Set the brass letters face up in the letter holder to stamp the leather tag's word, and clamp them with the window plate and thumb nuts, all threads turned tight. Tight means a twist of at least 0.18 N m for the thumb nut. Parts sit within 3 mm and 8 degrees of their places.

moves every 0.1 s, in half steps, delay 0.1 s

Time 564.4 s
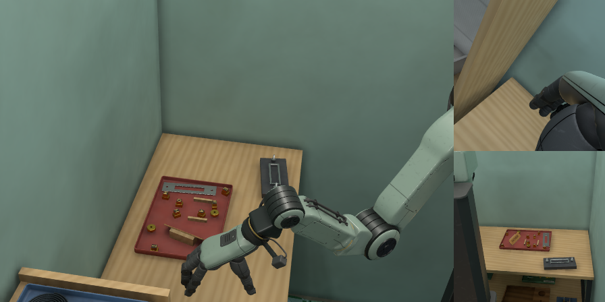C536 R504756477500600500400500499115t519487648i527625649m505626650r484626645e596749516

hold
Rm500498500
Ri497500500m500477498r500488501
Ri495500500m501448482r500451492
Ri493500499m502437455r502431465
Rm502456451r503443438
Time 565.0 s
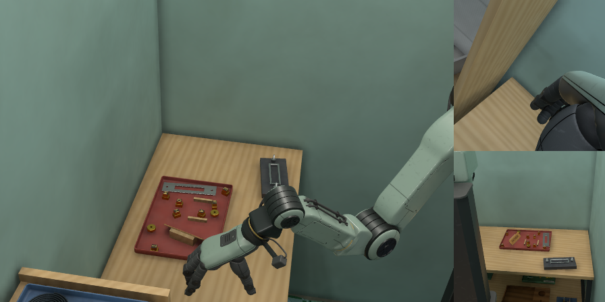C536 R504756477500600500400500499104t519487648i524625649m505596645r484605646e596749516

Rm502482466r504475447
Rm501496487
Rm500499492r500500492
Ri500501500
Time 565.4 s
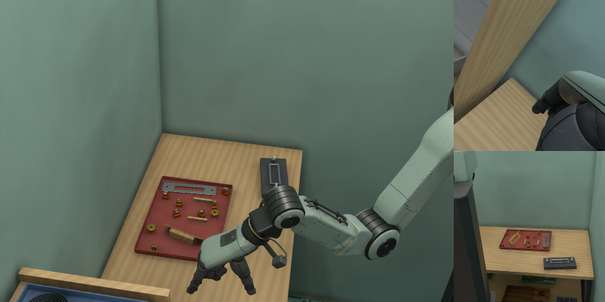C536 R504756477500600500400500499081t520487647i520621650m508553595r487549582e596749516

R504502509500502500500t500503501i500497500
R508504528500504500500t500507501i500493500
R516508554500508500500t500510501i500491500
R524512582500512500500t500510500i500491500
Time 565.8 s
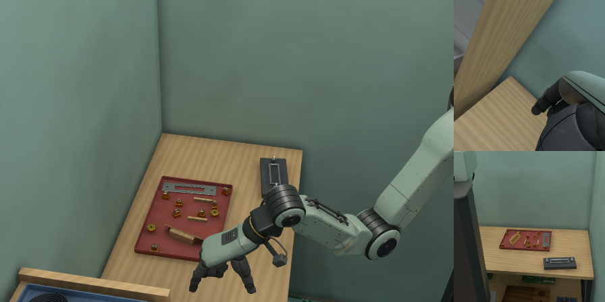C536 R505756480500600500400500501075t520490648i520616650m507552590r487548580e597750517

R531514599500514500500t500510500i500491500
R532516605500516500500t500510500i500490500
R532518605502516499500t500511500i500489500
R532518605502516499500t500511500i500489500
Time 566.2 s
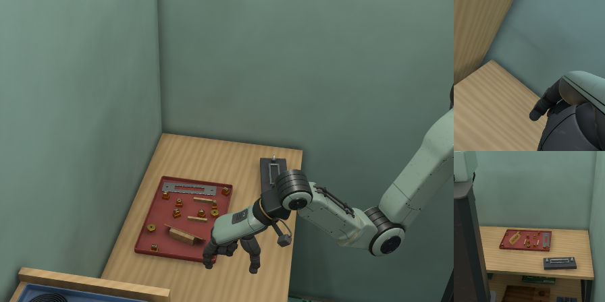C536 R511759500499600499401499511055t520504649i520604650m507552590r487548580e604756526

R532516605502518499500t500511500i500489500
R532516605501518497500t500510500i500490500
R532516605501516497500t500510500i500490500
R532516605502516499500t499510500i500489500
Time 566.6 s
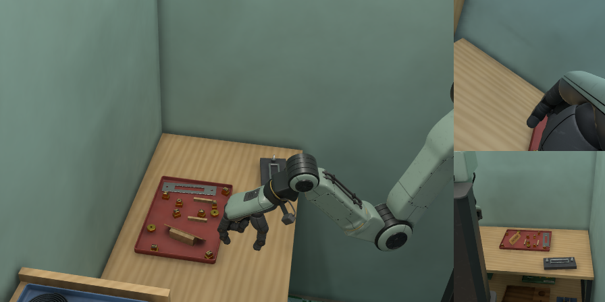C536 R518763523500600499403500524034t520518649i520590650m508552590r487548580e612762536

R534516604502516499500t500510500i500495500
R532516601502516499500t500510500i500495500
R526514588502514499500t501503499i501494499m500500499
R522512571502512499500t501513497i502482496m500500497r500500497
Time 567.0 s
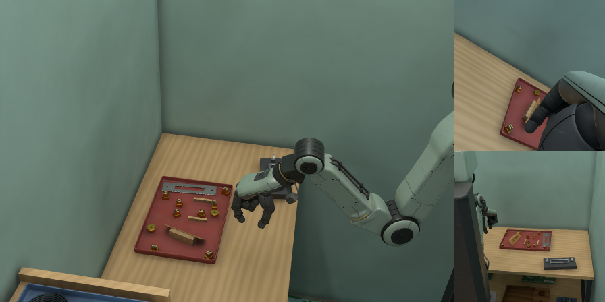C536 R525766546500600499406500535018t519530649i520581650m508552590r487548580e620765544

R516508551503508501500t500501500i500499500m501500500r499500500
R509506532503506501500t500502500i500499500m500500501r499500500
R505504516t501511497i502492497m500500498r500500498
Rt499499501i499504501m500500501r501500501
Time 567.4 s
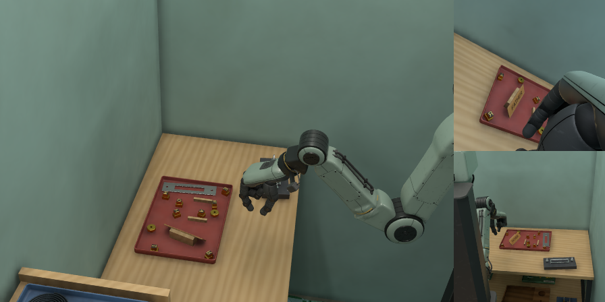C536 R529768558500600500409500541008t520535648i521574649m508552589r486548579e624766546

Rm500500501
Rt499493502r500500502
Rt500498500i500502500
R490500499502494499500t500498500i500502500
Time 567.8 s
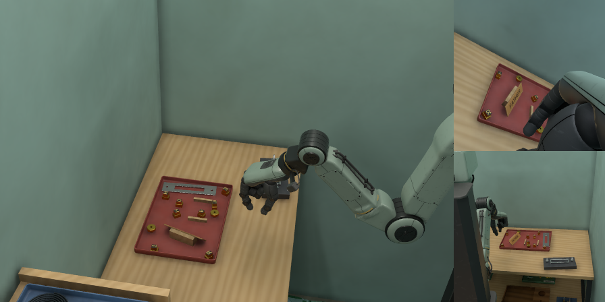C536 R529768559500600500409500542010t519535649i521577650m508552589r487548580e625766547

R473500498504484500500
R448506498508468502500
R426514495512450504500
R419528495513442506500
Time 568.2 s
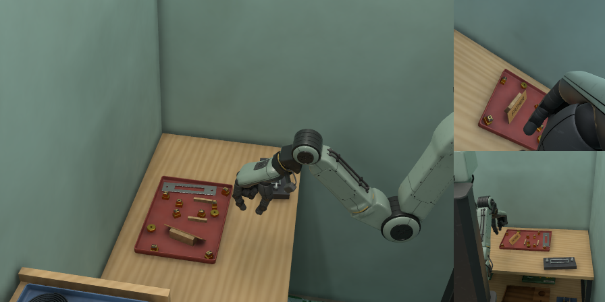C536 R523769558500600504404498529012t519534649i521578650m508552589r487548580e621765547

R420542497514440507500
R433554496512442511500
R448562498510446512500
R464568499509450513500
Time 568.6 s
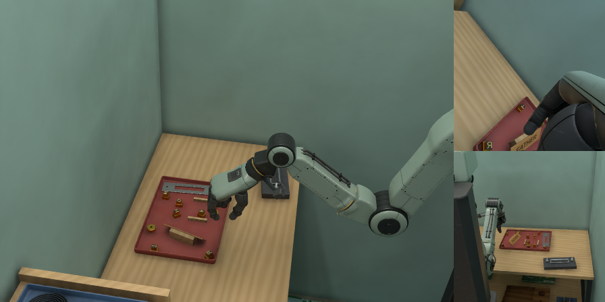C536 R506777557492599512401494485013t519534649i521578650m508552589r487548580e614763550

R476568499507454515500
R484568501506456513500
R491566501505458511500
R494562502505460511500
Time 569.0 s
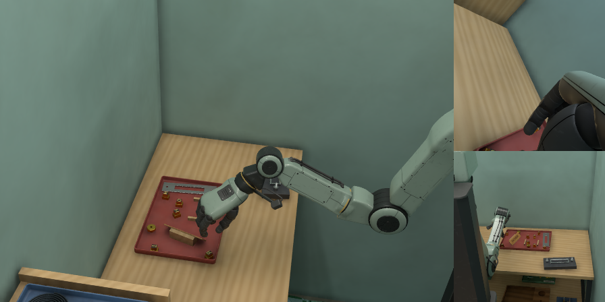C536 R499792557479597513414488450013t519534649i521578650m508552589r487548580e615763552

R498560501502462511500
R499552503501468509500
R501542502500476507500
R500532500500486504500
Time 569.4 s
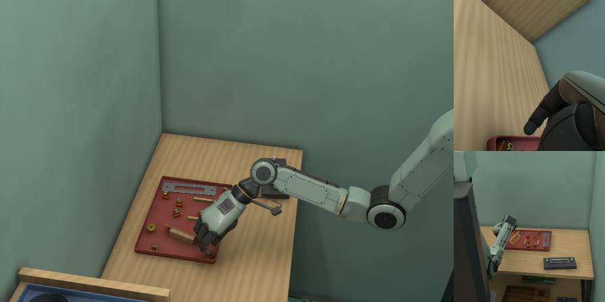C536 R497805557469595509432484428013t519534649i521578650m508552589r487548580e615763555

R500524500
R500516500
R502506499500500500500
hold
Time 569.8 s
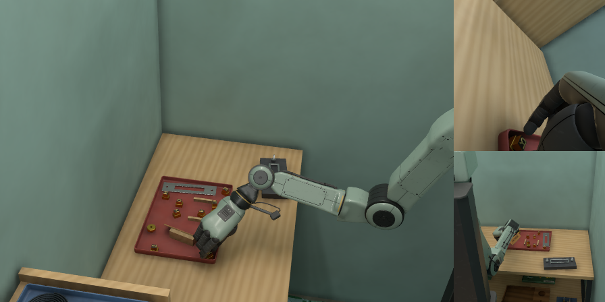C536 R497810557466594507437483424013t519534649i521578650m508552589r487548580e614762556

R500500500
Rt501501500
Rt500505500i500497500
R500502500t500506500i500495500
Rt500505500
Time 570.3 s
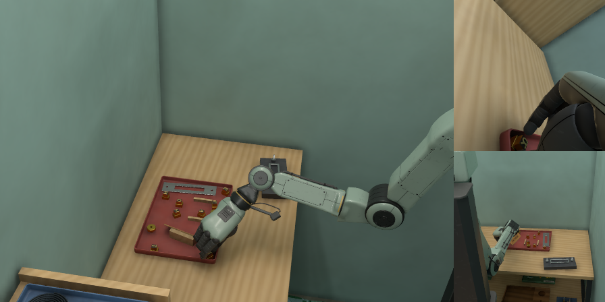C536 R497811557466594507437483424011t519535649i521578650m508552589r487548580e614762556

Rt500505500i500500499
Rt500504500i500500499
Rt500505500
Rt501502499i501496500r500500499
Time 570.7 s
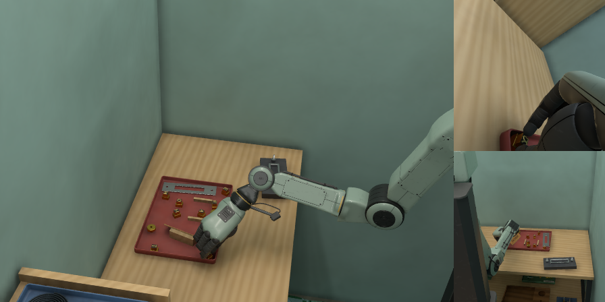C536 R497811557466594507438483424004t519541649i521577650m508552589r487548580e614762556

Rt501505498i501493499m500500497r500500497
R501492502500502500500t501504498m500500496r500500496
R502478503500506500500m500500496
R515468524502516499500t501504499i501494499m500500497r500501497
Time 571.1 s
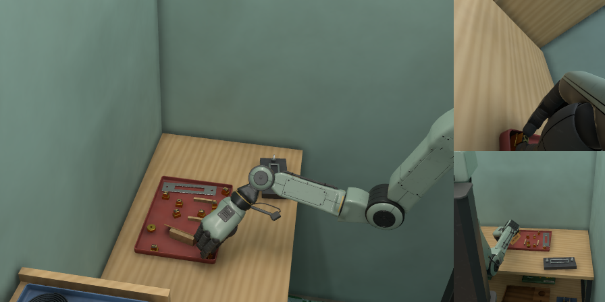C536 R497810557466594507437483424001t520544648i521574650m508552587r487548577e615762555

R536466553503530498500m500500497
R554476577502542496500t500503499i500497499r500501498
R556488580502542496500t499495501i499503501m500500506r500499505
R534498549503526498500t499498502i500501502
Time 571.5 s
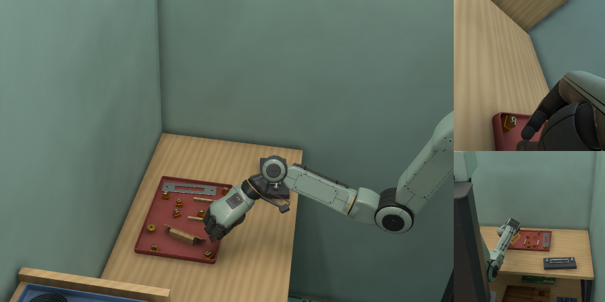C536 R505804568470594514422485439000t520548647i522568649m508552583r487550574e623765554

R508500516
Rt500503501i500496501
Rt500505500i500494500
Rt500505500i501493500
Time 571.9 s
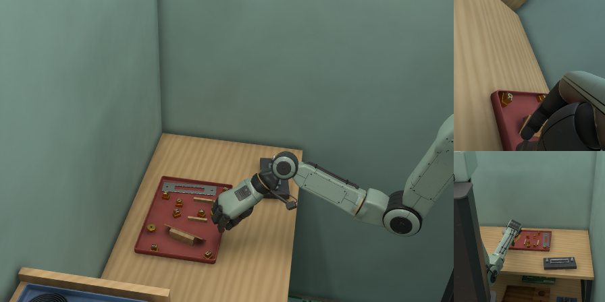C536 R509803575473594519416486448000t520546649i522569651m508552590r487548579e627766554

Rt500503499i501495498
Rt500499499i500499498
R500498500t500493500i498510501
Rt500488500i498515501
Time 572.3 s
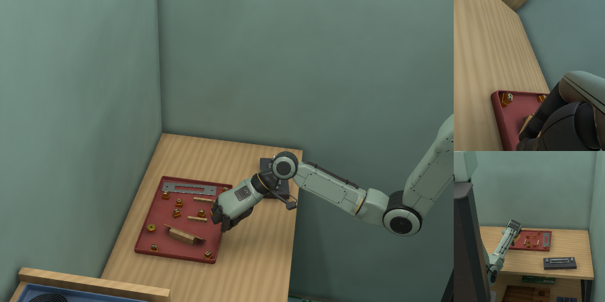C536 R509803575473594519416486448000t519547649i522563651m508552590r487548579e627766554

Rt500488500i499512500
hold
Ri500502499
hold
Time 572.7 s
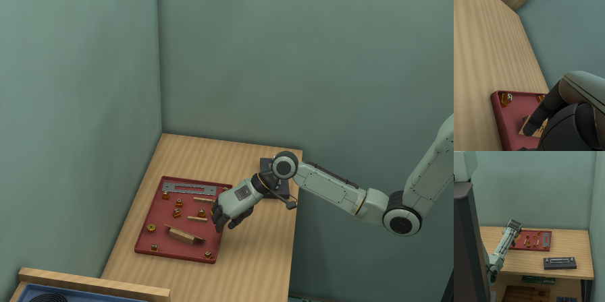C536 R509803575473594519416486448010t519535649i521577651m508552590r487548579e627766554

hold
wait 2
R500486500497498499500
R496470498496494498500
R479464475488482493500
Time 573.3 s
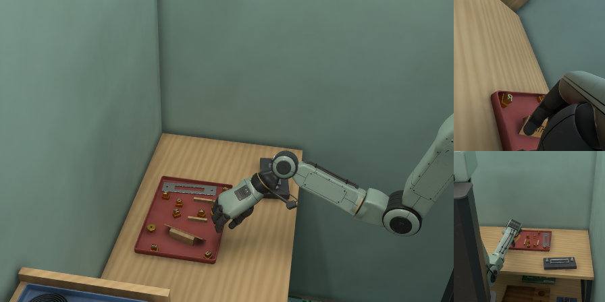C536 R509802575473595518416486447012t520534648i521578650m508553590r487548579e627766554

R460470445481468486500
R451492434479464482500
R452518440480466484500
R461534451481470486500
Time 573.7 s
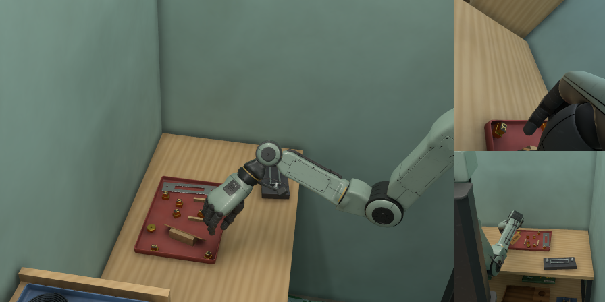C536 R502797564479598503427487433012t520534649i521578650m508553590r487548579e612761558

R477544467484474486500
R487552484488478489500
R494544494493486493500
R499528498
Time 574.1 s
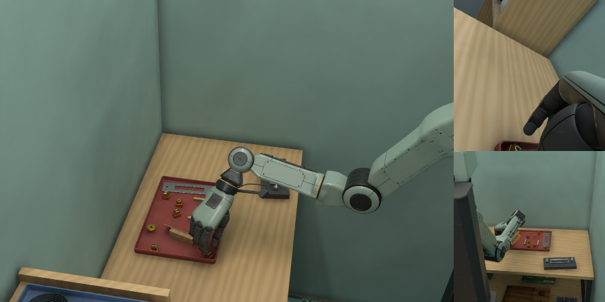C536 R497806556491599489440485421012t520534649i521578650m508553590r487548579e598753562

R503514501
R503504501
hold
hold
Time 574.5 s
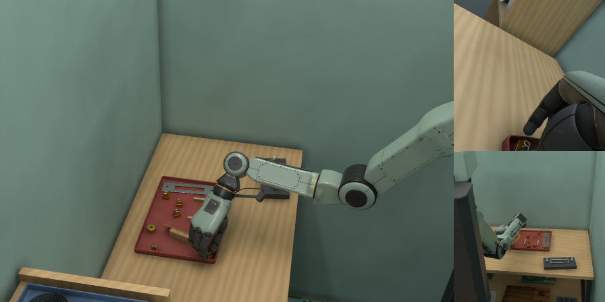C536 R497810556492599488442485420012t520534649i521578650m508553590r487548579e596752563

R498504501t500502500i500498500
R498504501t500505500i500495500
R498502501i500495500
Rt500504500i501494500
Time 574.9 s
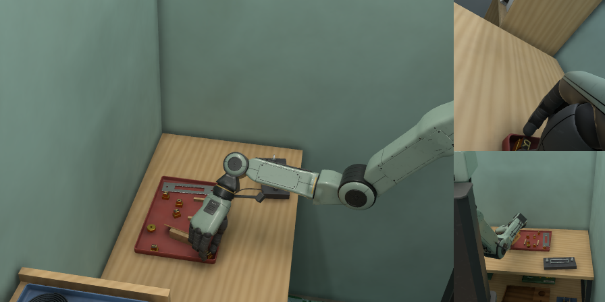C536 R497811556492599488442485420009t520536649i521576650m508552590r487548579e596752563

Rt500499500i501494500
R500498500t500500499i500498500
R501486502500504500500t500504499i500495498m500500499
R505474508500510500500t501510498i502490496m500500496r500500497
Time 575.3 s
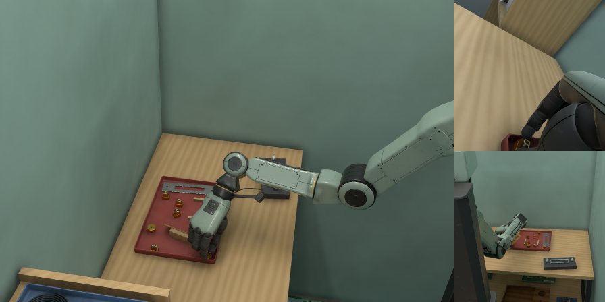C536 R497811556492599488442485420006t519537649i521572651m508553590r487548579e596752563

R523468533502522499500t501513497i502488496r500500496
R542472558503536498500t501512496i502490496m500500496
R555482574502544496500t499495502i498507503m500500503r500500503
R561492584502550496500t499497502i499504503
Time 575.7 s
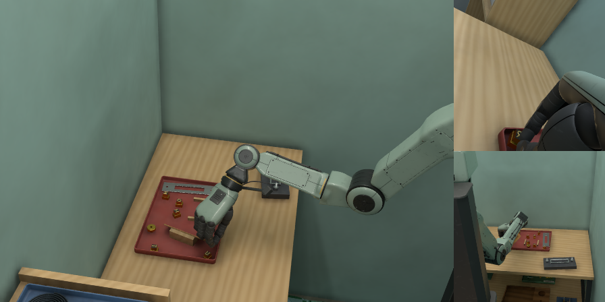C536 R501805563491599490429487431000t520547646i523562647m508553585r487548576e605757563

R562502589504552495500t499499502
R561508587504550495500t500503501i500496501
R551518572502542496500t500504500i501495500
R537530554502534496500t500505500
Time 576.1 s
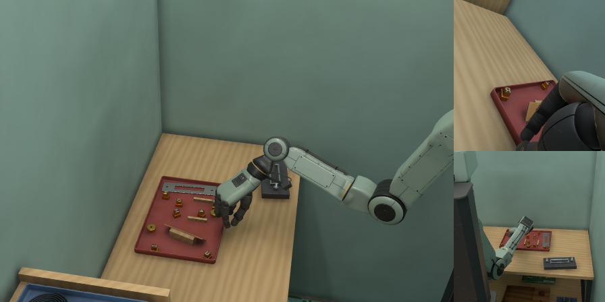C536 R514804582491599495408490462000t519545649i522566651m508553589r487548580e620764561

R521532532502524496500t500505499i501494498
R508526512t501511497i502488496m500500497r500500497
R501516502502504499500t501508497i501491497m500500496r500500496
R500506500t501504499i501495499m500500496
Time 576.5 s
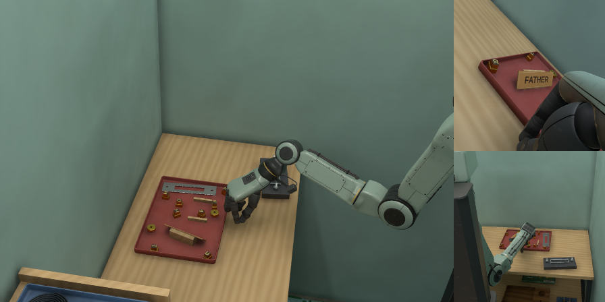C536 R520810590492600497403492479000t519548649i523563650m508553588r487548579e626765559

Rt501503499i501496499m500500496r500500497
Rm500500496r500501497
Rt500503499i500498500m500500499r500501498
Rm500500501r500500501
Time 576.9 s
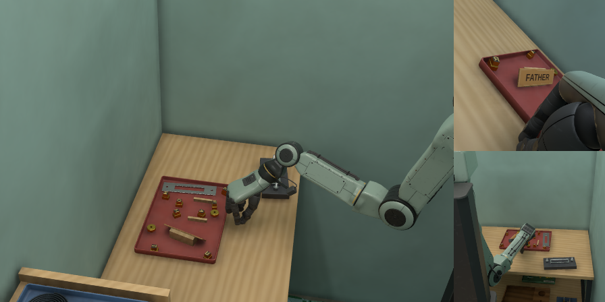C536 R520811590492600498402492480000t519547649i523562650m508553583r487549574e626765559

Rm500500502
Rm500500502r500500502
Rm500500502
Rr500500501
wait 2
Rt500503499i500499500
hold
Rt500500499i500501500m500500501r500500501
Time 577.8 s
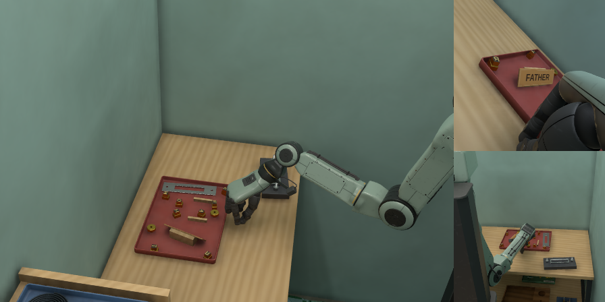C536 R520811590492600498402492480000t519547649i523562650m508553585r487549576e626765559

R500498500t500493500i499508501m500500502r500500502
Rt500487500i498515501m500500504r500499503
Rt500487500i498515500
R500490500500498500500i499509499r500500502
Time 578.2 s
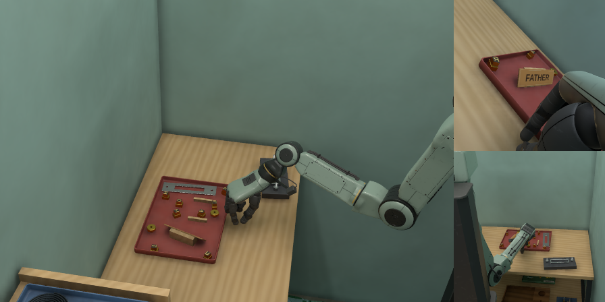C536 R520811590492600498402492480001t519541649i522571651m508553588r487549578e626765559

R499476498500494500500
R487466480499484503500t501500500
R468464454499470503500
R456474436498460501500
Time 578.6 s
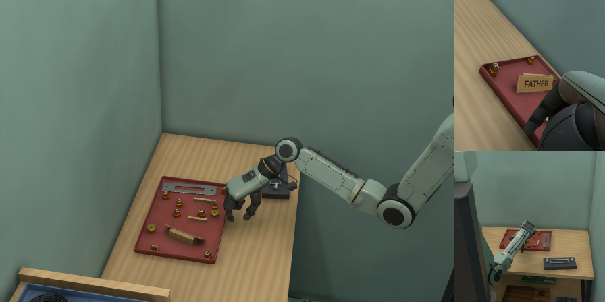C536 R518806589491600497404491474014t519533648i521579650m508553590r487549580e624765560

R448484426497458502500
R446494423498456504500
R447500422498456504500
R449506424495458503500
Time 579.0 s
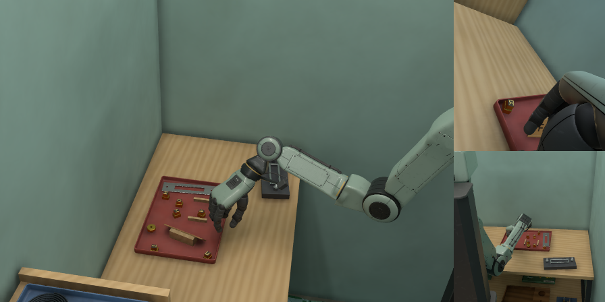C536 R508802573491599494417489446013t520534648i521579650m508553590r487549580e613761562

R449512428495460503500
R463524446497466502500
R479534468497476502500
R490532485497486502500
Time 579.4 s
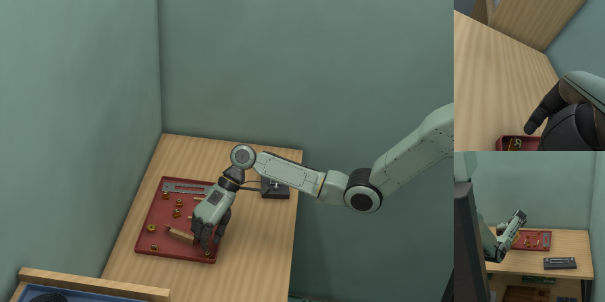C536 R498805558492599489437487424013t520534648i521580650m508553590r487549580e599754563

R498524497
R500512500
hold
R500502500
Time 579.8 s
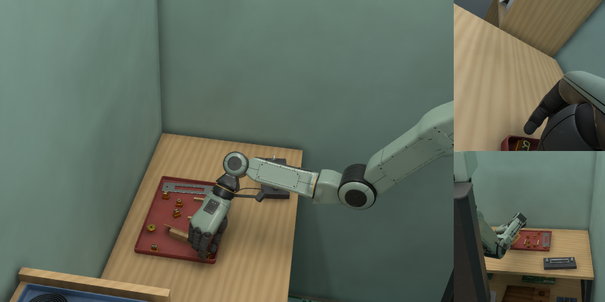C536 R497810556492599487442485420013t520534648i521579650m508553590r487549580e596752563

hold
Ri500499500
Rt500504500i500496500
R500502500i500495500
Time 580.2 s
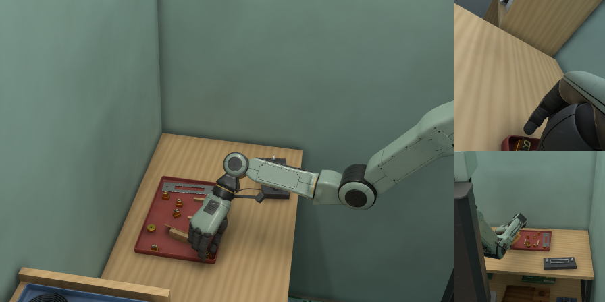C536 R497811556492599487442485420013t520534648i521579650m508553590r487549580e596752563

Rt500504500i501495500
Rt500504500i501495500
Rt500499500i501495500
Rt500502499i500497499r500500499
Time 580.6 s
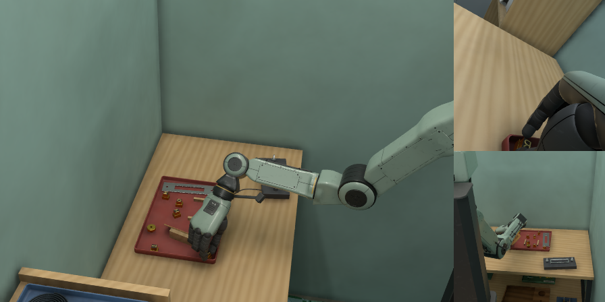C536 R497811556492599487442485420006t520538649i521573651m508553590r487549580e596752563

Rt501507498i501493497m500500497r500500497
Rt501513496i502489495m500499496r500500496
R501490502500502500500t501513496i502486495r500500496
R502474503502506499500m500500496r500500497
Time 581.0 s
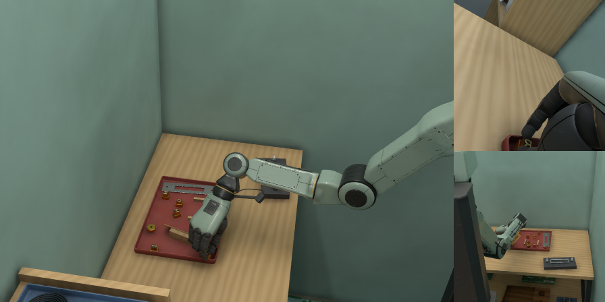C536 R497811556492599487442485420002t519540648i522571650m508552587r487549576e596752563

R518468524502518499500i501489497m500500496r500500497
R537472550502532499500t501506499i501493498m500500496r500500497
R553478571503542498500t501504499i501495498m500500496r500501497
R560486585502548496500t500506498i501493497m500500496r500501497
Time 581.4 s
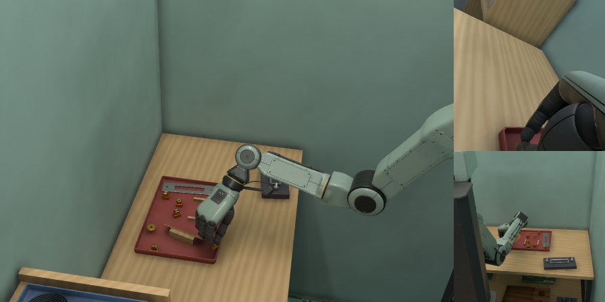C536 R502804564490599490428486432000t520545647i522566649m508552582r487549572e603756563

R562498589502552496500t500507498i501492497m500500496r500501497
R561508587504550495500r500501497
R554516577504546495500m500501498
R541524559502538496500r500501498
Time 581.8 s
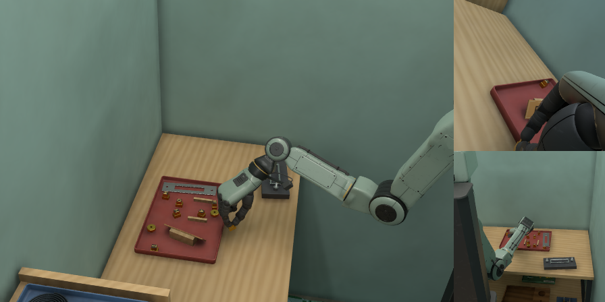C536 R515804583491599496408490463000t521545647i522566649m508552577r487550569e619763561

R525530539502526496500m500501499r500501499
R511528517502514496500m500501499
R503520505t500505499i501494498
R500508500t500503499i501495498
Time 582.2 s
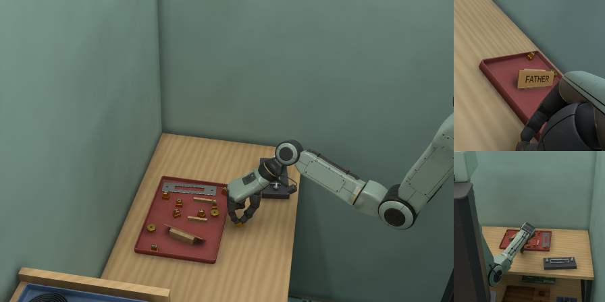C536 R520810590492600498403492479000t521545647i522566649m508554576r487551567e626765559

Rt500502500i501497499
R499504498500500500500t500503499i501495498
Rt500505498i501494498
R499506498t500508497i501492497
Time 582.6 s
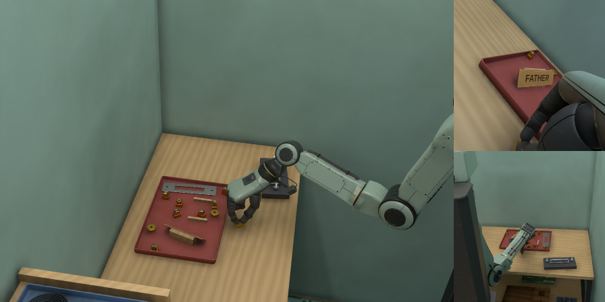C536 R520810590492600498402492479000t521545647i522566648m508554576r487551567e626765559

R502512499
R502514499t501504499i501495498
R502516499t501500500i500499500
Rt500499500i500501500
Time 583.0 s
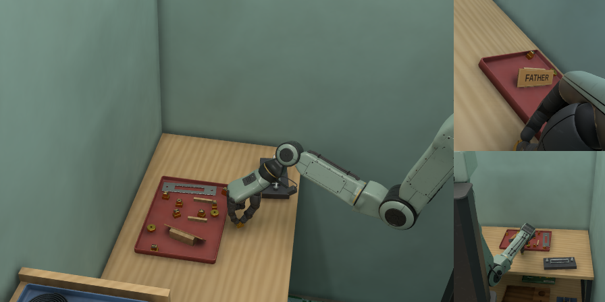C536 R520810591492600498403491479000t520545646i522566648m508554576r487551567e626765559

Rt500499500
R501514497501502497500
R501514497501506497500
R502514499501510494500t500496500i499505501
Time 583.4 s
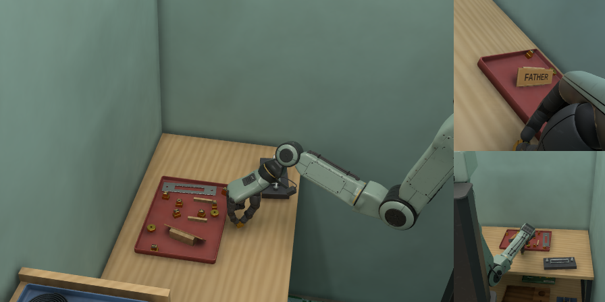C536 R519811591492600499402492481000t520544647i522566648m508554576r487551567e626765559

R500514500500512493500t500495500i499507501
R500512500501512494500t500495500i499508501
R501512502t501497500
Rt501500500i500503500
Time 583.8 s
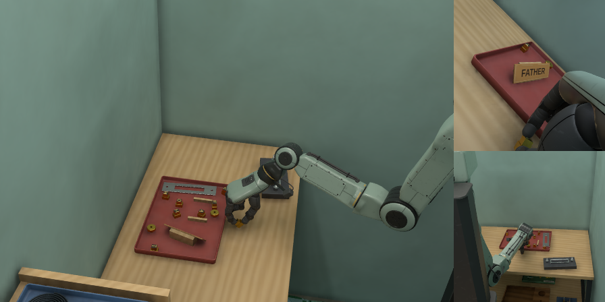C536 R519812591495600500401495489007t520538647i521574649m508554576r487551567e626766558

hold
Rt499498502i499503501m499498514r500497512
R498504501499496498500t499502501i500497500m500498512r500497510
R498506504499486498500m500500506r500499506
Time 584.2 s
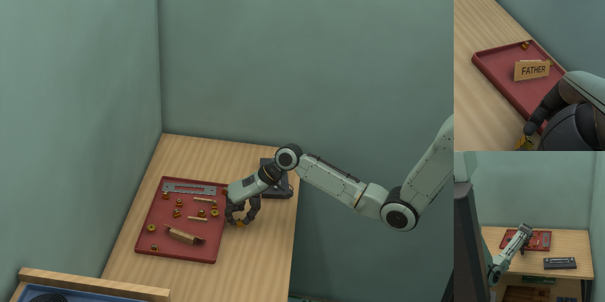C536 R520812591495600500401495489009t520536648i521577649m508552584r487549574e627766558

R497502507500482500500t500505499i500494499m500501498r500501498
Rt499498501i499503501m500500503r500500503
hold
Rt500503500i500498500m500500503r500500503
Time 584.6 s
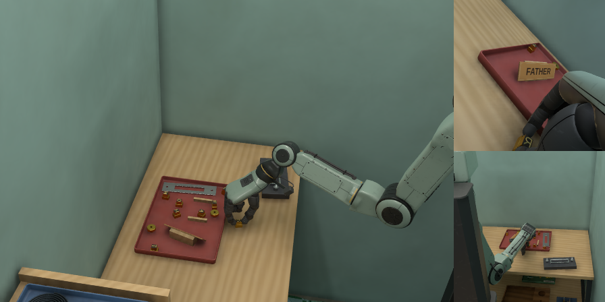C536 R519813592496600499402496480006t520538648i521575650m508552588r487549578e624765560

Rt501511497i502490497m500500497r500500497
Rt500501500i500501500m499500500r500500501
Rt500499500i500501500m500500501r500500501
Rt500505499i500495499m500501500r500501500
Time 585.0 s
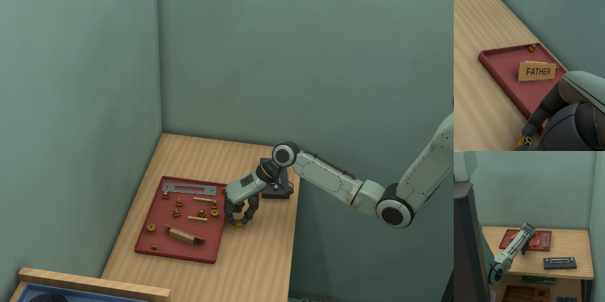C536 R519813592496600499402496480004t520540648i521574649m508552588r487548579e624765560

Rt501512497i501488497m500500496r500500496
Rt501513496i502488496
Rt502513496i502488496m500500496r500500497
Rm500500496r500500497
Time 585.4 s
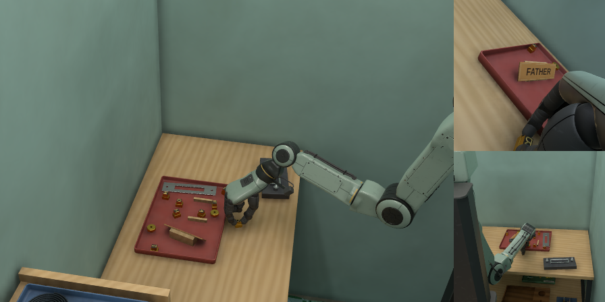C536 R519813592496600499402496480001t519542648i521572649m508552585r487549576e624765560

Rm500500496r500500497
Rm500500496r500501497
Rm500500496r500501497
hold
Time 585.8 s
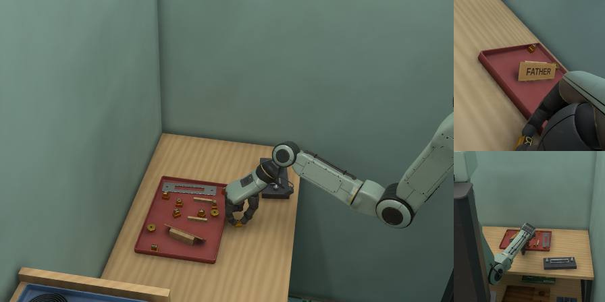C536 R519813592496600499402496480001t519542648i522572649m508553580r487550572e624765560

R500494500m500501497r500501497
R500478500
R506458510500504500500
R521440529500508500500r500501499
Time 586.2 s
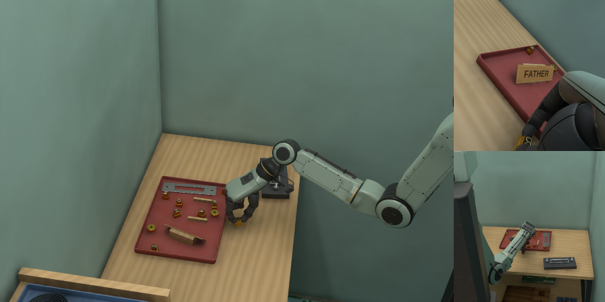C536 R519809592496600499402496481001t519542648i522572649m508554576r487551568e624765560

R534438549499512498500
R544452569499514498500
R552468581500514500500
R555480586500514500500
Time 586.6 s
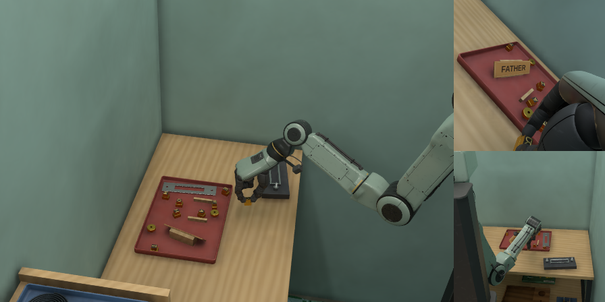C536 R527798604495600500401495490001t519542648i522572649m508554576r487552568e626765562

R557488585499514498500
R555492586501514497500
R555498586502512499500
R554504584502512499500
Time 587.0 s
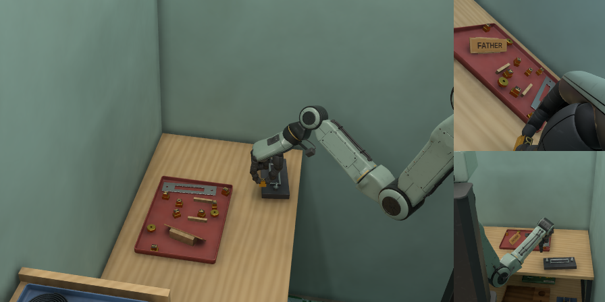C536 R539795623495600500400495500001t519542648i522572649m508554576r487552568e628764567

R548512571501512497500
R535524551501510497500
R521530532502508499500
R509526513
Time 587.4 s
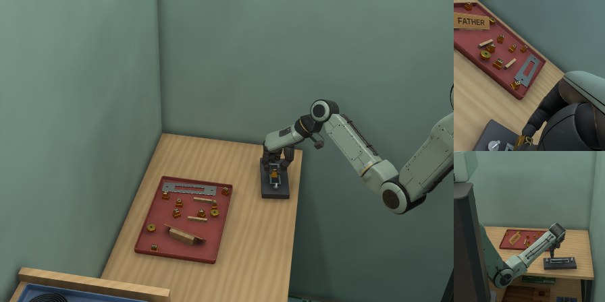C536 R549799637496600500400496508001t519542648i522572649m508554576r487552568e630764572

R501516502
R499506498
hold
hold
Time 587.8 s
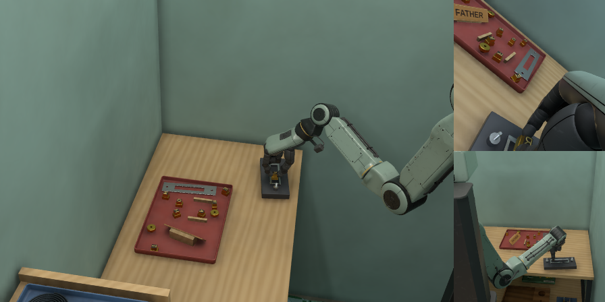C536 R549802638496600500401496509001t519542648i522572649m508554576r487552568e631764572

R502502499500498500500
R503504498502492499500
R505506497503490498500
R503510498502494499500
R501512497
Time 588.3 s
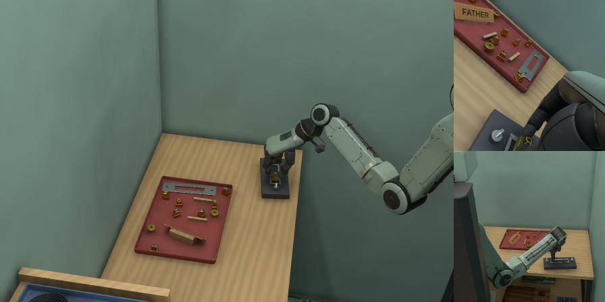C536 R550803638497600502400497505001t519542648i522572649m508554576r487552568e631764572

R500512500
R500510500
R500508500
R500506496
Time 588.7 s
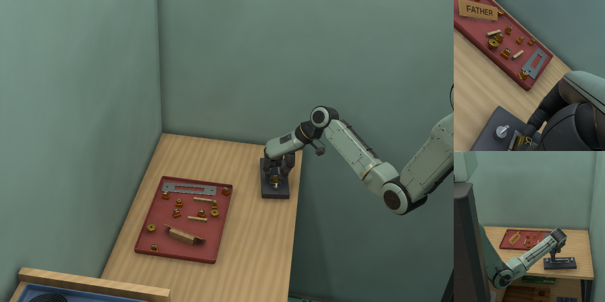C536 R550806638497600502400497504001t519542648i522572649m508554576r487552568e631764571

hold
R501502497
hold
hold
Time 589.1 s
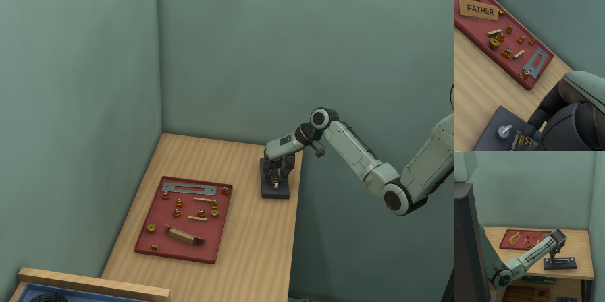C536 R550806637497600502400497504003t519541648i521573649m508554576r487552568e631764571

Rt501507498i501494498
Rt500501500i500499500
R500500500t500499500i500501500
hold
Rt500499500
Rt500499500i500501500
Rt500496500i499503500
Ri499504500
Rt500496500m500500502r500499503
Rt501497500m500501505r500499506
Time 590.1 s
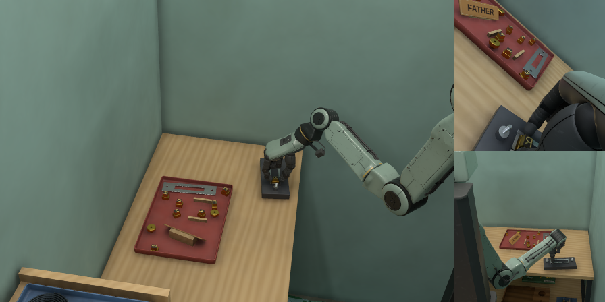C536 R550807637497600502400497504009t519537648i521576649m508554576r487552568e631764571

Ri500501501m500499505r500499506
Rt500498501i500501501m500499509r500499506
R499492498500498500500r500498505
R499478498502494499500m500501504r500498505
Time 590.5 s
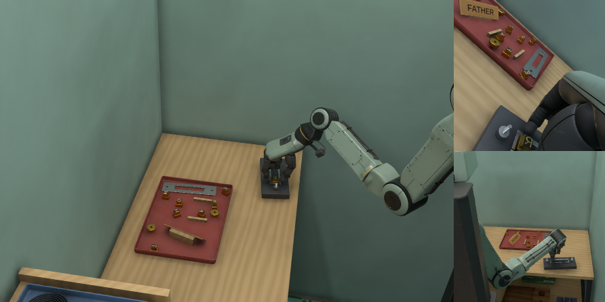C536 R550807637497600502400497504013t520534648i521579650m508553583r487550575e631764571

R482468495503484498500m500500503r500499503
R447466489505466497500
R418474484508452497500t500502500i500498500
R403486479508446497500
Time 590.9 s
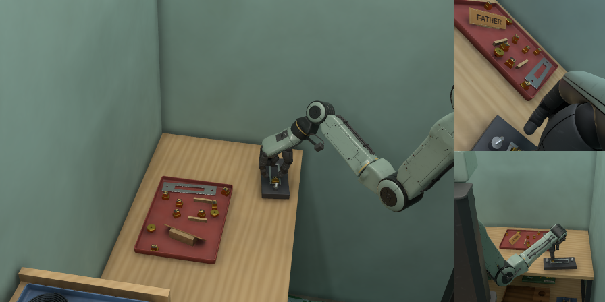C536 R545801636498600504401498490014t519533649i521579650m508553589r487548580e627762575

R399496477509446499500
R402502477510446501500
R409512477510448501500
R423520480508454502500
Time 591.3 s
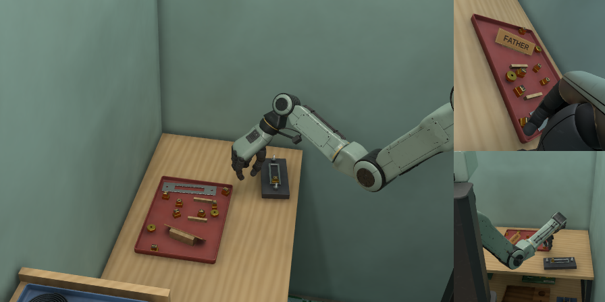C536 R523800631497599510413502451011t519535649i521577650m508552589r487548580e610752585

R436526486507460503500
R459534491505468504500
R480538494504476502500
R494534499504488502500
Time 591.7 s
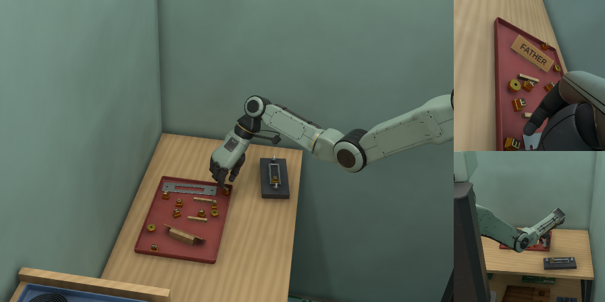C536 R509805628492599513432505427011t519535649i521577650m508552589r487548580e596741591

R498522501
R502512499
hold
hold
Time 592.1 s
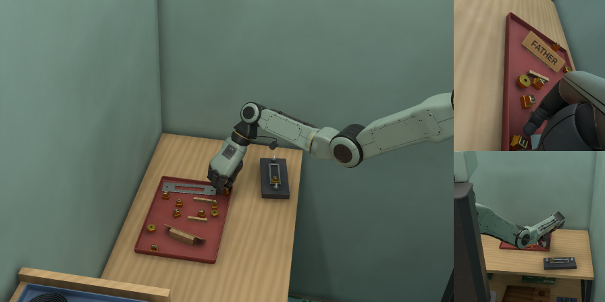C536 R508811628491599515436505423011t519535649i521577650m508552589r487548580e594739592

R500502500t500504500i500496500
R500504500t500506500i500494500
Rt500506500i501494500
Rt500506500i501494500
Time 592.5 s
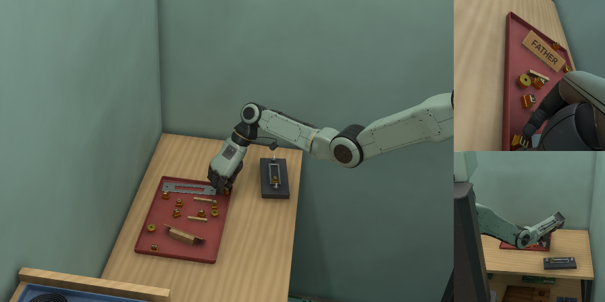C536 R508811628491598515436505423006t520538649i521574650m508552589r487548580e594739592

Rt500506500i501494500
Rt500504499i500496499
Rt501509496i501491496m500500498r500501498
R500498500t501515494i502486494m500500496r500500496
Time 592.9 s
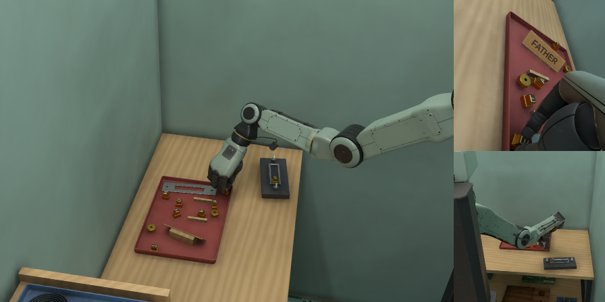C536 R508811628491598515436505423001t519541650i521570651m508553589r487548580e594739592

R500484500t502516494i503485494
R505468504498498501500m500500496r500500497
R528454513497494502500t502514496m500500496r500500497
R551450524495492503500m500500496r500500497
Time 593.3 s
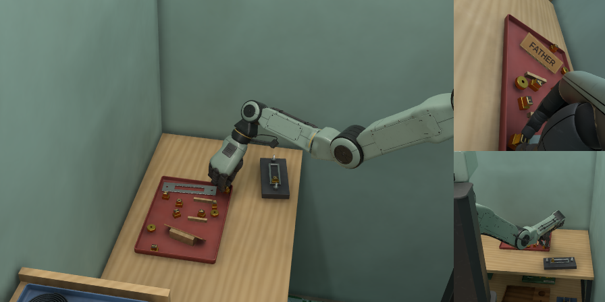C536 R508808628490599514437505423000t520543648i522570650m508553585r487548576e595740591

R569476534495492503500m500500496r500501497
R574508538494492502500m500500496r500501497
R555534526494492502500
R529544515496494500500m500501497r500501497
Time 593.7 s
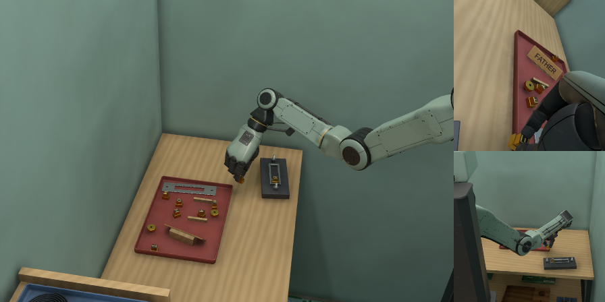C536 R522803634487599510441500419000t520543648i522570650m508553579r487549571e603743594

R510538505497496499500
R503524501
R502510499m500500499r500501498
hold
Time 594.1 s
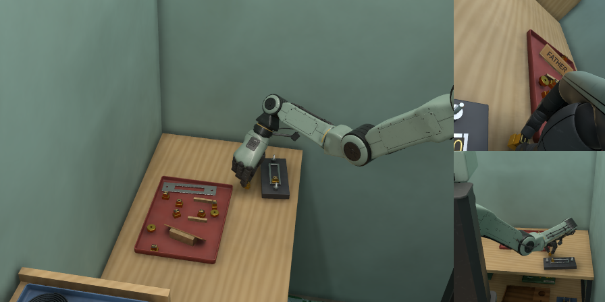C536 R526811636486599507444498417000t520543648i522570650m508554576r487550569e603742597

hold
hold
R499504498502500499500
R499510498504500500500t502511497i501489497
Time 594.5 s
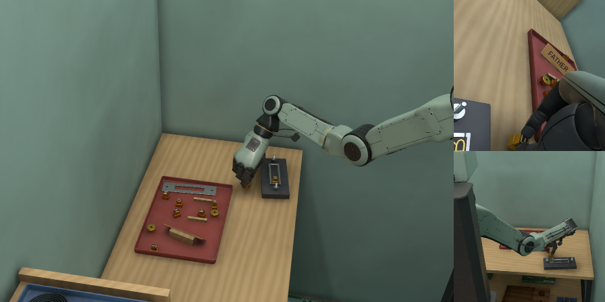C536 R526811636486599507444498417000t520543648i522570650m508554576r487551567e603742597

R500508500t500504499i500496499
R500504500t500499500i501500500
Ri501500500
Rt500499500i500501500
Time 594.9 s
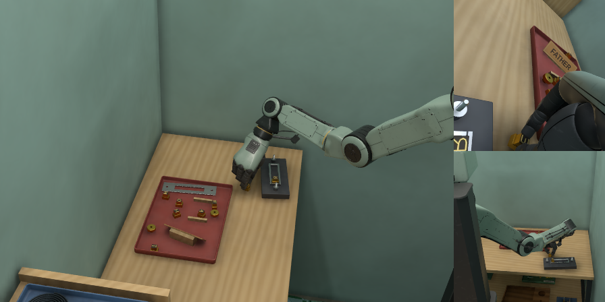C536 R526812636486599509444500417002t519541649i522571650m508554576r487551567e603742596

R500500500499508498500t500499500
R502500499499516498500t500497499i499503499
R502500499497530499500t500493500i499507499m500499503r500499504
R500500500496544498500t500491500i498509500m500500505r500497507
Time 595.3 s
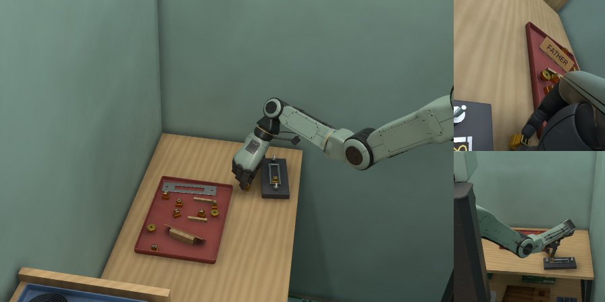C536 R526812636488599510437500422005t519539648i522573650m508554576r487551567e605744595

R499498498495552496500m500497507r500497508
R499498498494556499500m500499508r500499507
R500500500494558499500m500501505r500500505
R500500500496558500500m499502504r500500503
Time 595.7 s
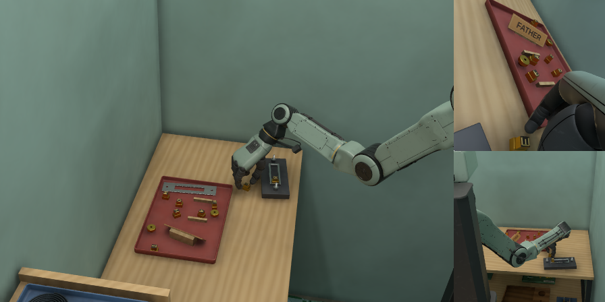C536 R526812636494599509411499454016t519531648i520582650m508551585r487548577e611752587

R500500500496556500500m499500503r500500502
R502500499494554502500m500500503
R500500500494552502500
R500500500497552502500
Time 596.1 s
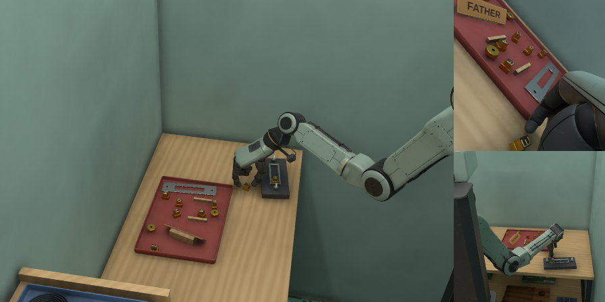C536 R526812636497600506400497495017t519531648i520582650m508552589r487548579e617758579

R500500500497550502500
R502500499497548502500t500501500i500498500
R500498500497546502500
R500500500498544504500t501506499i501493499m500500499r500500499
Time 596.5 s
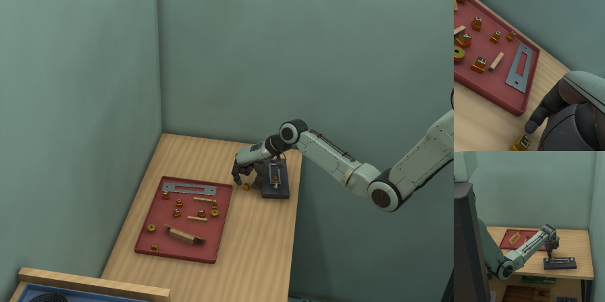C536 R526812636497600503405496532016t519531648i520581650m508553589r487548580e621761572

R500500500499534503500t500502500i500498500m500500501r500500501
R502500499498522501500t500503499i500496499m499500500r500501500
Rt500507499i501492498m500500497r500501497
R500500500500502500500t500498500i500501500m500500501r500499500
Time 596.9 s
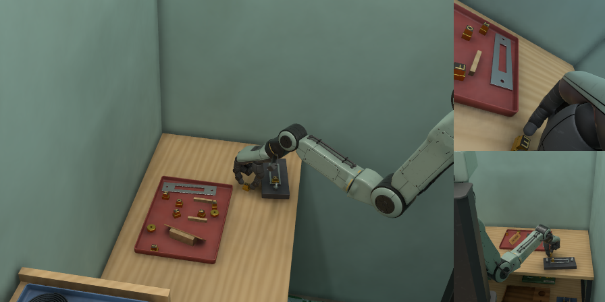C536 R526812636496600502415496553010t519535648i521576649m508553589r487549579e622763568

R500500500t500501500i500498500m500500501r500499500
Rt500496501i499505501m500500502r500500502
Rt500499501i500501501
R500502500t500502501i500498501
Rt500505500
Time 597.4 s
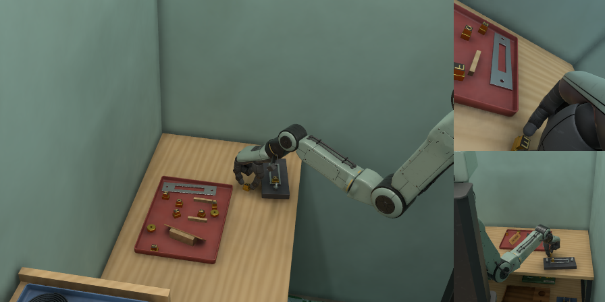C536 R526812636496600502415495553010t519535649i521576650m508552589r487549580e623763568

R500502500t500505500i500494500
Rt500505500i501494500
Rt500499500i501496500
Rt500505499i501494498m500500499r500500499
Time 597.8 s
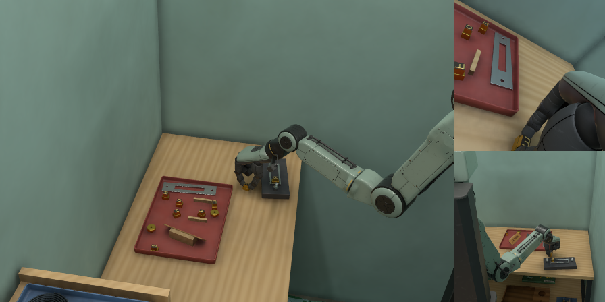C536 R526812636496600502415495553003t519539649i521571651m508552589r487549580e623763568

Rt501511497i502489496m500500496r500500496
Rt502516495i502486495
Ri502486495m500500496r500500496
R500498500t502516495i502485495m500500496r500500497
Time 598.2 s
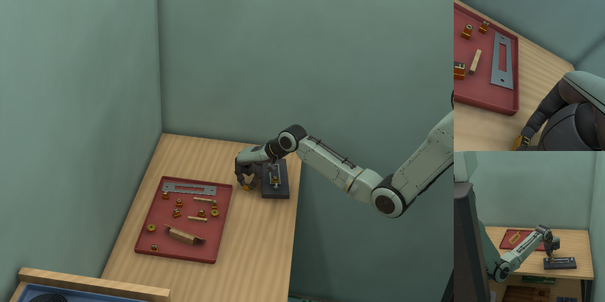C536 R526812636496600502415496553002t519540648i522570650m508553586r487549576e623763568

R500486500500498500500m500500496r500500497
R501468502500494500500m500500496r500501497
R512444504500482500500
R526428507500470500500m500500496r500501497
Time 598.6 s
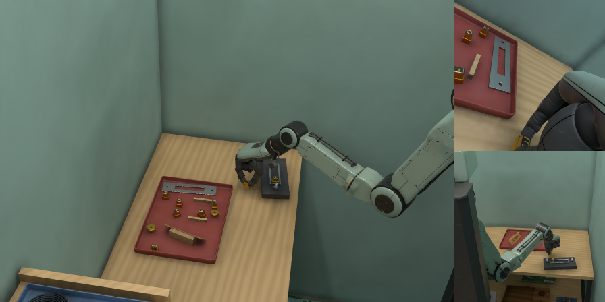C536 R527808636496600502413496549002t519540648i521570650m508553581r487549572e622763568

R549436514500466500500
R568454520499466498500m500501497r500501497
R579476523499466498500
R576496522497466499500
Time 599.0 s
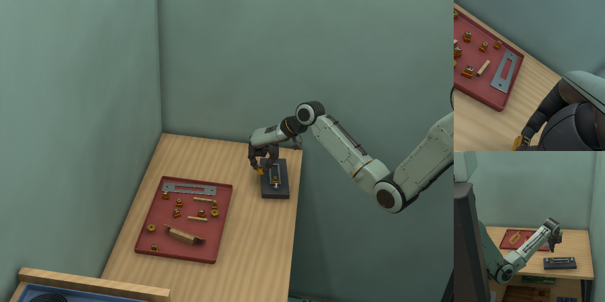C536 R539796640496600502404495526002t519540648i521570650m508554577r487551569e625763572

R557518515497472499500
R533532510499480498500
R515532505499488498500
R504520502
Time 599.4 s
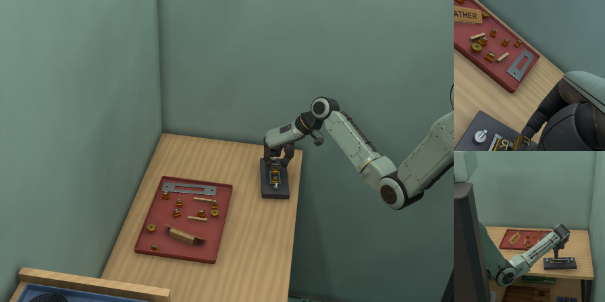C536 R549800643496600500400496508002t519540648i521570650m508554576r487551568e629763575

R500508500
hold
R502500499
hold
hold
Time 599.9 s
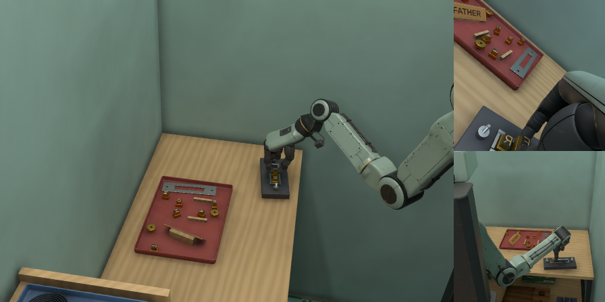C536 R549802643496600500400496507002t519540648i521570650m508554576r487551568e629762575

R500502500
R501506497500502500500
R501510497
R500510500500502500500
R500510500
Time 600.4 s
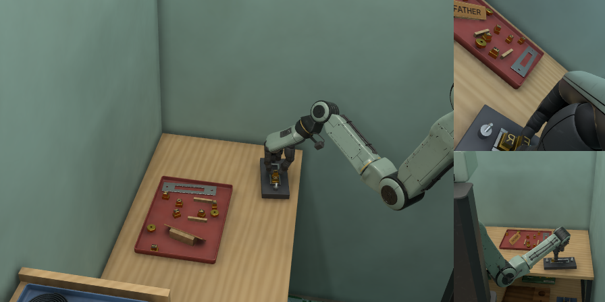C536 R550803642496600500400496508002t519540648i521570650m508554576r487551568e630763575

R500512500
R499512498
R500506496
R501502494
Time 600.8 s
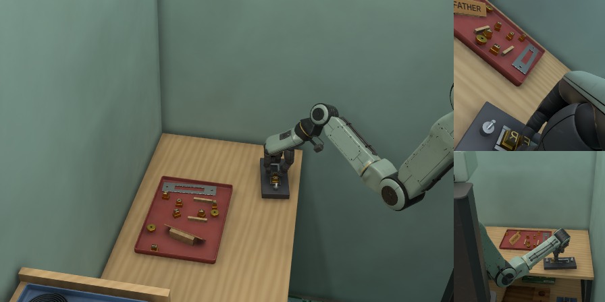C536 R549806642496600500400496508002t519540648i521570650m508554576r487551568e630763574

R501502497
hold
hold
Rt502512496i502489496r500501499
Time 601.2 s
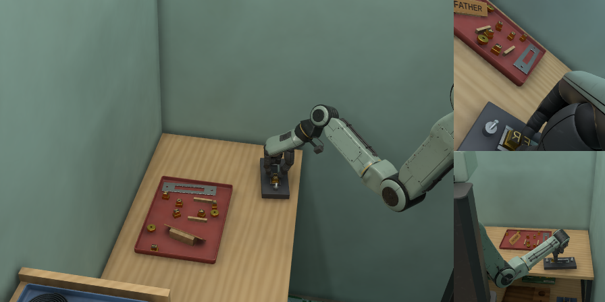C536 R549806642496600500400496508002t519540648i521570650m508554576r487551568e630763574

Rt501504499i501496499r500501500
Rt500499500i500501500r500499500
Rr500499501
Rt500499500i500501500
Ri500501500
Rt500497500i499503500
Rt500494500i498507500m500499503r500499503
Ri499506500m500498505r500499506
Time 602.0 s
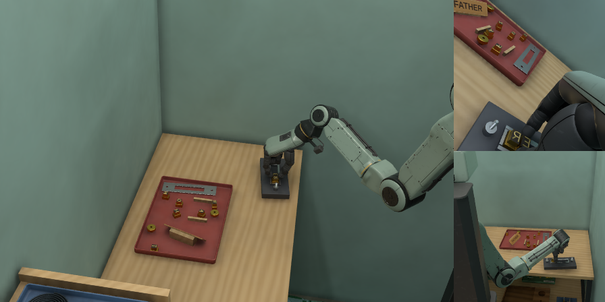C536 R549806642496600500400496508007t519537649i521572651m508554576r487551568e630763574

Rt501498500m500497506r500499507
Rt500501500m500500508r500499506
Rt500502500r500499505
R499496498i500499499m499502504
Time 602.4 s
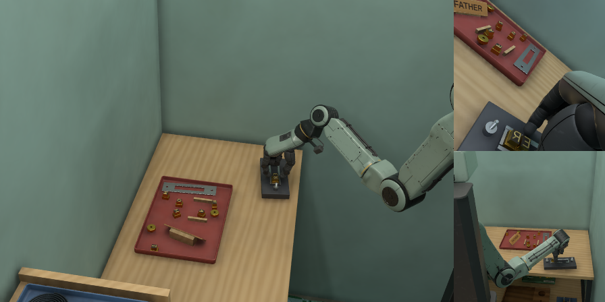C536 R549806642496600500400496508012t519533649i520579651m508551584r487549576e630763574

R499482498m499500503r500500502
R491468494502496499500m500500502
R460466478503490498500
R425470461504486500500m500500501
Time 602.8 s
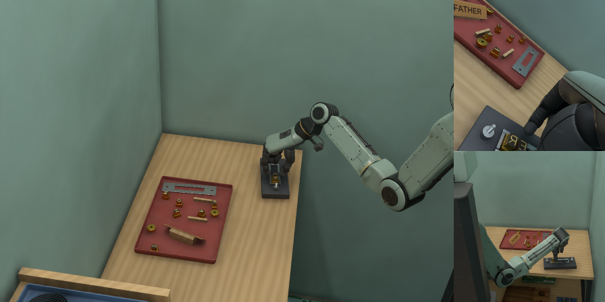C536 R549803641496600501400496507011t519534649i521578650m508552589r487549579e630763574

R405482452506484501500
R399494446506482501500
R399498446506482501500
R400498445504482502500
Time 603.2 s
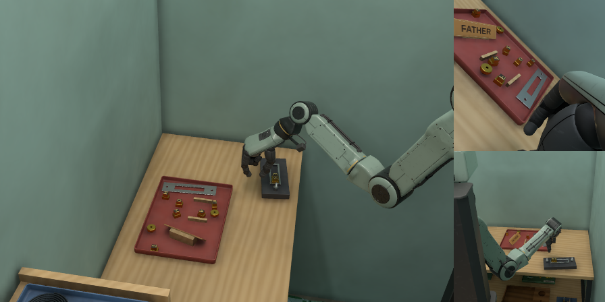C536 R530799631496600504400496495011t519534649i521578650m508552590r487549580e621760575

R399498446505484504500
R399500446505484504500
R399500446505482504500
R400500448505482504500
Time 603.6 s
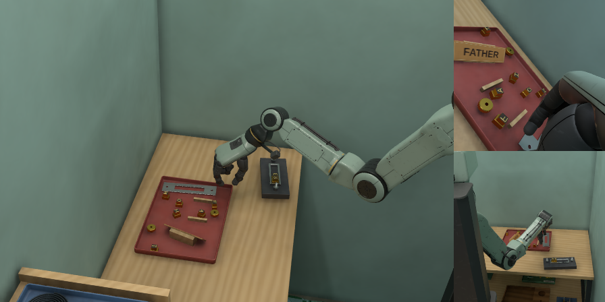C536 R508799619495600507402496482011t519534649i521578650m508552590r487549580e608755575

R400502448505482504500
R400506448505482504500
R409514451505484504500
R420522457505486504500
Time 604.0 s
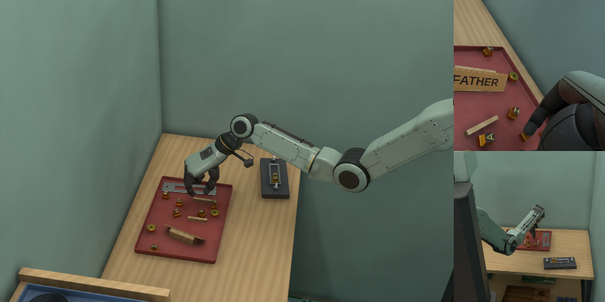C536 R486799608492599510405496468011t519534649i521578650m508552590r487549580e593746576

R439534468505488504500
R462546482503490505500
R483544492
R496530500501498502500
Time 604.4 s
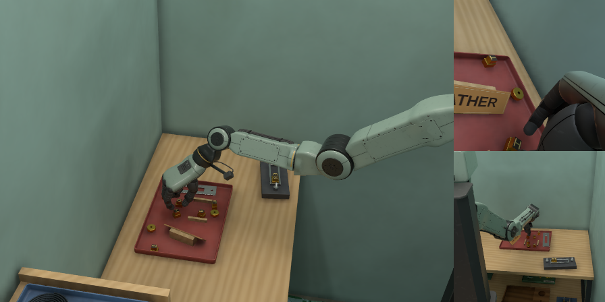C536 R472807600490599512409495459011t519534649i521578650m508552590r487549580e581736576

R499516503
hold
hold
Ri500501500
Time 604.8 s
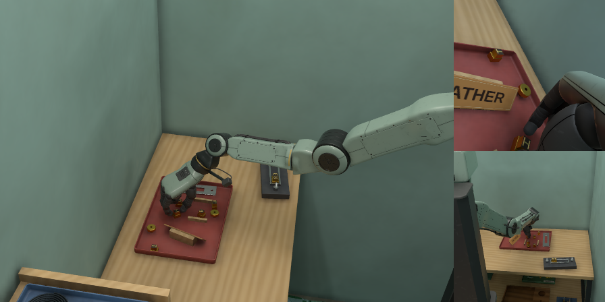C536 R471811600489599512409495458011t519534649i521578650m508552590r487549580e579734576

R500502500t500504500i500498500
Rt500505500i500497500
hold
Rt500504500i500497500
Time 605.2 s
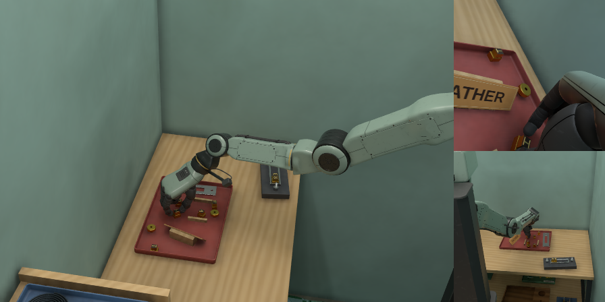C536 R471811600489599512409495458007t520538649i521576650m508552590r487549580e579734576

Rt500504500i500497500
Rt500504500i500497500
Rt500499500i500499500
Rt501505498i501496499m500500499r500500499
R500496500t501511496i502490497m500500496r500500496
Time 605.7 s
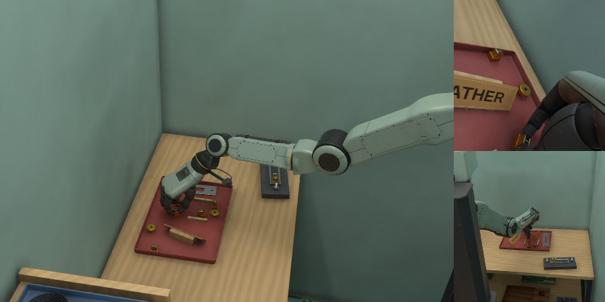C536 R471811600489599512409495458003t520540649i521574650m508552590r487549580e579734576

R503482501500502500500t501515495i502486495
R505464504500504500500m500500496r500500496
R519458511500506500500m500500496r500500497
R535454521500508500500m500500496r500500497
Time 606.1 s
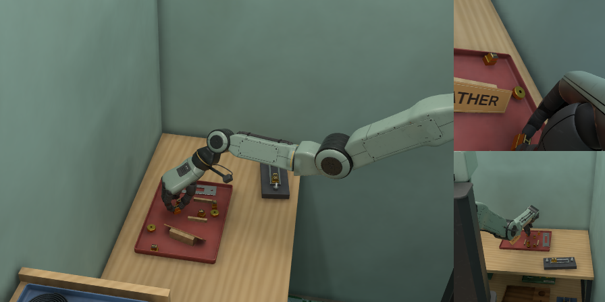C536 R472806601489599512408495460001t519543648i521572649m508552585r487549575e581736576

R547458525500510500500m500500496r500501497
R560464535500512500500
R581472545499516498500m500500496r500501497
R595480555499518498500
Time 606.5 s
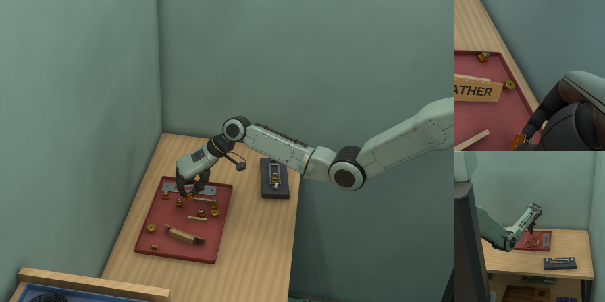C536 R484797607489599513405494468001t519543648i521572649m508553580r487550571e591746575

R600488559499518498500m500500497r500501497
R602494558499516498500m500501498
R602498558501516497500
R600502559501518497500
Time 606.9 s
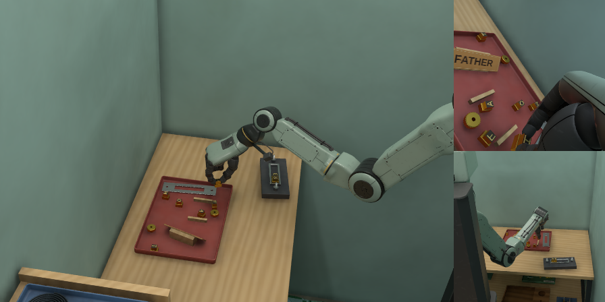C536 R505794620491599514402494481001t519543648i521572649m508553577r487551568e607755574

R600502559499518498500
R602502558499518498500
R602502558502518499500
R599504558502518499500
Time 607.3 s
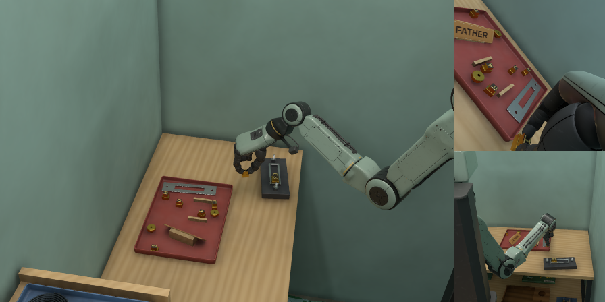C536 R527795633493599515400494494001t519543648i521572649m508554576r487551568e620761573

R595508555499516498500
R581518548499514498500
R562528536501512497500
R535530521501508497500
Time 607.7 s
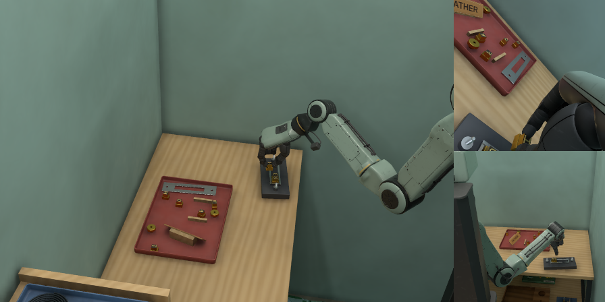C536 R546797644494599515400493506001t519543648i521572649m508554576r487551568e629763572

R512524507
R503516501
hold
hold
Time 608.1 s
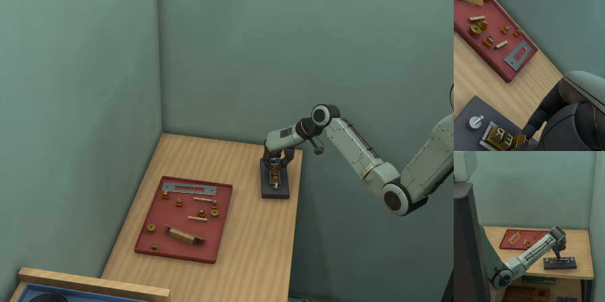C536 R549802646496599516400494508001t519543648i521572649m508554576r487551568e631764571

hold
R502502499
R503504498503502501500
R503508498
R502510499t503513496r500501499
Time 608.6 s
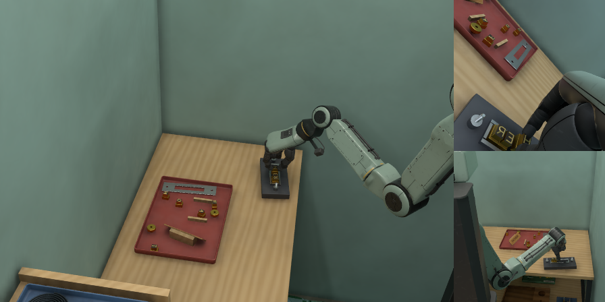C536 R550803646496598517401494509001t519543648i521572649m508554576r487551568e632764570

R501510502
R499510503
R500510500
R500508496
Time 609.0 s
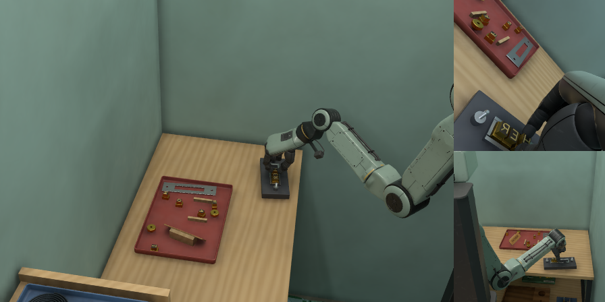C536 R550805646496598517401494509001t520542648i521572649m508554576r487552567e632765570

R498504494
R500502496
hold
R500502500
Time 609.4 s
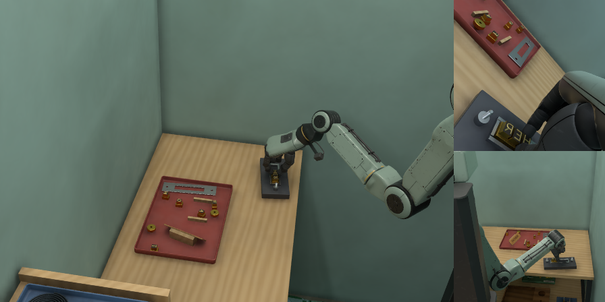C536 R550806645496598517401494509001t520542648i521572649m508554576r487552567e633765569

hold
hold
Rt501512496i502489496
R500498500t501506499i501495499
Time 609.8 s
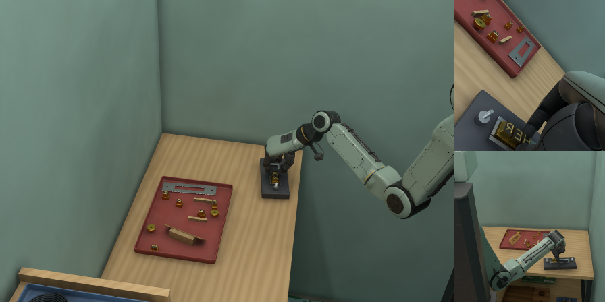C536 R550806645496598517401494509001t520542648i521572649m508554576r487552567e633765569

Rt500499500i500500501
R499496498i500501500
R499484498
R493470493t501500500i500501499
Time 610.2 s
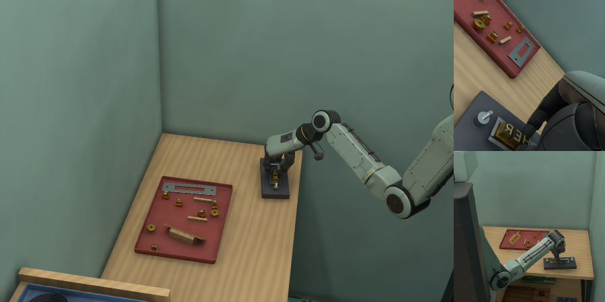C536 R550805645496598517401494509004t520540648i521574650m508554576r487552567e633765569

R464464471497500499500t500498500i499502500
R437470446496502500500t500496500m500501504r500498505
R422482434496502500500t499495500i499503500m500500505r500498506
R418492429496502500500i500502500m500497507r500499507
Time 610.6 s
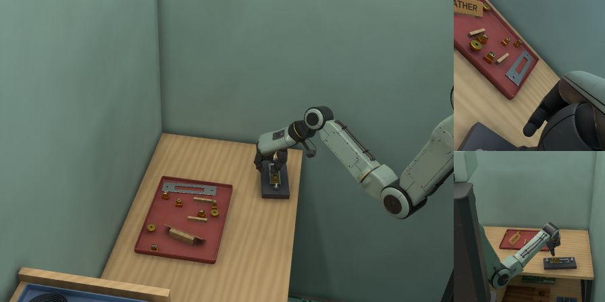C536 R541799637496599515401494510008t520538648i521576650m508554578r487550570e630765568

R417498427496500500500m500499507r500499507
R416500425496500500500t500499500m500501505r500499506
R415500427496502500500m500502504
R415498427497502502500m500500503
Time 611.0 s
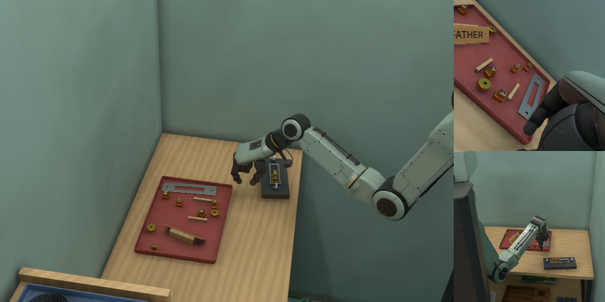C536 R522798621497599512401495511011t519535648i521578650m508553586r487549578e623763566

R417500427497500502500r500500501
R416498428497500502500m500499502
R416500428496502500500
R416498428494502502500
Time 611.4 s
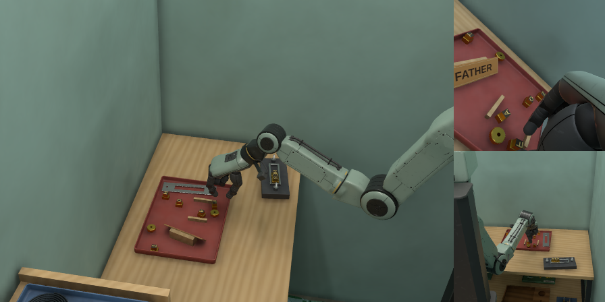C536 R504798604497599509401495512010t519535648i521578650m508552589r487549580e613761564

R417498427
R417500427497500502500
R417500427495500503500
R416500428495502503500
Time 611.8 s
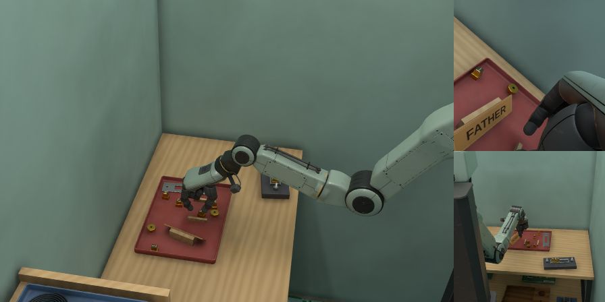C536 R485798588497600506401496513010t519535648i521578650m508552590r487549580e601755561

R416502428497502502500
R417506430497502502500
R424514434497500502500
R434522442497500502500
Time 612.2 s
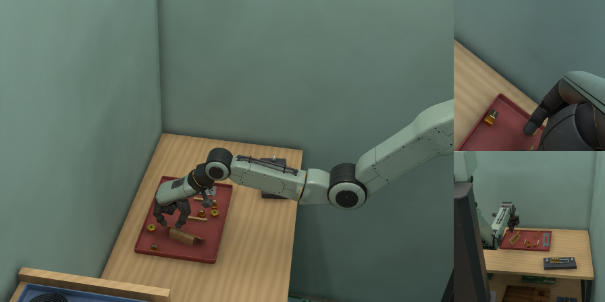C536 R467800572496600503401496515010t519535648i521578650m508552590r487549580e586747557

R450534459497502502500
R468546476
R486544490
R497530499499500503500
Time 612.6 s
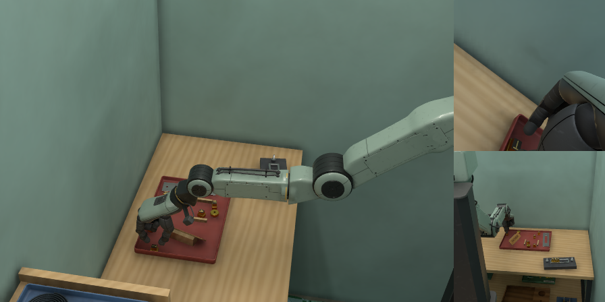C536 R458808563497600501401497515010t519535648i521578650m508552590r487549580e575736553

R501516502
hold
hold
hold
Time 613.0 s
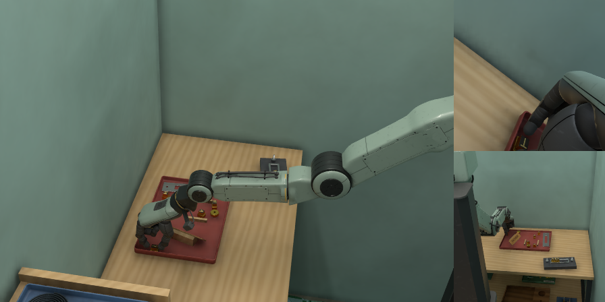C536 R457811563496600501401496515010t519535648i521578650m508552590r487549580e574735553

R499502503t500501500
Rt500504500i500497500
R500502500
Rt500504500i500497500
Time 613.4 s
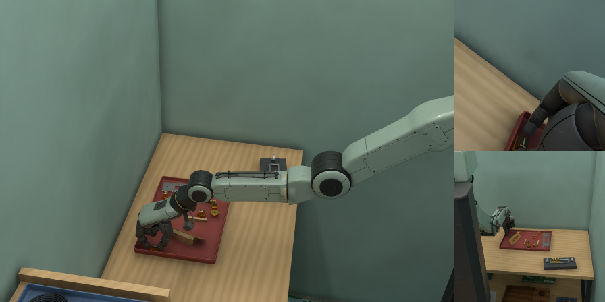C536 R457811563495600501401495515007t520537648i521576650m508552590r487549580e574735553

Rt500503500i500497500
Rt500503500i500497500
Rt500503500i500497500
Rt500501500i500499500
Rt501507498i501493498m500500497r500500498
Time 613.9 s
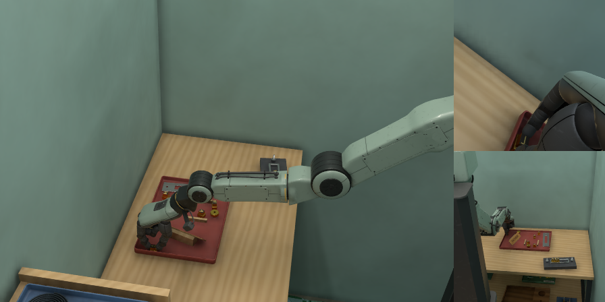C536 R457811563495600501401495515003t520540649i521573650m508552590r487549580e573735553

R500498500t501513496i502488496m500499496r500500496
R501486502500504500500t501514495i502487495
R504472502500508500500t501514495i502486495m500500496r500500497
R515462509500518500500t501514496m500500496r500500497
R531456518500530500500m500500496r500500497
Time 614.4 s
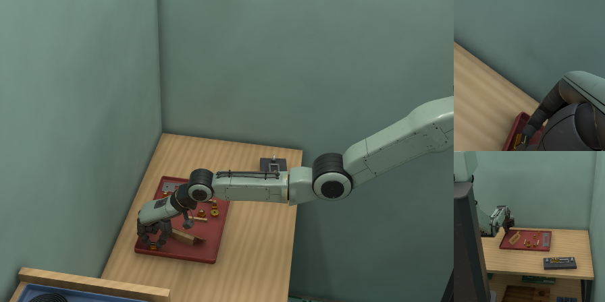C536 R458808563496600501402495518000t520542648i521572649m508551585r487549576e575736553

R545458526500536500500m500500496r500500497
R560466538500542500500m500500496r500501497
R575476547501550497500
R586486552501554497500m500501497r500501497
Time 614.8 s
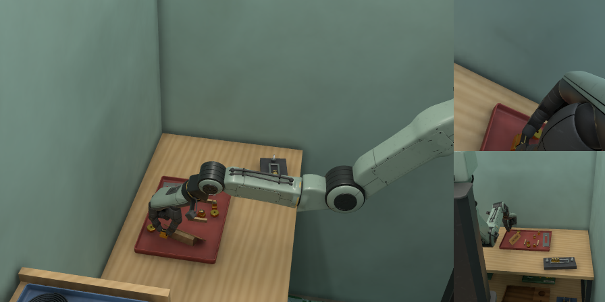C536 R467800569495600502410495543000t519542648i521572649m509552580r487549571e585746551

R591492556502556499500
R592496557501558497500
R592498557501558497500m500501499r500502498
R590500559501558497500
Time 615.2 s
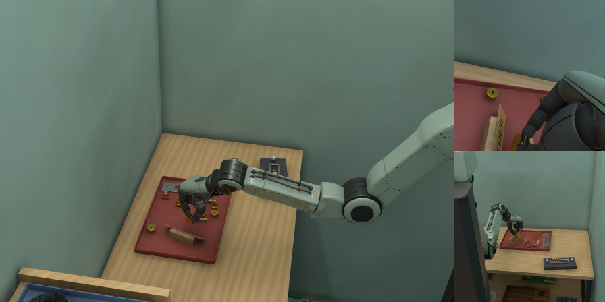C536 R486797581496600503436495576001t519542648i521572649m509553577r487550569e596754551

R593502559501558497500
R592502557501558497500
R592506557501558497500
R593510559501558497500
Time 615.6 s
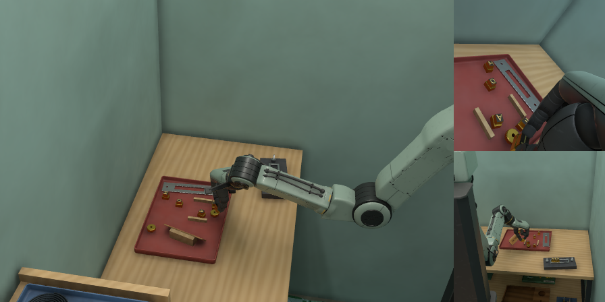C536 R506797594497600504474496596001t519542648i521572649m509554576r487552567e604758552

R589514557500556496500
R585524555500554496500
R577534550501552497500
R556544535501544497500
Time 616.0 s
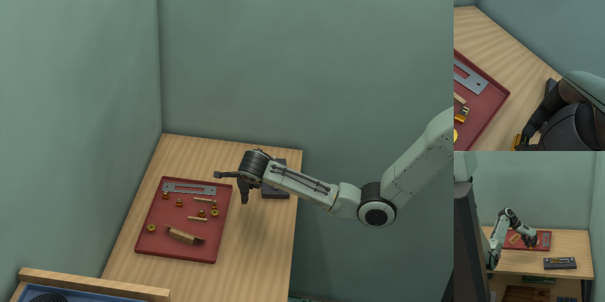C536 R526800607499600504516496599001t519542648i521572649m509554576r487552567e608760555

R532546520501534497500
R513538509501520497500
R504524502502508499500
R500510500
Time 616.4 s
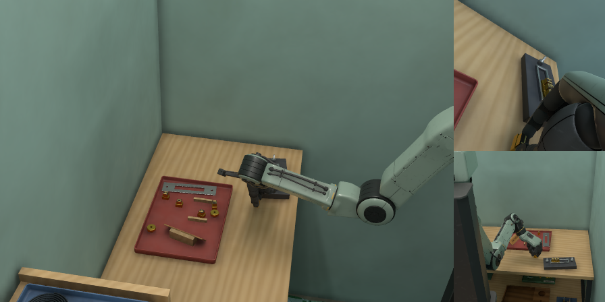C536 R534810612501600504540496591001t519542648i521572649m509554576r487552567e608759557

hold
R500500500
hold
hold
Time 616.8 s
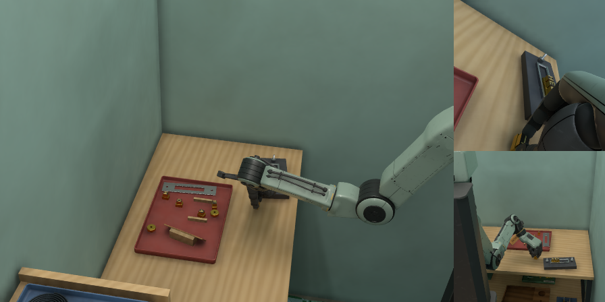C536 R534811612501600504541495591001t519542648i521572649m509554576r487552567e608759557

R500504500498500501500
R503506501497500502500t502511497i502490497
R503506501t501504499i501497499
R500504500t500499500i500501500
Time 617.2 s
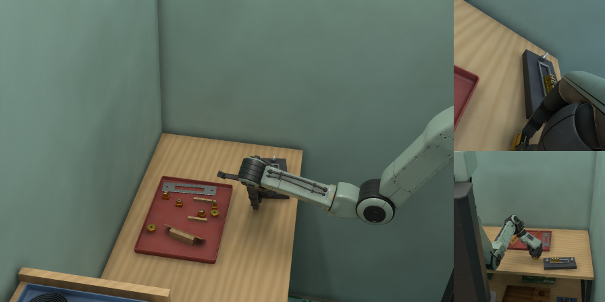C536 R534812612501600503541497591001t519542648i521572649m509554576r487552567e608760557

hold
Rt500499500
R500500500500492500500t500499500i500501500
R500500500500482500500t500497500i499503500
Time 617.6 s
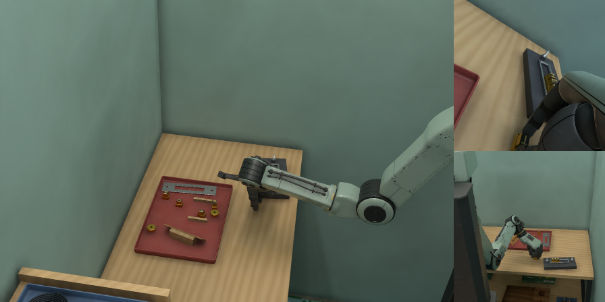C536 R534812612500600503540497591004t519540649i521574650m509554576r487552567e608760557

R500500500500464500500t500491500i499508500m500500502r500498504
R500500500500450500500m500497505r500497507
R502500499501442502500i499504500m499499508r500497508
R500500500501436502500m499500507r500499507
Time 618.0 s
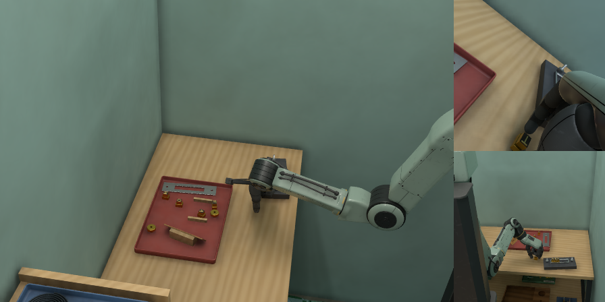C536 R534812612500600503511497599015t519532649i520581650m509552580r487549572e615763555

R500500500501436502500m500501506r500500505
R500500500501440502500m500500505r500500503
R501500502501444502500m500500503r500500502
R501498502501446502500m500500502
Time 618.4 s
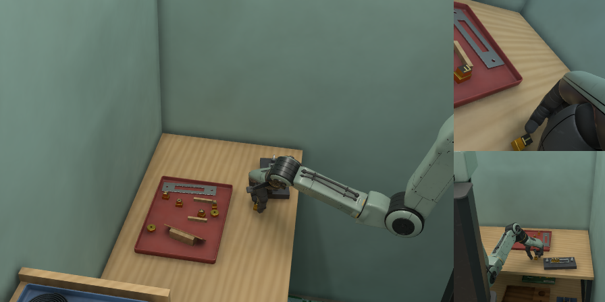C536 R534812612499600503465497594016t519531649i520582650m508552588r487549579e628767553

R500498500500448500500
R500500500498452501500
R501500502499454503500
R501500502501456502500
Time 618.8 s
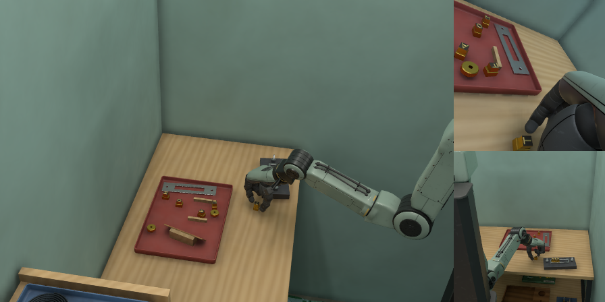C536 R534812612498600502433497574016t519531649i520582650m508552589r487549580e634768553

R500500500500456500500
R500500500498456501500
R500500500498456501500
R500500500500456500500
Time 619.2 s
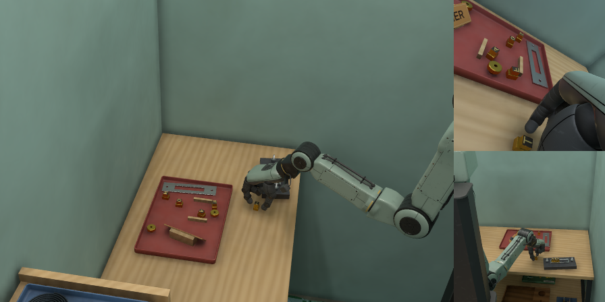C536 R534812612497600501412496547016t519531649i520582650m508552589r487549580e636768554

R500500500500454500500
R499500503498452501500
R499500503498450501500
R499498503500448500500
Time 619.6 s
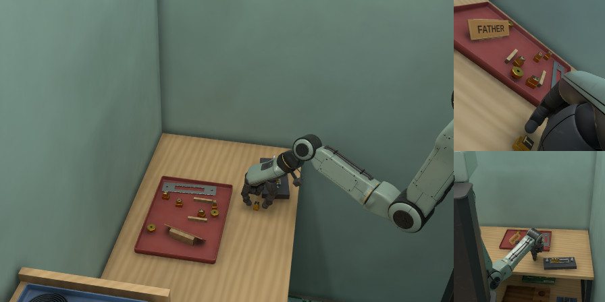C536 R534812612496600500401496513016t519531649i520582650m508552589r487549580e633767558

R500500500500444500500
R500500500500442500500
R498500501499438498500
R498498501499434498500
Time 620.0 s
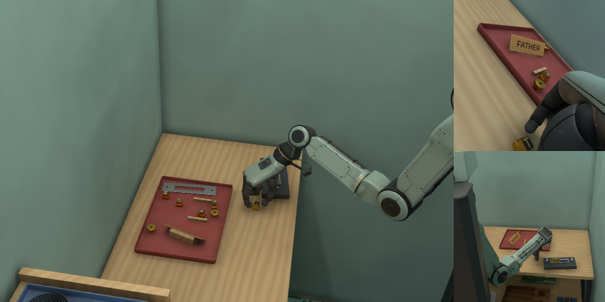C536 R534812612496600499405496470016t519531649i520582650m508552589r487549580e627764566

R499498503499434498500
R500500500499432498500t500501500
R500500500499430498500t500503500i500496500
R498498501499434498500t500504499i500497499
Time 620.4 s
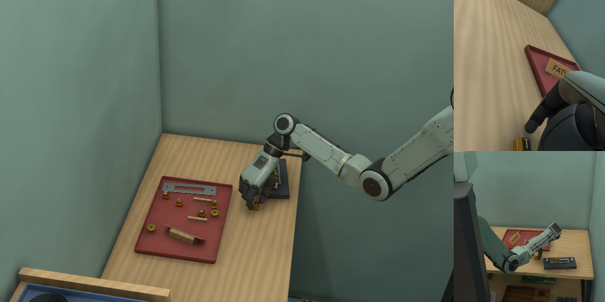C536 R534812612497600497432496427016t519532649i520582650m508552589r487549580e616757578

R498498501499450498500t500501500i500500501
R500498500499466498500t500501500i500499500
R502500499499482498500t500503499i500496499r500500499
Rt500499500i500498500r500499500
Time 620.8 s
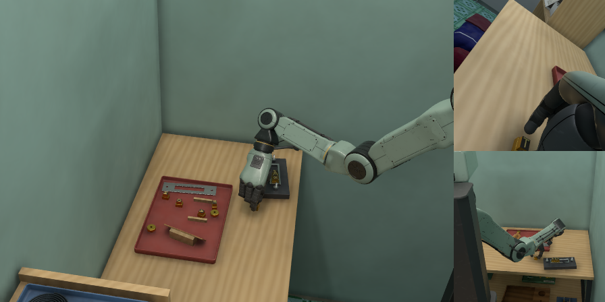C536 R533812612498600496461495408012t519534648i520579650m508552589r487549579e605749586

Rt500502500i500497500r500499500
Rt501507498i501492498m500500497r500500497
Rt500499501i500499500m500501501r500501500
Rt500500501i500499501
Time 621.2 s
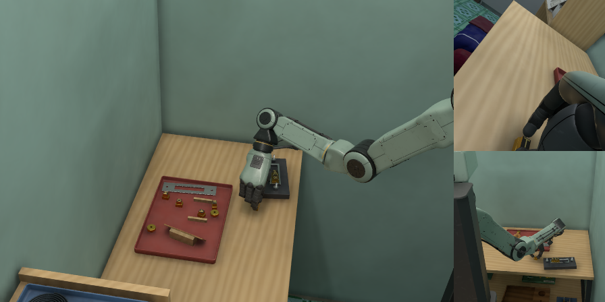C536 R533812612498600496461495408004t520539647i521573649m508552587r487548578e604748587

R498502501t499500501i499505501r500500502
Rt500504500
Rt500505500
hold
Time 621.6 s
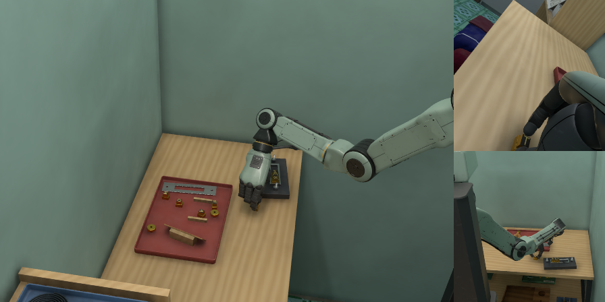C536 R533812613498600496461495408007t520539648i521577650m508553590r487548580e604748587

Rt500504500i500501500
Rt500504500
Rt500504500
Rt500504500i500501500
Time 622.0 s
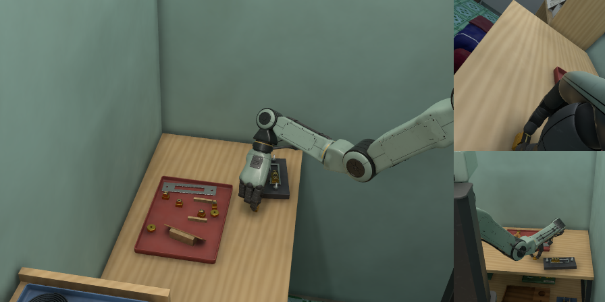C536 R533812613498600496461495408003t520544649i521578650m508553590r487548580e604748587

R500498500t500504500
R500484500500504500500t500503498i500496499m500499499
R501468502500512500500t500508497i501489498m500499496r500500497
R507450515500532500500t501512495i502485496r500500496
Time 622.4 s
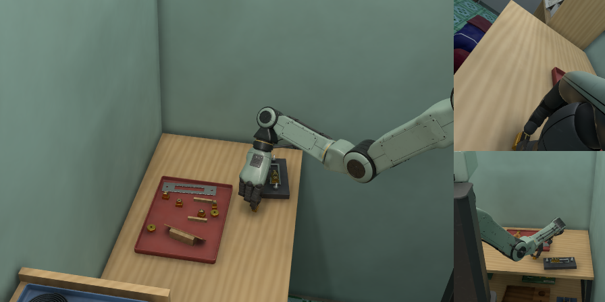C536 R533810613498600496459495409000t520548648i521577649m508552589r487548579e604749587

R515440531500550500500t501510496m500500496
R526444555500562500500t500492503i499507503m500500503r500500503
R526462559500556500500t499494503i499504503
R514484534500530500500t499496503i499501502
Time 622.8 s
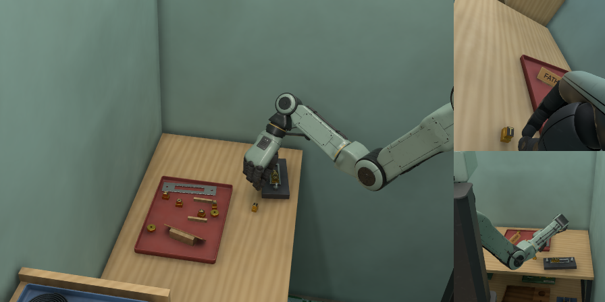C536 R537798621497600497428496431000t520550647i521573650m508552588r487548578e613754585

R503498508t500502501i501495500
Rt500503500i501494500
R499494498t500494500i500499500
R500476500500496500500t500489500i499505500
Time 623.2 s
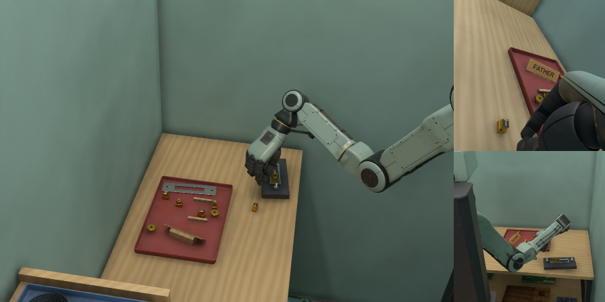C536 R538797623497600497423496436000t520550649i522569651m508552589r487549580e616755585

R496466491500490500500t500486500i499509500
R480476461500476500500
R468500440500464500500
R471546445500460500500
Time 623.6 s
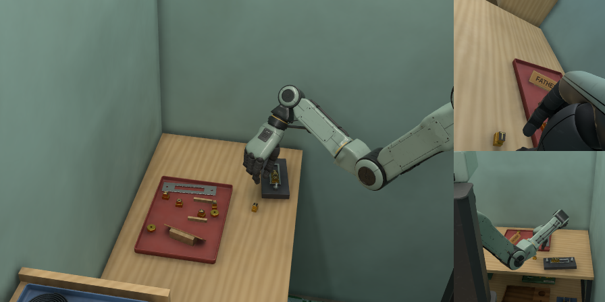C536 R535792618497600497432496427009t519536649i521577650m508552590r487549580e613754585

R482580461499462498500
R493580481500470500500
R497564495500478500500
R499542498
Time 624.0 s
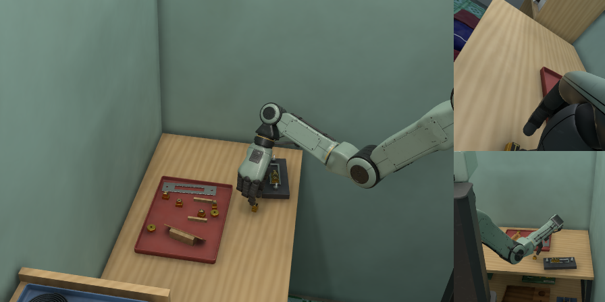C536 R532807611498600496453496412010t519535649i521577651m508552590r487549580e607751584

R500522500501498502500
R502510499501500502500
hold
hold
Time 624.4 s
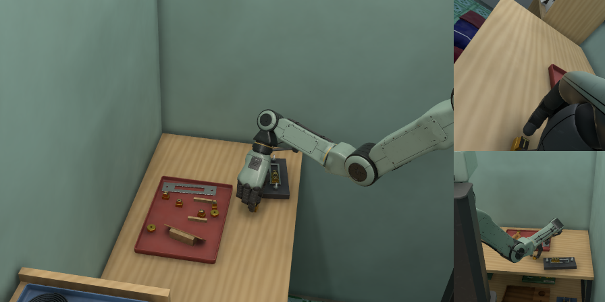C536 R532812611498600496456496410010t519535649i521577651m508552590r487549580e605750585

R500502500t500501500i500498500
Rt500505500i500494500
R500502500t500506500i501494500
Rt500505500i501493500
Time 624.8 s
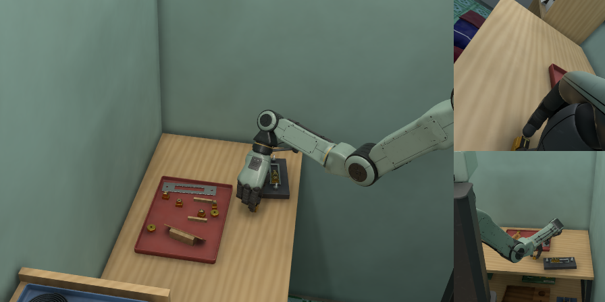C536 R532812611498600496456496410006t520538649i521574651m508552590r487549580e605750585

Rt500502500i501493500
Rt501505499i501493498m500500499r500500499
Rt501511496i502489495m500500497r500500496
R500498500t501517494i502486493m500499496
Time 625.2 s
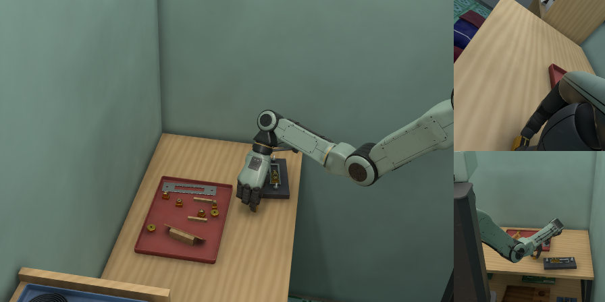C536 R532812611498600496456496410003t520539649i522570651m508552589r487549579e605750585

R500484500500504500500i502486495m500500496r500500496
R502468503500512500500t502516495i503485495m500500496r500500497
R509448518500532500500t502515496m500500496r500500497
R517434537500550500500m500500496r500500497
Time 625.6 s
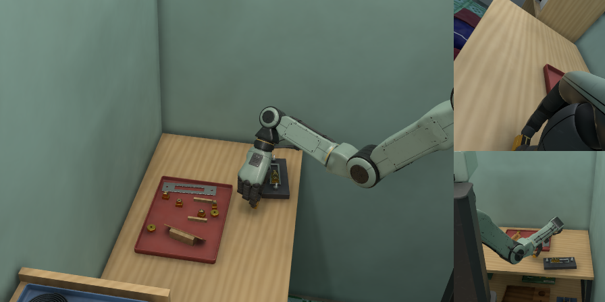C536 R532808612498600497449496414001t519541648i522570650m508552584r487549574e607751584

R529442560498562501500m500500496r500501497
R539458582498568501500
R543474593500568500500m500500497r500501497
R543486596500568500500
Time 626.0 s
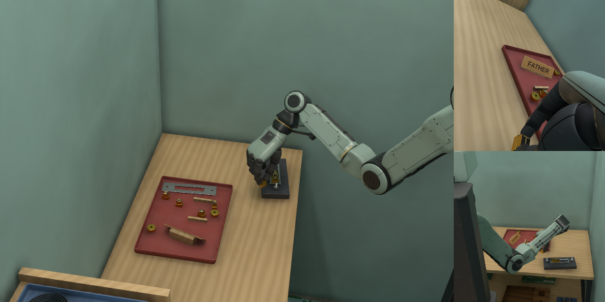C536 R539796626496600497415495447001t519541648i523570650m508552579r487550571e617756583

R542496594500568500500t503514495m500501498r500501498
R540506588502564499500
R533520569502554499500m500502498r500502499
R523530547502542499500
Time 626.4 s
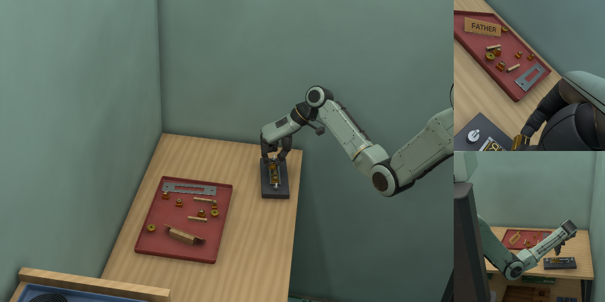C536 R547796646496600499400496493001t520541648i523570650m508553577r487551568e625758584

R510530522503526501500
R502524506
R500514500502502499500
hold
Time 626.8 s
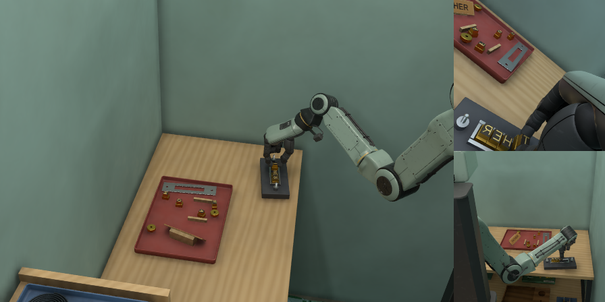C536 R549802651495600500401495509002t520541648i523570650m508554575r487552568e628760581

hold
hold
R500500500502502499500
R500504500503506498500
R499506498503510498500
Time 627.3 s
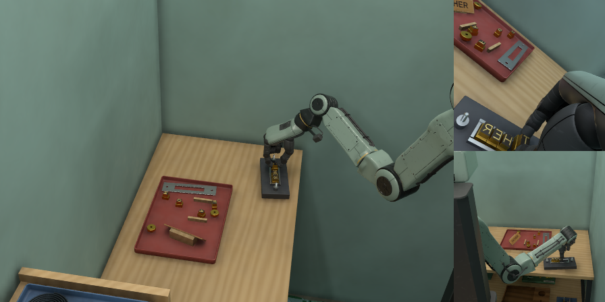C536 R550802651496600500401496510002t520541648i523570650m508554575r487552568e627760581

R501510497
R502510499502502499500t503514496
R500512500
R500512500
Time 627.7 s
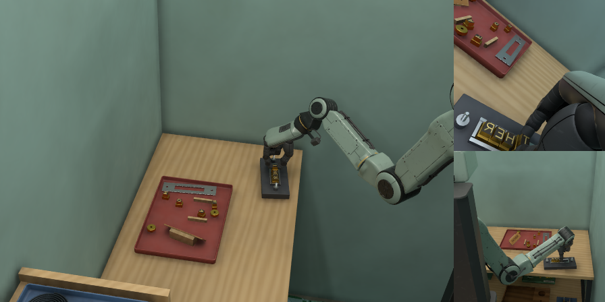C536 R550804651497600502401497515002t520541648i523570650m508554575r487552568e628761579

R500510500
R501506497
R500502493
R500502496
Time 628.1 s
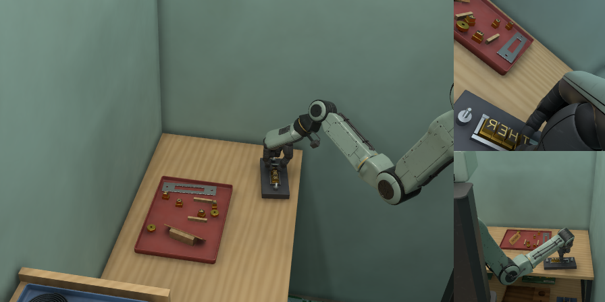C536 R550806651497600502401497515002t520541648i523570650m508554575r487552568e628761578

hold
hold
Rt503511497i501488496
Rt501504499i500496499
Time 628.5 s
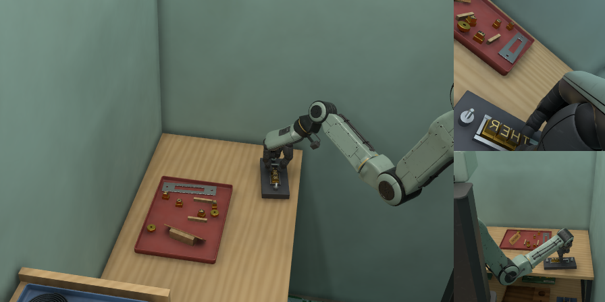C536 R550806650497600502401497515002t520541648i523570650m508554575r487552568e628761578

Rt500499500i500501500
hold
Rt500499500i500501500
R500500500
Rt500497500i500503500
Rt500495500i499506500m500499504r500498503
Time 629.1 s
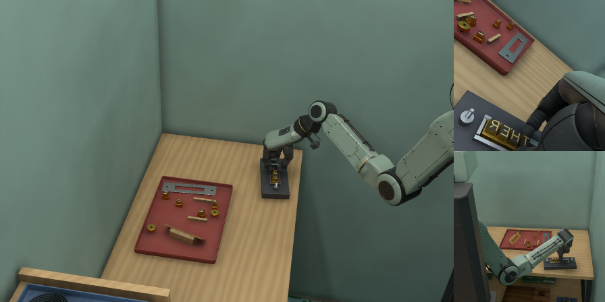C536 R550806650497600502401497515006t520538649i522572650m508554575r487552568e628761578

Rm500498508r500497507
Rt500499500i499503500m500498509r500497508
Rm500498505r500499507
Rm500499504r500500505
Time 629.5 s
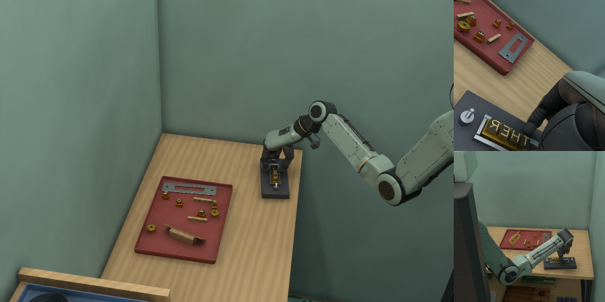C536 R550806650497600502401497515012t520534649i521578650m508552583r487549574e628761578

R499496498i499500500m499500503r500500503
R498482497500498500500m499501504
R493468493501492502500
R464466471502480503500m500501502r500500501
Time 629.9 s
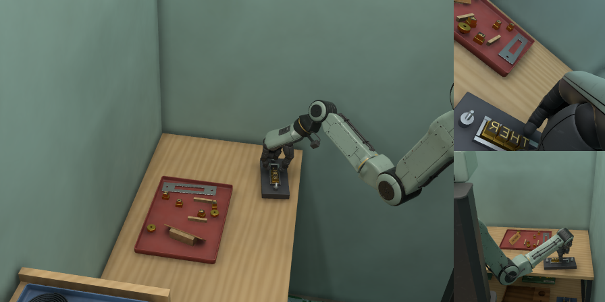C536 R549805650497600502401497514011t520535649i521578651m508551588r487549579e628761578

R434472445505468504500
R417484430505462504500
R412494426503460505500
R410498427504460507500
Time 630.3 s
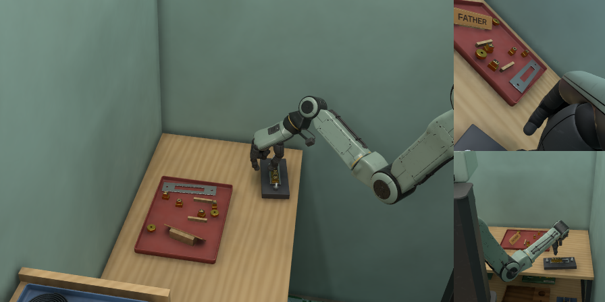C536 R537799640494600505400494493011t520535649i521578651m508552589r487549580e623760578

R411500429503460508500
R411500429503460508500
R412500426503460508500
R412502426501460509500
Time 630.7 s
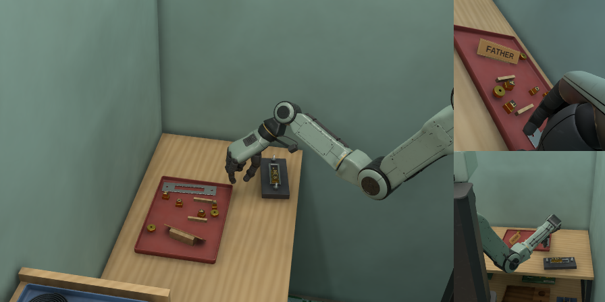C536 R517799623488599505408491463011t520535649i521578651m508552589r487549580e613756579

R411506429500460507500
R419516433500464507500
R426524441500466507500
R447536458500472507500
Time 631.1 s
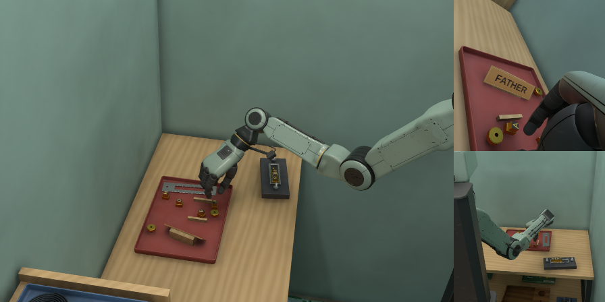C536 R498800607483598502423487437011t520535649i521578651m508552589r487549580e599749580

R469542477500478507500
R489540490499488506500
R498526497499496503500
R502516499
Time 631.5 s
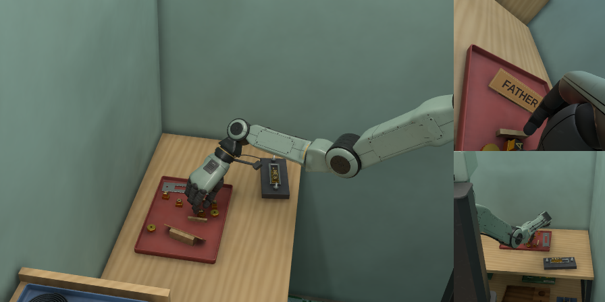C536 R490809601479598498435485425011t520535649i521578651m508552589r487549580e590741583

hold
hold
Ri500497499
Rt500504500i501494500
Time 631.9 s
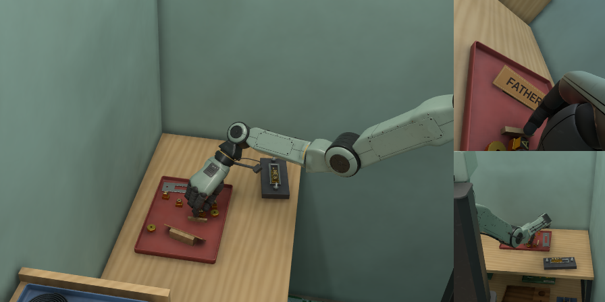C536 R490811601478598498436484425011t520535649i521578650m508552589r487549580e589740583

hold
R500500500t499504500i500495500
Rt499504500i500494500
Rt500504500i501494500
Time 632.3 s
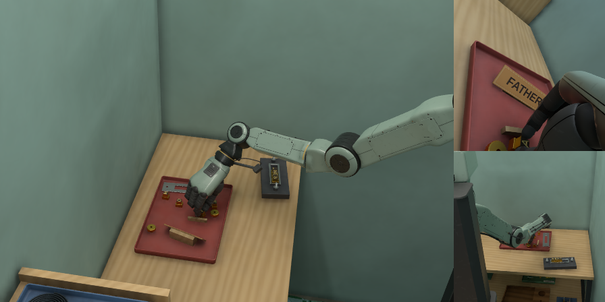C536 R490811601478598498436484425004t520539649i521571650m508552589r487549580e590740583

Rt501500500i500498500
Rt501505498i501494497m500500499r500500499
Rt501512496i502488495m500500496r500500496
R500498500t501516495i502486494
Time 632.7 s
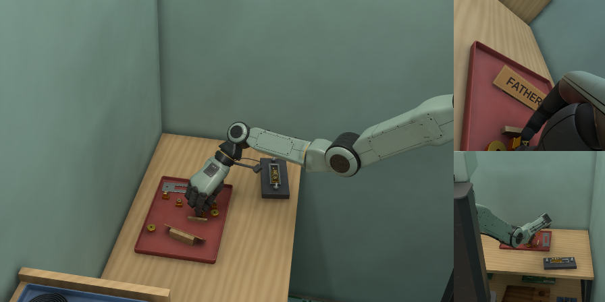C536 R490811601478598498436484425002t520540648i522569650m508553589r487549579e589740583

R500488500500504500500m500500496r500500496
R503478501500508500500m500500496r500500497
R514476500502516499500i502487496m500500496r500500497
R525478503502524499500m500500496r500500497
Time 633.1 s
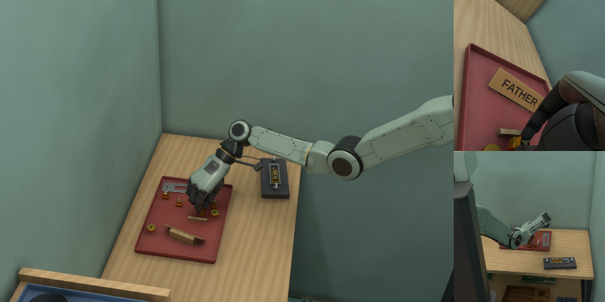C536 R491808601478598499432485428001t520541648i522568649m508553583r487549574e591742582

R534482504500530500500m500500496r500501497
R540486507500536500500
R550492508501540497500m500500497r500501497
R559494510501544497500
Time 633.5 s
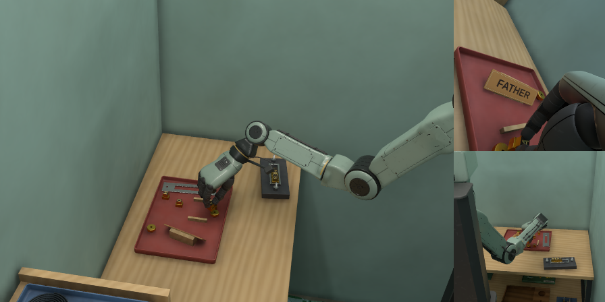C536 R499804603480598505416485447001t520541648i522568650m508553579r487550571e604753575

R567496512502552499500m500501497r500501498
R572500513501556497500
R574500514501556497500r500502499
R571500514502556496500
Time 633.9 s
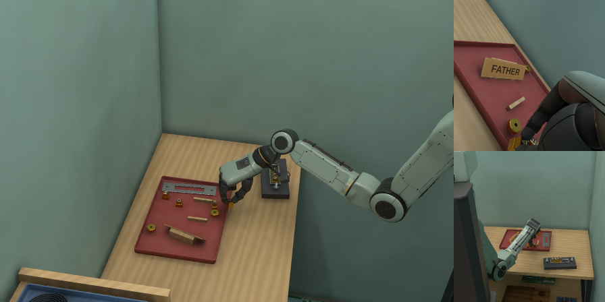C536 R514803606485598512402487483001t520541648i522568650m508554576r487551568e621763564

R570502512502556496500
R568504513501554497500
R566504514501552497500
R565508515501552494500
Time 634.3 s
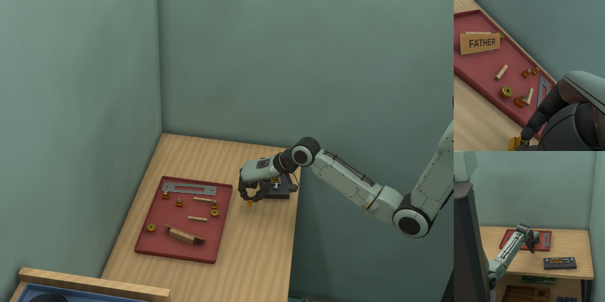C536 R530803609492598517404488525001t520541648i522568650m508554576r487552568e635768554

R561514513501550494500
R551520510501544497500
R536524508501536497500
R519526504501524497500
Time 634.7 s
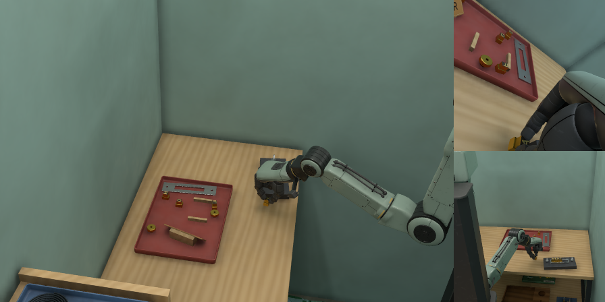C536 R542806612500598518418490557001t520541648i522568650m508554576r487552568e644769548

R507524500501512497500
R501518502
hold
hold
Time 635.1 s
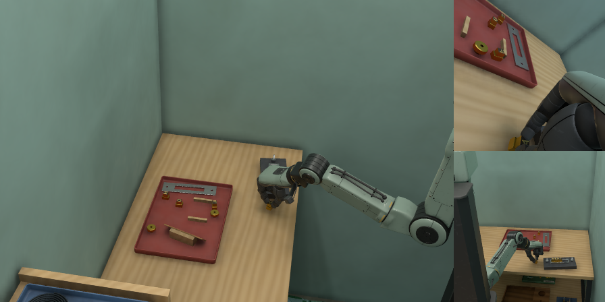C536 R544811612503598518423491563001t520541648i522568650m508554576r487552568e645769548

hold
R501504497503500501500
R501508497t501511497i502490496
Rt500504499i500496499
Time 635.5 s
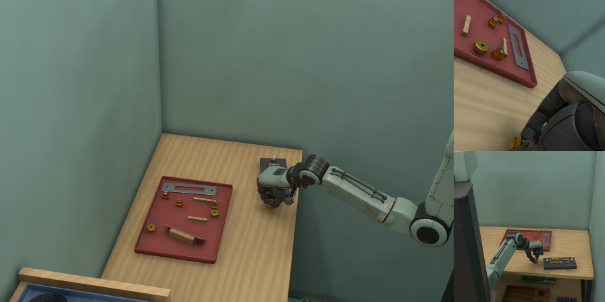C536 R544811612502598519423490563001t520541648i522568650m508554576r487552568e645769547

R500502500t500499500i500501500
hold
Rt500499500
R500500500501496502500i500501500
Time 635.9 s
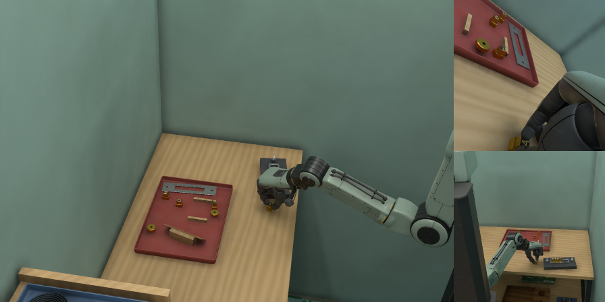C536 R544812612502598519423490563004t519539648i522570650m508554576r487552568e645769547

R500500500500488500500t500497500i499503500
R500500500497478499500t500493500i498509500m500499503r500498503
R500500500496470500500t500491500i498510500m500499505r500497507
R503500501497464502500t500495500i499507500m500499509r500497508
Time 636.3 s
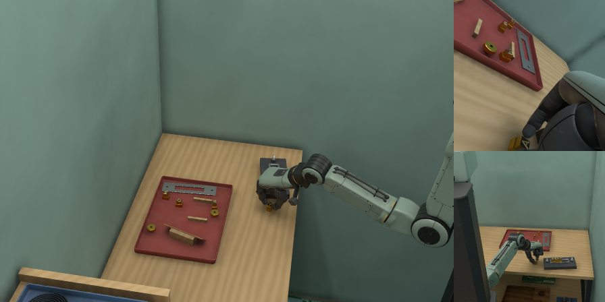C536 R544812612500598518416490553011t519534648i521576650m508553577r487551570e646769547

R501500502497460502500m500499508r500499507
R501500502496458500500i500501500m500501505r500499505
R501500502494456499500m500500503r500500503
R501500502494454499500m500500503
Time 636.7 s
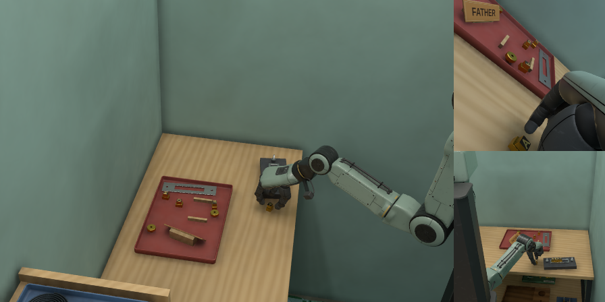C536 R544812612494599515404491526017t519531648i520581650m508553586r487548578e646769548

R501500502493450497500m500500503r500500501
R501500502493444497500
R499498503493438497500
R499500503492432495500
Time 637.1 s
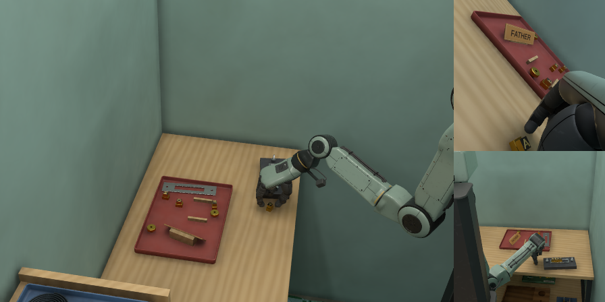C536 R544812612491599508401492486017t519531648i520581650m508552589r487548580e640768555

R498500501491428494500t500501500i500497500
R498500501492424491500i500498499
R498498501494424490500t501505499i501494498m500500499r500500499
R498498501496440493500t500501500i500499500m500500501r499500500
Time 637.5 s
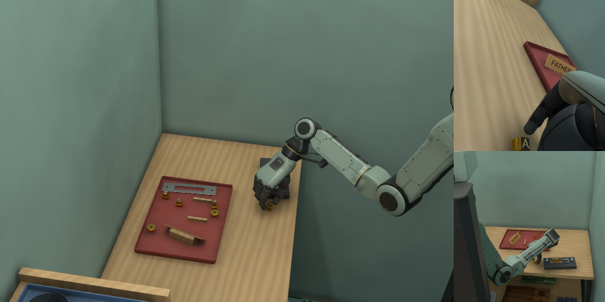C536 R544812612494600499423494436015t519532648i520579650m508553589r487548580e627763570

R500498500498460494500i500501500r499500500
R502500499500478496500t500505499i500496499m500500499r500500499
Rt501512497i502489497m500499496r501500496
R499500498499500498500t501514497i502487497
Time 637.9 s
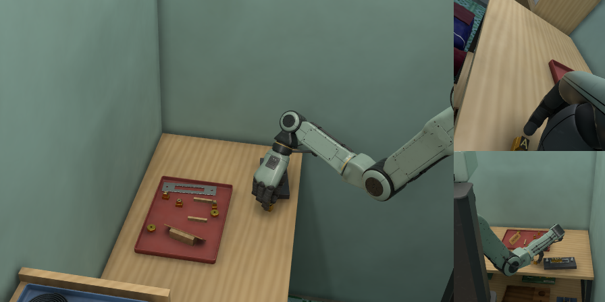C536 R544812612497600497443495418009t520536648i521575649m508552589r486548579e618758579

Rm500500496r500500496
R500500500t500506499i500494499m500500496r500500497
Rt501507498i501493498m500500496r500500497
R502504499t501510497i501490497m500500496r500501497
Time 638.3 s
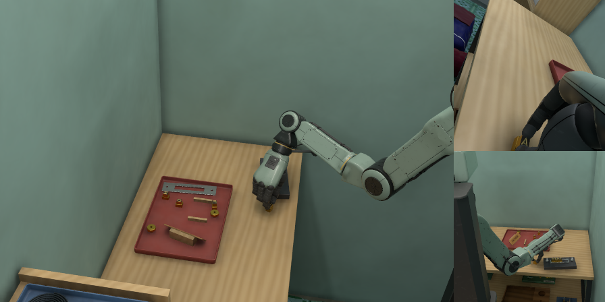C536 R544812612497600496443495418002t520540647i522571648m508552583r487548574e617758579

Rm500500496r500501497
Rm500500496r500501497
Rm500501497r500501497
Rm500501498
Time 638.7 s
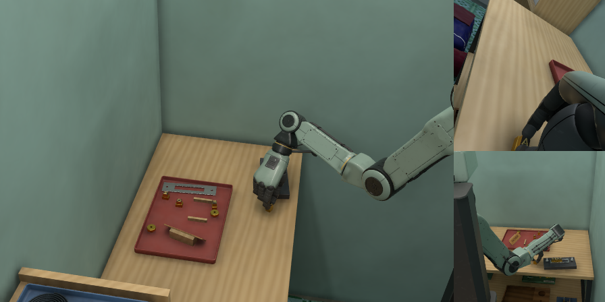C536 R544812612497600496443495418001t520541647i522571648m509552578r487550570e618758579

Rt501510497m500501498r500501498
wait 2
R500500500
R500488500500504500500
R500472504500510500500
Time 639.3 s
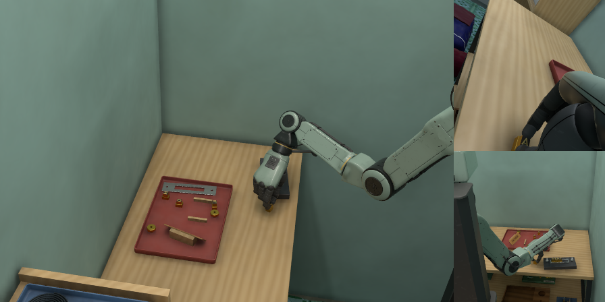C536 R544812612497600496442495418002t520541647i522571648m509553576r487551567e618758579

R504448521500528500500
R507432541500546500500
R510440567500554500500
R512458590500558500500
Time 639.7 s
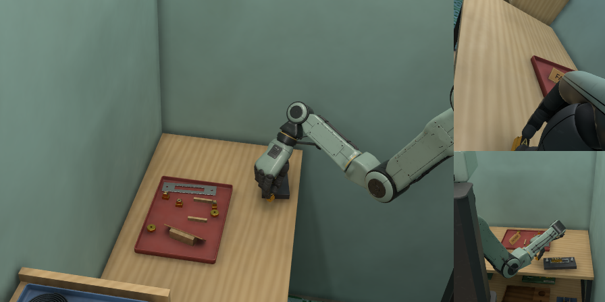C536 R544802616497600497427496432002t520541647i522571648m509553576r487551567e621759579

R514476600500560500500
R514486603500558500500
R514494600502556499500
R513504594502554499500
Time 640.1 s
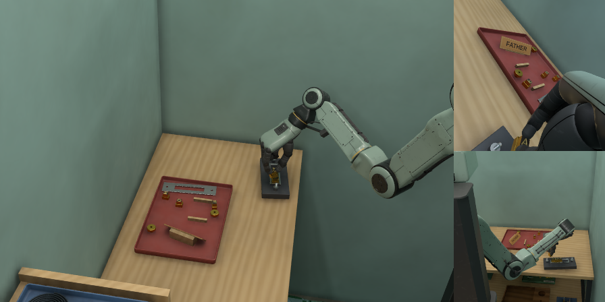C536 R547795637496600498405495470002t520541647i522571648m509553576r487551567e624758583

R511520572503548501500
R508532550503538501500
R504532524503522501500
R500524507
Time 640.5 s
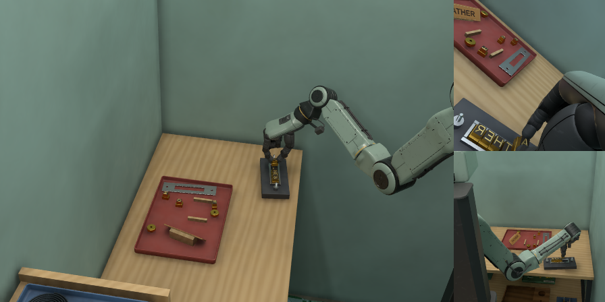C536 R549799653496600499400496505002t520541647i522571648m509553576r487551567e626758585

R499512498
R499504498502500499500
R500500500
hold
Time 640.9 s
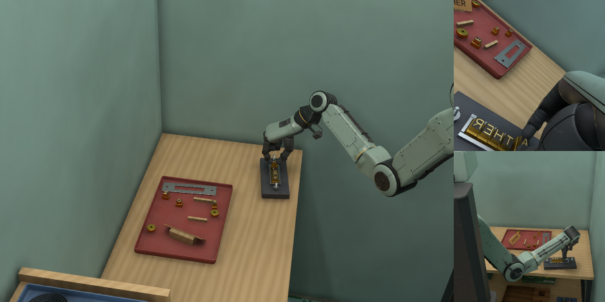C536 R549802654496600500400496508002t520541647i522571648m509553576r487551567e626759584

hold
R502500499499502503500
R503502501499502506500
R503506501500502504500
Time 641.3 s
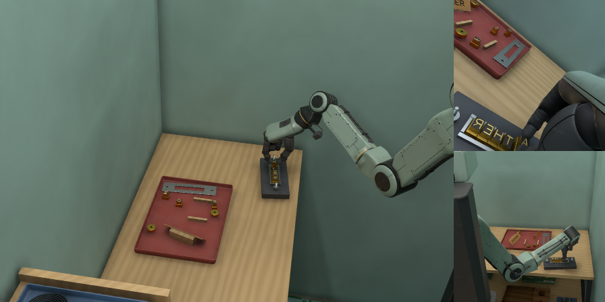C536 R550802654495600500401495509002t520541647i522571648m509553576r487551567e627759584

R500510500
R499512498
R499512498
R502512499
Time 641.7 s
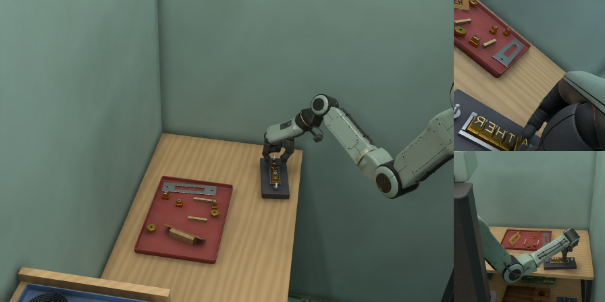C536 R550804654493600500401493510001t520541647i522570648m509553576r487551567e627759583

R500500500t501506499i501496499m500501500r500501500
Rm500501501
Rt500504499r500500501
Rt500501500i500499500
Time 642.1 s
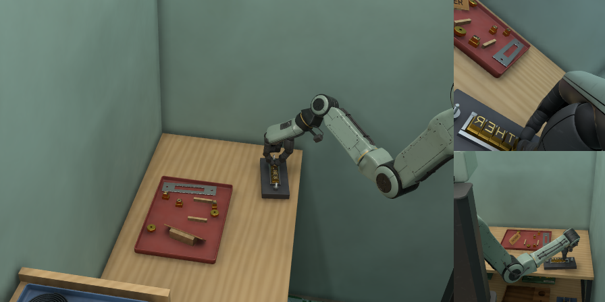C536 R549804655493600500401493510000t521548646i523564647m509554576r487552567e627759583

Rt500502500i500498500m500499501r500500501
Rt500503499i500497499
Rt500505499i500495499
Ri501494499
R500500500t500502500i500498500
R500498500t500497501i500503501m500500501r500499501
R500494500m500500503r500499503
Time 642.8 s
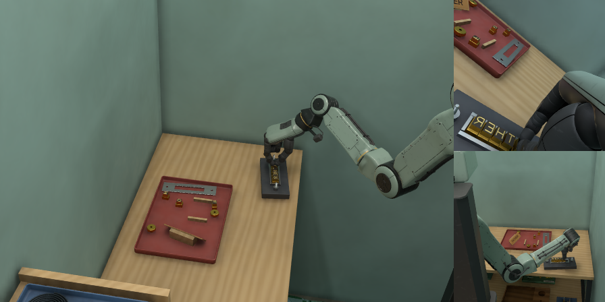C536 R549804655493600500401493510000t520548646i523563648m509553577r487551568e627759583

R500490500t499494502i499507502m499499507r500498506
R501490502t499499502i499502502m499499511r500498510
Rt500501501i500499501
Rt500504500i500496500
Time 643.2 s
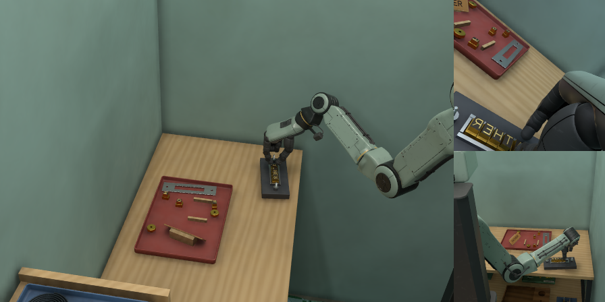C536 R550802655493600500401493510000t519543648i522570650m508552585r487549575e627759583

Rt500505500i500495500
R500492500t500496500i499504500
R499478498t500491500i499509500
R485468488t500488500i499511500
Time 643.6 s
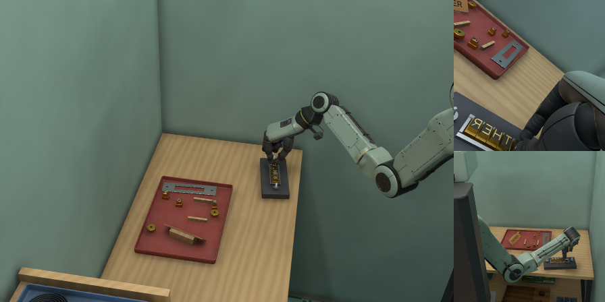C536 R550801655493600500401493510000t519547649i522566650m508552589r487549580e627759583

R458466465500498500500
R435472444499496498500
R426486436501496497500t500499500
R422494434
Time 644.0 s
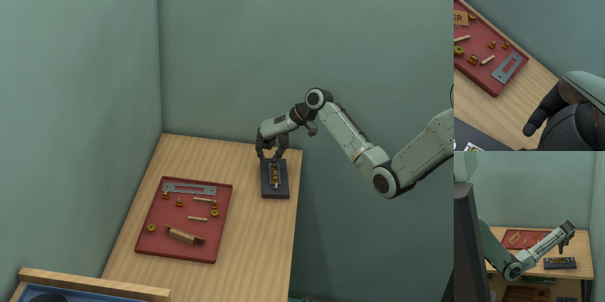C536 R542795648494600500401494509010t519535649i521576650m508552589r487549580e624759582

R422500434500498500500
R422502434500496500500
R422506434
R422510434500498500500
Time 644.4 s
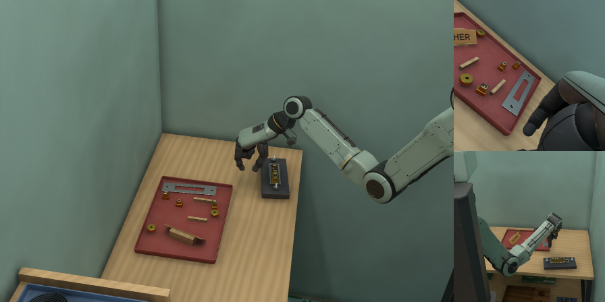C536 R524794633495600500400495506010t519535649i521576650m508552589r487549580e617758577

R423516433500496500500
R427524435
R433536443501498502500
R447548455500498500500
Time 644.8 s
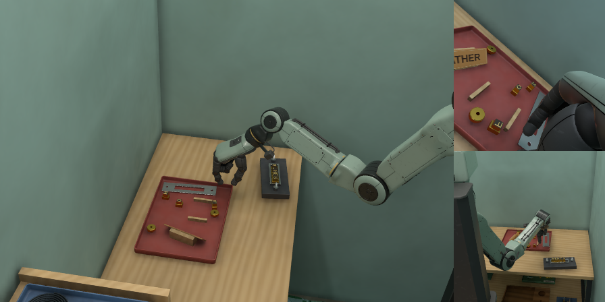C536 R508798619496600500400496504010t519535649i521576650m508552589r487549580e610757573

R471554473500498500500
R486548490
R497534499
R501518502
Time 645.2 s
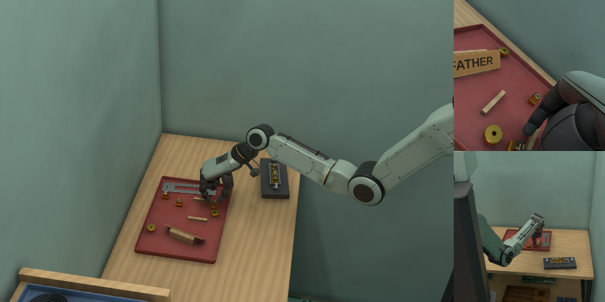C536 R500809612497600500400497503010t519535649i521577650m508552589r487549580e606755571

R503508501
hold
hold
R500500500t500502500i500497500
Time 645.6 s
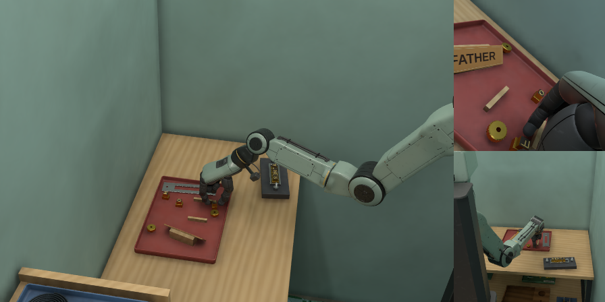C536 R500811612496600500400496503010t519535649i521577650m508552589r487549580e606756571

Rt500505500i500494500
Rt500505500i500494500
Rt500505500i501493500
Rt500504500i501493500
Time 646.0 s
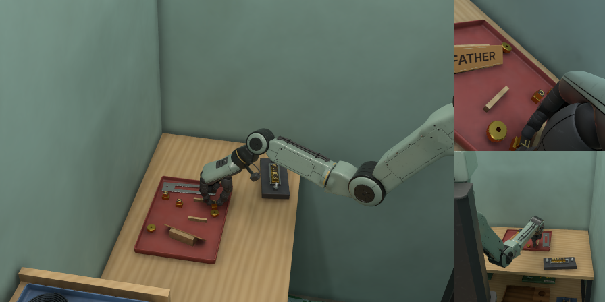C536 R500811612496600500400496503003t519539649i521571651m508552589r487549580e606756571

Rt500502500i500496499
Rt501507497i502491496m500500498r500500498
R502498499t501514495i502487494m500500496r500500496
R502486499500496500500t502516495i503486495
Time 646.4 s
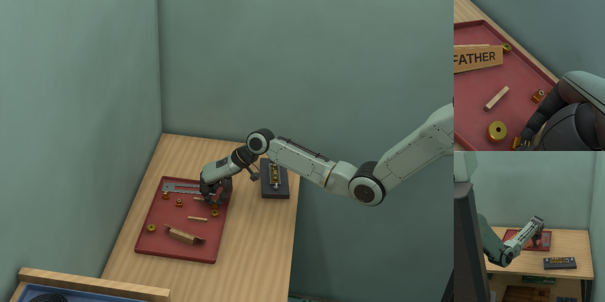C536 R500811612496600500400496503001t519540649i522568650m508552588r487549578e606756571

R505472504500490500500i502486495m500500496r500500496
R521466522500476500500m500500496r500500497
R539470539500464500500m500500496r500500497
R551482550500456500500m500500496r500501497
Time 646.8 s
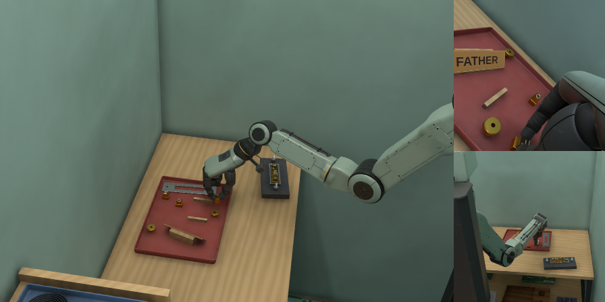C536 R503805615496600501401496490000t519541648i522568650m508553583r487549573e606755573

R558492553497454499500
R559496555497454499500m500500496r500501497
R559502555499454498500
R557508551499454498500m500501497r500501497
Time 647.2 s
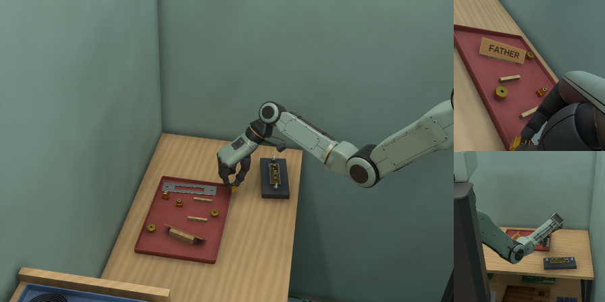C536 R515804626495600499410495457000t519541648i522568650m508553578r487550570e606751584

R552514547499456498500
R540520536499464498500
R524524523499474498500
R511524510499486498500
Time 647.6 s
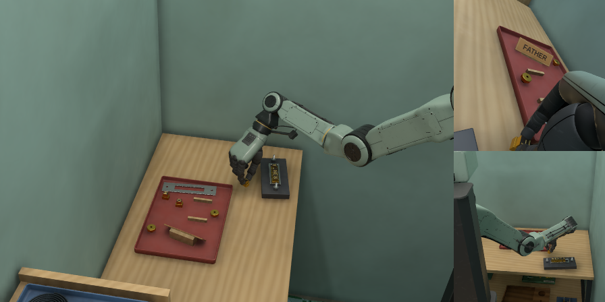C536 R525808635496600497426495433001t519541648i522568650m508554576r487551568e603742597

R504518502502494499500
R502510499502498499500
hold
hold
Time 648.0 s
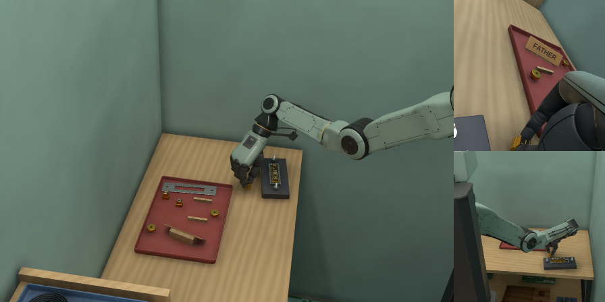C536 R526811636497600497430496429001t519541648i522568650m508554576r487551568e602739600

R499502498502500499500
R499506498503500498500t502511497i502489496r500501500
R499506498t501504499i501496499
R500504500t500499500i500501500r500499500
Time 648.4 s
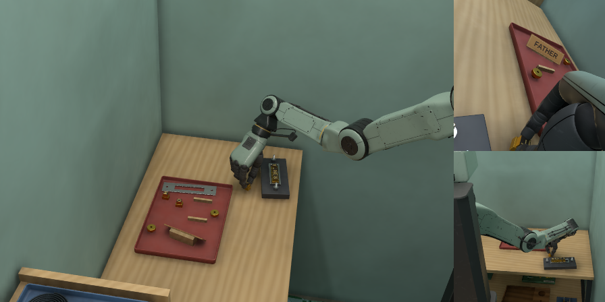C536 R526812636498600499429497429001t519541648i522568650m508554576r487551568e601739599

Rr500499500
R500500500500502500500t500499500
R500500500500508500500i500501500
R500500500500516500500t500497500i499503500
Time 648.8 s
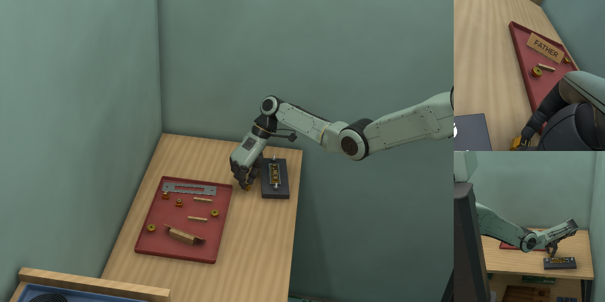C536 R526812636498600499428498430004t519539649i522570650m508554576r487550568e601739599

R502500499500532500500t500493500i498509500m500499503r500499503
R502498499501546502500t500491500i498510500m500497505r500499506
R503500498501554502500t500494500m500499508r500500508
R502500499499560503500t500498500r500499507
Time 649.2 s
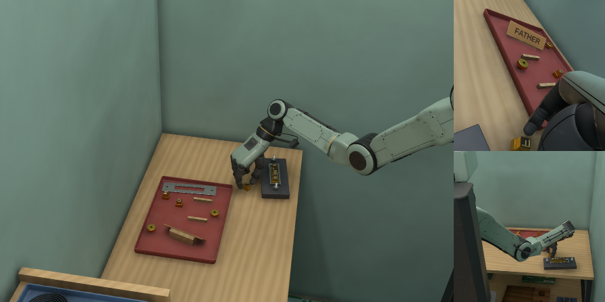C536 R526812636497600500412498452015t519531649i520579650m508551580r487549572e607747593

R500500500498560501500i500501500m500500504r500499505
R500500500500560500500m500500503r500499503
R500500500501558502500m500500503r500500502
R502500499501554502500m500500503
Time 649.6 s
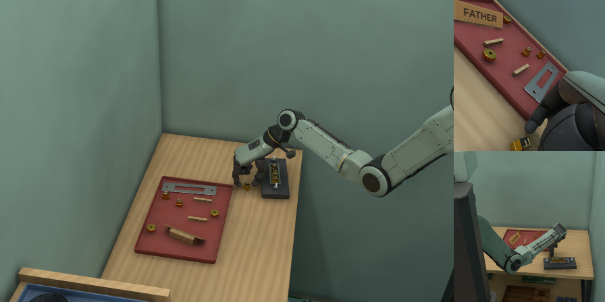C536 R526812636497600500400497496017t519531649i520582651m508551586r487548579e616756581

R501500497501552502500
R502500499503550501500m500501502
R500500500502548499500
R500500500500546500500
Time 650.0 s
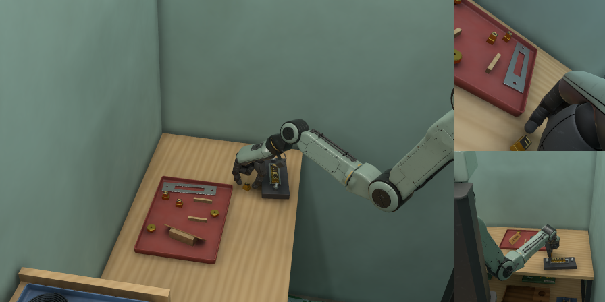C536 R527812636496600501406496535017t519531649i520582651m508552589r487549579e621761572

R499502498501544502500
R500500500503542501500
R500500500502534499500
R499500498500522500500
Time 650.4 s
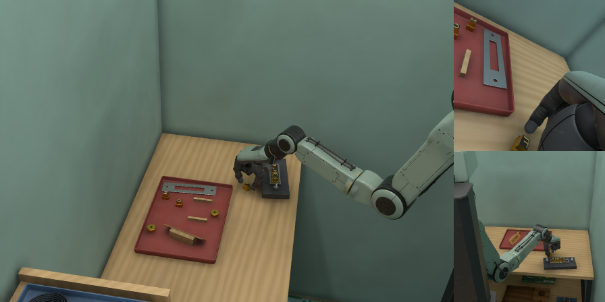C536 R526812636496600503423495563017t519531649i520582651m508552589r487549579e623763567

R500500500500510500500
R500500500
hold
hold
R500502500t500503500i500495500
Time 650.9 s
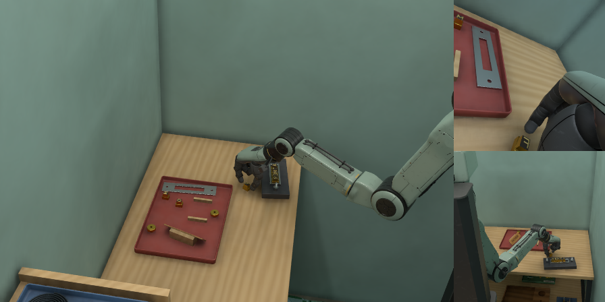C536 R526812636496600503427495569017t519531649i520582651m508552589r487549579e622763566

R500504500t500505500i500493500
Ri501493500
Rt500504500i501493499
R500500500t500504500i501493500
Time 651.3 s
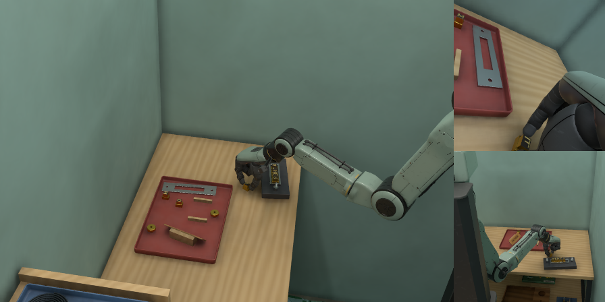C536 R526812636497600503427495569009t519535649i521574651m508552589r487549579e622763566

Rt500504500
Rt500504500i500495500
Rt501502499i501495498
Rt501508497i502490496m500500497r500500498
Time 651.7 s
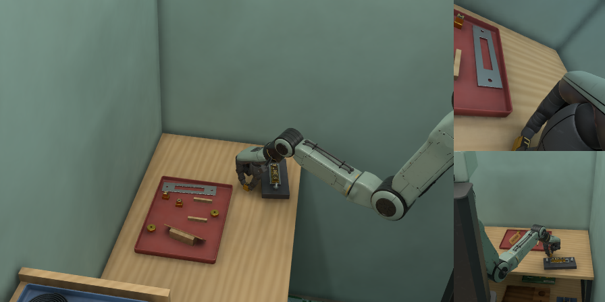C536 R526812636496600503427495569004t519538649i521570651m508552589r487549579e622763566

Rt501514496i502486495m500500496r500500496
Rt501516495i502486495m500500496
R500496500m500500496r500500497
R500484500500498500500t502515496m500500496r500500497
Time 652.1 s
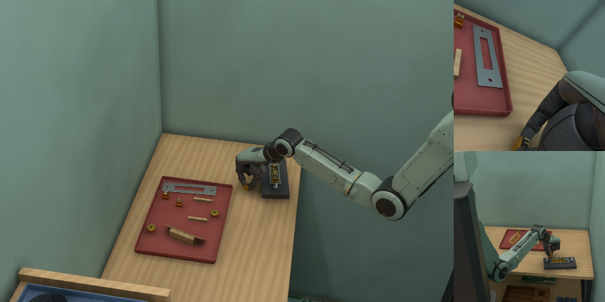C536 R526812636497600503427495569002t519539648i522568650m508553585r487549576e622763566

R501468502500492500500m500500496r500500497
R511448510500480500500m500500496r500500497
R520436520500468500500m500500496r500501497
R534442535500464500500
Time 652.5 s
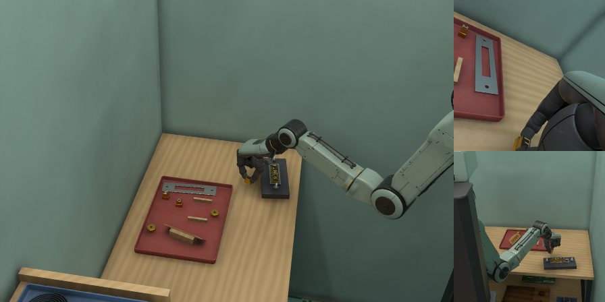C536 R528804638496600503420495560002t519539648i522568650m508553580r487549572e622763567

R546456546499464498500m500501497r500501497
R556470554499462498500
R558482558498462501500
R558494558498464501500r499502499
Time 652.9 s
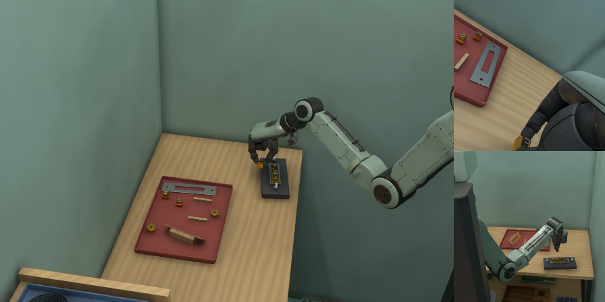C536 R538795648496600502407495536003t519539648i522568650m508554576r487550568e624761575

R556506554499464498500
R541518542499470498500
R526528526499478498500
R512528511500486500500
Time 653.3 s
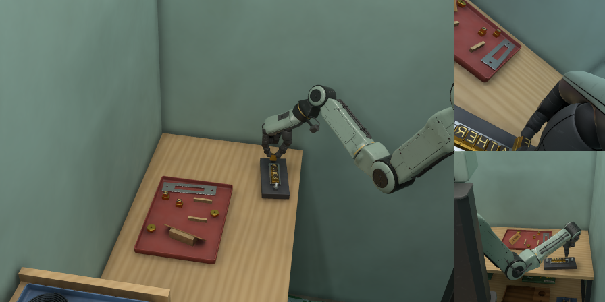C536 R549798658496600500401496512003t519539648i522568650m508554576r486552568e625757586

R504520502
R502512499
hold
hold
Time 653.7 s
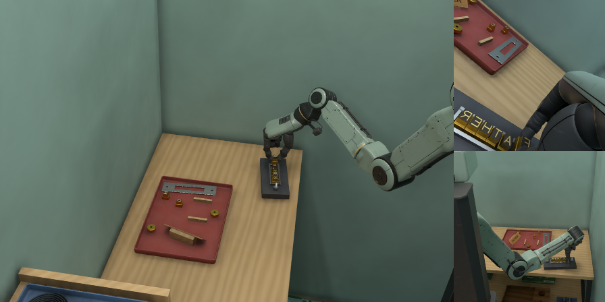C536 R550802659495600500400495507003t519539648i522568650m508554576r486552568e625757588

hold
R497502499501502497500
R497506499500506496500
R497508499500506496500
R499508498
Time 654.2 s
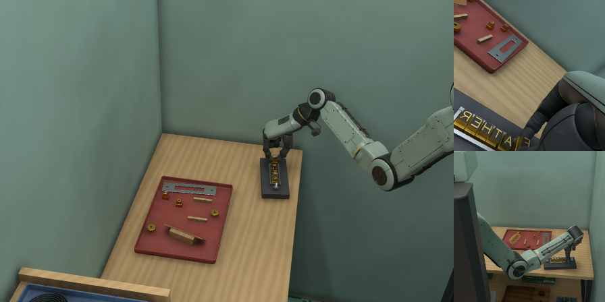C536 R549803659497600500401497510003t519539648i522568650m508554576r486552568e625757587

R500506496500502500500
R500502493
R499500491t503515496m500500499
R500504496
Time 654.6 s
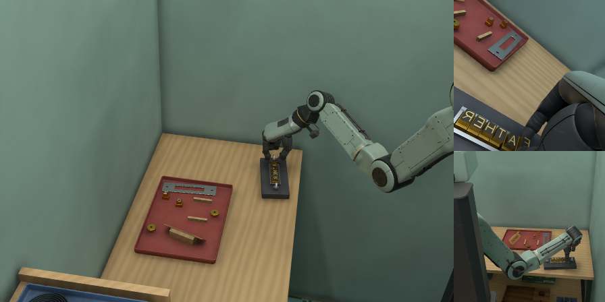C536 R549804658498600500401498512003t519539648i522568650m508554576r486552568e625757586

R499510498
R500512500
R500510500
R500506500
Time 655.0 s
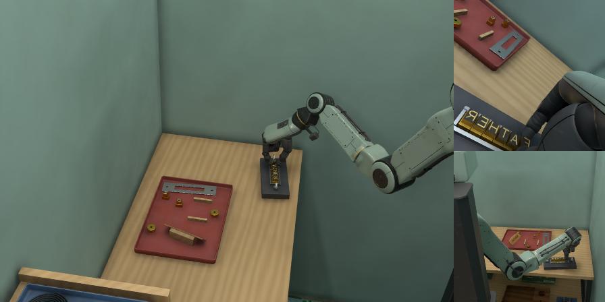C536 R549806658498600500401498511003t519539648i522568650m508554576r486552568e625758586

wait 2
Rt503513497i502489497
Rt502500501i500506502m500500502
Rt500478503i498526503r501498503
Rt499461502i498548500m500500507r501497508
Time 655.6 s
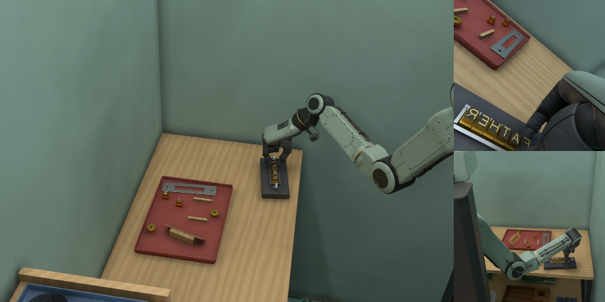C536 R549806658498600500401498511004t520538649i522569651m508554576r486552568e625758586

Rt500458499m500499507r500499508
Rt500469495i500529495m500500507r500499507
Rm500500507r500499505
Rm500499506
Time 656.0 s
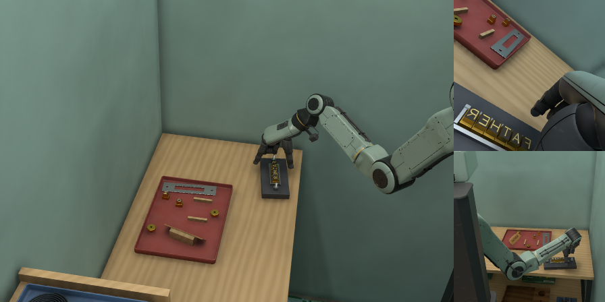C536 R549807658498600500401498511073t520494649i520618650m508553584r486549577e625758586

hold
hold
R500490500t500504501i500499500
R499480498t500509501i500496501
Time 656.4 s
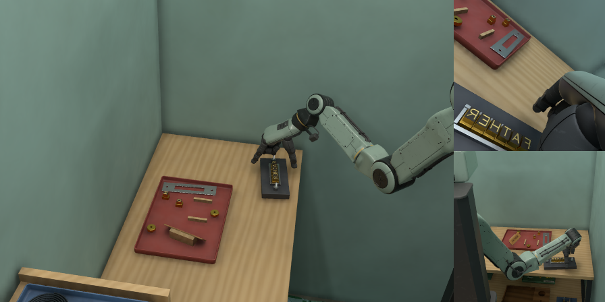C536 R549807658498600500401498511082t519487647i520624649m508552590r487548580e625758586

R486470493t500512501i499493501
R471466485t500512501i499494500
R456474480t500511500i500495498
R449486476499498498500t500511500i500499498
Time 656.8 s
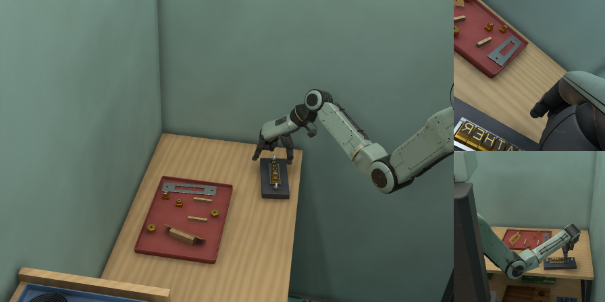C536 R546801656498600501401498512063t519500649i519611652m508552590r487548580e624757586

R445494474t500509497i500499498
R445498474t500510491i500497499
R445498474t502511484i500493500
R447498473t502508486i500491495
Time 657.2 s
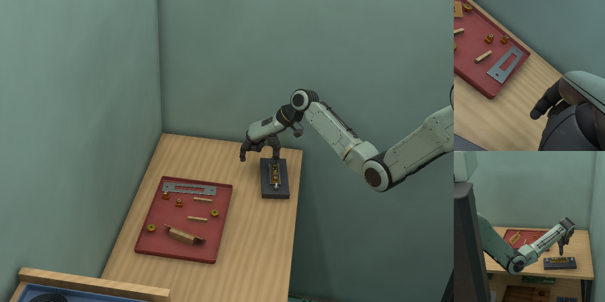C536 R534799650499600500401499511047t520514645i519608650m508552590r487548580e618755585

R447502473500498500500t501504490i500490489
R445504474t501503495i502491485
R445504474i502493488
R445506474t501504498i500500504m500500499r500500499
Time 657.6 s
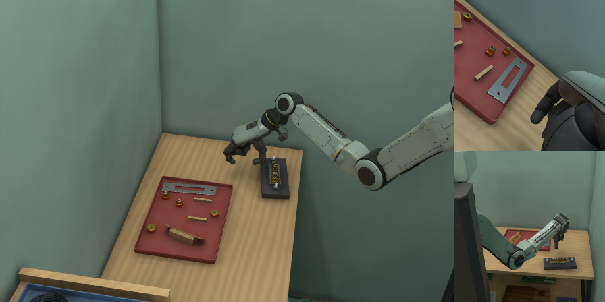C536 R522799644499600500400499510031t522522630i520594639m508552590r487548580e612753585

R447506473t500499500i500502502r500500501
R447508473502498499500t499499501i500498496r500500501
R448514474t499500503i501495496m500500499r500500499
R447516477t500505501i501493498m500500496r500500496
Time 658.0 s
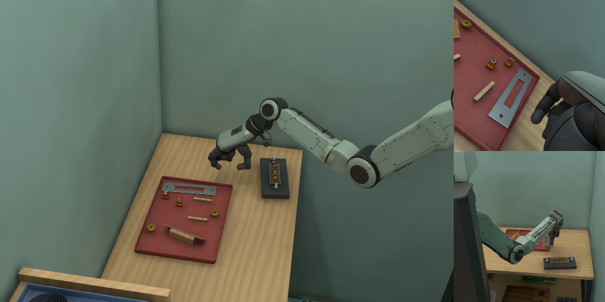C536 R510801638500600500400500509029t522524629i521592636m508552589r487548580e605750584

R449522476t500499499i500501498m500500501r500501500
R454528477t500497500i500504500r500500502
R465538482t500500499i500500499m500500501r500500501
R474544486500498500500t501506498i501493498m500500496r500500496
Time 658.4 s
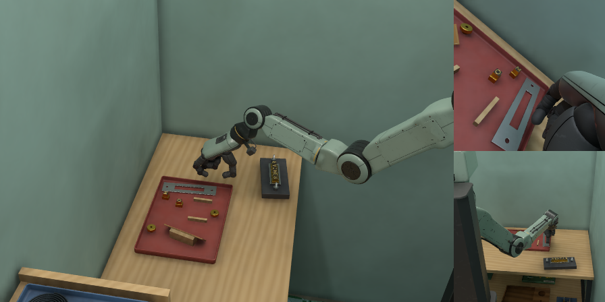C536 R499806633501600500400500509028t522524630i521590633m508552589r487549579e598747584

R487542494t500508498i501491497r500500496
R496534498t500497500i500502498m500500502r500500502
R500524500
R502516499
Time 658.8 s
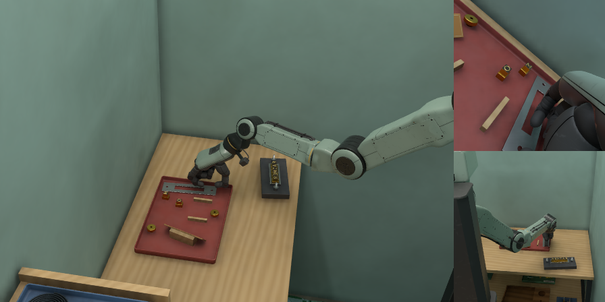C536 R496815631501600500400501508019t522529628i522584631m508552586r487548577e595744585

hold
hold
hold
R502502499
R502504499
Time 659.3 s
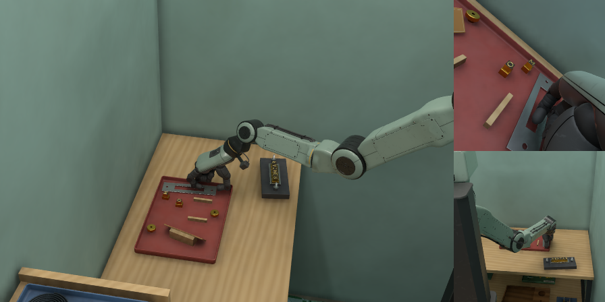C536 R496817631501600500400501508028t522524629i522589631m508552589r487549580e595744585

R502506499
R502508499
R502506499
R500504500
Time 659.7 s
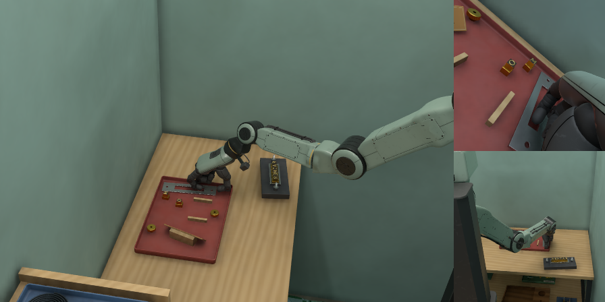C536 R496818631501600500400501508028t522524629i522589631m508552589r487549580e595744585

R500502500
hold
hold
Rt500504500i500496500
Rt501505500i501495500
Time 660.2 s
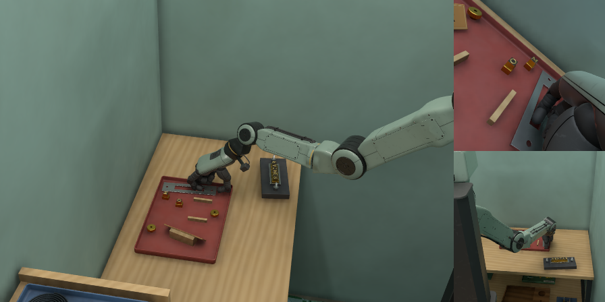C536 R496819631500600500400500508028t522524629i522589631m508552589r487549580e595744585

Ri501495500
Rt500503500i501495500
Rt500503500i501495500
Rt500499500i501495500
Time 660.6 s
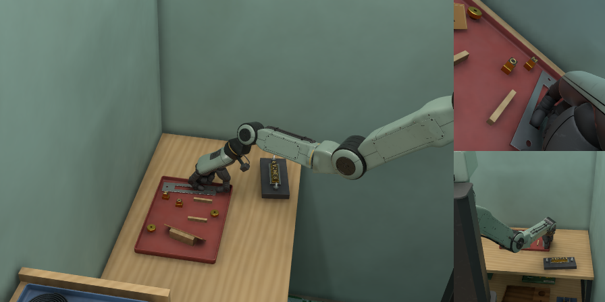C536 R496819631500600500400500508020t523528629i523583631m508552589r487549580e595744585

Rt500504498i500495498m500500499r500500499
Rt500510496i501490495m500500496r500500496
Rt500510496i501492496
Rt501510496i502491496m500500496r500500496
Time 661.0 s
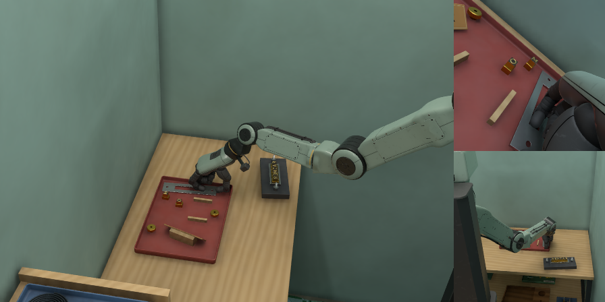C536 R496819631501600500400501508019t522529629i523581631m508552587r487549577e595744585

Rt500506497i501494497m500500496r500500497
Rm500500496r500500497
Rm500500496r500501497
Rm500500496r500501497
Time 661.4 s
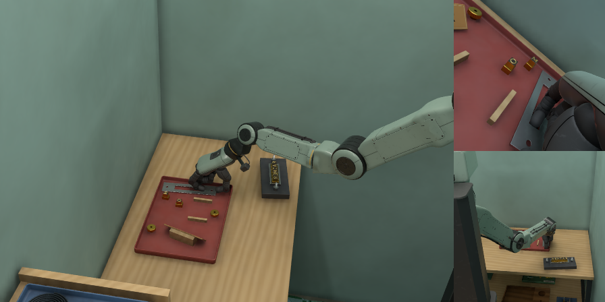C536 R496819631500600500400500508019t522529629i523582630m508552582r487549573e595744585

hold
Rm500501497r500501497
hold
hold
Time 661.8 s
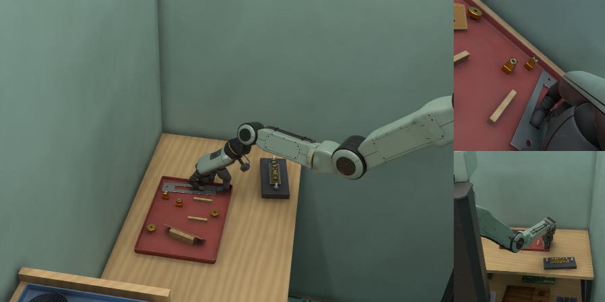C536 R496819631500600500400500508019t522529629i523582630m508553577r487550569e595744585

Rm500501499r500501498
R500498500
R500494500
R500490500
R500486500
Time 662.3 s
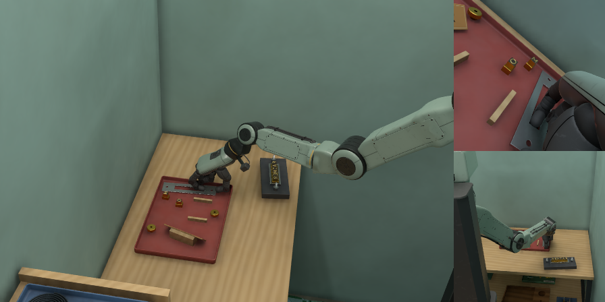C536 R496818631501600500400501508020t522529629i523582630m508554576r487551567e595744584

R500484500
R500482500
R500480500
R500484500
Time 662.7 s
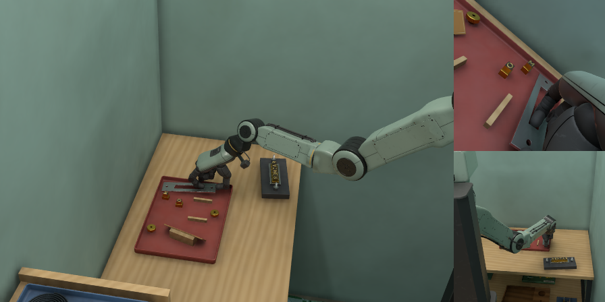C536 R496815631501600500400501508019t522530628i523583631m508554576r487551567e595744584

hold
Rt501506499i501493499
Rt501507499i501493499
Rt500498503i500502503m500498513r500497513
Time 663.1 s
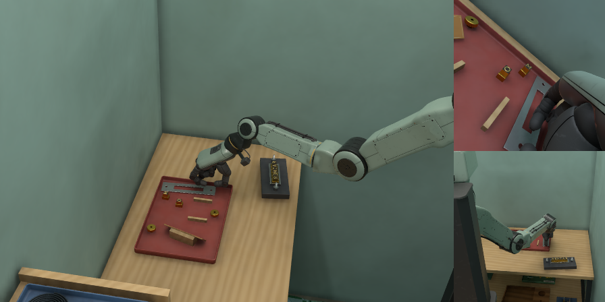C536 R496813631500600500400500508009t523535626i524574628m508554576r487551567e596745584

Rt499498502i499501503
Rt499501502i500498502
hold
Rt500504500i501495500
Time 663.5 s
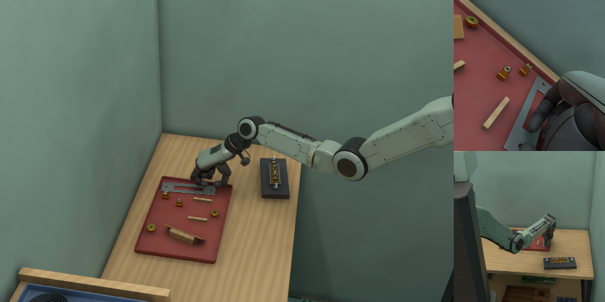C536 R496813631501600500400501508006t522537628i524572630m508552589r487548580e596745584

Rt500505500i500496500
Rt500505500i500496500
Rt500504500i500495500
Rt500501500i500499500
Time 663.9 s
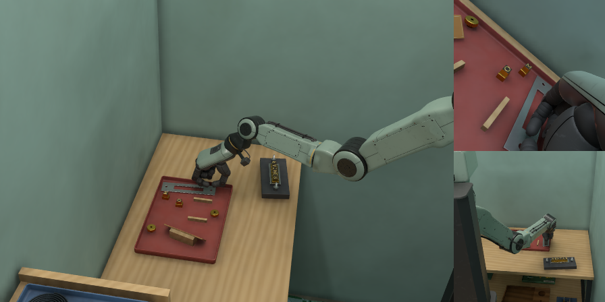C536 R496813631501600500400501508000t522543629i525567630m508552589r487548580e596745584

R500502500t500496500i499508500
R497506499499500503500t500492500i499512500
R496508500500500504500t500490500i498513500
R498508501t500489501i498511500
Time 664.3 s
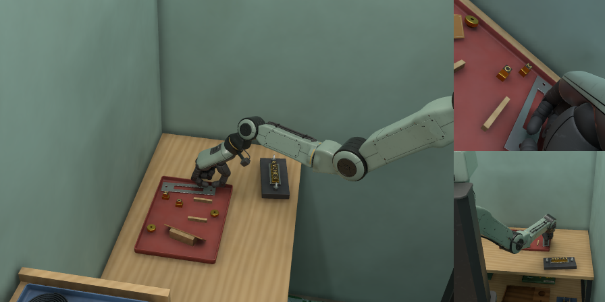C536 R496814631500600500400500508003t522540629i524572630m508552589r487548580e596745584

R500508500t500489501i499511500
R500508500t500490500i499509500
R500506500
R500504500
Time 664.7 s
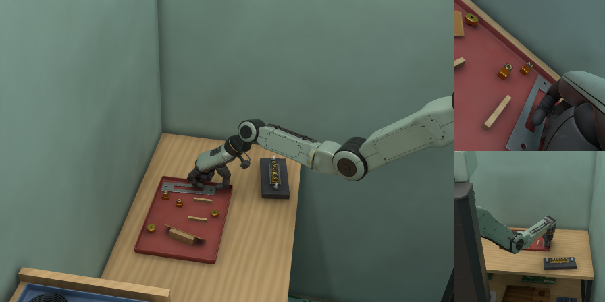C536 R496816631499600500400499508024t522526629i522586631m508552589r487548580e596745584

R500504500
hold
R502504499
R502506499
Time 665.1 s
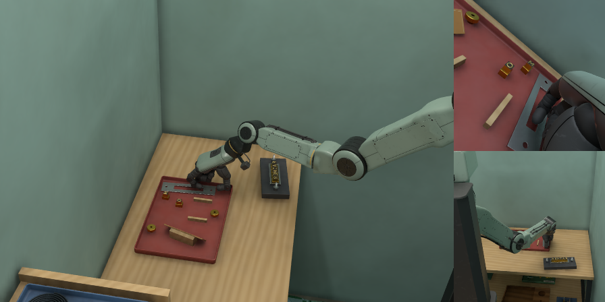C536 R496817631499600500400499508027t522524629i522589631m508552589r487548580e596744584

R500508500
R498506501
R500506500
hold
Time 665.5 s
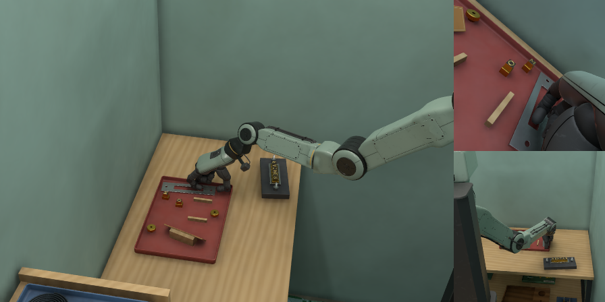C536 R496818631499600500400499508028t522524629i522589631m508552589r487548580e595744584

hold
hold
Rt500502500i500498500
Rt500505500i500495500
Rt500505500i501495500
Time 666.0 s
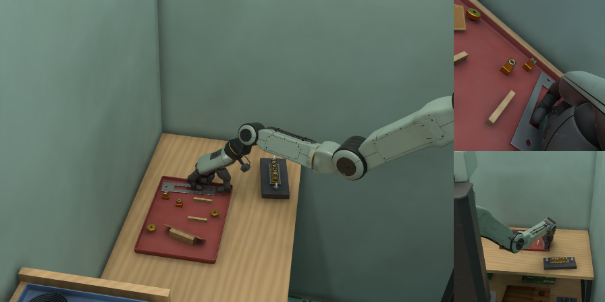C536 R496819631499600500400499508027t522524629i522588631m508552589r487548580e595744584

Rt500504500i501495500
Rt500503500i501495500
Ri500495500
Rt500498499i500499499
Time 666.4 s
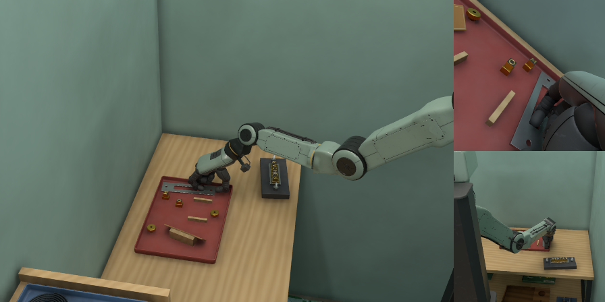C536 R496818631499600500400499508019t522529629i523582631m508552589r487548580e595744584

Rt501505498i501494497m500500498r500500498
R500502500t501512496i502488495m500500496r500500496
Rt502516495i503485494
Rt501515494m500500496r500500496
Rt501517494i503483493m500500496r500500497
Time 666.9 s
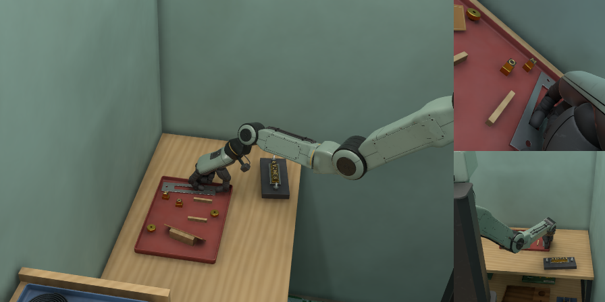C536 R496818631499600500400499508019t522529629i523581631m508552586r487549577e595744585

Rm500500496r500500497
Rm500500496r500501497
hold
Rm500500496r500501497
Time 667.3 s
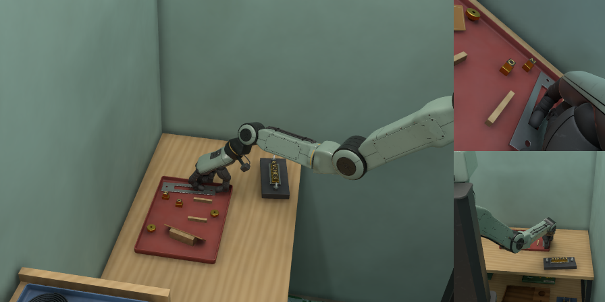C536 R496818631499600500400499508019t523529629i524581631m508552581r487549572e595744585

hold
R499500498501500497500m500501498r500501497
R499496498498500494500
R497490499499500491500
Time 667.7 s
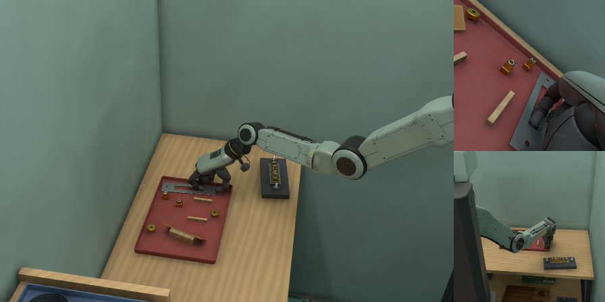C536 R496818631499600500400499508019t523529630i524581631m508553577r486550569e595744585

R498484501501500490500m500501499r500501499
R500480500500500488500
R503482501498500489500
R508484497499500491500
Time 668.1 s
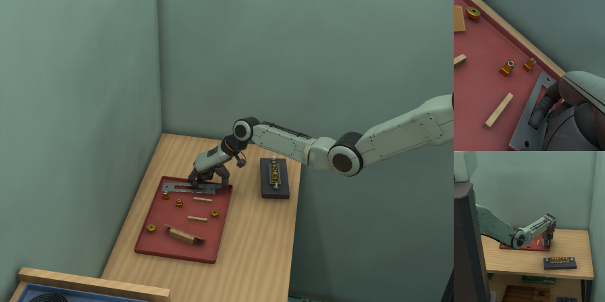C536 R496816631507600500401507508019t523529630i524581631m508554576r486551567e592741585

R513486494499502491500
R520488490499504491500
R525490487500506493500
R531494482500508496500
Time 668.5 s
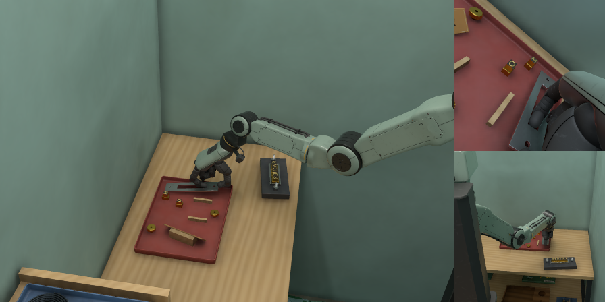C536 R499813630514599498401514510019t523529630i524581631m508554576r486551567e592741585

R533494481499508498500
R535496480501508497500
R536496479501510497500
R538498478499512498500
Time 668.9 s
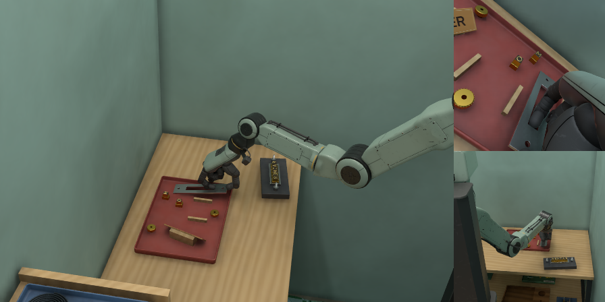C536 R506812626516599498403516516019t522529630i524581631m508554576r486551567e599749579

R536498479499510498500
R535498480499510498500
R534498478499510498500
R529500479500510500500
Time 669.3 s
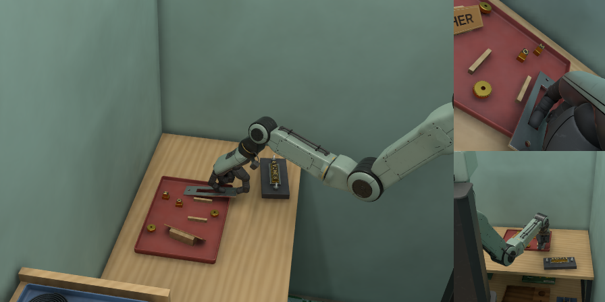C536 R514811622516599496404517524019t522529630i524581631m508554576r486551567e607755574

R528500480500510500500
R524500485500510500500
R521502489500506500500
R515504493501504502500
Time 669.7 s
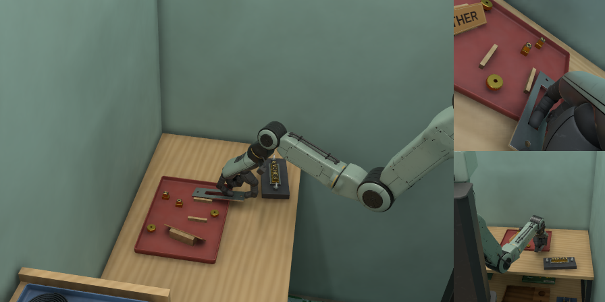C536 R520811617516599495407516532019t522529630i524581631m508554576r486551567e613759569

R509504496502502503500
R505504497
R503504498501500502500
hold
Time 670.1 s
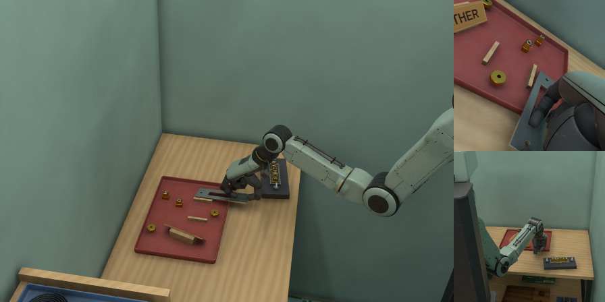C536 R523812616514599496407514534019t522529630i524581631m508554576r486551567e616761567

hold
Ri502484493
R500500500t501508497i501492497
Rt500499500i501500500
Ri500501500
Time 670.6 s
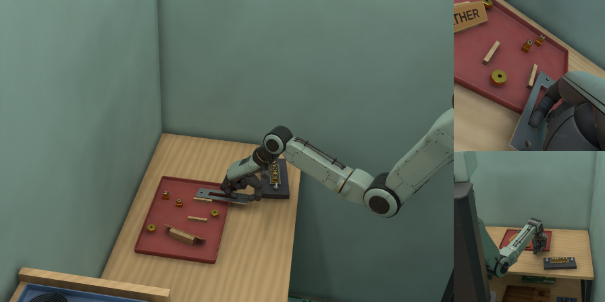C536 R523813616513599496407514533019t522529630i524581631m508554576r486551567e617761566

Rt500499500
Rt500498500i499502500
Rt500496499i499505499m500499506r500498505
Rt500495499i499507499m500498509r500497507
Rt500498499i499505499m500498509r500497508
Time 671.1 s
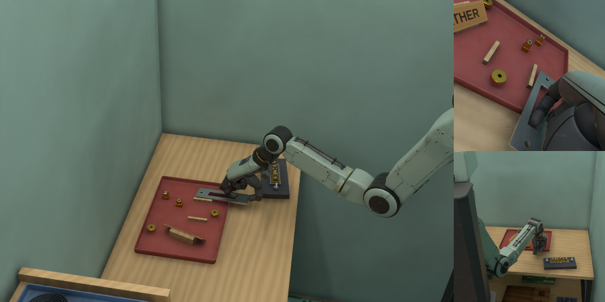C536 R523813616513599496407514534025t522525629i523585631m508553579r487550570e617761566

Rm500500507r500499507
Rm500501505
hold
Rr500500501
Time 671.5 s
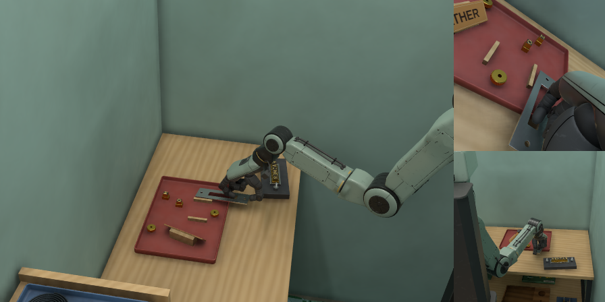C536 R523813616513599496407514534027t522524629i522589630m508553589r487548579e617761566

Rr500500501
R500498500
R500490500
R500476500498502501500
R500468500501514502500
R498470501504532502500t500499500
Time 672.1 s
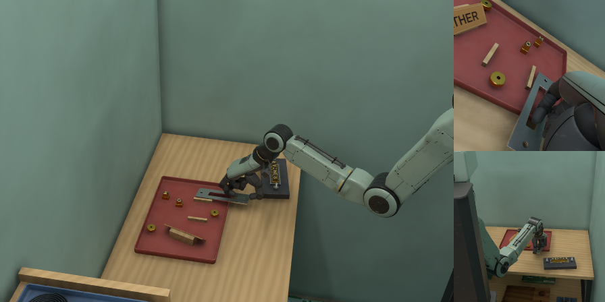C536 R523810616513599495407514534027t522524629i522589630m508553589r487548580e616761567

R497474499506544501500t499498501i499502501
R493474500507548500500
R489474502507550500500
R488474503507550500500
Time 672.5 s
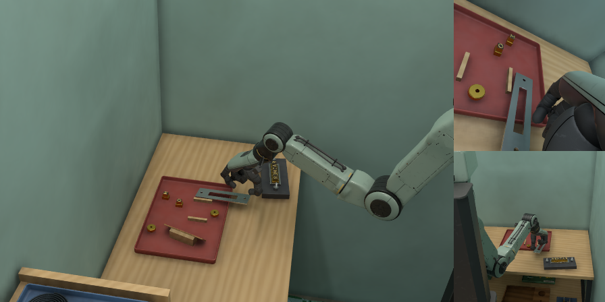C536 R522804616510599496421511561030t522522629i522590631m508553589r487548580e616762564

R483476504509550499500
R480480506508552497500
R475482506508554497500
R474484507509554496500
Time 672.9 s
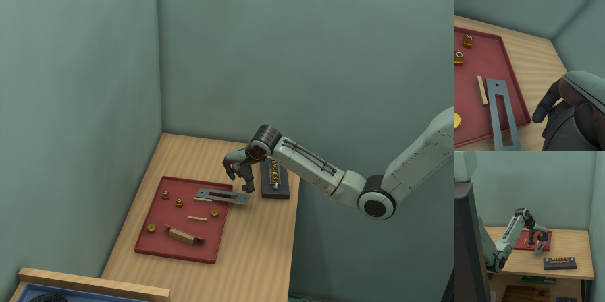C536 R519799618509600497451507587030t521522630i522591631m508553589r487548580e609759562

R471488507508556495500
R469492508508556495500
R469494508506552494500
R472496508504546495500
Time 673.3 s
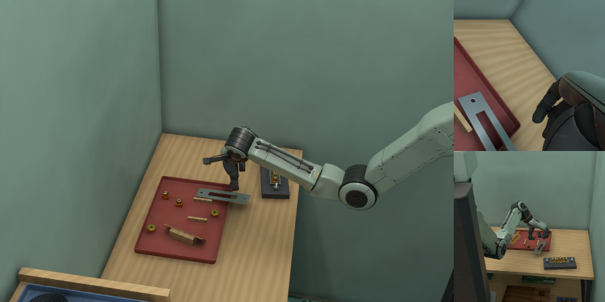C536 R512796619510599499491502600030t521522630i522591631m508553589r487548580e594751563

R477498508504540495500
R483498506504534495500
R486498504502528496500
R489498502502518499500
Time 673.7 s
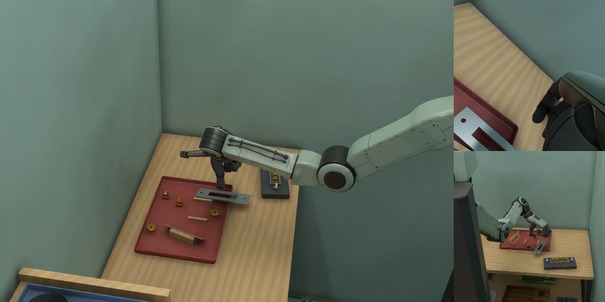C536 R507796621514599498523498597030t521522630i522591631m508553589r487548580e579738566

R494498502502508499500
hold
hold
hold
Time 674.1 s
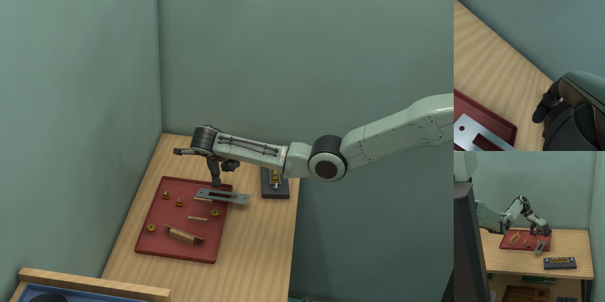C536 R506795621515599498532497595030t521522630i522591631m508553589r487548580e574732567

R500504500
R500514500e500514500
R500530500e500532500
R500544500e500542500
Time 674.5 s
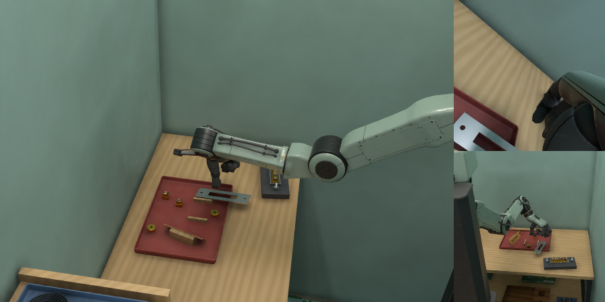C536 R506797621515599498531497595030t521522630i522591631m508553589r487548580e574733567

R500550500e500542500
R500546500e500540500
R502542499e500540500
R500534500e500540500
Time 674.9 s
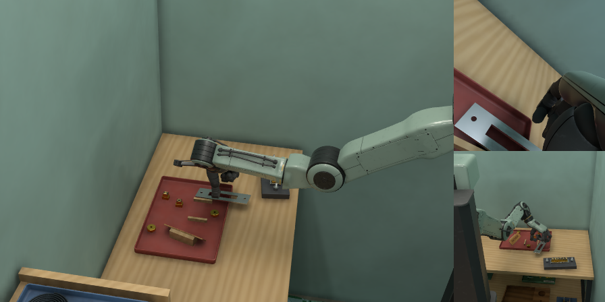C536 R506807621515599498531497595030t521522630i522591631m508553589r487548580e574742567

R500518500e500534500
hold
hold
hold
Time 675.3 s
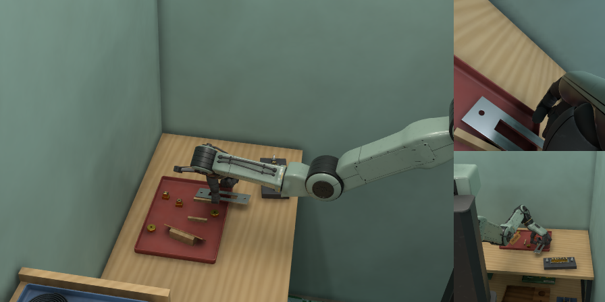C536 R506812621515599498531497595030t521522630i522591631m508553589r487548580e574749567

hold
R500510500
R500520500
R500520500500502500500
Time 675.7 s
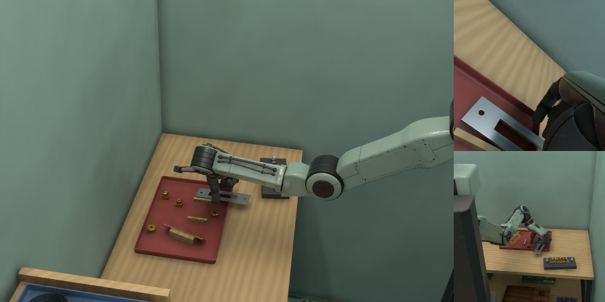C536 R506812621515599498531497595030t521522630i522591631m508553589r487548580e574749567

R502514499
R502508499
R500506500
hold
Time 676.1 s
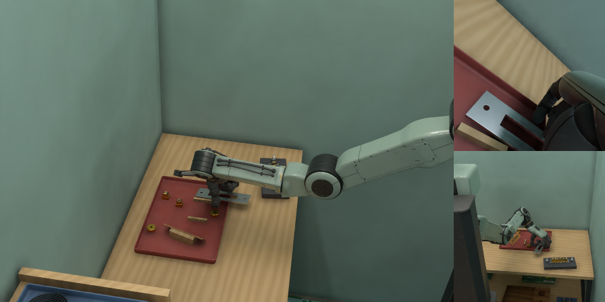C536 R506816621515599498532497595030t521522630i522591631m508553589r487548580e574748568

R500500500
Rt500502499i500498499
Rt501505499i501495499
hold
Ri501495500
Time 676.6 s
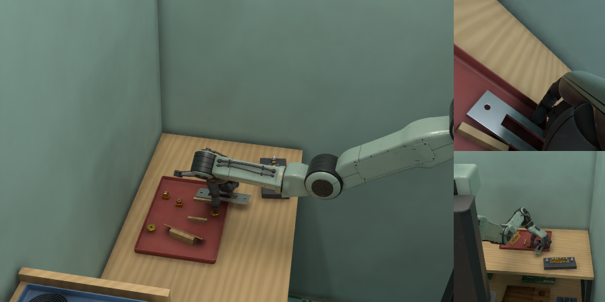C536 R506816621515599498532497595027t522524629i522588630m508553589r487548580e574748568

Rt500504500i500495500
Rt500501499i500498499
Rt500503499i500497498m500500498r500500498
Rt500502499m500500497r500500497
Rt500503499i500496499m500500497
Rt501504499r500501498
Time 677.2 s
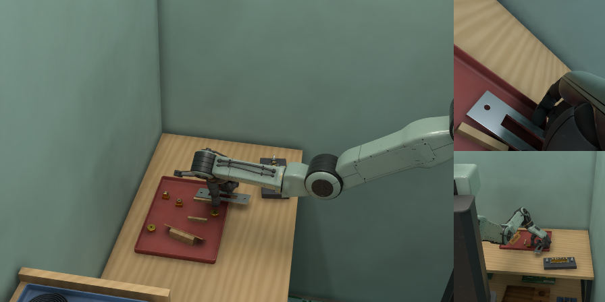C536 R506816621515599498532497595022t522527628i522585630m508553587r487548578e574748568

Ri501495499m500500498r500501498
Rt501505499i501494499
hold
Rt501506498i501493498m500500498r500500498
Rt500507498i501492498
R500500500
R500498500499500503500t500509498i501491498m500500498r500500499
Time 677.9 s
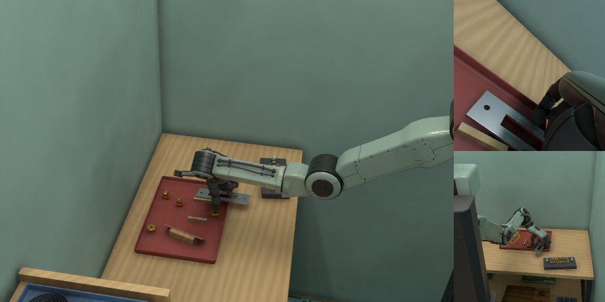C536 R506816621515599498532497595022t522527629i523585630m508553583r487549573e574748568

R500494500500500507500
R502490499502500511500t501511497i502490497r500501499
R503486501503500512500i502489495m500500499r500501499
R504486500501500513500t501512496i502488495m500500499r500501498
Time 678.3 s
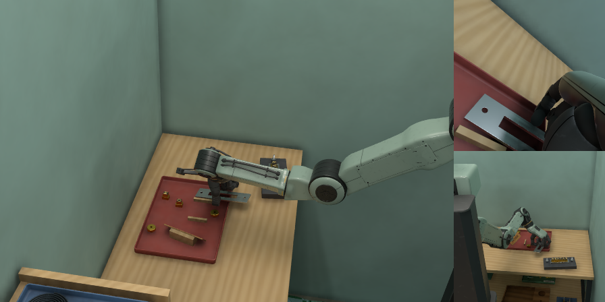C536 R506815621509600499532498595022t522528629i523584631m508553581r486550572e577752567

R504488500501500513500
R502490499502500511500t501513495i502487495m500500499
R502492499
Rt501515495i502486494m500500498r500500499
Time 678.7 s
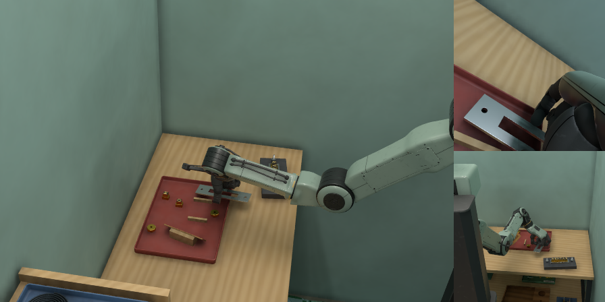C536 R506812621500600500532500595022t523528629i523584631m508553580r486551571e583758566

R500498500
hold
Rt501516494i503484494m500501499r500501499
hold
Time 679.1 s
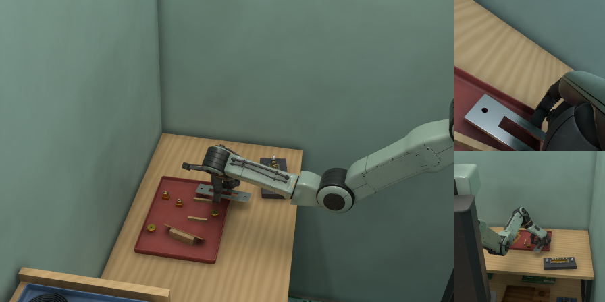C536 R506812621500600500532500595022t523528630i523584631m508553578r486551570e583758565

R500492500500496500500t501518493i503483493m500501498r500501498
R500484500500490500500
R507472503500478500500
R514462507501464502500
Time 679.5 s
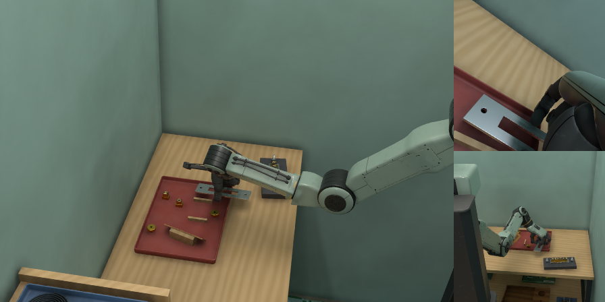C536 R506810621500600500527500596022t523528630i523584631m508554576r486552568e584759565

R525460513499456503500
R534464519499452503500
R541470523499450503500
R544478524499450503500
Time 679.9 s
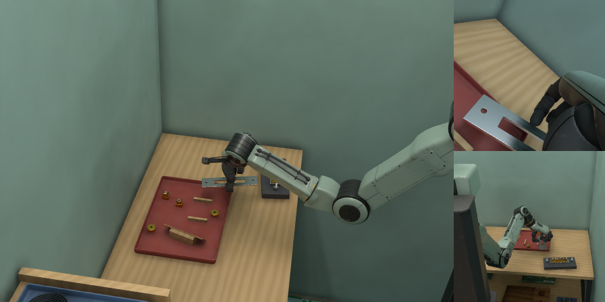C536 R512802625499600500493500600022t523528630i523584631m508554576r486552568e595767565

R545484526499450503500
R546486527499450503500
R546488527499450503500
R545492526499452503500
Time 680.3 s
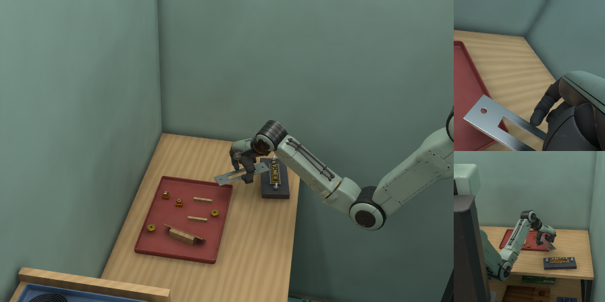C536 R522798630497600499456500590022t523528630i523584631m508554576r486552568e609774567

R545494526498452501500
R545496526498452501500
R544496528498452501500
R546498527498452501500
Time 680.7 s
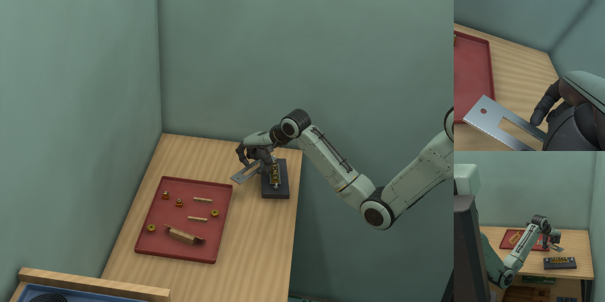C536 R532797636497600497426500567022t523528630i523584631m508554576r486552568e618777570

R546500527497452502500
R546502527497450502500
R544504528498450501500
R544508528497450499500
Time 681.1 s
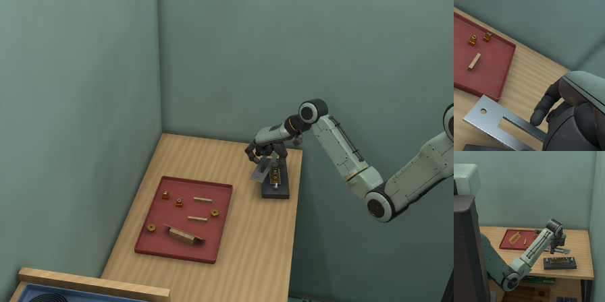C536 R542798642497600494406499535022t522528630i523584631m508554576r486552568e623776577

R538514523497456499500
R527520516497464499500
R514520507497474499500
R505516504499486498500
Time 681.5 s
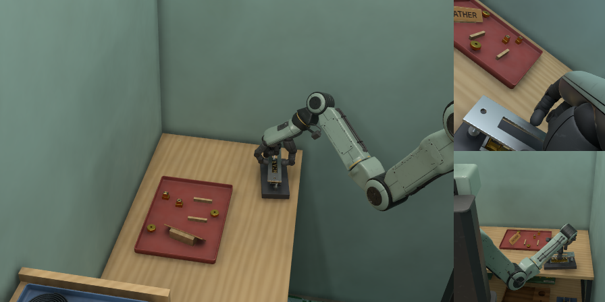C536 R549802647499600492400499504022t522528630i523584631m508554576r486552568e624774585

R502512499500494500500
hold
hold
hold
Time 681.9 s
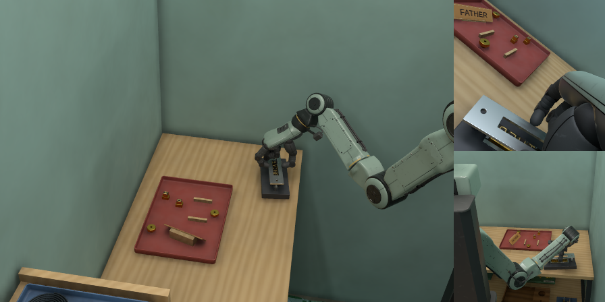C536 R549804647499600492400499500022t522528630i523584631m508554576r486552568e624773587

R501500502499502498500
R502502503497504499500
R501504502
R500508500
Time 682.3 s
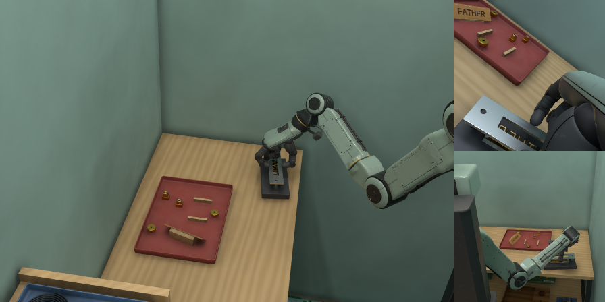C536 R550804647499600491400500501022t522528630i523584631m508554576r486552568e624773587

R500510500
R502510499
R500506500
R500504500
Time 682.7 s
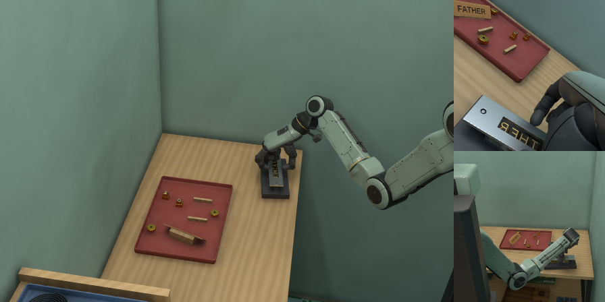C536 R550807647499600491400500502022t522528630i523584631m508554576r486552568e624773587

hold
R502500499
hold
R500502500
R500506500
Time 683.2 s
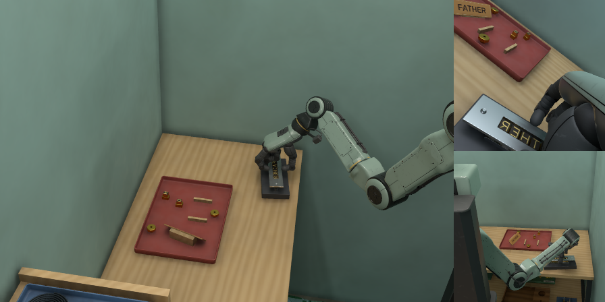C536 R550808647499600491400500502022t522528630i523584631m508554576r486552568e624773586

R500508500
R500510500
R500508500
hold
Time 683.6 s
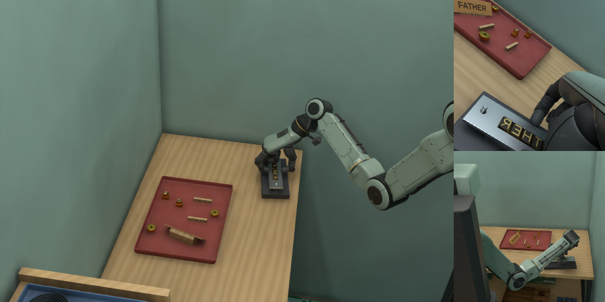C536 R550810647499600491400500501022t522528630i523584631m508554576r486552568e624773586

hold
Rt501514495i501487494
Rt500505499i500495499
Rt500499500i501500500
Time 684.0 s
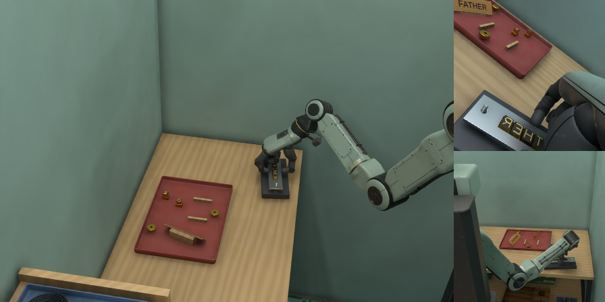C536 R550810647499600491400500502022t522527630i523584631m508554576r486552568e624774586

R500496500i501501500
R500490500t500499500i500502500
R500484500t500498500m500500501r500500501
R500476500t500495500i499505500m500499506r500498505
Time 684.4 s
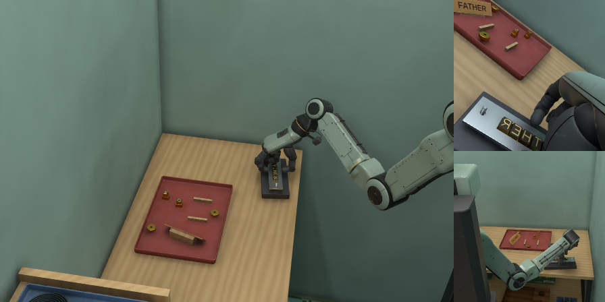C536 R550809647499600491400500502024t522527630i523585631m508554576r486552568e624773586

R500472500t499495502i499506501m500498509r500497508
R500478500t499497501i499504501m500498509r500497508
R500486500m499500506r500499506
Rm499500504r500500504
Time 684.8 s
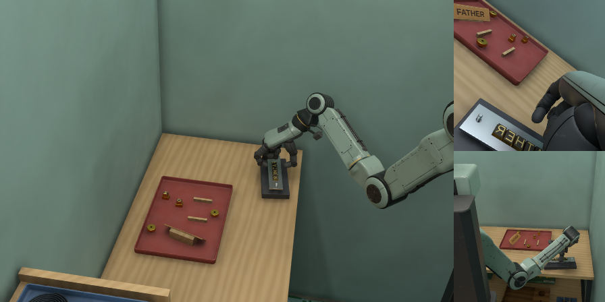C536 R550804647499600491400499502030t522522631i522591632m508552586r487548576e624773587

hold
hold
Rt500499501i500501502m500500502
Rt501494509i500508511m500501514
Rt501482516i502521516m499512537
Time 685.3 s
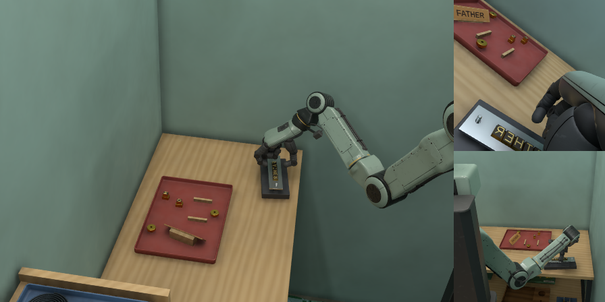C536 R550803647499600491400500502031t521522631i522591633m507552589r486549579e624773587

Rt501472515i505526513m499545553
Rt498474507i508522505m501569542
Rt498486501i507511500m502549520
Rt498494499i504504499m501527502
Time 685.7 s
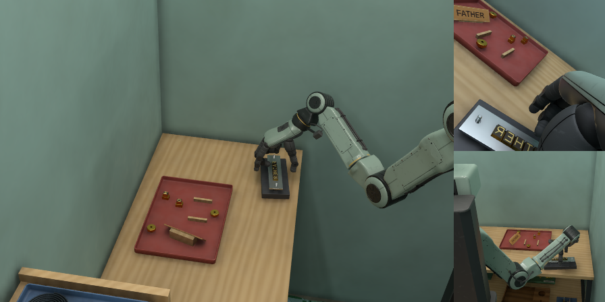C536 R550803647499600491400500502096t522493649i527621650m507595647r486549579e624773587

Rm501512499
hold
Rm500504500
R500494500t500503501i500493501m500494500
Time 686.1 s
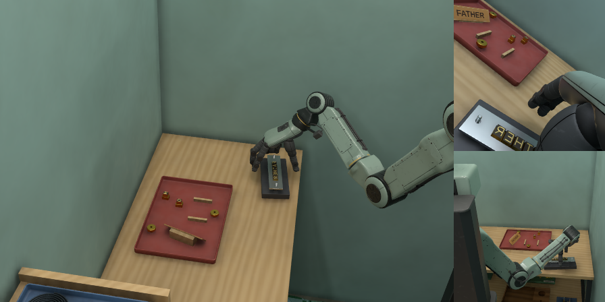C536 R550803647499600491400500502115t520487648i531625649m508625650r486549579e624773587

R500486500t500507501i500490501m500489500
R497478495500498500500t500510501i500489501m500488500
R487470487500492500500t499510500i500490500m500489500
R477470479502486499500t499510500i500490500m500490500
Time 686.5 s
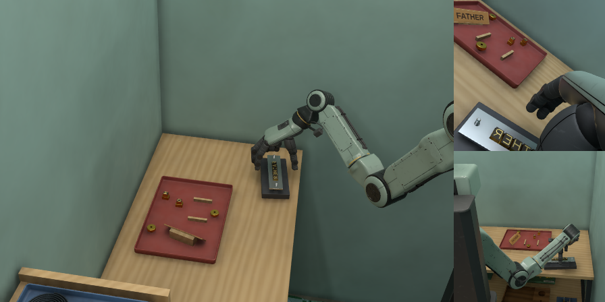C536 R549801647499600491400500501101t520495649i531615650m508615650r486549579e623772588

R467478471502484499500t500510500i500490500m500489500
R461488466500484500500t500510500i500490500m500489500
R460494464501484502500t500510500i500489500m500489500
R461496466503484501500t500510500i500489500m500490500
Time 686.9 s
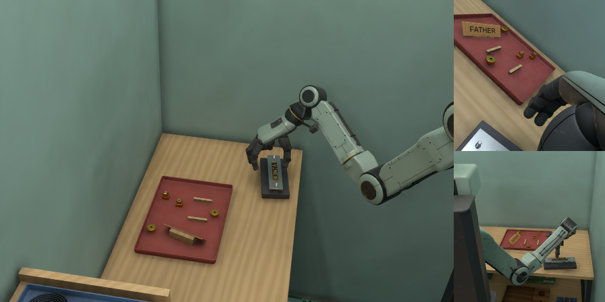C536 R543796641501600492401500490074t520508649i531601650m508601650r486549579e619770589

R461496466503484501500t500510500i500489500m500490500
R460498464501484502500t500510500i500489500m500489500
R462500463500484500500t500509500i500494500m500490500
R463500464500484500500t500510500i500495500m500495500
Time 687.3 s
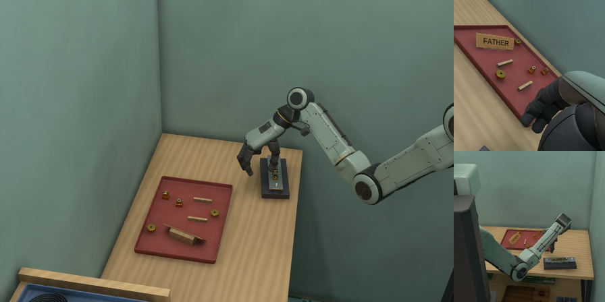C536 R534795633501600494403500478048t519520649i531587650m508588650r486549579e614769587

R461500466501484502500t500501500m500499500
R461502466501484502500t501509498i500492499m500495499r500500498
R462502463503484501500t500502500i500499500m500499500r500500501
R463502464503484501500t500502500i500499500m500499500r500500501
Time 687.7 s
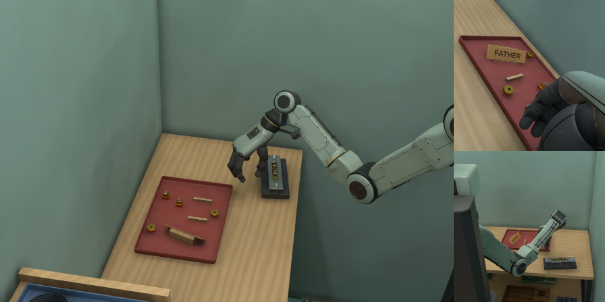C536 R526795625502600495406500465034t520528649i531580650m508581650r486549579e609767586

R461502466501484502500t500510498i500497499m500496499r500500499
R461504466501484502500t500501500i500501500m500501500r500499500
R463508464501484502500r500500501
R463508464501484502500m500503501r500500501
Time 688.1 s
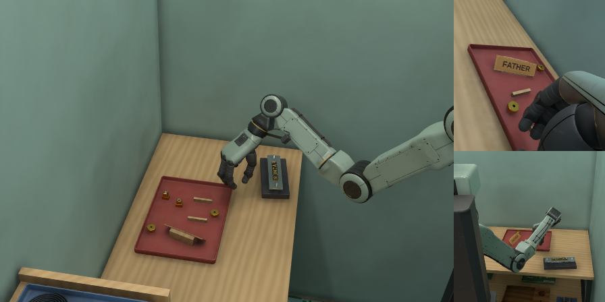C536 R518796617502600497411500454023t520536647i531578649m508578649r487548579e603765585

R461508466501484502500
R463512464501484502500
R464516466501484502500
R466520470501484502500
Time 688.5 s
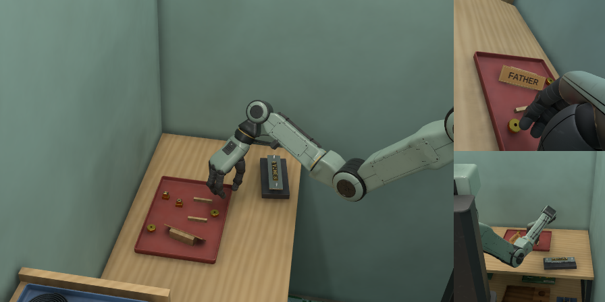C536 R509798610502600498418500443030t520531649i531581650m508581650r486548580e597762583

R469526470501484502500
R472532475502484503500
R480538480502486503500
R488538489501488502500
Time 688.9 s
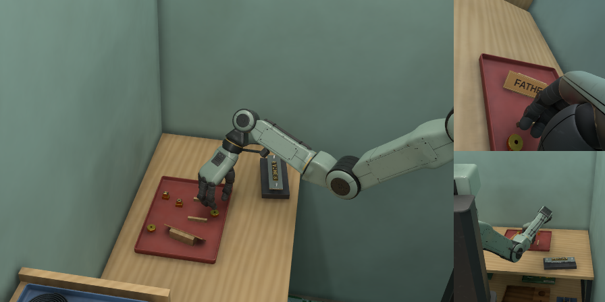C536 R502804603501600499425500433030t520531649i531581650m508581650r486548580e592759582

R495532496501492502500
R499524498501496502500
R502516499
R500508500
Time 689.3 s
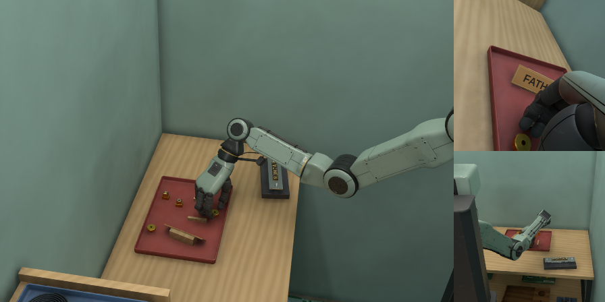C536 R501812602501600500430500429030t520531649i531581650m508581650r486548580e591758582

hold
hold
hold
R502502499t500504500i500497500m500496500
Rt500505500i500495500m500495500
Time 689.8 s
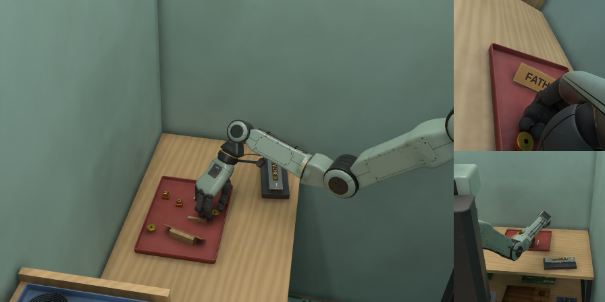C536 R501813602500600500430500429030t520531649i531581650m508581650r486548580e591758582

Rt500505500i500495500m500495500
Rt500504500i500495500m500495500
Rt500504500i500495500m500495500
Rt499500500i500499500m500499500
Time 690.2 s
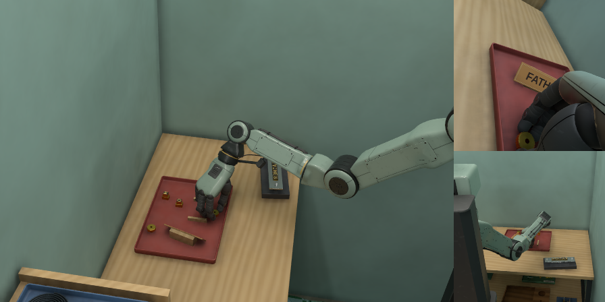C536 R501813602500600500430500429019t520536649i531575650m508575650r486548580e591759582

Rt500504499i500498499m500499499r500500499
Rt501509497i499497498m500497498r500500497
Rt501512496i499495498m500495497r500500496
R500498500t501511497
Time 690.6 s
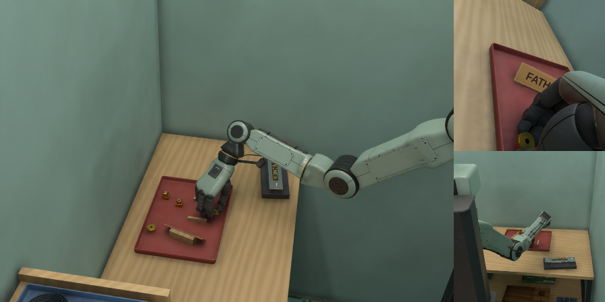C536 R501813602500600500430500429018t520537648i531574650m508574650r486548578e591759582

R500484500500504500500m499495498r500500497
R504464502500508500500i499494499r500500497
R518446510500516500500r500500497
R532434517500526500500r500501497
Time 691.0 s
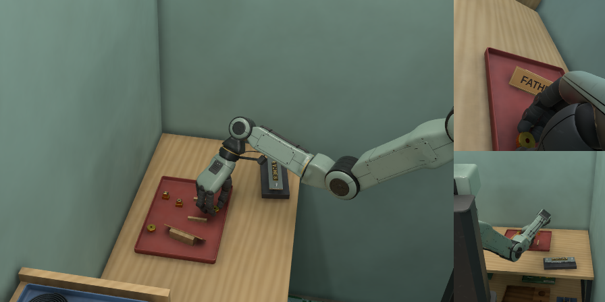C536 R501808602500600500427500432017t520538648i531574650m508574649r487548574e592759581

R554438529500532500500r500501497
R574450541500534500500
R587466546499536498500r500501497
R592478550499538498500
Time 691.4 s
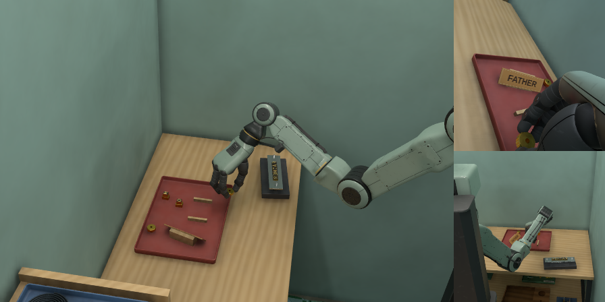C536 R514795609499600501413500451017t520538648i531574650m508574649r486549570e602766580

R595486551499536498500
R595492551499536498500i499494498r500502499
R593500552499536498500
R591506549501534497500
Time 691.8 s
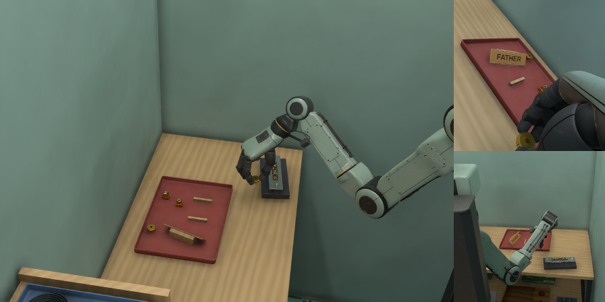C536 R535792621499600500403499478017t520538648i531574650m508574649r486551568e616774578

R576516541501530497500
R556526531501524497500
R532530517501516497500
R512524507501510497500
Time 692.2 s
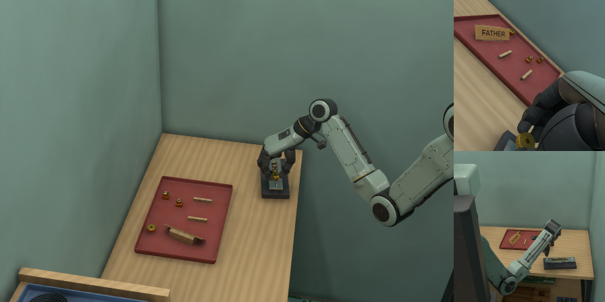C536 R549796629499600500400499498017t520538648i531574650m508574649r486552568e626778575

R501516502
R500506500500500500500
hold
hold
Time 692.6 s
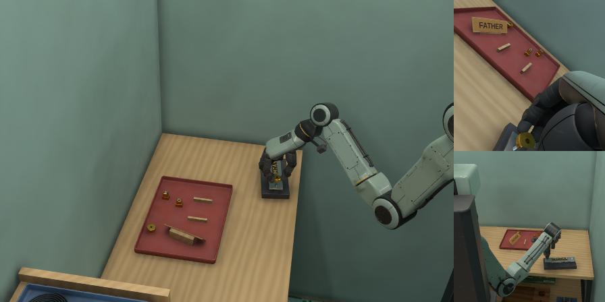C536 R550799629500600500400500501017t520538648i531574650m508574649r486552568e628779573

hold
R500502500497500499500
R500506500493500500500
R501508502
R501508502
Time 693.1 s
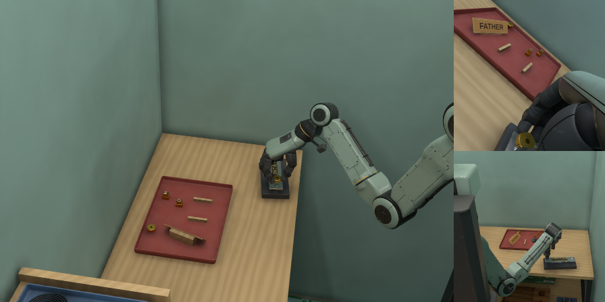C536 R550800629500600497400500501017t520538648i531574650m508574649r486552568e628779574

R500510500
R500512500
R500510500
R500506500
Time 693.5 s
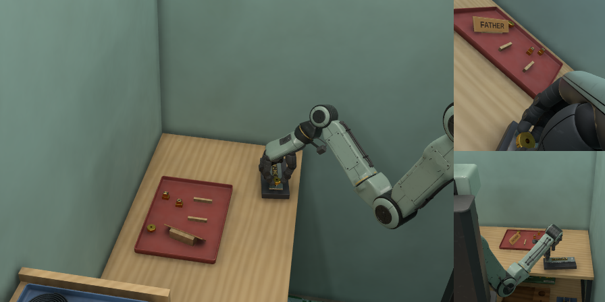C536 R550802629500600497400500501017t520538648i531574650m508574649r486552568e628779573

hold
hold
R493498500503500501500t500508498i499495498m500497499
R486496497507500500500t500503500i500498500m500499500
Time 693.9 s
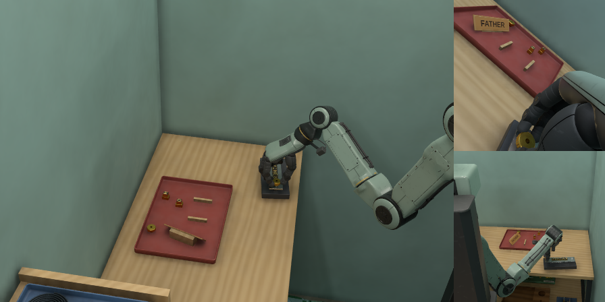C536 R550803629500600497400500501017t520538648i531574650m508574649r486552568e628779573

R482496490t500501500i500501500m500501500
R482496483t500502499m500502500
R484498482i500503500m500503500
R483500485t502506498i500503500
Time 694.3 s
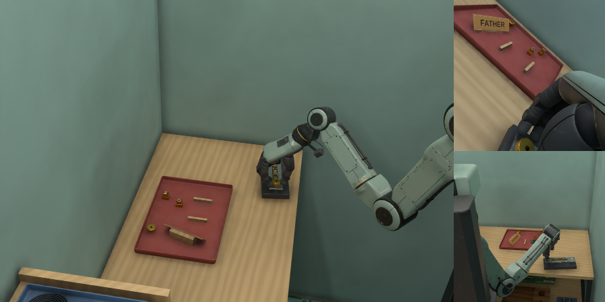C536 R548802628500600500400500501025t518529650i530573650m508574649r486552568e628779572

R482500488t502506498i500504500m500503500
R482500490m500503500
R482498497t499507498
R482498502
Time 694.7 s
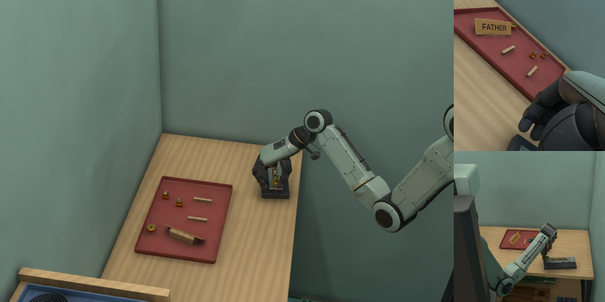C536 R545802625500600500400500501028t521530649i530578650m508577649r486552568e627780571

R484500508t497505499
R488500510
R489498516t496502500
R492500522t495501500
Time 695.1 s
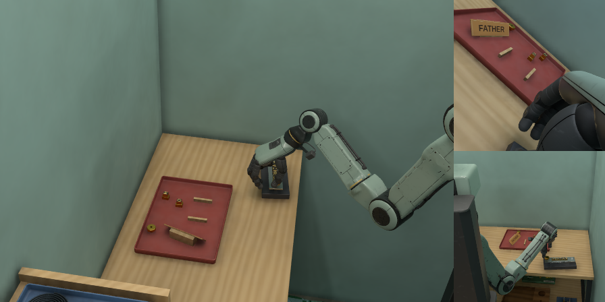C536 R541802625500600500400500501024t523535648i530578650m508578649r486552568e625779572

R496500524t493499500
R501498523t493496501
R505500523t493493501
R510502520t494491501
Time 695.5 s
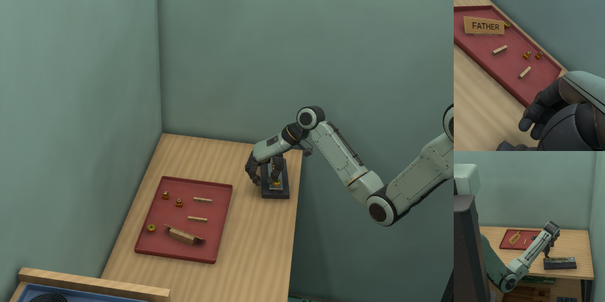C536 R540802629500600500400500501018t521541647i530578650m508578649r486552568e623777575

R513502516t496490502
R515500512t498489502
R518502505t500490502
R517502501t502494501
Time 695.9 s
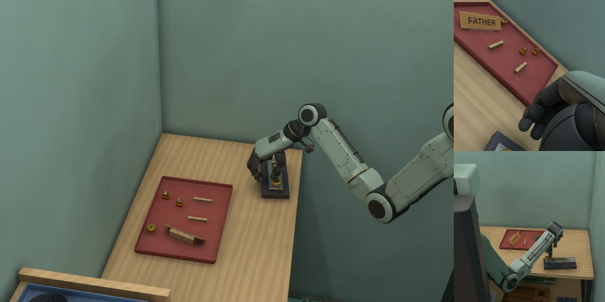C536 R542802633500600500400500501026t515533648i530578650m508578649r486552568e623777577

R515500497t503497501
R513498494t504500500
R512500490t504502500
R510500486t504503500
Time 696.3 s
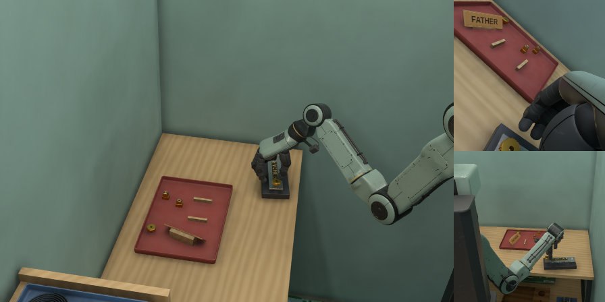C536 R545802633500600500400500501032t517527649i530578650m508578649r486552568e625778576

R505500482t504504500
R503500479t504505499
R499500479t504506499
R494500480t505507499
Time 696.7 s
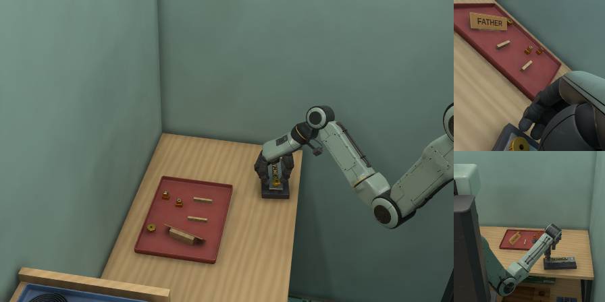C536 R547802630500600500400500501031t518528649i530578650m508578649r486552568e627779573

R490500480t504509499
R486500483
R484500489t501510498
R482498495
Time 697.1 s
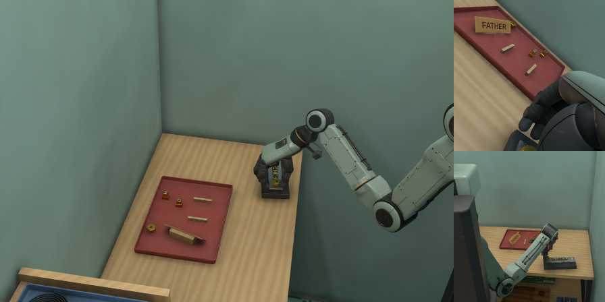C536 R546802626500600500400500501029t522530649i530578650m508578649r486552568e628780571

R483498499
R485500503t498503499
R487502506t497501500
R488500510t496499500
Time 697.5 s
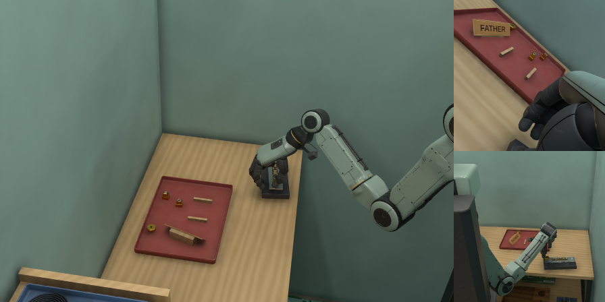C536 R543802625500600500400500501021t523538647i530578650m508578649r486552568e626779571

R490500514t496498500
R493500519t495496501
R497500521t495495501
R502500522t494494501
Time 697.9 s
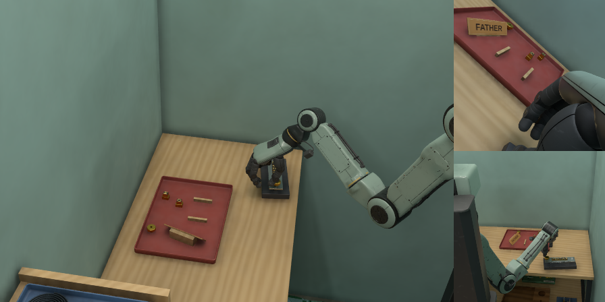C536 R540802627500600500400500501020t523539647i530578650m508578649r486552568e624778574

R507500522t494492501
R510502520t494490502
R514502515t496488502
R516502511t497487502
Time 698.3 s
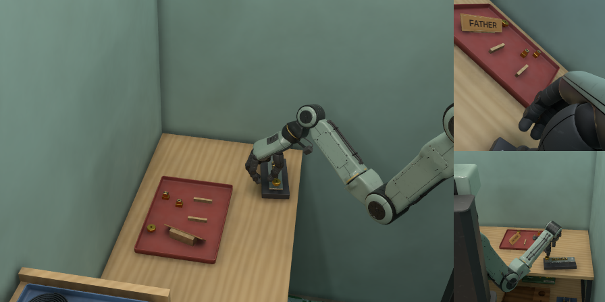C536 R540802632500600500400500501019t518540647i530578650m508578649r486552568e623777576

R518502505t500488502
R517502501t502491502
R515500497t503497501
R515500493t504500500
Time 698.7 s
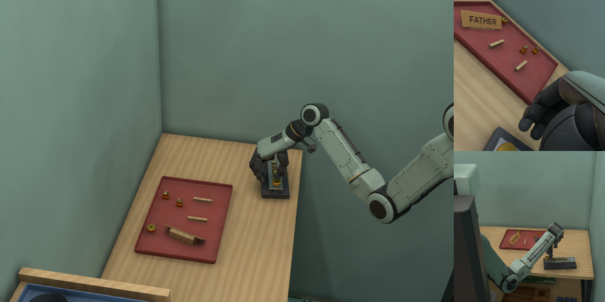C536 R544802633500600500400500501032t515527649i530578650m508578649r486552568e624777576

R512500490t503502500
R510500486t503504500
R508500483t504505499
R504500481t504506499
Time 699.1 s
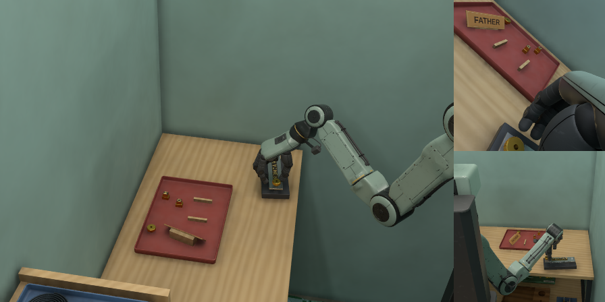C536 R547802632500600500400500501032t517527649i530578650m508578649r486552568e626778574

R499500479t504506499
R494500480t504507499
R490500480t504508499
R487500484t503509498
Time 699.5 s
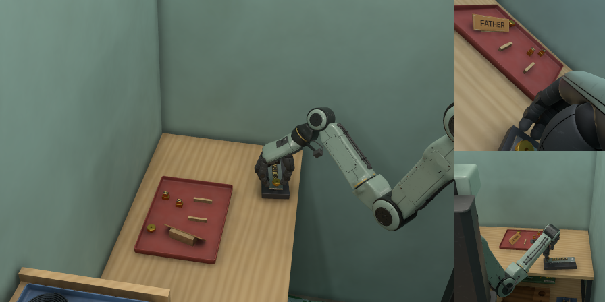C536 R547802628500600500400500501031t519528649i530578650m508578649r486552568e628779572

R484500489t502510498
R482500495t500508499
R483500499t498506499
R485500503t497502500
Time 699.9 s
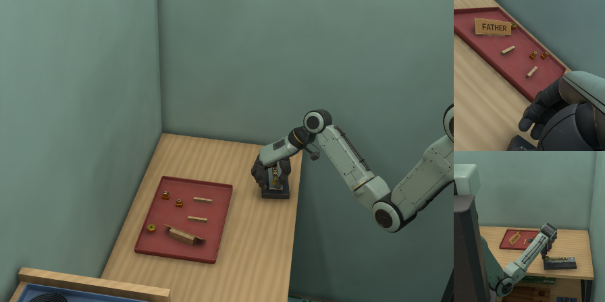C536 R544802625500600500400500501023t524536648i530578650m508578649r486552568e627780571

R487500506t497500500
R489500509t496498500
R490500514t496497500
R493500519t495496500
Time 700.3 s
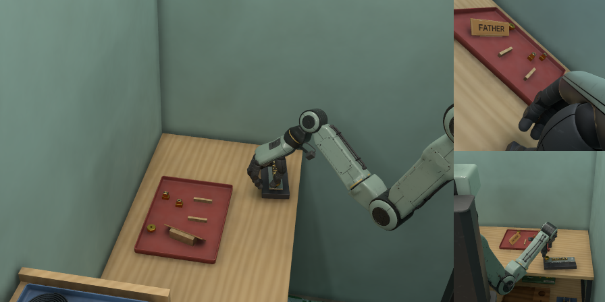C536 R541803626500600500400500501021t523538647i530578650m508578649r486552568e625779572

R498500523t494495501
R501500523
R507502522t493492502
R510502520t494490502
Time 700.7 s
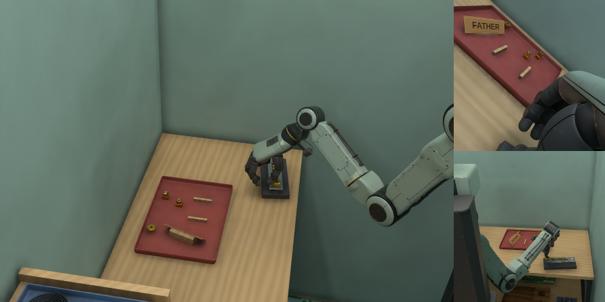C536 R540802629500600500400500501019t522540647i530578650m508578649r486552568e623777575

R515502516t495488502
R518502512t498488502
R518502505t500489502
R517502501t502493501
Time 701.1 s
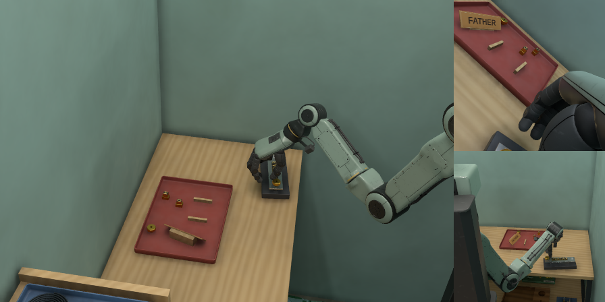C536 R542802633500600500400500501026t515533648i530578650m508578649r486552568e623777577

R515500497t503497500
R515500493t504500500
R512500490t503504499
R510500486t503506499
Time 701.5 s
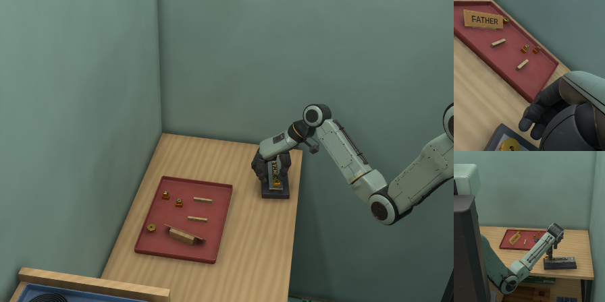C536 R545802633500600500400500501032t517527649i530578650m508578649r486552568e626778575

R509500485t503506499
R509500485t504506500
R507500488t505507500
R501500494
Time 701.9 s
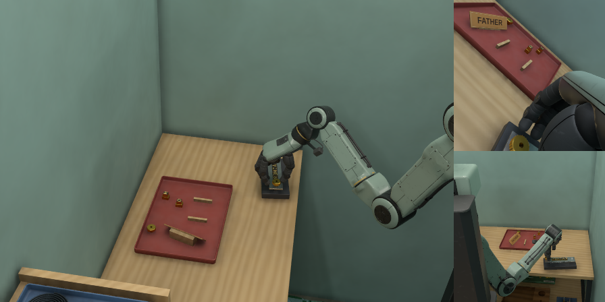C536 R548803630500600500400500501029t518530648i530578650m508578649r486552568e628779573

Rt503506499
Rt502506499
R496500498
R491498489
R486498483t501507498
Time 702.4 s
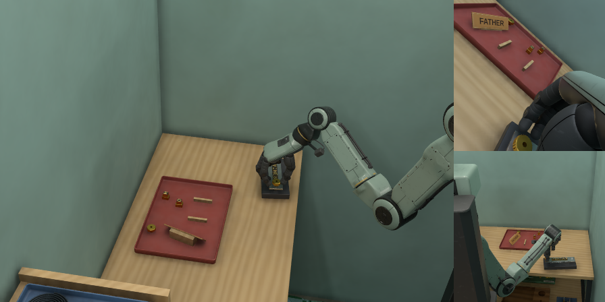C536 R548803629500600500400500501028t520531649i530578650m508578649r486552568e628779573

R485500481
R485500484
R482500488t501510498
R481498493t499509498
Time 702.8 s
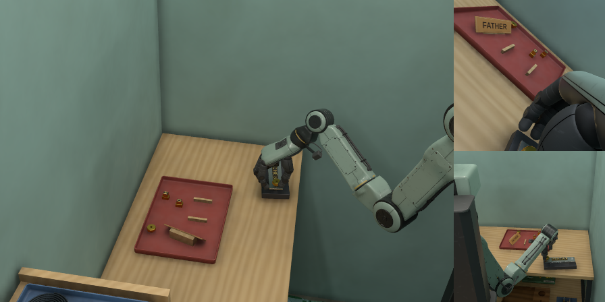C536 R546803625500600500400500501027t522532648i530578650m508578649r486552568e628780571

R483498499
R485500503
R486500504t497500500
R487500509t497497501
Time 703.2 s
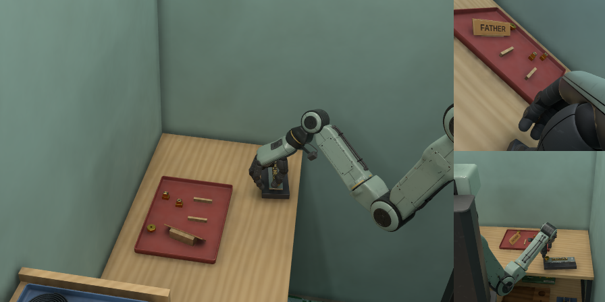C536 R543803625500600500400500501019t522540647i530578650m508578649r486552568e626779571

R488500515t497496501
R492500517t496495501
R497500521t495495501
R501500523t495494501
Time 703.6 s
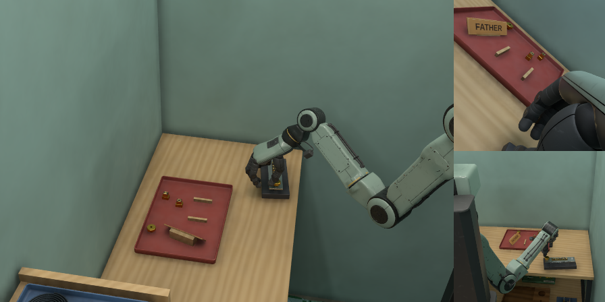C536 R540802627500600500400500501020t522539647i530578650m508578649r486552568e624778573

R505500523t494492501
R509502521t494490501
R513502516t495489502
R515502512t496488502
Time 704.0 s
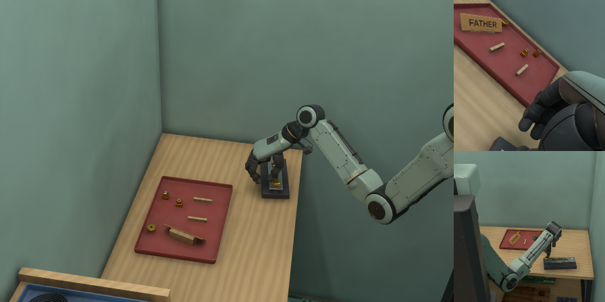C536 R540802632500600500400500501020t518539647i530578650m508578649r486552568e623777576

R517502508t499488502
R518502503t501490502
R516500499t503495501
R514500496t504499501
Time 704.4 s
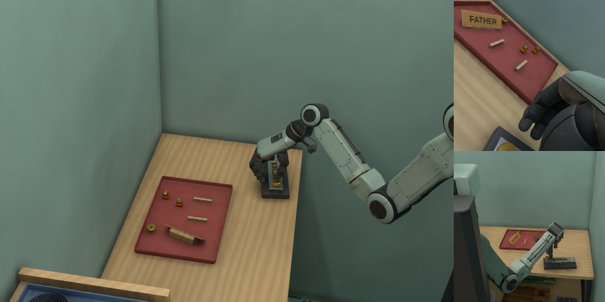C536 R544802633500600500400500501032t515527649i530578650m508578649r486552568e624777576

R513500491t504501500
R511500488t503503500
R509500485t504504499
R505500482t503506499
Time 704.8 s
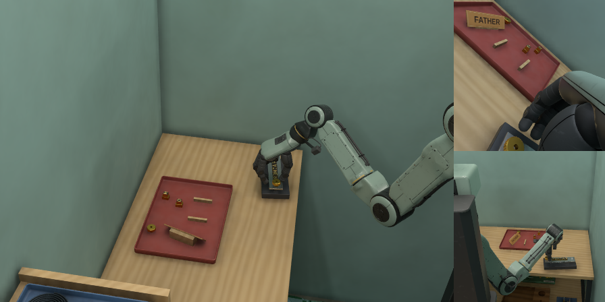C536 R547802632500600500400500501032t518527649i530578650m508578649r486552568e626778575

R501500480t503506499
R497500481t504507499
R493500481t504508499
R489500483t504509499
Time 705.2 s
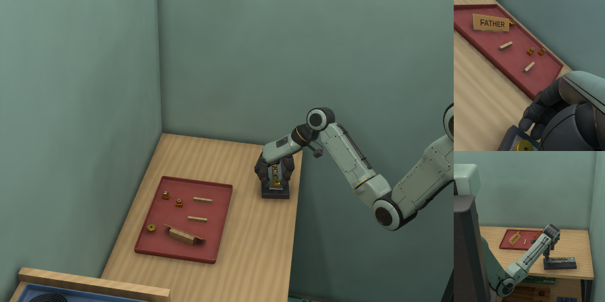C536 R547803628500600500400500501032t519527649i530578650m508578649r486552568e628779572

R486500485t503510498
R484500489t501510498
R484500494
R486498500t498505499
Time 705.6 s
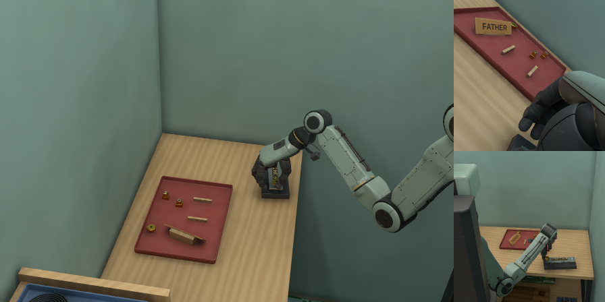C536 R545803625500600500400500501023t524536648i530578650m508578649r486552568e627780571

R486498504t497502500
R485500507t497500500
R488502510t496498500
R491500515t496497500
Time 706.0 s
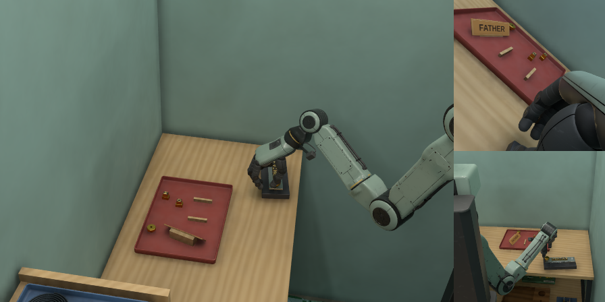C536 R541803625500600500400500501020t523539647i530578650m508578649r486552568e625779572

R493500519t495496501
R497500521t494495501
R502500522t494493501
R507500522t493492501
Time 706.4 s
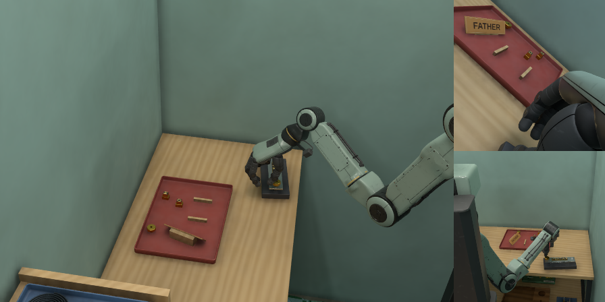C536 R540803629500600500400500501019t522540647i530578650m508578649r486552568e624778574

R510500520t494490502
R513502516t496488502
R516502511t498487502
R519502507t500489502
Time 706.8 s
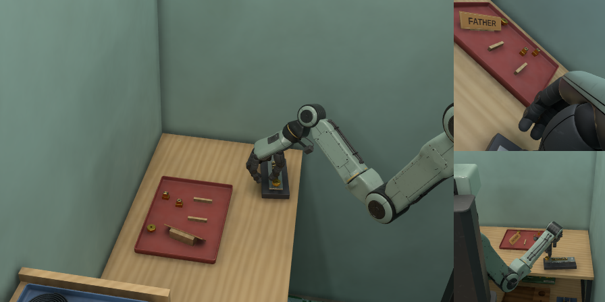C536 R541802633500600500400500501023t515536647i530578650m508578649r486552568e623777576

R517502501t502491502
R515500497t503496501
R516500495t504500500
R513500491t504502500
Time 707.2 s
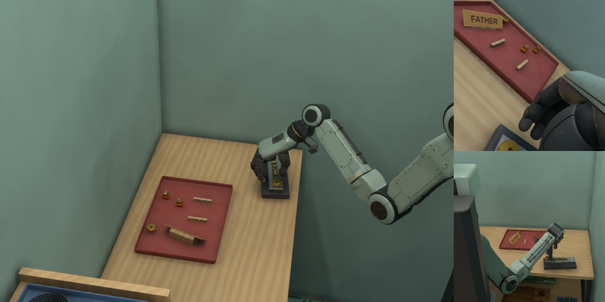C536 R545803633500600500400500501033t517526649i530578650m508578649r486552568e625777576

R510500486t503504499
R506500484t503505499
R503500482t503506499
R500500481t504506499
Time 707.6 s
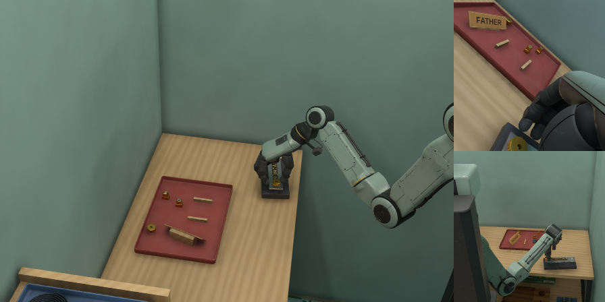C536 R547803631500600500400500501032t518527649i530578650m508578649r486552568e627779574

R497500481t504507499
R493500481t504509499
R489500483t503510499
R484500486
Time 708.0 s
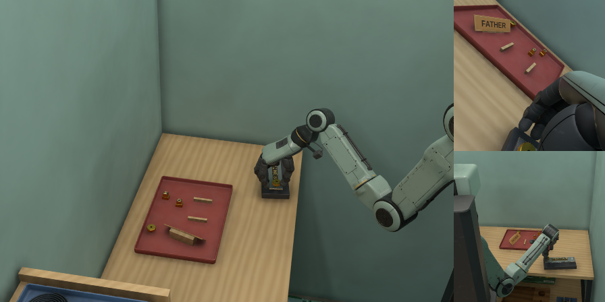C536 R547803627500600500400500501030t521529649i530578650m508578649r486552568e628780571

R482500490t501509498
R483500496
R484500501t498504499
R486500504t497501500
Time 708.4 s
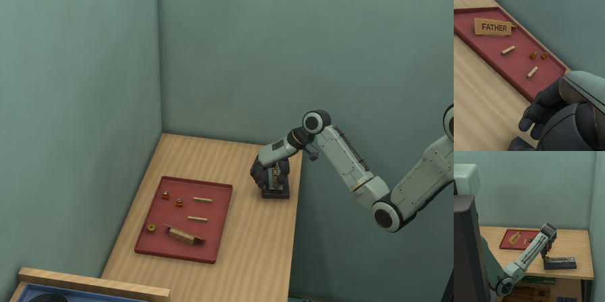C536 R544803625500600500400500501021t523538647i530578650m508578649r486552568e627780571

R487500509t497500500
R489498512t497498500
R492498517t496497500
R494500520t495496501
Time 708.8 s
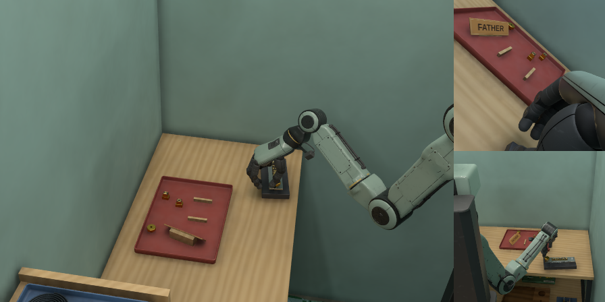C536 R541803626500600500400500501021t523538647i530578650m508578649r486552568e625779572

R498500523t494495501
R504500521t493494501
R509500521t493492501
R512500518t494490502
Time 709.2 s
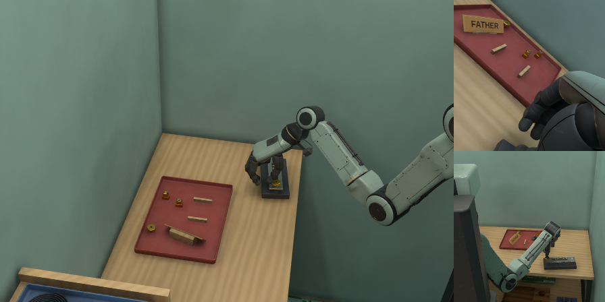C536 R540803630500600500400500501019t520540647i530578650m508578649r486552568e623777575

R514500515t496488502
R516500511t499488502
R518502505t501490502
R516502499t503494501
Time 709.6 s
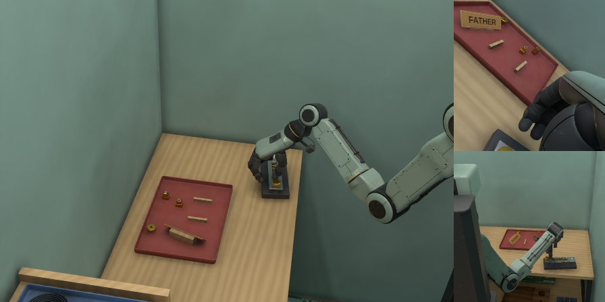C536 R543802633500600500400500501028t515531648i530578650m508578649r486552568e624777577

R514500496t504497501
R513500494t504500500
R512500490t504502500
R510500486t504504500
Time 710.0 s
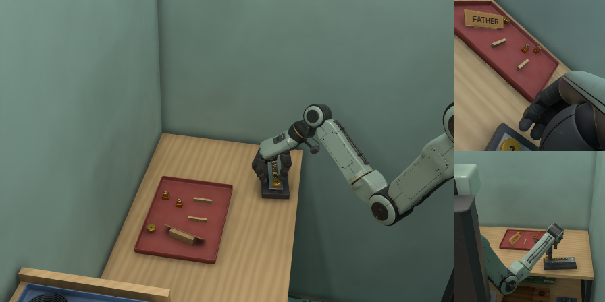C536 R546803633500600500400500501032t517527649i530578650m508578649r486552568e626778575

R509500485t504505499
R509502485t504506499
R505502490t504506499
Rt502506499
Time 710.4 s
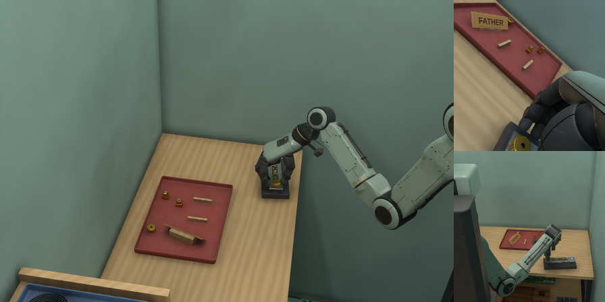C536 R548803630500600500400500501029t520530649i530578650m508578649r486552568e628779573

hold
Rt501506499
R498500497t501507499
R494500490
R488500482t502507499
R485500481t502508499
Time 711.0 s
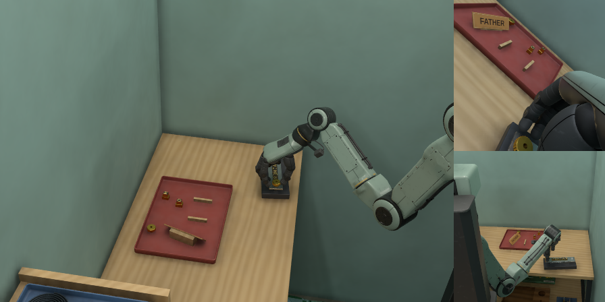C536 R548803629500600500400500501029t519530649i530578650m508578649r486552568e628779572

R485500484t502510498
R482500488
R482498495t499509498
R483498499
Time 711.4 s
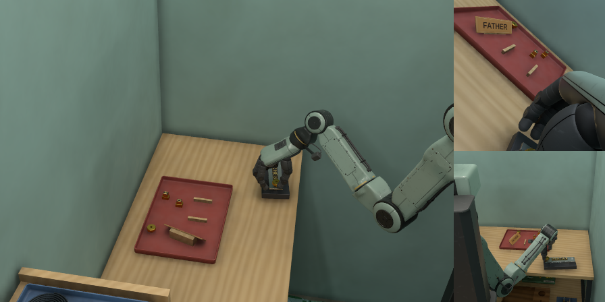C536 R545803625500600500400500501025t523534648i530578650m508578649r486552568e628780570

R485500503t497502500
R485500507t497500500
R488500510t497498500
R491500515t497497500
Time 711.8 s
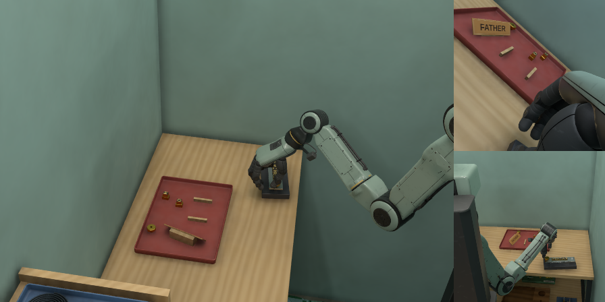C536 R542803625500600500400500501019t522540647i530578650m508578649r486552568e625779572

R493500519500498500500t496496500
R497500518500490500500t496494501
R501500516500480500500t495493501
R504500514500476500500t495491502
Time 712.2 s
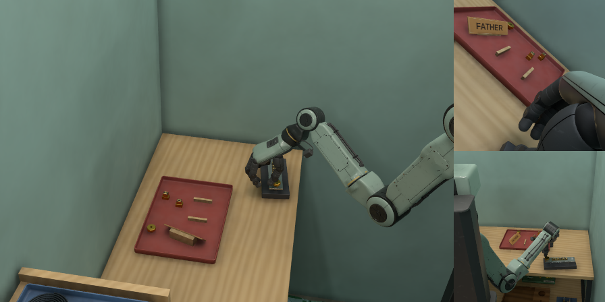C536 R540803628500600499400500498019t522540647i530578650m508578649r486552568e623777575

R508500512500474500500t495490502
R509500511500474500500t496489502
R513500509500474500500t497488502
R514500503500474500500t500489502
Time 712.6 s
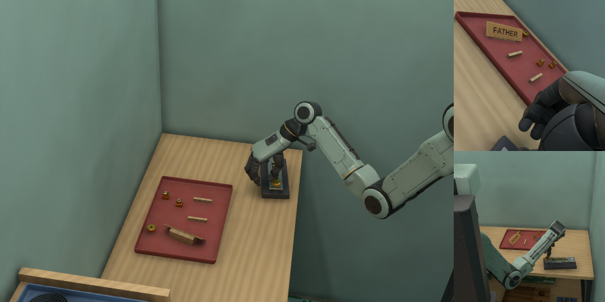C536 R540803631500600500402500479022t517537647i530578650m508578649r486552568e621775580

R516500499500476500500
R514498496500476500500t503497501
R513500494500476500500
R513500491499476498500t503502500
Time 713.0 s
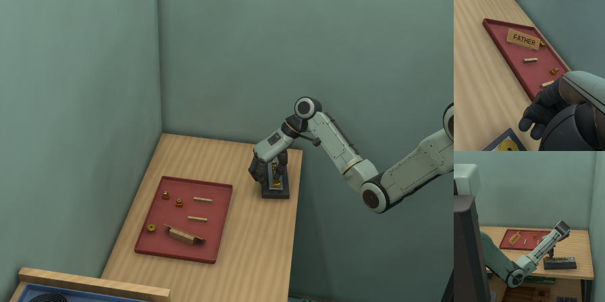C536 R544803631500600500408500461032t516527649i530578650m508578649r486552568e620773583

R515500490499474498500t503503500
R517500489500474500500t504504499
R518500491500478500500t504505499
R518502498t503506499
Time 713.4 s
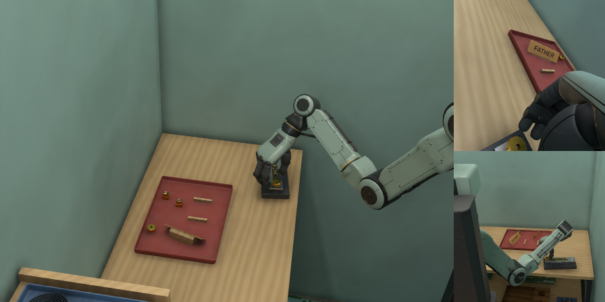C536 R547803629500600500417500444032t518527649i530578650m508578649r486552568e619772585

R515504505t501502500m501500501r500496512
R508504505499498498500t500499500i500496500m501497500
R501502502499496498500t499498500m500496500
R500502500500496500500i500496500m500495500
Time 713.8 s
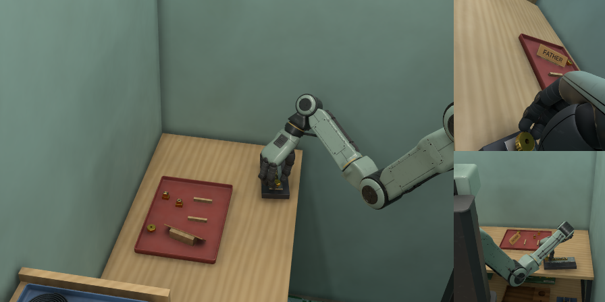C536 R550803629500600500421500439027t520531648i530577650m508578650r487548577e619772586

R500500500500500500500i500501500m500496500
R500500500500520500500t500501500i500499500m500501500
R500500500500540500500t500509498i499496499m500497498r500500499
R502500499500548500500t501521495i499490497m499492496r500500497
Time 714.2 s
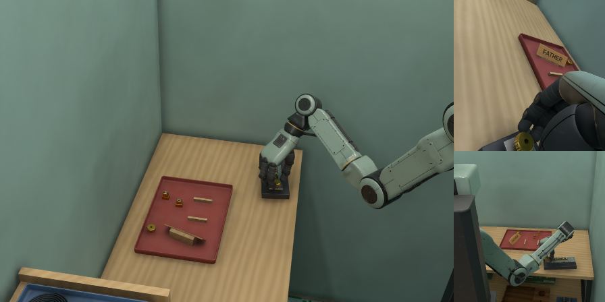C536 R549804629500600500418500443026t520530648i531576650m508574650r486548579e620772585

R502500499500548500500t503531490i498485495m499486494r500500496
R502500499501546502500t503528490i498484494m499486494r500500496
R500500500501544502500t504529489i497483494m499484493r500500497
R500500500502544499500i497483494r500500497
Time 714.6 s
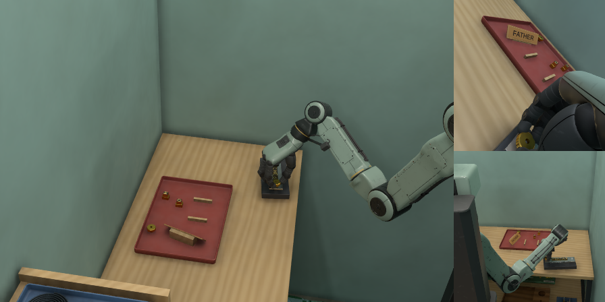C536 R550804629500600500403500476015t519538647i531573649m508573648r486548575e626777577

R502500499502546499500r500501497
R502500499500546500500t504529489m500485494r500501497
R502500499500544500500r500501497
R502500499502544499500
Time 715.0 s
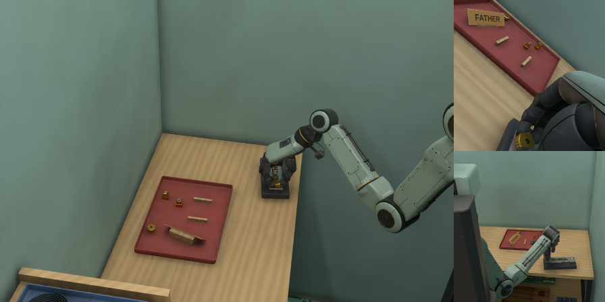C536 R550804629500600499401500510015t519538647i531572649m507572649r486549571e630780570

R502500499502546499500r500501498
R502500499500546500500
R501500497500542500500r500501498
R502500499502526499500
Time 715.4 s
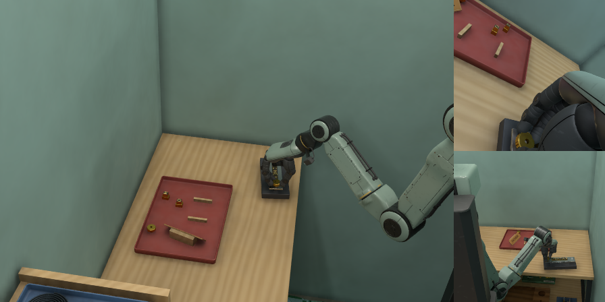C536 R550803629500600500410500544015t519538647i531572650m508572649r486550569e632782564

hold
R502500499500500500500
hold
hold
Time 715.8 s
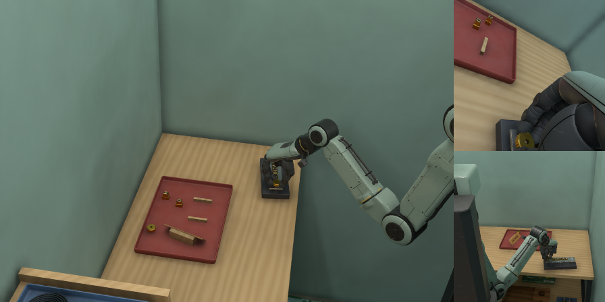C536 R550804629500600500416500554015t519538647i531572650m508572649r486551567e633783562

R502500499500502500500t504522492i497487495m499488494r500501500
Rt501508498i499496499m500496498
R502500499499502498500t500499500i501500500m500501500r500499500
R502500499499498498500i501500500r500499500
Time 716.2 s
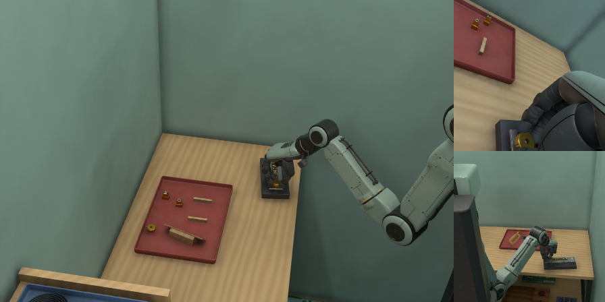C536 R550803629499600500417499555016t520538647i531573650m508573649r486551567e633783561

R500500500500472500500t500499500i500500499
R500500500500444500500t500499500i499500500m500500499
R500500500500434500500t500497500i499502500m500503500
R500500500500434500500t499497500i499503500m500504500
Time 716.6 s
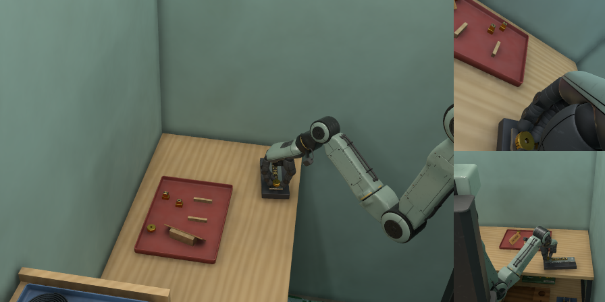C536 R550803629500600500407500537020t520536648i532575650m508574649r486550567e632782564

R500498500500436500500
R500498500497436499500t500499500i500502500m500502500r500499502
R499500503497436499500r500499506
R499500503499436498500t500500501i500498500m500499500r500498512
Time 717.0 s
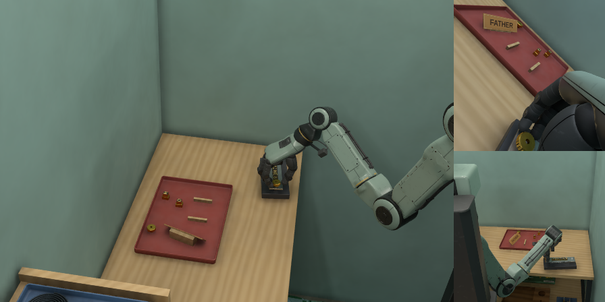C536 R550803629500600501401500488026t519533648i531578650m508578649r486550568e628779574

R498500501500436500500t500503501i500495500m500496500
R498498501498440501500i500495500
R500498500497462499500t500504500i500495500m500496500
R500500500499486498500t500504500i500499500m500496500
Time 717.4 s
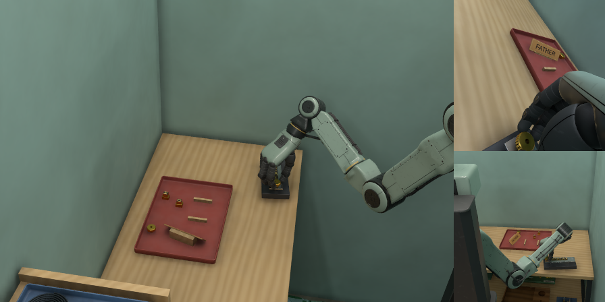C536 R550804629499600500418500443021t519535649i531575650m508576649r486548579e620773585

Rt500499500m500499500
Rt501512497i499492498m500496498r500500499
R500500500500514500500t503524492i498486495m499490495r500500496
R500500500500530500500t503525491
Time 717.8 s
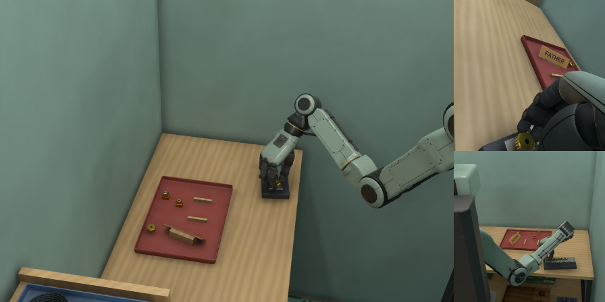C536 R550803629500600500422500438019t519536649i531574650m508574650r486548580e619772586

R502500499500536500500t503525491i497487495m500490495r500500496
R500500500500534500500m500490496r500500497
R500498500500532500500t503525491i497486495m500489495r500500497
R500498500500532500500t504526491r500501497
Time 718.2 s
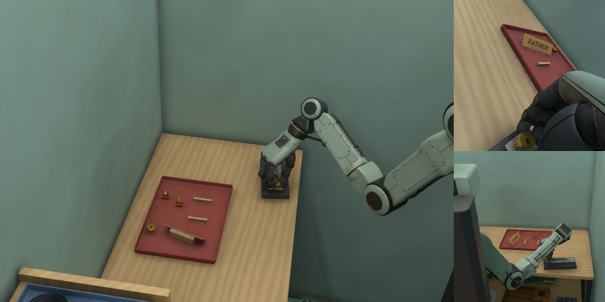C536 R550804629500600500409500458015t519538648i531573650m508573649r486548574e623775582

R500500500503532501500t504527490i497485495m499488495r500501497
R500498500503532501500r500501497
R500498500500532500500t504528490r500501497
R500500500500530500500t505530488i497483494m500487494
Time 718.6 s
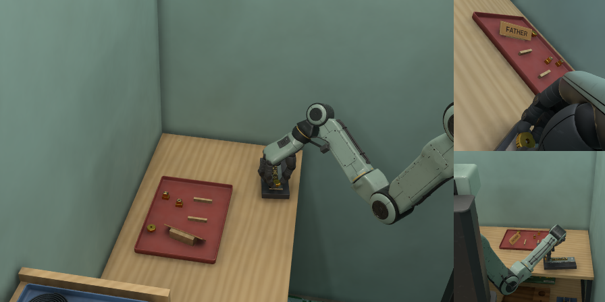C536 R550804629500600500402500482015t519538648i531573650m507573649r486549570e627778576

R500500500500530500500r500501498
R500500500500532500500t505531488m500486494r500502499
R500500500502532499500t504532487i497483493
R500498500502532499500
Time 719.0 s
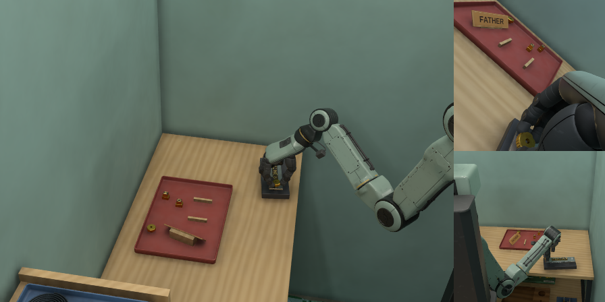C536 R550804629500600499400500506015t519539648i531573650m507573649r486551568e629780571

R500500500501532502500
R500500500501532502500
R500498500500532500500
R500498500502530499500
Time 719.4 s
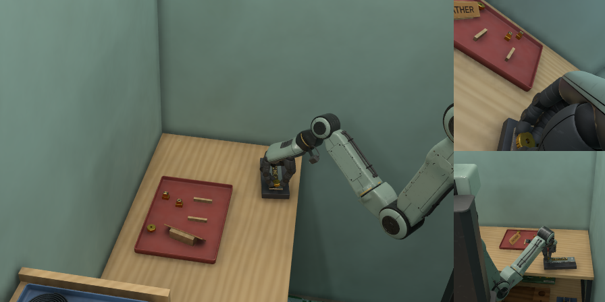C536 R550804629500600500405500530014t518539648i532572650m508573649r486552568e632782566

R500500500502530499500
R500498500500530500500
R500498500500518500500
R500498500500506500500
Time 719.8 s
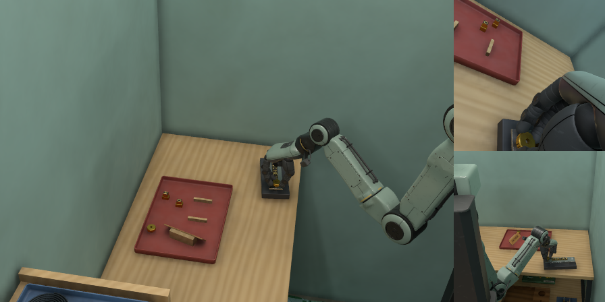C536 R550804629500600500414500551014t518539648i532572650m508573649r486552568e633783562

Rt506532487
hold
Rt505524491i497487495m500489495
R500500500500502500500t501508498i499496499m500496499
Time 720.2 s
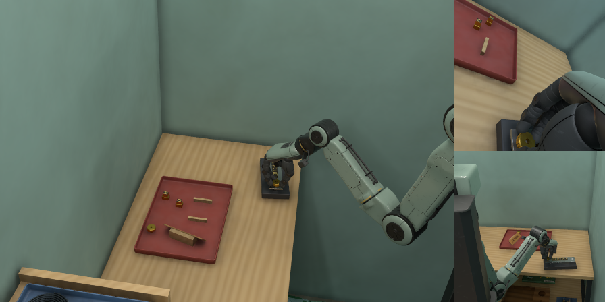C536 R550804629500600500416500554014t519539648i532572650m508573649r486552568e633783562

R500500500500504500500t499500500i500501500m500501500
Rt499500500
R502500499500498500500t500500499m500501500
R500500500500472500500i500500499
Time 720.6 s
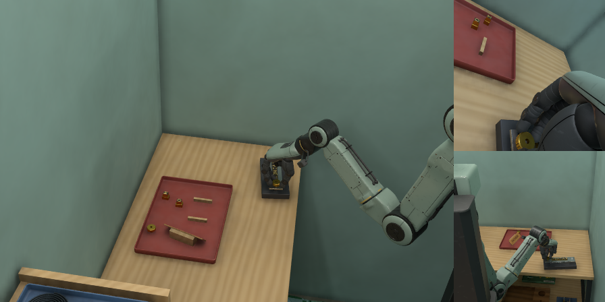C536 R550804629500600500417500555019t518536648i532574650m508575650r486552568e633783561

R500500500499444498500t500498500i500502500m500503500
R501498502499434498500t500496500i499506500m500505500r500499503
R501500502498434501500t501496501m500505500r500499506
R501500502498436501500i499503500m500502500r500499506
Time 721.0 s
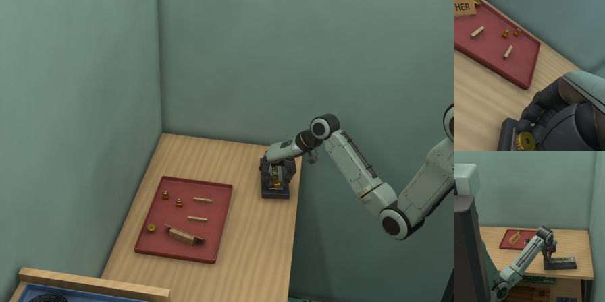C536 R550803629501600500403501524024t518534648i532577650m508578650r486552568e631781567

R500498500500436500500t501500500r500499506
R498498501500436500500t500501500r500498505
R499500503497436499500t500503500i500499500m500499500r500498505
R501500502497436499500t500504500i500496500m500495500
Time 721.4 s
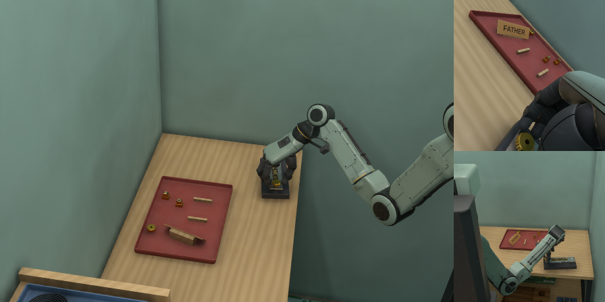C536 R550803629500600501403500475028t519532648i531580650m508580650r487550577e626777577

R500500500499442498500t500504500
R500500500499464498500t500504500i500496500m500495500
R499500498500486500500t500504500i500496500m500495500
R499500498500494500500t500500499i499500500m501500500
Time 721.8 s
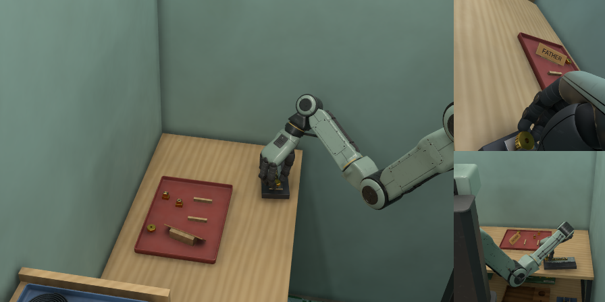C536 R550804629500600500420500439020t520536649i531576650m508575650r487548580e620772586

R500500500499500498500t501513496i499495498m500495497r500500498
R500500500500516500500t503526491i498489496m500489495r500500496
R500500500500530500500t504534487i498484495m499484493
R501498497500534500500i497485495r500500496
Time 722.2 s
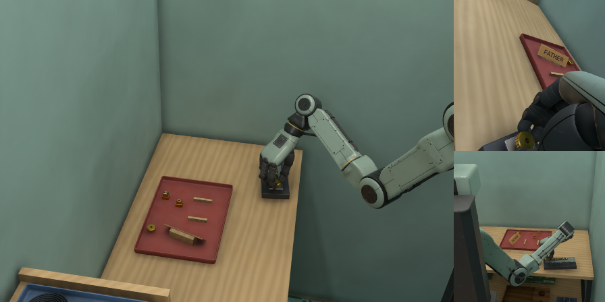C536 R550804629500600500419500441017t520538648i531574649m508573649r487548578e620772585

R501498497500534500500i497484494r500500497
R499500498500532500500r500500497
R499500498500532500500r500501497
R501498497501532502500
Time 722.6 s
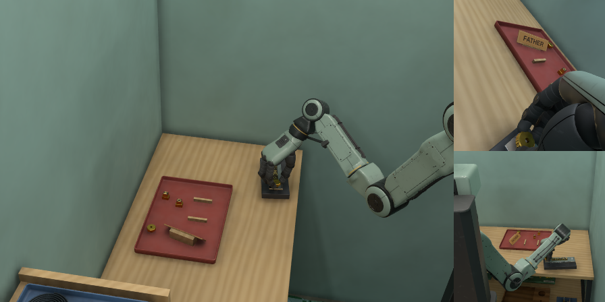C536 R550804629501600500407500463015t519539648i531574649m508572649r487548573e624776580

R501498497501532502500t504533487r500501497
R499500498500532500500
R499498498500532500500r500501497
R499498498500534500500
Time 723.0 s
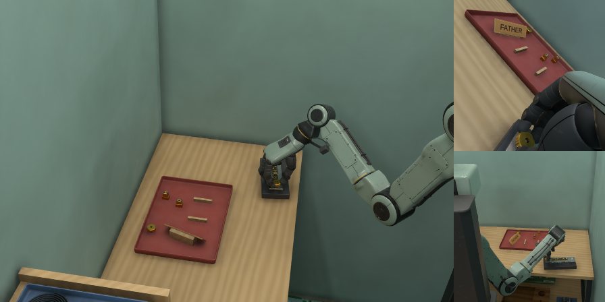C536 R550804629500600500401500487015t519539648i531574649m508572649r486550570e627778575

R499500498502532499500
R499498498503532501500r500501499
R499498498501532502500
R499500498500532500500
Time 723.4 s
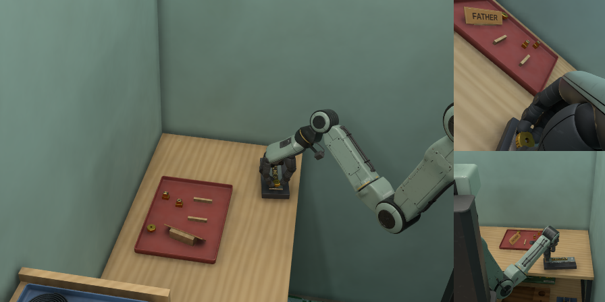C536 R550804629500600500401500511015t519539648i531574649m508573649r486551567e630781569

R499498498500532500500
R499498498500532500500
R499500498500534500500
R499498498502534499500
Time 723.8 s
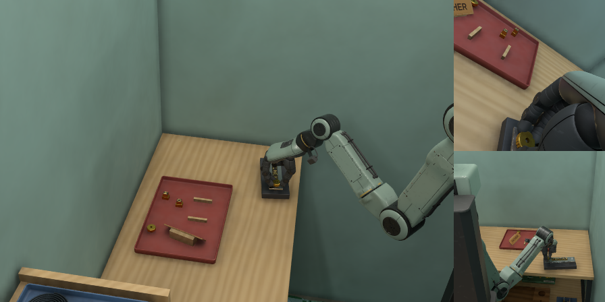C536 R550804629500600499406500535015t518539648i531573649m508573649r486551567e632782565

R499498498502530499500
R498498501501518502500t506530488i497486495
Rt506524492i497489497m500488495r500501500
Rt507528490i497488496m500487494
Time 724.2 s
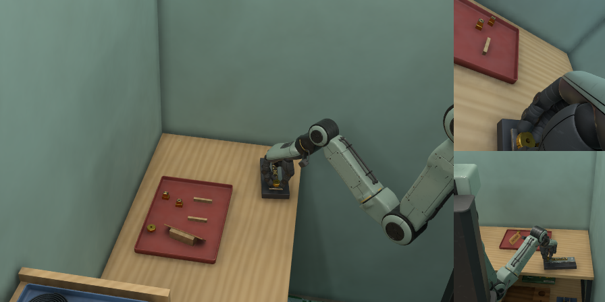C536 R550804629500600500415500553015t518539648i531573649m508573649r486551567e633783562

Rt507531488i497485495m499485493
Rt505525491i498488496m499488495
R500500500500502500500t501509498i499496499m500496499
R500500500500504500500t499500500i500501500m501501500
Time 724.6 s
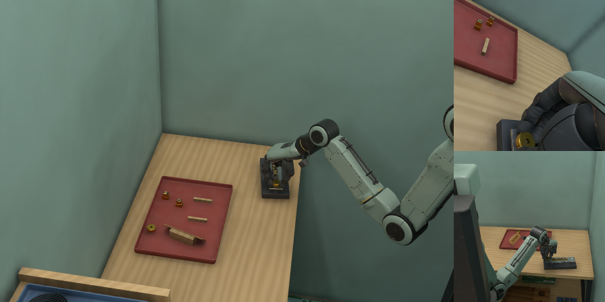C536 R550804629500600500415500553015t519539648i531573650m507573649r486552567e633783562

R500500500499504498500t500499500i500501500
R500500500499498498500i500501500m500501500
R500500500500472500500t501500500i500501500
R500500500500444500500t501498500i500503500m500503500
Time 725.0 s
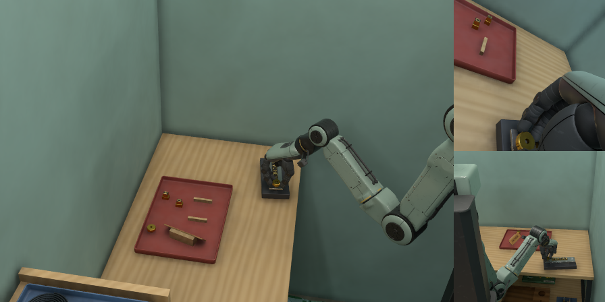C536 R550804629500600500416500554020t518536649i531575650m508575650r486552567e633783562

R501500502500434500500t500496499i500505499m500505499
R501500502500436500500t500496499i500503500
R501500502500436500500t500498500m500502500r500498504
R500498500498436501500t501500501r500498506
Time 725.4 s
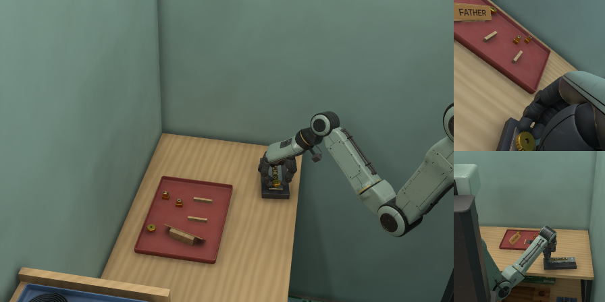C536 R550804629500600501401500512028t518533648i531580649m508580649r486552567e630781569

R498498501497436499500r500499506
R499500503499436498500i499498500m500499500r500498509
R499500503499436498500t501504500i500495500m500496500
R500500500497442499500t500505500i500495500m500496500
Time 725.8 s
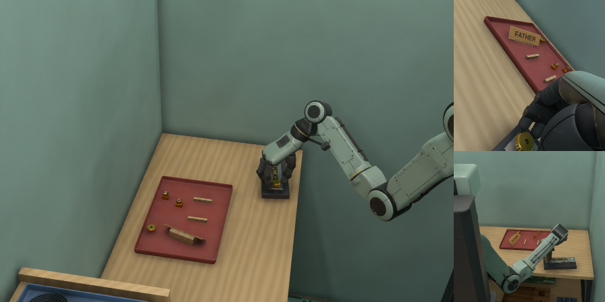C536 R550803629500600501407500464028t519533649i531579650m508580650r487550575e624776580

R499500498498464501500t500505500i500495500m500496500
R500500500500486500500t500499500i500499500m500495500
R500500500499494498500t500499500
R500500500499500498500t501507498i499496499m500498499
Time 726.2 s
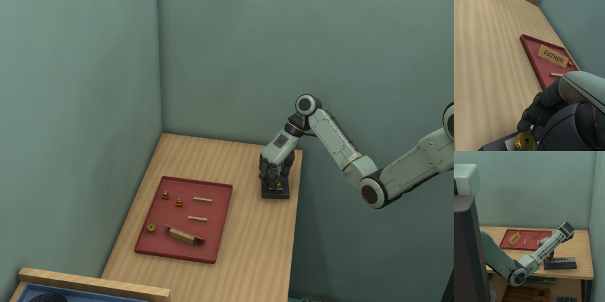C536 R550804629500600500421500438020t519536649i531575650m508575650r487548580e619772586

R500500500500516500500t502520494i498490497m500493496r500500497
R502500499500530500500t503527491i498486496m500489495r500500496
R502498499500534500500t503525492
R500498500500534500500m499490496r500500497
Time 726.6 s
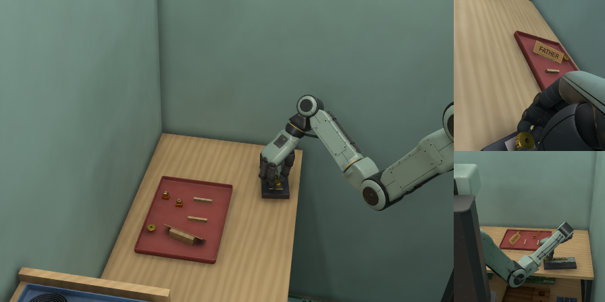C536 R550804629500600500415500447016t518538648i531574650m508573649r487548577e621773584

R500500500501534502500t505525491i497487495m499489495r500500497
R500500500503532501500r500500497
R500498500502532499500t507527490i497487495m499488495r500501497
R498498501500532500500t508528490i497486495m499487494r500501497
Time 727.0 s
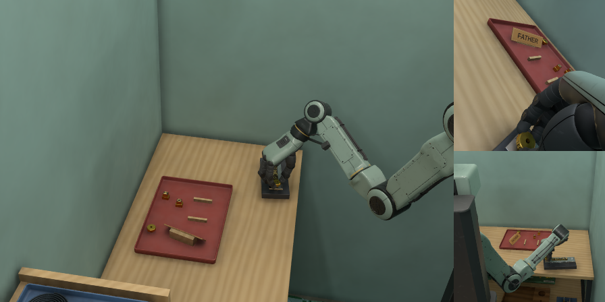C536 R550804629500600500405500469015t516539648i531573650m508574649r487548573e625777579

R500498500500532500500t509530489i497485495m499486494r500501497
R500498500501532502500t509533487i497484494m500485493r500501497
R500500500501532502500
R500498500502532499500t510533487r500501498
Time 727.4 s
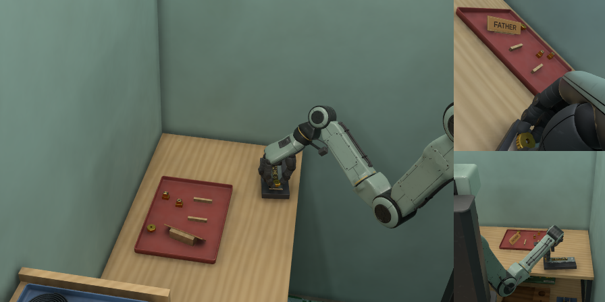C536 R550804629500600500400500493015t516539648i532572650m507574649r487550569e628779573

R500498500502532499500r500502499
R500498500500532500500
R500498500500532500500
R500500500500532500500
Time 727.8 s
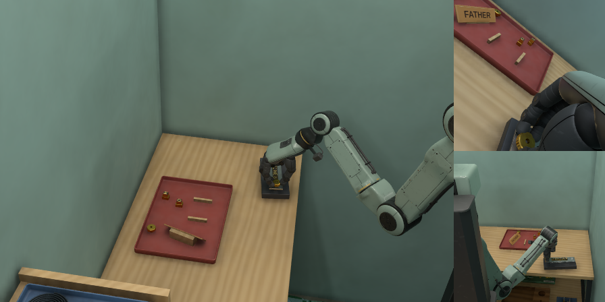C536 R550804629500600500402500517014t516539648i532572650m509574649r486552567e631781568

R500500500500534500500t512533487i496484494
R500498500502534499500
R499498498502532499500t515533486i496483493
R499500498500530500500
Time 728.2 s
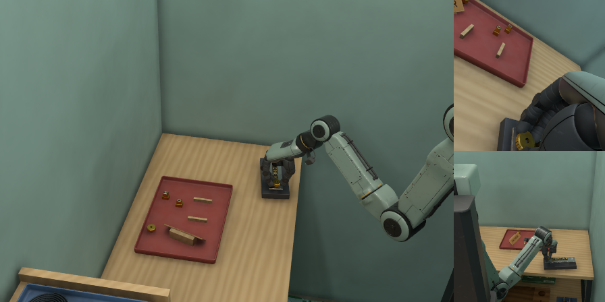C536 R550804629500600500409500541013t514540648i532572650m508573649r486552567e632782564

R500498500500520500500
hold
Rt516532486i495483493
hold
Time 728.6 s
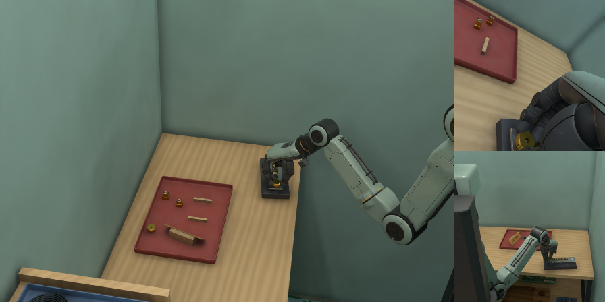C536 R550804629500600500415500553013t514540648i533572649m508573649r486552567e633783562

Rt513525491i496487495m499488495
R499498498500502500500t505509498i498495499m500496499
R499498498500506500500t500499500i501500500m501500500
Ri500501500m500501500
R500500500500500500500t501500500
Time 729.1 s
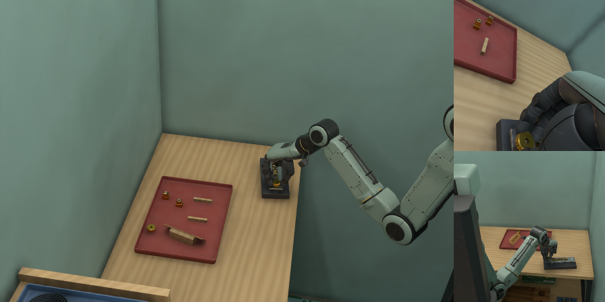C536 R550803629500600500416500555015t513539648i533572650m509574650r486552567e633783562

R500500500500476500500t501500500i499501500m500500499
R500500500500450500500t501498500i500503500m500503500
R500500500500440500500t503494500i499506500m500506500r500498503
R501500502500440500500t505494500m500507500r500497507
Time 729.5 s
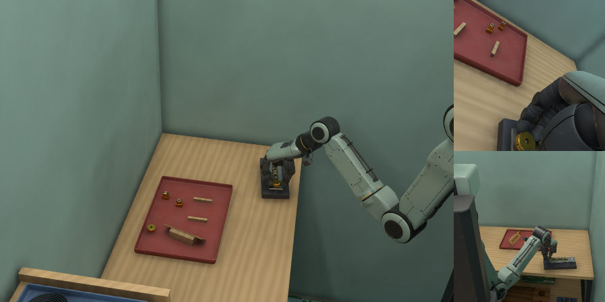C536 R550803629500600500408500539020t514537648i533575650m508576649r486552567e632782564

R501500502500442500500t504497500i498503500m500503500r500497508
R500500500499444498500t503503501i498497500m500498501r500498509
R500500500499444498500t501505501i499495500m500496501
R498500501498448501500t501505500i500495500m500495500r500500503
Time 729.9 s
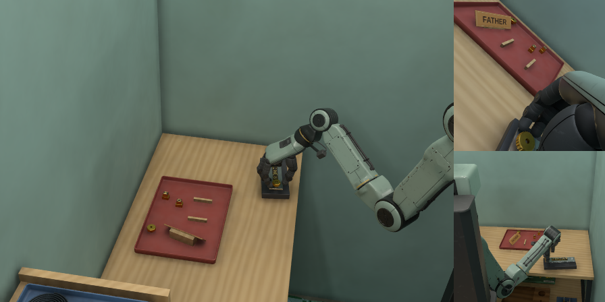C536 R550804629500600501400500495028t519532648i531579650m508581650r487548577e628779573

R499500503498466501500t500505500i500495500m500494500
Rt500501500i500495500m500494500
R500500500499496498500i500499500m500494500
R500500500499500498500t500507498i499496498m500497498
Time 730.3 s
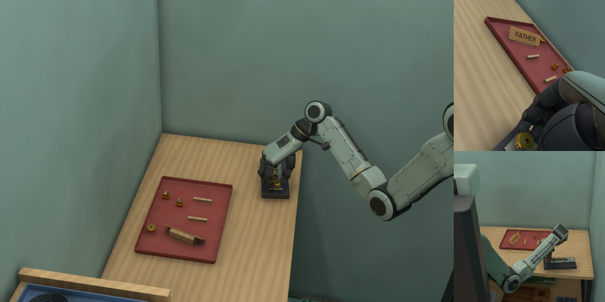C536 R550803629500600500405500469019t519536649i531574651m508575650r487548580e625777579

R502500499500516500500t502521494i498490497m499492496r500501497
R502500499500530500500t503532488i497484494m499487493r500500496
R502498499500534500500t503526491i498487496m499489495
R500500500500534500500m499488495r500500497
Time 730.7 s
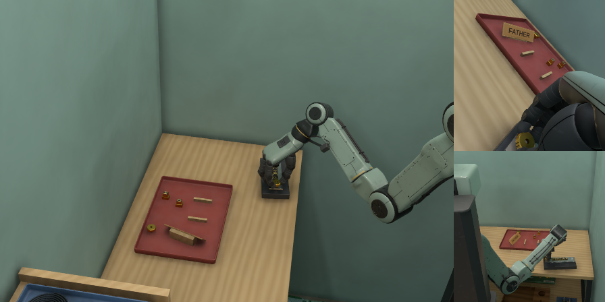C536 R550804629500600500402500479016t518538648i531573650m508574650r487549577e626778576

R500500500500534500500t506524492r500500497
R500498500503534501500t508528490i497486495m500486494r500500497
R500498500503532501500t509526491i497487495m500487494r500501497
R500498500500532500500t510529489i496485494m500486493r500501497
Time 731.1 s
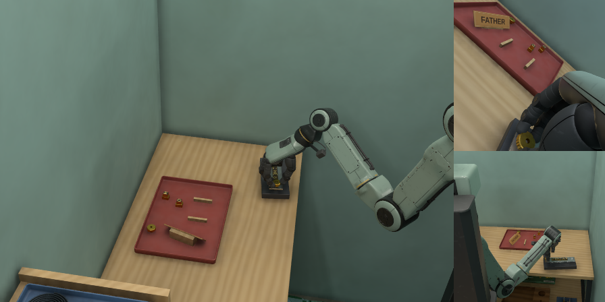C536 R550804629500600500400500505014t515539648i532572650m508574650r487548573e629780571

R500498500500534500500t512532487i496484494m499484492r500501497
R499498503502534499500t513534486m499482492r500501497
R499498503502534499500t514534486i496484494
R499498503500534500500t515534486r500501498
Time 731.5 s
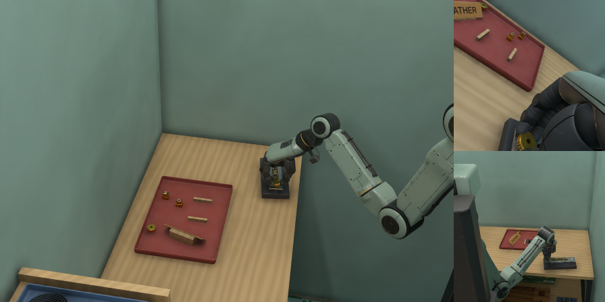C536 R550804629500600500404500528014t513539648i532570650m508574650r487550569e632782566

R500500504501534502500
R502500503502532499500
R501500502502520499500
R501500502500508500500t515534486m498481491r500501500
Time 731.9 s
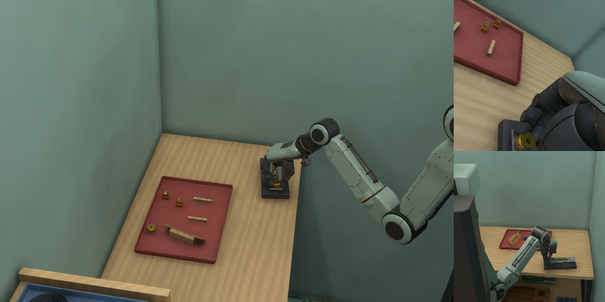C536 R550804629500600500414500551014t514539648i532570650m509575650r487551567e633783562

hold
hold
Rt508518495i497491497m500491496
Rt499500500i500499500m501501501r500499500
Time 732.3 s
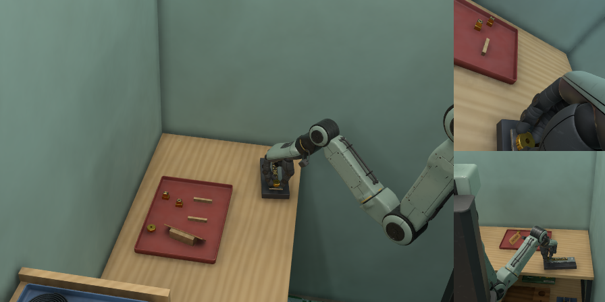C536 R550804629500600500415500553013t515539648i532571650m507573650r487552567e633783562

Rt499499500i500500499m501502501
Ri500500499m500502500
Rt501500500i499500500
Rt501499500i499500500m500502500
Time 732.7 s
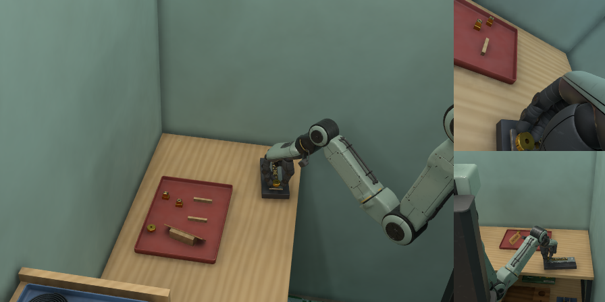C536 R550804629500600500416500553018t513537648i533573650m508576650r487551567e633783562

Rt501495500i499504500m500505500r500500501
Rt504493500i499508500m500508500r500498506
Rt504495500i499509500m500505500r500499506
Rt504498500i499504500m500501500r500499507
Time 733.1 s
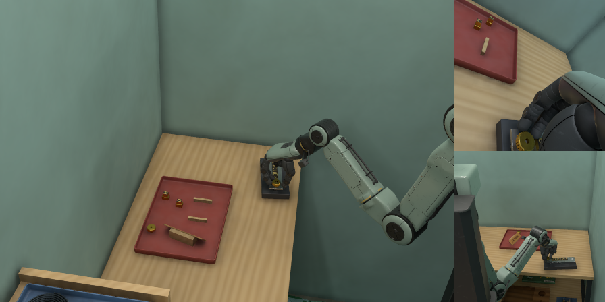C536 R550804629500600500416500554030t516532648i531579650m508582650r487549571e633783562

Rt502500500m500498500r500499506
Ri500498500r500499505
Ri500499500
Rr500500502
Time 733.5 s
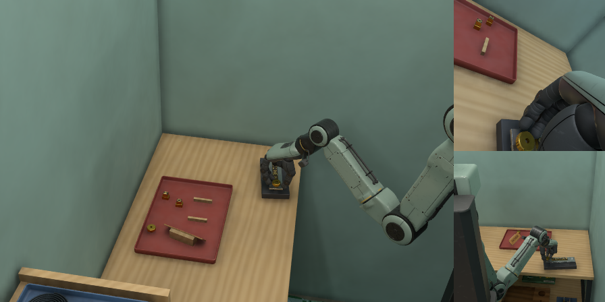C536 R550804629500600500416500554031t519531648i531581650m508581650r487548579e633783562

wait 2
R500490500t501496501i500504500m500504500
R500480500t501493501i500507500m500507500
R500472500
R500470500t500496500i500504500
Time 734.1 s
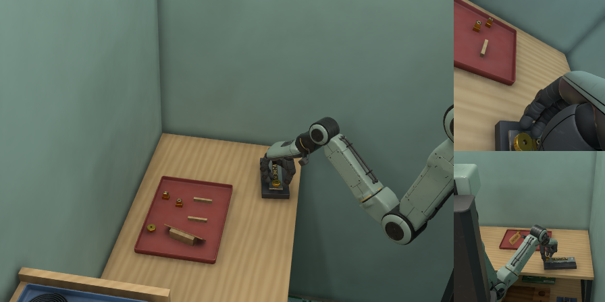C536 R550801629500600500416500554038t519527649i531585650m508585650r487548580e633783562

R500476500
R500484500
hold
hold
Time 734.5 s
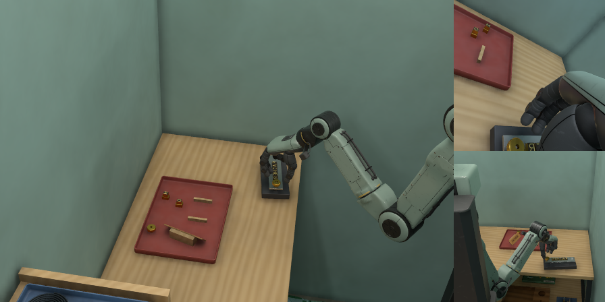C536 R550796629500600500416500554045t519524649i531589650m508588650r487548580e631782564

hold
R500498500
Re495506503
Re493514507
Re489520509
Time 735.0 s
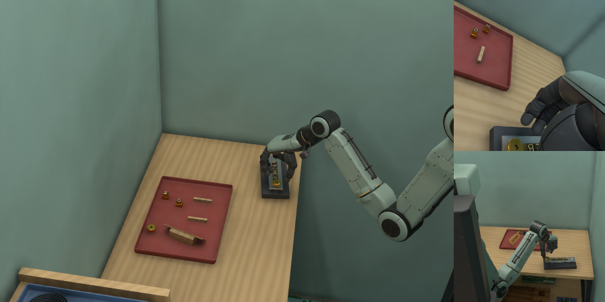C536 R550796629500600500416500554045t519524649i531589650m508588650r487548580e630782564

Re487522513
R500498500e485526514
Re482530516
Re481532519
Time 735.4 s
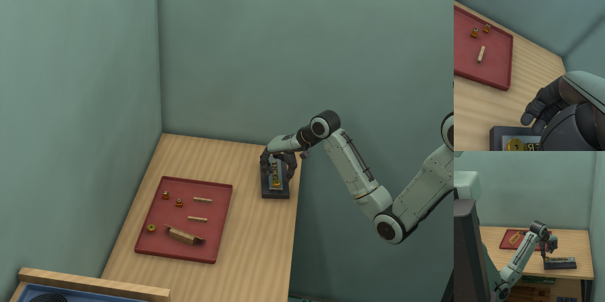C536 R550796629500600500416500554045t519524649i531589650m508588650r487548580e628787567

Re481530519
Re481528519
R500500500e482526516
R500502500e485522514
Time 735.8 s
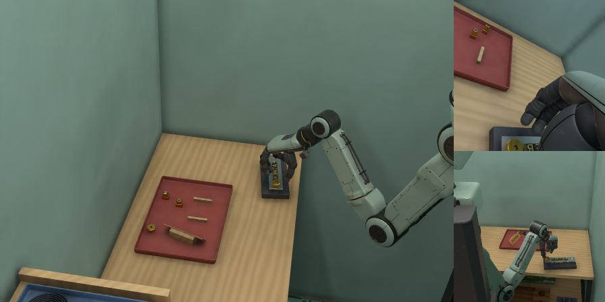C536 R550796629500600500416500554045t519524649i531589650m508588650r487548580e624794570

Re487516513
hold
Re493506504
hold
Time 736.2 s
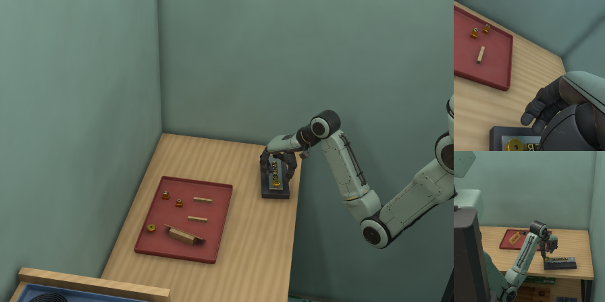C536 R550796629500600500416500554045t519524649i531589650m508588650r487548580e622798573

hold
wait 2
Ri500501501m500500499
Rt500493501i498510502m499492496
Rt500480502i495522502m498474477
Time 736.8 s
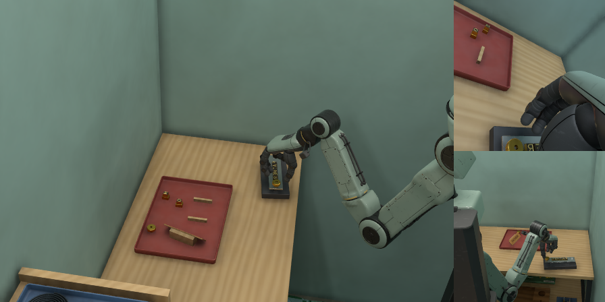C536 R550796629500600500416500554045t519524649i531589650m508588650r487548580e622799573

Rt501473500i494525499m499466454
Rt500473497i493522497m501477455
Rt500482496i493515496m501493468
Rt500491498m501498488
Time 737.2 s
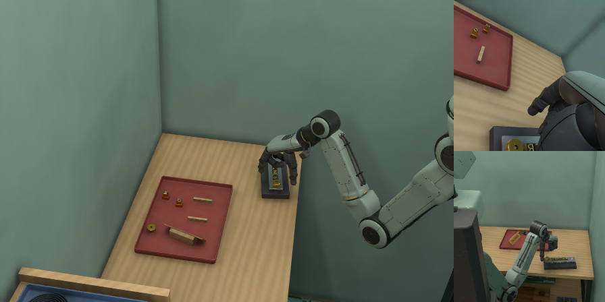C536 R550796629500600500416500554070t520496650i524617651m507553605r487548580e622799573

Ri498502499m501500494
Rm500500497
hold
hold
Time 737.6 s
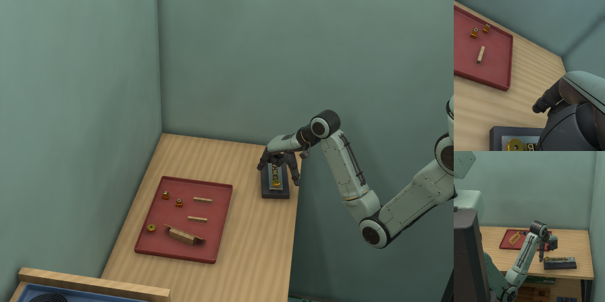C536 R550796629500600500416500554081t520487648i520623649m508552590r487548580e622799573

R490500495500502500500t500503501i500496501
R475500487500506500500t500506501i500493501
R456500480498508501500t500509501i500491500
R442500473498512501500t500510500i500494499
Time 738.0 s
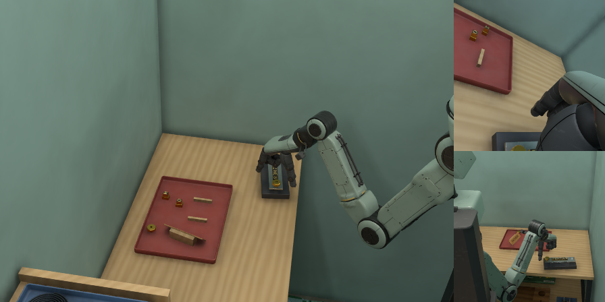C536 R546796627500600500417500556072t520492649i520614652m508552590r487548580e620798573

R436500470499514503500t500510500i500496498
R433500470499514503500t500510500i500495499
R432500468499514503500t500510500i500493500
R433500467499514503500t500511500i500491500
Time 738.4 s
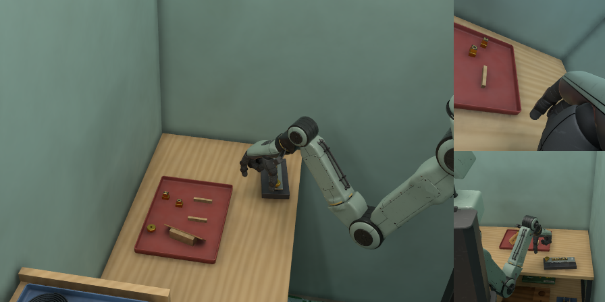C536 R532796621499600498423500564055t520505649i520607650m507552590r487548580e613796570

R434500468499512503500t500511500i500490500
R433500470498512504500t500510500i500489500
R433500470498514504500t500509500i500489500
R434500468499514503500t500509500i500489500
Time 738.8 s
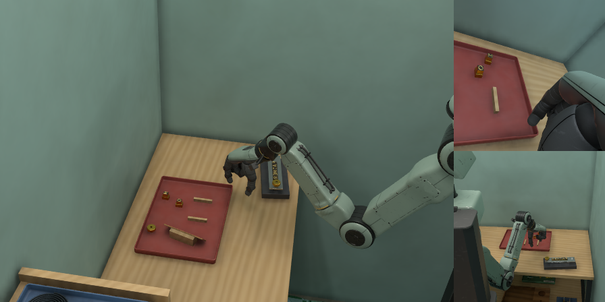C536 R517796613497600497430500572035t520518649i520594650m508552590r487548580e605793568

R433498467500514504500t499509500i500489500
R432498468500514504500t500509500i500495500
R433500470499512503500t500503500i500496500
R433500470499512503500t500499500i500499500
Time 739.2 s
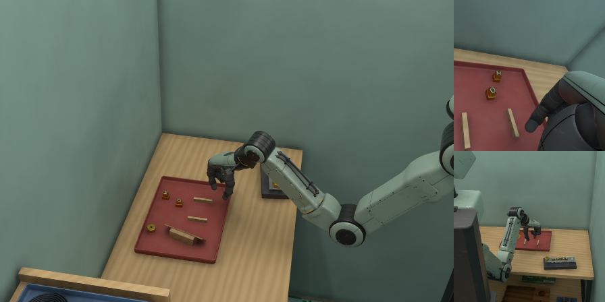C536 R502796606495600497439499579019t519529649i520583650m508552590r487548580e596789564

R434500468500514504500t500504499i500493499m500500499r500500499
R434500468500514504500t500502500i500499500m500501500r500500499
R433500467499514503500t500504499i500497499
R432502468499514503500t500500501i500502500r500500501
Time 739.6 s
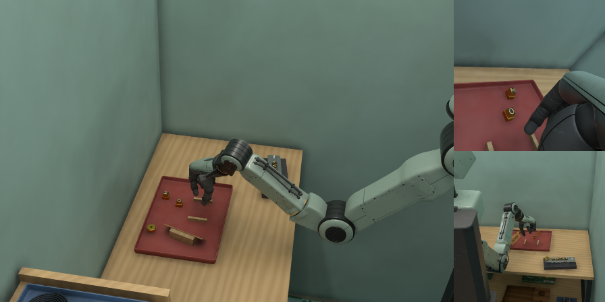C536 R487796599493600497447498585016t520531649i520580650m508552589r487548579e586783561

R433504470499514506500t500499500
R434506468499514506500t500499500
R434508468500512504500
R436512470500512504500
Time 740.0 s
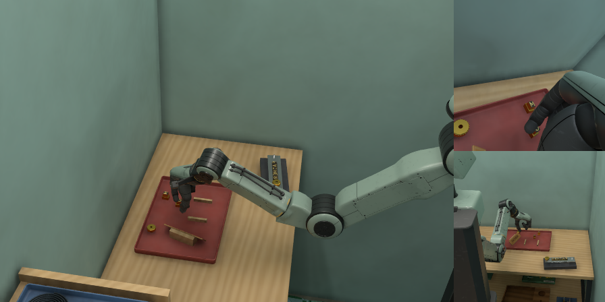C536 R472797592490599497457498590017t519531649i521581650m508553590r487548580e576774557

R438518471500514504500
R442522473500514504500
R452528476500512504500
R459536481500510504500
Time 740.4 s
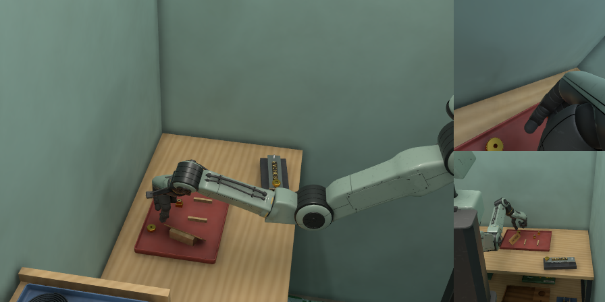C536 R459802586488599498466497594017t519531649i521581650m508553590r487548580e566763553

R470540486499508503500
R486542493499508503500
R496536498
R500526500501502502500
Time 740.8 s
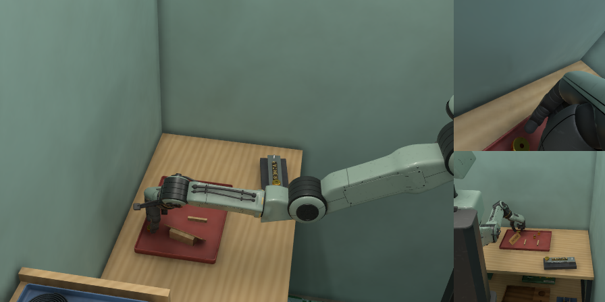C536 R454811583486599499472497596017t519531649i521581650m508553590r487548580e560753551

R501514502
hold
hold
hold
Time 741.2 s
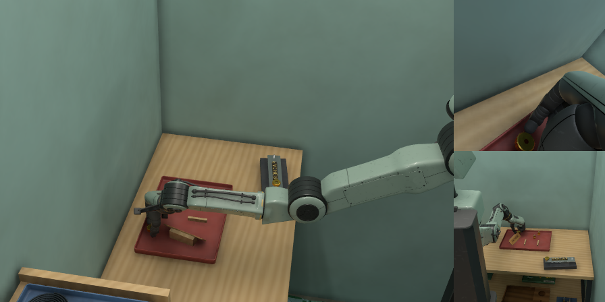C536 R454813583486599500473497596017t519531649i521581650m508553590r487548580e560754550

R500500500t500503500i500498500
Rt500505500i500496500
hold
Rt500504500i500496500
Rt500504500i500496500
Rt500500499i500499500
Rt500504499i500496499m500500498r500500498
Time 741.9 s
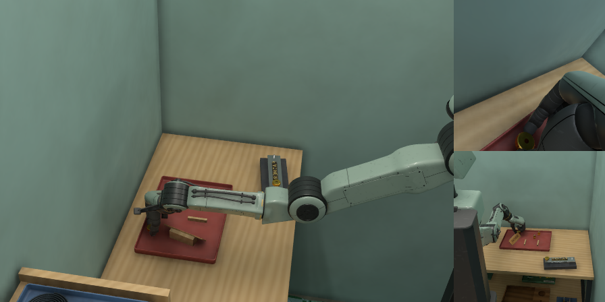C536 R454813583486599500473497596010t520536649i521577650m508553590r487548580e560753550

R500498500t501509498i501492498m500499496r500500496
R502482499500498500500t501511497i502490497
R504464502500496500500m500500496r500500496
R513454513500492500500t501511497i502489497m500500496r500500497
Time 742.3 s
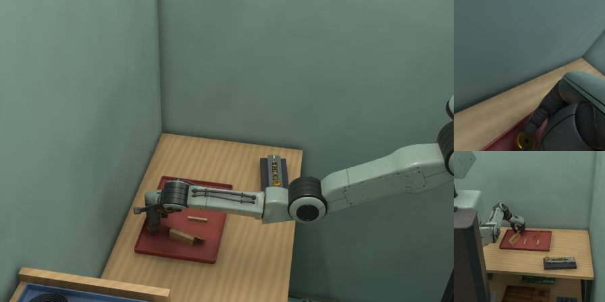C536 R454812583486599499472497596008t520537648i521576650m508552587r487548577e560754550

R524452523500488500500i501489497m500500496r500500497
R532454527499486498500m500500496r500501497
R542456535499486498500
R554464546500484500500m500500496r500501497
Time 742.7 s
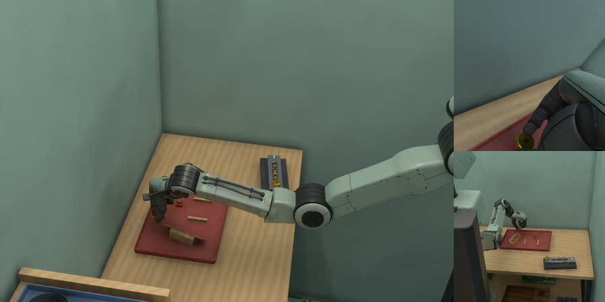C536 R458802587486599498465497593008t520537648i521576650m508553582r487549573e566762553

R563472554500482500500
R573476565499480498500m500500497r500501497
R583482573499478498500m500501498
R588488577499478498500
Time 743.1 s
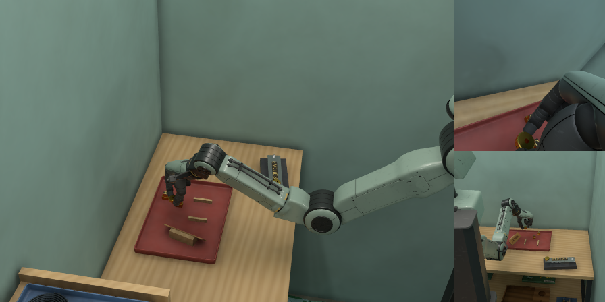C536 R472794599486599497452496588008t520537648i521576650m508553577r487550569e576773560

R590492577499478498500m500501499r500501499
R590496577499478498500
R588498577499476498500
R588498577500476500500
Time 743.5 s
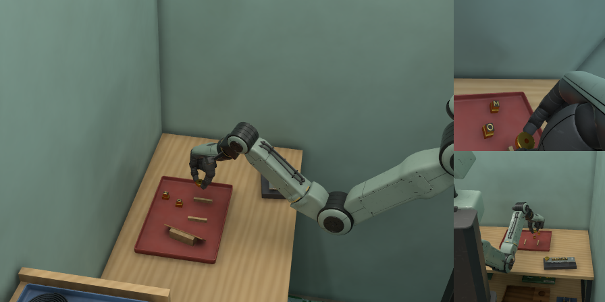C536 R491793615487599494438497579009t520537648i521576650m508554576r487551568e589783570

R589500576500478500500
R589502576497478499500
R588500577499478498500
R588500577499478498500
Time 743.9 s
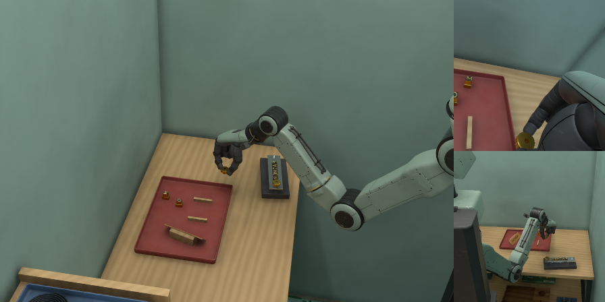C536 R510792632488599492425497566009t520537648i521576650m508554576r487551567e600787580

R589500576499478498500
R589500576500478500500
R586500575500478500500
R584502572499478498500
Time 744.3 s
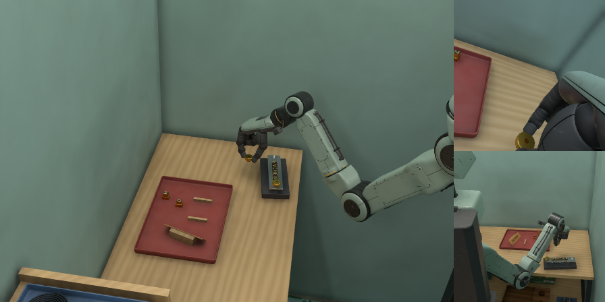C536 R530792649490599490415497552009t520537648i521576650m508554576r487551567e610787590

R579506568499478498500
R565516556500482500500
R548524541500488500500
R526526521500494500500
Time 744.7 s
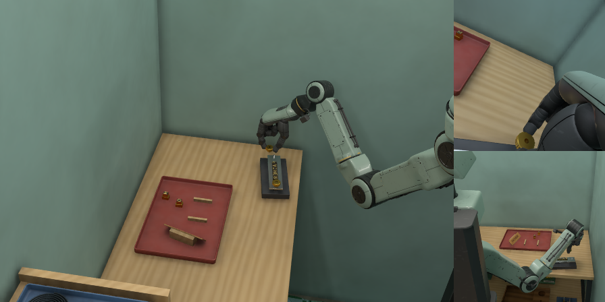C536 R547794664492599489408497538009t520537648i521576650m508554576r487551567e618785600

R507522507500496500500
R500512500
hold
hold
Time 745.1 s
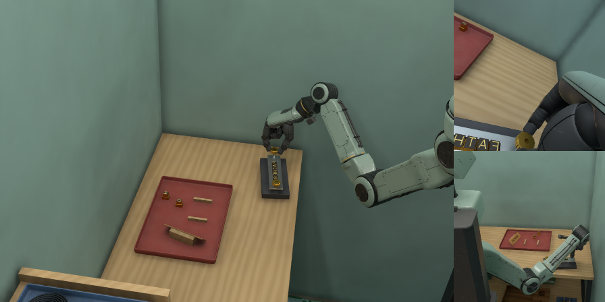C536 R550799667492599488406497534009t520537648i521576650m508554576r487551567e620785601

hold
R500504500
R500508500503500501500
R502510499
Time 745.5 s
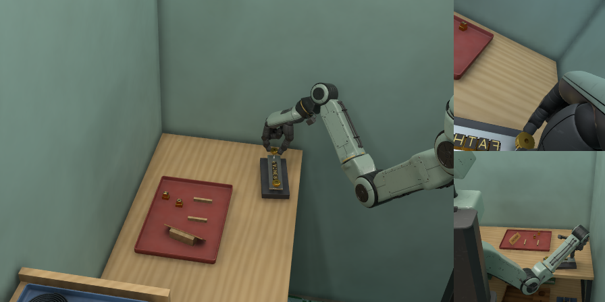C536 R550800667492599488406497534009t520537648i521576650m508554576r487551567e620785601

R501510497500500500500
R500510500
R500510500
R500508500
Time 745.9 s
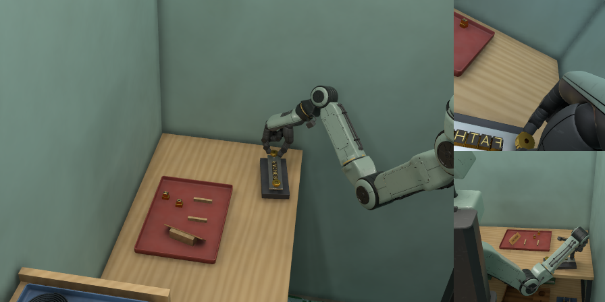C536 R550802666492599489406496534009t520537648i521576650m508554576r487551567e621786600

R500504500
hold
hold
R492498498513492491500t500507498i501493498
R485494495522484483500t500502500i500498500
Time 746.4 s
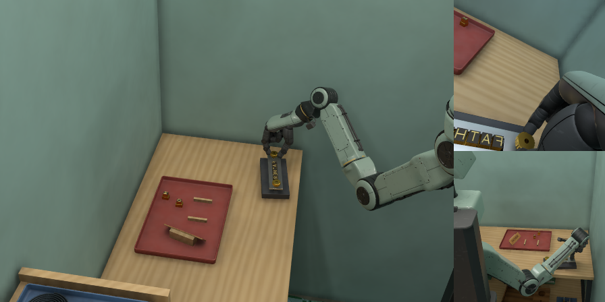C536 R550803667492599489406496534009t520537648i521576650m508554576r487551567e621786599

R479494490518488488500t500501500i500501500
R477496486t500501499i500502500
R480498487t501504499i499503500
R482498488t502505499
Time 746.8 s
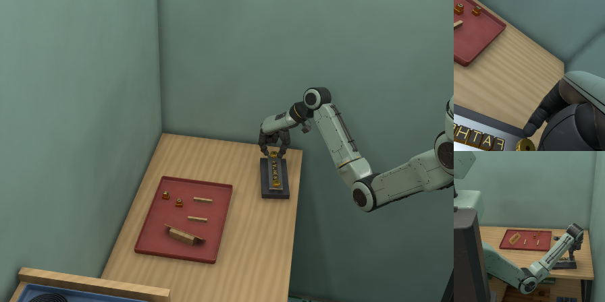C536 R548802665500600500404500527017t518529649i521576649m508554576r487551567e617786597

R481498493t502507498i500501500
R481500496t501508498
R482500502t500509498
R484498508t499508499
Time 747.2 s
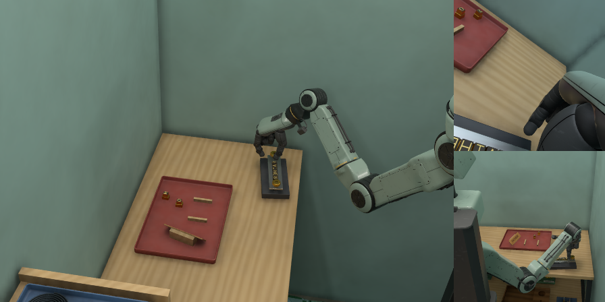C536 R544802663500600500404500527016t521530649i521577650m508554576r487551567e616786597

R488498510t498505499
R491500513t497503500
R495500518500500500500t496502500
R497500521t495501500
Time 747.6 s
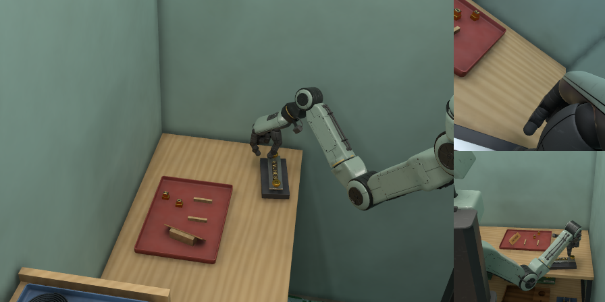C536 R541802665500600500404500527009t523537648i521578650m508554576r487551567e614784598

R502500522t494498500
R509502521t495496500
R511502517t496494501
R514502515t496492501
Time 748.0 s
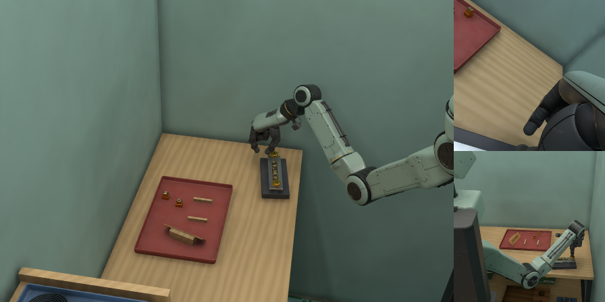C536 R541802669500600500404500527005t520541647i521578650m508554576r487551567e613782601

R516502511t497490502
R517502508t498489502
R518500503t500489502
R519502497t501490502
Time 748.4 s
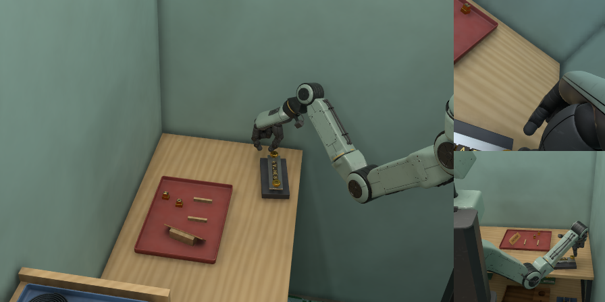C536 R543802672500600500404500527008t516538647i521578650m508554576r487551567e615782602

R516502492t503493501
R511500488
R507500486t504500500
R506500484t504502500
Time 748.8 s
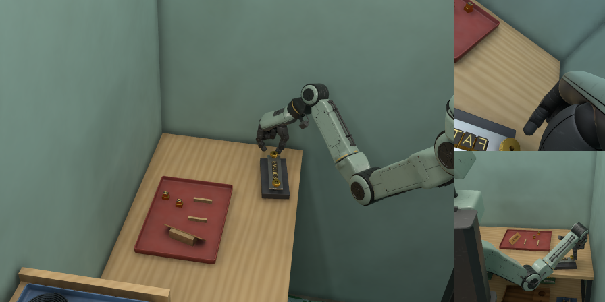C536 R547802671500600500404500527019t517528649i521578650m508554576r487551567e617783601

R503500482t504504500
R499500479t504505500
R494500480t504507500
R488500482t504508499
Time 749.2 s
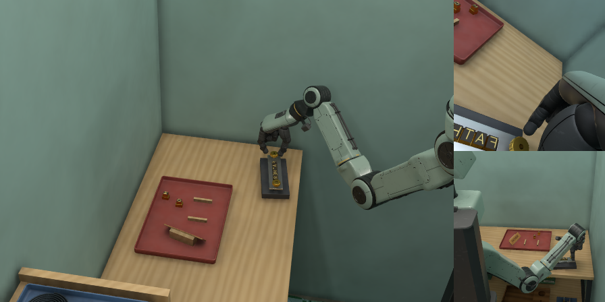C536 R548802667500600500404500527019t518528649i521578650m508554576r487551567e617785599

R485500484t504509499
R484500489t503510498
R482500495t501510498
R482498497t499508498
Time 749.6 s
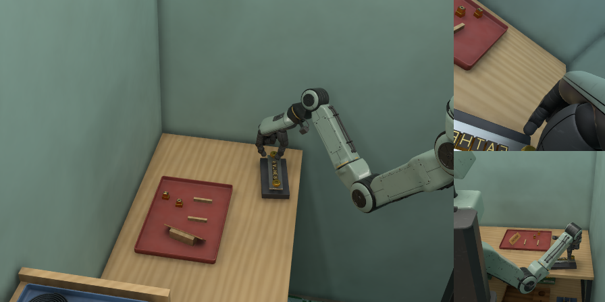C536 R546802664500600500404500527014t523532649i521578650m508554576r487551567e617786597

R485498503t498505499
R487500506t497501500
R489500509t497498500
R491500513t497497500
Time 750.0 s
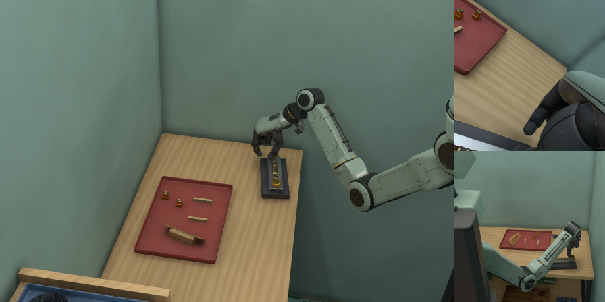C536 R542802664500600500404500527007t523539647i521578650m508554576r487551567e615785597

R495500518t496497500
R497500521
R504500524t493497500
R510500522t492496501
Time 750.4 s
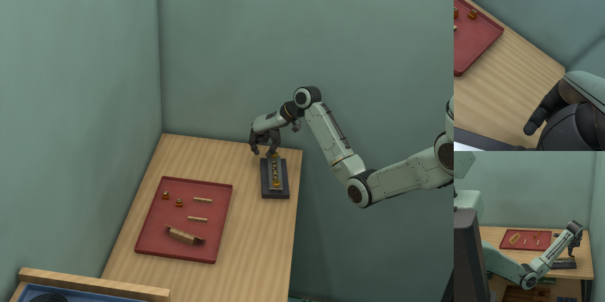C536 R540802666500600500404500527009t524538647i521578650m508554576r487551567e613783599

R513500520t492494501
R515502516t494492502
R518504512t496490502
R519502507t498489502
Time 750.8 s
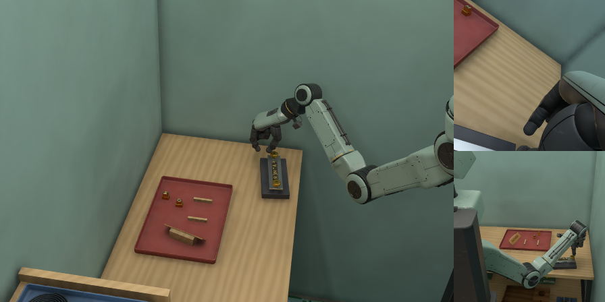C536 R542802671500600500404500527006t517540647i521578650m508554576r487551567e614782602

R520502501t500489502
R518502498t502491502
R515500493t503496501
R512500490t504499500
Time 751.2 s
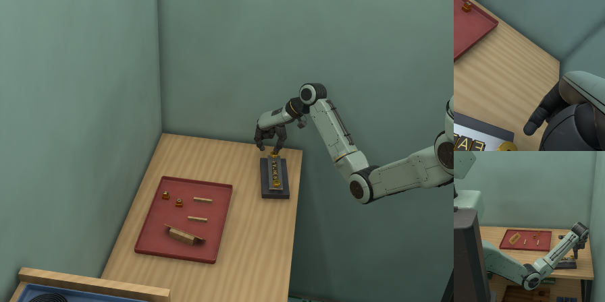C536 R546802672500600500404500527017t515529649i521578650m508554576r487551567e616782602

R509500487t503502500
R505500482t504503500
R501500480t504504500
R497500481t504505499
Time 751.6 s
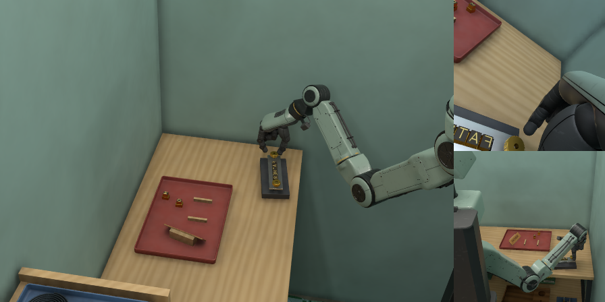C536 R548802669500600500404500527018t517528649i521578650m508554576r487551567e617784600

R493500481t505507499
R490500480t505508499
R486500483t505510498
R482500488t503511498
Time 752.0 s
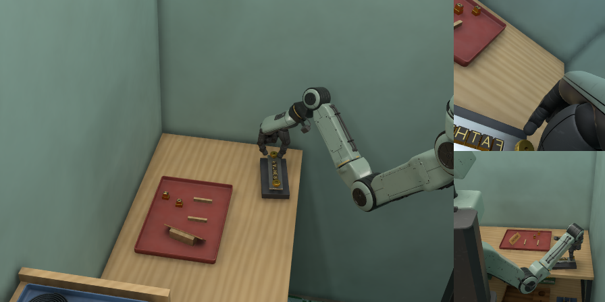C536 R547803665500600500404500527018t520528649i521578650m508554576r487551567e617786597

R481498493t501510498
R483498499
R485498503t498504499
R487500506t497501500
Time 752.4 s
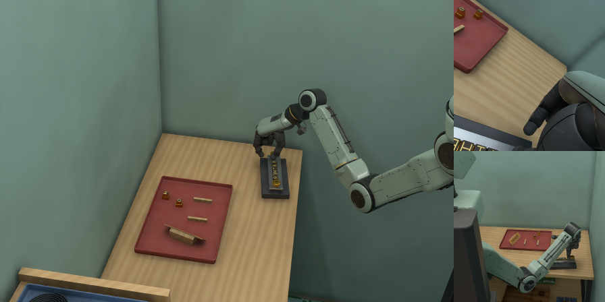C536 R544802663500600500404500527008t523538647i521578650m508554576r487551567e616786597

R489500509t497500500
R491500513t497498500
R495500518t496498500
R497500521t495497500
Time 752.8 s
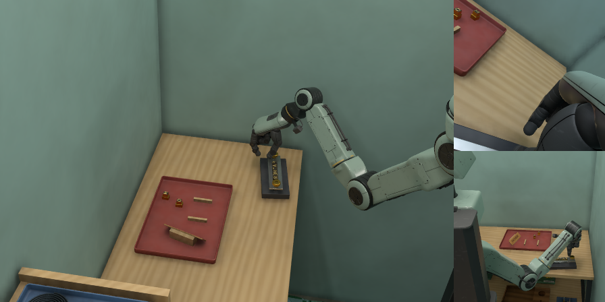C536 R541802665500600500404500527008t523538647i521578650m508554576r487551567e614784598

R502500522t494496501
R509500521t494495501
R513500520t494494501
R516502518t494491501
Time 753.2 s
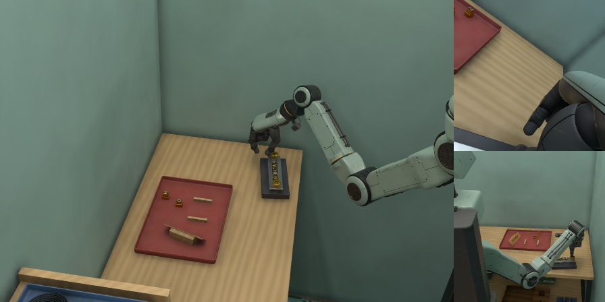C536 R541802669500600500404500527006t521541647i521578650m508554576r487551567e613782601

R518502512t496490502
R519502507t497488502
R518502503t500489502
R519502497
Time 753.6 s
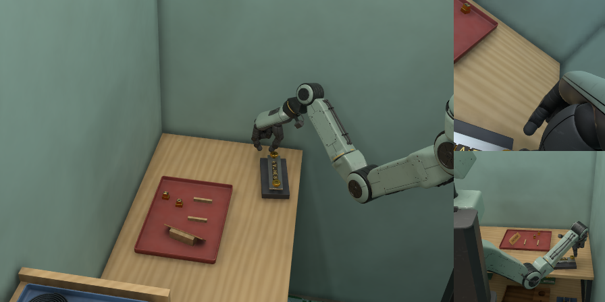C536 R543802672500600500404500527010t515537647i521578650m508554576r487551567e615782602

R515500493t503495501
R512500490t504498501
R509500485t504501500
R506500484t504503500
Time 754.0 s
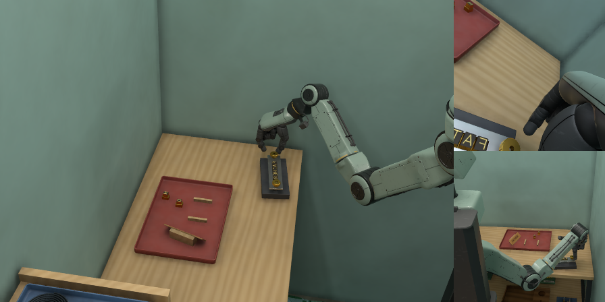C536 R547803671500600500404500527019t517527649i521578650m508554576r487551567e617783601

R505500482t503505500
R505500482t503506500
Rt503506499
R500500496t503506499
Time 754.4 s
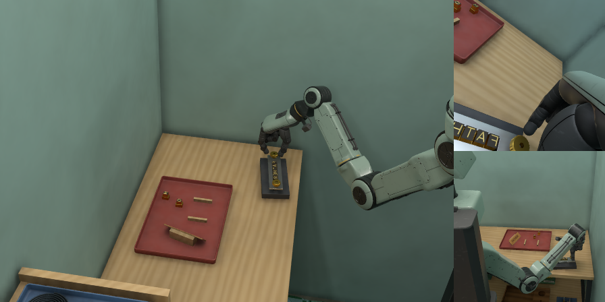C536 R549803667500600500404500527017t519529649i521578650m508554576r487551567e618786599

Rt502506499
Rt502506499
R496500498t502507498
R490498492
R483498485t502507498
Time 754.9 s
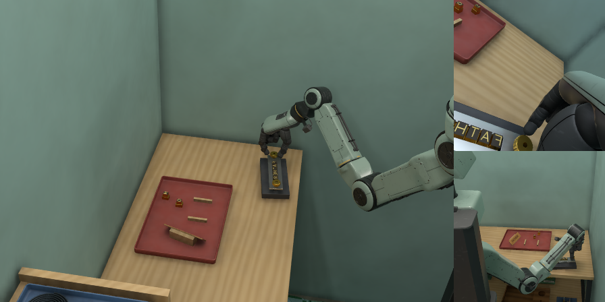C536 R549803666500600500404500527015t520531649i521578650m508554576r487551567e618786598

R478498484t502509498
R478498488
R480498494t500510498
R481498500
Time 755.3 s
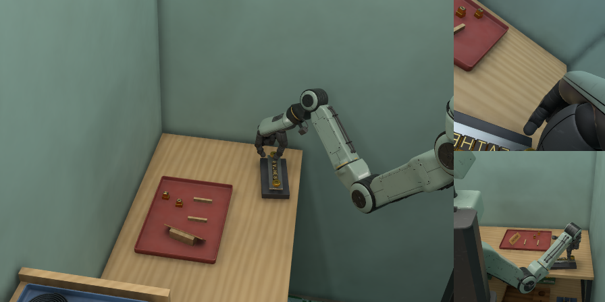C536 R545803663500600500404500527012t522534648i521578650m508554576r487551567e617786597

R483500506t498505499
R488500510t498501500
R491500513t498497501
R494500516t498495501
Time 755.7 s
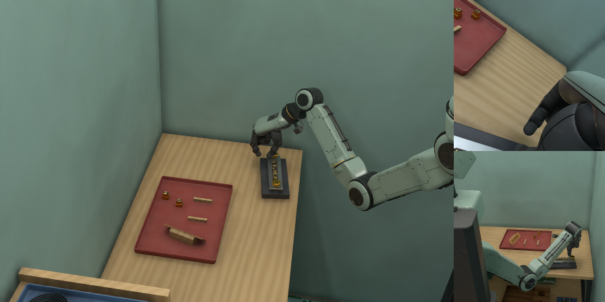C536 R541803664500600500404500527006t522541647i521578650m508554576r487551567e614785598

R497500521t497494501
R501500523t496494501
R508500523t495493501
R513500520t494492501
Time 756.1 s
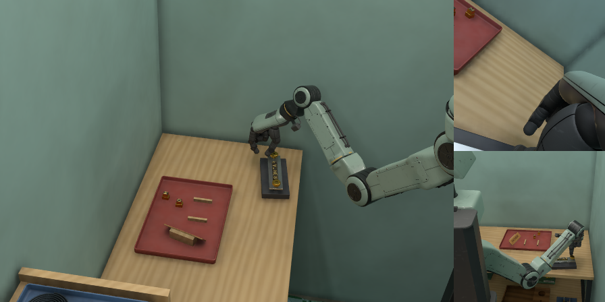C536 R540802668500600500404500527007t523539647i521578650m508554576r487551567e613783600

R518502517t493491502
R520502513t494489502
R523502506t495486503
R522502500t498487502
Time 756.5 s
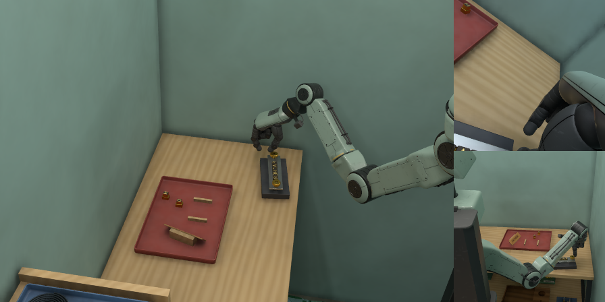C536 R543802672500600500404500527009t516538647i521578650m508554576r487551567e614782602

R520502494
R515500490t502496501
R510500486t504503500m500500502r500499501
R506500484t504506499i500501500m500499506r500498506
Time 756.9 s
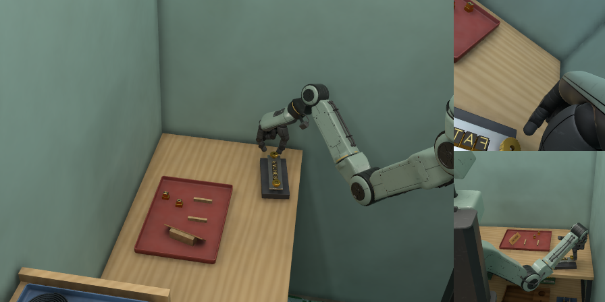C536 R547803671500600500404500527020t516526649i521578650m508554576r487551567e617783601

R503500482t503506499m500499504
R498500478t503506499r500499505
R492500477t504506499m500500503
R489500479t505507499
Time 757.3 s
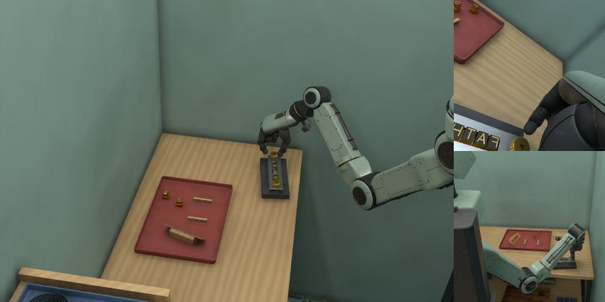C536 R548803667500600500404500527018t516529649i521579650m508553580r487549574e618785599

R484500482t506509499
R481500489t504510499m500500502
R480498494
R480498499t500508498
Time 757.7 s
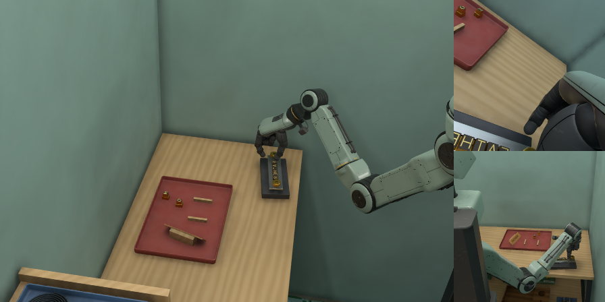C536 R545803663500600500404500527014t523532649i521579650m508553584r487549574e617786597

R482498505
R487500509t498503499
R490500514t498498500r500500501
R494500516t497495501i499500500m500500502r500500502
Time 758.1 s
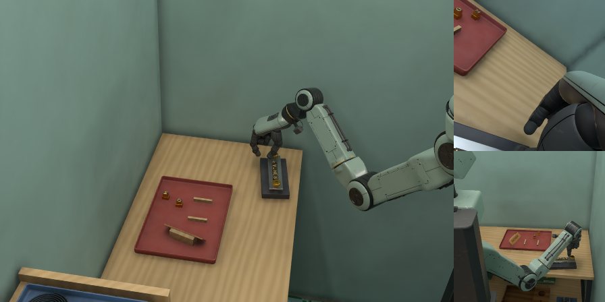C536 R541803664500600500404500527007t522539647i521579650m508552584r487549574e615785597

R497500521t496494501
R502500522t494494501
R508500523t493493501
R514500522t492492502
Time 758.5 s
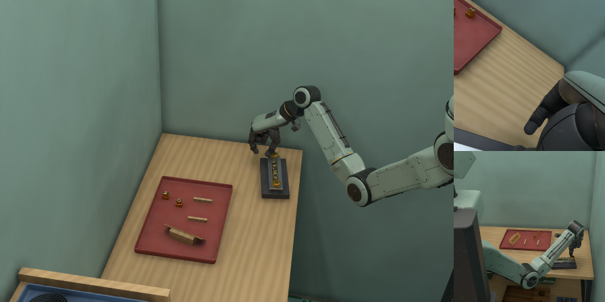C536 R540803668500600500404500527008t524538647i520579650m508552586r487549576e613783600

R519502519t492490502
R520504513t493488502
R523504506t495485502
R522502500t498487502
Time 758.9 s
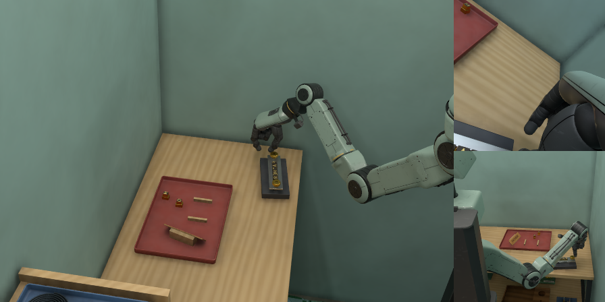C536 R543803672500600500404500527010t515536648i520579650m508552586r487549576e614782602

R518500495t501491502
R513500491t503498501
R510502486t504505499m500500502r500499502
R508500483t504507499i500501500
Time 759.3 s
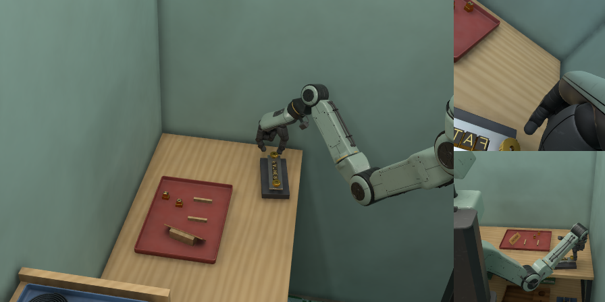C536 R547803671500600500404500527021t516526650i520579650m508552586r487549576e617783601

R504498481t503506499m500500502r500500502
R499498479t503506499r500500501
R493500478t504506499
R489500479t505507499
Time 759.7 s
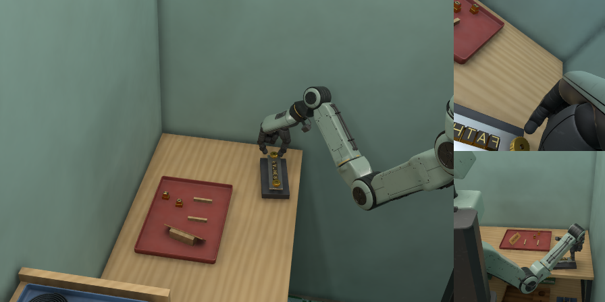C536 R548803667500600500404500527018t517529649i520580650m508552588r487548579e618785599

R484498482t505508499
R480498487t504509499
R480500494t502509499
R480500499
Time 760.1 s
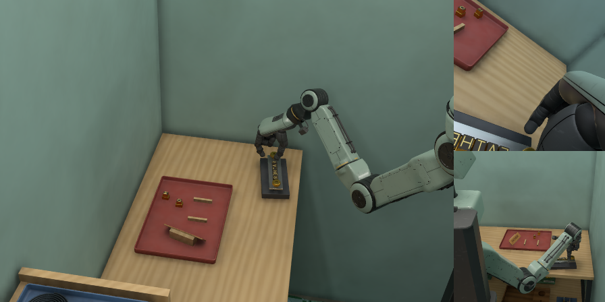C536 R545803663500600500404500527015t522532649i520580650m508552588r487548579e617786597

R482498505t499505499
R485498510t498502499
R490500514t498500500
R494502516t497498500
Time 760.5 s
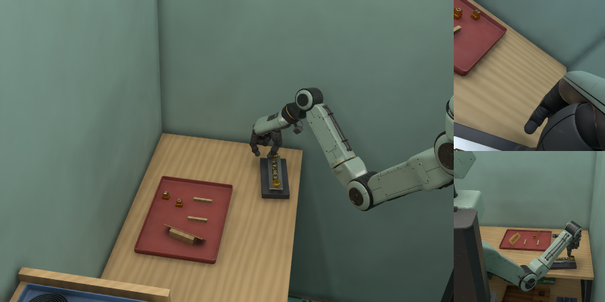C536 R541803664500600500404500527009t523538648i520580650m508552588r487548579e614785598

R499502520t496497500
R502502522t494497500
R508500523t493495501
R513500520t493493501
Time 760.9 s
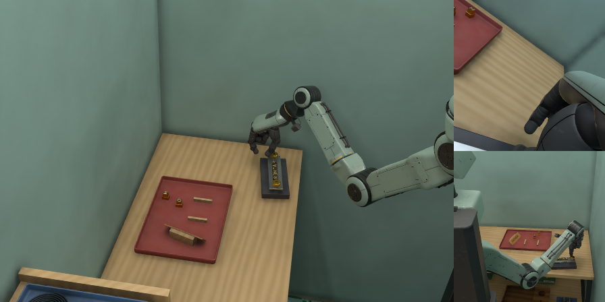C536 R540803668500600500404500527007t523540647i520580650m508552588r487548579e613783600

R516502518t493490502
R519502514t494488502
R522502508t495486503
R522502500t499487502
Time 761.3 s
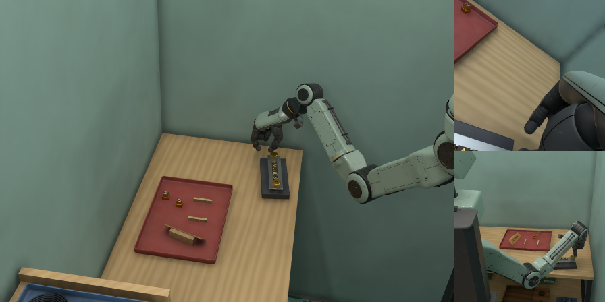C536 R543803672500600500404500527010t515536648i520580650m508552588r487548579e614782602

R518502495
R513500491t503498500
R510500486t504505500m500500501
R508500483r500500501
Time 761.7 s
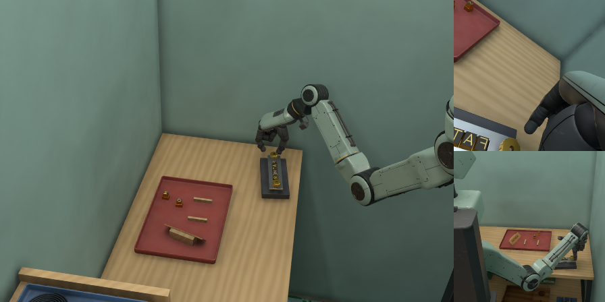C536 R547803671500600500404500527020t516526649i520580650m508552588r487548579e617783601

R509500480t503506499
R506500480t504505499
R503500486t504505499
Rt504505499
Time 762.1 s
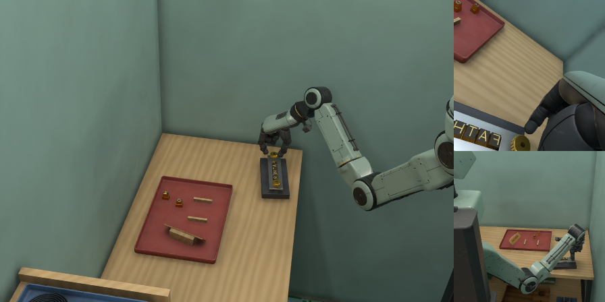C536 R549803667500600500404500527016t519531649i520580650m508552589r487548580e618786598

hold
Rt502505499
R496500498
R488498489
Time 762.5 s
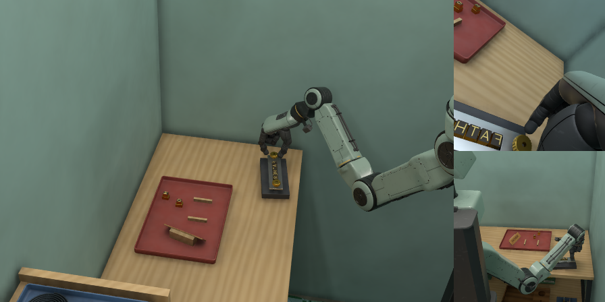C536 R549803667500600500404500527015t520532649i520580650m508552589r487548580e618786598

R478496481
R472498482t502506499
R472498490t501508499
R475498497500496500500
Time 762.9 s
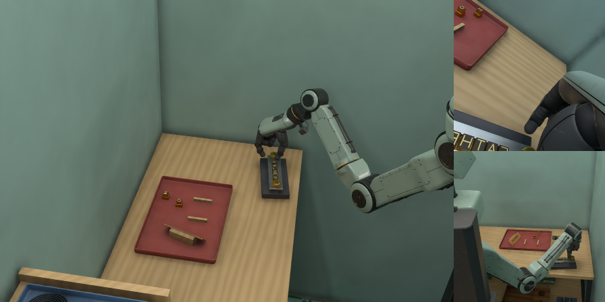C536 R545803663500600500404500527016t522531649i520580650m508552589r487548580e617786597

R478500507500492500500t499506499
R486502516500490500500t498503500
R491502520500490500500t498500500
R499500524501490502500t496499500
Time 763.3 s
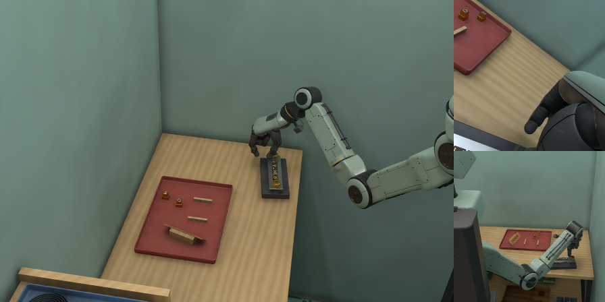C536 R541803665501600500402501521009t524538648i520580650m508552589r487548580e614784599

R506500527501490502500t495497500
R512500526500490500500t494494501
R517502520500490500500t494492502
R524502511500490500500t495489502
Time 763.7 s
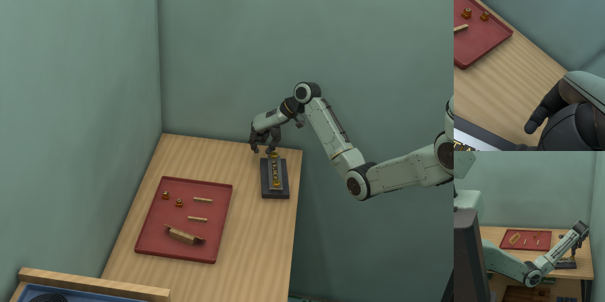C536 R541803670500600500401500514005t520541647i520580650m508552589r487548580e613780603

R525500503500490500500t497488502
R522502490500490500500t500488502
R518502484500490500500t502493501
R516500480500490500500
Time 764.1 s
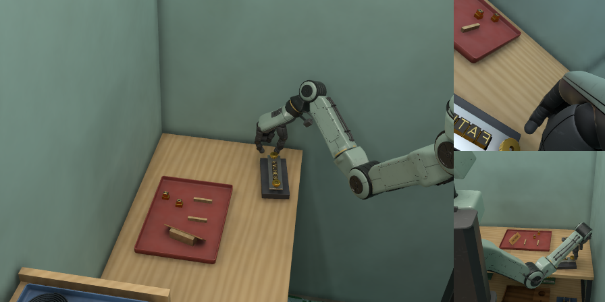C536 R546803670500600500400500506018t515529649i520580650m508552589r487548580e615780605

R515498479500492500500t503500500
R515498483t503502500
R515494493499498498500t502504499
R509480499t501504499
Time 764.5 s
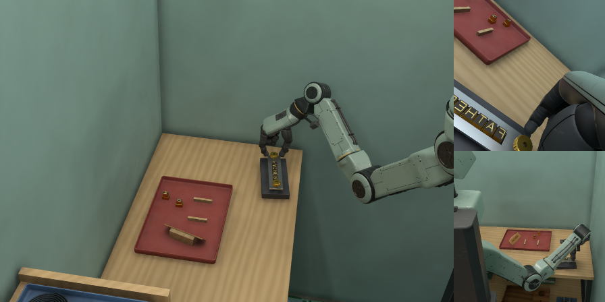C536 R550803666500600501400500502019t519528649i520580650m508552589r487548580e617782603

R503472501
R500480500t500502500
R500492500
hold
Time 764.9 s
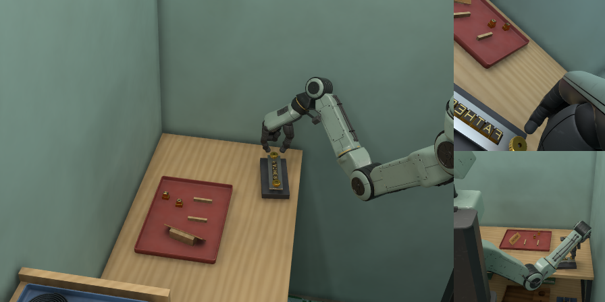C536 R550798666501600500400501501015t519532648i520580650m508552589r487548580e617781604

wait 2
Rt500495501i500506502m499500505
Rt500482503i502519503m498506526
Rt500469502i505533502m498532551
Rt501467499i508534498m500560551
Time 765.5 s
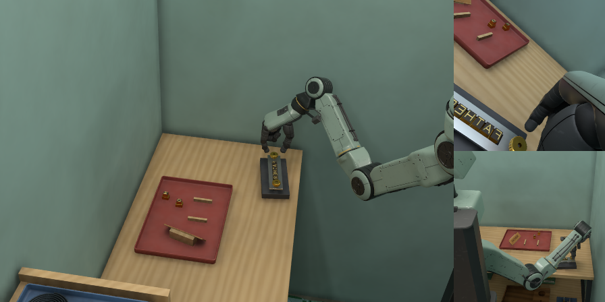C536 R550798666501600500400501501025t519526650i521589652m507552599r487548580e617781604

Rt500473496i505522496m501558530
Ri505511497m502540508
Rm501519500
Rt500497499
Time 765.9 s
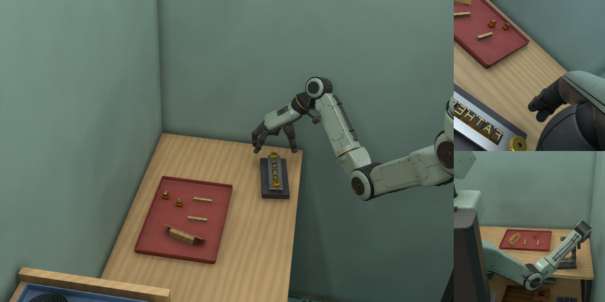C536 R550798666501600500400501501110t519490648i528621651m508617651r487548580e617781604

hold
hold
Rt500507501i500497500m500497500
Rt500511501i500494500m500493500
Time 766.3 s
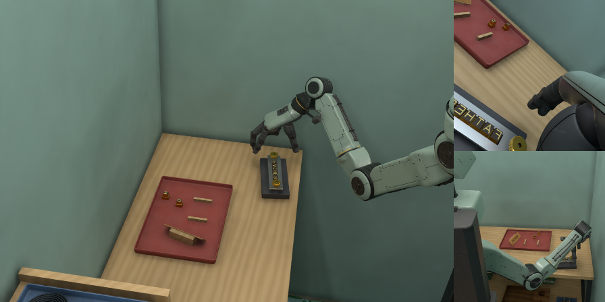C536 R550798666501600500400501501115t519487647i530623650m508625650r487548580e617781604

Rt500513501i501492500m500490500
Rt500511500i501493499m500490500
Rt500510500i500493499m500490500
Rt500510500i500491499m500489500
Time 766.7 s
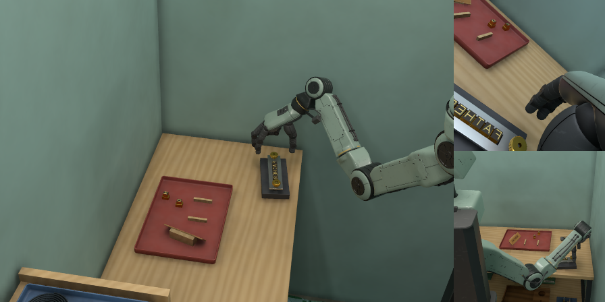C536 R550798666501600500400501501093t520502649i531613651m508615650r487548580e617781604

Rt500511500i500490500m500489500
Rt500511500i500490500m500489500
Rt500510500i500490500m500490500
Rt500510500i500490500m500490500
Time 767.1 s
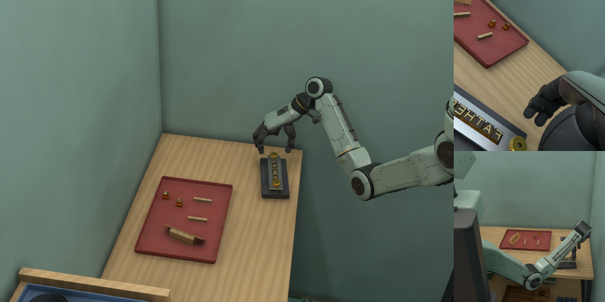C536 R550798666501600500400501501067t519515649i531601650m508601650r487548580e617781604

Rt500509500i500490500m500489500
Rt500509500i500489500m500489500
Rt500509500i500489500m500489500
Rt500501500i500498500m500499500
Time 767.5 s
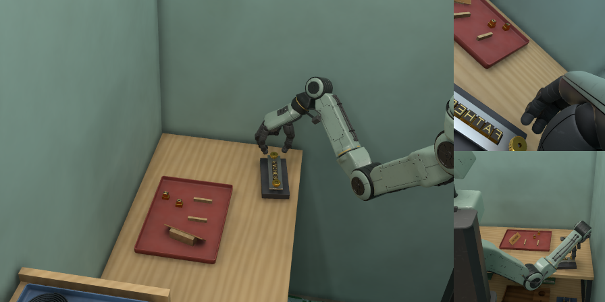C536 R550798666501600500400501501041t519526649i531587650m508587650r487548580e617781604

Ri500499500m500499500
Rt500501500i500497500m500498500
Rt500501500i500499500m500499500
Rt501507499i500497499m500497499r500500498
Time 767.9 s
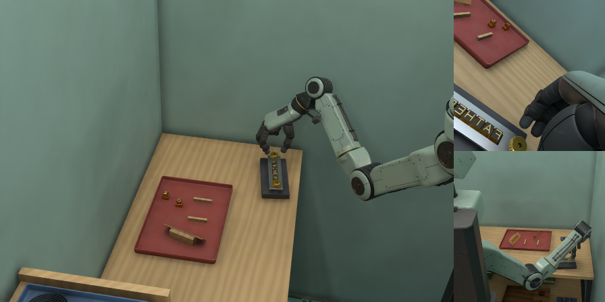C536 R550798666501600500400501501034t519529649i531582650m508582650r487548580e617781604

Rt500502500i500499500m500498500r500501500
Rt500503500i500498500r500501500
Rt500499500i500501500m501500500r500500501
Ri500499500
Ri500500501
Ri500499500
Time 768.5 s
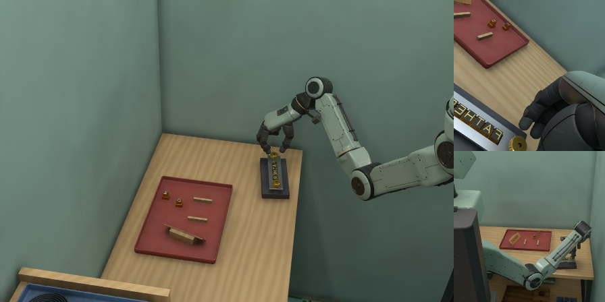C536 R550798666501600500400501501028t520532648i531580650m509580649r487549580e617781604

hold
hold
Ri500501500
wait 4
R500502500
hold
hold
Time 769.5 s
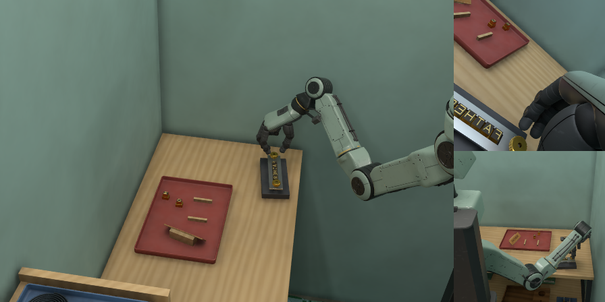C536 R550799666501600500400501501029t520532648i531580650m509580649r487549580e617781604

hold
R499502498
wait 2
R500500500
R500502500
hold
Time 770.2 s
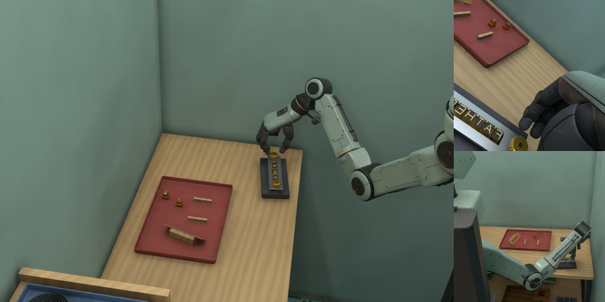C536 R550799666501600500400501501029t520532648i531580650m509580649r487549580e617781604

hold
hold
R502508499
R502516499
R500518500
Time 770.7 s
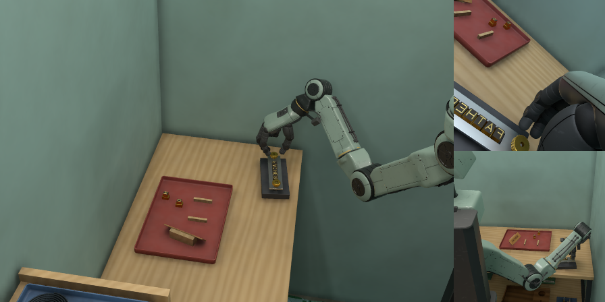C536 R550801666501600500400501501029t520532648i531580650m509580649r487549580e617782604

R498514501501500502500
R500510500
R502504499500502500500t500501500i500499500m499499500
R500502500500500500500t500504500i500495500m499496500
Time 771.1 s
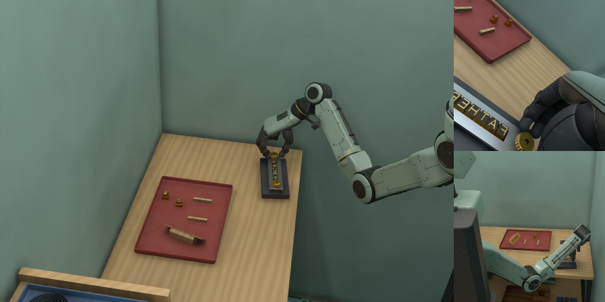C536 R550803666500600500400500501029t520532648i531580650m509580649r487549580e618783603

R500502500500496500500
R500500500500494500500t500504500i500495500m500496500
R500498500500500500500t500503500i500495500m500496500
R500498500500522500500t500499500i500499500m500496500
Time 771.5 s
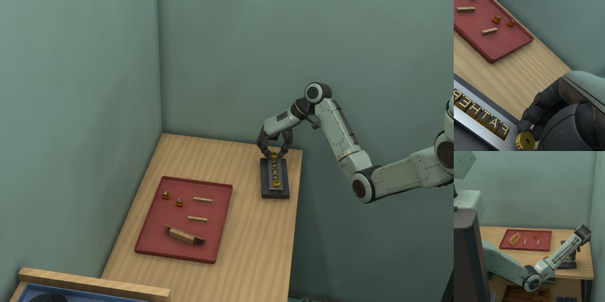C536 R550804666500600500400500499020t520536649i531575650m508576650r487549580e618782603

R502500499500542500500t500505499i499497499m500498499
R502500499500550500500t501519495i498491497m500493497r500500497
R500500500500548500500t503531489i497485495m499487494r500500496
R500500500500548500500t504532487i497483494m499484493
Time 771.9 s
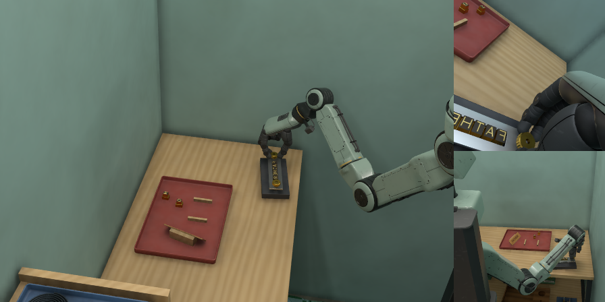C536 R550804666500600500404500529017t519538648i531573650m508575650r487549578e619786598

R500500500502548499500t505533486i497482493m499483492r500500497
R501498502502546499500t505532487r500500497
R501498502502546499500r500500497
R501500502502548499500r500501497
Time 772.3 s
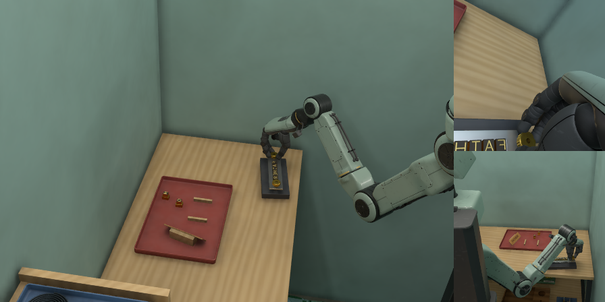C536 R550804666500600500421500561014t520539648i531573650m507574649r487549574e619790591

R500498500500544500500t504532487m500484493r500501497
R501498502500528500500
Rr500501497
hold
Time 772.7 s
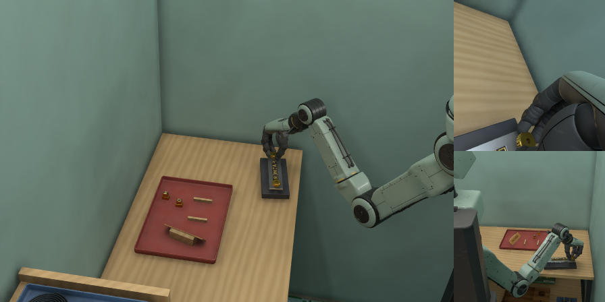C536 R550804666500600500439500579014t519539648i531573650m507573649r487550570e617792587

hold
R500500500500500500500r500501499
hold
hold
hold
R500500500500500500500
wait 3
R501500502t503523492i498488496m500488495
R501498502500502500500t501507498i499496499m500496499
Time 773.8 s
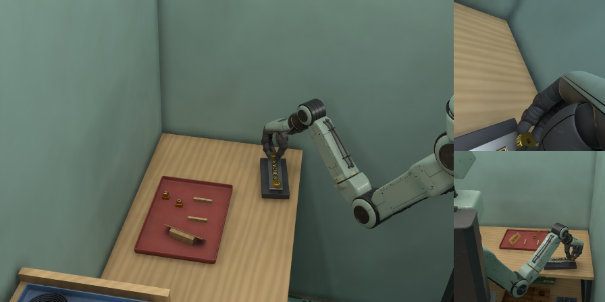C536 R550804666500600500440500580014t519539648i531572650m507574649r487551568e617792587

Rt500499500i500501500m500501500
R503498501502498499500
R503498501499474498500i500501500m500501500
R500500500499448498500t500500499m500501500
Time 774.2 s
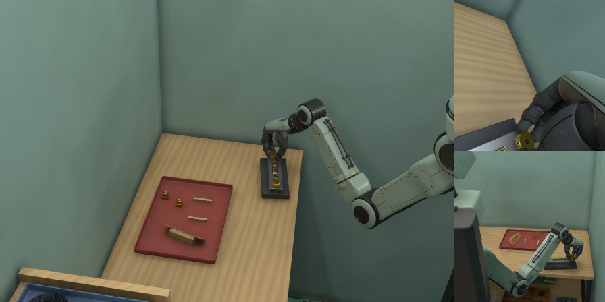C536 R550803666500600500438500579019t519537648i532575650m507575650r487551568e617792587

R501500502500436500500t500497500i499502500m500503500
R500500500498436501500t500495500i499504500m500505500r500499504
R500500500498438501500i499505499m501504500r500499506
R500500500498440501500t500501501i500497500m501498500r500497511
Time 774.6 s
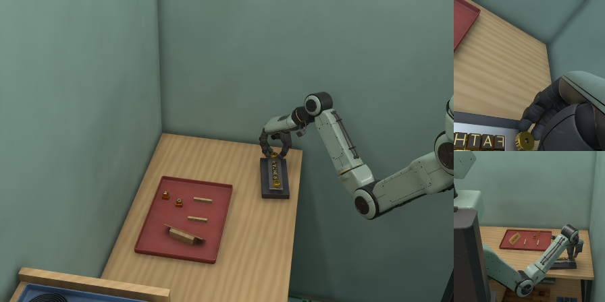C536 R550803666501600500410501543026t519533648i531578650m507579650r487551570e619789593

R500500500498440501500t500505500m501495500
R500498500499444503500t500506500r500499505
R500498500499464503500t500505500i500495500m500495500
R500500500500484500500t500499500i500498500m500499500
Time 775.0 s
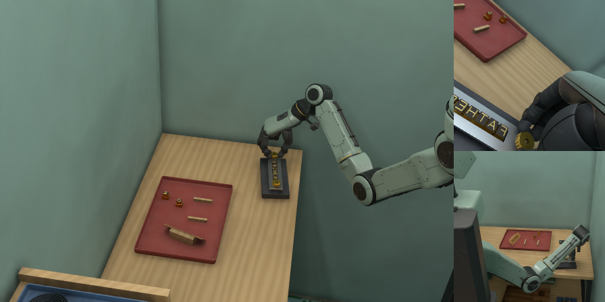C536 R550803666500600500400500503020t519537649i531575650m508575650r487548580e618784602

Rt501512496i499493497m500495497r500500498
R501500497500502500500t503525491i498487495m499489495r500500496
R502500499498520501500t504534486i497483493m499485493
R499498498498542501500r500500496
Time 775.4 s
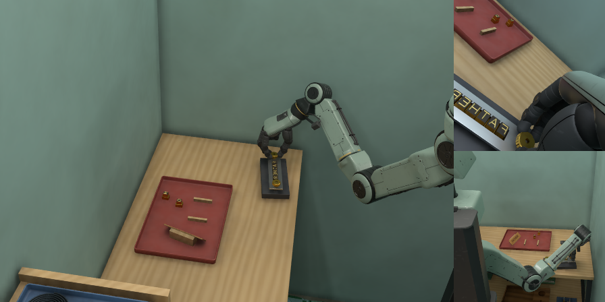C536 R550804666500600500400500502015t519539648i531573650m508573649r487548577e618783603

R499498498500550500500i497483494m500485493r500500497
R499498498502550499500r500500497
R500498500502548499500r500501497
R500498500500548500500
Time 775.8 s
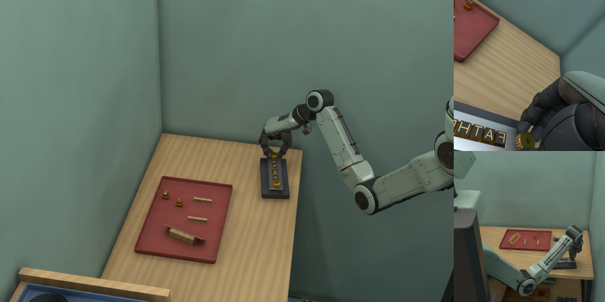C536 R550804666500600500407500538014t515539648i532572649m508574649r487549573e619788596

R500498500500548500500t509526491i497488496m499487495r500501497
R500498500502548499500t510522493i497490497m499488496r500501497
R500498500502548499500t511525491i496488495m499487494r500501497
R500498500502544499500t511529489i496485494m499485493r500501498
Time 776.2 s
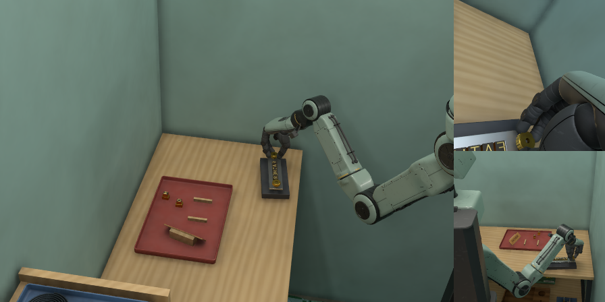C536 R550804666500600500427500568014t515539648i532572650m508574650r487550569e619791590

R500498500500526500500t511532487i496483493m499484492r500502499
R500498500500510500500t512532487i496484494
Ri496484494
Rt513532487m499484493
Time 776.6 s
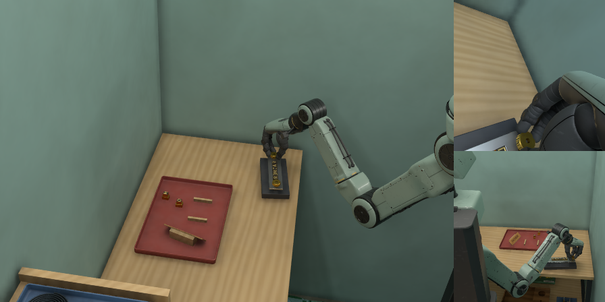C536 R550804666499600500439500579014t515540647i532572649m508574649r487552567e617792587

Rt510525492i497487496m499488495
Rt504509498i499496499m500496499
R500498500500504500500t500499500i500501500m501500500
R500500500499506498500m501501500
R500500500499500498500
R502500499500474500500t501500499i500500499m500501499
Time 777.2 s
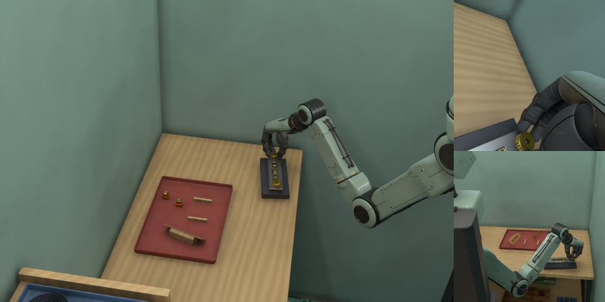C536 R550804666500600500440500580018t514537648i532574650m508575650r487552567e617792587

R502498499500448500500t501498499i500503499m500503499
R501498502500440500500t501496500i500504500m500504500
R501500502500440500500i499504500m499504500
R500502500498440501500t502498501m500501500r500498504
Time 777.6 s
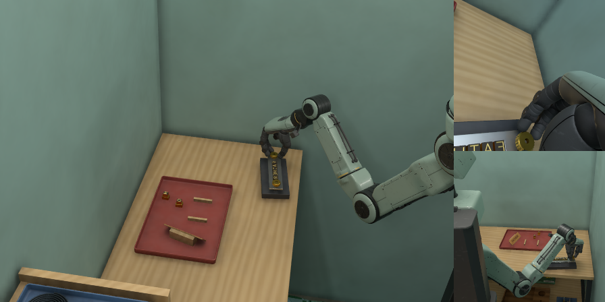C536 R550803666501600500419500558023t515535647i532577649m508578649r487552567e619790591

R500500500498440501500t505500501i499499500m500499500r500496512
R501500502498440501500t504504501i499497501m500497501
R500500500498444501500m500497501r500499507
R500500500498466501500t501504500i500495500m500496500
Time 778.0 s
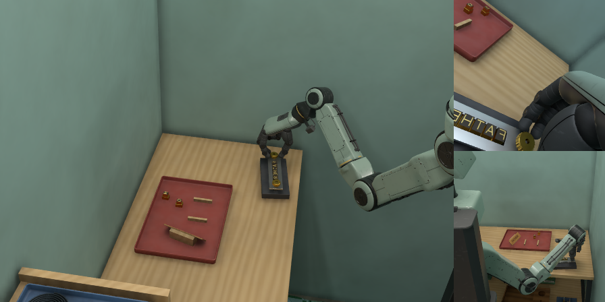C536 R550804666500600500401500516024t519534648i531578650m508579649r487548578e619785600

R500500500500486500500t500499500i500494500m500495500
R500500500500496500500i500494500m500495500
Rt500501500i500498500m500500499
R502500499500516500500t501515496i499494497m500496497r500500498
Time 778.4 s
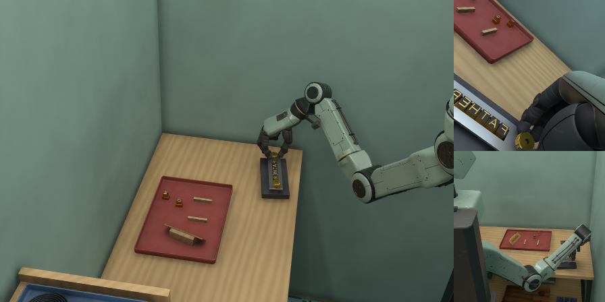C536 R550803666500600500400500499019t519535649i531573651m508574650r487548580e618782603

R502500499500532500500t503528491i498488495m500490495r500500496
R502500499500536500500t504535486i497483493m499485493
R500498500500536500500t505533487r500500496
R500498500500536500500t506526491i497486495m499487495r500500497
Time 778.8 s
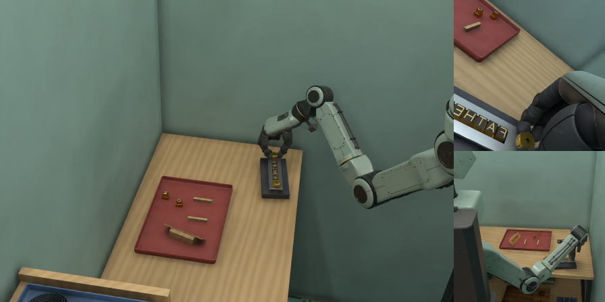C536 R550804666500600500402500517015t517539648i532572650m508574649r487548576e619785599

R500498500500534500500t507524492i497487496r500500497
R500498500502534499500t509527490i496486495m500487495r500501497
R500498500502534499500t511531488i496484494m500485494r500501497
R500498500500534500500t512532487m500483493r500501497
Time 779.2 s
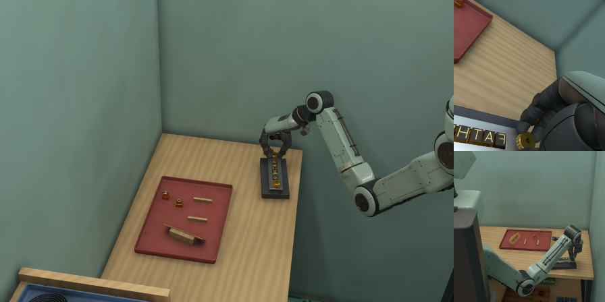C536 R550804666500600500409500542014t514540648i532572650m507574649r487549572e619789594

R501500502500534500500t513532487i496484494r500501497
R501500502502536499500m499482492
R501500502502536499500
R502500503500536500500t511533486r500502499
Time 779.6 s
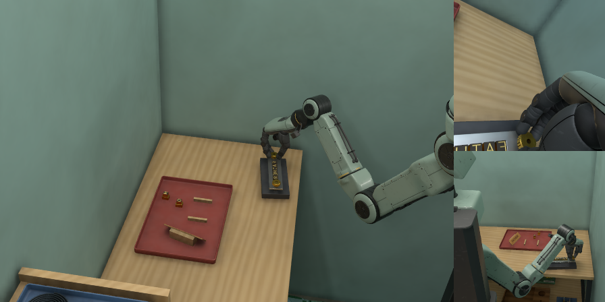C536 R550804665500600500423500564014t516540648i532570649m509575650r487550568e619791590

R502500503500532500500
R502500503502520499500
Rt513533486m498481491
R505500504499504498500
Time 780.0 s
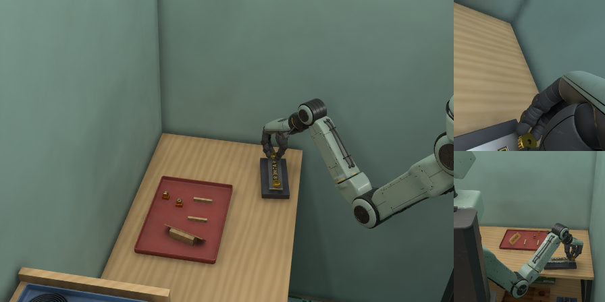C536 R550804665499600500438499578014t515540648i532569649m509576650r487552567e617792587

Rt515533486
hold
R501500502500500500500
hold
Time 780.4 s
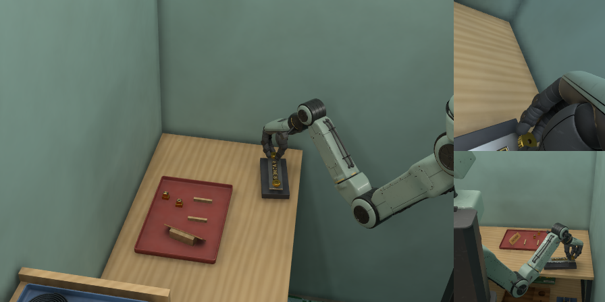C536 R550804665500600500438500579013t517540648i532569649m506575650r487552567e617792587

Rt503529488m501480491
Rt491518492i498487495m501483493
hold
Rt490512495i497485494m499484493
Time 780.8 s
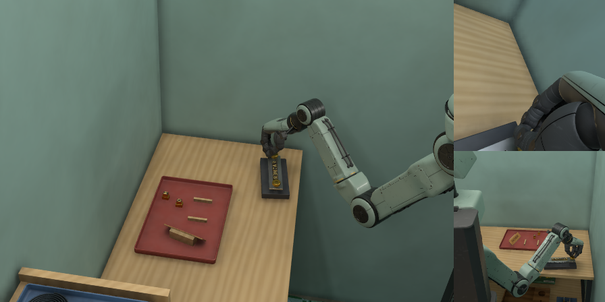C536 R549804666499600500438499579000t534560641i530567649m508572649r487552567e617792587

Rt493510495i497485494
Rt492501499i498492497m500490495r500498503
Rt491483505i500504500m501501499r500497508
Rt489470507i501514502m501508501r500499508
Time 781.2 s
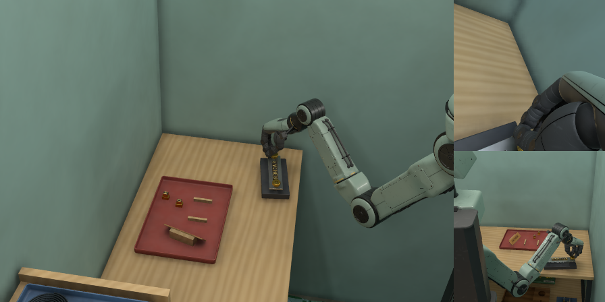C536 R549804666499600500439499579000t534560641i530568649m507572649r487551569e617792587

R508500495t488468507i500514502m501509501r500498508
Rt486468507i500509501m501508501r500499505
Rt487482502m500503500
Rt494496501i500500499
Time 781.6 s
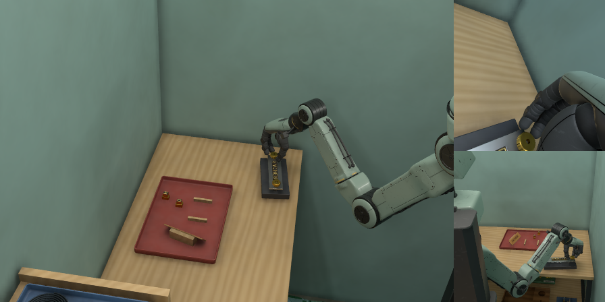C536 R550803665499600500439500579036t521527648i531583651m508581650r487548579e617792587

Rt500504500m500499500
Rt503507500i500499500
Ri500499500
Rt501503500
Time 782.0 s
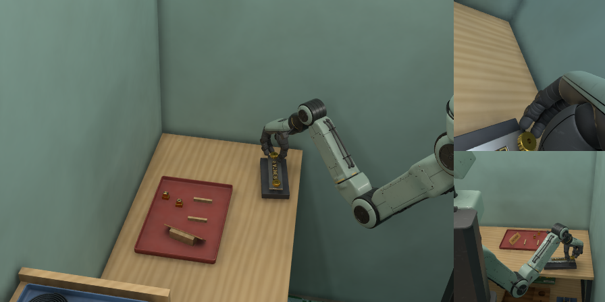C536 R550804665500600500438500579033t519529648i531582651m508581650r487549579e617792587

hold
R500496500
R501484502500502500500
R502468503t500498501i500502500m500502500
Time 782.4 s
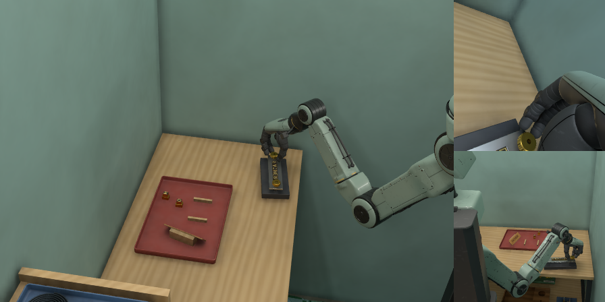C536 R550803665500600500438500579031t519531648i530581650m508581650r487549579e617792587

R500442500500496500500t500495501i500505500m500506500
R495422496499490498500t500492500i500508500m500509500
R481414486499488498500t500490500i500510500m500510500
R468420476500486500500t500490500i500509500m500509500
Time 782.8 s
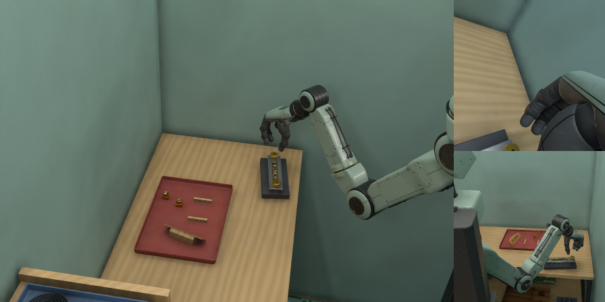C536 R549789665500600500435500576044t519525649i530588650m508588650r487549579e614788592

R453436464500486500500
R446454456500486500500
R447474458499488498500
R456488464499492498500
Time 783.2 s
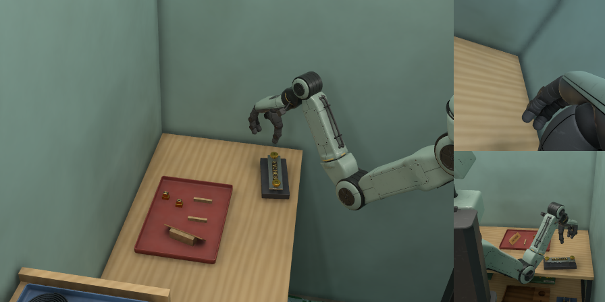C536 R539777657500600501428500569059t519517649i531595650m508595650r487549579e605782595

R470498476498494501500
R481500486
hold
hold
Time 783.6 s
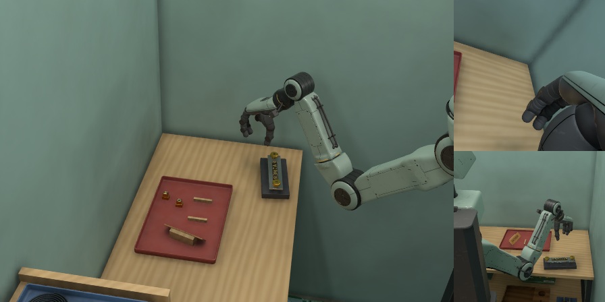C536 R533776652500600500425500567059t519516649i531595650m508595650r487549579e601780593

hold
hold
hold
hold
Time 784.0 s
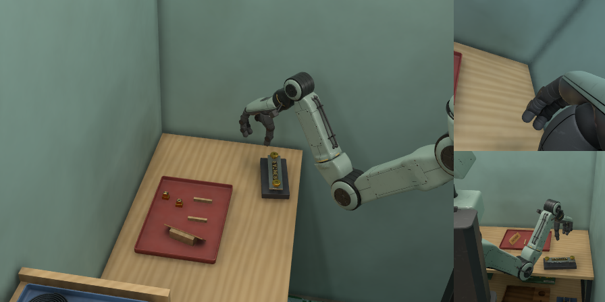C536 R533776652500600500425500567059t519516649i531595650m508595650r487549579e601780593

hold
hold
hold
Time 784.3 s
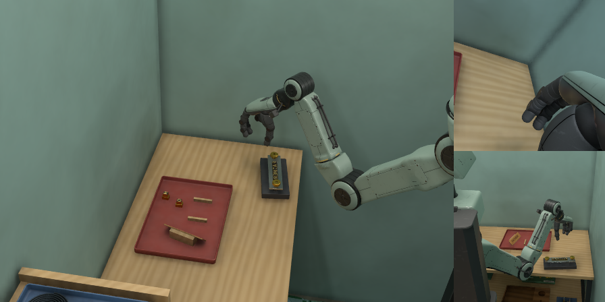C536 R533776652500600500425500567059t519516649i531595650m508595650r487549579e601780593

hold
hold
hold
R499498498
hold
hold
R500500500
done
